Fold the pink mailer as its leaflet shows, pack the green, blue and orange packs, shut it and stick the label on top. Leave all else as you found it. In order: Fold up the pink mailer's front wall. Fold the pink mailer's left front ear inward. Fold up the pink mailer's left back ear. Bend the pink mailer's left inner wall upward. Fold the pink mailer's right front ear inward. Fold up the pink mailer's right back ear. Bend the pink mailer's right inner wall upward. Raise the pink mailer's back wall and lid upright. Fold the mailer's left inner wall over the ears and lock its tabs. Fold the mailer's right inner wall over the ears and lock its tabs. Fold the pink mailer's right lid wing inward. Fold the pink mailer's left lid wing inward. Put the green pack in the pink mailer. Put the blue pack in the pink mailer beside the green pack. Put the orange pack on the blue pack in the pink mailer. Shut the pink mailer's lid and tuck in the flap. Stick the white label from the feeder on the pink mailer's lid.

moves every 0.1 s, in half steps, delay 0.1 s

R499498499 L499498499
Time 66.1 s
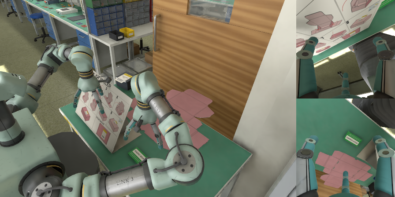C537 R500643385500600500432500573142t500418647i571541647m429541647e525606324 L435641433500600500568500426142t500582647i571459647m429459647e384599477

R499492499 L499494499
R499482499e500486503 L499482499e501486501
R499464499e500468503 L497464497e501468501
R497446500e500450503 L497446497e500450500
R496432499e497438503 L497434497e500440497
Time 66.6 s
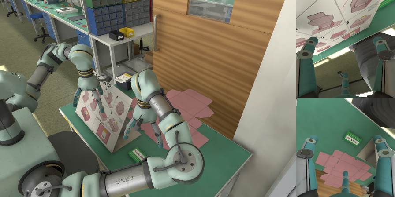C537 R500640385500600500432500573142t500418647i571541647m429541647e525602324 L436637433500600500568500426142t500582647i571459647m429459647e384595477

R497434497e497440503 L499436499e500442497
R499440499e499446501 L499440499e501446499
R499448499e500452503 L499446499e501450501
R499448499e500450503 L499446499e501450501
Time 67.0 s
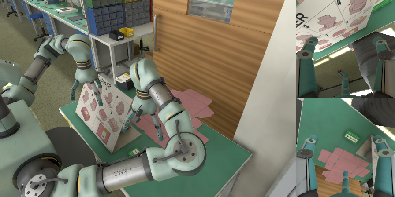C537 R500629385500600500432500573142t500418647i571541647m429541647e525592324 L435626432500600500568500426142t500582647i571459647m429459647e384585476

R499448499e501450501 L499448499e501450501
R497444497e500448503 L499446499e501448501
R497448497e501450501 L499448499e501450501
R497458497e503458503 L499458499e501458504
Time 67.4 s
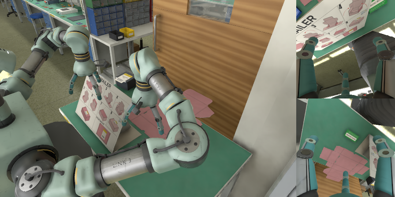C537 R500621385500600500432500573142t500418647i571541647m429541647e525584324 L436619432500600500568500426142t500582647i571459647m429459647e384576476

R499476499
hold
hold
hold
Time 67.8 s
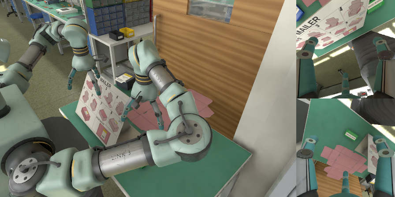C537 R500618385500600500432500573142t500418647i571541647m429541647e525581324 L436615433500600500568500426142t500582647i571459647m429459647e384573477

hold
hold
B504498499
B514492498
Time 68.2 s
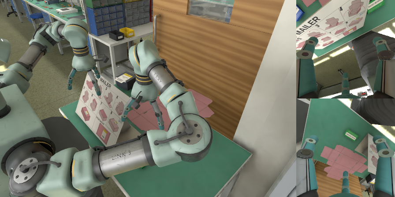C537 R500617385500600500432500574142t500418647i571541647m429541647e526581324 L436615433500600500568500426142t500582647i571459647m429459647e385573477

B526486496
L510500501 B535481494
B536481493
B529484495
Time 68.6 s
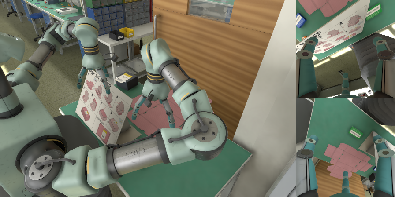C537 R515618388500600500433500575142t500418647i571541647m429541647e539581326 L452615436500600500567500425142t500582647i571459647m429459647e401573480

B516491497
hold
hold
hold
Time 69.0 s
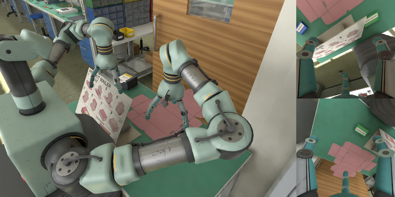C537 R518617387501600500434500575142t500418647i571541647m429541647e544580326 L454614436500600500566500425142t500582647i571459647m429459647e405573482

hold
hold
hold
hold
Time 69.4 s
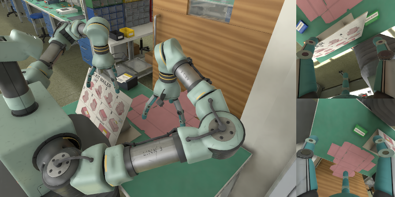C537 R520618388500600500434500575142t500418647i571541647m429541647e544581326 L457615437500600500566500425142t500582647i571459647m429459647e406573482

hold
hold
hold
hold
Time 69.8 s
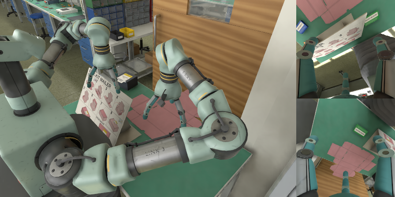C537 R519617388500600500434500575142t500418647i571541647m429541647e544580326 L456615436500600500566500425142t500582647i571459647m429459647e406573482

hold
hold
hold
hold
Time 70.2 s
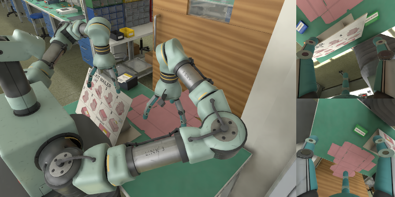C537 R519618388500600500434500575142t500418647i571541647m429541647e544581326 L456615436500600500566500425142t500582647i571459647m429459647e406573482

hold
hold
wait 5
Rt500498499i502501499m498501499
Rt500490495i509505495m491505495
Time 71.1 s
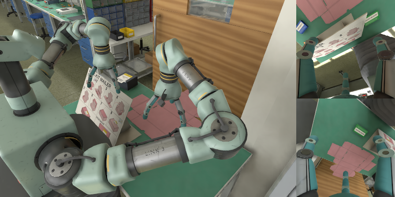C537 R519618388500600500434500575142t500417646i572541646m428541646e544581326 L456615436500600500566500425142t500582647i571459647m429459647e406573482

Rt500481488i518510489m482510489
Rt500477483i521512484m479512484
Rt500482485i517510486m483510486
hold
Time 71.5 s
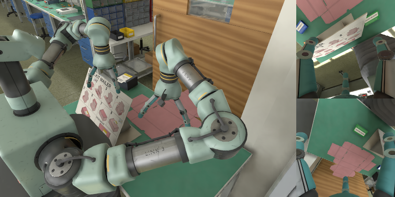C537 R519618388500600500434500575142t500394631i591552633m409552633e544580326 L456615436500600500566500425142t500582647i571459647m429459647e406573482

hold
hold
R500502503500496500500t500501501i499500500m501500500 Lt500499500i499501500m501500500
R510526527500480497500t500502501i498499502m502499502 Lt500491500i492505500m508505500
R522556555500462494500t500510506i488493510m512493510 Lt500488500i490506500m510506500
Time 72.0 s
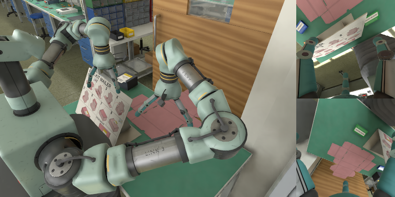C537 R519618388500600500433500574142t500391627i595555629m405555629e544581326 L456615436500600500566500425142t500581647i570460647m430459647e406573482

R531580577498448490500t500501501i498499502m502499502 Lt500489500i490505500m510506500
R534590586500442489500t500510507i486492510m514492510 Lt500492500i491505500m509505500
R534590588501440487500t500499500i502501497m498501497 Lt500494500i490505500m510506500
R536590587501440487500t500505503i495497503m505497503 L504498501500504500500t500495500i490506500m510506500
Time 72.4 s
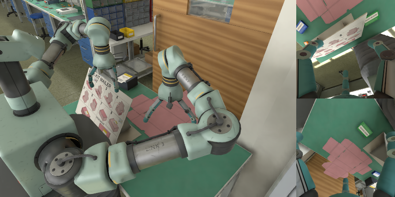C537 R525631400504600500415504553142t500399633i586550637m415550637e543586336 L456615436500600500566500425117t500567647i557467647m443467647e406573482

R536590587501440487500t500499500i504502496m496502496 L540500513500522500500t500495500i491506500m510505500
R536590587500440489500t500497498i504502496m496502496 L583502530500544500500t500493500i490506500m510506500
R537590586500440489500t500496498 L618504542500560500500t500492500i490506500m510506500
R538592587501440490500 L632508547501570499500t500492500i490506499m510506499
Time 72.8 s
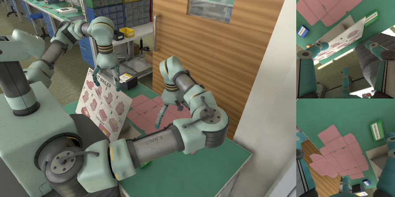C537 R531646415510599502403510521142t500398632i588551634m412551634e541593347 L464615439500600499555500416094t500560647i546474647m455474647e411572479

R538590587503440489500i502501499m498501499 L630522541501574499500t500492500i490506494m510506494
R537590586503440489500 L622540532503578497500t500491500i489506490m510506490
R537590586501440487500 L604568514503578497500t500491499i490506487m510506487
R536590587501440487500 L586590497506576497500t500489494i496502494m504502494
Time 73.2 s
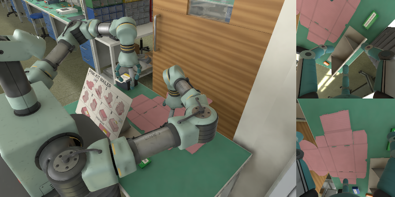C537 R539663432515599507403516483142t500396631i591552632m410552632e538601357 L487621446500600500511500401063t500548647i530483637m469483637e423572474

R536590587501440487500 L565608482506572497500t500488490i497502495m503502495
R536590587500440489500 L550616474506568497500t500488488
R536590584501442490500 L542620468504566496500t500490494i496502498m504502498
R534590580501444490500 L537620464503564497500t500490500i489506494m511506494e549580489
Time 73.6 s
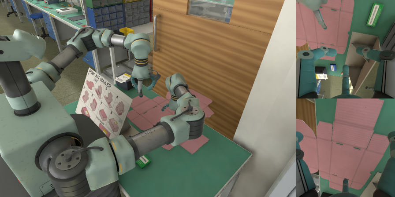C537 R544676444517598511413521455142t500396631i591552632m409552632e531610369 L496637444501600503476503403049t500534636i527484633m472484633e433581472

R524592559503458491500 L537620464503564497500t500501502i500499500m500499500
R515590536501472493500 L537620464504562499500t500501497i502499500m498499500
R504574513 L537620464506562497500t500503496i506497502m494497502
R497554500 L536614465506560497500
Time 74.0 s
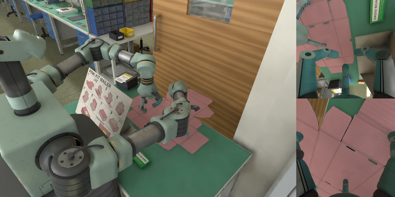C537 R548692454518597515427524436142t500396631i591552632m409552632e523621377 L503657438503600504443505418044t500531635i525485632m475485632e441593469

R493538493 L525580474503544497500
R490538490 L512544487
R490540490 L504514496
Rm502501501
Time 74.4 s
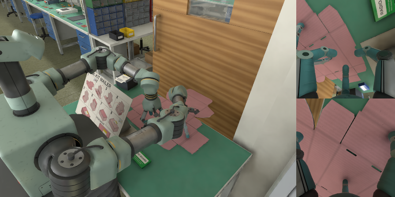C537 R548695454517597516428523435142t500396631i592551632m408550632e521622378 L507670434505600505425507434047t500532633i527485632m473484632e444599467

Rm502502501 L501500501
Ri498503501m503503501
Ri497503501
Ri497504501m504504501
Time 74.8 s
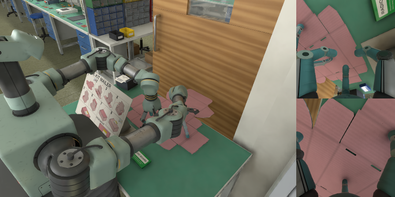C537 R548695454516598515427521435142t500396631i593550632m408550632e521622379 L507670435505600505425507434047t500532633i527485632m473484632e444599467

Ri496504501
Rm504505501
Ri495505501 L500496500
hold
R494536492i495505501m505506501
Ri495505501m506506501
Ri494506501
Rm507506501
hold
R496530493i494506501m507507501 L505500491
R497518494m507507501 L517504480501500499500
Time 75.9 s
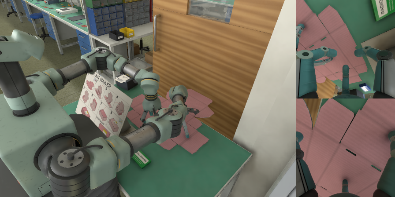C537 R548695455516598515427521435142t500396631i592551632m408551632e521622379 L507670435505600505425507434047t500532633i527485632m473484632e444599467

R508512486i493507501m508507501 L526508467
R525512468 L533508460
R540512450 L533508457503500497500
R554514435 L535508455
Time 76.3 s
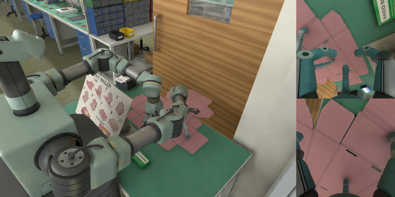C537 R549695453516598515428522435142t500396631i588555633m411555632e524621376 L511671430506600505426508434047t500532633i527485632m473484632e449600462

R562514429i497503501 L535510455503500497500
R564516431i499500501m505502502 L537510458e536518460
R565516432i500498501 L537510458503500497500e536522460
R562516432504500496500i500496502 L535510458e535520458
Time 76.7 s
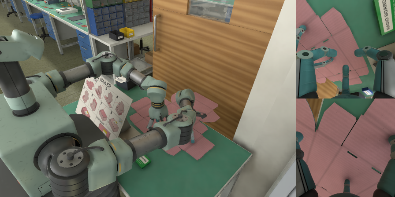C537 R559694442517597515427522435142t500396631i587559632m411558631e530621367 L518673422507600507426510434047t500532633i527485632m473484632e455602456

R562514432m505499503 L535510458503500497500
R561516431i500495502m504497503 L535510458
R562516429m504496503 L535510458503500497500
R564516431i500495501m504496503 L535510458
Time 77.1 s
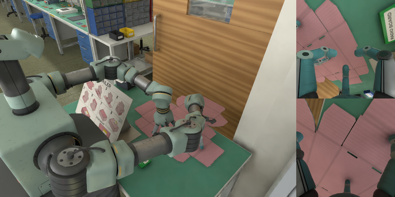C537 R567694434517597515427523435142t500396631i588556632m412558631e535620359 L523675417508599508426511434047t500532633i527485632m473484632e460604449

R553520440i500497501m504496503 L535510458503500497500
R535528455i501497501m503496503 L535510458
R515532473i502497500m502495502 L528508466503500497500
R507532481i503496500m502495502 L518506478
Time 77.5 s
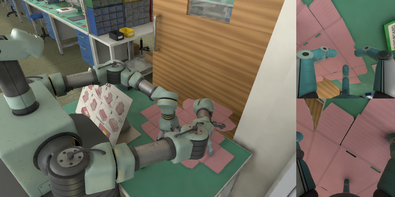C537 R574694427517597515427522435142t500396631i588554633m411555632e537620355 L528677410510599509426513434047t500532633i527485632m473484632e465606441

Rm502495502
Ri504497499m501496502
hold
Ri504498498 L501498499
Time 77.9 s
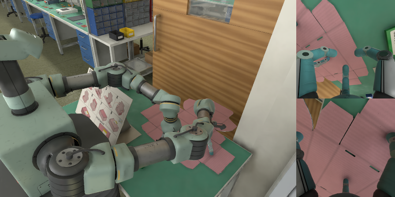C537 R574694426516598514427521435142t500396631i588552634m410552633e537620355 L530677408510599510426514434047t500532633i527485632m473484632e466606439

Ri505498498
Ri506498498m501497502
hold
Ri507499497m501497501 L501500499
hold
Ri507499496
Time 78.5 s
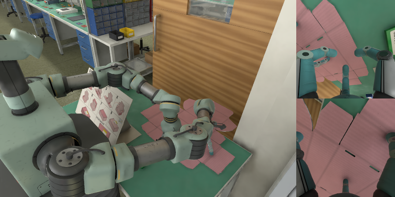C537 R574695426516598514427521435142t500396631i592551632m408552632e538621354 L530677408511599510426514434047t500532633i527485632m473484632e466606439

Ri502500499 L501498499
Ri501500500
Ri500499500m504498503
Ri499500501m504499503
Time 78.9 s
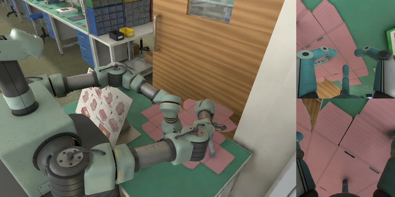C537 R574695426516598515427522435142t500396631i594552630m408551632e538621354 L530677408510599510426514434047t500532633i527485632m473484632e466606439

Ri498500501 Le503486497
Ri497500501m505499503e501520487 Le504466490
R504526490i497499502 Le507450484
Ri497499502m507498504 Le509440476
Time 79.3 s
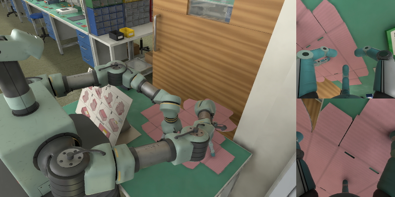C537 R574695426516598515427522435142t500396631i593552631m407552631e538621354 L530677408510599510426514434047t500532633i527485632m473484632e466602438

Ri497500502 Le507444476
Ri496500502m508499504 Le506442470
Rm508499504 L500500500e508448466
Ri495500502m509499504 Le508446460
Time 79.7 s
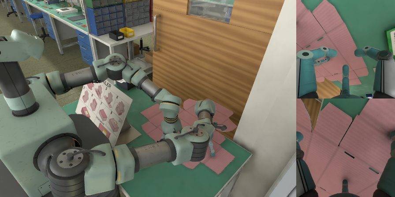C537 R574695426516598515427522435142t500396631i593552631m407552631e538621354 L530677408510599510426514434047t500532633i527485632m473484632e468592434

Ri495500503 Le506458465
Ri494500503
Rm509500504
Ri494500503m510500504
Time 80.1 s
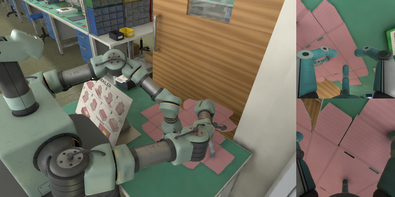C537 R574695426516598515427522435142t500396631i593552631m408551632e538621354 L530677408511599510426514434047t500532633i527485632m473484632e468586429

Ri493500503
hold
Rm510501505
Ri492500503 L499506501
R503528494m511501505 L492532503e500534517
R499528496 L485560507499502501500e501562528
R497528497i492501503m512501505 L479582507e496584538
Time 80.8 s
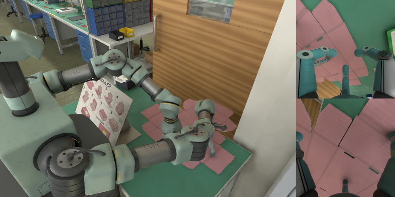C537 R575695425516598514427522435142t500396631i591552632m408552631e538620354 L529681408510599510426514434047t500532633i527485632m473484632e468590431

R496528499m513501505 L479584510e494584535
Rm513501505 L483560506500502500500e495564526
Re500526489
hold
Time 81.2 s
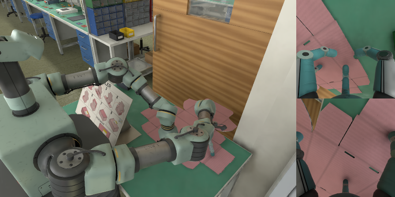C537 R574695426516598514427521435142t500396631i591552632m409552632e538620354 L526692409510599509425513435047t500532633i527485632m473484632e468600436

hold
Rm511500505
Ri491501504
hold
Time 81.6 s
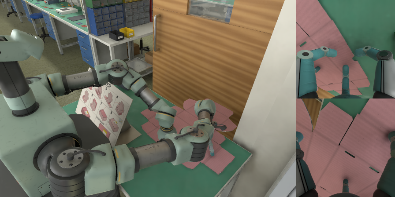C537 R574695426516598515427522435142t500396631i591552632m410552632e538621354 L526693410510599509425514435047t500532633i527485632m473484632e467601436

hold
L500500503
Ri490501504 L499500504
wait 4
Rm510500505 Le503490491
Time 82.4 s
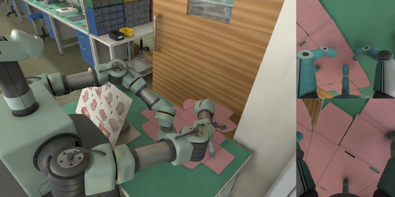C537 R574695426516598515427522435142t500396631i591552632m410552632e538621354 L526693410510599509425514435047t500532633i527485632m473484632e467601436

Ri489501504 Le507478481
Le509468473
Le511466469
Ri490501504m511500505 Le511466466
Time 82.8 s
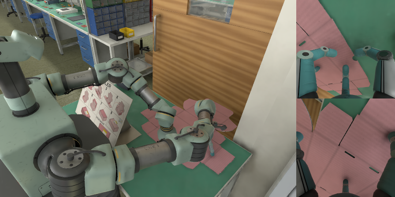C537 R574695426516598514427522435142t500396631i590552632m409552632e538621354 L526693410510599509425513435047t500532633i527485632m473484632e468596433

Le508474472
hold
hold
Rm512500505
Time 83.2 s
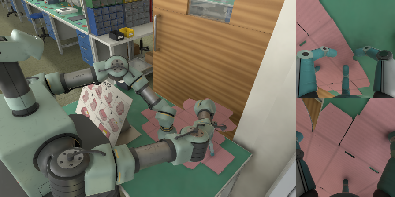C537 R574695426516598515427522435142t500396631i590552632m409552632e538621354 L526693410510599509425514435047t500532633i527485632m473484632e469592429

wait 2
L500508500
Rm512500505 L501520499499500499500
L501528499e503536506
L503528500e502538507
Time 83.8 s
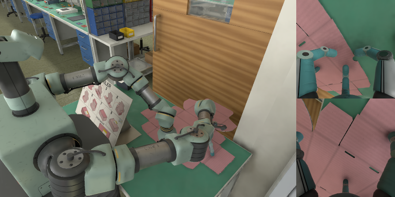C537 R574695426516598515427522435142t500396631i591552632m409552632e538621354 L526695410510599509425514435047t500532633i527485632m473484632e470595429

L507520507e500540511
L512510511e500532508
L517508517e497530509
Rm512500505 L517506519501500499500e499526507
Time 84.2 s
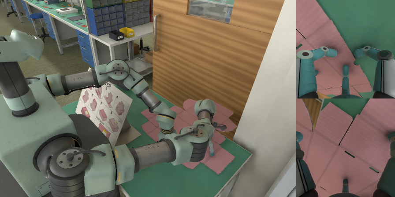C537 R574695426516598515427522435142t500396631i591552632m410552632e538621354 L528697411510599508425513435047t500531631i527485632m473484632e469599431

L513498515507500493500e496512510
L509490511515500484500e495496511
L504484510522500477500e496486510
L504476507524500473500t500496501e493480513
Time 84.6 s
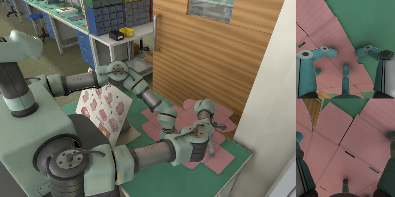C537 R574695426516598515427522435142t500396631i591552632m410552632e538621354 L529696412516598513426521436050t500536633i527485632m473484632e469599432

Rm512501505 L504472507524500473500e496480507
Ri490501505 L506466508521500476500t500493499e493480510
L509460511517500480500t500491498e493486513
L513456515512498484500t500490497e492492517
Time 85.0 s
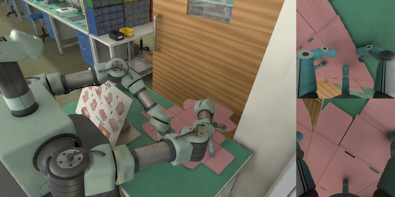C537 R574695426516598515427522435142t500396631i591552632m410552632e538621354 L529691412528593524429537439051t500538636i527485632m473484632e468596434

Ri489500505m511501505 L520452522507498490500t500488495e488494524
L529448528503498497500t500487494e486498526
L537448536497500503500t500486493
L545452540493500507500t500486494
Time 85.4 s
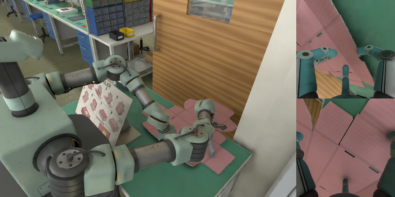C537 R575695426516597515427522435142t500396631i591552632m410551633e538621354 L532684414529592525430539440050t500536634i527485632m473484632e466595437

L539468535t500487495
Rm511504504 Lt500489499
Ri489501505 Lt500494501
Lt500499503
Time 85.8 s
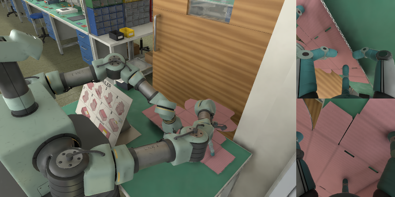C537 R575695426516598515427522435142t500396631i591552632m410551633e538621354 L537680418527594523429535439041t500523630i527485632m473484632e466595438

Ri489501505 L500498503t500507503
Rm510504504 Lt500508502
Lt500507501
Ri489500505 L485500507497500503500t500506504i503498504m497498504
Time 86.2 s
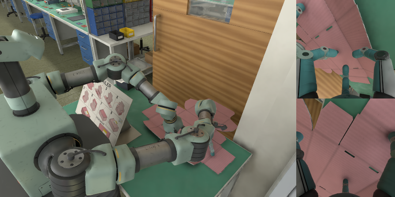C537 R575695426516598515427522435142t500396631i590553632m410552632e538621354 L537680419527593523429536439046t500530633i527485632m473484632e466595438

L461504515494500506500
L435506524492500509500
L423508528492500511500
L417508531490502513500t500501500
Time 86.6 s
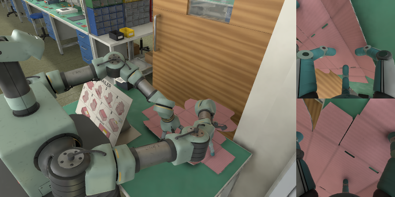C537 R575695426516598515427522436142t500396631i590553632m409552632e538621354 L530681421525595521428532438053t500534636i530483636m470483636e462594445

L417510531489502514500
L431508525489502512500
Ri490499505 L455506515
hold
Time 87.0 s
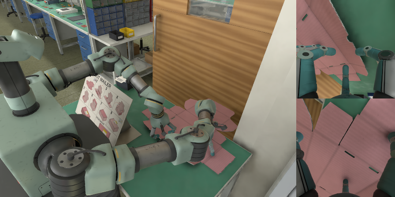C537 R575695426516598515427522436142t500396631i590553632m409552632e538621354 L518682426518597515426524437054t500535636i530483636m470482636e456592454

hold
hold
hold
hold
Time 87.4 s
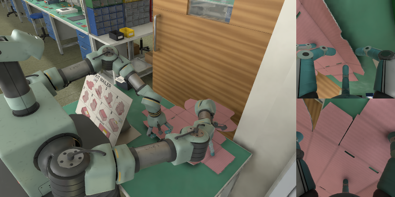C537 R575695426516598515427522436142t500396631i590553632m409552632e538621354 L516683426517597514426522437054t500535636i530483636m470482636e456592454

Le507484487
Le512466476
Le516448463
Le519444454
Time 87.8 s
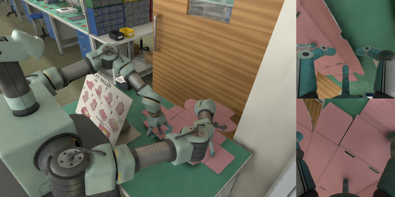C537 R575695426516598515427522436142t500396631i590553632m409552632e538621354 L516683426517597514426522437054t500535636i530483636m470482636e457588451

Le517448453
hold
Ri490499505
hold
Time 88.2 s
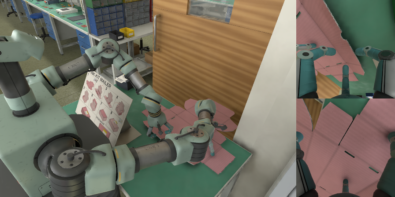C537 R575695426516598515427522436142t500396631i590553632m409552632e538621354 L516683426517597514426522437054t500535636i530483636m470482636e459581445

hold
hold
Ri490498505 L503532503501500501500e507540507
L507560507e510570513
L516566515503500500500e509584517
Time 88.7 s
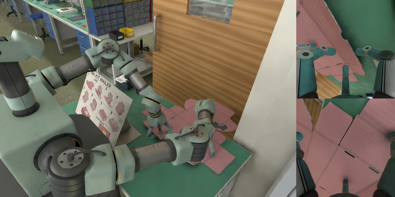C537 R575695426517598515427522436142t500396631i590552632m409552632e538621354 L517688426517598514425522437054t500535636i530483636m470482636e460585446

Ri491499505 L524544524504500496500e505568515
L524506524508500491500e496530513
L523474519510500487500e493506513
L526456522e492494511
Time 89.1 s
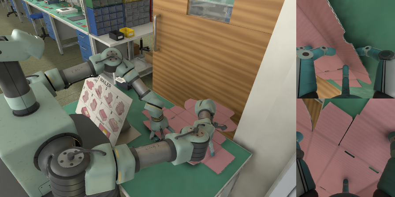C537 R575695426516598515426522436142t500396631i591552632m410553632e538621354 L521691430520596518426527438054t500535636i530483636m470482636e460592448

L535450530503500497500e494490506
L549454541497500503500t500499499
L559462551493500507500t500497499
L568476557
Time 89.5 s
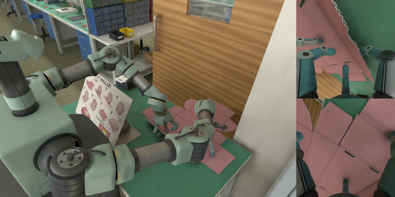C537 R575695426517597515427522436142t500396631i591552632m410552632e538621354 L527683435520596518426527438057t500539637i530483636m470482636e459591449

L570492559497500503500t500494499
L568514557t500494499
L560530550501500499500t500494499
L549540541
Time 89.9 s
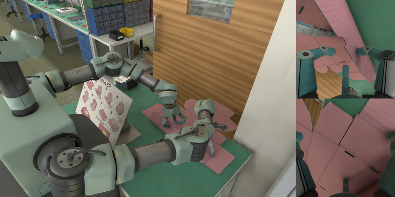C537 R575695426516598515427522436142t500396631i591552632m410553632e538621354 L538684444518597516426525437055t500536636i530483636m470482636e463599445

L536542532t500495498
Ri490499505 L523532522t500494498
R496530496m509503504 L513524512
L496502499503500497500t500492501
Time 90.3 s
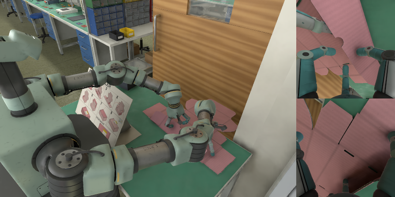C537 R575695426517597515426523436142t500396631i591551632m410552633e537621355 L541687447518597515426523438055t500537633i530483636m470482636e465606441

Rm509504504 L477482483501500499500t500492502
L458472465499500501500
Ri490500505 L441472452497500506500t500495502
L431490442492500511500
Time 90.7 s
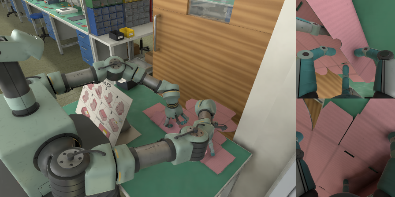C537 R575695426516598514426522436142t500396631i590553632m409553632e538621355 L536684443517597515425522438051t500530635i530483636m470482636e462598446

L431512442489500514500t500500501
Rm510502505 L448518459t500501501
Lt500504500
Ri491498506 L489504492497500503500t500504500
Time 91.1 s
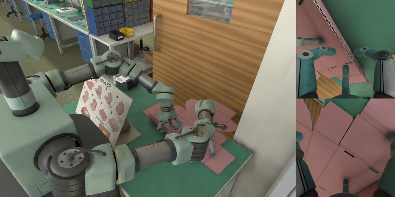C537 R575695426517598514427522436142t500396631i590553632m409553632e538621354 L527686435511599510424515437052t500532637i530483636m470482636e460595448

Rm510501505 Lt500504499
hold
Ri490497506
hold
hold
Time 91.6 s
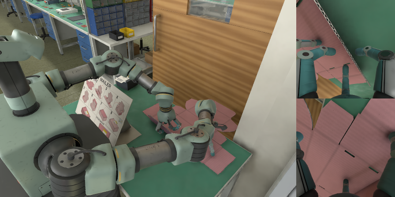C537 R575695426516598515427522436142t500396631i591553632m410553632e538621354 L527686435510599509424514437054t500534636i530483636m470482636e460596448

L499500499
Ri489497506
hold
Rm509501505
Ri489497506
Rm509501505
hold
Rm509501505 L499478501500496500500t500504506i507496509m493496509
L499442501499492499500t500515511i512493510m488493510
L497412503497482497500t500517510i515491509m485491509
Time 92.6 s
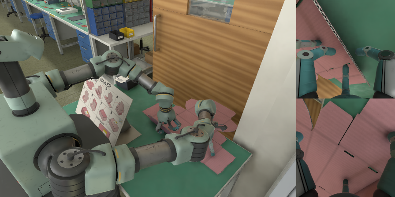C537 R575695426516598514426522436142t500396631i590552632m409552632e538621354 L526685434510599510425514436061t500537639i534480641m466480641e460594448

L493404504494470497500t500513505
L485422510493444496500m495497501
Rm510501505 L472452520489410495500
L461478529487380493500t500502500
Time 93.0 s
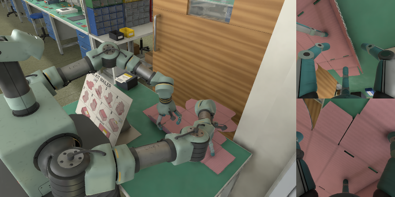C537 R575695426517598514427522436142t500396631i590552632m409552632e538621354 L525670436510599509446513417091t500553647i547473647m454473647e456584451

Ri490497506 L455492535484364493500
L454496536486358492500t500501500
L453498538484356490500
L453498535486354492500
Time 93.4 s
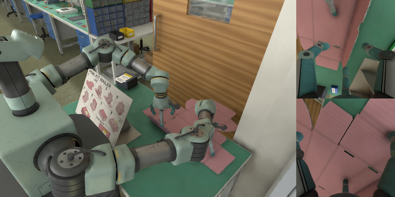C537 R575695426516598515427522436142t500396631i591552632m410552632e538621354 L517669442509599508520506402092t500554647i547473647m454473647e451583457

L451498536487354490500
L453498535487354490500
L451498536487356490500
L451498536487356490500
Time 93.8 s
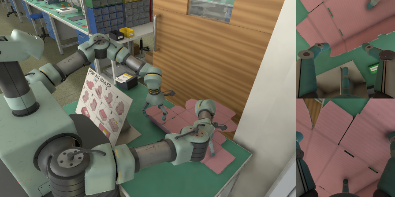C537 R575695426516598515427522436142t500396631i591552632m410552632e538621354 L510669447508599507580497440092t500554647i547473647m454473647e443582464

L451498536489354492500e460498533
Ri490498506 L451498536490354493500e460496530
L451498536489354495500e461500529
L451498536489354495500e455504532
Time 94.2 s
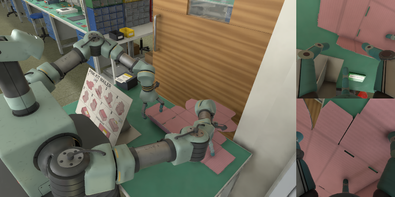C537 R575695426516598515427522436142t500396631i591552632m410552632e538621354 L502669453508599507598491517092t500554647i547473647m454473647e436581470

L450498538487354496500e455508532
L455510535489368495500
L464530529491394497500
Ri489497507 L475538517494428497500
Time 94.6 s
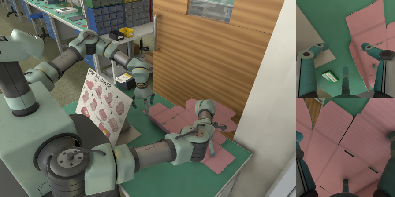C537 R575695426516598515427522436142t500396631i591552632m410552632e538621354 L494670460506600505551493586092t500554647i547473647m454473647e429583475

L486530509497460500500
Rm509501505
hold
Rm508501504 L501500499
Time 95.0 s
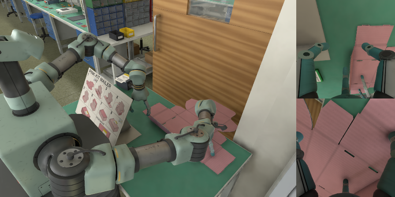C537 R575695426516598515427522436142t500396631i591553632m410552632e538621354 L492674461505600505535494593092t500554647i547473647m454473647e428586477

Ri488497507
L501506499
L501538499
L503574500
L504598504
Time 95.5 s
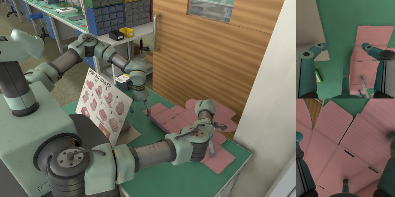C537 R575695426516598515427522436142t500396631i591552632m410552632e538621354 L492677461505600505535494593092t500554647i547473647m454473647e429589477

Rm508502504 L506598511500502500500
L512570525499502499500
L518538539
Ri488496507 L529510548496500496500
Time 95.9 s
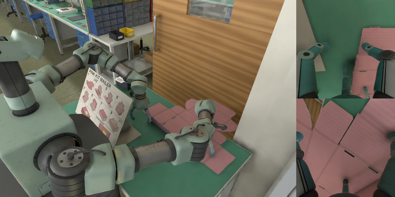C537 R575695426516598515427522436142t500396631i591553632m410552632e538621354 L494692464505600504536494593092t500554647i547473647m454473647e431599477

L539496549493500493500
L556492543486500489500
L573492537480502489500
L587494517480502495500m499501500
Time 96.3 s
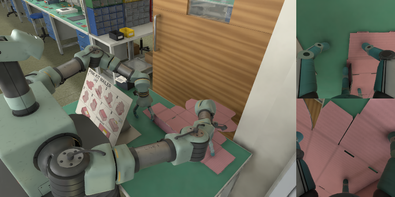C537 R575695426516598515427522436142t500396631i590552632m409552632e538621354 L500692471509600499536498593092t500554647i547473647m454472647e432603476

L590496495483500500500
L587498464489500509500
L577498443495498517500
L559498424502500524500m498501500
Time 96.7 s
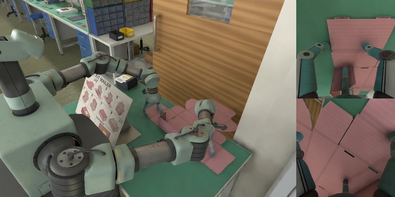C537 R575695426516598514427522436142t500396631i590552632m409552632e538621354 L516691468506599489536508593091t500554647i547473647m454474647e446609465

L539498413509500525500m498500500
L512500412510502521500m498500500
L493500421m498499500
L485500447504500507500
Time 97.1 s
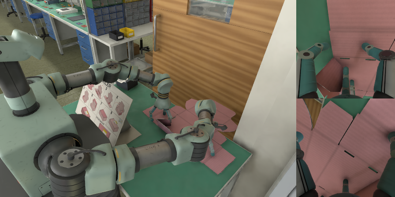C537 R575695426516598514427522436142t500396631i590552632m409552632e538621354 L520691455494600494536508593091t500554647i547473647m453475647e457609454

L490498476501500501500m499498500
L502498521497500497500m499497500
L508498561494500492500
L497498586491498483500
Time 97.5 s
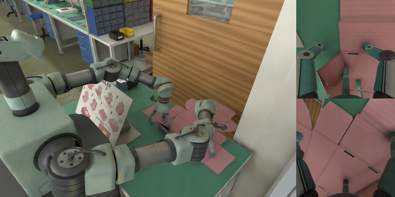C537 R575695426516598514427522436142t500396631i590552632m409552632e538621354 L520691455495600493536508593093t500554647i547473647m452473647e456609454

Rm509501505 L478498595491498478500m500498500
L451498589497498475500m501499500
L436498572500500477500m501500500
L446496545503500483500m501501500
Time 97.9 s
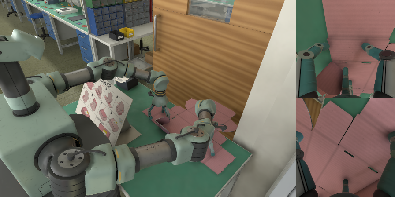C537 R575695426516598514427522436142t500396631i590552632m409552632e538621354 L514691470507599490536507593093t500554647i547473647m452472647e444608467

L469496520
hold
hold
hold
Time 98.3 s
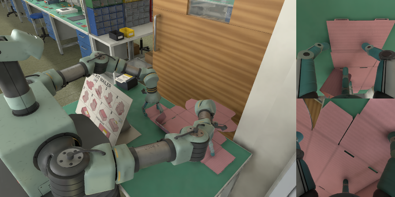C537 R575695426516598514427522436142t500396631i590552632m409552632e538621354 L511691472512599491536504593092t500554647i547473647m453473647e438607472

hold
R497520497 L500476506500496503500t500498500i499501500m502501500
R494514500i489496507 L500456514500488503500t500490499i491505499m509506499
R473512505m510501505 L498452526499468504500t500489498i490506498m510506498
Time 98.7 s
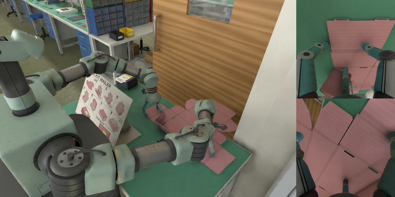C537 R575695426516598514427522436142t500396631i590552632m409553632e538621354 L511688473511599491534505594087t500551647i545474647m455474647e438605472

R446512510506496494500 L494468533496450507500t500488495i490506495m510506495
R424512513 L489486537495436509500t500490491i490506489m511506489
R414512514 L489496540495432509500t500489488i490506488m510506488
R414514514501498496500i488498507m508500505 L488500541495430509500t500491495i496503499m505503499
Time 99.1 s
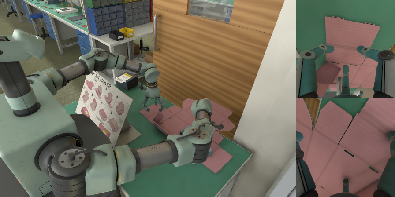C537 R568694427517597516428523435142t500396631i591550632m411552633e539620352 L510685478510599492508508599058t500537640i532482639m468482639e438604472

R414514514i488499507 L488502541495430509500t500490498i488507497m512507497
R415514513500498497500 L488502538495428509500t500502502i499501497m501501497
R414514514501496496500i488500507m507500505 L488502538495430509500t500504499i500500495m500500495
R414514514m507500504 L489502540495430509500t500502497i502499497m498499497
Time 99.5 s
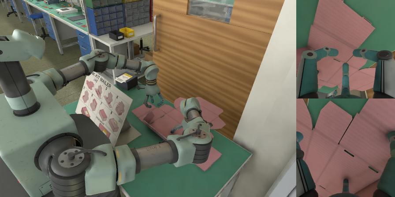C537 R554694430517597516429523434142t500396631i591551632m410553633e539620352 L509685486508599492464510593044t500532636i525486633m475486633e439605472

R413514513 L484504540496434507500t500499496i502498499m497498499
R415514513500498497500i487499507 L471518530497448506500
R420516511 L458532521499466504500t500500499i501499500
R441522507m506499504 L462530511
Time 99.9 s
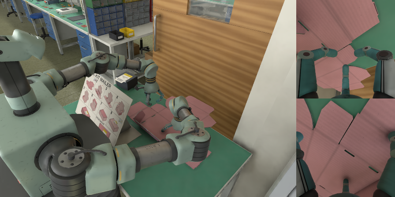C537 R542694433516597517430523432142t500396631i591552632m410553633e537620355 L505688491507599492436510576047t500531632i527484633m472484632e437607473

R465526499 L475518503
R484528493
R490528493
L499498499500500500500
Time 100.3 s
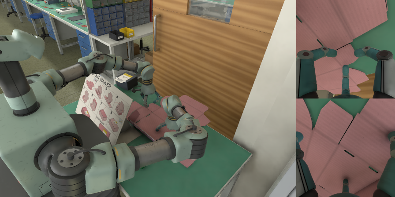C537 R538695434516597516431522432142t500396631i591552632m410552633e537620356 L502690492506599492434510574047t500531632i527484633m472484632e435608474

hold
Ri487500507m507500504
hold
Rm506501503
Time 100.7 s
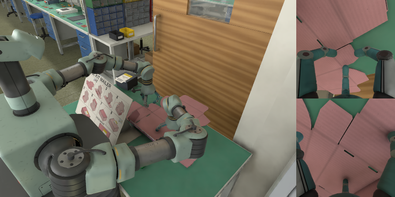C537 R538695434515598515430522431142t500396631i591552632m410552633e537620356 L502690492506599492434510574047t500531633i527484633m472484632e435608474

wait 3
Le510496493
Ri487501507 Le517482488
Le522476485
Le522478485
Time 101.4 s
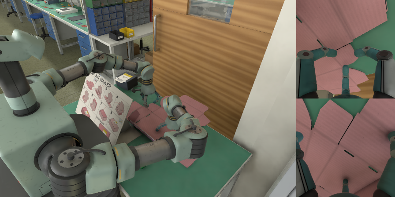C537 R538695434515598516431522431142t500396631i591552632m410552633e537620356 L502690492506599492434510574047t500531633i527484633m472484632e436606473

Rm506502503e496522499 Le522478483
Ri486501507 Le524478484
Le525482480
Rm505502503
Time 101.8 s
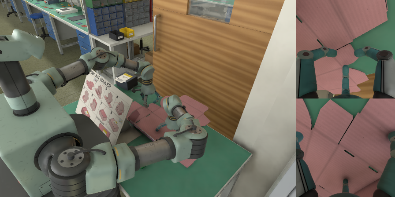C537 R538695434515598516431522431142t500396631i591552632m410552632e537621356 L502690492507599492434510574047t500531633i527484633m472484632e439601471

hold
hold
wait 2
L490498499500498500500
L484500499500496500500
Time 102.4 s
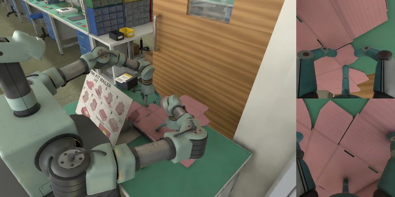C537 R539695434515598516431522431142t500396631i590552632m409552632e537621356 L502690492506599492434510574047t500531633i527484633m472484632e440600471

Rm506502503 L484514499e489516509
L490528499e493536507
Rm506502502 L496542496e499554501
L501544496e500558497
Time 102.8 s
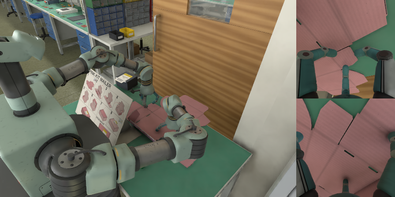C537 R539695434515598516431522431142t500396631i590552632m409552632e537620356 L500694492507599492433510573047t500531633i527484633m472484632e438603472

Ri486500507 L505534491
Ri486500507 L510518487
L512506481
L515504478m500500501e510518490
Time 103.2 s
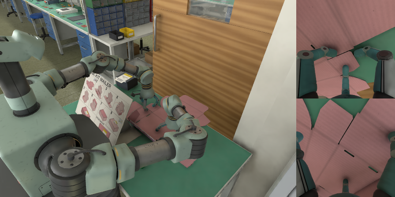C537 R538695434515598516431522431142t500396631i591552632m410552633e537621356 L501697491507600493433510573047t500531632i527485632m472484632e439607472

L511494483e506512494
L510484484499500499500t500500501e500506500
L508470486t500498501
Rm505503502 L510460484t500495500
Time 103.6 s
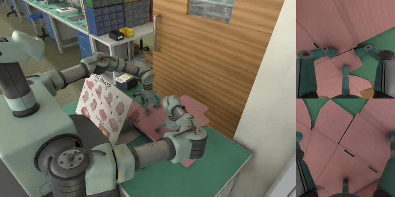C537 R538695434515598516431522431142t500396631i591552632m410552633e537621356 L503696489507600493432510573051t500537634i527484633m472484633e438607472

R490526493504502493500 L514448480
L522440471t500492498
L532438458t500491497
Ri485500507 L544442445t500489496
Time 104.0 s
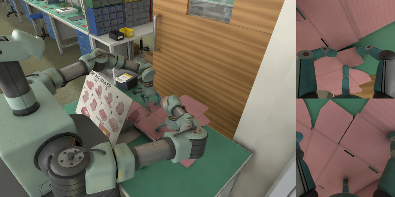C537 R538695434515598516431522432142t500396631i591552632m410552633e537621356 L505687487507600493432510573052t500539636i527484633m472484633e438601472

Rm504503502 L554456435t500487496
L562474427494502497500t500486496
L564504425487502490500t500488497
R493528496 L558530431480502483500t500496501
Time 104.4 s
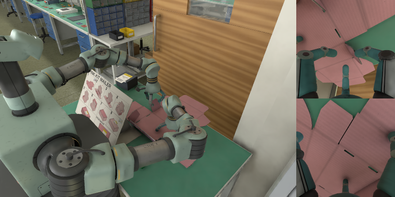C537 R538695433516597516430522432142t500396631i590552632m409552632e537621356 L514680477508599492433511573042t500523628i527484633m472484633e445598467

L547544443474500478500t500502504
Rm506503502 L540548453476500476500t500506505
L530542463478500479500t500505503
Ri487500507m507502503 L521536473484500485500t500505502
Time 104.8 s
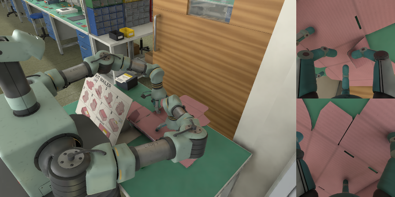C537 R539695433516598515430522432142t500396631i589553633m408553631e537620356 L521687469518596480435527571043t500526632i527484633m472484633e446607466

Ri487500507 L512524484490500490500t500505502
L503508494497500497500t500504502
Ri487499507 L487482510507500507500t500504501
L471460527519500515500t500503501
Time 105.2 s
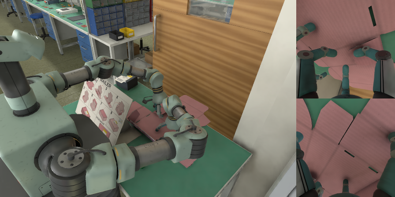C537 R538695434515598516431522431142t500396631i590553632m409553632e537621356 L524690467522594475436533569047t500531634i527484633m472484633e446610466

L456456543524500521500
L446468556527500524500
Ri487498508 L440490562524500524500
L442506561522500521500t500499499
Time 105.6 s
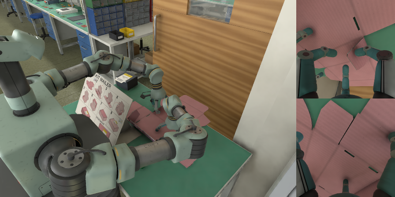C537 R538695434515598516431522432142t500396631i591553632m409553632e537621356 L516685474512599488433517573048t500533634i527484633m472484633e445602467

L457510542516500515500t500499498
Ri486498508 L475506523t500499498
Rm506501502 Lt500499499
hold
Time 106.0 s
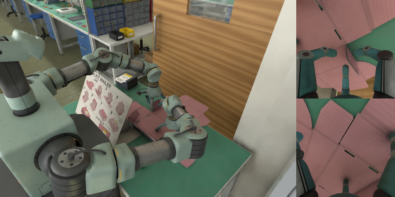C537 R538695434515598516430522432142t500396631i591553632m410553632e537621356 L510686481504600496432505574048t500532633i527484633m472484633e444601467

hold
R493526493i485498508m505502502
L499480499
L499448499
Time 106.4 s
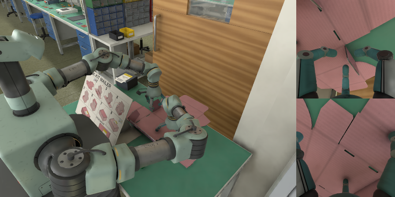C537 R538695434515598516430522432142t500396631i591552632m410552632e537621356 L510686481503600496433505574047t500532633i527484633m472484633e444600467

Ri485498508m505502502 L484426502499500499500
L456426508
Ri485498508m505502502 L422446514497500497500
L397474520496500496500
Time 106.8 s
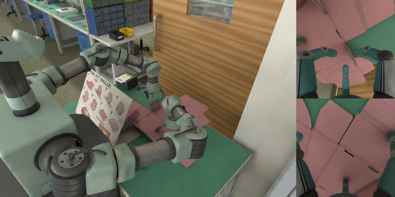C537 R538695434515598516430522432142t500396631i591552632m410552632e537621356 L505675482504600496433506574047t500532633i527484633m472484633e437591472

L380496524494500497500
L375506524493500496500e374502565
L375512524e372514558
L380520524496500496500e378522549
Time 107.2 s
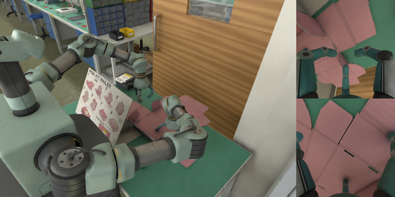C537 R538695434515598516430522432142t500396631i591552632m410552632e537621356 L488675486506600493433509573047t500532633i527484633m472484633e417588482

L397534523496500496500e403524534
Ri485499508 L421550524
L445564522
L464574521
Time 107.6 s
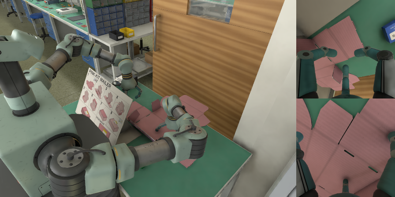C537 R538695434516598516430522432142t500396631i591552632m410552632e537621356 L472681490509599491433512573047t500532633i527484633m472484633e403592487

L476564516
L487542510
hold
hold
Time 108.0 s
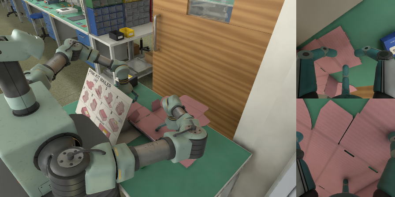C537 R538695434515598516430522432142t500396631i591552632m410552632e537621356 L468691493509599491433512573047t500532633i527484633m472484633e402598488

hold
hold
Ri484499508
hold
Rm505503502 L501498499
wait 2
L501498499e511494497
Ri485498508 Le520482494
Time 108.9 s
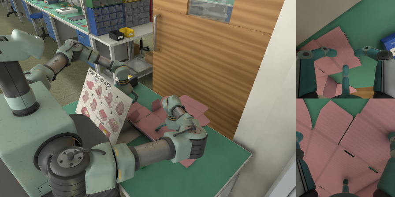C537 R538695434516598515430522432142t500396631i590553632m409552632e537621356 L468691493508599491433512573047t500532633i527484633m472484633e402598488

Le525470491
L500498497e530468490
Le531468488
Rm505502502
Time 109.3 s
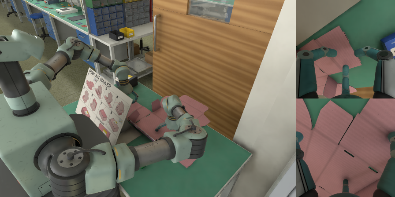C537 R538695434516598515430522432142t500396631i590553632m409553632e537621356 L468691493509599491433512573047t500532633i527484633m472484633e406592486

hold
hold
hold
Rm506502503 L500512500
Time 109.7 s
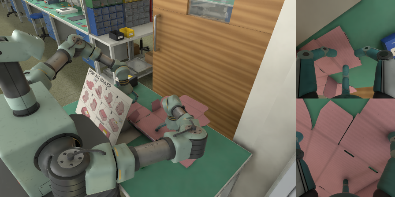C537 R538695434516598516430522432142t500396631i590553632m409552632e537621356 L468691493509599491433512573047t500532633i527484633m472484633e407591486

L500526500499500501500e504536504
L500538500e502556507
L501540499e500556506
Ri485497508 L506530494e500544503
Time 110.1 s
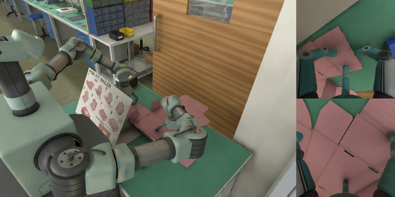C537 R538695434516598515430522432142t500396631i590553632m409553632e537621356 L468697493508599490433512573047t500531632i527484633m472484633e407597487

Rm506501503 L510516490e506528500
L512506484e508524500
L514504483t500501502e506522500
L511496486494500494500e494520503
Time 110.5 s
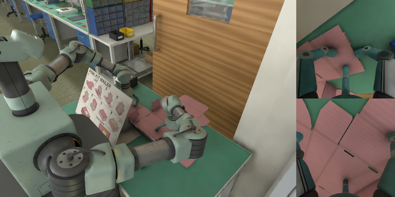C537 R538695433516598516430522432142t500396631i590552632m409552632e537621356 L470697492508599491433512573048t500533631i527484633m473485633e407600487

L508484489487502490500
L507474490486502486500
L507464490484500485500t500496500
L511456486487500488500t500494499
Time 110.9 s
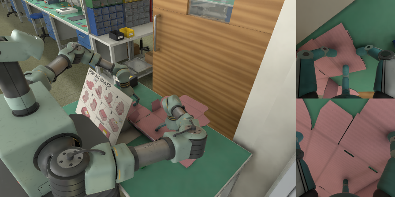C537 R538695434515598515430522432142t500396631i590552632m409552632e537621356 L470693491514598484434521572051t500538635i527484633m473484633e403601488

Ri486498508 L515448481t500492498
L524442473t500490497
Rm506502503 L532440464499502499500t500488495
Ri485498508 L541444451503502503500t500486495
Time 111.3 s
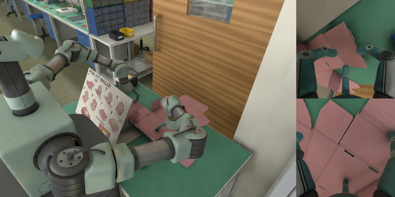C537 R538695434515598516431522432142t500396631i591552632m410552632e537621356 L472684489516597483434523571052t500539635i527484633m473484633e401597488

L553452440504502504500t500485494
L561468431504502504500t500485495
L561486431501502504500t500488498
L543498452t500496503
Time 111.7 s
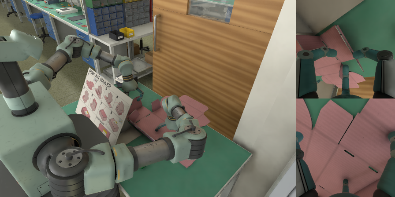C537 R538695433516598516430522432142t500396631i590552632m409552632e537621356 L481679479512598486434519573041t500522628i527484633m473484633e409591485

L522500474500500500500
Lt500504505
Lt500506505
L500502497t500508505
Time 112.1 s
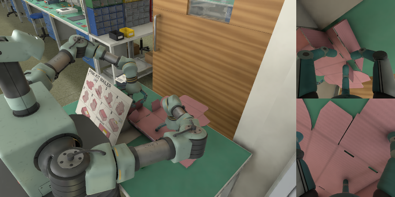C537 R538695433516598515430522432142t500396631i590552632m409553632e537621356 L483678477513598486434519573041t500523630i527484633m473484633e412591485

Rm507501503 Lt500509504
Lt500509504
Lt500509504
Rm507501503 Lt500508504e508498497
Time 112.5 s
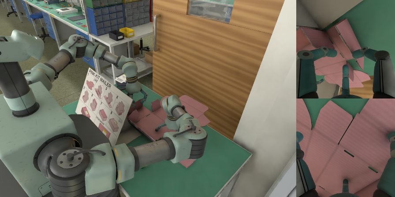C537 R538695433516598516430522432142t500396631i590552632m409552632e537621356 L483678477513598486434519572044t500528631i527484633m473484633e412591484

Lt500508504e520482491
Lt500508504e524470487
Le531464482
Ri485499508 Le529464481
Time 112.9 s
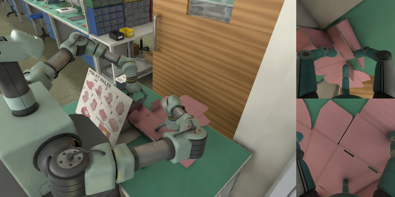C537 R538695433515598516430522432142t500396631i591552632m410552632e537621356 L483678477513598486434519573046t500530631i527484633m473484633e414586483

Rm507502503 Le528472482
hold
hold
Ri485499508
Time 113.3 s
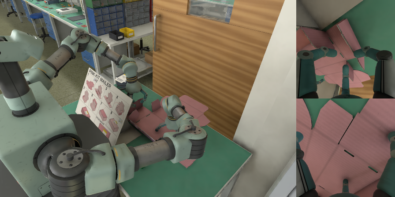C537 R538695434515598516430522432142t500396631i591552632m410552632e537621356 L483678477513598486434519572046t500530631i527484633m473484633e417581480

hold
hold
Rm506502503 L476510519496500499500t500509509i506497507m495497507e473522516
L457512539494500497500t500517517i510494513m490494513e443540531
L442520555491500495500t500523518m492495511e419562541
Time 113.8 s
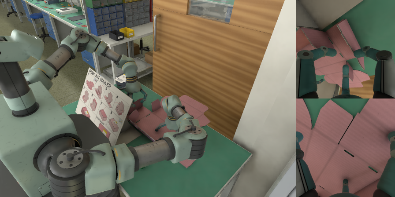C537 R538695433516597516430522432142t500396631i590552632m409552632e537621357 L480676480514598486434520572057t500529636i535480642m465480642e414582482

Ri485499508m507502503 L437538559490500493500t500523515m495497506e413582541
L444562552487502490500t500523510e421598535
L458566540486500489500t500503501e438596527
Ri485499508 L478554523488500489500t500496497
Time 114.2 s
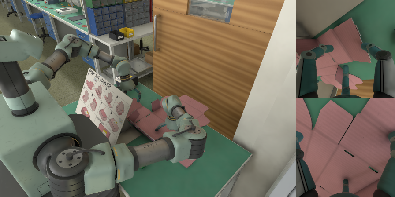C537 R538695434515598516430522432142t500396631i591553632m410553632e537621356 L473684488517597480435526571077t500553649i537478645m463478645e401595488

L496546499488500489500t500492496
L519532474488500489500t500493498
Rm506501503 L535514458488500489500t500495499
L544498451487500488500t500497500
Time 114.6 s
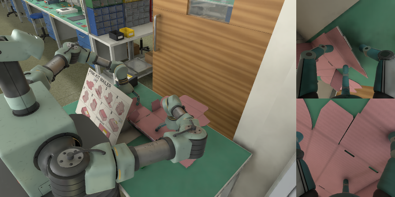C537 R538695434515598516431522432142t500396631i591553632m410553632e537621356 L474690486523594474437535569071t500544645i537478645m463478645e399602489

Ri484498509 L544486448486502483500
L540470453486504483500
L533454457490508485500
L533436460496508490500
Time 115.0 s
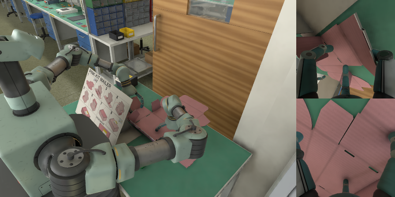C537 R538695434515598516431522432142t500396631i591553632m410553632e537621356 L481687478530589466442545568071t500544645i537478645m463478645e400604488

Ri484497509 L535426455501508496500
L544426445511508505500
Rm506500503 L553434437520508514500t500495499
L561450428527506524500t500493499
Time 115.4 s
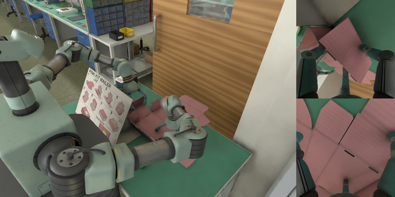C537 R538695434515598516431522431142t500396631i591553632m410552632e537621356 L488674470526592471444539573073t500548645i537478645m463478645e405596487

L558468434529504525500
Rm505501503 L525488471t500491499
Ri483497509 L483506517507500507500t500490500
L447514558496500499500i500502500
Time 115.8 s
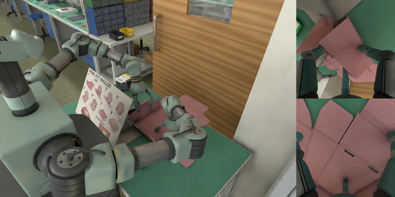C537 R538695433516598515430522432142t500396631i590552632m409552632e537621357 L491672467517597481441526577070t500542645i537477645m463478645e417587482

L433514572493500493500t500492500
L447508555t500496499
L469502529t500499499
Rm507500504 Lt500503500
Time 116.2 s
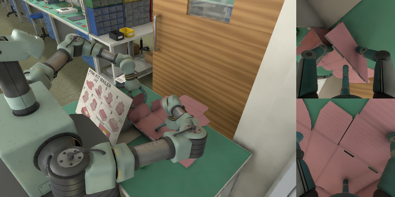C537 R538695433516598515430522432142t500396631i590552633m409552632e537621356 L483673475520595478442530576066t500537645i537479646m463478645e406590486

Ri485497508 Lt500505501
hold
L500498500t500503500
Rm508501504
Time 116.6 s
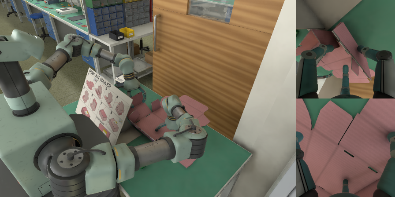C537 R538695433516598515430522432142t500396631i590552633m409552632e537621356 L483673475520595478442530576070t500542645i537479646m463478645e406590486

hold
Ri486497508 L500498500
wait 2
Rt500495495i492501505m501504500 L500466500t500508501i507495501m493496501
Rt500495496i493502505 L501434499500502500500t500517501i514491501m486492501
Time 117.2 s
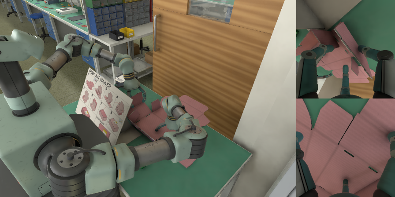C537 R538695434515598515430522432142t500396631i590552632m409552632e537621356 L483673475520596478442530576070t500543645i537479646m462478645e406590486

Ri494502505m499505499 L507410493504508501500t500521501i519489501m482489501e507444487
R493522493t500499499i494501504m499504498 L515414481507520501500i514492500m486492500e524444481
R494510494i494501504m498504498 L528440466514534503500
R497490494i495501503m497504497 L537470455520548505500
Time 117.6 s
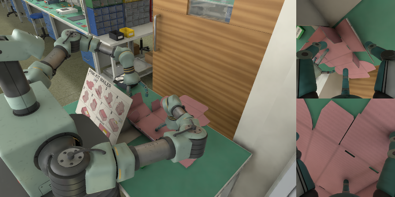C537 R538695434516597516431522432142t500391627i592554632m408555632e537621356 L485659474518596480449527582113t500565646i556468647m444468647e407581484

R499458496i496501502m497504496 L543492447523556505500
R499424496i497501501m499501498 L544502448523558505500
R499396496i502500499m499498500 L530502457517542503500
R494388492503502500500i506500495m498498498
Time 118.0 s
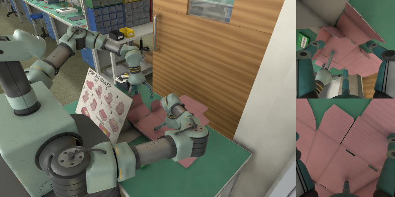C537 R538688434517597516431524432142t500391627i588555634m408557631e538615355 L491659467510599487473516595115t500565646i557467647m443467646e419577478

R491390486500504503500i506500495m497499497
R488396478496506507500m497500497
R486416454489514514500
R485440430482522522500
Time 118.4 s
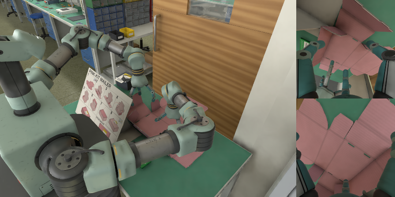C537 R537671431516597516429523434142t500391627i593554630m408554633e540604352 L492659465509599489479513597115t500565646i557467647m443467646e420576478

R483462408478528526500i502501498
R481474404478530529500 L500498497
R486484428482522522500
R491492461
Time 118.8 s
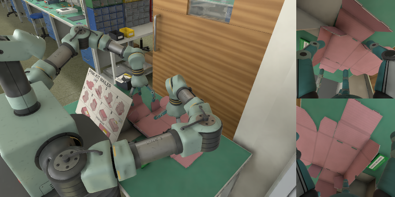C537 R534664416502600502417503445142t500391627i593554630m408553633e543600345 L492659465509599489479513597115t500565646i557467647m443467646e420577478

R495496485
hold
hold
hold
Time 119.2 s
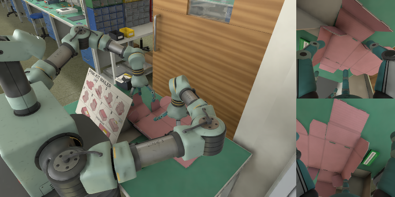C537 R534664414500600500416500446142t500391627i593554630m408553633e543600344 L492659465509599489479513597115t500565646i557467647m443467646e420577478

R499498499
hold
R497496497 L496496496
hold
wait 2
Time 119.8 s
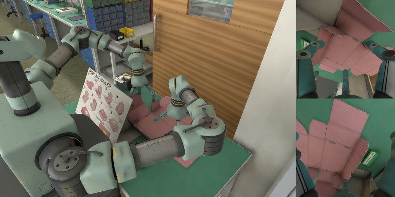C537 R533664414500600500416500446142t500391627i593554630m408553633e543600344 L492659465509599489479513597115t500565646i557467647m443467646e420576478

R499498499
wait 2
Rt500501501i501500500m498501497
Rt500507507i495497505m503498502
Rt500517514i486492512m512493508
Rt500523517i479488515m517490511
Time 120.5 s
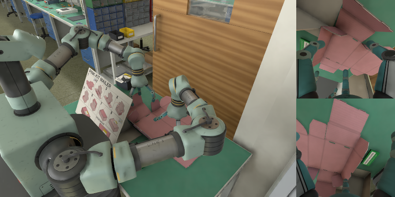C537 R533664414500600500416500446142t500395631i592553632m411551636e543600344 L492659465509599489479513597115t500565646i557467647m443467646e420576478

Rt500520513i482489512m516491509
Ri488493507
hold
hold
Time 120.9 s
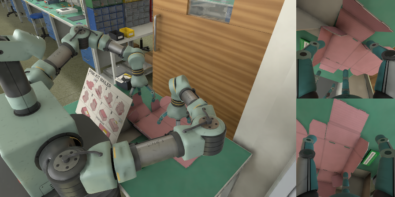C537 R533664414500600500416500446142t500418647i572542646m428542646e543600344 L492659465509599489479513597115t500565646i557467647m443467646e420576478

hold
R492500476501508499500t500508499i492495500m508495500 L518514478507526504500
R485504455504516499500t500512500i489494500m511494500 L540530458513552507500
R480508437504522499500i490494500m510494500 L558546439517572508500
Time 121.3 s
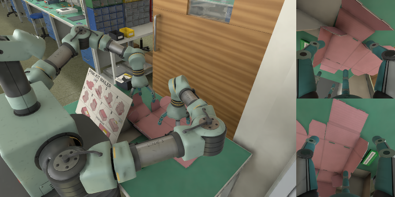C537 R532664412501600500414501449133t500425647i564537647m436537647e544600342 L494661463507599490490510599115t500565646i557467647m443467646e425577476

R480508428504524499500t500509500i490494500m509495500 L562554438519576510500
R480508428503526497500t500506500i490494500m510494500 L550572448516562507500
R477508428503526497500t500505500i490494500m510494500 L532592464510544504500
R477508431503524497500t500505500i491495500m510494500 L512608481
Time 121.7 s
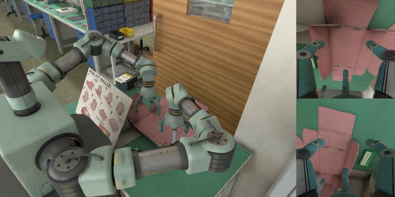C537 R530666400502600503408503462108t500435647i552530647m447530647e546603331 L503672454500600498526502596115t500565646i557467647m443467646e440583468

R476508433503524497500t500507500i496498500m504498500 L501614493503510500500
R476506433504524496500t500508500i497498500m503498500 L499606499
R476506435503524497500t500503500m501500500 L499594499
R484504454t500504500i487493499m513493499 L499574499
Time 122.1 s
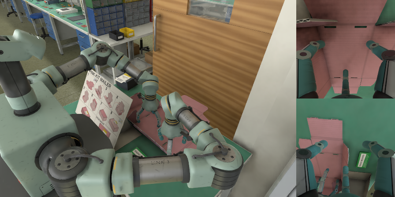C537 R526668388505600505403506476095t500442647i547527647m453528647e547605320 L504692453499600499531501595115t500565646i557467647m443467646e444595467

R490502473501508499500t500500499i499500500m501499500 L497558497
Rt500503500i497498500m503498500 L496536499
Rt500502500i505503500m495503500
hold
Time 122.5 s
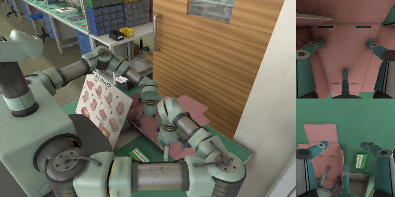C537 R525668385506600505403507478089t500445647i544526647m456526647e547606318 L504694453500600499530501595115t500566646i558467645m445467646e445599466

Li498500502
Lt500500501m497501502
hold
R500498503 Li497500502
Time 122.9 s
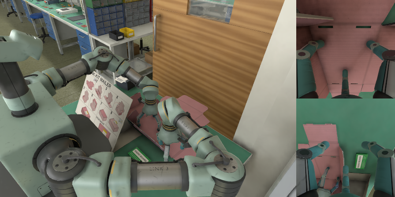C537 R525668386506600505403507478091t500446647i546527646m454527647e547606318 L504693453500600499530500595115t500566646i558467646m445466646e445599466

Lm496501501
R503498506
R503498506 Li497500502m495502501
L493536499
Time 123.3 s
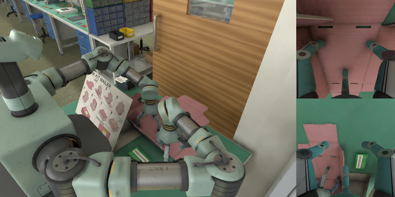C537 R525668386506600505403506478091t500446647i546527646m454527647e547606318 L504693453500600499530501595115t500566647i558467646m445466647e445599466

Li496500502
Lm494502501
hold
Lm494502500
R499516501 Lm493502500
R499552501 Li496501502
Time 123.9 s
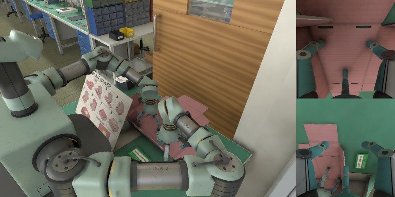C537 R525669386506600505403507478091t500446647i546527646m454527647e547606318 L504693453500600499531501595115t500566647i558467647m444467647e445599466

R497586500
R497608500499502501500 Li496501502m493502500
R501606501 Lm492502500
R511592503
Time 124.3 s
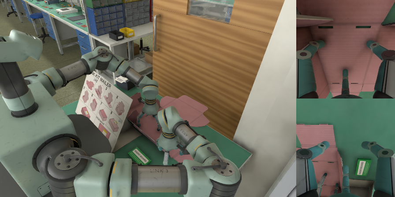C537 R525686386505600504402506479091t500446647i546527646m454527647e547616319 L504693453500600499531501595115t500566647i557467647m444467647e445599466

R527566507 Li495501501m492502499
R540536513503500500500
R549512522506500503500 Lm492502499
R553498532507500507500
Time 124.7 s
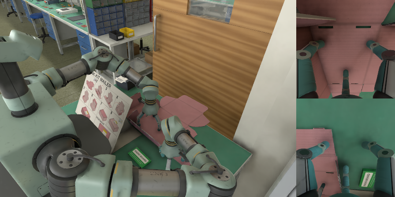C537 R530692388504600505402505479092t500446647i546527646m454527646e546620318 L504693453500600500531500595117t500566647i558467646m440467646e445599466

R550494546512498511500m499499500 Li495501502
R545492563513498515500 Lm497501501
R531494577510500518500 Lm499501501
R513494587503500517500 Lt500501501m501501501
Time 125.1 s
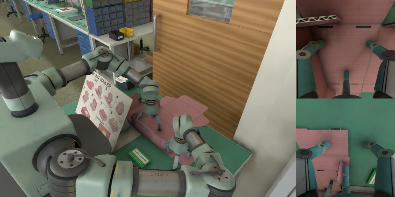C537 R537691396497599511402499478091t500446647i546527646m454528647e546621321 L504693453500600500530500595119t500566647i558467646m438468646e446599466

R490496591495500514500 Li494502502
R466498584487500510500 Lt500498501i494503502m505501502
R446498573480500503500m498499500 Lt500494500i490505501m511503502
R429500557474500498500 Lt500491500i486508501m516506502
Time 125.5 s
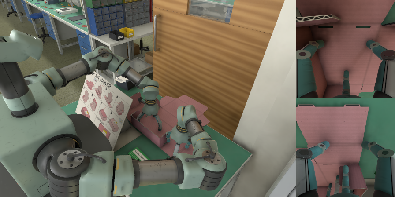C537 R534691410490599506403491478091t500446647i546527646m454526647e543622337 L505693453500600500530500595119t500565647i558467646m439467646e446598466

R422500538474500495500m498500500
R420500517481500493500m498501500 Lt500492501i486508502m514507502
R432500501 Lt500494501i489506502m512506502
R456500494m499502500 Lt500495501i491505502m510504502
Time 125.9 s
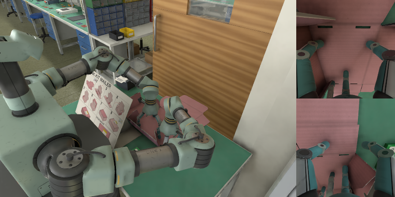C537 R521691414493600495402492479091t500446647i546527646m453525647e540620349 L505694453500600500529500596119t500565646i559466645m439466646e446599466

R494500497 Lt500496501i492504502m509504502
R540500502504500504500m499503500 Lt500497501i493503502m508503502
R575500497511500505500m500503500 Lt500498501i494503502m507502502
R592498480521500507500 Li495503502m506502502
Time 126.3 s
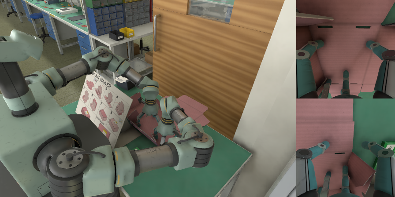C537 R526691413492600498403491479092t500446647i546527646m452527647e541620347 L505694453500600500529500596119t500565646i559466645m439466646e446599466

R587498456524500504500
R571498432524500498500m501500500 Li494503502m507503502
R552498431518500495500m501499500 Lt500497501i493503502
R529498453 Li493504502m508503502
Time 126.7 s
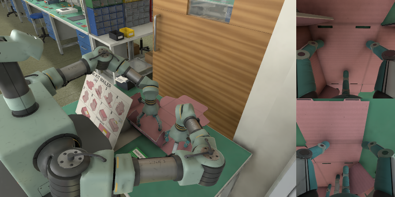C537 R537691405492599510403494478092t500446647i546527646m453528647e545622330 L505694453500600500529500596119t500565646i559466645m439466646e445599466

R512498479506500497500
hold
hold
hold
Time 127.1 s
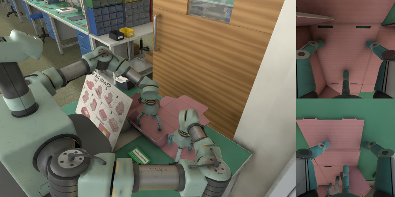C537 R539691402493599512403496478092t500446647i546527646m453527647e545622326 L505694453500600500529500596119t500565646i559467645m439466646e445599466

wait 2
R499500501
R500502500
Li493503502m507503502
hold
R499500501
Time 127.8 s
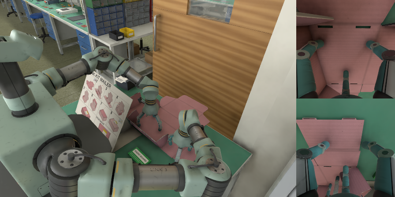C537 R539691402493599512403496478092t500446647i546527646m453527647e545622326 L505694453500600500529500596119t500565646i559467645m439466646e445599466

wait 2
R503474506499506501500t500507500i493496500m506496500
R509454514499514501500t500512499i489494497m510494498
R520452531496532504500t500511497i489494496m510494497
R529472545494548506500t500511493i490494491m510494492
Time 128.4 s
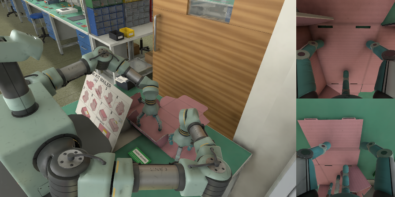C537 R539687403493599512402495482075t500454646i539523645m460523646e545619327 L505694453500600500529500596119t500565646i559467645m439466646e445599466

R536492557492562506500t500511489i491494488m511494487
R541500561492568506500t500509489i496498494m504497494
R542504563492568506500t500503496i497498495m504498494
R544504561492568506500
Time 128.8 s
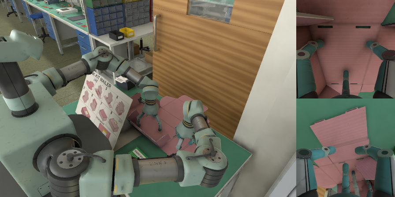C537 R545685412493599511402491516051t500467635i529517635m470517636e544620338 L505694453500600500529500596119t500565646i559467645m439466646e445599466

R542506560492568506500t500499501m502499497
R541506561492568506500t500501498
R541506561493568504500t500502499i498499499m502499499
R538510559493564504500t500504499i495497498m505497498
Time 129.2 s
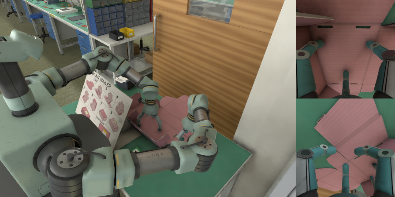C537 R552686421493599508416489552049t500467635i527516633m473516633e539621351 L505694453500600500529500596119t500565646i559466645m439466646e445599466

R528524546496548504500t500501499i500501500m499500500
R515536531497530503500t500500498i501501500m499501500
R505532515
hold
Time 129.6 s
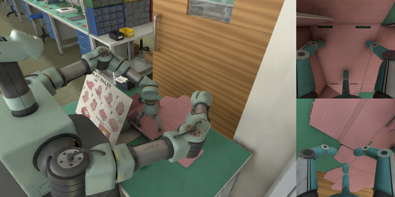C537 R557690429492599508432489573046t500468633i526516632m473515632e534623360 L505694453500600500529500596119t500565646i559466645m439466646e445598466

hold
R500502500
hold
hold
hold
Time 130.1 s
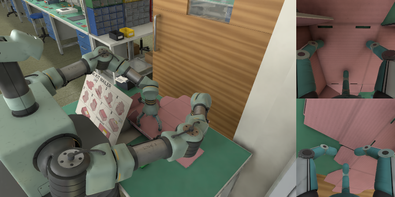C537 R557692429493599508433489573047t500468633i527516632m473516632e534624360 L505694453500600500529500596119t500565646i559466645m439466646e445598466

R499512501
R497526503
R496536504
R496536504
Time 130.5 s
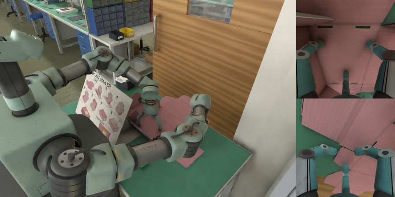C537 R557696429493599508433489573047t500468633i527516632m473516632e533625361 L505694453500600500529500596119t500565646i559466645m439466646e445598466

R492526509
R488514513
R485508516
R483506517500500500500
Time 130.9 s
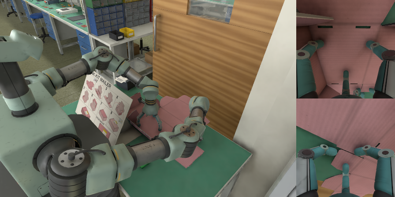C537 R555697431493599508433490574047t500468631i527516632m473516632e532627363 L505694453500600500530500596119t500565646i559466645m439466646e446599466

R485496516t500500502i501500501m499500501
R488484513
R488472513
R488462513t500504500
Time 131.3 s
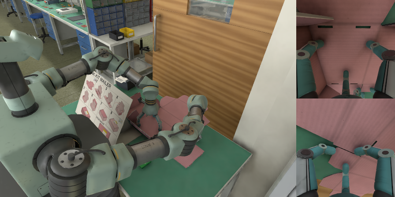C537 R554695432493600507433490574051t500463635i528516633m472516633e531626364 L505694453500600500529500596119t500565646i559467645m439466646e445599466

R482450519t500506499
R475442526t500508498
R464440537t500510497
R451444550t500512496
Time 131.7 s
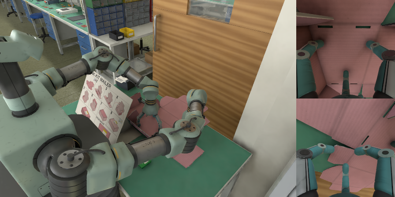C537 R552687434494600507434490574053t500461636i528516633m472516633e532621365 L505694453500600500529500596119t500565646i559467645m439466646e445599466

R440456562t500513495
R432476571504498504500t500515495
R431506572512498511500t500514496
R439534566517498519500t500506501
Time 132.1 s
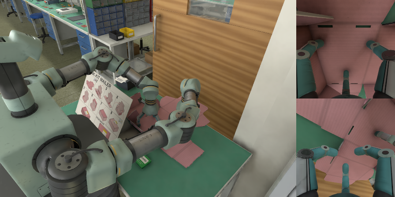C537 R542681446492599510433487573041t500479627i528516633m472516633e528617372 L505694453501600500530500595119t500565646i559466645m439467646e446599466

R450546555523500522500
R456550546524500524500t500494505 Lm508503502
R464542537523500519500t500495503 Lt500497501i492505502
R475538526516500515500t500494503 Lt500496501m509504502
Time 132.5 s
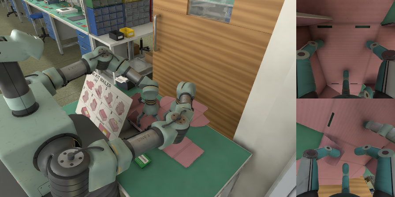C537 R535688453480595522436470570044t500473632i528516633m472516633e524625374 L505694453501600500530500595119t500564646i559466645m440467646e445598466

R486524514510500510500t500494502
R496510504503500503500t500495502
R511484488493500493500t500496501
R526464470483500483500t500497501
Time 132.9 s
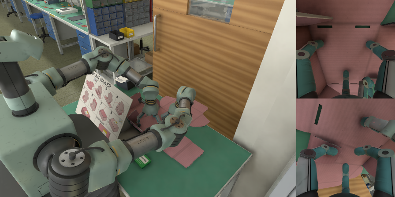C537 R534690454479595523436469570048t500468634i528516633m472516633e523627374 L505694453501600500530500595119t500565646i559466645m440467646e445598466

R542458454476500476500 Lt500497501i492504502m508503502
R553468442474500475500
R557490438474500478500
R555506440477500481500t500501499
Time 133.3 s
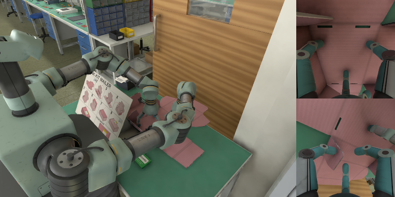C537 R543685444492599509433488573049t500467635i528516633m472516633e527620372 L505694453501600500530500595119t500565646i559466645m440467646e445598466

R540512455t500502498
R521508476491500492500
hold
hold
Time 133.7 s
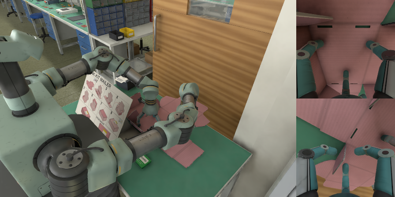C537 R547687440497600504433495574047t500469633i528516633m472516633e528619371 L505694453501600500530500595119t500565646i559466645m440467646e445598466

hold
hold
R500466500
R500434497
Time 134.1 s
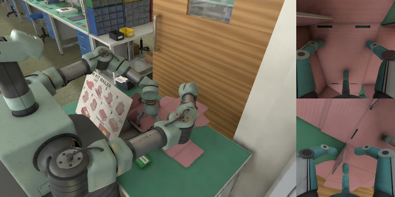C537 R547684440497600504433495574047t500469633i528516633m472516633e528619371 L505694453501600500530500595119t500565646i559466645m440467646e445598466

R504420473501500501500
R506434442
R511462408503500506500
R513486388503500506500
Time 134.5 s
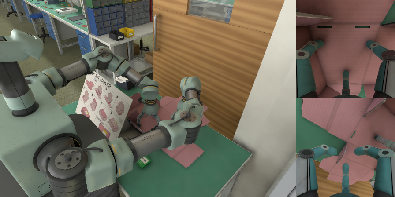C537 R548675433496600505433494574047t500469633i528516633m472516633e536613361 L505694453501600500530500595119t500565646i559466645m440467646e446598466

R515502375504500507500
R513512374
R515518378504500504500
R513528388504500504500
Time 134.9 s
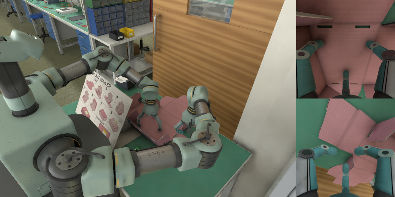C537 R550676412494600508433490573047t500469633i528516633m472516633e544615339 L505694453501600500530500595119t500565646i559466645m440467646e445599466

R517542408
R518558432
R518570456
R516574471499500501500
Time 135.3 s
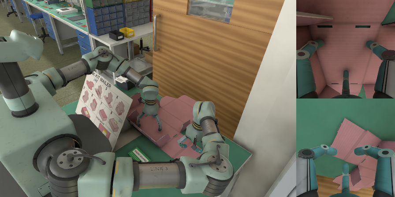C537 R553684399492599509433488573047t500469633i528516633m472516633e546620325 L505694453501600500530500595119t500565646i560466645m440467646e445599466

R512554484
R507530493
hold
hold
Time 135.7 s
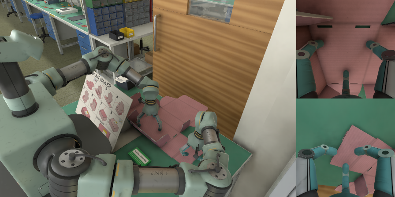C537 R555691397492599509433488573047t500469633i528516633m472516633e545624324 L505694453501600500530500595119t500565646i560466645m440467646e445599466

hold
R500512503
R499526504
R499538504
R496540504
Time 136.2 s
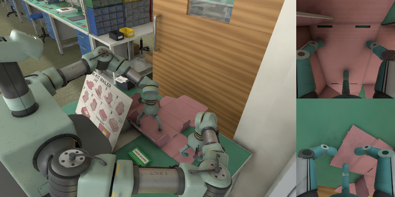C537 R554694397492599509433488573047t500469633i528516633m472516633e544625324 L505694453501600500530500595119t500565646i560466645m440467646e445599466

R495528509
R489516512
R485508516t500499501
R483506517501500501500
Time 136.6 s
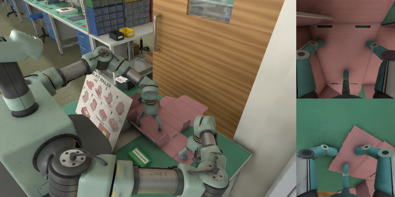C537 R554697398492599509433488574047t500469631i527515632m472516633e544627326 L505694453501600500530500595119t500565646i559467645m440467646e445599466

R486496514506500506500i500501500
R489486512512498511500t500500502
R489474509514498514500
R490466510516498515500t500504500
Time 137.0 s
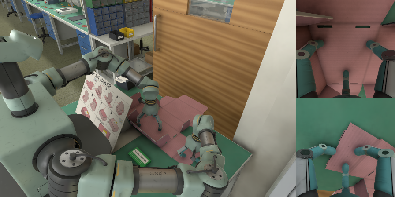C537 R553695399489599513434483573051t500464634i527516633m472516633e544628324 L505694453501600500530500596119t500565646i560467645m440467646e445599466

R488456513513500512500t500506499
R483450517t500508498
R475444526t500510497
R465440536500498500500t500511495
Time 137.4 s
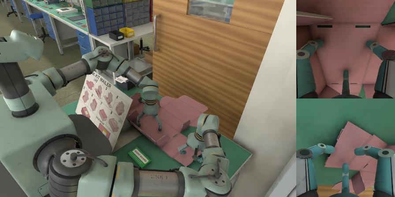C537 R552689400484597518435476572052t500461636i527516633m472516633e545625322 L505694453501600500530500596119t500565646i560467645m440467646e445599466

R454446548496498499500t500513495
R446454559494498497500t500514494 Li492503502m507502502
R438470568494498497500t500515496
R438488568496498499500t500512499
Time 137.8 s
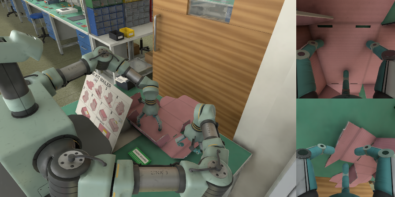C537 R547680406487598515434480573047t500469630i527516633m472516633e545620330 L505694453501600500530500596119t500565646i560467645m440467646e445599466

R454500548t500505503 Li493503502
Rt500499505
R492502509t500495506 Li492504502m508503502
Rt500493505 Lt500497501
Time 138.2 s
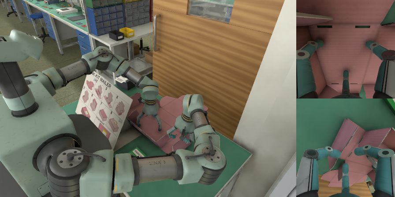C537 R540679413487598514434481573041t500479630i527516633m472516633e544620335 L505694453501600500530500595119t500564646i559466645m440466646e445599466

R499504501500500500500t500492504 Lt500496501i491505502
Rt500491504
R499506501t500491504
Rt500491504
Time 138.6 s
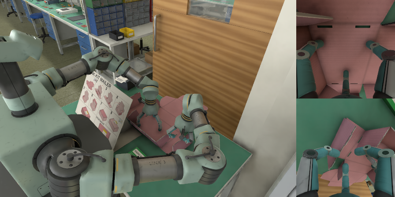C537 R540678413488598514434481573043t500475631i527516633m472516633e544620335 L505694453501600500530500595119t500565646i559466645m440467646e445599466

Rt500491504
hold
Rt500492504
hold
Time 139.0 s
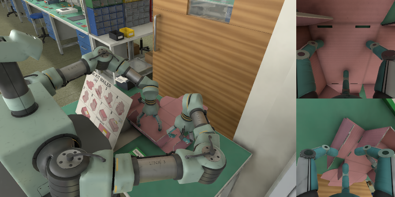C537 R540678413488598514434481573046t500471631i527516633m472516633e544620336 L505694453501600500530500595119t500565646i559466645m440467646e446599466

R508508491t500490510i506503508m494504508
R526504470503500503500t500481517i507504511m493504511
R544508451504500504500t500475518i508504511m492505511 Lt500497501i492504502
R554522441507500507500t500475514i505503506
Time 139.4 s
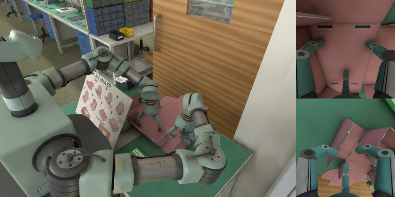C537 R542676411488598515434481573056t500469637i534520641m466520641e545618332 L505694453501600500530500595119t500565646i559466645m439467646e446599466

R553548442509498511500t500478508
R544556451512498514500t500497500 Li493503502
R535548464512500511500t500505497
R512550484510500510500t500509497
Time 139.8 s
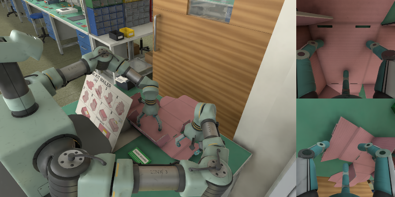C537 R550683402482597519435474571077t500447648i537522645m463522645e545623322 L505694453501600500530500596119t500564646i560466645m440466646e445598466

R490544510512500511500t500509498
R472528532513500510500 Li491504502
R458508546514500511500
R453494552516498512500
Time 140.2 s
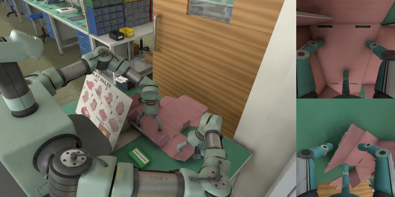C537 R548689405476594526437465569070t500457645i537522645m463522646e544629322 L505694453501600500530500595119t500565646i560466645m440467646e445599466

R453480549517496514500
R457466542516494512500
R461448538513492507500
R461432538507492501500
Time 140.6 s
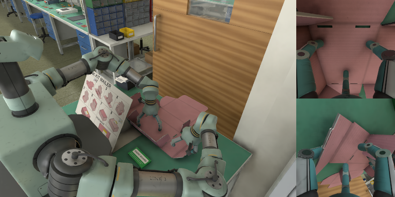C537 R541684412469589533438455564071t500455645i537522645m463522646e543631324 L505694453501600500530500595119t500565646i560466645m440467646e445599466

R457426545500492494500
R449430553488492486500t500504500
R440444562480494478500
R435458571473496474500t500506500
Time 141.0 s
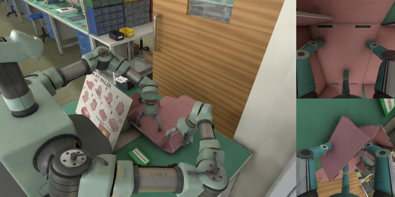C537 R535674418472591531433459562072t500454645i537522645m463522646e544624332 L505694453501600500530500595119t500565646i560466645m440467646e445599466

R453476552476498476500
R493494507t500506499
R535508464497500497500t500506499i500499500
R562512432504500504500t500505499
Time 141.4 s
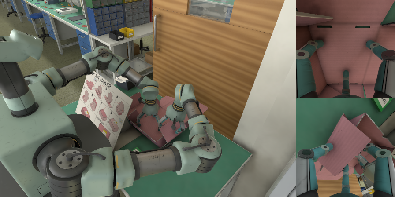C537 R529671423483597519429475565070t500457645i537522645m463522646e543618341 L505694453501600500530500595119t500565646i559466645m440467646e446598466

R562508432506500506500
R540504455504500504500
Rt500499500
Rt500497501
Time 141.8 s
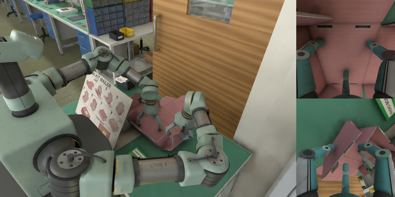C537 R538672414480596522429471564068t500460645i537521645m463522646e545619331 L505694453501600500530500595119t500565647i560467645m440467646e445599466

R501500501
Rt500498500
hold
hold
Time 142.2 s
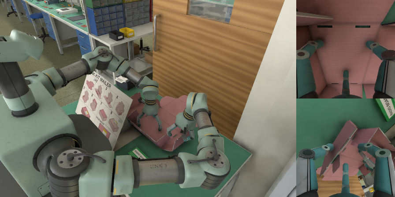C537 R538672413480596522429471564070t500457645i537521645m463522646e545619331 L505694453501600500530500595119t500565646i559466645m440467646e445599466

hold
R523492514491508495500t500505494i493496491m506496491
R546486527486516489500t500510491i490494487m510494487
R566486547487516482500t500510491i495497495m505497495
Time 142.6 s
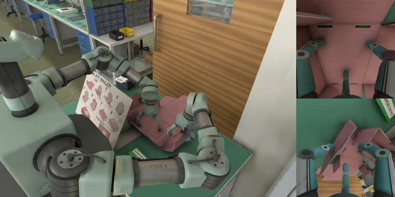C537 R541671415483597519431474568057t500462640i531518638m469518638e545617334 L505694453501600500530500595119t500565646i560466645m440467646e445599466

R575492561491512478500t500510497i493496499m507496499
R578496569497506475500t500513495i484491495m516491495
R574498574501504473500t500519491i474485485m526485485
R550510578500502475500t500516490i477487484m523487484
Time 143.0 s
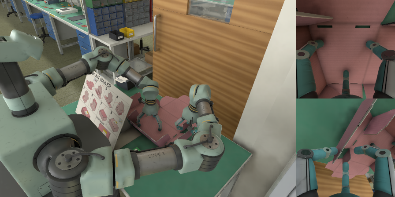C537 R553670423495598516432484572031t500475635i520511634m480512635e542613346 L505694453501600500530500595119t500565647i560466645m440467646e445598466

R517522583495502476500t500487502i512507501m488507501
R482534585491502478500t500483505
R460540579490502482500
R463530556490502487500t500496500
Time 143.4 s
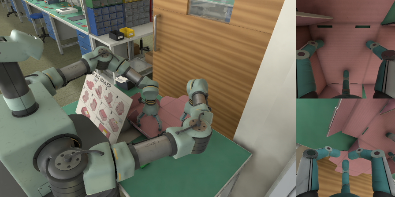C537 R555675438509599513432496573042t500469634i524514632m476514632e535613362 L505694453501600500530500595119t500565646i559466645m440467646e445598466

hold
R493506510t500500499
hold
hold
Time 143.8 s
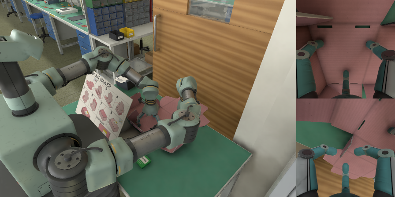C537 R552677441512599510432501574047t500468633i527515633m473516633e532614367 L505694453501600500530500595119t500565646i559466645m440467646e445598466

hold
R499516501t500504500i496498500m505497500 L491518497t500499501i494503503m506502502
R497534503 L494504497t500506502i501499503m499498502
R497546503501500501500i496498500 L493498493499508501500t500513501i509494502m492494501
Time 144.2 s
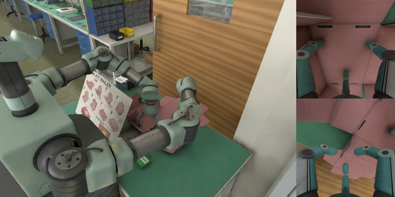C537 R552679442511599510432500574041t500471633i525514633m476514633e532615367 L505693453500600500530500595118t500565647i559467647m440467647e445598466

R497542503t500506500i496498500m505497500 L490496490499518501500t500516500i512492500m489492500
R496528501i496498500m505497500 L490496487497528500500t500514498i510494498m490493498
R494512500t500505500i496498500 L491494480497534500500t500511497i507496498m493495498
R493502499t500503500i496497500m505497500 L492494476499538499500t500508497i504498499m498498499
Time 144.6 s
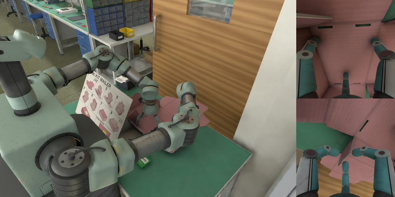C537 R552685443511599511432500574030t500477633i520512633m481511633e531619367 L504693452500600499542501591142t500582647i570459647m428459646e445597466

Rt500503500i496497500m505497500 L492494476500540500500t500503499m501500500
R496498499t500503500i496497500m505497500 L494496477500540500500t500498501i499500500m502501501
R494498500t500504500i496498500m505497500 L494498477500540500500t500496502i498501501
Rt500504500i495498500m505497500 L497498477500540500500t500497501
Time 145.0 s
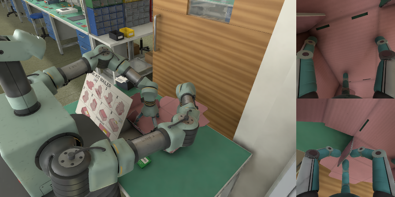C537 R552686443511599511432500574020t500480633i516509633m487508633e531619367 L503693448500600499561501579142t500584646i572458646m429459646e446596466

R493498502t500504500i495498500m505497500 L497500477500538500500
Rt500504500i496498500m505497500 L497508483500526500500
R494496503t500505500i496497500m505497500 L496520490
Rt500505500i496497500m505497500 L496530496
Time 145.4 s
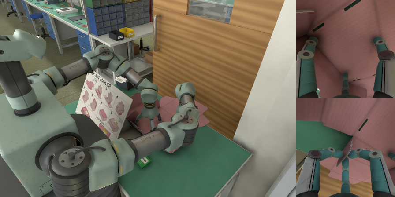C537 R551686443511599511432500574010t500485633i512507633m492505633e531619368 L503694445500600499573501568142t500582646i571459647m429459647e447597465

R494498503t500505500i496497500m504498499 L496534496
Rt500500499i495497500m501500499 L496536496i499501500
Rt500499499i495497500
Rt500503498i497499498m504497497 Lt500499501
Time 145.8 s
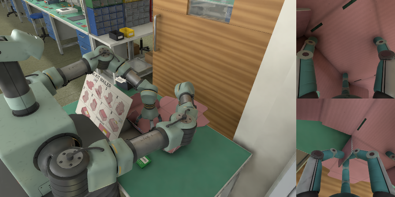C537 R550685444511599511432500574003t500487633i508504633m494504634e530619369 L503694445501600500573500568142t500583646i572458646m428458646e447597465

Rt500508496i494497494m509495493 Li498502501m501502501
Rt500511494i490495490m513492489 Li497502502
Rt500511493i488493489m514492488 Lt500498501i497503502
Ri489493490 Li496503502m501503501
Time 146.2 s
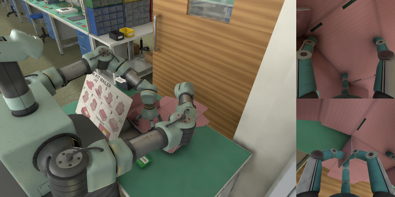C537 R550685444511599511432499574001t500489632i506504632m495504633e530619369 L503694445501600500573499568142t500583647i573458645m429457646e447597465

R501498499
R503498497
Li495504503m501504501
hold
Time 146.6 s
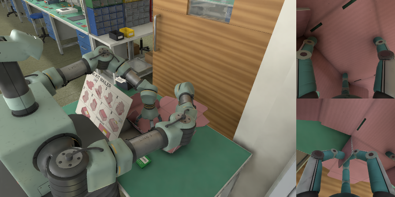C537 R550685444511599511432499574001t500490632i506504632m495504633e530619369 L503694445501600500573499568142t500583647i573458645m429458646e447597465

Li494505503
Li494505503m502505502
hold
R501498499 Lt500497501i493505504
R496494493 Lm502505502
R488488486 Li493506504
R480486478
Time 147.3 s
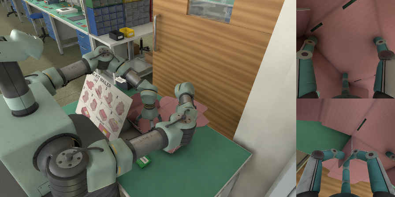C537 R550685443511599511432499574000t500490632i506504632m495504633e531619368 L503694445500600500573500568142t500583646i572458646m428458646e447597464

R473486474 Li492506503m502506502
R470488471
R467492468 Li492507504
R467498468 Lt500496501m503506502
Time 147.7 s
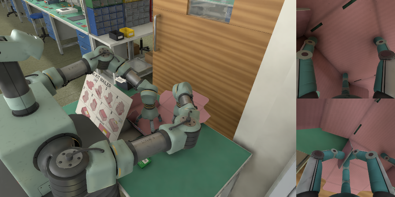C537 R546683440511599511432499573000t500490632i506504632m495504633e534618363 L503694445501600500573500568142t500583646i572458646m428458646e447597465

R465502467 Lt500496502i491507505
R464508468 Lm503507503
R465514470 L494536497499502501500t500495502i491508504
R467518471 Li490508504
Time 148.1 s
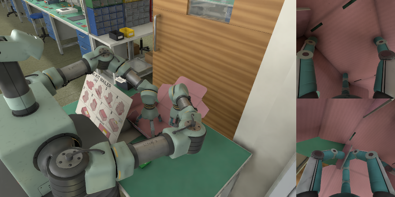C537 R541683435512599512432499573000t500490632i506504632m495504633e537618358 L503694445500600500573500568142t500583646i572458646m428458646e447597464

R470522471
R470528471 Lm504507502
R473532474 Lt500494502
R476534476 Li490508504
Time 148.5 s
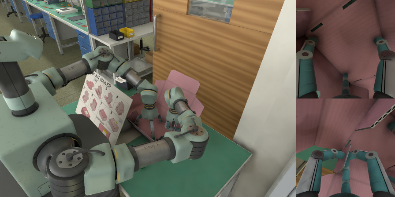C537 R537686431512599512432499574000t500490632i506504632m495504633e538621354 L503694445500600500574500568142t500583646i572458646m428459646e447597464

R478536482 Lt500493503
R483538486 Li489509505m505507503
R490536490
R494538494
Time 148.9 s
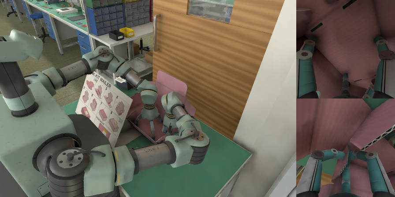C537 R534691428512599512432499574000t500490632i506505632m495504632e538624353 L503694445500600500574500568142t500583646i572458646m428459646e447598464

R499538496t500509494 Lt500492503i488509505
R500542497
R500546497 Li488509505m506507503
R500546497 Lt500491503
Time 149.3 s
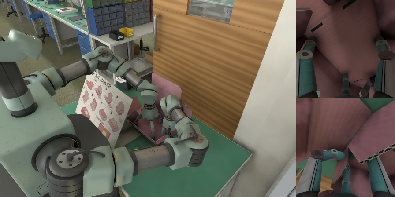C537 R533694428512599512432499574001t500490630i507505632m496505632e537626353 L503694445500600500574500568142t500584646i572458646m428459646e447598464

hold
Li487510505m506506504
R499524499 Lt500490504m507506504
hold
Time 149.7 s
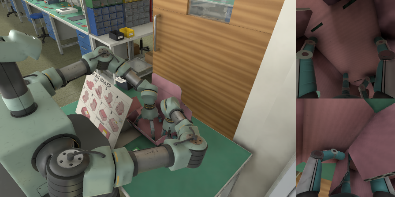C537 R534695428512599512432499574001t500490630i507505632m496505632e537627353 L503694445500600500574500568142t500583646i572458646m428459646e447598464

hold
Lt500490503
Li486510505
R499516499 L494530497t500489503m507506503
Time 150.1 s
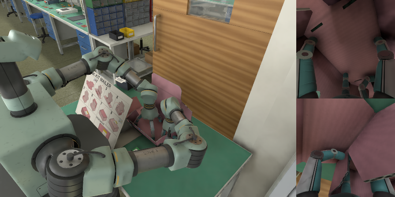C537 R534696428512599512432499574001t500490630i507505632m496505632e537627353 L503694445500600500574500568142t500583646i572458646m428459647e447598464

R500504500 L494522497i486511505e503506497
R509500503 L503516500m508506503
R526498508 L520516505i486511505m508506503
R541500512500502500500 L536516509
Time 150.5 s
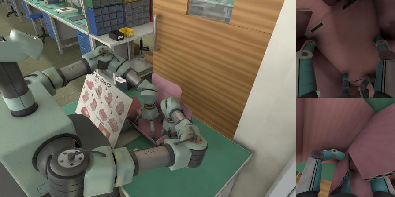C537 R534695428511599511432499574001t500490630i507505632m496505632e537626353 L503694445500600500574500568142t500582646i571459646m429459647e448597464

R551500516 L546518513
R554502516 L550518515i488510505
R555502517 L550518515497504500500i489510505
R554504519 L553518515t500492503i490509504
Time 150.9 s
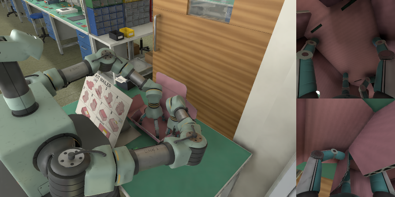C537 R541695430511599511433499574001t500490631i507505632m496505632e536626355 L511694448500600501573500568142t500580647i568460647m429459647e452600459

R554504519 L553520515i491509504
R544510515 L544518512t500493503
R528520508 L527516507t500494502i492509504
R514526503 L510514501t500495502
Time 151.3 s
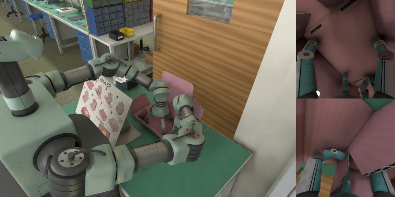C537 R549695433511599511433499574001t500490631i507505632m496505632e535625358 L519694450500600501573500568142t500579648i568459648m430460647e456604455

Lt500496501i493509503
Li494509503m506505503
Lt500497501m505503502
Li494507502
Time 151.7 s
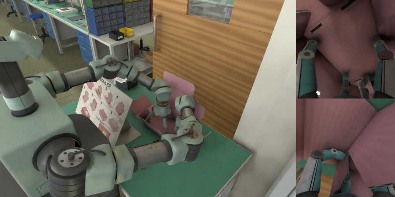C537 R551697433511599511433499574001t500490631i507505632m496505632e534626358 L520694451500600500574500567142t500580647i569461648m431461647e457604454

Lt500497501i494506502
L496510499t500494500i494504500m505502500
L497484500t500488499i490505499m510505499
L497450500
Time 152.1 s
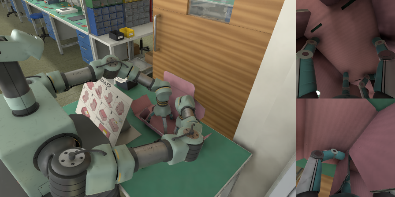C537 R551697433511599511433499574001t500490631i507505632m496505632e535626358 L520693450500600500574501567129t500573647i563465647m437464647e456604454

L499412499t500489500i490505500m510505500
L496384499500502500500t500494500i490504500m510505500
L479380496500508500500t500495500i490505500m510505500
L459390494500520500500t500495500i490505500m510505500
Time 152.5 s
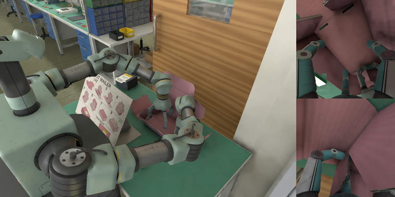C537 R551697433511599511433499574001t500490631i507505632m496505632e535626358 L519678450500600500575500566109t500565647i553469647m447469647e454592456

L435428484500546500500t500494500i491505500m510506500
L420466476499574501500t500493500i490506500m510506500
L426500470499596501500t500492500i490506499m510506499
L441518469497610500500t500491500i490506495m510506494
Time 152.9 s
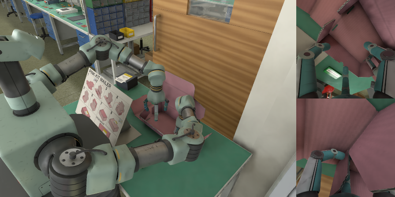C537 R551697433511599511433499574001t500490631i507505632m496505632e535626358 L507670447500600500596500529082t500555647i540477646m460477646e445582463

L454526467499616499500t500491500i490506491m510506491
L464530468499612499500t500491500i489506487m511506487
L474522478500580500500t500489495i496502494m504502494
L487512488500544500500t500488491i496502494m503502494
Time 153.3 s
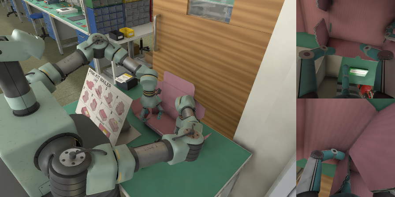C537 R551697433511599511433499574001t500490631i507505632m496505632e535626358 L502674442500600499597500477058t500545646i529483635m471483635e443583465

L494502494t500488489m501501498
Lt500490493i497502498m503502498
Lt500492500i492505496m508505496
Lt500501500i501500500m500500499
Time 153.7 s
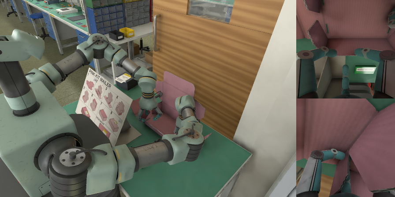C537 R551697433511599511433499574001t500490631i507505632m496505632e535626358 L501675442500600499595500470041t500530637i524486631m476486631e443583465

Lt500501497i501499500m499499500
Lt500502497i504498502m496498502
L501500501t500500498i502499501
Lt500500499
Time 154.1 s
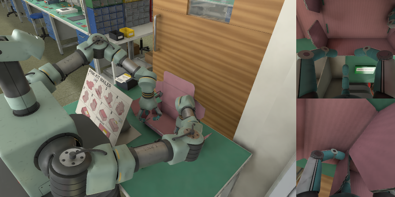C537 R551697433511599511433499574001t500490631i507505632m496505632e535626358 L501675442500600499595500470047t500532634i527485633m473485633e443583465

hold
hold
Lt500500499
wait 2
L499526501
L501554501
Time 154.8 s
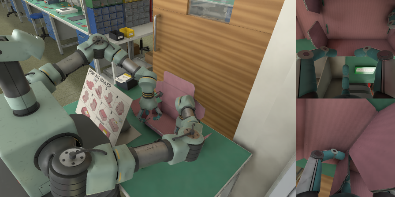C537 R551697433511599511433499574001t500490631i507505632m496505632e535626358 L501676442500600499595500470047t500532633i527485633m473485633e443584465

L507566507
L516554515
L523532522
L527514526
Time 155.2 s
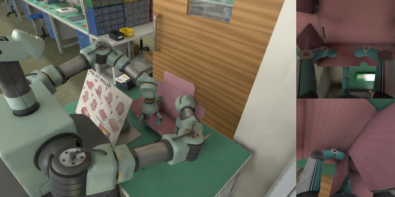C537 R551697433511599511433499574001t500490631i507505632m496505632e535626358 L504685445500600499595500470047t500532633i527485633m473485633e446591465

L529504528
R497512497501500499500 L527500526
R497514497507500496500 L520498519
R499514496514498491500
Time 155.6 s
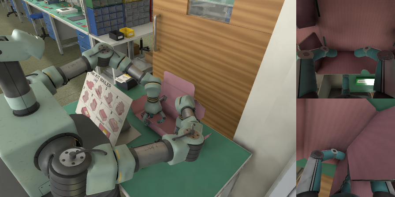C537 R551697433512599512433499574001t500490631i507505632m496505632e535626357 L508685448500600499595500470048t500532633i527485633m472484633e447593463

R499516496521498487500 Lm501500499
R499518496522496485500
R499520496525496485500
R499522496525496485500m512491490 Lm502500500
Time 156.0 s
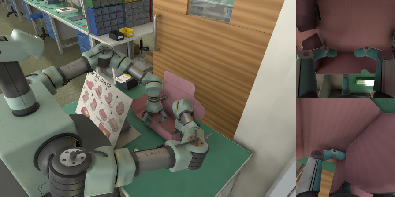C537 R551696434519595524431495573000t500490631i507505632m496505632e537629350 L509685449500600499595500470048t500532632i527485633m472484632e448594463

R500524497525496485500
R500524497524498484500
R500526497517498488500
Lm501501499
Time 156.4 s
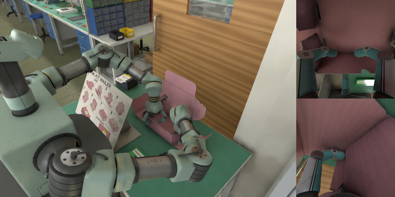C537 R551696434524589538429489570000t500490632i506504632m495504632e539633343 L509685449500600499595500470048t500532632i527485633m473484633e448594463

hold
hold
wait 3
L501500501m501501500
hold
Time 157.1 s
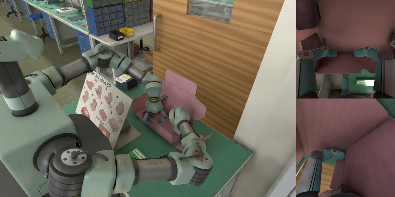C537 R551696434524589539429489570000t500489632i506505632m495504632e539633342 L509685449500600499595500470047t500532632i527485633m473484633e448594463

hold
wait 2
L487492490
L478478482
L478444482m500501500
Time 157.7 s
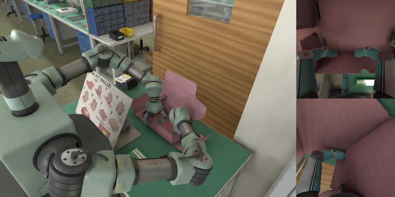C537 R551696434524589539429489570000t500489632i506505632m495504632e539633342 L507684448500600499595500470047t500532632i527485633m473485632e447593464

L481412493500502500500m499500500
L473394519497508497500
L454396548494516494500
L431416578490526490500e392448563
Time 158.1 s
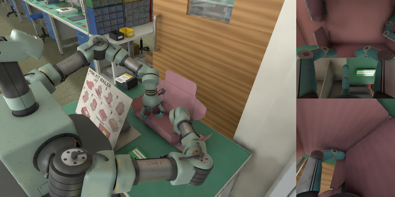C537 R551696434524589539429489570000t500490632i506505632m495504632e539633342 L503670449502600499594498467047t500532632i527485633m473485633e440582467

L410438599488532486500e368464573
L402456614487536485500
L402466619487536482500
L413484622493536479500
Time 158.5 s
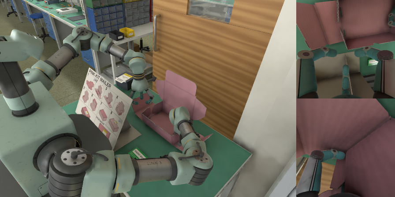C537 R551696434524589539429489570000t500489632i506505632m495504632e539633342 L488661466509599491586487450047t500532632i527485633m472485633e418578479

L427502624498534476500
L444522624502532474500
L457534625505530472500
L464540624506528470500
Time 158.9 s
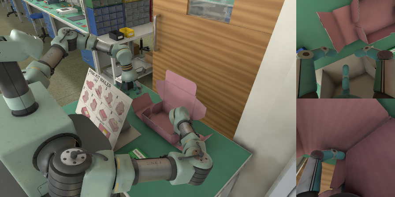C537 R551696434524589539429489570000t500489632i506505632m495504632e539633342 L478663489523596487570474434047t500532632i527485633m472485633e399584486

L467542621508526472500
L476530585507518479500
L487516548
hold
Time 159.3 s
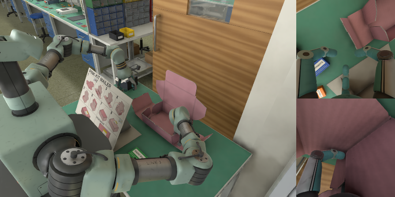C537 R551696434524589538429489570000t500489632i506504632m495504632e539633342 L474668503533594487560469427047t500532632i527485633m472485633e391593489

hold
hold
hold
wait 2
L503498494
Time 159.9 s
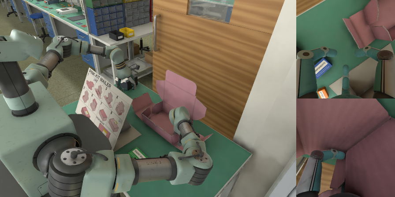C537 R551696434524589539429489570000t500489632i506504632m495504632e539633342 L474668503533594487560469426047t500532632i527485633m472485633e390593489

hold
hold
hold
hold
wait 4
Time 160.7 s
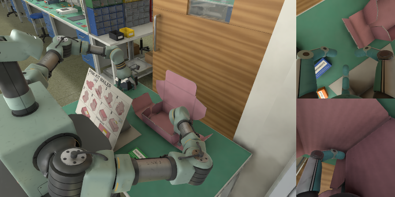C537 R551696434524589539429489570000t500489632i506504632m495504632e539633342 L474668502533594487560469426047t500532632i527485633m472485633e391593489

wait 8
Le510490498
Le515476495
Le521464493
L504498499e525460491
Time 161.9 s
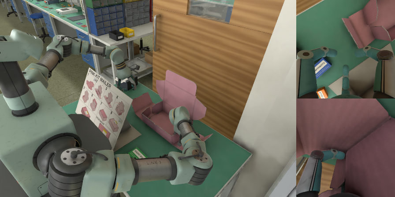C537 R551696434524589539429489570000t500489632i506504632m495504632e539633342 L474668502533594487560469426047t500532632i527485633m472485633e392590488

Le527460490
Le528458488
Le529460487
L500498500
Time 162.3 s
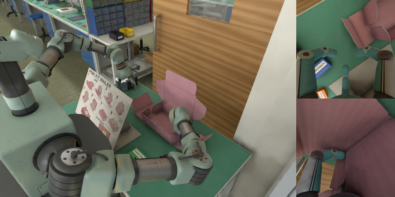C537 R551696434524589539429489570000t500489632i506504632m495504632e539633342 L474668502533594487560469426047t500532632i527485633m472485633e396583487

hold
hold
hold
hold
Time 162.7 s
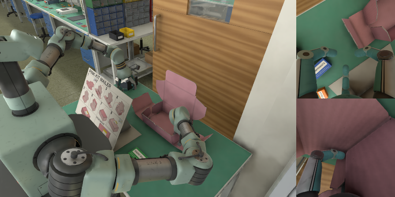C537 R551696434524589539429489570000t500489632i506504632m495504632e539633342 L474668502533594488560469426047t500532632i527485633m472485633e397581486

hold
L506498500
L509504503499502501500
L506534511492502506500e517552508
L502570518485502510500e526596514
L495598526478502512500e534628513
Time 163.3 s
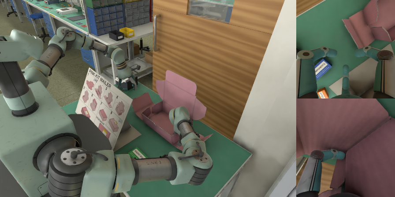C537 R551696434524589539429489570000t500489632i506505632m495504632e539633342 L475672504531594484560468427047t500532632i527485633m472485633e399587487

L495606523475500512500e545630505
L508590500475500506500
L526566473479500499500
L543530447484500490500
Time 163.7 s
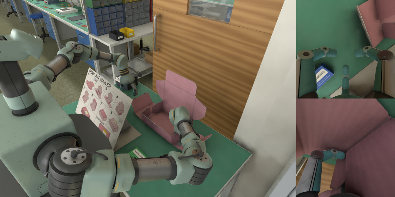C537 R551696434524589539429489570000t500489632i506504632m495504632e539633342 L475687506526592472562462431047t500532632i527485633m472485633e406605487

L548502433491500483500
L551482427497500477500
L551476427501502476500
L554474432507502476500
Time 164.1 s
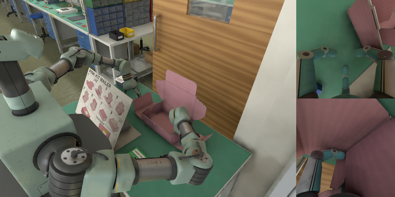C537 R551696434525589539429489570000t500489632i506505632m495504632e539633342 L483688495534588467558453433047t500532632i527485633m472485633e404607488

L555472437509502476500
L554466441508500480500t500500501
L553458445504500487500
L551458444
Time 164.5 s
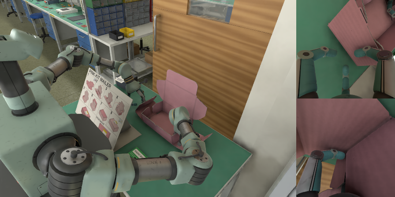C537 R551695434525589539429490570000t500489631i506505632m495504632e539633342 L493682484546584471550448431047t500531633i527485633m472485633e403604488

L553462442
L553472440e549474486
L553482440501500499500t500502501
L550500442507500496500t500501500
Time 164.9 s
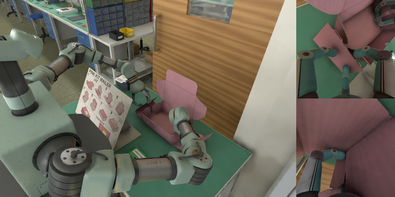C537 R551696434525589539429490570000t500489632i506505632m495504632e539633342 L501677475546584471550448430047t500531633i527485633m473484632e410600486

L544518451514498494500
L533534468528494499500
L525544485541490503500e573460467
L520548497550488509500m500500501e581456459
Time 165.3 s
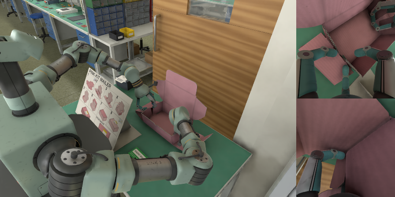C537 R551696434525589539429489570000t500489632i506505632m495504632e539633342 L507681470547586483551457425047t500532633i527485633m473485632e419595483

L517546503553484512500e580474457
L514542505551482510500e573500462
L514536508545482508500e563516466
L511524508533486504500e541518478
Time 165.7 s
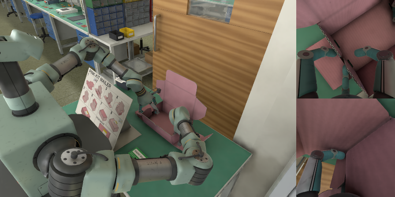C537 R551696434525589539429489570000t500489632i506505632m495504632e539633342 L509688470542590508559480421048t500532633i527484633m472484633e430593476

hold
hold
hold
hold
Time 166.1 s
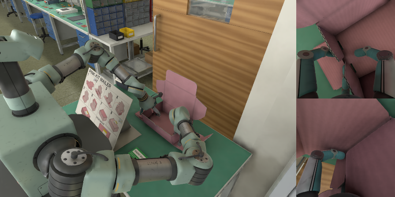C537 R551696434525589539429489570000t500489632i506505632m495504632e539633342 L510690472540589520562489423048t500532633i527484633m472484633e433594475

hold
L494482503497498509500e497490500
L487462504493496519500e494480500
L482438505491496527500e489476503
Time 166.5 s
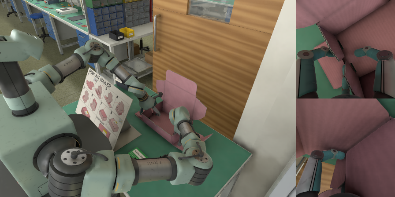C537 R551696434525589539429489570000t500489632i506505632m495504632e539633342 L509688472537591520564491423047t500532633i527484633m473485633e433592475

L479424499486496529500m499499500e492468500
L477414495485498530500e493458496
L477410498484498529500m496499501
L471422516485500530500
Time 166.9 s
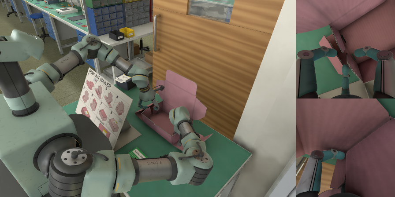C537 R551696434525589539429489570000t500489632i506505632m495504632e539633342 L505676472521597513566496425047t500532633i527484633m473484633e431586474

L461442538488498530500m499500500
L453462557491498530500
L452474565493498527500m501500500
L466484550496500518500
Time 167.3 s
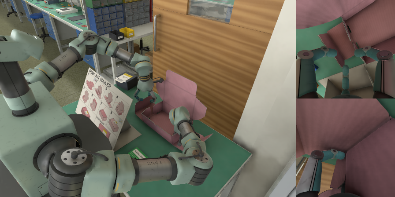C537 R551696434525589539429489570000t500489632i506505632m495504632e539633342 L498668479505600508567503426048t500532633i527484633m472484633e430582474

L481492529499500510500
hold
hold
hold
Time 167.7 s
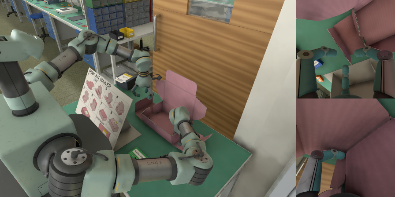C537 R551696434525589539429489570000t500489632i506505632m495504632e539633342 L495667483500600507567505426048t500532633i527484633m473484633e430581474

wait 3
L500500500
hold
hold
L487516504510500493500t500496500i495502500m504502500e482508513
L476532508518500487500e465516525
L475548509520500485500i495503500m504503500e464524526
L483552506t500496500i495503500m504503500
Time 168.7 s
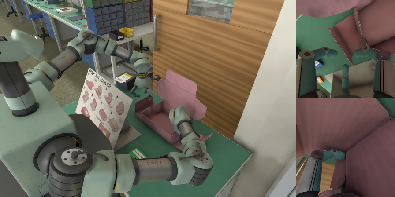C537 R551696434524589539429489570000t500489632i506505632m495504632e539633342 L493670484504599513567507426040t500529633i524486633m476485633e425583477

L492556503506500494500t500494500i495503500m504503500
L496556501i495503500m505503500
L497556503t500496500i495503500m505503500
L497554503t500497500i495503500m505503500
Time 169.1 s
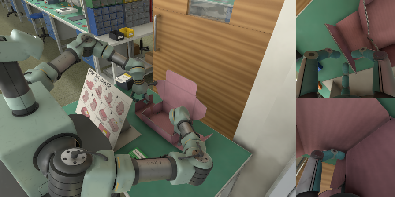C537 R551696434524589539429489570000t500489632i506505632m495504632e539633342 L491680485508598517567507426027t500523633i518490633m481489633e425589479

L499538501t500497500i495503500m505503500
L499522501t500496500i495503500m505503500
L500508500t500496500i495503500m505503500
Lt500495500i495503500m505503500
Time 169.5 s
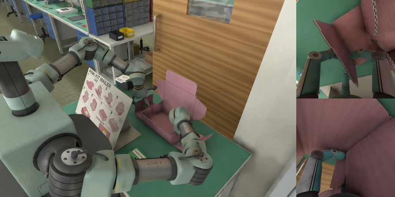C537 R551696434525589539429489570000t500489632i506505632m495504632e539633342 L491685485508598517567507426016t500518633i512493633m487492633e426592479

L500502500t500495499i495503499m505503499
L500502500t500495499i495503499m505503499
Lt500495500i495503500m505503500
L501502499t500495500i496503500m504502500
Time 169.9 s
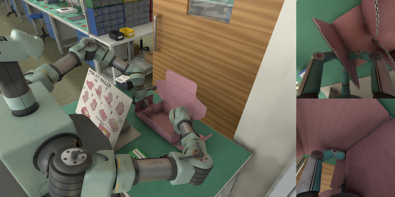C537 R551696434525589539429489570000t500489632i506505632m495504632e539633342 L491686486508598517567507426004t500513633i507496633m492495633e426592479

L501502499t500501500i500500499m504503500
L501504499t500496496i493504493m507504494
Lt500491492i487508488m512507488
L500502500t500486490i483510484m516510483
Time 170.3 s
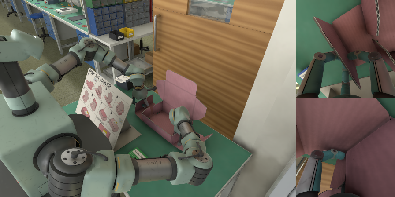C537 R551696434525589539429489570000t500489632i506505632m495504632e539633342 L491687485508598517567507426002t500512632i506496632m494496633e426593479

Lt500487491
Li484510485
hold
hold
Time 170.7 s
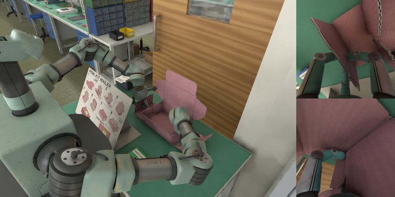C537 R551696434525589539429489570000t500489632i506505632m495504632e539633342 L491687486508598517567507426000t500511632i505496632m494496632e426593479

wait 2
L507486493504498504500e513498493
L510472487509498508500e520494488
L515462481513496510500e534484480
L518460478514496511500e539478474
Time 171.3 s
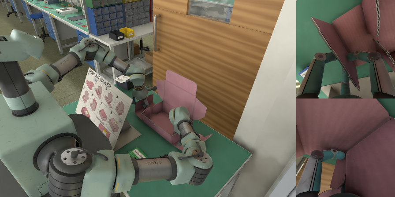C537 R551696434525589539429489570000t500489632i506505632m495504632e539633342 L491685485505598520568511427000t500511632i505496632m494496632e428592478

L519460477514496514500
L521462476514496514500
L524464473514498514500
L525468471513498512500
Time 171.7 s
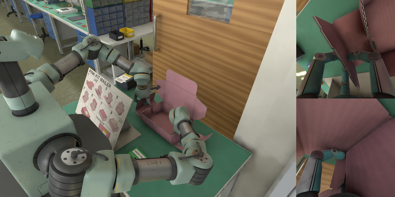C537 R551696434525589539429489570000t500489632i506505632m495504632e539633342 L494678482497596529568523430000t500511632i505496632m495496632e435587472

L528472468513498512500
L528474468513496512500
L529478467513496512500e553500454
L530480465513496510500e549508458
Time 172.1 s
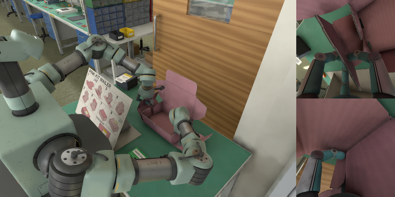C537 R551696434525589539429489570000t500489632i506505632m495504632e539633342 L498674478490593535567532433001t500511632i505496632m495495632e444584465

L533486463513498510500e549512455
L533490463510498510500e549512452
L533494463510498510500
L530496465509498508500
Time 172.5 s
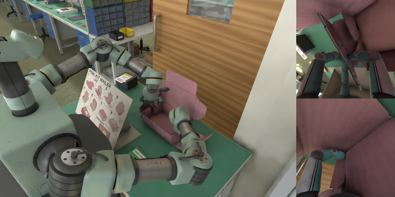C537 R551696434525589539429489570000t500489632i506505632m495504632e539633342 L503671472484589542566541437001t500511632i505496632m495495632e451586458

L522498474506498506500
hold
hold
hold
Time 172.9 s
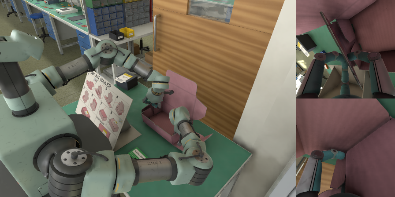C537 R551696434524589539429489570000t500489632i506505632m495504632e539633342 L506670469481588544565545439001t500511632i505496632m495495632e455586453

hold
L493504507496500496500t500493496i491506493m508506493
L485504519490502493500t500500501i499500500m501500500
L476504527486502489500t500502500i501499500m499499500
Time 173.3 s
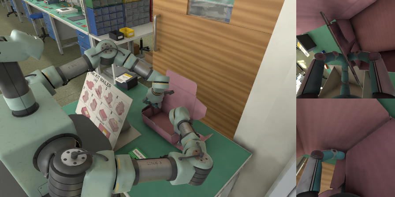C537 R551696434524589539429489570000t500489632i506505632m495504632e539633342 L504671470483589542566542437003t500512634i506495632m494494633e454586455

L474502530484504488500t500503499i502499500m497499500
L474502530484504485500t500503498i503499499m497499499
L474502527483504483500t500508499i508496499m492496499
L474506527481504482500t500515501i515492500m483492499
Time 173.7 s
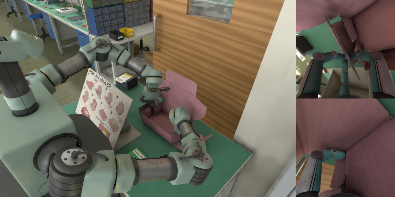C537 R551696434524589539429489570000t500489632i506505632m495504632e539633342 L500672475492594534567530433015t500519632i511492631m489491632e444585464

L474508527480504483500t500516501i518491501m481491500
L474510527480504483500t500511502m486494501
L474510527480504483500m493497501
L475512529481504482500t500501500
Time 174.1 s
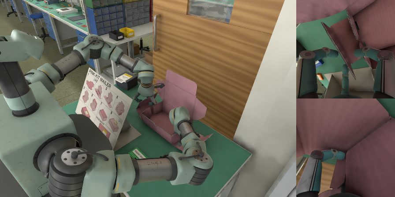C537 R551696434524589539429489570000t500489632i506505632m495504632e539633342 L496673479502597523568516428047t500532634i527485633m473484633e433587473

L476514527481504482500
L475512529480504481500t500499498
L472504529477506481500
L478478526478506482500
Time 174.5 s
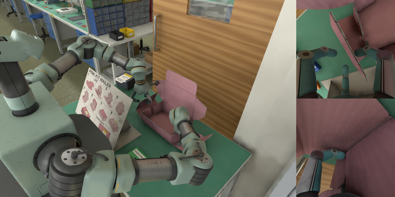C537 R551696434524589539429489570000t500489632i506505632m495504632e539633342 L493675484513599512567500426047t500532632i527484633m473484633e421591481

L482448519481504485500
L488426513486504486500
L486420514486502489500
L469438532480504489500
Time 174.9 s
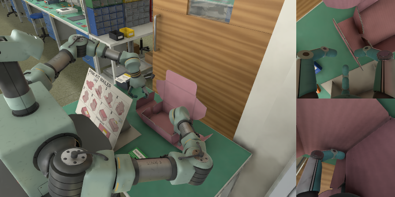C537 R551696434524589539429489570000t500489632i506505632m495504632e539633342 L491666486520598504565490425047t500532632i527484633m473484633e411589484

L449464550473504488500
L431490569466504487500
L425506572463504487500
L444508555473504491500
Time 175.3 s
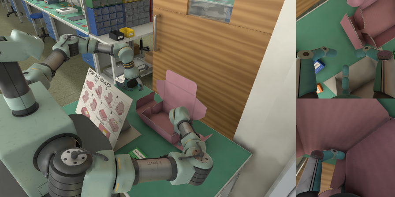C537 R551696434525589539429489570000t500489632i506505632m495504632e539633342 L480662496527595484562470427047t500531632i527484633m473484633e398592488

L469504529486502495500
hold
hold
hold
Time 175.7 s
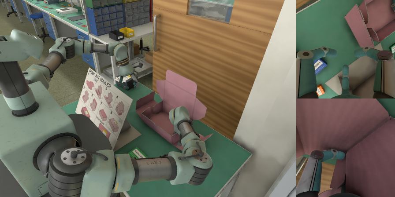C537 R551696434525589539429489570000t500489632i506505632m495504632e539633342 L477662498529594480561466428047t500531632i527484633m473484633e394595489

L501500499
Le507494498
Le514480497
Le517466494
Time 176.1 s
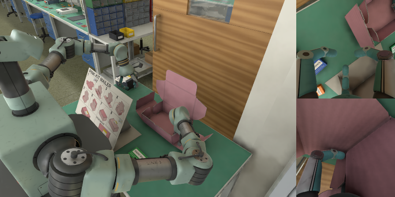C537 R551696434525589539429489570000t500489632i506505632m495504632e539633342 L477663498529594480561466428047t500531632i527484633m473484633e395594489

Le520456491
Le524454490
Le525454488
Le527456487
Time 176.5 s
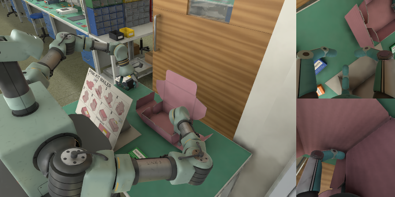C537 R551696434525589539429489570000t500489632i506505632m495504632e539633342 L477663498529594480561466428047t500531632i527484633m473484633e397586487

Le528456485
Le528462485
hold
hold
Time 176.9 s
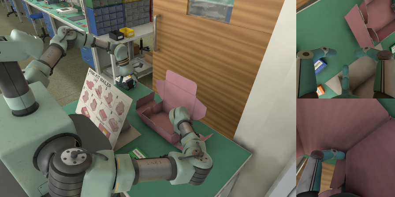C537 R551696434525589539429489570000t500489632i506505632m495504632e539633342 L477663498529594480561466428047t500531632i527484633m473484633e401579485

hold
hold
L507536498497500500500e511538508
L514572494493500502500e516580515
L517606494492500503500e522612518
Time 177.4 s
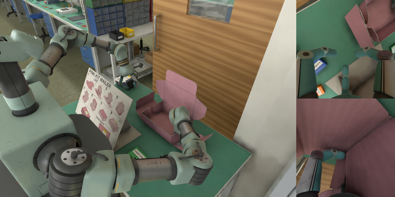C537 R551696434525589539429489570000t500489632i506505632m495504632e539633342 L478667498529593479561465428047t500531632i527484633m473484633e402583486

L520612494493500502500
L524608487493500499500
L529594475493500493500
L536564463494500486500
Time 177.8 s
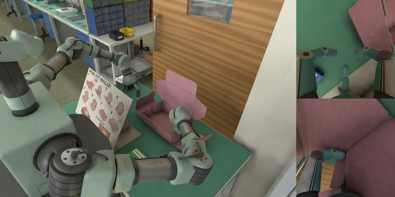C537 R551696434525589539429489570000t500489632i506505632m495504632e539633342 L481683497528593475561463430047t500531632i527484633m473484633e406600487

L543530450497502477500
L547500445499502472500
L546482444499502472500
L546466447497502477500
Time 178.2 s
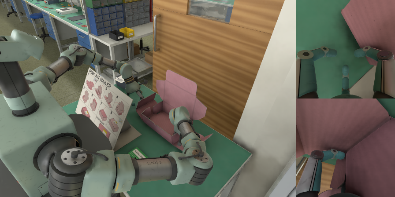C537 R551696434525589539429489570000t500489632i506505632m495504632e539633342 L489688488540587473554453430047t500531632i527484633m473484633e405604487

L546454450495502485500t500501501
L547450448494502492500
L548452447
L550458445
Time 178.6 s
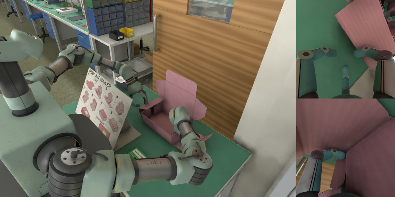C537 R551696434525589539429489570000t500489632i506505632m495504632e539633342 L497680480546583470550448431047t500531632i527484633m473484633e406602487

L550470442
L550490442506500497500
L544512448514498494500e551478482
L536534463527496498500e563468475
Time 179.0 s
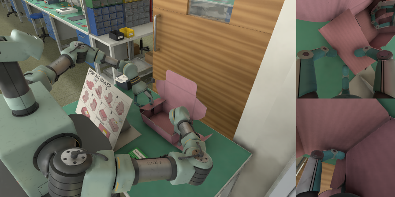C537 R551696434525589539429489570000t500489632i506505632m495504632e539633342 L504677472548583472549449430046t500532633i527485632m474487630e413598485

L528552480541492503500i500498501e579458465
L523550494550488509500e588452454
L517546503553484512500t500499500e594454446
L514544505551482513500e590478447
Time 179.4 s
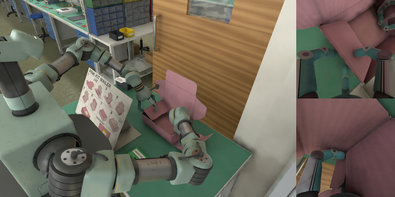C537 R551696434525589539429489570000t500489632i506505632m495504632e539633342 L509684470546589496555468422050t500535632i526482633m473482632e425590479

L511550508547482512500i502502500m500502500e573510459
L509550511536486509500t500495502e555530472
Lt500493503m500505500e534536485
Lt500491505i502504501m501506500
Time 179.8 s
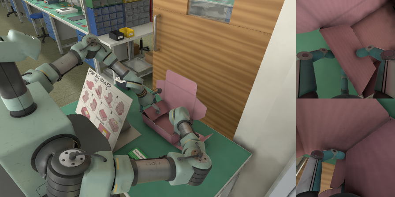C537 R551696434525589539429489570000t500489632i506505632m495504633e539634343 L510685470544589516560484422055t500537629i526479632m472479633e433588474

L497542514507496507500t500490506i503508501m502507500
Lt500489506m502508500
Lt500488507i503510501m501511500
Lt500487507i503511500m501512499
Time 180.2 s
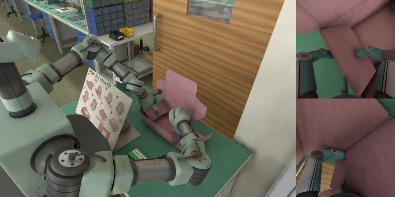C537 R551696434525589539429489570000t500489632i506505632m495504633e539634343 L510685470544588517561485422054t500536630i526478633m473478633e433589474

L497534514500500508500t500487507m501513499
L493516513489504506500t500486506i504513499m501514498e482522516
L490498510472508503500t500489505i503511500m500512499e450532535
L485484507458512501500t500492499i498509498m503509498e423550548
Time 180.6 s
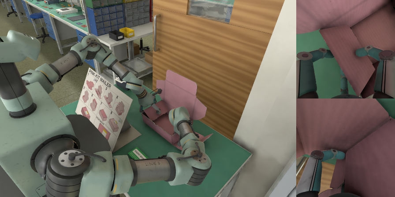C537 R551696434525589539429489570000t500489632i505505632m495504633e539634342 L509684470545589509559479422054t500536637i528480634m472480635e428590477

L480470506449514498500t500491495i495507497m505507497
L472458509449514495500t500491493
L464450521456512497500i496503498
L455452538469508501500i497502498m502502498
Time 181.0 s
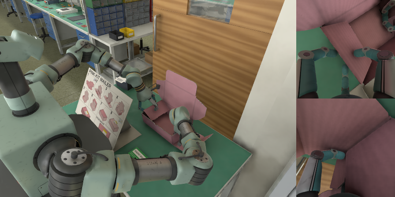C537 R551696434524589539429489570000t500489632i505505632m495504633e539633342 L506680471545588484554459426041t500528632i524486632m476486632e415598484

L451456550485504505500t500504502i503498501m496498501
L449458556499500510500t500504501i504498501
L458448546513496518500t500503501
L478426520526492528500
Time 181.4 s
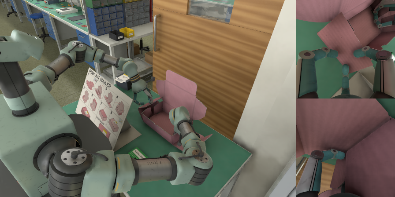C537 R551696434525589539429489570000t500489632i505504632m495504633e539633342 L497672479541588477554456428046t500531632i527484632m473484633e407596487

L503414483532486533500
L523418442529476539500
L534438410519464541500
L539460390511456538500e620424418
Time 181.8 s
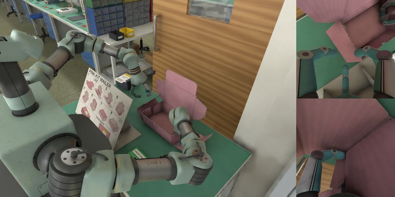C537 R551696434525589539429489570000t500489632i505505632m495504633e539633342 L498659474524597495569479430047t500532633i527484632m473484633e418578479

L540478380502450535500e620446413
L540488375499448533500e616468411
L533510385498452528500e605492420
L522540405499460521500e584520442
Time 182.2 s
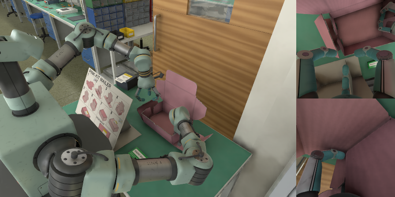C537 R551696434525589539429489570000t500489632i505505632m495504633e539633342 L504657457508600500586493450047t500532633i527484632m473484633e437571465

L511572433499468513500e563542466
L499596458499476507500
L495590476499482501500
L494560489
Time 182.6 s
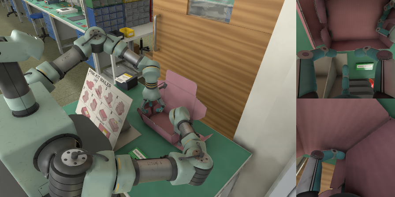C537 R551696434524589539429489570000t500489632i505505632m495504633e539633342 L505670445500600500594500467047t500532633i527484632m473484633e445578461

L497528494
hold
hold
hold
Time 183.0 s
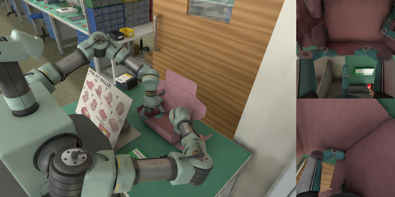C537 R551696434525589539429489570000t500489632i505505632m495504633e539633342 L505673444500600500595500469047t500532633i527484632m473484633e446580461

L501522501
L501544504
L503558506
L509556508
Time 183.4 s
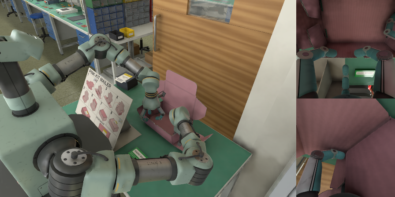C537 R551696434525589539429489570000t500489632i505505632m495504633e539633342 L505679445500600500595500469047t500532633i527484632m473484633e447584462

L513540512
L519522518
L523508522
R499528496501502496500 L522502521
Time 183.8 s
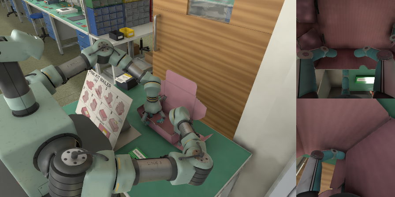C537 R551696434524589539429489570000t500489632i505505632m495504633e539633342 L508684447500600500595500469047t500532633i527484632m473484633e449589461

R500528494505502491500 L516500515
R498526493511500488500
R498526493515500484500
R496526493517500486500 Lm502501499
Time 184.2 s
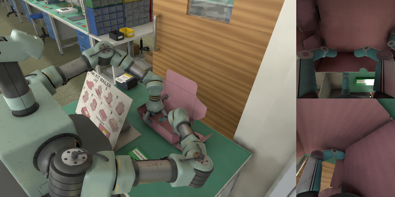C537 R551695434528586543428488569000t500489632i505505632m495504633e539635339 L510684449500600499595500469048t500532633i527484632m471484633e450590461

R497526494512502487500
hold
hold
hold
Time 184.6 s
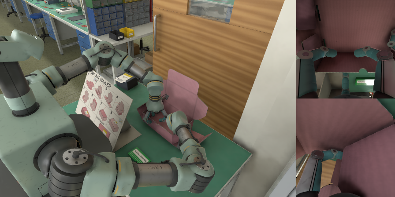C537 R551695434530583546428488569000t500489632i506505632m495504633e539636337 L510684449500600500595500469048t500531633i527484632m472483633e450590461

hold
L488492489m503502499
L477480481
L477448481
L481414488m499500500
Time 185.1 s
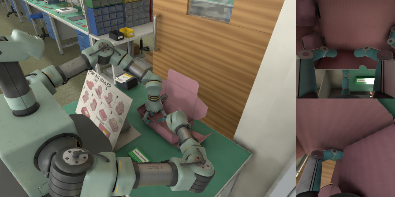C537 R551695434530583546428488569000t500489632i506505632m495504633e539636337 L507680447501600500595499469046t500531633i527484632m474485632e448587461

L485390505500504500500
L476384519497508497500
L453402552493518493500
L428426581488528489500
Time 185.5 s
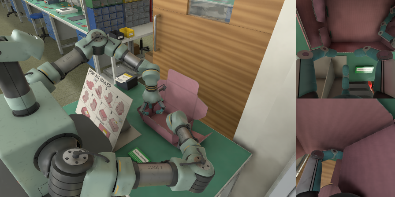C537 R551695434530583546428488569000t500489632i506505632m495504633e539636338 L503662451503600498593497463047t500532633i527484632m473485632e440575464

L410450605486536486500
L403464615486540483500e360498579
L412482621490540479500
L425500622495538476500
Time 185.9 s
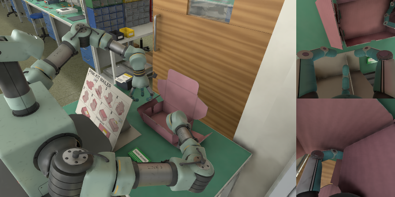C537 R551695434530583546428488569000t500489632i506505632m495504633e539636337 L488657470512599489582484445047t500532633i527484632m473485632e418573477

L446522623501534473500
L461540624504532470500
L471550622508530469500
L478552615508528469500
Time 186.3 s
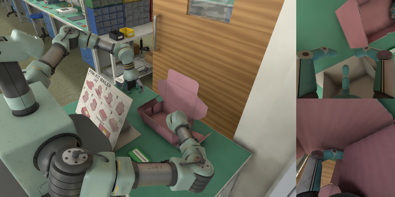C537 R551695434530583546428488569000t500489632i506505632m495504633e539636337 L482663490526596487567473431047t500532633i527484632m473485632e402582485

L485538582508520477500
L492520545
hold
hold
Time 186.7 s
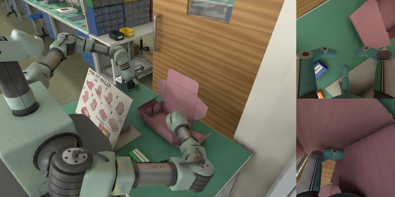C537 R551695434530583546428488569000t500489632i506505632m495504633e539636337 L481667498533594488560470426047t500532633i527484632m473485632e397589488

hold
L500498497500500500500
Le508490497
Le514480494
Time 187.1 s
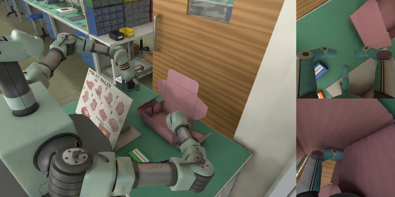C537 R551695434530583546428488569000t500489632i506504632m495504633e539636337 L480667498533594488560469426047t500532633i527484632m473485632e397589488

Le522468491
L503498497e525464488
Le527462487
Le525470488
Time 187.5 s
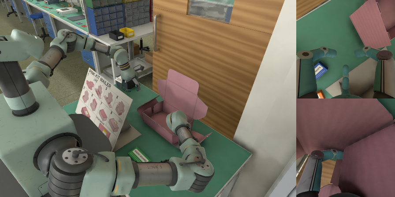C537 R551695434530583546428488569000t500489632i506505632m495504633e539636337 L481667498533594488559469426047t500532633i527484632m473485632e400583486

hold
hold
hold
L500498500
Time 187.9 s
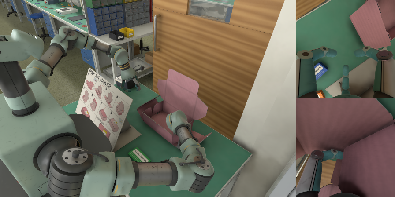C537 R551695434530583546428488569000t500489632i506505632m495504633e539636337 L481667498533594488560470426047t500532633i527484632m473485632e401580485

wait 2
L508534491493502499500e506544508
L515570484486502497500e512590517
L521602478479502499500e520622517
L522606477479502499500e527620509
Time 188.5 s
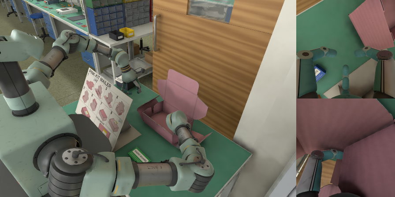C537 R551695434530583546428488569000t500489632i506505632m495504633e539636337 L483675496533593482559465427047t500532633i527484632m473485632e402591487

L529588470483504492500
L536564460488504483500
L543526452493504479500
L543496450495502476500
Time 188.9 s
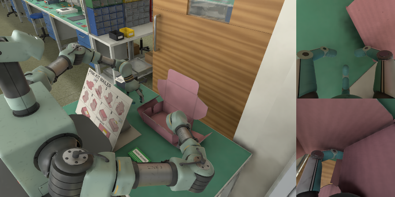C537 R551695434530583546428488569000t500489632i506505632m495504633e539636337 L488688490538588473554455429047t500532633i527484632m473485632e405604487

L543470450495502482500
L541456451494502486500
L544450448
L546452447
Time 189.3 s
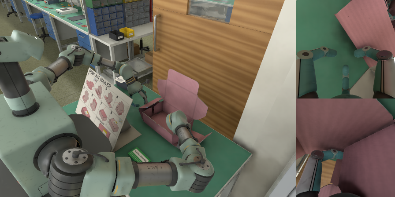C537 R551695434530583546428488569000t500489632i506505632m495504633e539636337 L496681482546584470549448430047t500531632i527484632m473485632e405604487

L548460444
L548472444t500501500
L547492445506498497500
L543514450514498494500
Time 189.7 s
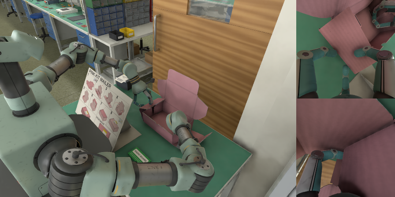C537 R551695434530583546428488569000t500489632i506505632m495504633e539636337 L503677474546583471549448430047t500532632i527484632m473485632e411600486

L533534465528494497500m500500501
L527550481541492503500m499497503e572462469
L521548495550488509500e583456460
L516546501553484512500e584466456
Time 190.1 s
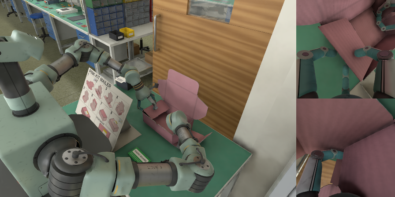C537 R551695434530583546428488569000t500489632i506505632m495504633e539636337 L508684470546589493553466422048t500532632i527483632m472484633e421594481

L514544505551482510500t500499501e578492459
L513538507547482509500e567514465
L511524508534486505500
hold
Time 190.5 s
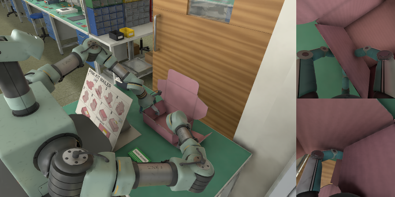C537 R551695434530583546428488569000t500489632i506505632m495504633e539636338 L510690472541590516560486422048t500532633i528484632m472484633e432593476

hold
Lt500498499
hold
hold
Le507498496
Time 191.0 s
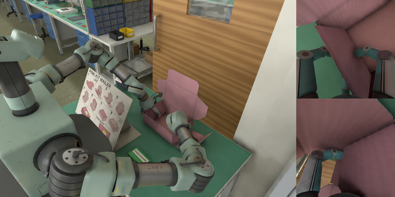C537 R551695434530583546428488569000t500489632i506505632m495504633e539636337 L510690472541589520562489422048t500532633i528484632m472484633e433594475

Le513488490
Le519476483
hold
hold
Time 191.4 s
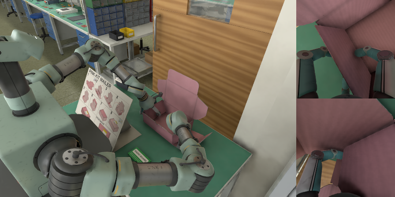C537 R551695434530583546428488569000t500489632i506505632m495504633e539636337 L510690472541589520562489422048t500532633i528484632m472484633e435591473

Lt500497499
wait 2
L497502503t500500501i496503500m504502500
L497504503503498500500
L496506504504498501500i496502500m505503500e501512501
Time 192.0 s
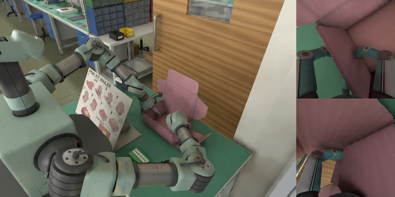C537 R551695434530583546428488569000t500489632i506505632m495504633e539636337 L510690472541589520562489422045t500533634i525486632m475485633e435590473

L496506504506498503500i496502500m504503500e500516503
L496508504504498504500i496502500m504503500e499520504
L496508504504498504500i496502500m505503499e499522504
L494508506i496502500m505503500e499520504
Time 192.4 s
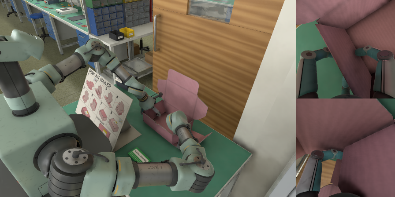C537 R551695434530583546428488569000t500489632i506505632m495504633e539636337 L510691473539589523563492423038t500534634i521488632m480488633e435592473

L494508506504498504500i496502500m504502500e500520503
L496508507506498503500i496502500m504502500e500520503
L496510507506498503500i496503500m504503500e500522503
L496510507506496503500i496503500m504503500e500524503
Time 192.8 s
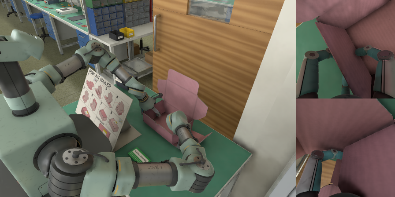C537 R551695434530583546428488569000t500489632i506505632m495504633e539636338 L509692474538589525564494423032t500535634i517490632m484491633e434595474

L495510509i496503500m504503500e500524503
L494512506504496504500i496502500m505502500e497522503
L494514506i496502500m505502500e501524501
L494516506i496502500m505502500e501526501
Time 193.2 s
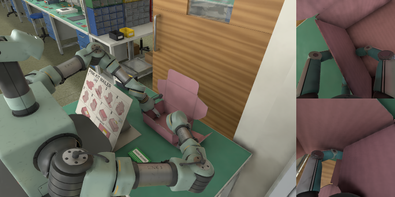C537 R551695434530583547428488569000t500489632i506505632m495504633e539636338 L509693474537589527565496424026t500535634i513493633m489493633e434598475

L494518506503498503500i496502500m505503500e501528501
L494520506i496503500m505503500
L494522506503498503500i495503500m505503500
L494526506504500501500i498501500
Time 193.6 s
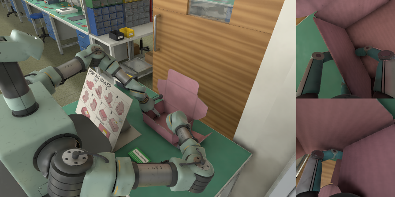C537 R551695434530583547428488569000t500489632i506505632m495504633e539636338 L509694474535589528566498425019t500534634i509495633m494495634e434600475

L494528506504500501500t500493498i494503495m506505494
L496528507t500488495i488507488m512508487
L496528507t500484493i483509484m516510483
L496526507t500487494i484509485
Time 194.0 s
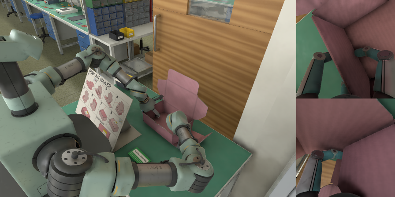C537 R551695434530583547428488569000t500489632i506505632m495504633e539636338 L508694474533590528567499425012t500528632i507496632m496496632e435600474

L496524507504502496500
Lt500490495i480511485m519512484
hold
Li479510485m520512484
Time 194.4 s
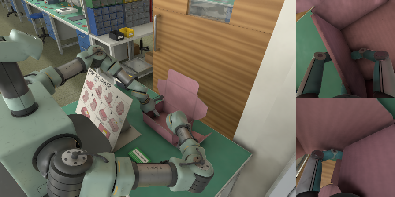C537 R551695434530583547428488569000t500489632i506505632m495504633e539636338 L508695475530590530568501427005t500521630i507498632m496498632e436600474

Lt500490495i478510484
hold
L499526504t500492496i480509486m517509486
L499532504t500494497i482508488m516508488
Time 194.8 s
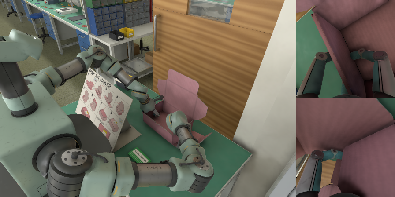C537 R551695434530583547428488569000t500489632i506505632m495504633e539636338 L508695475530590531568502427004t500520631i506498633m496499633e436600473

L499536504t500495497i483507489m514508489
L497540506t500496498i485507490m514507490
L497542506i485507490m513507490
Lt500497499i485507491
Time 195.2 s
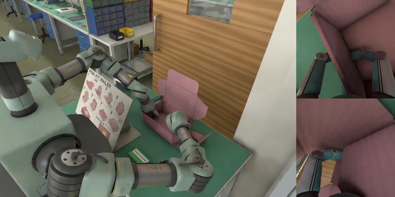C537 R551695434530583547429488569000t500489632i506505632m495504633e539636338 L508695475530591530568501427004t500519631i506497634m496498635e436600473

hold
Lt500498499i486507491m512507491
hold
hold
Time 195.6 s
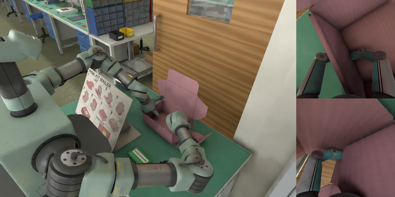C537 R551695434530583547429488569000t500489632i506505632m495504633e539636338 L508695474530591529568501427004t500519631i506497635m496497635e436601473

hold
hold
hold
hold
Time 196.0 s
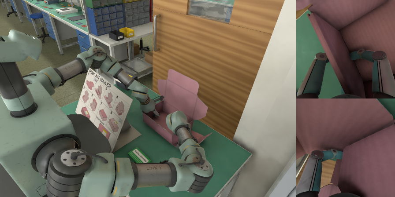C537 R551695434530583547429488569000t500489632i506505632m495504633e539636338 L508695474530591530568501427004t500519631i506497635m496497635e436601473

hold
Li486507491
hold
R497530494503500494500
R499530496499500499500
R499530496493502502500
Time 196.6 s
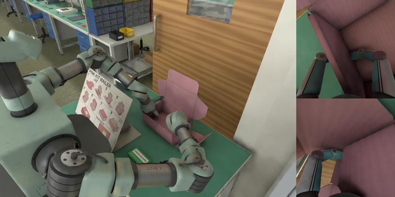C537 R551695434530583546428488569000t500489632i506505632m495504633e539636338 L508696474530591530568501427004t500519631i506497635m496497635e437601473

R499532496489502506500
R499532496487504507500
R499532496485504510500 L496538507
R496532496485504510500 L496542507
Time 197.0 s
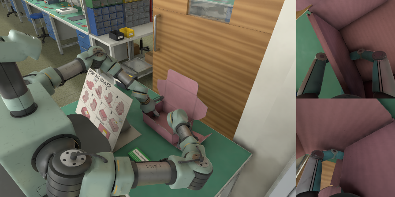C537 R551695434528587542430489570000t500490632i505505632m495504633e539635341 L508696474530591530568501427004t500519631i506497635m496497635e437601473

R496530496487502507500
R496530496
hold
hold
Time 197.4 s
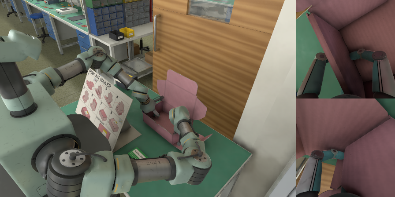C537 R551696434525590537431490571000t500490632i505505632m495505632e538633343 L508696474530591530568501427004t500519630i506497635m496497635e437601473

L496540507i487507492m511507491
L496530507t500499500i493504496m506504496
L496520507t500501500i499500500m501500500
L496510507t500502500i501499500m499499500
L496498507t500503500i502499499m498499499
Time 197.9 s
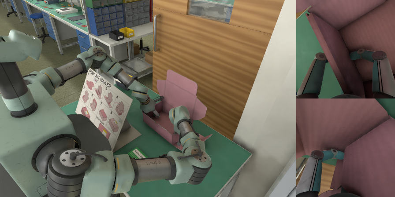C537 R551696434524590537431490571000t500490632i505505632m495504632e538633343 L508696474530591529568501426008t500520631i508496636m494496636e436601473

L499484507t500504500i503499499m497499499
L499472504t500508501i510495498m490495498
L500474503t500512504i518490498m480489497
Lt500514509i517489498m480489498
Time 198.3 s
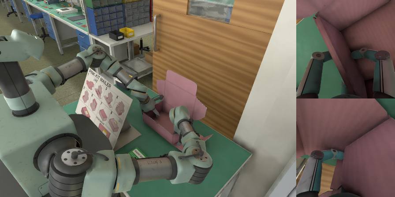C537 R551696434524590536431490571000t500489632i505505632m495504632e539633343 L508693475533590530567501426026t500528632i516491634m486491634e434598474

Lt500507504m486493499
L501496499t500502500
Lt500496495i502499500
hold
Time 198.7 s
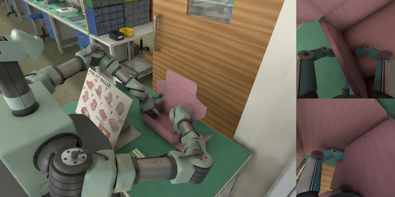C537 R551696434524590537431490571000t500489632i505505632m495504632e539633343 L508692475534589530566500425049t500533634i527484633m472484633e434598475

hold
L496474496495500509500m500500499e496490501
L491448489486500517500e493474502
L490426485479498524500e492462500
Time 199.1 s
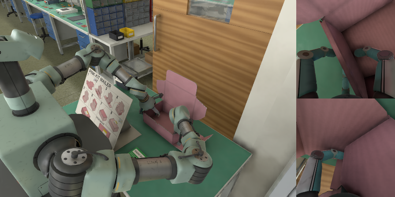C537 R551696434524590537431490571000t500489632i505504632m495504632e539633343 L508689475531591528566500425048t500532633i527484633m472484633e433596475

L487420479474494527500e497454494
L485418472468476525500
L485418466464452521500
L491434463464426515500
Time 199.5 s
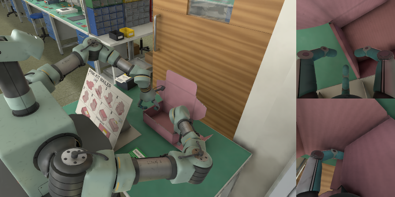C537 R551696434524590537431490571000t500489632i505505632m495504632e539633343 L505674470514598513578497437048t500532633i527484633m472484632e433589474

L499452466468408511500
L506472470472398506500
L511480474473394505500
L515486476477392503500
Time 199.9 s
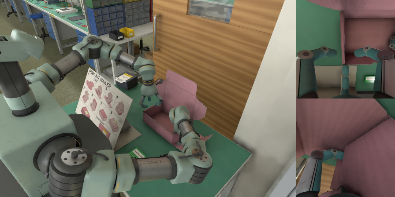C537 R551696434524590537431490571000t500490632i505505632m495504632e539633343 L505669465507600503598494482048t500532633i527484633m472484632e435588472

L518490478480392503500
L524494481485392505500
L528498485490390504500
L535502489496390507500
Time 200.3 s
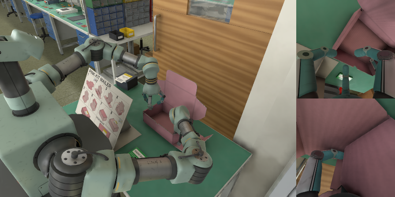C537 R551696434524590537431490571000t500489632i505505632m495504632e539633343 L509668462505600496590497542048t500532633i527484633m472484632e438590471

L538508492500390508500
L544510495503390508500
L542510496506394508500
L531506497504424507500
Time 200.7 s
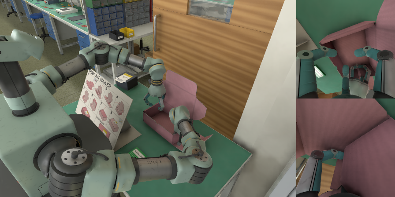C537 R551696434524590537431490571000t500490632i505505632m495504632e539633343 L516670460501600500543500590048t500532633i527484633m472484632e446592464

hold
hold
L500498500500496500500
hold
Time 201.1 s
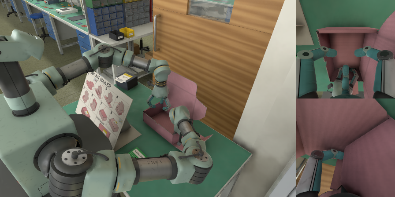C537 R551696434524590537431490571000t500489632i505505632m495504632e539633343 L517670460500600500532500595048t500532633i527484633m472484632e449593462

hold
Le504492493
Le508480486
Le512468479
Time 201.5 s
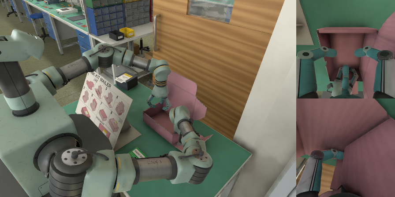C537 R551696434524590537431489571000t500489632i505505632m495504632e539633343 L517670460500600500532500595048t500532633i527484633m472484632e449592461

Le514464474
Le516464471
Le518468470
L499500501e519472469
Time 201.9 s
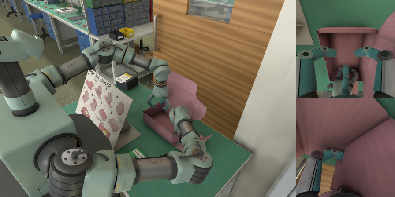C537 R551696434524590537431489571000t500490632i505505632m495504632e539633343 L517670460500600500532500595048t500532633i527484633m472484632e452585457

Le516478471
hold
hold
hold
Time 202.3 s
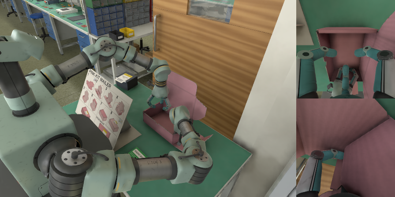C537 R551696434524590537431489571000t500490632i505505632m495504632e539633343 L517670460500600500532500595048t500532633i527484633m472484632e453582454

hold
Ri491493491m512492490 Li501499501m499499501
R497522494497500500500t500504498i496497496m506496496 L500502500500498500500t500503506i509495511m492495512
R497518494t500499500i501500500m501500500 L500504500500496500500t500512513i509495512m492495512
R497512494494502500500t500498500i502501500m499501500 L501508501500494500500t500511512i508495510m492495510e503518503
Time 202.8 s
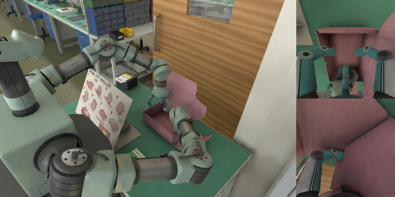C537 R551696434524590536431490571001t500489632i505505632m494505632e539633343 L517670460500600500531500595061t500536639i535480642m466480642e454582453

R496506496493502502500t500497500i504502500m498501500 L501508501500492500500i504498505m495497505e502524507
R496498496490502504500t500496500i505502500m498502499 L500508500500492500500e502524507
R494488497487502507500t500490501i512505501m491505500 L497510500500492500500e500526508
R496472499478502515500t500480502i522510502m484509500 L497524500499492499500t500502500e502536510
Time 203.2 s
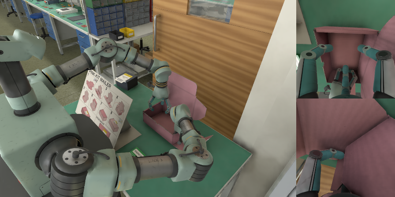C537 R551696433521593530432492573015t500482632i511508631m488508632e539631345 L518673461500600500527500596073t500544646i539478646m461477647e453584455

R497454500468502522500t500474503i526512501m483509501 L497542500500492500500e503552508
R499432501467502523500t500482502i514507500 L497568500500492500500e503576511
R496418501471500522500t500497499i505502500m493503500 L496588499500492500500e507594510
R496402501479500513500t500505499i499499501 L496592499e507598507
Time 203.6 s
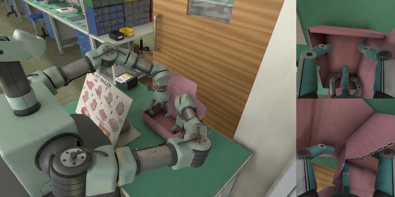C537 R551686433510599513433496574051t500464633i529517632m474515633e538621354 L518684461499600500522500597074t500545647i539478646m461477647e453594457

R494390497486498506500t500506499i498499501 L496584499e506590503
R494382486490484504500m498501500 L496568499e503572497
R491384469493464504500m499500500 L496552499e507558493
R489400445493434507500 L497530497
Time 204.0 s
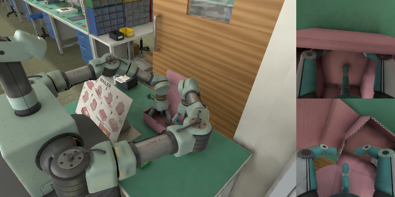C537 R549667430506599509425499567048t500468633i528516633m472516633e539609355 L518693461500600499521500598074t500545646i539478646m461477646e454604458

R487422430495408509500m501500500 L496524499
R493448424497390509500
R500464428500384506500 Li499499501
R509476436507382501500
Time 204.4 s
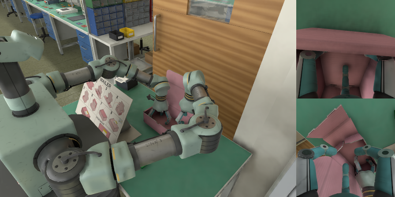C537 R548659419498600508402496521048t500468633i527516633m473516633e543600345 L518693461500600500521500598074t500545646i540478646m461477646e454606457

R514484442511380500500 Lm499501501
R522492446514380497500 Li499500502
R527496449518380495500
R533500454518382493500 Lm499502502
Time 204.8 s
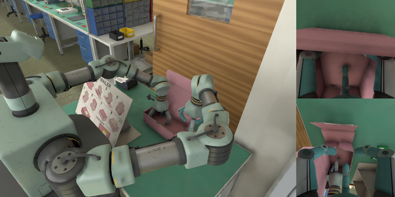C537 R551657410492599512410499455048t500468633i527516633m473516633e546598333 L518693461500600500521500598074t500545646i540478646m461477646e454606457

R535504455521382490500
R537510458520384485500
R542514460521384481500 Lt500500501i498499502
R547520462524384476500
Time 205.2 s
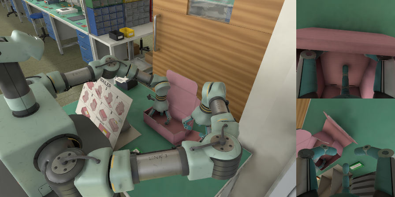C537 R557658403489598518457511411048t500468633i527516633m473516633e547598324 L519693461500600499521501598074t500545646i540478646m462477646e454606457

R554526464525386471500 Lm498502502
R557530464526388467500
R559530465528388466500 Li497499501m497502501
R559532465528388466500
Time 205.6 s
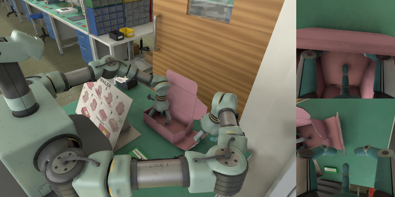C537 R566663397492596526521527406048t500468633i527516633m473516633e547602316 L519693461500600499521501598074t500545647i540478647m462477647e454606457

R556530468528394468500
R541522478521424476500
R522512488511458486500 Lt500501500
Lm496502501
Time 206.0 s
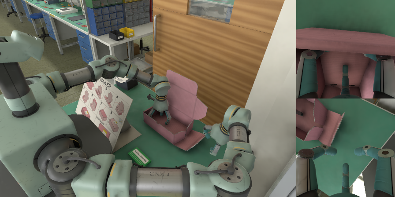C537 R574667393492594534566531432048t500468633i527516633m473516633e547605310 L519693461500600499521501598074t500545647i540478647m462477647e454606457

hold
R499498501
Lt500501500
Li497498501
Lm496502501
R496498504 Li496498501
Lm495502501
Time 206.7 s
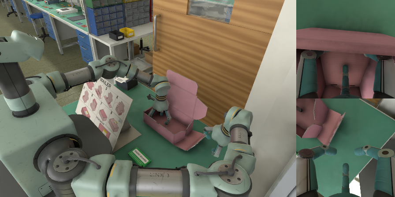C537 R574667393492594534567531432048t500468633i527516633m473516633e547605310 L519693461500600499522501598074t500545647i539478647m462477647e454606457

R496498504
hold
hold
hold
R507498507500496500500
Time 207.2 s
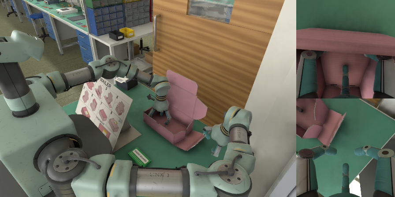C537 R574667393492594534567531432048t500468633i527516633m473516633e547605310 L519693461500600499522501598074t500545647i539478647m462477647e454606457

R514504508499494501500 Li496498500
R513536507497494509500
R506572503496496516500
R500602500496498521500 Lm495502501
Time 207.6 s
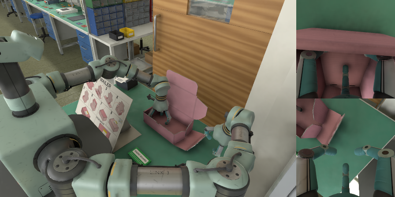C537 R576674394486593533567533434048t500468633i527516633m473516633e547608314 L518693461500600499522501598074t500545647i539478646m461477646e454606457

R496610501495498523500 Li496498501
R483600512498500520500
R471580527499500516500 Lm494502501
R457550545504500507500
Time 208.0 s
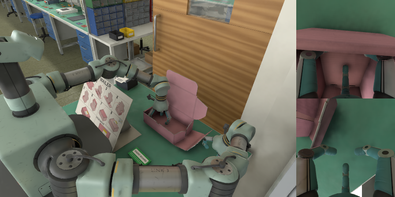C537 R573688395476592531564539433048t500468633i527516633m473516633e546617322 L519693461500600499522501598074t500545647i539477646m461477646e454606457

R449524556510500501500
R446502562517498497500
R449484562523498494500
R453472557524498495500
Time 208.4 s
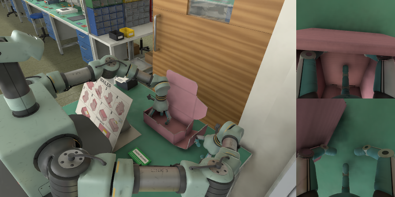C537 R565690405476589540565545438047t500469632i527516633m473516633e546621323 L518693461500600499522500598074t500545647i539477646m461477646e454606457

R456464555523498497500
R456458552518498501500 Li495498502
R456454552513498504500
R454452550
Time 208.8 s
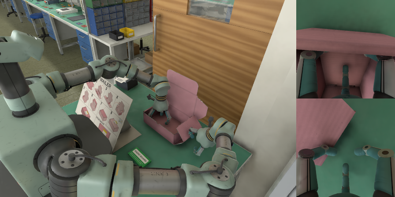C537 R559684413476584548565551443047t500469632i527516633m473516633e546621321 L518693461500600499522501598074t500545647i539478646m461477646e454606457

R453452552
R450458555
R447472558
R449492556503500494500t500498501 Li496498501
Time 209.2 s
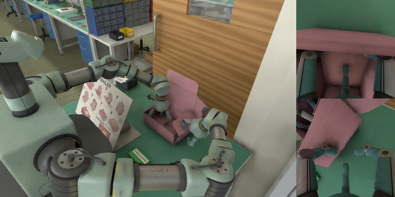C537 R551677421475584549564552444047t500469632i527516633m473516633e546619326 L518693461499600499522501598074t500545647i539478647m461477646e454606457

R454514548504502487500
R470534537501504473500 Lt500500499
R485546527494510461500
R496550521486512451500
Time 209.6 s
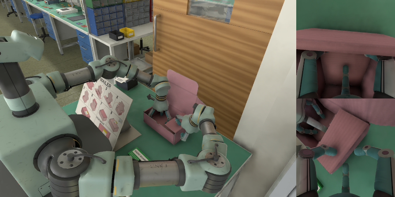C537 R546681428486586550569544443048t500468632i527516633m473516633e545619330 L518693461499600499522501598074t500545646i538478647m460478646e454606457

R505550518482516447500 Lt500500501m495502502
R509546514482518447500t500500501
R510540513485518452500
R507526510491512466500t500501501 Li497498501
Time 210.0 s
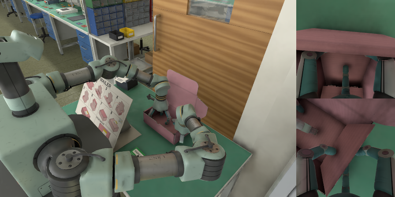C537 R547689431518590540572515433049t500466634i527516633m473516633e544617339 L518693461500600499522501598074t500545647i538478647m460477647e454606457

hold
Rt500502501 Li498498501
hold
Lm496502501
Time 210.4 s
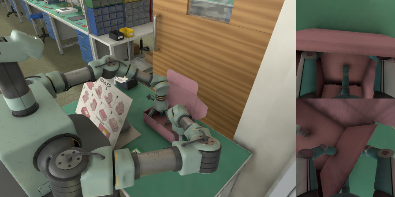C537 R548690431524589539572511431048t500467635i527516633m473516633e543617342 L518693461500600499522501598074t500545647i538478647m460477647e454606457

Rt500502500
Rt500501501i498499500m501499500
R503502500500502500500t500500499i496497500m504497500
R503504500499502499500i496497500 Li499498501
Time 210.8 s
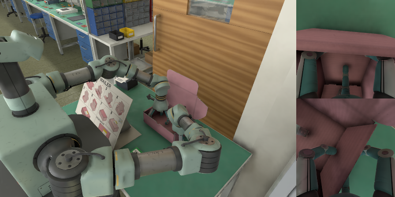C537 R548690431524589539572511431046t500467635i526515633m474515633e543617342 L518693461500600499522501598074t500545647i538478647m460477647e454606457

R504506499497502497500i495497500m504497500
R504506499496502496500i495497500m504497500
R504506499i495497500m504497500
R504506499497502497500i495497500m505498500
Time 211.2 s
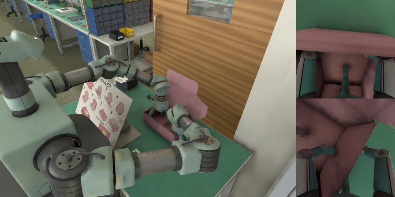C537 R549691431526589537571509430039t500466634i521512633m479512633e543617343 L518693461500600499522501598074t500545647i539477647m461477647e454606457

R503506497497502497500i495497500m505498500 Lm496503501
R503508497497504494500i495497500m505497500
R503508497i495497499m504497500
R504510499496504496500i495497499m505497500 Li499498501
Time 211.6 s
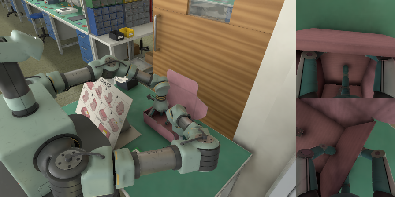C537 R549692430528589536570506429032t500465634i515509633m484509633e543617343 L518693461500600499522501598074t500545647i538477647m461477647e454606457

R506510497496502496500i500500499m505497500
R506510497496502496500m505497500 Li500498501
R504512496496502496500m505497500 Lm497503501
R504514496i501500500m505496499
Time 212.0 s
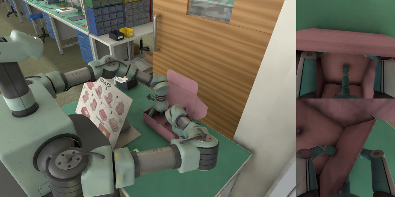C537 R550693430531589534569504428028t500464634i516509632m489507633e542617344 L518693461500600499522501598074t500545647i539477646m461477647e454606457

R503516497497502497500m505496499
R503516497497502497500m505496499
R503518497m504496500
R503520497497502497500t500504499i499499499m501498498
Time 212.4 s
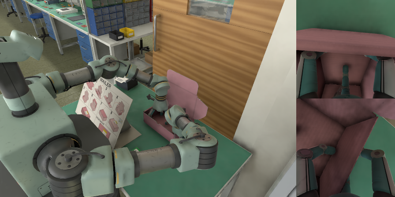C537 R550694430531589533568502427025t500465634i516509632m494505634e542617345 L518693461500600499522501598074t500545647i539478646m461477647e454606457

R503524497497502497500t500509497i492495495m507495493
R504526496t500515494i486492490m512491487
R504526496499500496500t500516493i484491488m515490485
R506524497i489494492m513490487 Li501497501
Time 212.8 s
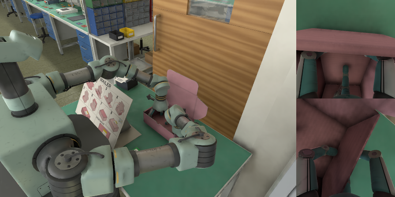C537 R550694429532590530567501426013t500473632i510505629m497504630e541617347 L518693461500600499522501598074t500545647i538478646m461477647e454606457

R506524497 Lt500500499
Rt500512494i485492490m516488487
Ri484492490m517488487
Rm517488487 Lt500500501
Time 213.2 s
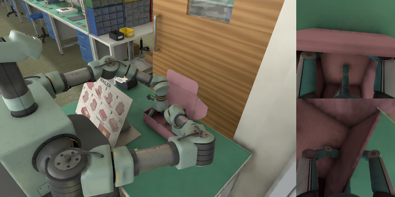C537 R550695429533590528567499425008t500478631i509504630m498503630e541617348 L518693461500600499522501598074t500545646i538478646m460478647e454606457

Rt500511495i483492489m518487486 Lt500500501i501497502
Rt500512494i482491487m518487485 Lm498503501
Ri481491487
Li502497502
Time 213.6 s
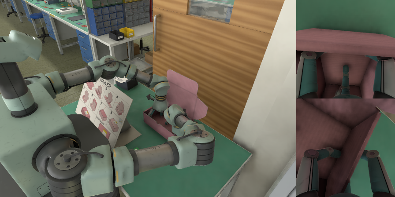C537 R550695429533590528566499425005t500481631i510503632m499503632e541617348 L518693461500600499522501598074t500545647i538478646m460478647e454606457

R503524500t500508495i483493489m514490487
R503530500t500507496i485494491m513491489
R503534500t500506497i486495492m511491491
R504538499t500505497i487495492m511492491
R504540499t500505498i487495493m510492492 Li503496501m499502500
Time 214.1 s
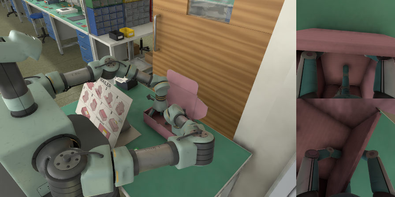C537 R550695429533590528566499425005t500482631i509504633m499503633e541617348 L518693461500600499522501598074t500545647i538478646m460478647e454606457

Rt500504498i488495493 Li503496502
Rm509492492
hold
Ri488495493m509492492
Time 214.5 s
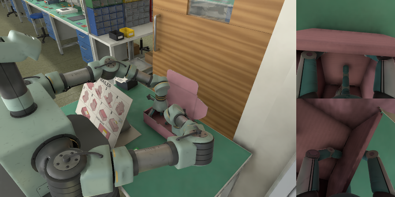C537 R550695429533590528566499425005t500482631i509504633m499504633e541618348 L518693461500600500522500598074t500545647i538478646m460478646e455607456

Rt500503499
Li504495502
Ri489495494 Lm500501501
hold
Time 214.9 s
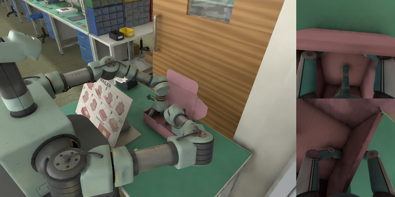C537 R550695429533590528566499425005t500482631i509504633m499504633e541618348 L518693461500600500522500598074t500545647i538478646m460478646e455607456

hold
R506540497
R506544497
hold
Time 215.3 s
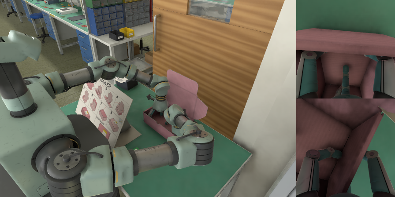C537 R550695429533590528566499425005t500482631i509504633m499504634e541618348 L518693461500600499522501598074t500545647i538478646m460478646e455607456

Li505495502
Lm501501501
R506542497
Lt500501500
hold
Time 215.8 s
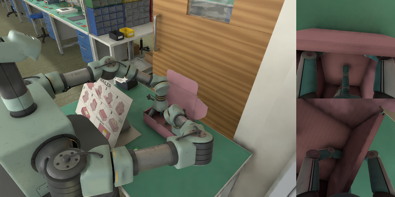C537 R550696429533590527566499425005t500483631i509504633m499504634e541618349 L518693461500600499521501598074t500545647i538478646m460478647e455607457

Rt500502499
Li506494502
R503528497 L499516499m501501501
R500502500 L499502499
R500488489m508492492 L497496483
R499488466508492497500 L492496456503498500500
R500490442t500503498 L489496428501496499500
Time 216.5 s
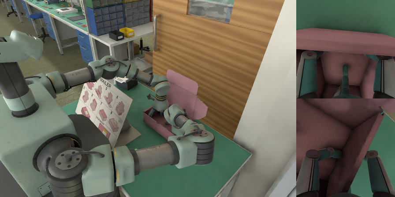C537 R550695429533590528567498426005t500482632i509503634m498503634e542617346 L519693460499600499521501598075t500545647i540476648m463478647e454604457

R500490425507492498500i489496493 L486496411t500499500i503497500
R498492421506492500500 L485496406501494499500
R501492424503492500500 L490498410i501500499m499500500
R501496426503492500500 L493500415500494500500i497503499
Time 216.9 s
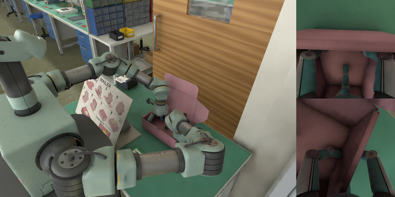C537 R551694417533589531569500428005t500481632i509503634m498502634e545616334 L517692447500600500519500598077t500545647i543473648m462479647e455600456

R503496428 L496500418500496500500i496504499m499499499
R501498426503494500500e507494429 L496500418500494500500m498499499
R503496425500494500500 L494500417m498499500
R501496424500494500500 L496498415500496500500i499501500
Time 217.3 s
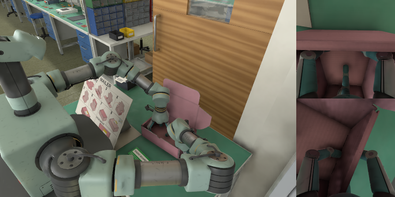C537 R552695405532589532572500430005t500481632i509503634m498502634e547614321 L517693434500600500516500599074t500545647i540476647m461478646e458599452

R501496424500494500500 L496498418500496500500m499499500
R500498439 L499498435500496500500
R499496463 L505498466m499498500
L507500493
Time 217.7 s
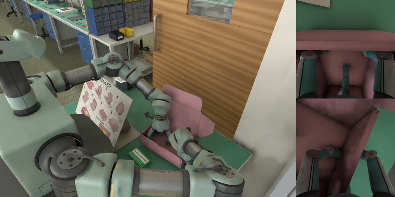C537 R552694393531589533574500432005t500481632i509503634m498502634e547613311 L517692421500600500514500599074t500545647i539477647m461478646e461598447

hold
Lt500501500
Lm499500501
Lm499501501
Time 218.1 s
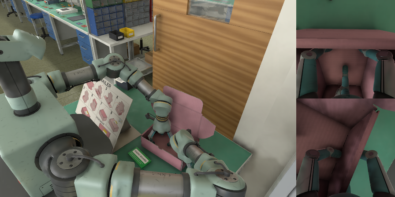C537 R552694393531589533574499432005t500481632i509503634m498502634e547613311 L518693421500600500513500599075t500545647i539477647m461476646e462598447

R497496497503498500500
hold
hold
Lm499502500
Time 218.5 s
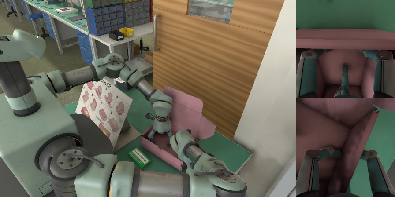C537 R552694393531589533574500433005t500481632i509503634m498502634e547613310 L518693421501600500514500599075t500545647i539477647m461477647e462598447

hold
hold
R496494499 Lm499502500
hold
Lt500499500m500502500
hold
Lm500502500
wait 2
R496494499501496501500t500502499i494498497m505496496 L491506497501494501500
R497494497501494501500t500500499i499500500m501500500 L489514492501490501500
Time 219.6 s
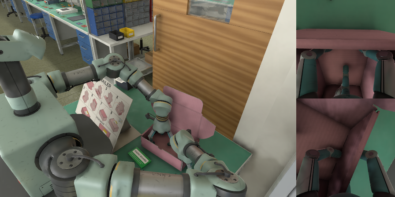C537 R552694393530589533574500433005t500481632i509503634m497503635e547613310 L518693421501600500512500599074t500545647i539477647m460478646e462598447

R497492497501492501500t500498500i501501500m499501500 L484520488500486503500
R499492499503492500500t500497500i503501499m498501499 L483524486500486503500m501501501
R499494499501492499500t500496500i503502499m497502499 L484524488500488500500
R500496500500492500500t500493500i509506499m491505498 Lm503499501
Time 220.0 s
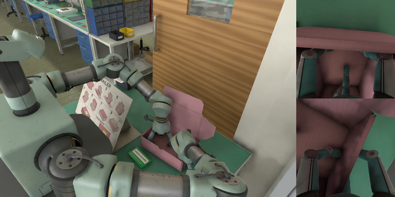C537 R552693393529589535577500436011t500478632i511504634m495504635e546613308 L517693420501600500506500600073t500545647i538482646m459480646e462599447

R500490500t500488503i515510500m478512498 Li501494501
R497480500t500488505i515510499m479511498 L491524495500500503500
R494462497493500504500t500493502 Lt500499500i502494502m504497501
R489446495486500512500t500500499 Lm504496501
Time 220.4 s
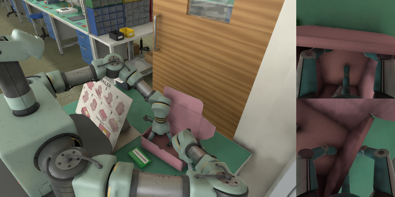C537 R552690392527590534578500438048t500465636i527515633m474515632e547611308 L517693419501600500504500600074t500546646i539478645m459480646e462599447

R486430492478500517500t500503496 Li502495502m505496501
R486420486474502525500i500501500 Lm505495501
R488412475472510534500
R494410461477524544500 Li502496502m505494501
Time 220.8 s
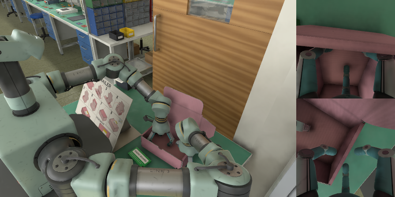C537 R550679390517596523577501436048t500468632i527516633m472516632e547601310 L517693419501600500504500600074t500546646i539477646m460479646e462599447

R509420442485542550500 Li502496503m505495502
R523434430492556548500
R523458444496546535500 L490524496
R514478469498528520500 Lm503497501
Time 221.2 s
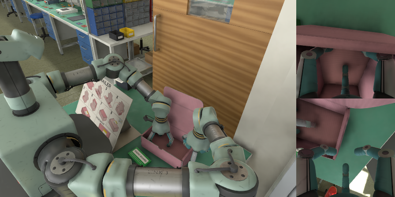C537 R552668379494599515555516418048t500468632i527516633m472516632e546596302 L517693419501600499504501600073t500545646i539479647m463476647e462599447

R504492490
Lm502498501
Li503494502m501499501
Lt500501500
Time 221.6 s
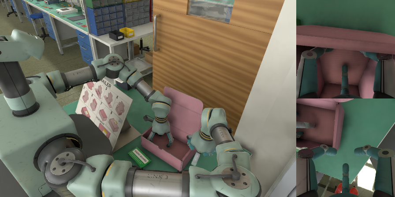C537 R553667378493599514552516416048t500468632i527516633m472516632e546596301 L517693419501600499504501600073t500545646i538478647m463476647e461599447

Li503494502m500500501
hold
R499502501
R500502503 Li504493502m500501501
hold
Lm499501501
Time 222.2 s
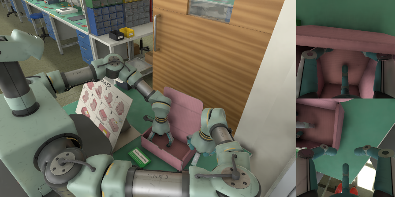C537 R553668378493599514552516416048t500468632i527516633m472516632e546596302 L517693419500600499505501600073t500545646i538478647m462476647e461599447

Li505493502m499501501
Li505492502m499502500
Lt500501501m498502500
R513494498497520503500t500497505i508505510m492504510
R537488494493556510500t500489513i512507514m489506514 Li506492502
R561482492489590517500t500488513 Lm498503500
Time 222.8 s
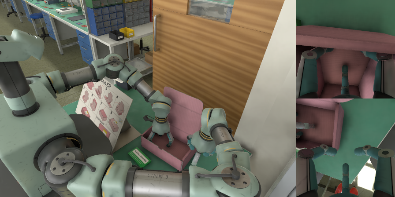C537 R555667378493599514543516411061t500464638i534520641m466520641e546596302 L517693419500600499505501600073t500545647i538479647m462476646e462599446

R573480490488610521500e503494523 Li507491501
R578480489485618522500t500496503
R578480489483620523500 Lm498503501
R580478491485620522500 Lm498503501
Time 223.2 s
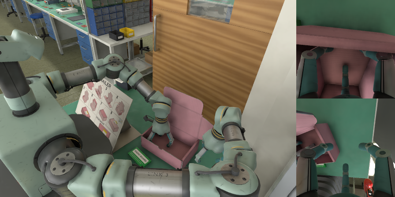C537 R566665376489599512488511401074t500455647i539523646m461522646e546596305 L517693419500600500505500600073t500545647i538478646m461477646e462599446

R583478497488620521500 Li508491502
R591480515495608517500 Lt500501500
R597484543504590510500 Lm499502501
R598490572514566500500 Li508490502
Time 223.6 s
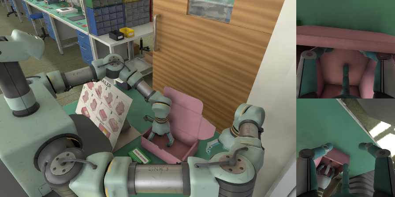C537 R582661378486598516426500433074t500455647i539523646m461522646e547596313 L517693419500600500505500600073t500545647i538478646m460478646e462599446

R598494591521544490500
R578496583520526485500 Li509490502m499501502
R549498556
hold
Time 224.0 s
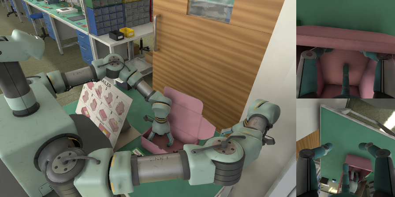C537 R596661391495596528414510450074t500455647i539523646m461522646e547600327 L517693419500600499505501600073t500545647i538478646m461478646e462599447

Li509490502
R499498501501500499500 Lm499501501
Li510490502
R494498503
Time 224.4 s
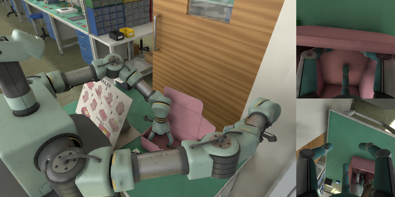C537 R597661392496596529414511451074t500455647i539523646m461522646e547600328 L517693419501600499505501600073t500545647i538478646m461478647e462599447

R473498519
R453498535 Lm499501501
R437498539 Lt500502500
R433498530
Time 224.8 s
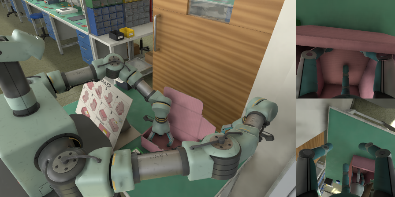C537 R592661396496596529414512451074t500455647i539523646m461522646e547600326 L517693419501600499505501600073t500545647i538478646m461478647e462599447

R438496507 Li510490502
R443496484501502501500
R451500467501504504500 Li511490502
R454504458502510507500
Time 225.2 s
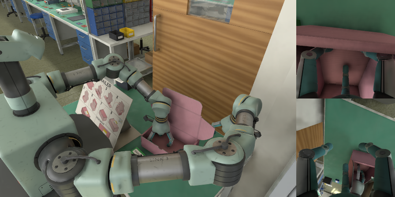C537 R583661396497596529413512451074t500455647i539523646m461522646e547599318 L517693419500600499505501600074t500545646i538478646m461478647e462599447

R454508456502514513500m499501500 Li511489502
R450512457502520518500 Lt500501501
R441514460502524524500
R433514463502526527500m500503500 Lt500500501
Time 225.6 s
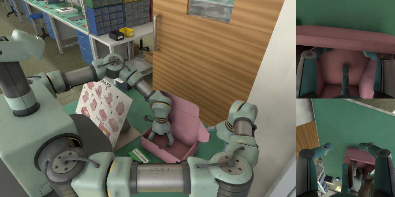C537 R575663388491595531408504461074t500455647i539523646m461521646e547601308 L517693419500600499505501600074t500545647i539478647m461478647e462599447

R423510476502528524500
R419504492500530517500m500504501
R423492517499534507500 Li511489501
R433482538499534499500m500505501
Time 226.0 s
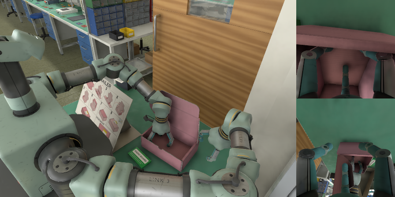C537 R564664386486593533403494475074t500455647i539523646m461521647e546603301 L517693419500600499505500600074t500545647i539478647m461478647e462599447

R447476558498534493500m499505500e505484532 Lm498501500
R462476569500532492500e507482551 Lt500500499
R476480574498530493500 Li512489501
R483488570500528494500m497503500
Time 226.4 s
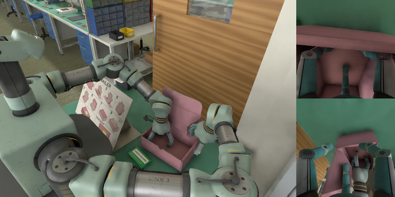C537 R556661394495594534400497494074t500455647i539523646m463524647e547600307 L517693419500600500505500600074t500545647i539477646m461477646e462599446

R490492551500520497500m496502500
R496496524501510499500
R503498483500494500500m496500499
R508502449500480503500 Lt500500501m498501502
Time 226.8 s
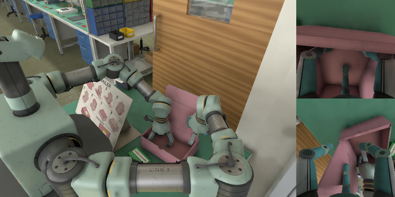C537 R555660401500594534400499504075t500455647i539523646m461526647e547600311 L517693419500600499505501600074t500545646i539477646m461477646e462599446

R518506432500470506500m497498499
R528510430500466508500m498498500
R539512443502468507500m499498500
R544512457502470507500 Li509492502
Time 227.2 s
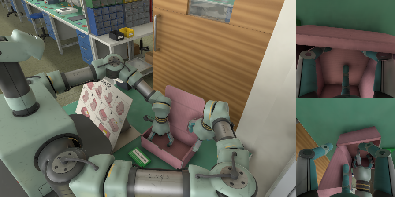C537 R558661391492594534401496489076t500455647i539523646m459524646e546601303 L517693419500600499505501600077t500546647i542474647m461478647e462599447

R549508472501472504500m501499500 Lt500497500i499501501m503502500
R549504486501474501500m502499500 Lt500493499i490507500m508504499
R537500494 Lt500488498i483512498m515508497
Lt500484497i478514496m519510495
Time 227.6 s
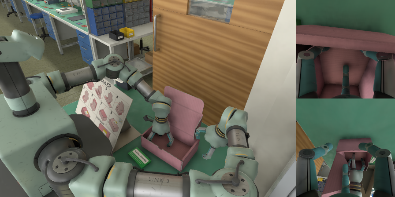C537 R567663387484593533404494472075t500455647i539523646m460522646e546602304 L517693419500600499504501600074t500543646i544473646m464481646e462599446

Lt500488498i481513497m513507497
Lt500495500i487509499m501500500
Lt500500501i498503501m493496502
Lt500503502i504499502m491494503
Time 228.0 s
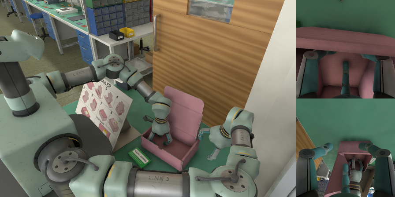C537 R567663387484593533404494471075t500455647i539523646m460522646e546602304 L516694420500600501504499600050t500537645i529483644m475486644e462599446

R496496493497498497500 L494512497t500505501i506497502m490494502
R490494479489498495500 L496500501i507496502
R484492468481498490500 L500494506t500505502i508495503m491494503
R478490459477498489500 L504494513m492495502
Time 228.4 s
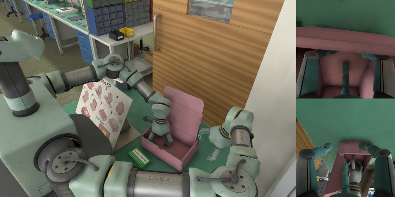C537 R567663384486595528405495471075t500455647i539523646m460522646e546600303 L517693419500600501504500600058t500540645i531482645m469482645e462599446

R477488455477498489500 L507496518t500504501
R475486454476498491500 L509498520i504498501m496498501
R478488462480498492500 L510498521500500500500
R485492478486498495500 L512498520t500502500i503500500m497498501
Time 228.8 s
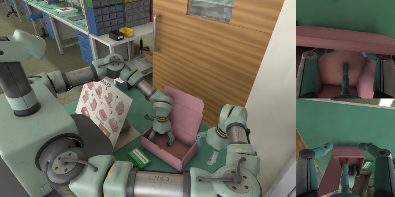C537 R564661376491598516405496470075t500455647i539523646m460522646e545596300 L518693422500600500504500600070t500544647i537478647m464479646e462599447

R493496490 L506492511i503500500
L496482496i502500500m497499500
L488476486m497499500
L487480488m499500500
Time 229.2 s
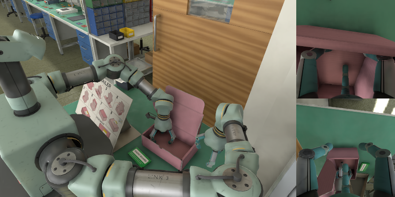C537 R563661375492599513405496470075t500455647i539523646m460522646e545595301 L519691423500600500504500600074t500545647i539478647m461477647e461598447

hold
hold
hold
hold
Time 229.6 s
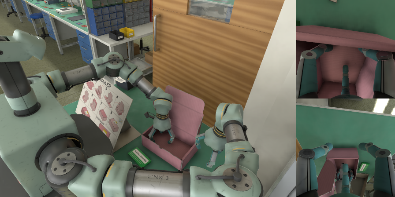C537 R563661375492599513405496470075t500455647i539523646m460522646e545595301 L518690422500600500504500600074t500545647i539478647m461477647e461597447

hold
hold
R494496500 L493496499
hold
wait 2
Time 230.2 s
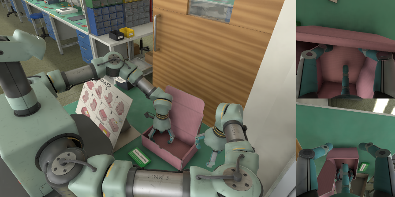C537 R563661375492599513405496470075t500455647i539523646m460522646e545595301 L518690422500600500504500600074t500545647i539478647m461477647e461597447

hold
R487498493497500497500 L504500510
R480498486496498496500 L512502517
R471498481493498493500 L517502525
R470498479491498495500 L516498524
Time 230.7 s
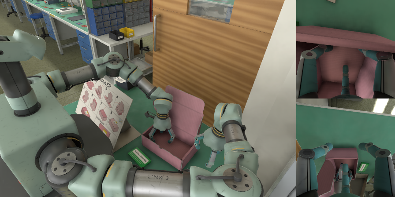C537 R561661373494599511405498469075t500455647i539523646m460522646e545595299 L520691424499600500504500600074t500545647i539478647m461477647e461598447

R470498479491498495500 L504480510
R471498481491496495500 L490456490
R470498479491496495500 L483424483
R470498479490496493500 L481402482
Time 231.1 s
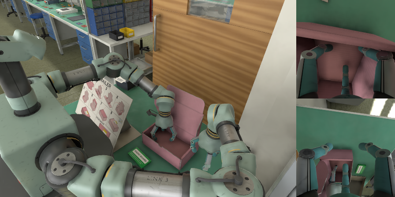C537 R557661371497600507405499468075t500455647i539523646m460522646e545594298 L520687425500600500505500600074t500545647i539478647m461477647e461594447

R468498478490498493500e499488501 L486388486
R471498481491498495500 L488388489
R477498486 L490418493
L493454496
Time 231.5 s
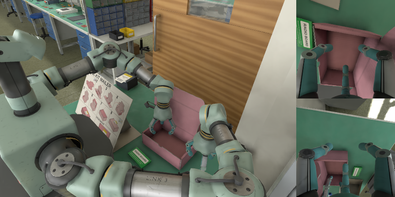C537 R553662367500600501406500467075t500455647i539523646m460522646e544592297 L518670423500600500504500600074t500545647i539478647m461477647e458582448

L496484499
R497498500499500499500
hold
R497496500
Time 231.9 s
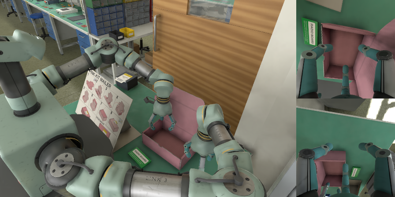C537 R552662366500600500406501466075t500455647i539523646m460522646e544592297 L518667422500600500504500600074t500545647i539478647m461477647e457581448

hold
hold
R472500526500508500500t500498500i502501500m499501500 L465492533497510494500t500502500i502498500m498499500
R447502552500516500500 L433488569496522490500
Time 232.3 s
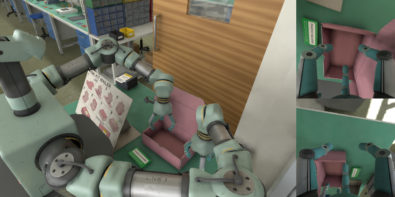C537 R550662368500600500405501468076t500454647i540523646m460523646e544592297 L516666424501600499507501600076t500546647i540477647m460477647e457581449

R424504574500522500500 L409482601493530485500
R415502582500524500500 L399482611491534486500
R415504582499526501500 L397482609490536485500
R420506581500526500500 L400482607491536486500
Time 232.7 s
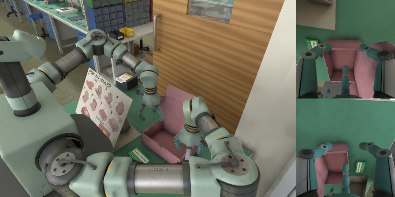C537 R537663381500600500402500482078t500453647i541524646m460523646e546593310 L501664442509599494526504596078t500547647i541476647m459476647e438577467

R427508582501526501500 L402482605493536485500
R438512590501524501500 L410484608493532485500
R474518600501518501500e492514609 L447486616494520489500
R508530605 L491490622497508492500
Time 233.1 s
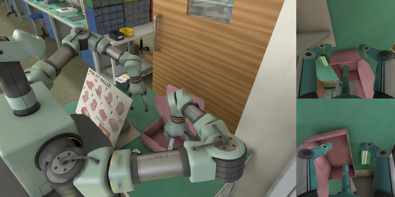C537 R529665396500600500400500494078t500453647i541524646m460523646e546595327 L489661460515598488541505591078t500547647i541476647m459476647e416579480

R529552589 L538494622499494496500
R534576563500502500500 L563498611500486497500
R523596533 L555498575
R512602514 L532496536501492499500
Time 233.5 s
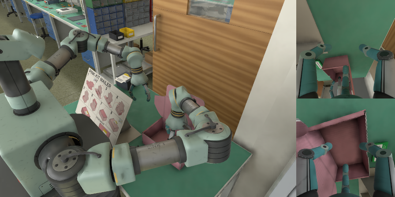C537 R534676407499600499400499496078t500453647i541524646m460523646e545601339 L496661476517598488537505593078t500547647i541476647m459476647e418583481

R501600501
R497592497
R497576497
R499558499
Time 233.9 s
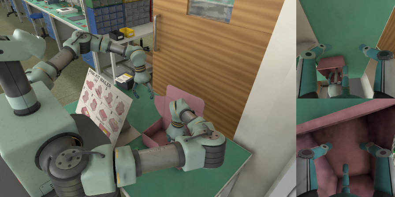C537 R534692407500600500400500496078t500453647i541524646m460523646e544612340 L498661478518598489536504593078t500547647i541476647m459476647e419584480

R499534499
hold
Ri498500501m498500501
Ri498500501
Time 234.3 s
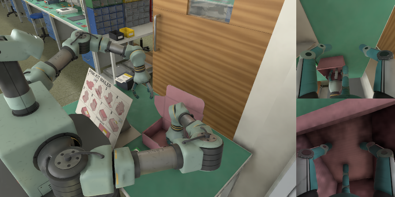C537 R534693407500600500400500496078t500453646i542524646m460523645e544613341 L497661478518598489536504593078t500547647i541476647m459476647e419584480

Rm498501502
Ri498499502
Ri497499502m497501502
hold
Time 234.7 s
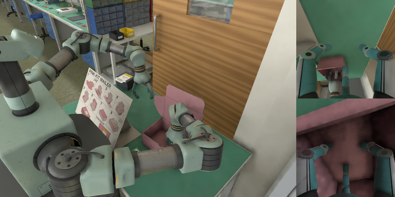C537 R534693407499600500400499496078t500453646i542524646m461523646e544613341 L498661478518598489536504593078t500547647i541476647m459476647e419584480

Rm496501502 L503498500
Ri496499502
Rm495501502 L504500499
hold
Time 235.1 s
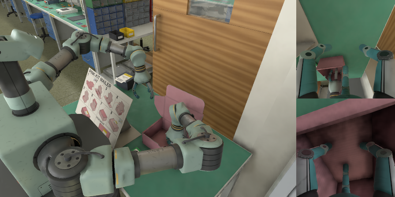C537 R534693407499600500400499496078t500453647i542524647m461523647e544613341 L498661478518598489536504593078t500547647i541476647m459476647e420584480

R499522496i496499501
Ri495499501m494502501 L500498500
hold
Rm493502502 L510498490
L531498471
Ri494499501 L546498452
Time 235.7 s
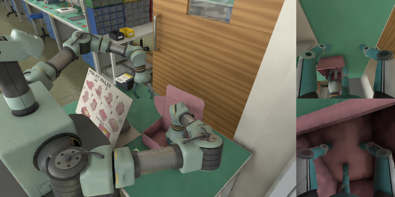C537 R534693407499600500400499496078t500453647i542524647m461523647e544613341 L499661477518598489536504593078t500547647i541476647m459476647e421584479

Rm492502501 L550498442
L534498441e539492477
Rt500499501m492503501 L510498443
Rm492503501 L485500447499498499500
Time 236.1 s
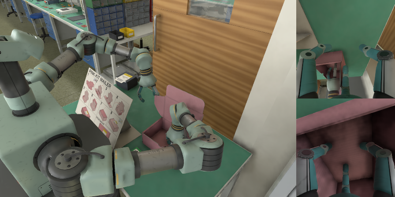C537 R534693407499600500400499495078t500453647i542524647m460523647e544613341 L506661467518598489536504593078t500547647i541476647m459476647e428583476

Rm491503501 L469504451496492496500
Ri494498500 L462508453491484495500
Rt500499500 L464510448490478493500
L466512440487474493500
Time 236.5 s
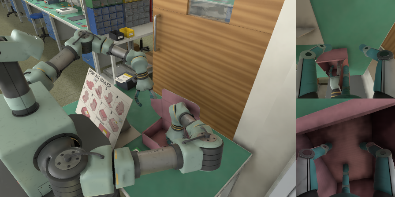C537 R534693407500600500400500495078t500453647i542524647m460523647e544613341 L501662459521597487529506596078t500547647i541476647m458479647e423582478

Ri493498500m490503501 L473512430486472492500m501497500
L484510424486470492500m502496500
L500506419491470492500m502495500
L520496425500468494500m502494500
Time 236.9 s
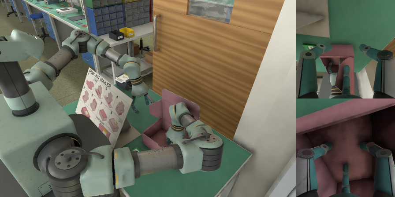C537 R534693407499600500400499495078t500453647i542524646m460523646e544613341 L498664448528595484512513598077t500547647i541476647m459479647e420582480

Rt500499500m489504501 L540486436510468496500m501494500
L557478452514468497500
L569478469516468498500m498496500
L573482484514470497500
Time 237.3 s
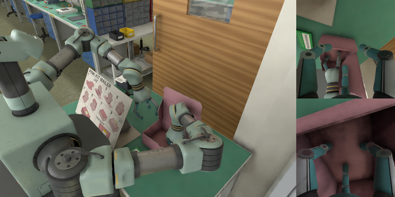C537 R534693407499600500400499495079t500452647i541524646m460523646e544613341 L505661440532595495494507600077t500547647i541476647m462475647e430577473

Ri493497501m489504501 L573488493513472496500m496497500
L559492499510476496500e553492457
L538496501m495499500e533494471
L503498503500498500500
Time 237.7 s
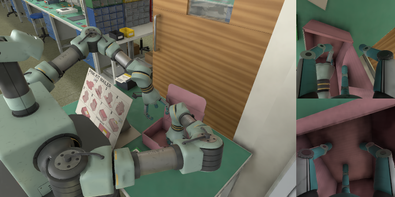C537 R534693407499600500400499495079t500452647i541524646m459523646e544613341 L516660439534594506480501598079t500547647i541476647m460474647e439575466

L465500502496514501500m496501499
Rm489504501 L438502507490526504500m496501499
L424508516486532503500
L428512525483534503500m498502500
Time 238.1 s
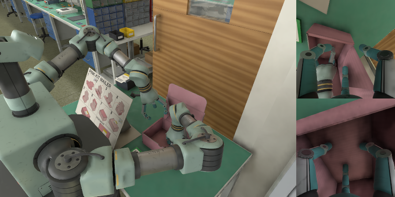C537 R534693407499600500400499495079t500452647i541524647m459523646e544613341 L506661440532595497493506600080t500547647i541476647m457475646e432576471

Ri494496501 L440514534484532502500m500502500
Rt500501500 L457512542487528502500m500502501
Rm491504501 L471508550492526503500m502501501
Rt500501500m493503501 L484502546494522503500
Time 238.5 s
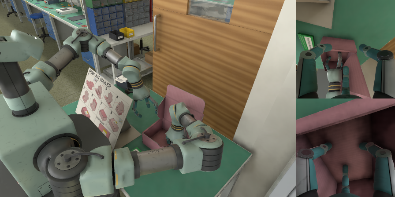C537 R534693407499600500400499496082t500452647i541524647m455525647e544613341 L500662445530594486508512599080t500547647i541476647m457476647e422581478

Rt500503500i494497500m502499501 L491500530m502500500
Rt500507500i491495499m509495500
Rt500510499i486492498m515492499 Lm501500500
Rt500510499
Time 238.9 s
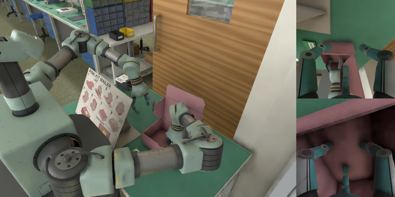C537 R534693408500600501400500496072t500457646i536521646m459524646e544613341 L498663449529594483514514598079t500547647i541476647m459476647e419582480

Rt500506499i492495499
R497514492t500502500i498499500m508495500 L497498503500500503500
R497482492t500499500i503502501m503498500 L488498524506500511500
R497442492t500495501i507505502m497502501 L477498550513500521500
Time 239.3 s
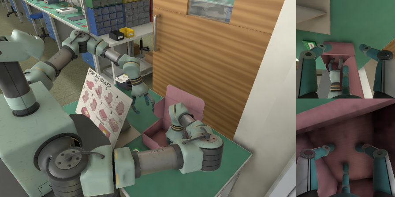C537 R534693408500600501400500495063t500459646i532518645m464520646e544613341 L498663451527595483514513598078t500547647i541476647m459477647e419582480

R498404493t500492501i510506502m493504501 L469496567519502529500
R496378496i509505501 L462496574522502532500
R488374489500496500500 L459494577522502532500
R477382481500490500500 L460496573520502531500
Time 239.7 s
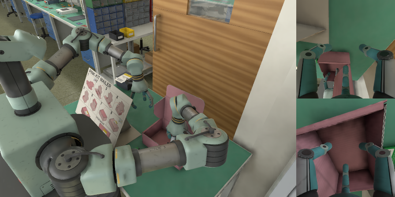C537 R534675406500600500400500495081t500451647i542524647m458524647e545603338 L492663464508600495513504599078t500547647i541476647m459477647e421578477

R452410454500474500500t500499500m499501500 L473496554515500522500
R428442428500462500500 L484498529509500514500
R409466407500452500500
R405478403500450500500 L497498500
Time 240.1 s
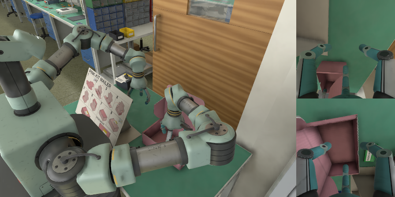C537 R525665397500600501403500478082t500451647i543525647m458525647e546595331 L489663470500600500513500599078t500547647i541476647m459477647e424576476

R428486428499462501500e504484465
hold
R486498486499492501500
hold
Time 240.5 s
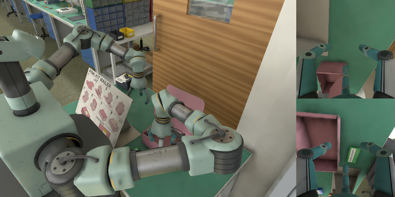C537 R516664388500600500408500462083t500451647i543525647m458525647e546593326 L489663470500600500513500599078t500547647i541476647m459477647e424576476

hold
hold
L497496497
hold
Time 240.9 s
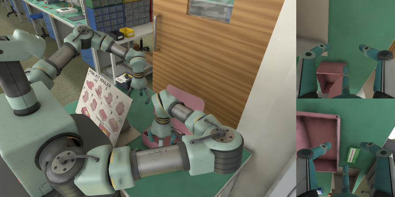C537 R516664388500600500408500462083t500451647i543525647m458525647e546593326 L489663470500600500513500599078t500547647i541476647m459477647e424576476

L494496497
hold
R499498499
hold
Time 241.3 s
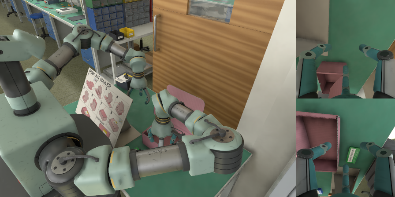C537 R516664388500600500408500462083t500451647i543525647m458525647e546593326 L489663470500600500513500599078t500547647i541476647m459477647e424575476

hold
Lt500502500i501499500m499499500
Lt500511502i509495502m491495502
Lt500523502i519489502m481489502
Lt500528501i525486500m475485500
Lt500523498i522488498m478487498
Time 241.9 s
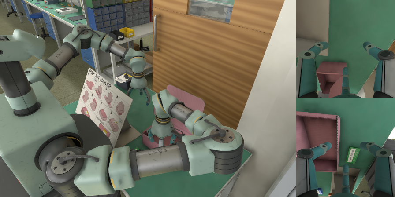C537 R516664388500600500408500462083t500451647i543525647m458525647e546593326 L488663470500600500513500599128t500573649i562464649m438464649e424575476

Lt500513498
Lt500507498
hold
Lt500501500
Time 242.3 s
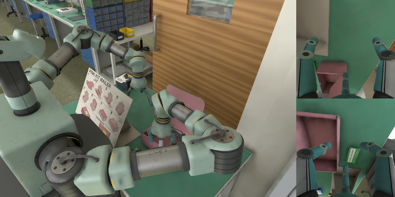C537 R516664388500600500408500462083t500451647i543525647m458525647e546593326 L488663470500600500513500599142t500583646i571459647m429459647e424575476

hold
Rt500496501i503502501m496502501
Rt500486502i512507502m487507502
Rt500477502i521513501m478512501
Rt500473499i524514499m476514499
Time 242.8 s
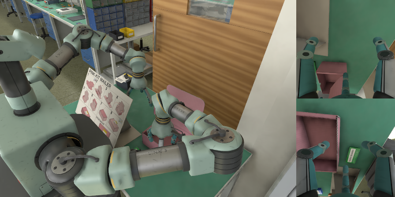C537 R516664388500600500408500462109t500437649i554531649m446531649e546593326 L488663469500600500513500599142t500582647i571459647m429459647e424575476

Rt500483498
Rt500489498i509505498
Rt500495499
Rt500498499
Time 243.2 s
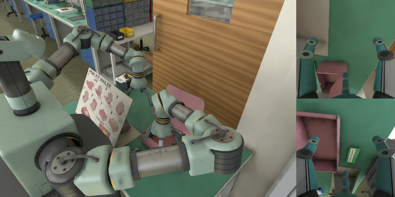C537 R516664388500600500408500462142t500417647i570541647m430541647e546593326 L488663469500600500513500599142t500582647i571459647m429459647e424575476

R494498500t500505500i498499500m502499500 Lt500497500i497501500m503502500
R465502505500488500500t500513500i490494500m510494500 Lt500488500i490505500m510506500
R425506511499476499500t500512500 Li490505500m510506500
R396512516499466499500t500510499i491495499m509495499 Lt500490499i491505499m509505499
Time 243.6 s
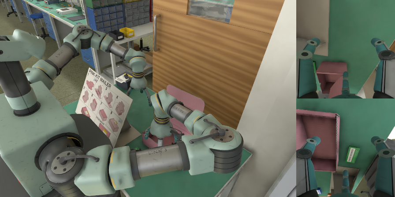C537 R510665389500600500411500455125t500430647i561535647m439535647e546593329 L489663469500600500513500599126t500571647i561464647m439465647e424575476

R384516519500462500500t500506499i492495499m509495499 Lt500493499i491505499m509505499
R383520518500462500500t500505500i491495500m509495500 Lt500494500i491506500m509505500
R390520516500464500500t500505500i496498500m504498500 Lt500495500i490506500m510506500
R420514511500474500500t500506500i496497500m504497500 Lt500494500i491506500m509505500
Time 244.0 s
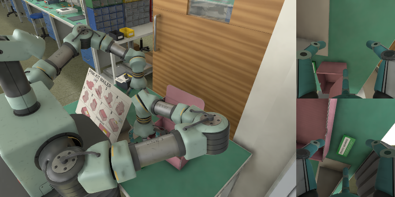C537 R491668393501600500422500437108t500437646i553531647m447531647e542595345 L488663470500600500513500599104t500563647i550471647m450471647e424575476

R453508505t500501501i497498500m504498500 Lt500493500i496502500m504502500
Rt500508501i482490499m518490499 Lt500492500i496502500m504502500
Rt500502500i498499500m501499500 Lt500497500i499501500m501501500
Ri500501500m499500500 Lt500496500i488507499m512507499
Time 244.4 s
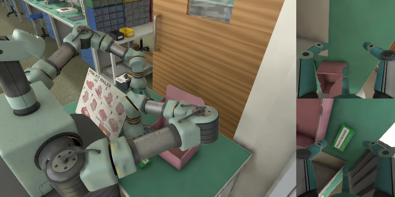C537 R488669393500600500425500434088t500443647i543525647m457525647e541596351 L488663470500600500513500599093t500556647i546473647m454473647e424575476

Rt500499499i507504500m492504500 Lt500501500i499501500m501501500
Lt500499500i499500500m501500500
R499502499t500501500 Lt500497500i505497500m496497500
R500532500500498500500m499501500
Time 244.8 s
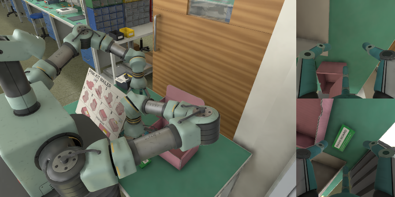C537 R488669393500600500425500434099t500442646i549529647m450528647e541596350 L488663470500600500513500599088t500555647i544475647m457475646e424575476

R501570499500496500500 Li502499500m498499500
R501598499
R501606499500496500500
R501596499
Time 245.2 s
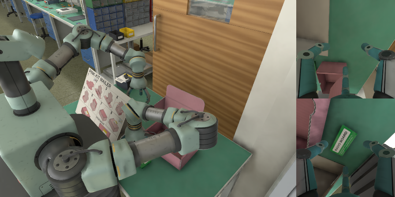C537 R488685393500600499426499433099t500442647i550529647m450529647e541606351 L488663470500600500513500599089t500553647i545474646m455474646e424575476

R499580499
R499552499e497532503
R499526499
hold
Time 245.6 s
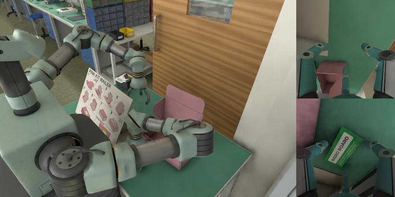C537 R488693393500600499426500432099t500442647i550529647m450529647e540613352 L488663470500600500513500599089t500553647i545474646m455474646e423575476

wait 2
Rt500505500i496497500m504498500
hold
Ri496497500m504498500
Rt500502500i495498500m504497500
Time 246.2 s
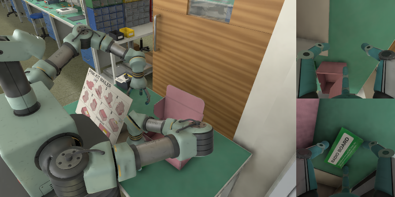C537 R488693393500600500426500432092t500446647i547527647m453527647e540613352 L488663470500600500513500599089t500553647i545474646m455474646e423575476

Ri495498500m504497500
Rt500497500i495498500m504497500
Ri496497500m504498500
Ri496497500m504498500
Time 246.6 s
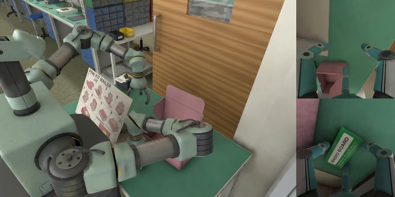C537 R488693393500600500426500432085t500446647i542524647m457524647e540613352 L488663470500600500513500599089t500553647i545474646m455474646e423575476

Ri496497500m504498500
Ri496498500m504498500
Ri496498500m504498500
Ri496498500m504498500
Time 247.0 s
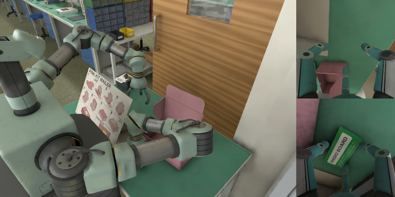C537 R488693393500600500426500432080t500444647i537522647m461522647e540613352 L488663470500600500513500599089t500553647i545474646m455474646e423575476

Ri496497500m504497500
Ri496497500m504497500
Ri496497500m504497500
Ri495498500m505498500
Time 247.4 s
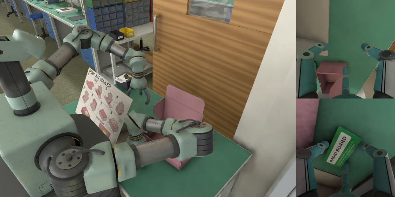C537 R488693393500600500426500432073t500444647i533519647m465520647e540613352 L488663470500600500513500599089t500553647i545474646m455474646e424575476

Ri495498500m505498500
Ri495498500m505498500
Ri496497500m505497500
Ri496497500m504497500
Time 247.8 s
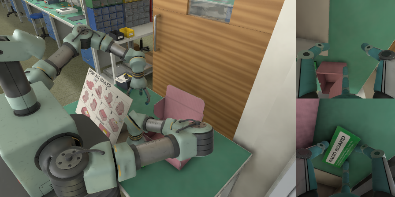C537 R488693393500600500426500432066t500444647i528517647m471517647e540613352 L488663470500600500513500599089t500553647i545474646m455474646e424575476

Ri496497500m505497500
Ri500499500m505497500
Ri501500500m505497500
Rt500502500i498499499m501499499
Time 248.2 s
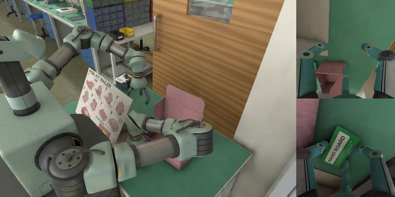C537 R488693393500600500426500432061t500443647i526515647m476515647e540613352 L488663470500600500513500599089t500553647i545474646m455474646e423575476

Rt500507500i493496498m504497498
Rt500511500i488493496m509494496
Rt500513500i487492495m512492495
Ri491493496
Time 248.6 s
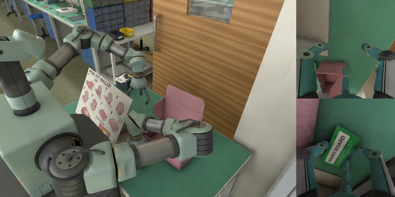C537 R488693393500600500426500432055t500445647i520514646m479515646e540613352 L488663470500600500513500599089t500553647i545474646m455474646e423575476

Rt500513499i494492497m508491496
Rm506491497
Rm505491497
hold
Ri496491497m504491497
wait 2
R499456499
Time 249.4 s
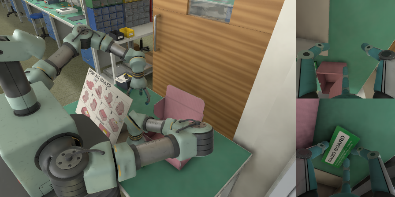C537 R488693393500600499426500432051t500445647i518513645m482513645e540613352 L488663470500600500513500599089t500553647i545474646m455474646e423575476

R499416499i497491498m503490497
R500380500
R506372500500508500500
R527384507500538500500
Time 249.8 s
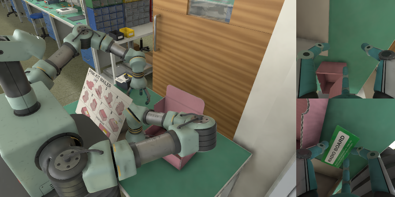C537 R489676394500600500425500434051t500444646i518512645m482512645e541602351 L488663470500600500513500599089t500553647i545474646m455474646e423575476

R550406515500570500500
R571440521500596500500i498491497m503491497
R582468524500610500500
R592488525500616500500
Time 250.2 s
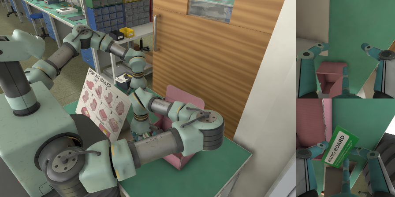C537 R500666397500600500402500481051t500444646i519512645m482512645e543597344 L488663470500600500513500599089t500553647i545474646m455474646e423575476

R601496528500618500500i499491498m502491498
R612500533501612499500e509518470
R624502536501606499500e505512480
R629504539501594499500 Le507498496
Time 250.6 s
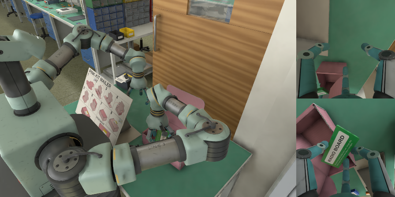C537 R516666402500600500407500536051t500444646i519512645m482512645e545600338 L489663470500600500513500599089t500553647i545474646m455474646e423575476

R625506537500580500500
R590504525500554500500
R550502512
R516498504500510497500
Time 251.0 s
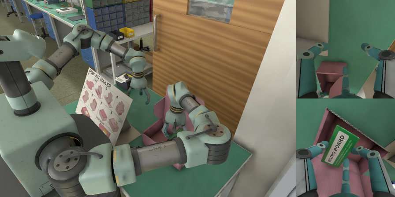C537 R533668407499600500426499568051t500444646i519512645m482512645e545601338 L489663470500600500513500599089t500553647i545474646m455474646e424575475

hold
hold
hold
R492528500501500499500
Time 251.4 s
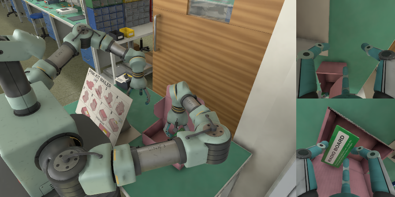C537 R534667407500600500427500568051t500444646i519512645m482512645e545601338 L488663470500600500513500599089t500553647i545474646m455474646e424574475

R489558503501502499500
R487586502
R493594502
R496592499
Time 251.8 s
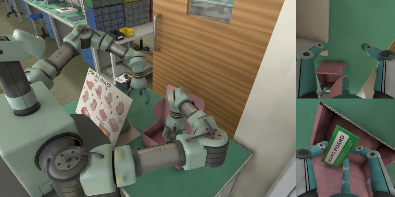C537 R532681408500600500427500569051t500444646i519512645m482512645e544608339 L488663470500600500513500599089t500553647i545474646m455474646e424575475

R496582499
R497564497
R499546499
R499526499
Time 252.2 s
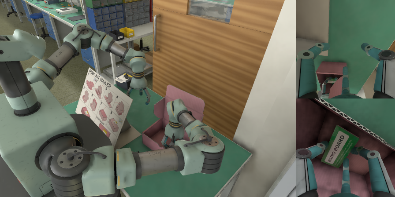C537 R532692408500600500427500569051t500444646i519512645m482512645e544616340 L488663470500600500513500599089t500553647i545474646m455474646e424574475

hold
hold
R499498499
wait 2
Rt500507500i499496499m501496499
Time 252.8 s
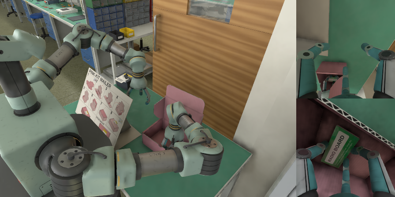C537 R532693408501600500427500569052t500443646i519512645m482513645e543617340 L488663470500600500513500599089t500553647i545474646m455474646e424574475

Rt500499500i499500500m501500500
Rt500499500i501501500m499501500
Rt500498500i503501500m497501500
Rt500497500i504501500m496501500
Rt500493500i513506501m487506501
Rt500490500i523512501m477512501
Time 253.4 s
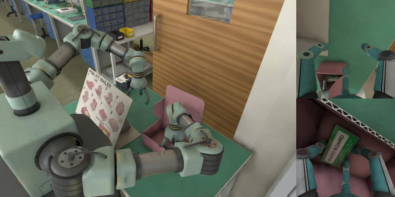C537 R532693408501600500427500569062t500438646i524514646m477515646e543617340 L488663470500600500513500599089t500553647i545474646m455474646e424575475

Rt500495500i522512501m478512501
Rt500501500m484508500
Rt500505500
Rt500507500
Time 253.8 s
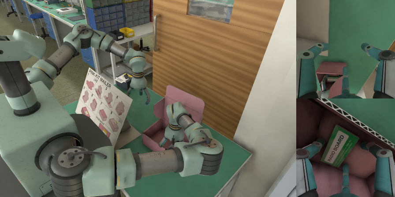C537 R532693408501600500427500569096t500436646i545526647m455526646e543617340 L488663470500600500513500599089t500553647i545474646m455474646e424575475

Rt500507500
Rt500507500
Rt500507500
hold
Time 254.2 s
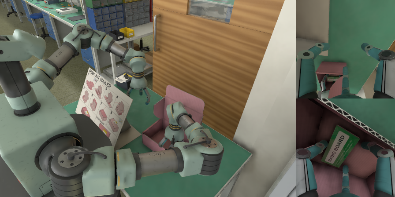C537 R532693408501600500427500569091t500444646i545526647m455526646e543617340 L488663470500600500513500599089t500553647i545474646m455474646e424575475

hold
hold
hold
R499460499 L465502539500514500500t500501500i501499500m498499500e469516520
R499422499 L432508582500528500500t500502500i502499500e430530541
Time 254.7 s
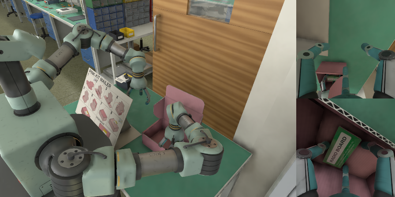C537 R532692408500600500427500569090t500446646i545526647m455526646e543617340 L488663470500600500515500599089t500553647i545474646m455474646e423575476

R497388500 L403512618500538500500e401542554
R493380499 L394514628500540500500e395548552
R491380486500494500500 L392514629500542500500
R491388463499486501500 L396514625500542500500e411540531
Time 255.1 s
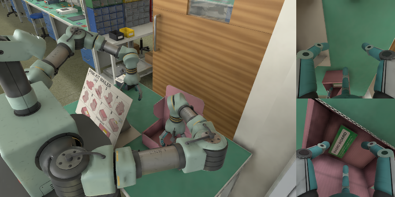C537 R532676408501600501427500569090t500446646i545526647m455526646e545605338 L474665488500600500533500594092t500554647i547473646m453473646e406581484

R490416424500470500500 L399512622500542500500e418540524
R492446387501450501500 L400512618500540500500
R509470367504426501500 L400512618501540501500
R537478366509404503500 L406510612503538500500e452538512
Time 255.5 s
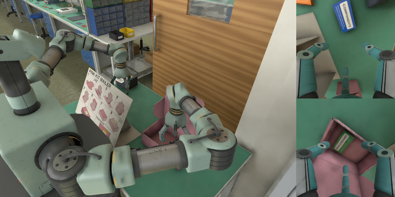C537 R531663396501600501416500554090t500446646i545526647m455526646e547598323 L458668508500600499554500584092t500554647i547473646m453473646e392587488

R563484380510392504500 L432508579503528500500e469534509
R577484394513388504500 L463504542
R586486408513388504500
R589488416514388505500e481488410 L497498503
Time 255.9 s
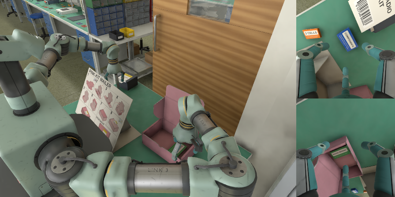C537 R540660377496600507400497498090t500446646i545526647m455526646e545595300 L447669521500600500566500576093t500554647i547473646m453473646e387591489

R596490432513388501500
R602492451513388498500 L499496499500500500500
R589492471510408496500
R555494486506442494500 L499498499
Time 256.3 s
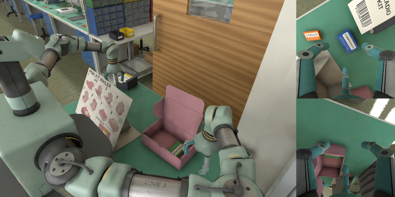C537 R558659366490599510424499435090t500446646i545526647m455526646e543594293 L447669521500600500566500575093t500554647i547473646m453473646e387591489

L499498499
hold
hold
hold
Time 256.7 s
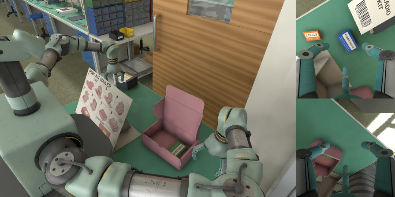C537 R561659365490599510432500426090t500446646i545526647m455526646e543593293 L447669521500600500566500575093t500554647i547473646m453473646e387591489

R499498499500500500500
Le516490498
Le521478495
Le528468494
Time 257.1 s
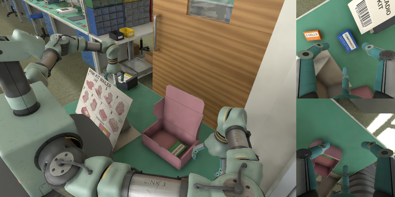C537 R561659365490599509432500426090t500446646i545526647m455526646e543593293 L447669521500600500566500575093t500554647i547473646m453473646e388589489

Le530466492
Le528466491
hold
hold
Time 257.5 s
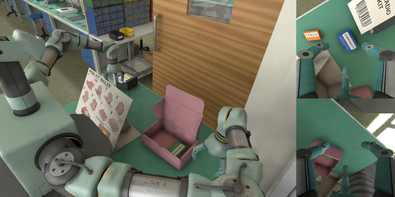C537 R561659365490599509432500426090t500446646i545526647m455526646e543593293 L447669521500600500566500575093t500554647i547473646m453473646e391583487

hold
hold
L499504499
L500536497e510534507
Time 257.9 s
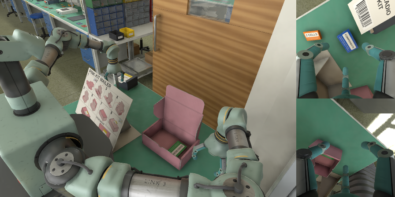C537 R561659365490599509432500426090t500446646i545526647m455526646e543593293 L447670521500600500566500575093t500554647i547473646m453473646e391583487

L500572497500498500500e510568513
L500598497e509590514
L500604497500496500500e507602513
L500592497e511588508
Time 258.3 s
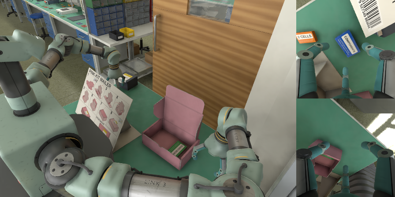C537 R561659365490599509432500426090t500446646i545526647m455526646e543593293 L448685521500600500565500576093t500554647i547473646m453473646e392595489

L499576499e509570503
L497548497
hold
hold
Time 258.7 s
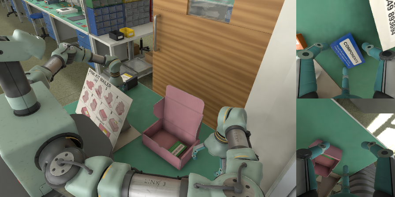C537 R561659365490599509432500426090t500446646i545526647m455526646e543593293 L448693521500600500564500576093t500554647i547473646m453473646e392603489

L499498499
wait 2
R499498499 Lt500495500i495503500m504503500
hold
Lt500495500m504503500
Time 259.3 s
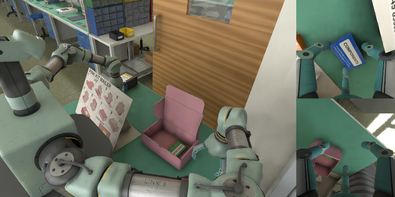C537 R561659365490599509432500426090t500446646i545526647m455526646e543593293 L448693521500600500564500576084t500550647i543475646m456475646e392603490

Lt500495500i496502500m505502500
Lt500495500i496502500m505502500
Lt500495500i496502500m504502500
Lt500495500i496503500m504503500
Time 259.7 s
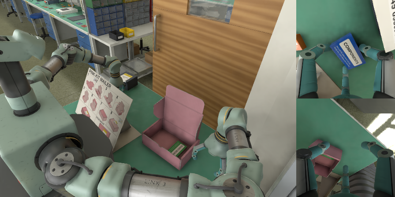C537 R561659365490599509432500426090t500446646i545526647m455526646e543593293 L448693521500600500564500576074t500546647i539477647m461477647e392603490

Lt500501500i496503500m504503500
Lt500501500i501500500m504503500
Li501500500m504503500
Lt500496500i497502500m502501500
Lt500492499i491505499m506504499
Lt500488498i486508497m510507497
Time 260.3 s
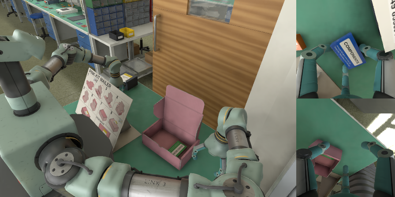C537 R561659365490599509432500426090t500446646i545526647m455526646e543593293 L448693521500600500564500576072t500546647i537478647m464478647e392603490

Lt500488498m511508497
Lt500486498i491508498m511510497
Lt500486497i494509498m508509498
Lt500487498i495509499m506509499
Lm506509498
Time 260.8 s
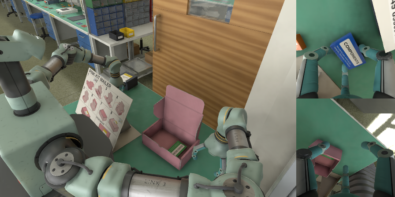C537 R561659365490599509432500426090t500446646i545526647m455526646e543593293 L448693521500600500564500576064t500545647i531479646m469480646e392603490

Li496510498m506510498
hold
hold
L499456499i496510498m504510498
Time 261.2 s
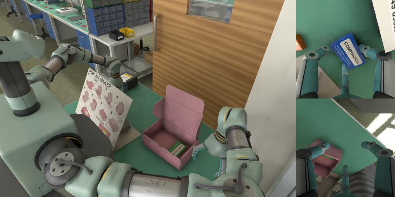C537 R561659365490599509432500426090t500446646i545526647m455526646e543593293 L448693521500600500564500576064t500545647i532480646m469480646e392603490

L499414499
L500376497
L503366489500496500500i497509498m503511498
L515366467500484500500
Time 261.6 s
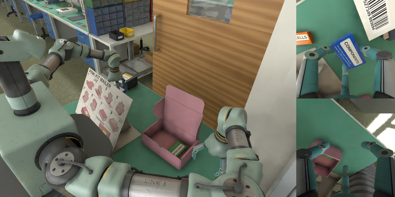C537 R561659365490599509432500426090t500446646i545526647m455526646e543593293 L448675520500600500564500577064t500546647i532481646m469481646e389594489

L533374440500470500500
L553392407499452501500i498510498m503510498
L570412381499438501500
L581428364499430501500e555450483
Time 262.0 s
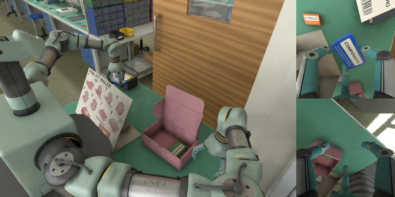C537 R561659365490599509432500426090t500446646i545526647m455526646e543593293 L456659508500600500545500589064t500546647i532481646m468481646e390584487

L584434358500426500500i491506497m509506497
L584436356500424500500
L584436356500424500500
L584438356500424500500
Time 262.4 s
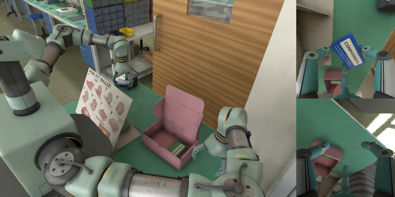C537 R561659365490599509432500426090t500446646i545526647m455526646e543593293 L472648483500600501500499600062t500545647i529480645m471479645e400576484

L585440354500424500500i494508499m506509498
L586446355499428499500
L588452357499434499500
L591464362499444499500
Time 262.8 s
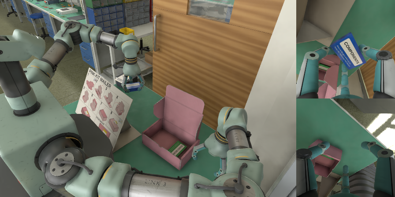C537 R561659365490599509432500426090t500446646i545526647m455526646e543593293 L486639459500600501461499592062t500545647i529480646m471480645e416571477

L592472364500450500500i495509498m505510498e619484428
L594482365499458499500e620490421
L596484365499462499500i494507498m507507498
L596490368499464499500
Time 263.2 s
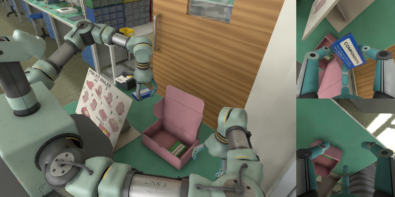C537 R561659365490599509432500426090t500446646i545526647m455526646e543593293 L502636437500600500440499580062t500545647i529480646m471480645e435568465

L595498372499466499500
L586528391500470500500
L572564414500476500500
L554600447
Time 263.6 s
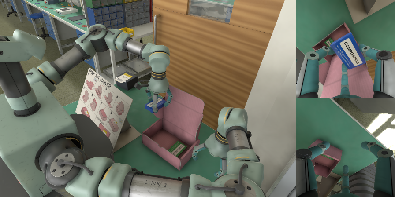C537 R561659365490599510432500426090t500446646i545526647m455526646e543593293 L517642419499600500428499569061t500545647i529480646m471480645e452572450

L538622472
L527632492500498497500
L520628497
L513592498
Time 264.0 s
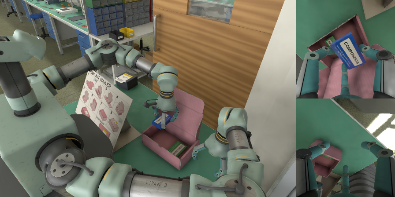C537 R561659365490599509432500426090t500446646i545526647m455526646e543593293 L522663417499600500426499568061t500545647i529480646m471480645e459586447

hold
hold
hold
L494498500
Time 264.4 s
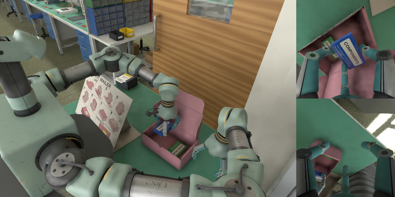C537 R561659365490599510432500426090t500446646i545526647m455526646e543593293 L523667417500600500427500568061t500545647i529480646m471480645e461590446

L496498501m505509498
hold
hold
L497498503m507507498
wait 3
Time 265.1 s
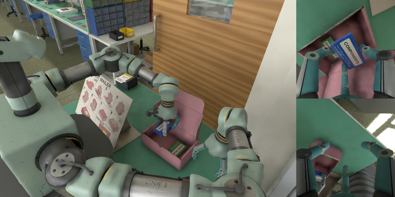C537 R561659365490599510432500426090t500446646i545526647m455526646e543593293 L523668417500600500427500568061t500545647i529480646m472479645e461590447

hold
Le507488487
Le508468477
Le509452467
Le511448460
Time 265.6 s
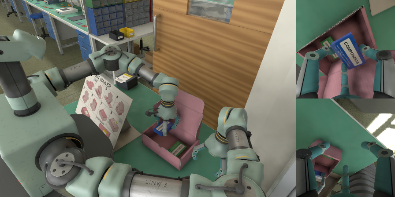C537 R561659365490599510432500426090t500446646i545526647m455526646e543593293 L523668417500600500427500568061t500545647i529480646m472479645e461586444

Lm505508498e510452457
Le510454455
Le510458452
Le510460449
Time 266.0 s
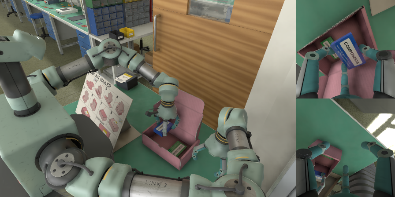C537 R561659365490599510432500426090t500446646i545526647m455526646e543593293 L523668417500600500427500568061t500545647i529480646m472479645e462577437

Le512466447
Le510476455
hold
hold
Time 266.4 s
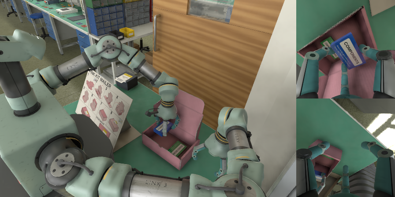C537 R561659365490599510432500426090t500446646i545526647m455526646e543593293 L523668417500600500427500568061t500545647i529480646m472479645e463571430

hold
hold
hold
L493526496e507530510
L490556493500498500500e512556522
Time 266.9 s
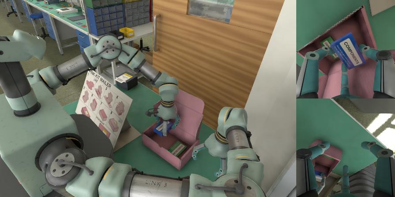C537 R561659365490599510432500426090t500446646i545526647m455526646e543593293 L523669417500600500427500568061t500545647i529480646m472479645e463572430

L490584493e515582531
L494592497e515594531
L496588499m505509498e512592525
L496578499e509586520
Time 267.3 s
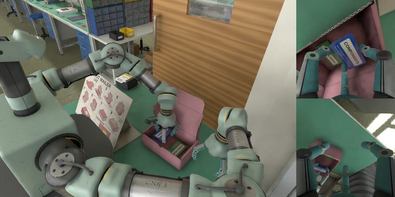C537 R561659365490599510432500426090t500446646i545526647m455526646e543593293 L522684417499600500426500567061t500545647i529480646m472480645e466585435

L496560499e506570514
L496544499e504558510
L496526499e503534503
Lm506507498
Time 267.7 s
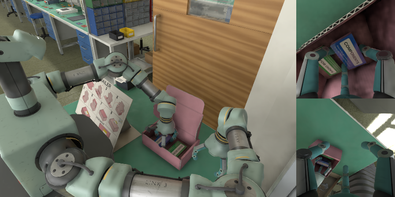C537 R561659365490599510432500426090t500446646i545526647m455526646e543593293 L522692416500600500426500567061t500545647i529480646m472480645e466594437

hold
L497498500
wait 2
Lt500493499i497504499m503504499
Lt500501500i499500500m501500500
Lt500502500i501499500m499499500
Lt500503500i503499500m497499500
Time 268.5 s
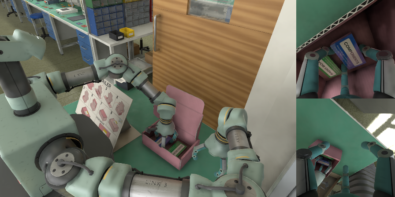C537 R561659365490599510432500426090t500446646i545526647m455526646e543593293 L522692416500600500426500567064t500547647i529478646m471478645e466594437

Lt500503500i504499500m496498500
Lt500507500i512495501m488495501
Lt500508500i513495501m486495501
Lt500504500m488497501
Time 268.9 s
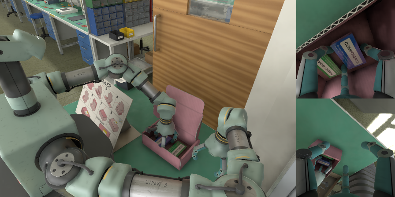C537 R561659365490599510432500426090t500446646i545526647m455526646e543593293 L522692416500600500426500567085t500555647i541474647m460474647e466594437

Lt500499500i506499500
Li503500500
hold
Lm499500500
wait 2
L497456500t500492500i493504500m507505500e493492513
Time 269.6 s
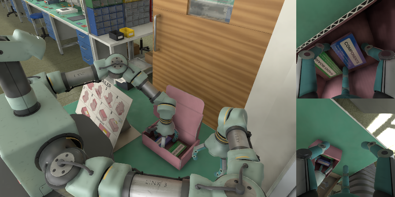C537 R561659365490599510432500426090t500446646i545526647m455526646e543593293 L522692416500600500426500567088t500553647i544474647m455474647e466594437

L497414500t500489500i490506500m510506500e481470526
L496378501t500488500i490506500m510506500e476446527
L493368502t500495499i494504499m506503499
L490362502500502500500t500485496i482511495m518510495
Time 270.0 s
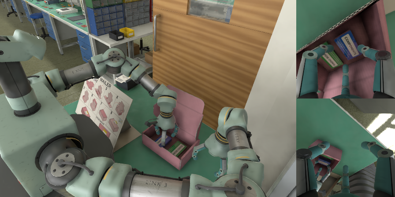C537 R561659365490599510432500426090t500446646i545526647m455526646e543593293 L522674417500600500426500567064t500541647i534480646m466480646e463586441

L487358502500504500500t500495499i494504499m506503499
L479352505500506500500t500501501i502499501m498499501
L468352511500510500500t500506502
L450364532499522501500
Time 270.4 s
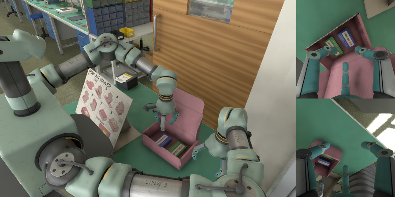C537 R561659365490599510432500426090t500446646i545526647m455526646e543593293 L519654417500600500428500569058t500538647i531482646m469482646e457571442

L430384561499534501500
L411426595499546501500
L399464619500554500500
L392494635500558500500
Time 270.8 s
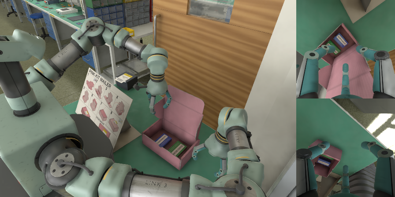C537 R561659365490599510432500426090t500446646i545526647m455526646e543593293 L507639430500600500445500584061t500539647i533481647m467481647e443560453

L391506639500562500500
L388512639500562500500
L389516638500564500500
L388524637500562500500
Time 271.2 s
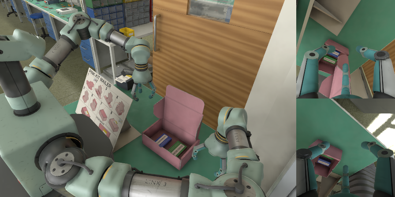C537 R561659365490599510432500426090t500446646i545526647m455526646e543593293 L488641456501600500482501598061t500539647i533481647m467481647e423561469

L388532637499562499500
L389540635499562499500e385550564
L389546635499564496500e385560559
L391548634499564496500e388572553
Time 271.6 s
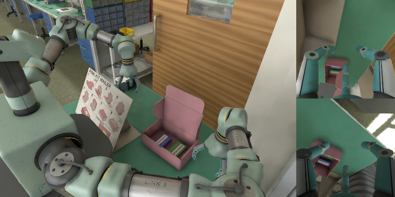C537 R561659365490599510432500426090t500446646i545526647m455526646e543593293 L472647475502600498513502599061t500539647i533481647m467481647e403568480

L389548632499562496500e393570542
L389548632499562496500e400576534
L389548632500562497500e413568524
L391548634499562496500e424566518
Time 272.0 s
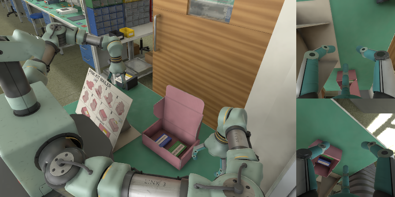C537 R561659365490599510432500426090t500446646i545526647m455526646e543593293 L455655498503600496546502589061t500539647i533481647m467481647e385579486

L391548631500562497500e438562513
L389548624499562496500
L386546610499562496500
L383544576499556496500
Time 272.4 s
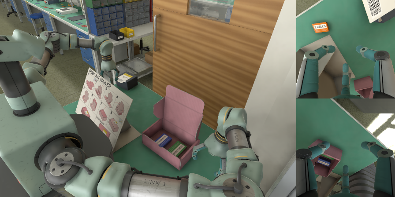C537 R561659365490599509432500426090t500446646i545526647m455526646e543593293 L437663518504600493573502568061t500539647i533481647m467481647e374589488

L380540538500550497500e425542494
L384536502500544497500
L391530481501536499500
L423520479501524499500
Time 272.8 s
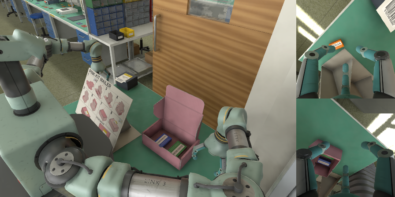C537 R561659366490599509432500426090t500446646i545526647m455526646e543593293 L418670522503600492588501547061t500539647i533481647m467481647e360595486

hold
L487500493500506500500
L499498496
hold
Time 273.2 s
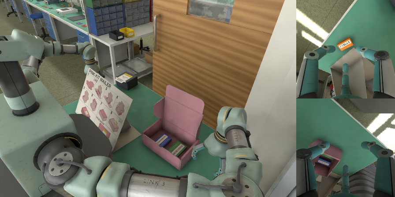C537 R561659366490599509432500426090t500446646i545526647m455526646e543593293 L413672521503600492591500541061t500539647i533481647m467481647e355596485

hold
hold
hold
L500496494
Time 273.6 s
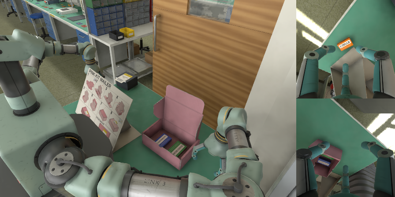C537 R561659365490599509432500426090t500446646i545526647m455526646e543593293 L413672521503600492591500541061t500539647i533481647m467481647e355596485

hold
hold
hold
hold
L503532494
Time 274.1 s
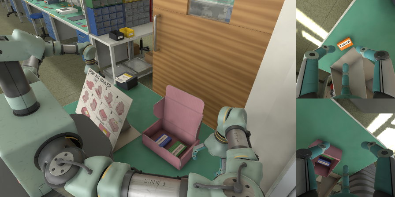C537 R561659366490599509432500426090t500446646i545526647m455526646e543593293 L413672520503600492591500541061t500539647i533481647m467481647e355596485

L505566491
L508592489
L510594490
L507582490
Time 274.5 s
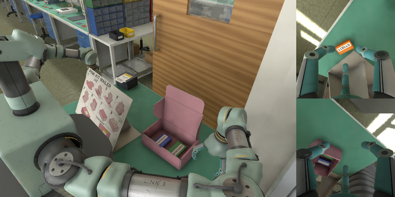C537 R561659366490599509432500426090t500446646i545526647m455526646e543593293 L414684519503600492591501541061t500539647i533481647m467481647e358600486

L503568491
L500542494
L499520496
hold
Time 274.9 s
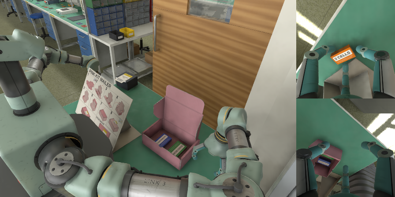C537 R561659366490599509432500426090t500446646i545526647m455526646e543593293 L415693518503600492591501541061t500539647i533481647m467481647e360604487

hold
Li501500500
Li501499500
Lt500495500i496502500m504503500
hold
Lt500495500m504502500
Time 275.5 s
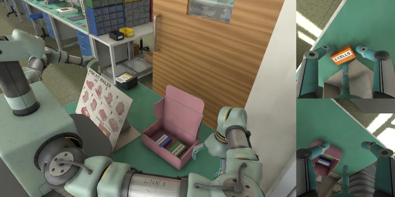C537 R561659365490599509432500426090t500446646i545526647m455526646e543593293 L415693518503600492591501541058t500537647i532481646m468482647e360604487

L500498497t500495500i496502500m504502500
Lt500495500i496502500m504502500
Lt500495500i496502500m504502500
Lt500495500i496502500m504502500
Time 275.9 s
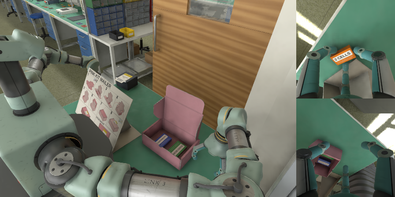C537 R561659365490599509432500426090t500446646i545526647m455526646e543593293 L415693518503600492591501541047t500530647i528484646m473484647e360604487

Lt500495500i496502500m504502500
Lt500495500i496502500m504502500
L499498499500498500500t500499500i499501500m501501500
Lt500496498i495503498m506503498
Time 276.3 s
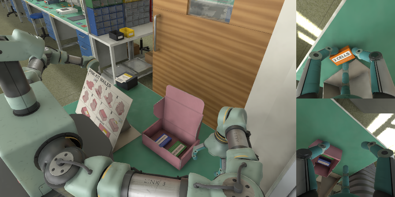C537 R561659365490599509432500426090t500446646i545526647m455526646e543593293 L415693518503600492591501542040t500526647i525485647m475486647e360604487

Lt500492497i490506496m510506496
Lt500490496i487507495m513508494
Lm512507495
hold
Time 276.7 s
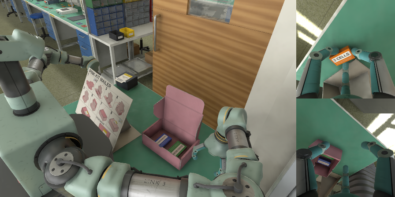C537 R561659366490599509432500426090t500446646i545526647m455526646e543593293 L415693518503600492591501542037t500525646i524486646m477487646e360604487

hold
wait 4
L499460501
L499422504
L504390510500498500500
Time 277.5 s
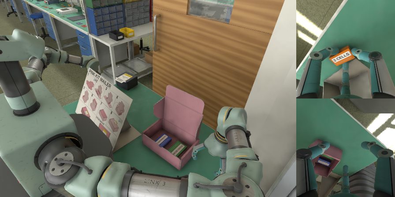C537 R561659366490599509432500426090t500446646i545526647m455526646e543593293 L415689519503600492591501542037t500525646i524486646m477487646e359602486

L517382514500492500500e507452498
L549388522500480500500e543454508
L581400525500466500500e574454513
L609412505500452500500
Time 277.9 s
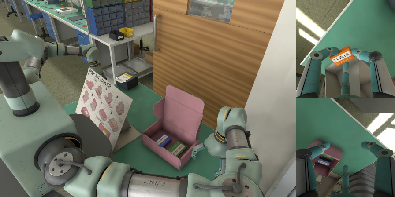C537 R561659365490599509432500426090t500446646i545526647m455526646e543593293 L423669523505600492585500553037t500525646i524486646m477487646e362595487

L623422474500440500500
L620430430500434500500
L613438397500432500500
L605442376500430500500
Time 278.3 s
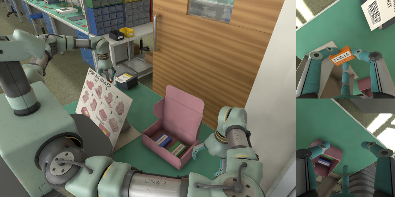C537 R561659366490599509432500426090t500446646i545526647m455526646e543593293 L441660515507600494564500577037t500525646i524486646m477487646e373589488

L601444369500430500500
L601446367500430500500e569468497
L601446367500430500500m512505495e583464494
L601448367499430499500e593462490
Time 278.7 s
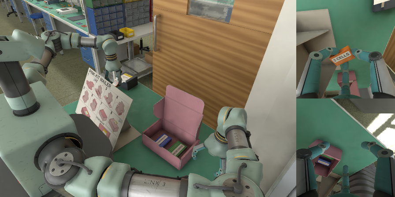C537 R561659365490599509432500426090t500446646i545526647m455526646e543593293 L460650491508600498525500597037t500525646i524486646m477486646e383584488

L601446367499430499500
L601448367499430499500
L599448365499430499500
L601454367499432499500
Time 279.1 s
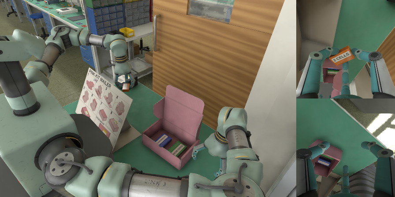C537 R561659365490599509432500426090t500446646i545526647m455526646e543593293 L475643472509600501491500600037t500525646i524486646m477486646e400578484

L599460368499436499500
L599468371500442500500
L599474371500446500500
L599482371500450500500
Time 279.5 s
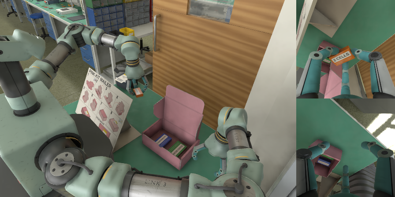C537 R561659365490599509432500426090t500446646i545526647m455526646e543593293 L492637451508600504459500591037t500525646i524486646m477486646e422574476

L598486372499452499500
L598490372499454499500
L595498378499456499500
L583528394499462499500
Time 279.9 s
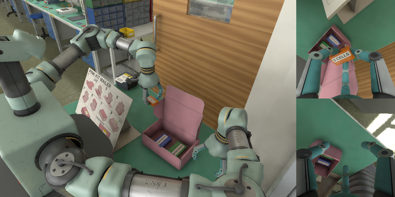C537 R561659365490599510432500426090t500446646i545526647m455526646e543593293 L510636427506600506434500575037t500525646i524486646m477486646e443573461

L566564420499470499500
L542600454499482499500
L522620483
L508632500
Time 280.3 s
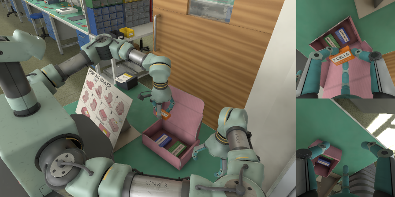C537 R561659365490599510432500426090t500446646i545526647m455526646e543593293 L518652420506600506426500567037t500525646i524486646m477486646e454582453

L503628506
L500592506501500499500i487506495
L499548501
L497514500
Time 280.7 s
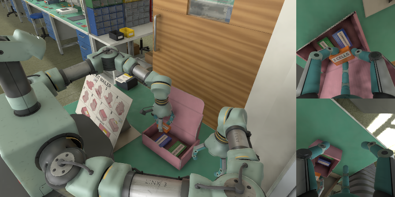C537 R561659365490599509432500426090t500446646i545526647m455526646e543593293 L519666420506600506426500567037t500525646i524486646m477486646e456594454

hold
hold
hold
hold
hold
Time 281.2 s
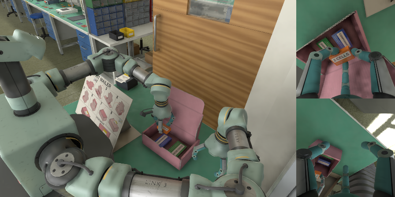C537 R561659365490599510432500426090t500446646i545526647m455526646e543593293 L519667420506600506426500567037t500525646i524486646m477486646e456594454

L497496503
hold
hold
L496498501
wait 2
Le505488491
Le507466484
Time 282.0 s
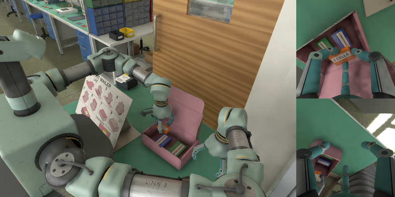C537 R561659365490599510432500426090t500446646i545526647m455526646e543593293 L519667421506600506426500567037t500525646i524486646m477486646e456594454

Li486505495m511506496e508442474
Le511434466
Le512432459
Le510432455
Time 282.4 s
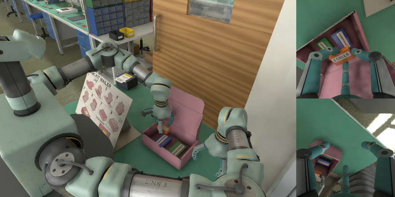C537 R561659365490599510432500426090t500446646i545526647m455526646e543593293 L519667421506600506426500567037t500525646i524485646m476486646e457583449

Le512438450
Le510440446
Le512446442
Le513450438
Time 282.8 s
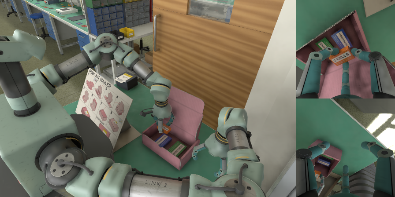C537 R561659365490599510432500426090t500446646i545526647m455526646e543593293 L519667421506600506426500567037t500525646i524485646m476486646e458572441

Li487506495m513505495e514458436
Le513466440
hold
Le507492476
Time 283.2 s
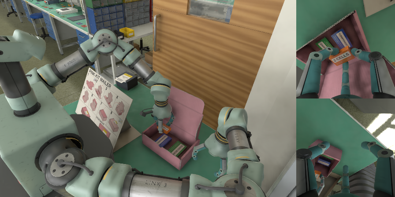C537 R561659365490599510432500426090t500446646i545526647m455526646e543593293 L519667421506600506426500567037t500524646i524485646m477486646e460565432

hold
hold
hold
hold
L500530494e513536510
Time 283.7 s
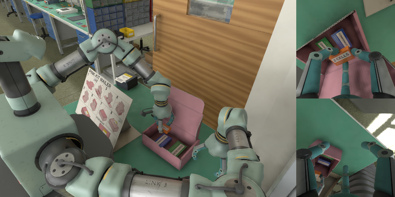C537 R561659365490599510432500426090t500446646i545526647m455526646e543593293 L519667421506600506426500567037t500524646i524485646m477486646e460565430

L503564491e523568519
L501592490e527594529
L500594494499498499500e523596531
L499578499e515586531
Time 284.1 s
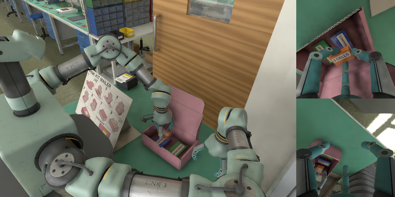C537 R561659365490599510432500426090t500446646i545526647m455526646e543593293 L519679419506600506426500567037t500524646i524485646m477486646e463576434

L497558500e510570524
L497532500e506548517
hold
Lt500493498i487507495
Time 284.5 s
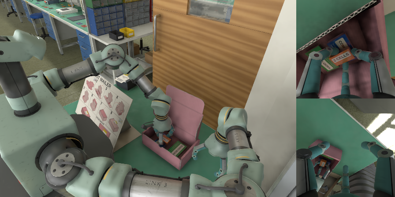C537 R561659365490599510432500426090t500446646i545526647m455526646e543593293 L520687420506600506426501567037t500524646i524485646m477486646e464584437

hold
hold
Lt500496499i493503498m507503498
L496498499t500500499i500499500m500500501
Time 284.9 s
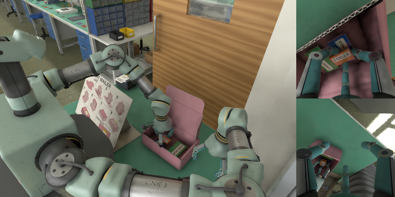C537 R561659365490599510432500426090t500446646i545526647m455526646e543593293 L520687419506600506426501567037t500525646i524486646m477486646e464584437

Lt500501500i501499500m499499500
Lt500503500i502498500m498499500
Lt500504500i503498500m497498499
Lt500509500i506496500m493496500
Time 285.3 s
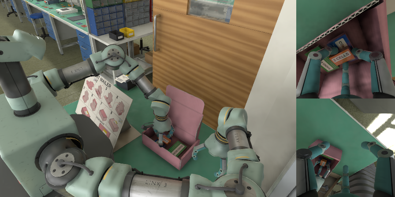C537 R561659365490599510432500426090t500446646i545526647m455526646e543593293 L519687419506600506426501567045t500529646i527483647m474484646e464584437

Li505498500m495497500
Li503499500
Lt500503500
Lt500503500m499500500
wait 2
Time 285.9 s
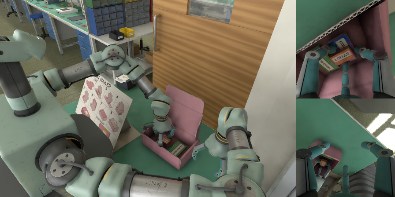C537 R561659365490599510432500426090t500446646i545526647m455526646e543593293 L520687419506600506426501567056t500537646i531482647m469482647e464584437

hold
Rt500503500i496498500m504498500 L496458501t500502500i501500500m499499500e492492514
Rt500511500i490494500m511494500 L496418501e478474529
Rt500512500i490494500 L496382501500502500500t500501500e469454532
Rt500512500i490494500m510494500 L493370502497504500500t500499500e467440523
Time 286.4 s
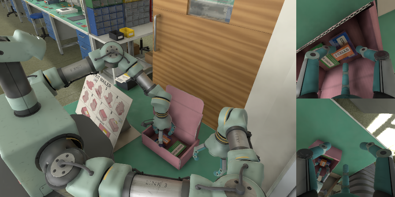C537 R561659365490599510432500426072t500455647i538522647m462522646e543593293 L519678420506600506426501567059t500538646i531482647m468481647e461580441

Rt500504499i495497499m505497499 L486364503496510499500e462430519
R499496501500498500500t500514497i482490495m518490495 L479360505493514499500
R505490518506486500500t500503499i496498499m504498499 L469358512490520499500
R511484538510470498500t500512498i486492496m514492496 L458364523487524496500
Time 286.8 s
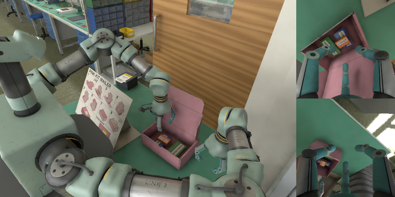C537 R562659366490599510434501425045t500467645i525515644m475515644e544593294 L517656420507600502430503572058t500537646i532482647m468481647e453567445

R514480552513458498500t500496502i507504503m493504503 L442394552484528490500
R515480559514454500500 L427428582481530485500
R517480561514454500500 L416462605480528481500
R517480561516454498500 L412486615480526478500
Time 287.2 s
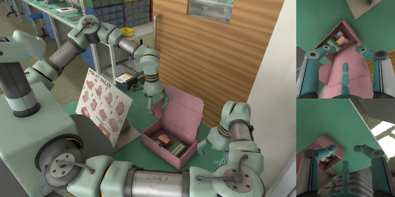C537 R565656375487598514454507412055t500464646i530518647m470518647e545592301 L507641431514599491444515581058t500537646i532482647m468481647e436561460

R518478559516454498500 L419512616480522478500
R518478556516454498500 L430538610480514481500
R519478558517452500500 L454570594483502486500
R519480558517452500500 L476594574484492490500
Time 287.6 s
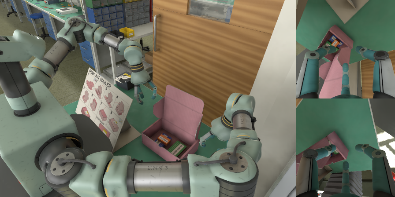C537 R568653386482596520482516403057t500463647i532519647m468519647e546592310 L495648450524594477454532583058t500537646i532482647m468481647e416570477

R518480559516452498500 L497608541484478496500
R518480559516454498500 L509610508482468499500
R518478559516454498500 L517604477480460503500
R517478555516456498500 L519594460480460503500
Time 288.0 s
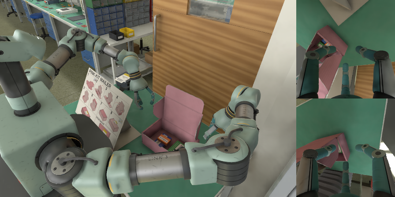C537 R572650396477595522508525403057t500463647i532519647m468519647e546592321 L497666452529592472440540570058t500537646i532482647m468481647e415584482

R511484538511468500500 L515564464486470503500
R503490520
hold
R497496500501498499500
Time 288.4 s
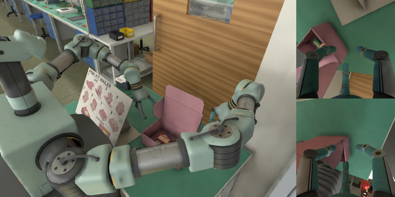C537 R573648400474594523518528406057t500463647i532519647m468519647e546592329 L499672449531591471433542561058t500537646i532482647m468481647e418589482

L497498497
hold
R490498504 L500500492
R478498515 L504502482
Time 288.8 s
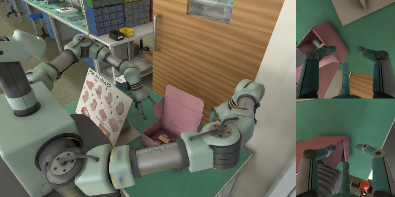C537 R573648400475594523518528406057t500463647i532519647m468519647e546592329 L499672448531591471433542561058t500537646i532482647m468481647e419589482

R464498523 L508506472e524498490
R458498529499502499500 L509508467
R458496529 L511508463
R464496523 L511508463
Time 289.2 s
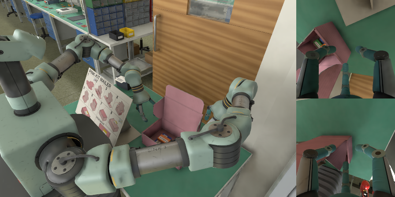C537 R567648404475594523518528406057t500463647i532519647m468519647e546591329 L501674444531591471433542561058t500537646i532482647m468481647e422588480

R468496516500500500500 L511508466
R472496512 L511506474
R476496508 L512502479
R483496503 L512500484
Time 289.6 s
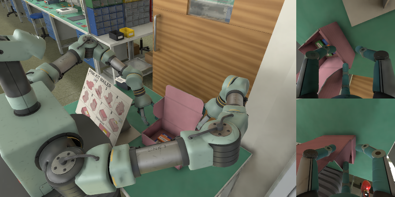C537 R563648407475594523518528406057t500463647i532519647m469519647e545591330 L503675439531591471433542561058t500537646i532482647m468481647e426589478

R487496499m499499500 L510504487
R491498495 L505516491
R487500488 L500520494
R476502476m498499500 L499520496
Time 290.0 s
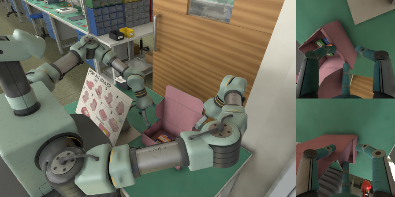C537 R561648406475594523518528406057t500463647i532519647m469519647e546591328 L505676438532590471434543561058t500537646i532481646m468482646e428589477

R468508467
R464512460
R464518460
R467528462 Li500500502m499499502
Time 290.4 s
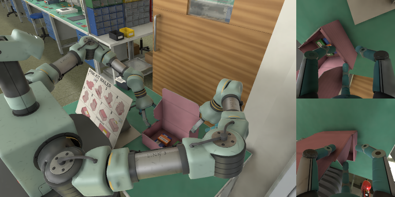C537 R556650401476594523518528406059t500462647i532519647m468518647e546592321 L505676438532590471434544561058t500537646i532481646m469482646e427590478

R470536465
R471542469497500497500
R473544471494500494500t500502500
R474546472491500492500m500500499 Lm498499502
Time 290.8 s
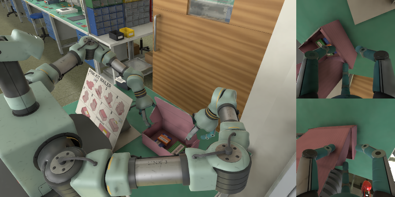C537 R551656396477595523518527405059t500461647i532519647m467519647e547595314 L505676438532590470434544561058t500537646i532481646m469482646e427590478

R477548469488500489500t500503500e500502492 Li500501502
R482548469487500488500m501500500e500502497
R485548469486498486500
R487550471486500486500t500503499
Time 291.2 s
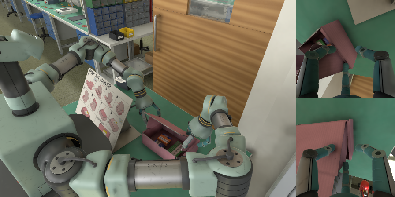C537 R548664390484597516520519404059t500461647i532519647m468519647e547596312 L505676438533590470434544561058t500537646i532481646m468482646e427590478

R494536480t500504499 Lm498499502
R506506494499500499500 Li501501502m497499502
R520480508504500507500
R529464519510500513500t500504500
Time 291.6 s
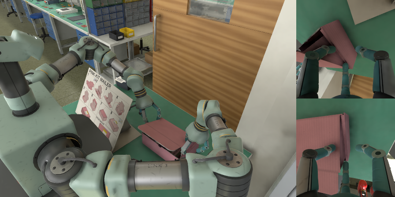C537 R549666390484598515520518404057t500464646i532519647m468519647e547597312 L505675438533590470434544561058t500537646i532481647m469482647e427590478

R533462526513500515500t500503500 Lm497499501
R537466530514500517500t500502500
R533474526512500514500
Rt500499500 Lm496499501
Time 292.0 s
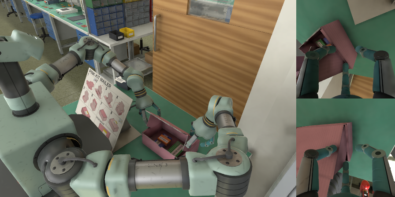C537 R554661394477595521518526405056t500466646i532519647m468519647e547597314 L505675438532590470434544561058t500537646i532481647m469482647e427590478

Rt500498500
Rt500497500
Rt500498500
Li502501501
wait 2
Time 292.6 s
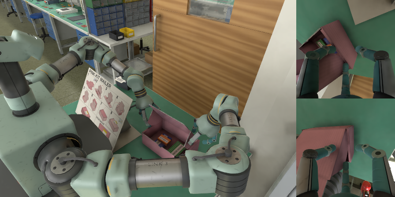C537 R555660395475594523518527405058t500463646i532519647m468519647e547597315 L505676438532590470434544561058t500537646i532481646m468482646e427590478

R503500500 Lm496498502
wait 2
Li502501502
hold
Lm495498502
hold
R504500496 L499516496
R524498478 L496506501i503501502
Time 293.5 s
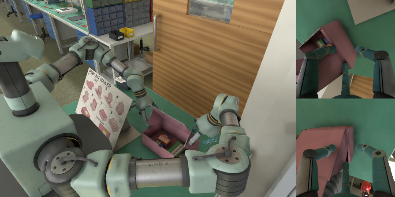C537 R555660395475594523518527405058t500463646i532519647m468519647e547597315 L505675438532590470434544561058t500537646i532481647m468482646e427590478

R546496455499504499500 L490492510
R561482439494522492500 L484484529i503502501
R562466435488544486500 L477476547m496499501
R554450441483564481500 L471472561i499500499m501501499
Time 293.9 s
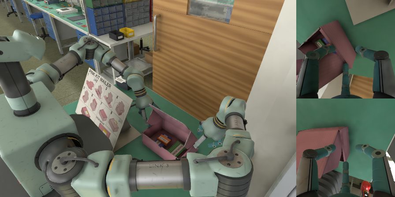C537 R564659387480595522509524403058t500463646i532519647m468519647e546595309 L504674441531591471433542561062t500537646i534483648m464480648e425589479

R541446451480570478500 L469472567i498499499m503501499
R528458468484554482500 L469472570i498499499
L472474567m502501499
L480482547
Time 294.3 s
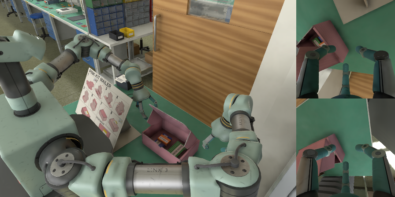C537 R571652380497598517480516403058t500463646i532519647m468519647e545590305 L499670453531591471433542561059t500537646i532482647m467481647e417588482

L489490526
hold
hold
hold
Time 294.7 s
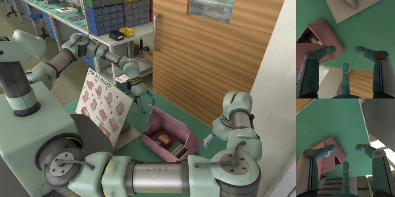C537 R571652380497599517479516404058t500463646i532519647m468519647e545590305 L498669456531591471433542561058t500537646i532482647m468482647e414588483

hold
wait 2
R494496500 L497500497
hold
hold
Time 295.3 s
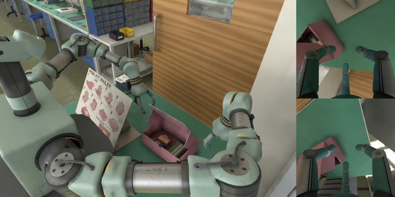C537 R571652380497599517479516403058t500463646i532519647m468519647e545590305 L498669456531591471433542561058t500537646i532482647m468482647e415588483

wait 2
Rt500496501i504502500m496502501
Rt500477502i520511502m480511502
Rt500452496i543524496m458524496
Rt500440484i553531485m447530485
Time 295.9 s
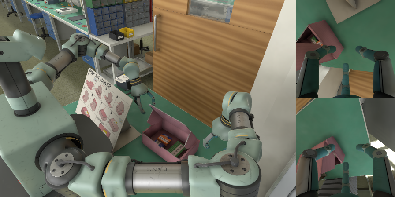C537 R571652380497599517479516403101t500440649i550529649m450529649e545590305 L498669456531591471433542561058t500537646i532482647m468482647e415588483

Rt500452479i545526479m455526479
Rt500473484m473516483
Rt500489491
Rt500490492
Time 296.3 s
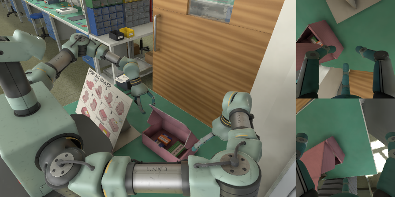C537 R571652380497599517479516403142t500398634i593554631m406555630e545590305 L498669456531591471433542561058t500537646i532482647m468482647e415588483

hold
L497498500
R486488495500508500500t500505504i494497504m506496504 L501496504506508500500t500506500i505497500m495497500
R452464481501528499500t500512510i489494509m511493509 L514494511521532498500t500514500i513492500m488493500
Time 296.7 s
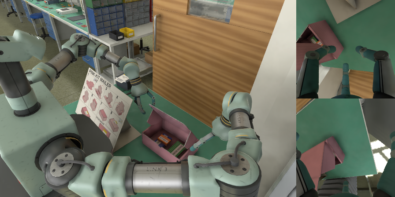C537 R571652380497599517479516404142t500391627i593554631m405555629e545590305 L498669456531591471433542561059t500537646i532482647m468482647e415588483

R416440472503546497500i489494508m511493508 L529490519535558498500t500522500i519489500m481489500
R388428475504556496500t500502502i499500500m501499501 L537486525548576496500t500525500i523487500m477487500
R377434490501554496500t500510505i488493506m512493507 L540486528552582498500t500520500i519489500m481489500
R377454518499544496500t500505503i498498501m504498503e498468520 L540486530554584496500t500512500i512493499
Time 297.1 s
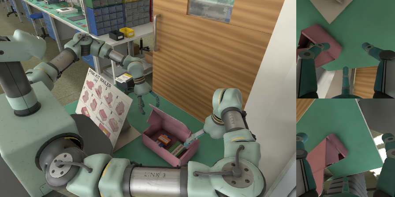C537 R558643377503598519457518411142t500401635i584549637m414549636e543586296 L502668459524595481457529586108t500563647i553470648m447470647e424585478

R382472545496532499500t500508504i488492507m513493507e504466559 L542488532552586498500
R387486563494522500500t500515506i477487509m523487509 L540488533552586498500
R388492570494518500500t500497498i503502498m499501499 L540488530554586499500
R388494570494516500500t500498501i507504498m494503498 L539488529555586498500
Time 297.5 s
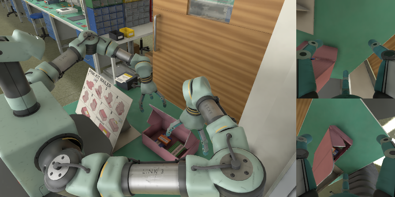C537 R537639385508599515441517421142t500415642i567538646m433539646e544581307 L510667466521598501510497599125t500571647i561465647m439465647e433581472

R388494570494514500500t500491497i515508493m486508493 L541488523554584496500
R388494570494514500500t500497499m493504496 L544494515552584498500e536502474
R399494564496512499500i503502498 L551500499547576498500
R430496544497510500500 L553514476534554499500
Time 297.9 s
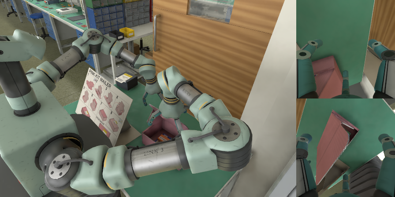C537 R522638395509599512435515425142t500406640i581546640m420546640e543577326 L517665469526595517549472583125t500571647i562465647m439465647e439579467

L554522455518530498500
L553528440
R497498497500500500500 L550530431
L547530431501500499500
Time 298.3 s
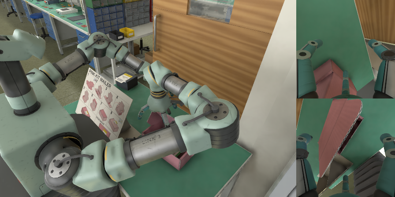C537 R515638399510599510433514427142t500406639i581547639m419547639e542576331 L526669463530593522563463569125t500571647i562465647m439465647e447583461

L540528438501500499500
L526518458
hold
hold
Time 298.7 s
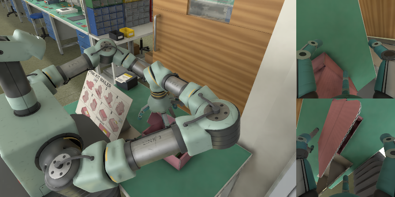C537 R516638399510599510433514427142t500406639i581547639m419547639e542576331 L533674454530593523563463568125t500571647i562465647m439465647e454586455

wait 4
L497496500
hold
hold
R490524493497500503500 L494498494
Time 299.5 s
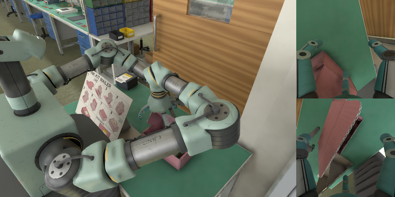C537 R515638399510599510433514427142t500406639i581547639m419547639e542576331 L533674453530592523563462568125t500571647i562465647m439465647e454586455

R483552486494502506500 L488502489500502500500
R478574479492502509500 L487504485
R478580476492502509500 L488506483
R481578479489500512500 L490504487
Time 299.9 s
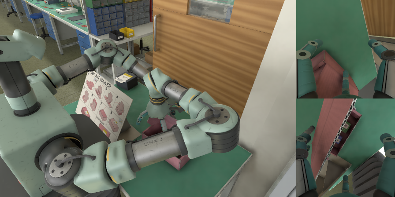C537 R513650396505600506432508427142t500406639i581547639m419547639e543583332 L532675451531592523563462568125t500571647i562465647m439465647e454586455

R483576483488500513500
R487572488482500516500 L494498497
R491568495481500517500t500501501
R497554500489500509500 Lm499498499
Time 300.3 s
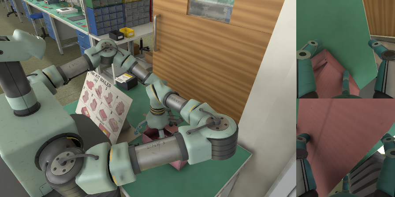C537 R511660394498600498432497427142t500405638i581547639m419547639e545591334 L531675450531592523563462568125t500571647i562465647m439466647e454586455

R501542504501500499500t500502501
R503528506511500488500 Lm500497499
R503524506517500486500t500502501
R501520504519500483500t500502501
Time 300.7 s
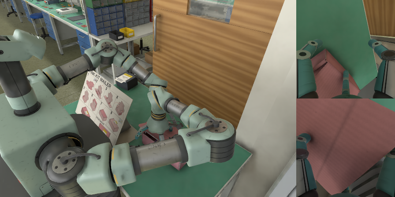C537 R512667395502600502432503427142t500406639i581547639m419547639e545595334 L531675450531592523563462568125t500571647i562465647m439466647e454586455

R501520504519500483500 Lm499497500
R503518506519500480500e503508494 Lm499496500
R506516508521500481500e501506496
R510510515522500480500t500499500m500499501
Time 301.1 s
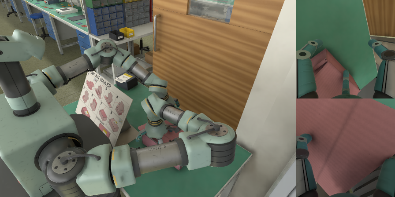C537 R513670396513598514433519428142t500407640i582548639m418548638e545596333 L531675450531592523563462568124t500571647i562465647m440467647e454586455

R517504522521500481500 Lm498495499
R527498532518502481500i499498501m501498502 Lm498493498
R538494542514502486500 Lm497491498
R545490551503502497500m502496503 Lm496489498
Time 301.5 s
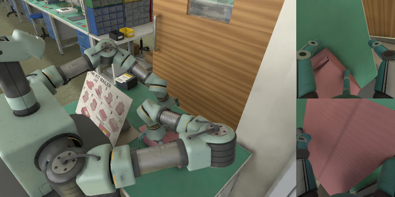C537 R516670399521595522435531430142t500406640i582548639m417550638e545596333 L532674451531592523562462569121t500571647i562465647m441475648e454586455

R551490557489502509500m503494504 Lm494486497
R552490558483502514500 Lm492480497
R553490557485504513500m505492505 Lm490473496
R546490550492504509500i499498501m504493504 Lm490472495
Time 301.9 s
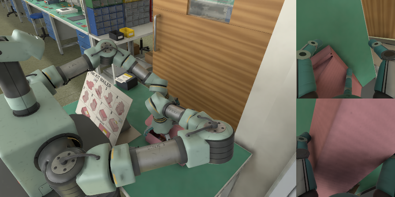C537 R524668408515597517434523428142t500405639i581547639m419548640e545595336 L532674452531592524561462569122t500571647i562465647m439478647e454586455

R540490544499504501500 Lm491473495
R532498533501504499500 Lm491472494
R519498521i500499500m501494501 Lm492473493
R494496494497504503500t500501500 Lm493473493
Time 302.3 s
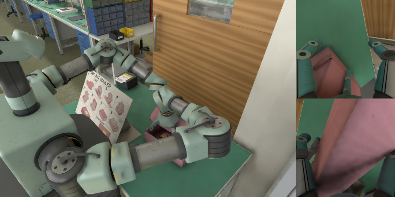C537 R528667413518597519435526429142t500406639i580546640m422547641e544595339 L532674452531592524560462570125t500571647i562465647m436473647e454586455

R471490469493504507500m499495500 L491506483500510503500m494472492
R454478450489502512500t500501500i501499500 Lm494474492
R447468443487502510500m497497499 Lm497476493
R445456444487502510500m497498499 L493504493m499484495
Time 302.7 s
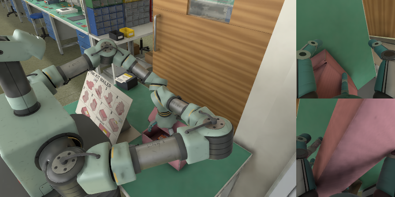C537 R522664405513598514433519428142t500406639i581547639m420543641e545593336 L531675450531593522562463569135t500571647i562465647m432448641e453586455

R450444449490502507500m497500499 Lm503491498
R464426465 Lm505497500
R480412481499500501500i500501500 Lm506502502
R491402495501500499500m501503500 Lm506506504
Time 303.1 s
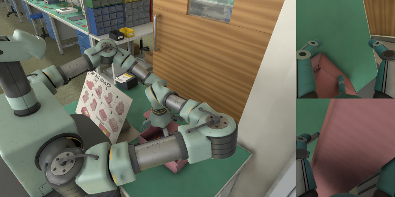C537 R517655400511599511432516428142t500407639i582546639m418543640e544586333 L531675450531593522563463568135t500571647i562465647m436444641e453586455

R497402500m501503500e487438488 Lm505511505
R499428501501500499500t500499500 Lm502514504
R497458503 Lm501512503
Lm499510502
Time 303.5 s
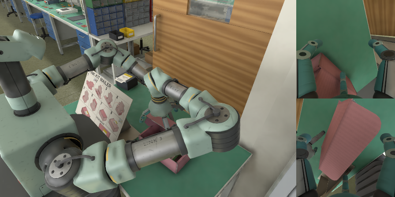C537 R517642400512599513432517428142t500406639i582547639m418546640e542578331 L531675450531593522564463568127t500571647i562465647m440458646e453586455

Lm499506501
hold
hold
R484518485497500503500 L491496495
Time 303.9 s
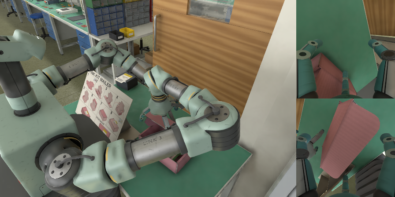C537 R517642400512599512432517428142t500406639i582547639m418546640e542578331 L531675450531593522564463568126t500571647i562465647m439464647e453586455

R471540469493500507500 L488498489
R460558458489500509500 L484498485
R457564456487500510500 L484500485
R460564461485500513500 L483498483
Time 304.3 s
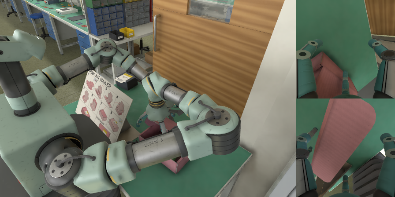C537 R511651394507600507432510427142t500406639i582547639m418546640e543582331 L529675448531592522564463567126t500571647i562465647m439464647e453585455

R467564468485500516500 L483498486
R477566478481500520500t500501500 L487498490
R487564488479500519500 L491498495
R494554497487500510500t500502501
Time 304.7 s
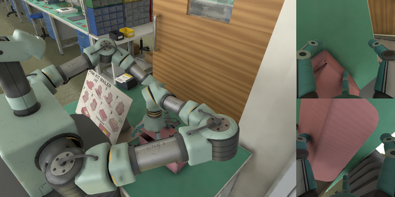C537 R507662390497600497432495427142t500405638i582547639m418546640e545590333 L528675447531592522563463568126t500571647i562465647m439465647e453584455

R500540503500500500500
R503528506513500490500
R503524506518500484500
R501522504519500483500
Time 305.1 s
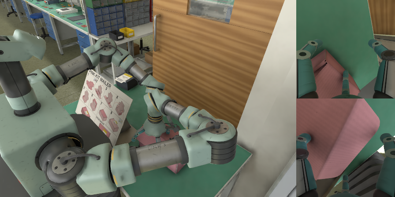C537 R508667391501600501432501427142t500406639i582547639m418546640e545594333 L528675446531593522563463568125t500571647i562465647m439465647e453584455

R501520504518500481500
R503518506519500480500
R504514507519500480500
R507510513521500481500
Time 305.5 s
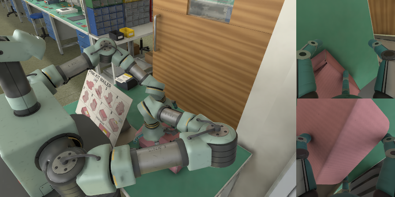C537 R510670392512598512433517428142t500406639i582547639m419546640e546596332 L528675446531593522563463568125t500571647i562465647m439465647e453584455

R513504518521500481500 Lm499498499
R523498528518500484500
R532492536512500487500t500502501e497494509
R540490544501500499500t500500501e497490509
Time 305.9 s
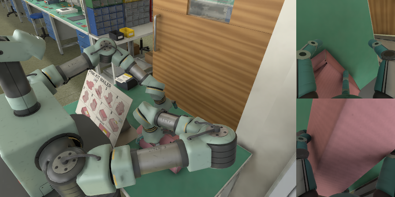C537 R514670397522595523435532431142t500407640i582547639m418547639e546597333 L528675446531593522563463568125t500571647i562465647m439465646e453584455

R543488550489500509500t500499500
R543490550485500516500
R542486549486500514500m501500500 Lm499497500
R541490547493500507500m500499500
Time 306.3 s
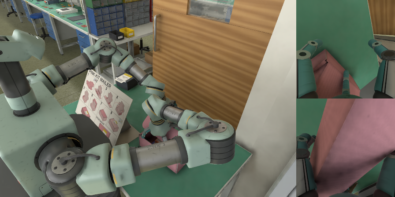C537 R521668405516597517434523429142t500406640i581548639m419549639e545594335 L528675447531592523563462568124t500571647i562465647m439470647e453584455

R539494543499502501500
R529500533501500499500i500498500 Lm498492499
R520502522501500499500i500497501m499497501 Lm498491498
Lm499492498
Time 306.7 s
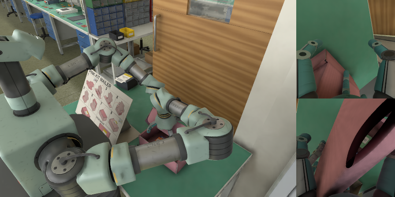C537 R526667410516597518434524429142t500406640i581547639m418548639e544594337 L528675447531593522563463568125t500571647i562465647m438467647e453584455

Rt500501499
Ri500498500m500498500 Lm499491499
R499502501m501498500
Lm500492499
Rt500498499i499499501m501499501
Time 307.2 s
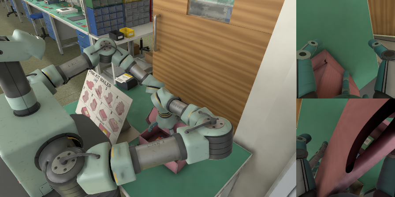C537 R526667410517597519434525429142t500407639i581546639m419546639e544594337 L528675447531593522563463569126t500571647i562465647m438465647e453584455

R501502504504502496500t500502502i493496504m507496504 Lm501492498
R507502510514502486500t500508504i486492507m514492507
R513502515522500477500t500513506i481490508m519489508
R516500518528500471500t500509504i489494505m512493505
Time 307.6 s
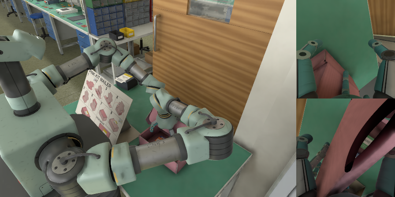C537 R528667412523594525435534432142t500414642i570540645m430540645e545595337 L528675447531593522562463569126t500571647i562465647m439465646e453584455

R517498519531500471500t500502501i499500500m502499501
R517496519532500470500t500496499i506503498m494503498 Lm500492499
R513494518528500474500t500496500i510505497m490505497
R507496513519500483500t500490496i517509492m484509492 Lm500492499
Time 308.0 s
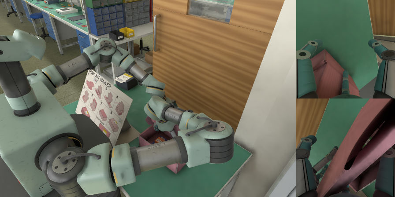C537 R531667415538584540443555439142t500414643i571541645m429542645e545597335 L528675447531593522562463569126t500571647i562465647m439464647e453584455

R499498501506500494500i516509491m485508492
R488500489490500510500i513507491m487506492
R477498478476500522500m492503495e497478503
R470496471469502529500m496501497e496476507
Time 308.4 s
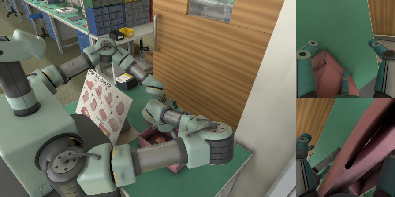C537 R530667414536585539442553438142t500406640i587550636m414550636e545596335 L528675447531593522563463569126t500571647i562465647m439463647e453584455

R460488464467502532500i498498502m499499500 Lm500494499
R451476456465500533500i495497504m501498501 Lm500496499
R447464449468500530500t500501500i494496504m503497502
R442448445474500527500i494497504m504497503
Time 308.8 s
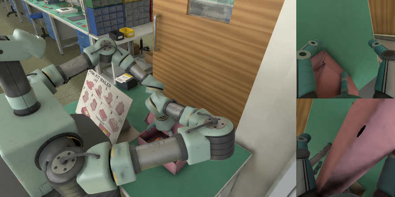C537 R522664406519596520434527430142t500406640i583548638m414549636e545591335 L528676446531593522563463568128t500571647i562465647m439459646e453584455

R447434446481500520500i495497503m504497503 Lm500501500
R454420453488500513500i498499502m504498503
R464408465492500506500i500499500 Lm500502501
R473396474i501500499 Lm500504501
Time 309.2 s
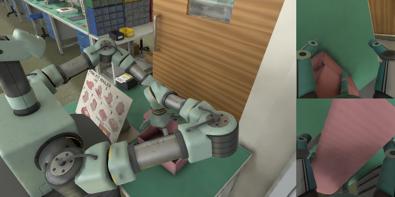C537 R515651398512598513432517428142t500407640i580546640m418547639e544584332 L528675446531593522564463568127t500571647i562465647m439460646e453584455

R478410482499500499500m501500500 Lm500504501
R486440489i501501499
Lm500502500
hold
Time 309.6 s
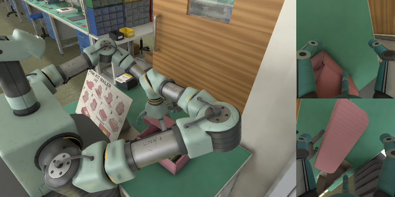C537 R513642397512598513433518428142t500407640i581547639m419547639e542577330 L528675446531593522564463567126t500571647i562465647m439464647e453584455

hold
hold
R506494508t500504503i497498503m503498503 L494496497
R513490515501500499500t500512507i491495507m509494507 L489496495
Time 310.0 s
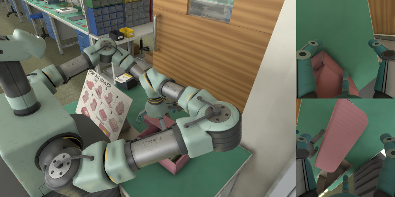C537 R514642397512598513433518428142t500409641i580546640m420546640e542577330 L527675446531593522564463568126t500571647i562465647m439465647e453584455

R517486522503500497500i490494507m510494507 L487496493
R517486522t500510504i489493505m511494505 L487498493
R519486524503500497500t500507501i488493502m511494502 L490498496
R519486524503500497500i490495501m510495501
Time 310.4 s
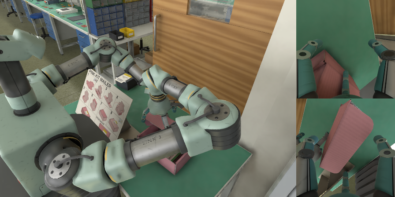C537 R517640400513598514433519428141t500421647i568539647m432539647e542576331 L526675445531593522563463568126t500571647i562465647m439465647e453583455

R519484524t500503500i496498500m504498500 Lm500499500
R519484524503500497500t500504500i497499500m503498500
R520484522503500497500t500503500
R519488521504500496500t500503500 Lm500498500
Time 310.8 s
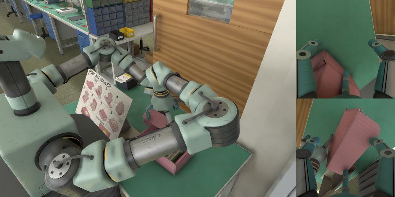C537 R521638405515598515433521429128t500426647i561536647m438535647e541575332 L526675445531593522563463568126t500571647i562465647m438465647e452583455

R507498510
R496512499t500505501i493495501m507496501
R483526486t500502500i500499500m500500499
R477532481t500504501i495497501m506497501
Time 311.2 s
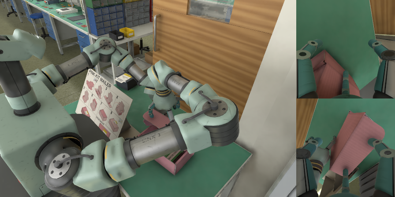C537 R522639405516597516433523429120t500430647i558533647m442533647e542576332 L526675445531593522563463568126t500571647i562465647m438465647e452583456

R476534476t500500499i503502499m497502499
R476534476 Lm501499500
R477536478m496502499e506518497
R478538479t500499500m497502500
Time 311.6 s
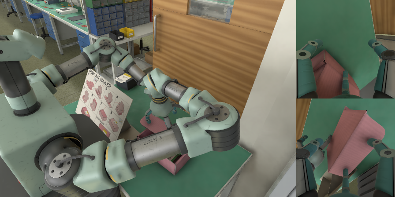C537 R518646401516597517433523429124t500430646i560535647m439535646e543579331 L526675445531593522564463568126t500571647i562465647m439464647e452583455

R481540482499500501500
R481540485m498501500
R484542488499500501500m499500500
R486544489499500501500 Lm500500499
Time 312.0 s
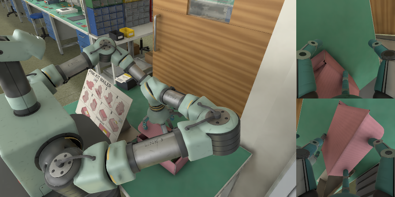C537 R515653399515598516433522429126t500429647i561535646m437536646e544583331 L526675445531593522564463568126t500571647i562465647m439464647e452583455

R491542495496500504500m500499500
R499542501494500506500
R509540511493500504500m501499500 Lm499500500
R515538520493500504500i501500500
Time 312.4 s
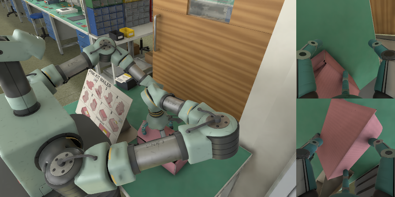C537 R516660399512598513433517428126t500429647i561535646m437536646e544588332 L526675445531593522564463568126t500571647i562465647m439464646e452583455

R517534522493500504500
R516530518496500504500m502498501
R510530513
R504530507i500499501m502497501
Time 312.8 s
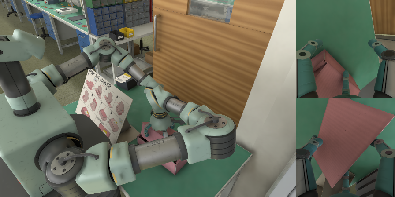C537 R518665401509599510432514428127t500429647i561536646m438537646e545591335 L526675445531593522563463568126t500571647i562465647m438466646e452583455

R499532501m502496501
R494532497 Lm500498500
R489528492499500501500m502495501
R487524488496500501500m503495501 L497494500m500497500
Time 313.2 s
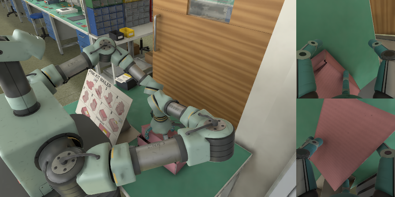C537 R517671401509599510432513427126t500429647i562536647m438536647e545595335 L526675445531593522563463568125t500571647i562465647m439466647e452583455

R483516483493502504500 L501480504
R480514481492502506500m502496501 L506464511
R477516478489502509500 L507448521
R477520478489500512500t500505501 L501442528497500497500m500501500
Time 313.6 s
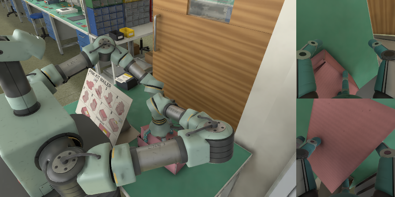C537 R515673399507600507432510427129t500423645i562535647m440535647e545596336 L527671447531593522564463567126t500571647i562465647m439463647e452581456

R478524479489500512500t500509502m501497500 L474440542496498493500
R481522482489500512500t500510503 L443444553493498490500
R484522485t500512503m501500500 L421446562491498486500e404462571
Rt500514503i500500499m501502500 L412448565490498485500
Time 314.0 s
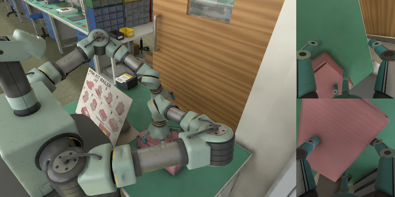C537 R513675396501600504431503427127t500424646i562535647m439530646e545598335 L519661456536591519561462570126t500571647i562465647m439464647e441575464

Rt500515503 L409448565490496485500
Rm500504501 L416452561490496487500
Rt500509502m500505501 L440466542493498490500
Rm500503500 L467480523
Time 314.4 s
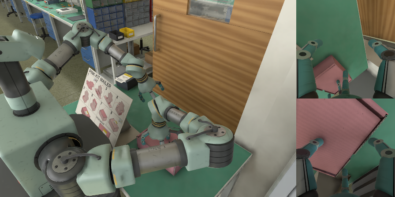C537 R513675396502600504431504428124t500430647i561535646m439534647e545599335 L507654465542589515557461573126t500571647i562465647m439464647e423571474

Rt500508501m500502500
Rt500507501
R496510493
hold
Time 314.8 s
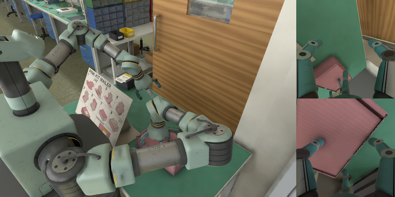C537 R513675396503600504432505427124t500431647i561535646m439536647e545599335 L506654465543589515557461573126t500571647i562465647m439464647e420571475

Rt500506501
Rt500505502
L501498499
hold
Rt500505501
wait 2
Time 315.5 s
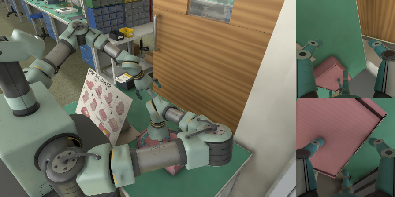C537 R513675396503600504432505427125t500430647i561535646m439536647e545599335 L507654465543589515557461573126t500571647i562465647m439464647e420571475

R497484494t500509500i492496500m507496500 L518478487475486500500t500492500i492504500m507504500
R499458496t500512500i489494501m510494500 L538458475448472502500t500488500i489506500m510506500
R508430500494502503500i489494501m510494500 L553440465426460501500i489506500m510506500
R524418509501504499500t500505499i489494500m510494500 L557434461421458502500t500494500i490506500m510506500
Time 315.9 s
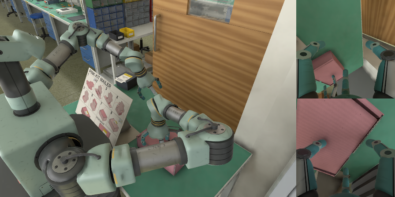C537 R514669396501600502431502427102t500442647i551529647m449530647e545595335 L513648461541591497544484588103t500560647i551470647m449470647e421573476

R554428519507510493500t500503500i490494500m510494500e497452483 L556432459418456502500t500496500i489506500m510506500
R583448530514514488500t500503500i490495500m510494500 L556432459418456502500t500496500i489506500m510506500
R605464538518518484500t500506500i490494500m510494500 L556436459418456502500t500494500i490506500m510506500
R614474543521520484500t500508500i490494500m510494500 L559436459419456500500t500492500i490506500m510506500
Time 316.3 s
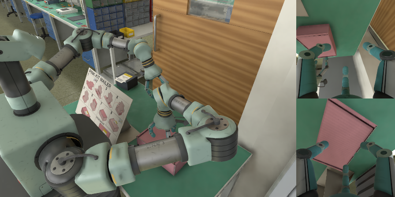C537 R525661400507600507427510432084t500445647i541524647m459524647e545589331 L521638455543585470524522595084t500555647i540477647m459476647e425581477

R617476543522520483500t500509500i490494500m510494500 L557438461419456500500t500491500i490506500m510506500
R617476543522520483500t500510500i489494500m510494500 L557438461419456500500t500491500i490506500m510506500
R617476543521520481500t500512500i489494500m511494500 L554438461418456502500t500489500i490506500m511506500
R617476543521520481500t500512500i489494500m511494500 L554438458418456502500t500488500i494503500m510506500
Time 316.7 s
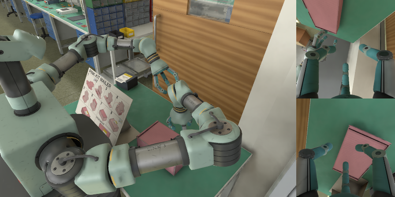C537 R544657408517597518421524443057t500458647i529517647m471517647e545590329 L531628448554566447501562578058t500544647i529483647m471483647e429589477

R617476543521520481500t500512500i489494500m511494500 L554438458418456502500t500487500i496503500m505503500
R617476546521520481500t500513500i489493500m511493500 L554438458419456500500t500487500i496502500m503502500
R617476546521520481500t500513500i490494500m511493500 L554438458419456500500t500496499i493504498m506504498
R615478544521520481500t500513500i495497500m505497500 L550442459424458501500t500488496i482510493m517510493
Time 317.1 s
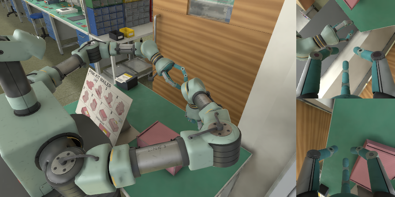C537 R567653417531591527419540458024t500476647i515509647m485509647e545591330 L543616440570536438484592535037t500529646i521488646m479488646e430597477

R615478544524520481500t500512499i496498499m505497499 L533458471443470501500t500496499i497502499m504502499
R610478542522520483500t500508497i488493495m511494495 L517474483t500490497i493504497m507504497
R578482528515514487500t500503500i498499500m502499500 Lt500503502i509495504m491495504
R540490516508508491500t500505498i493496496m507496496
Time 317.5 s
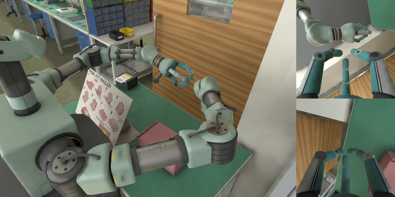C537 R583651423540586532419550470007t500485645i508505645m492505645e545595334 L546612437576525439481597515022t500522644i515491644m485491644e431601477

R513494504t500512495i488493492m513493492 L496498499m492495503
Rt500499500i501500500m499500500
Rt500497502i506504503m494504503
Rt500496503
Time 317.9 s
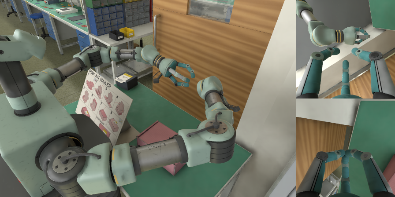C537 R585650424542584533419552472007t500487645i509505645m490505645e545595335 L546612437576524439481597515037t500526647i522487647m477487647e431601477

hold
B500501501
B498508505
B496521512
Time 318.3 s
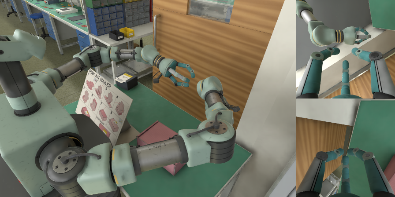C537 R584651426542584534419551471012t500486647i512507646m488507646e544595336 L545612439576525440480597515037t500527647i522487647m477487647e429601478

B492535520
B489547528
B487556533
B487561536
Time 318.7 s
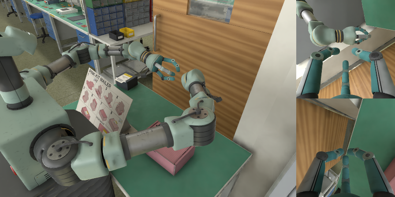C537 R558650453539584537422552464012t500486647i512507646m488507646e530595357 L518612463581524447480597513037t500527647i522487647m477487647e403601490

B487560535
L505498491500500500500 B487554532
B489544527
B493532520
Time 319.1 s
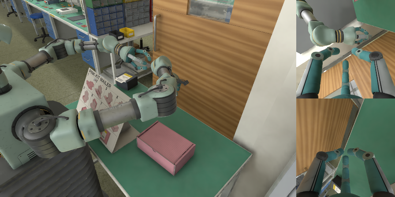C537 R532650476536584540426552458012t500486647i512507646m488507646e509595381 L492612483585524453479597511037t500527647i522487647m477487647e372601501

B496518511
B500509507
B503513512
B506527523
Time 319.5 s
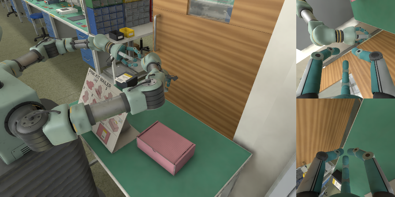C537 R525651485534584542427551455012t500486647i512507646m488507646e504595389 L485612490587525457478597511037t500527647i522487647m477487647e363601505

B508542535
B510553545
B510559550
B510560551
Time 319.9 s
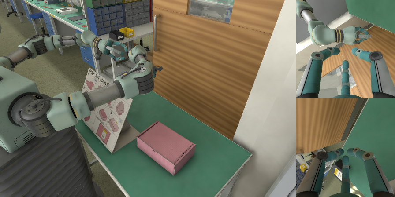C537 R490650523529584545434552445012t500486647i512507646m488507646e486595421 L449612524592523469477597507037t500527647i523487647m477487647e332601518

B510556547
B509547541
B506535531
B504521519
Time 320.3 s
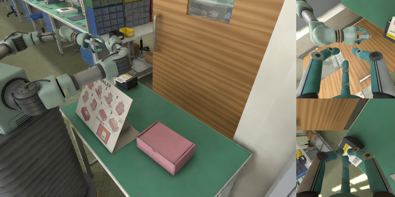C537 R463650546524584548440552439012t500486647i512507646m488507646e467595448 L422612542595524478477597505037t500527647i523487647m477487647e302601527

hold
hold
hold
hold
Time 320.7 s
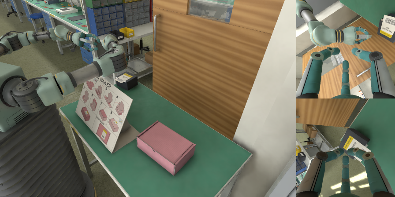C537 R462651548523584549440552439012t500486647i512507646m488507646e465595451 L421612543595524479476597505037t500527647i523487647m477487647e300601528

hold
hold
hold
hold
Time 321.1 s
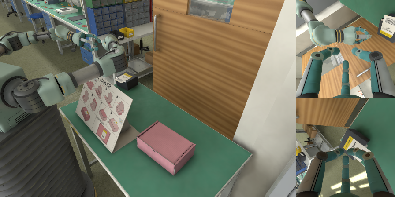C537 R460650549523584548440552439012t500486647i512507646m488507646e464595451 L420612544595524479477597505037t500527647i523487647m477487647e299601528

hold
hold
hold
hold
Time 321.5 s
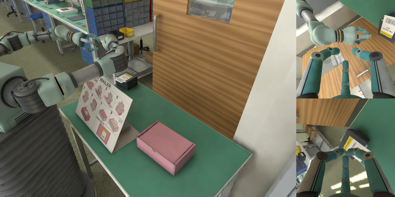C537 R461650548523584548440552439012t500486647i512507646m488507646e465595451 L420612544595524479476597505037t500527647i523487647m477487647e299601528

hold
Re493490507
Re489472509
Re483454512
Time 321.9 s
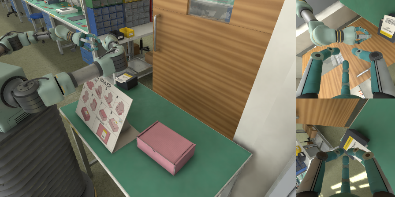C537 R461651548523584548440552439012t500486647i512507646m488507646e464593451 L420612544595524479476597505037t500527647i523487647m477487647e299601528

Re480450512
Re476446513
Re475448512
Re471448516
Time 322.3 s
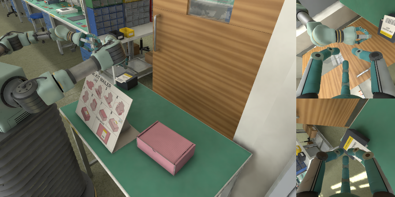C537 R461651549523584549440552439012t500486647i512507646m488507646e461584452 L420612544595524479476597505037t500527647i523487647m477487647e299601528

Re468450516
Re464452521
Re461454521
hold
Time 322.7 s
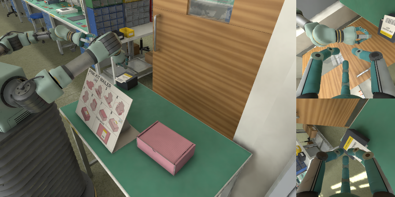C537 R461651549523584549440552439012t500486647i512507646m488507646e456575454 L420612544595524479476597505037t500527647i523487647m477487647e299601528

Re478484515
hold
hold
hold
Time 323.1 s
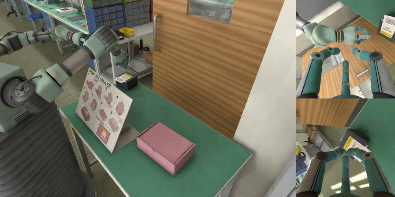C537 R461650549523584548440552439012t500486647i512507646m488507646e454572455 L420612544595524479476597505037t500527647i523487647m477487647e299601528

hold
R503506514e498530520 L507540493500500497500
R508516530e498552528 L513584490500502494500
R512526542e495570537 L521624487497502492500
R514530546e492578540 L522634488498502490500
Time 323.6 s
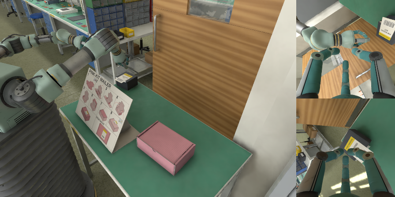C537 R462653553523585548440551439012t500486647i512507646m488507646e454577458 L423625543595521478479598504037t500527647i523487647m477487647e301610527

R514530549e487582540 L524636487498500490500
R514528546e480580541 L524634484498500490500
R515528545501498499500 L524628481498496490500
R514528544 L526624478500492492500
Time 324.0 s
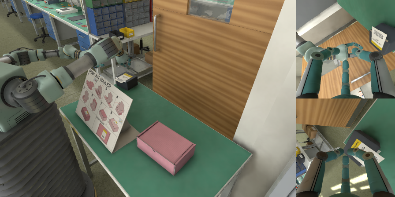C537 R465659562523585548441551438012t500486647i512507646m488507646e452588464 L427647541596516478485599503037t500527647i523487647m477487647e306629524

R511532538 L531614477500482492500
R508538530 L533606474500476494500
R503544517 L536600471500468494500
R500544506 L539592471499464496500
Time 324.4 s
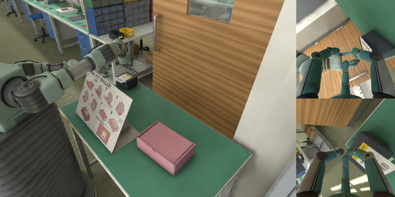C537 R467665567523584548441552438012t500486647i512507646m488507646e447597469 L433665537599512492488599501037t500527647i523487647m477487647e309645517

R499530499 L541586475499460496500
R497514497 L538572484500460497500
L525550491501470499500
L511524497500482500500
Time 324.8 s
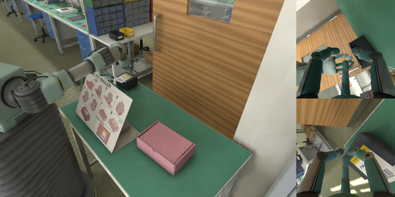C537 R467669567523584549441552438012t500486647i512507646m488507646e446601470 L439677535599510511490599499037t500527647i523487647m477487647e314658508

R496496496
hold
hold
hold
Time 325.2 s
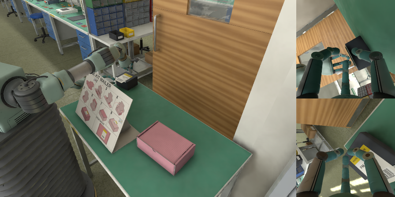C537 R467669567523584549441552438012t500486647i512507646m488507646e446601470 L439678536599511513489599498037t500527647i523487647m477487647e314659507

hold
hold
R497494492 L497494497
hold
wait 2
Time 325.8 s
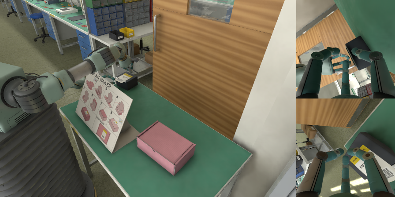C537 R467668567523584549441552438012t500486647i512507646m488507646e446600469 L439677535599511513489599498037t500527647i523487647m477487647e314658507

hold
R497514497 L506496508
R499532496499500501500 L513496518
R497540497 L523498525
R499536496 L525498526
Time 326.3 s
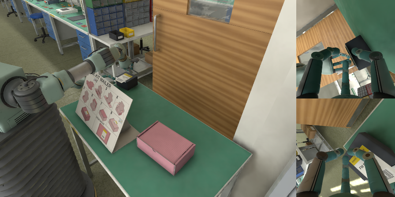C537 R467673567522585548441551438012t500486647i512507646m488507646e445603470 L441677538599511513489599498037t500527647i523487647m477487647e317658506

R497530494 L526498528501500499500
R497524494 L523496528
Ri502502502 L525498529
L523500528
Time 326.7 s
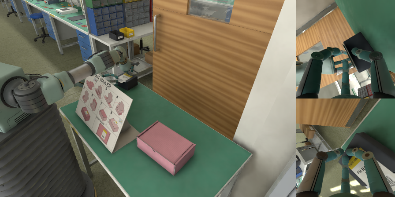C537 R467675567523584549441552438009t500486647i510503644m487505646e445606471 L445677543599510513490600499037t500527647i523487647m477487647e326657503

Ri503505504 L519500521
Ri504507504m501503502 L509500511
Rm501504502
Ri505508505
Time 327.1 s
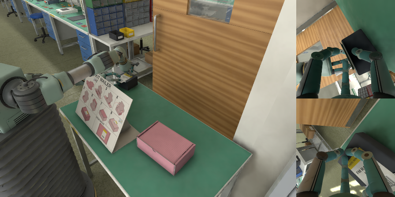C537 R467675567523584549441551438009t500486647i510503644m487505646e445606471 L448678545599510513490600499037t500527647i523487647m477487647e331655502

Ri505509505m501505502
Ri505510505
Ri506511505m500505502 L500498500
Ri506511505m500506501 Lt500496500i496502500m504502500
Ri506512505 Lt500495500i495503500m505503500
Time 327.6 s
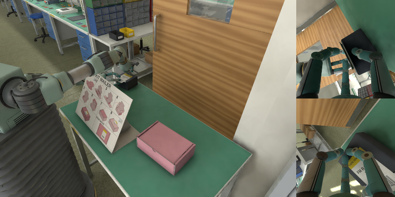C537 R467675567523584549441552438009t500486647i510504645m488506647e445606471 L448678545599510513490600499033t500525647i521488647m479487647e331655502

Ri507512505 Lt500495500
R497520497i507512505 Lt500495500i495503500m505503500
Ri508513505 Lt500495500i495503500m505503500
Rm500505501 Lt500495500i495503500m505503500
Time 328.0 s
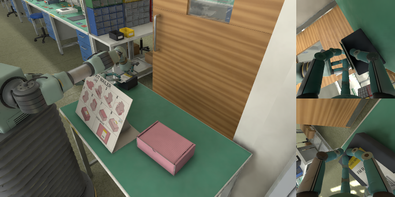C537 R467675567523584549441552438010t500486647i510505645m488507647e445606471 L448678545599510513490600499020t500518647i515491647m484491647e331655502

Ri509513505 Lt500495500i495503500m505503500
Ri509514506 Lt500495500i495503500m505503500
Ri510514506 Lt500495500i495503500m505503500
Lt500495500i495503500m505503500
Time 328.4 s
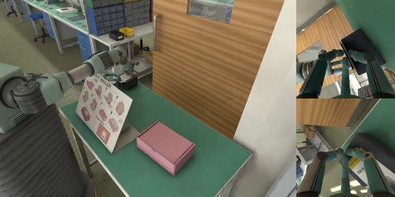C537 R467675567523584549441552438010t500486647i510505645m488507646e444606471 L448678545599510513490600499009t500513647i511494647m489493647e331655502

Ri510515506 Lt500495500i495503499m505503499
Ri511515506 Lt500495500i494503499m505503499
Lt500498500i497502499m503502499
Ri512516507 Lt500489493i485509490m514508490
Lt500479485i473516477m527516477
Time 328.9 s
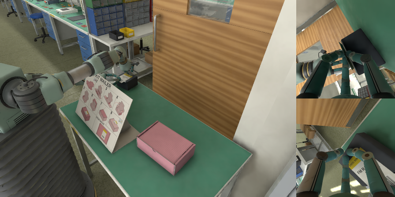C537 R467675567523584549441552438010t500486647i510505645m488507646e444606471 L448678545599510513490600499000t500509647i506496647m494496647e331655502

Lt500472478i466520465m534520466
Ri513516507 Lt500473480i467519467m533519468
Ri514517507
Lt500474481
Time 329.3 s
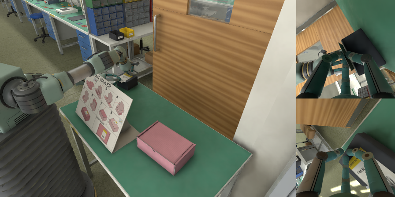C537 R467674567523584549441552438011t500486647i511506646m488508647e444606471 L448677545599510513490600499000t500507645i505496646m495497645e331655502

hold
Ri515517507
Ri515518507
Ri516518507m500503502
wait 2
Ri516518507m499503501 L491500495
Ri516519507 L487500490
Rm498502501 L484500485
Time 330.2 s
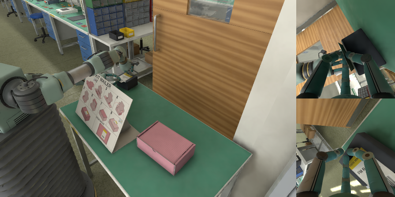C537 R467674567523584549441552438011t500486647i511506646m489508647e444606471 L447678545599510513490600499000t500507645i505496646m495497645e330656502

Ri517519508 L484500485
Rm498502501 L486500483
L485500480
Rm497502501 L483500481
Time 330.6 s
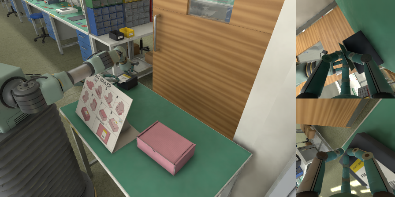C537 R467674567523584549441552438011t500486647i510507646m488508647e445606471 L446677543599510514490600499000t500507645i504496646m495497645e326657503

Ri519520508 L480500475
Ri519519507m498501500 L473498471
Ri520520507 L476490476
Ri520520507m498500500 L477488472
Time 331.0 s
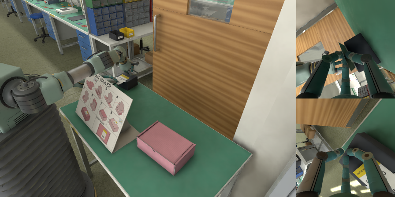C537 R467674567523584549441552438012t500486647i511506646m487509647e444606471 L442677538599510514490600499000t500507645i505497646m495497645e320659505

Rm499500500 L477486469
Ri520521507m500499500 L480490475
Rm501499500 L487492488
hold
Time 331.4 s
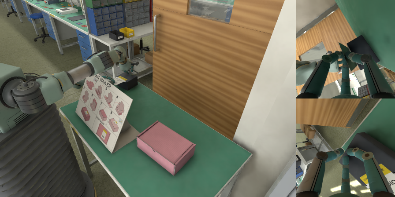C537 R467674567523584549441552438012t500486647i511506646m487508647e444606471 L439676535599510513490600499000t500507645i505496646m495497645e314658507

Rm501499500
Ri520522508
hold
Ri521522508
hold
Ri521523507 L503502500
hold
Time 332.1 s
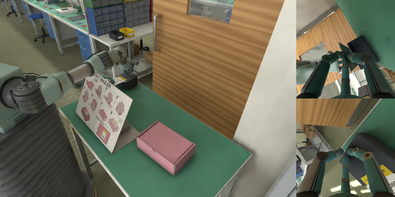C537 R467674567523584549441552438012t500486647i511506646m488507647e444606471 L439676535599510513490600499000t500507645i505497646m495497645e314658507

hold
L501500501
Ri522524508
hold
Ri522524507
R500512492t500498500i524525507m499501500 L494494500
R507486487 L482482502500504500500
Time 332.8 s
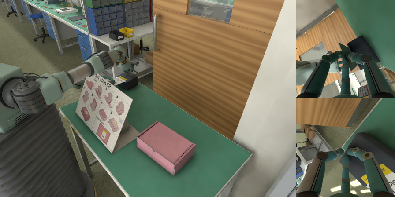C537 R467674567523584549441552438012t500486647i512506646m488507647e444606471 L439676535599510513490600499000t500507645i505497646m495497645e315658507

R517458480i524526506 L469466506500510500500
R529434467497502503500i524524505m499500500 L461446506500514503500
R544426448497506506500i519518503 L462424505501516504500
R559432427499512510500i504500500 L470402505500516508500
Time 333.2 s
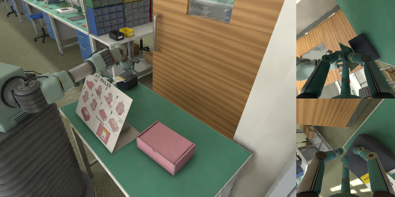C537 R470668565522585548440551438033t500484647i531528652m487508647e450599467 L435671536599511508489599499000t500507645i505497646m495497645e308651514

R570446410497516511500i485483496 L476386508500514508500
R579460398496520516500i481479495 L482378510500514511500
R581466395496520516500i484484495 L485378510500514511500
R581468395495522517500 L489376509499514513500
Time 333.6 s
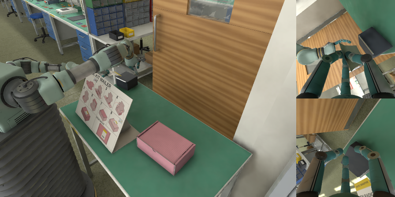C537 R484659549520587544430544444019t500484647i518512648m486508647e462591454 L431651538599516499484599501000t500507645i505497646m495497645e304629524

R581468395495520517500i496496498 L496378499496512513500
R581468395493520516500 L508378486493512513500e524372512
R581468395496520516500 L526386470489508512500
R583468394495522514500 L549398450485506510500
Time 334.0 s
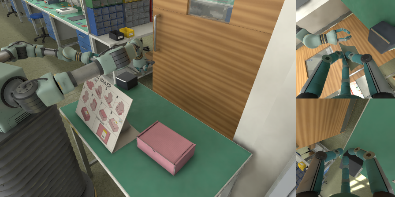C537 R496655534517590540421537450016t500484647i514508647m486508647e471588440 L431634537597522493478597500000t500507645i505497646m495497645e306606527

R569472408496518513500 L564412437479504507500
R544482440496512510500 L574422426476502508500
L576430424475500506500
L576432421475498506500
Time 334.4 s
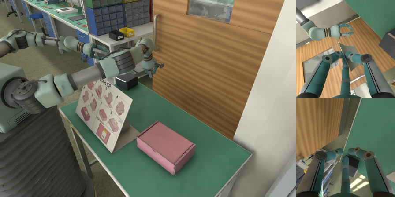C537 R507652521514592537415530458016t500484647i514508647m486508647e474588432 L442620527596526488473595489000t500507645i505497646m495497645e318591523

R496496499 L565442432479498505500
Re495498511 L542460454
hold
hold
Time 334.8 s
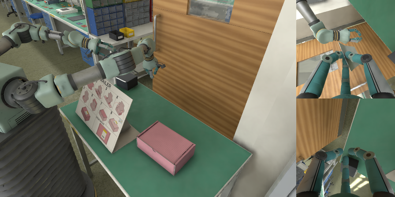C537 R507652520514592536414529458016t500484647i514508647m486508647e474587433 L453612517595527486470593478000t500507645i505497646m495497645e327583519

hold
hold
hold
hold
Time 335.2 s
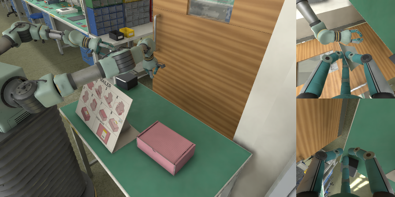C537 R507652521514592536414530458016t500484647i514508647m486508647e474587433 L453612517595527486470593478000t500507645i505497646m495497645e327583519

L496496496
L494494494
R496496499
hold
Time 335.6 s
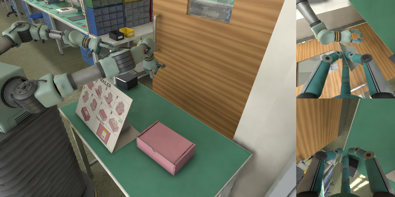C537 R507652520514592536414530458016t500484647i514508647m486508647e474587433 L453612516595527486470593478000t500507645i505497646m495497645e327583519

hold
hold
hold
B497497501
B492492502
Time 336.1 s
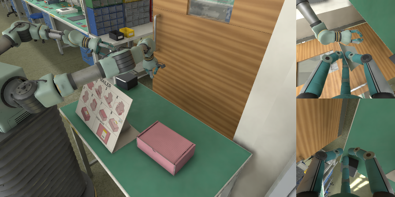C537 R507652521514592536414530458016t500484647i514508647m486508647e474587432 L453612516595527486470593478000t500507645i505497646m495497645e327583518

B486486503
B481480504
B477475505
B473471506
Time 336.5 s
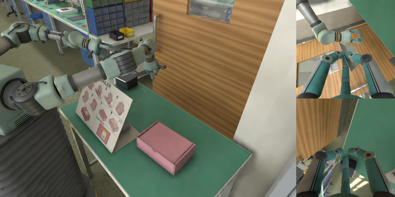C537 R510652513514592537415530457016t500484647i514508647m486508647e479586424 L455611508595527487471593478000t500507645i505497646m495497645e330582508

L499498499 B468467507
B464462509
B461458510
B458455510
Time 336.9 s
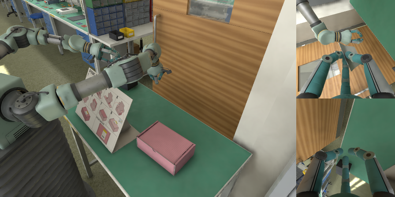C537 R515652500513592537416530455016t500484647i514508647m486508647e487587408 L461612494596527489471593477000t500507645i505497646m495497645e336582489

B455453510
B452450511
B451448511
B450447512
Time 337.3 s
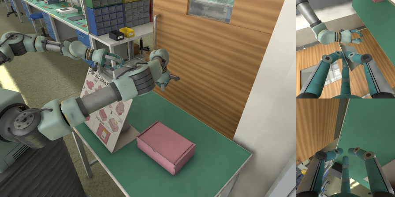C537 R525652477511592537417530452016t500484647i514508647m486508647e499587387 L471612469596527492472593476000t500507645i505497646m495497645e346582463

B449446512
B448445512
B449446512
B450447512
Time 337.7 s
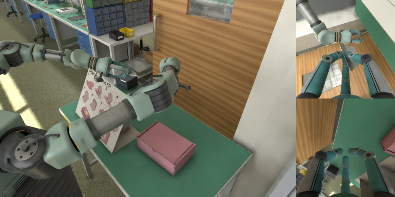C537 R536652455510592538419530449016t500484647i514508647m486508647e512587364 L482612445596527496473593475000t500507645i505497646m495497645e357583434

B451448511
B453450511
B455453510
B458456510
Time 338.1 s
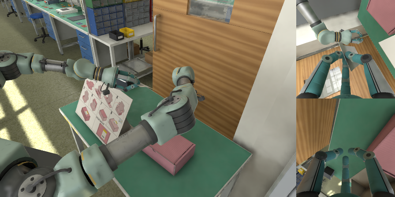C537 R545652437509592538421530447016t500484647i514508647m486508647e526587344 L492612426596527498473593475000t500507645i505497646m495497645e368583409

B461459509
B465463508
B469467507
B473471506
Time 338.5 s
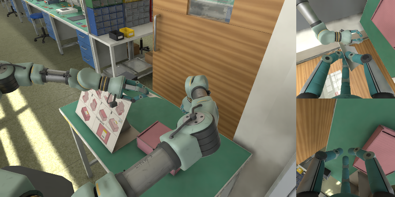C537 R555652420508592538422530445016t500484647i514508647m486508647e536587329 L502612407596527501474593474000t500507645i505497646m495497645e377583389

B477476505
B482482504
B488487503
B493492502
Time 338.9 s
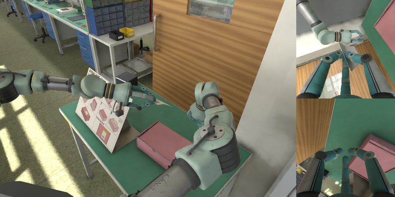C537 R559652412507592538423530444016t500484647i514508647m486508647e542587321 L507612399596527502474593474000t500507645i505497646m495497645e382583380

hold
hold
hold
hold
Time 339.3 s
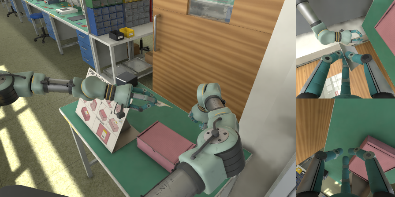C537 R560652412507592538423530443016t500484647i514508647m486508647e543587320 L507612399596527502475593473000t500507645i505497646m495497645e382583379

hold
hold
hold
hold
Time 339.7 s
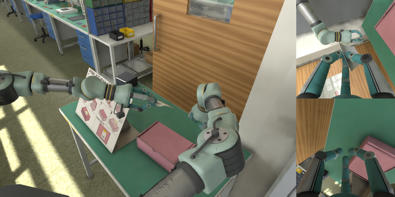C537 R560652412507592538423530444016t500484647i514508647m486508647e543587320 L507612398596527502474593473000t500507645i505497646m495497645e383583379

hold
R497508492497508514500 L508536497497500503500
R500520486493516527500 L521576495494500506500
R502530480491522538500 L531612494493500507500
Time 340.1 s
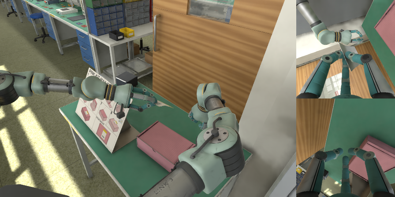C537 R560653411503593537419524446016t500484647i514508647m486508647e543588320 L508616398596528502473592472000t500507645i505497646m495497645e385585379

R504532482491522541500 L534620497490500507500
R500522486494516530500 L532620498490500507500
L531616499492500506500
L528610502494500506500
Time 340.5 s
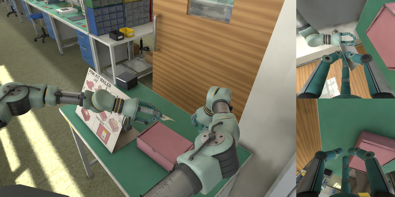C537 R561658409489594533412506454016t500484647i514508647m486508647e542593323 L514637398595532500469589467000t500507645i505497646m495497645e392599378

L527606504494500506500
L527602509494498506500
L527596509494498506500
L519568507
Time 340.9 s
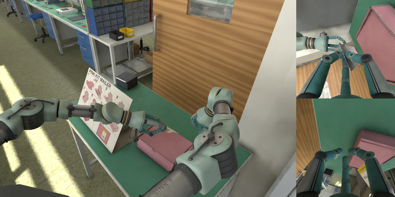C537 R560658409489594533411506454016t500484647i514508647m486508647e542593323 L519654400594535499467587464000t500507645i505497646m495497645e401613375

hold
R496496496 L499508499
hold
hold
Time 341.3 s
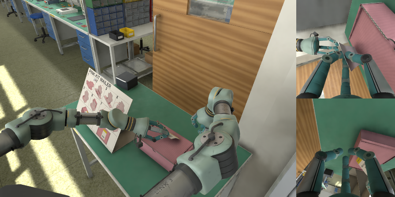C537 R560658409489594533411506454016t500484647i514508647m486508647e542593323 L521659400593536499466587464000t500507645i505497646m495497645e403617373

hold
hold
hold
R496498496
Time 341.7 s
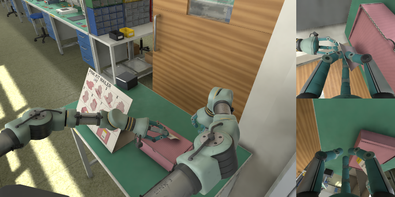C537 R560658409489594533411506454016t500484647i514508647m486508647e542593323 L521659400593536499466587464000t500507645i505497646m495497645e403617373

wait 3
R466504498501506504500 L503496500
R435510501502512510500 L509498503
R410516502503518514500 L509504503499502501500
R404518502503520514500 L504512501497500503500
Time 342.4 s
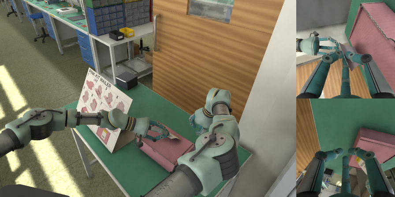C537 R553660409487593534409503459016t500484647i514508647m486508647e544593321 L522660401593536499466587464000t500507645i505497646m495497645e406618372

R405522500504518513500 L499518499496500504500
R412524499503514511500 L497522497496500504500
R424530496 L496524496496500504500
R435534496501504504500 L496522496496500504500
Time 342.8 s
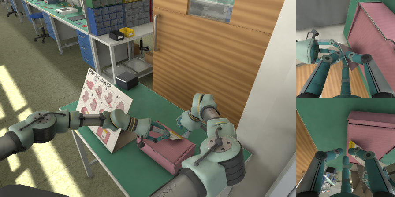C537 R539664410484592537406497467016t500484647i514508647m486508647e545594318 L523663401592539498463585462000t500507645i505497646m495497645e408620370

R450536497 L496516496
R465534496 L496506496
R477530498
R487528499
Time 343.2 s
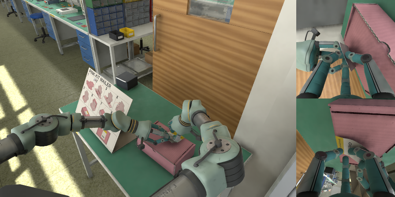C537 R533670410484591538405497468015t500484647i513507646m486508647e545596319 L522666401592540497462584460000t500507645i505496646m495497645e409621369

R492528500i501502501
R493528502
R494524500i505505503
Ri507506504
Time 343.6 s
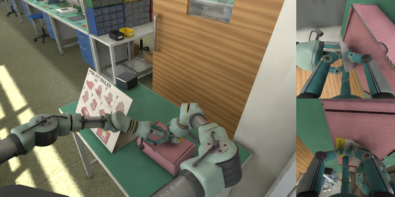C537 R532673411484591538406497467010t500484647i507503643m486508647e544598320 L522667401591541497462583460000t500507645i504496646m495497645e409621369

Ri510508505
Ri512509506
Ri514510506
Ri515511506
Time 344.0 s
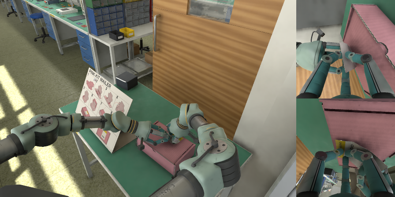C537 R532673411484591538406497467009t500485646i506503644m486508647e544598321 L522667401591541497462583460000t500507645i504496646m495497645e409621369

Ri517511506 Lt500486492i482511487m518511487
Rt500498501i518512506 Lt500499500i499500500m501500500
Ri518513506 Lt500501500i501499500m499499500
Ri519513506 Lt500502499i502499499m498499499
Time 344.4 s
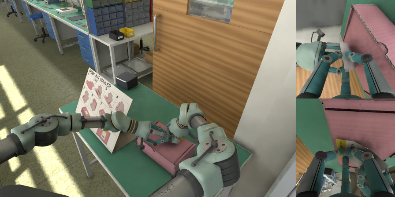C537 R532673411484591538406497467011t500486646i509505645m486508647e544598321 L522666401591540497462583460000t500509646i505494647m493497646e409621369

Ri518513506 Lt500502499i503501499m498498499
Rt500498501i518512506 Lt500505499i509498499m493495500
Ri519512506 Lt500507499i512497500m492495501
Ri519513507 Lt500507499i512497500
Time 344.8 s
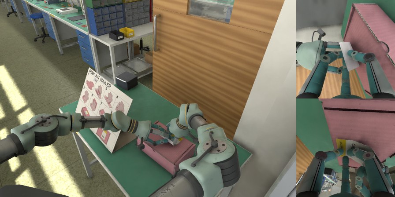C537 R532673411484591538406497467014t500485646i511508645m486508647e544598321 L522666401592540497462584460015t500518646i512492646m488493646e409621369

Rt500498501i519512507 Lt500505500i505499501
Ri520512507 Lm498499500
Lt500502501i499500500
Ri521512507
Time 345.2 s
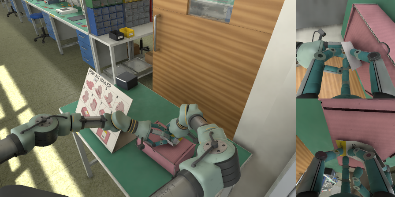C537 R532673411484591539406497467014t500484647i512508645m486508647e544598320 L522666401592540497462584460025t500522646i518490647m484491646e409621369

Li499500500
Ri521512508
Ri522512508 Lt500500501
Lt500499501
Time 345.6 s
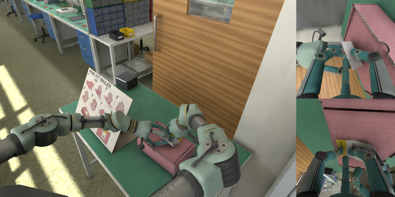C537 R532673411484591539406497467015t500484647i512508645m486508647e544598320 L522666401592540497462584460025t500523646i517490647m484491646e409621369

Ri523512508
L494494492t500499500
Rt500501500i523512508 L488492486t500499500
Rt500501499i524512508 L483490481
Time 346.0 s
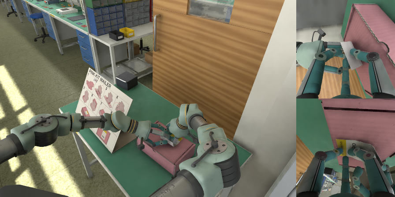C537 R532673411484591539406497467015t500483647i512508646m486508647e544598320 L522666401592540497462584460024t500521647i517490647m484491646e408620370

L478490479
R497516492 L473488471
R498518493i524510507 L464484463499502499500t500497499
Ri523507506 L445474459496510496500
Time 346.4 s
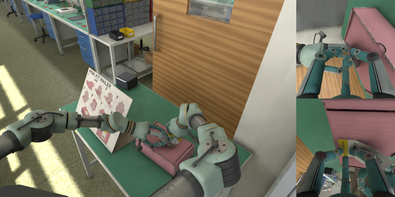C537 R531672410483591538406497467018t500484646i513515648m486508647e544598320 L519665398592540498463584461025t500523648i517490647m484491646e402618374

Ri521504506 L428464456493518490500t500495498
Ri520496505 L410452455490528485500t500494497
R504522499499502496500i518488505 L397444457488534480500t500492496e389524529
R506514497497504494500i517480504 L392440460487538479500t500490495e393528522
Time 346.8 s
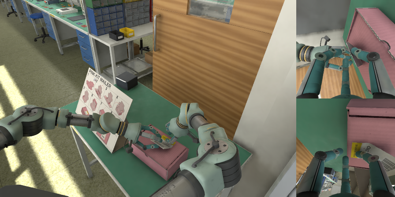C537 R531672410482591537406495467026t500484646i514528648m486508647e544598320 L508660391593535488464585462025t500524648i517490647m484491646e386618379

R504502496493506493500i518484504 L395448471488536480500e407532513
R507494496490508493500i517484503 L427466480491526486500e441522507
R510484496487510493500i516484502 Lt500501500
R506480494486510495500i513486501 Lt500501501
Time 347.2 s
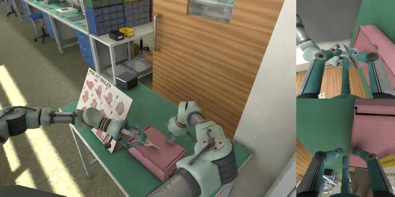C537 R530671410485593534405495471021t500484646i519514650m486508647e543596322 L493652386592524470465586463020t500516644i517490647m484491646e374621381

R504474493487510496500i510488500 L496496496t500502501
R498476493491506497500i503492499 Lt500502501
Ri490501497 Lt500502501
R494490497i485507497 Lt500502501
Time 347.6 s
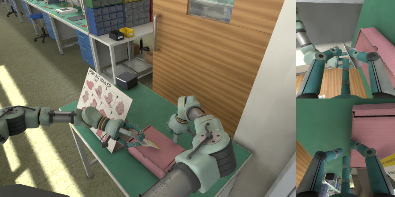C537 R532668409488595528403495476023t500484646i527500649m486508647e541593324 L493652386592524469465586463022t500519645i517490647m484491646e373621381

R496496499499500499500i487507497 Lt500502501
R499496499i493504499 Lt500502501
hold
Lt500501501
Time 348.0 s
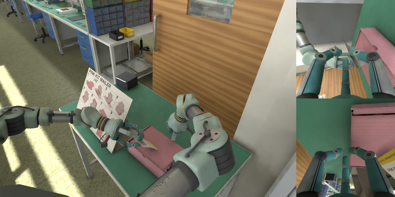C537 R531668409488595528403495476016t500484646i515507647m486508647e541593324 L493652386592524469465586463023t500521647i517490647m484491646e373621381

hold
hold
hold
hold
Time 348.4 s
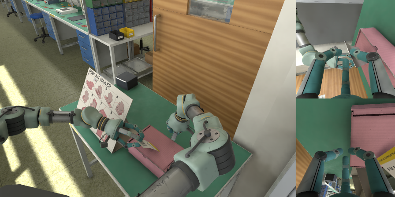C537 R531668409488595528403495476016t500484646i514508647m486508647e541592324 L493652386592524469465586463024t500521647i517490647m484491646e373621381

hold
Lt500499499
R501492496 L504496499503498500500
R510480496499498501500 L523494500506492503500
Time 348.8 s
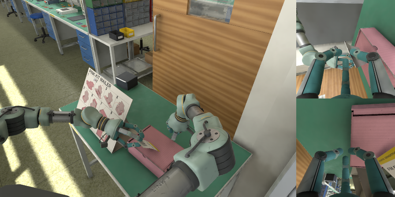C537 R532668409488595528403495476016t500484646i514508647m486508647e541592324 L493652386592524469465586463023t500521647i517490647m484491646e373621381

R521466495499496501500 L540492502507486507500
R528458494499494501500 L548490505509484508500
R532456489497492500500 L551492508509482508500
R534458485 L547496512507482507500
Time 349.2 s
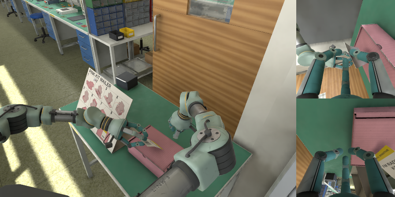C537 R535664409487596527404494474016t500484646i514508647m486508647e541591323 L499652387593528476465587464023t500520646i517490647m484491646e379617381

R529464484 L544498515507484507500
R518478487 L540500516507484507500
L536500515506488506500
R500494497 L523498508
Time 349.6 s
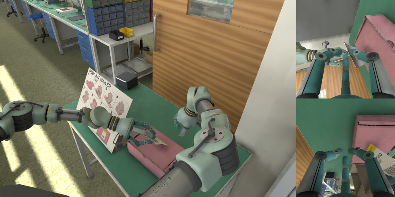C537 R540659407486596525404494472016t500484646i514508647m486508647e542589322 L507652390594533487465587465023t500520646i517490647m484491646e386613380

L510498504501496501500
hold
hold
hold
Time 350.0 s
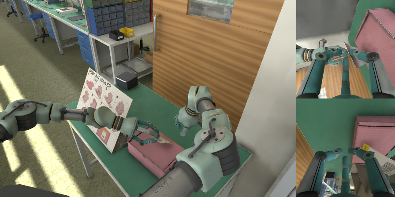C537 R540659407486596525404494472016t500484646i514508647m486508647e542589322 L509652391594534489465587464023t500520646i517490647m484491646e388613379

hold
hold
R481502490 L497506497499498501500
R464508482 L497516497497498503500
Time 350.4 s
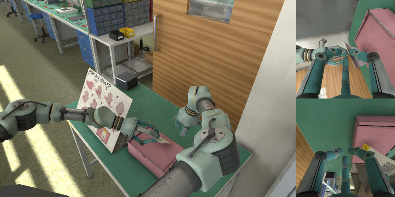C537 R540659407486596525404494472016t500484646i514508647m486508647e542589322 L509652391593534489465586464023t500520646i517490647m484491646e388613379

R450512477e505496491 L496526496496498504500
R446514476e504496493 L496528496496498504500t500500501
R444516477e503498494 L496528496496498504500
R446518478500498500500e500500500 L496528496494498506500
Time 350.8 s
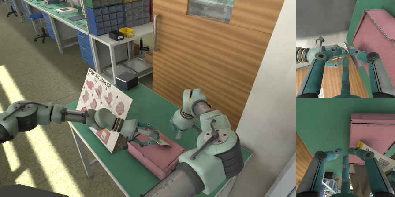C537 R532662403487596525404494472016t500484646i514508647m486508647e543588319 L509657391593536489463585462023t500521647i517490647m484491646e389614379

R447522480 L497528497
R449524481 L497528497496500507500
R450528485503500500500 L497528497496500507500
R456532488 L496526496t500500499
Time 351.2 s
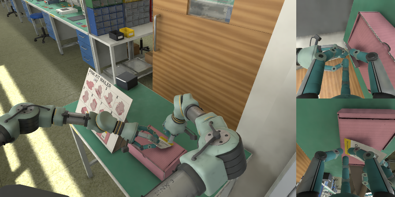C537 R524666401487596525405494471016t500484646i514508647m486508647e544588319 L509662391591539488460582460023t500520647i517490647m484491646e391616378

R467532491501500499500 L496518496497498503500
R479530493501500499500
R489528497
R493528499
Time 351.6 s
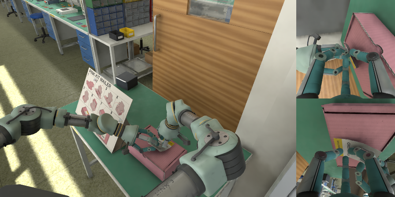C537 R520672400487596526404495471016t500484646i514508647m486508647e544590320 L509665391591540489459581458023t500520646i517490647m484491646e391617378

R497526500
R497526500
R497522497
Ri504502502
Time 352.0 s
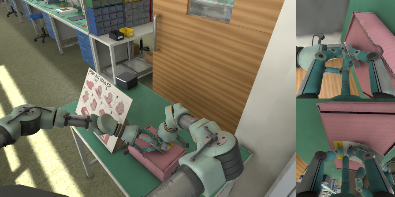C537 R520674400487595527404496471013t500485646i510507645m486508647e543592320 L508665390591540489459581458023t500521647i517490647m484491646e391617378

hold
Rt500498502i506502503
Ri507502503
hold
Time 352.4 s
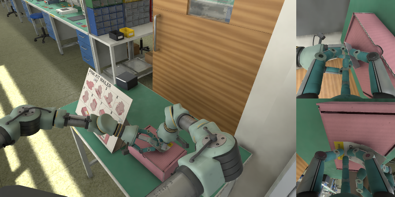C537 R520674400488595528404496471012t500486645i510507645m486508647e543592320 L508665390591540489459581458023t500521646i517490647m484491646e391617378

Rt500497503i508502504
Rt500496503i509502504 L499498501
Ri510502504 L500498503
R494520497t500495503i510502504
Ri511502505
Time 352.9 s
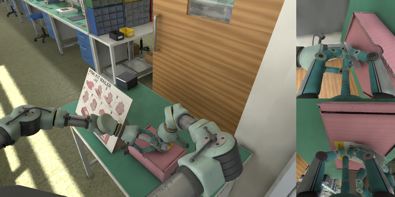C537 R520674401488595528404496471012t500487646i510508645m486508647e543592321 L509665391591540489459581458023t500521646i517490647m484491646e392617378

Rt500494503i512502505
Ri512503505
Rt500493503 Lt500500501
Ri513503505 L499500501
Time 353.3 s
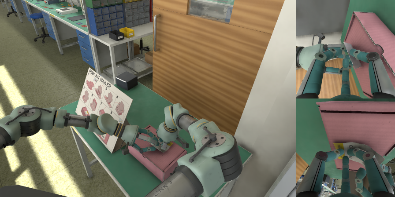C537 R520674401488595528404496471012t500486646i511507645m486508647e543592321 L509665391591540489459581458023t500520647i517490647m484491646e392617378

Ri514504506 L496500499
Rt500492504 L494498494499500501500
Ri515504506 L491496492
Ri516505506 L491496492
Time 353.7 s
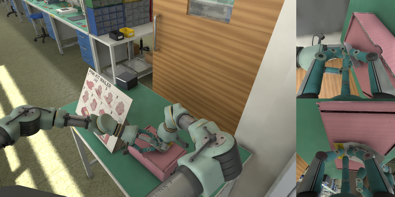C537 R520673401488595528404496471012t500486646i511507645m486508647e543592321 L508665390591540489459581458023t500521647i517490647m484491646e391617378

Rt500492504 L490498490499500501500
Rt500491503i517505506 L490496490t500500499
L488494489t500499499
Rt500490503i518506506 L487494488t500498498
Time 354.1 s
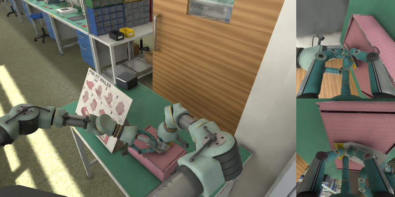C537 R520673401487595527404496471012t500486646i511507645m486508647e543592321 L507665389591541489459581458025t500523648i517490647m484491646e390616379

Ri519506506 L486492486t500497498
L484492485496502501500t500496498
Rt500491504 L484490485
Ri518506507 L484492485t500496497
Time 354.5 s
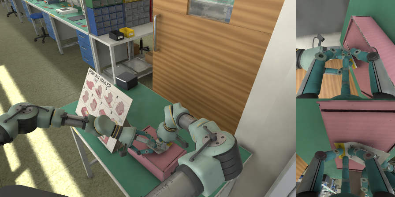C537 R519673401487595527404495471015t500484647i513508646m486508647e543592321 L506665388591541489458580457024t500522647i517490647m484491646e388615379

L486492483497502503500
Ri518505506 L484492482t500496497
Lt500498500
Ri518505506 L493498496499500501500
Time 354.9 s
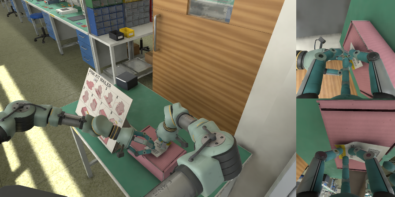C537 R519673401487595528404496471016t500483647i513508646m486508647e543592321 L503664386590542488457579457022t500518645i517490647m484491646e386613380

Rt500493502 Lt500501502
hold
R503524494t500494502i519505506
hold
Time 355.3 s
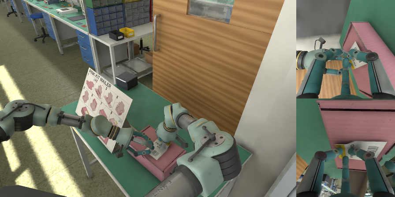C537 R519673401487595527404495471016t500483647i513508646m486508647e543592321 L503664386590542487457579456022t500519647i517490647m484491646e386613380

hold
Rt500495502
L501500501
hold
Rt500496502i519505507 L503500500
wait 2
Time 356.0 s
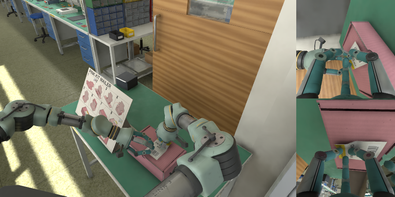C537 R519673401487595527404495471016t500483647i513508646m486508647e543592321 L503665386590542487457579456022t500519647i517490647m484491646e387613380

Rt500496501i520505507
Rt500497501
L496496499
R503516494 L477488489500508492500
R504508493t500498501 L457478478500516483500
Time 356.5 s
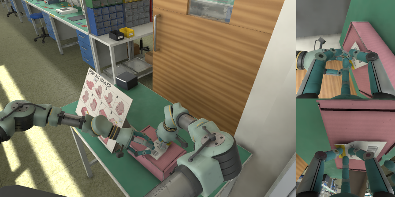C537 R519673401487595527405495471016t500483647i513508646m486508647e543592321 L503664385590541487457579457022t500519647i517490647m484491646e386613380

R504500493 L437470470498524476500
R504492493499500499500t500499500 L426462467498528473500
R503484494497494494500t500502499i520504505 L419454469500530475500
R503478494496486490500t500503499i518503504 L416450469498532476500
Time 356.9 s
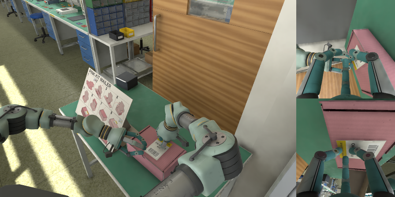C537 R520671401488596526405496470022t500482647i522510651m486508647e543591320 L491658380592527472463585463022t500519647i517490647m484491646e372621381

R503474497494480486500i514502502 L415448473497532477500
R503470500494478486500i506501500 L418452476495530479500
R500476503497484489500i490498497 L439464483497522483500
R499484501i484496496
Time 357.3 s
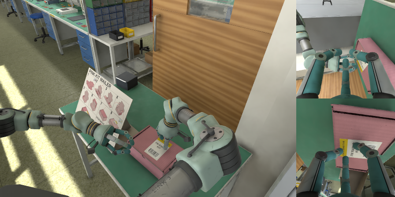C537 R521668401492597522409501460024t500484647i526511651m486508647e541587322 L479651376589517457467588466022t500519647i517490647m484491646e361624381

Ri485496496
Ri491498497 L497494497
hold
Ri498500499
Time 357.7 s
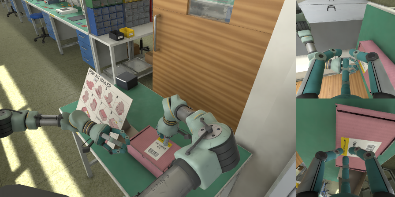C537 R521668401492597522409502459016t500484647i515508647m486508647e541587322 L478650376588516456468588467022t500519647i517490647m484491646e360625381

hold
hold
R497496500 L494498497
R497496500
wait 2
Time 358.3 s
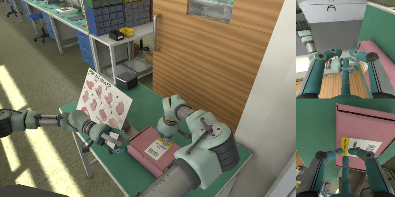C537 R521667401492597522409502459016t500484647i514508647m486508647e541587323 L478650376589516456468588467022t500519647i517490647m484491646e359625381

L497496497
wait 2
R499500501496490496500t500492500i506504500m493504500
R502502507491482492500t500491500i507504500m492505500
R502504510486474489500i507504500
R502504513486472486500
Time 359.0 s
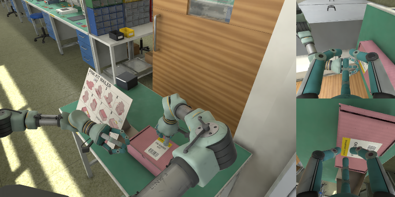C537 R521668402494598517413503450032t500476647i520512647m479512647e538587326 L478650376589516456467588467022t500519647i517490647m484491646e359625381

R502506513486472486500
R503506511486472486500e463518545
R503506511486472486500
R502508510487472488500
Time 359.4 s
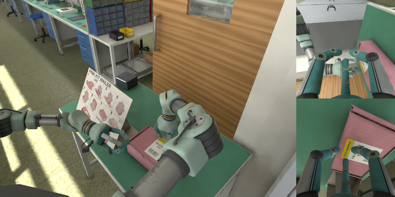C537 R522670404500600508423505437034t500475647i522513647m478512647e533588332 L478650376589516456468588467022t500519647i517490647m484491646e359625381

R502520507488476489500
R499534501491482492500
R499532499
R497516497
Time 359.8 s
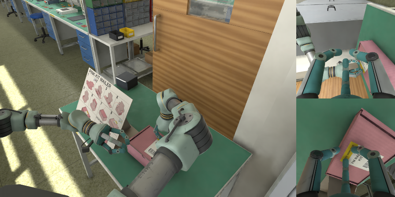C537 R523674405503600503430505429034t500475647i522513646m479512646e529591337 L478650376589516456468589467022t500519647i517490647m484491646e359625381

R496496493
R490484487
R477484475500500500500
R465490464
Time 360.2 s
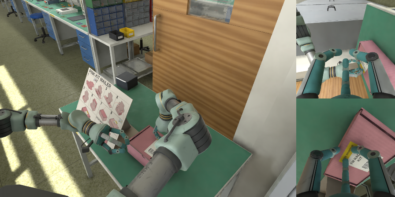C537 R521673403504600503430505429034t500475647i522513647m478512647e529589336 L478650376588516456467588466022t500519647i517490647m484491646e359625381

R468506467
R478518476
R488518489
R494510494
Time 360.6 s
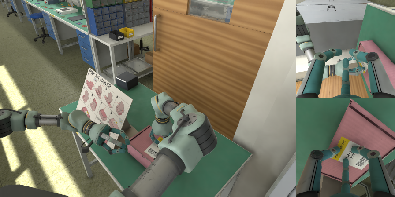C537 R518674400504600504430505429033t500475647i522512646m479511646e531589334 L478650375589516456468589467022t500519647i517490647m484491646e359625381

R493496493
R487484488
R477484475m499502501
R467490465
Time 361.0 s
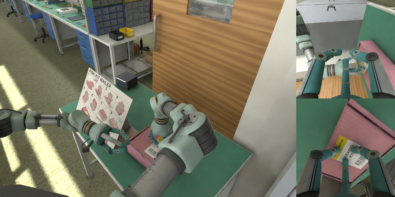C537 R516673398504600503430505429034t500475647i522513647m478512647e532587333 L478650376588516456467588466022t500519647i517490647m484491646e359625381

R468506467
R477518478
R490518490
R494510494
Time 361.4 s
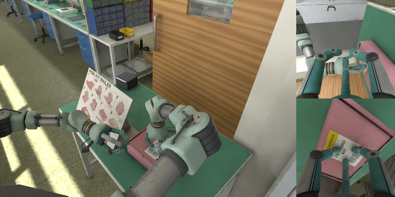C537 R512674395504600504430505429034t500475647i522512646m479512646e533587332 L477650375589516456468589467022t500519647i517490647m484491646e359625381

R494496492m500501500
R488484486
R477484475
R467490465
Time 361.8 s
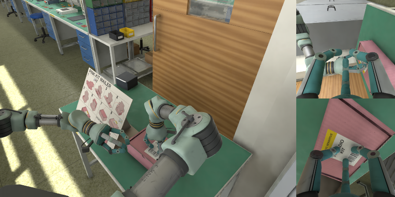C537 R511673393504600503430505429034t500475647i522512647m479512646e533586331 L478650376588516456467588466022t500519647i517490647m484491646e359625381

R468506467
R478520476
R488520489
hold
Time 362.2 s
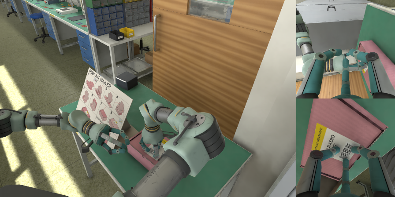C537 R507674389504600504430505429033t500475647i522512646m479512646e534586330 L477650375589516456468589467022t500519647i517490647m484491646e359625381

hold
R499512499m499501501
Rt500501499
L499498499
Ri499502501
hold
R500492497503500500500t500490500i508508501m489507501 L499496499t500508500i507496500m492496500
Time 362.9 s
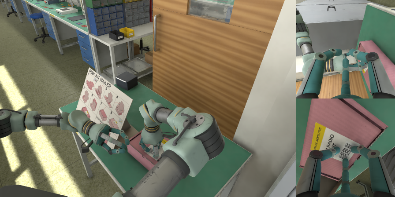C537 R507674389503600503430505429033t500476646i522511646m479511646e534586330 L477650375589516456468589467022t500519647i517490647m484491646e359625381

R499460496504500499500t500483501i516513501m480512501 L499492499t500517500i514492500m485491500
R501426493507500498500i519514501m478514501 L499488499t500517500i515491500m485491500
R505396489508500500500i511506500m489507500 L497484497
R518392478507500498500t500497500i502500500m499501500 L497484494
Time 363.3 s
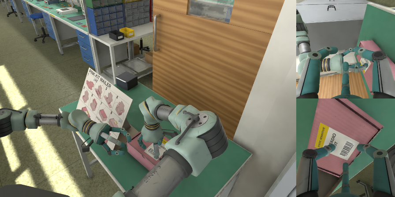C537 R508664389504600507430508429072t500459647i538524647m460524647e536581326 L478648376589516456468588467057t500537647i531482647m469482646e359624381

R538398470i498497500m504497500e527462449 L497484494i502499500
R556410462e531470441 L497486497
R570420456500500497500e533474437 L499486499
R575424450499500496500e534482436 L499486499
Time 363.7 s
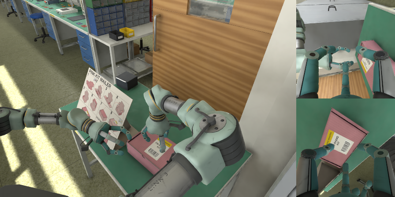C537 R517649383505600508430509429068t500458647i536521647m464521647e541574316 L478647375588516456467588467059t500538647i532481647m468481646e359623381

R578426448497500494500e534490436 L499484499e503500500
R564438456 L496486499
R539460471
hold
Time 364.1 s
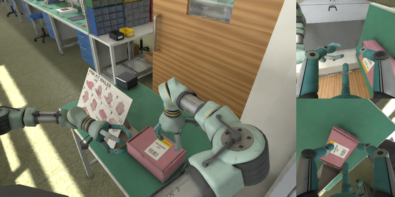C537 R527641376507600507430510429067t500458647i536521647m464521647e546573306 L478645375588516456467588467059t500538647i532481647m468481646e359622381

hold
hold
L499496499
hold
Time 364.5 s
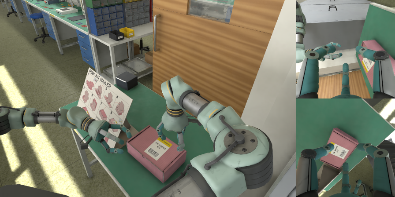C537 R527640376507600507430510429067t500458647i536521647m464521647e546572305 L477645376589516456468588466059t500538647i532481647m468481646e359622381

hold
L499496496
L499496496
hold
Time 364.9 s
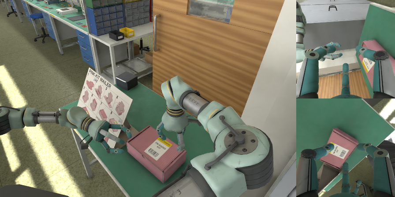C537 R527640376507600507430510429067t500458647i536521647m464521647e546572305 L478645375589516456468588467059t500538647i532481647m468481646e359622381

hold
hold
hold
hold
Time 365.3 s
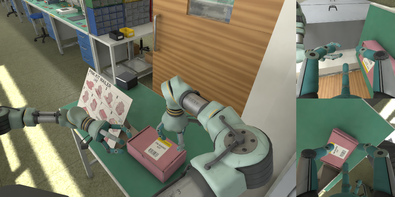C537 R527640376507600507430510429067t500458647i536521647m464521647e546572306 L478645375588516456467588467059t500538647i532481647m468481646e359622381

hold
hold
hold
hold
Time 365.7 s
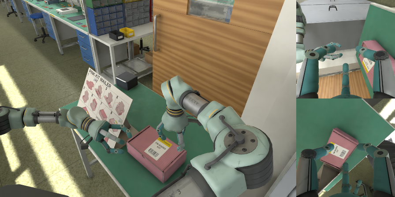C537 R527640376507600507430510429067t500458647i536521647m464521647e546572306 L478645375588516456467588467059t500538647i532481647m468481646e359622381

done
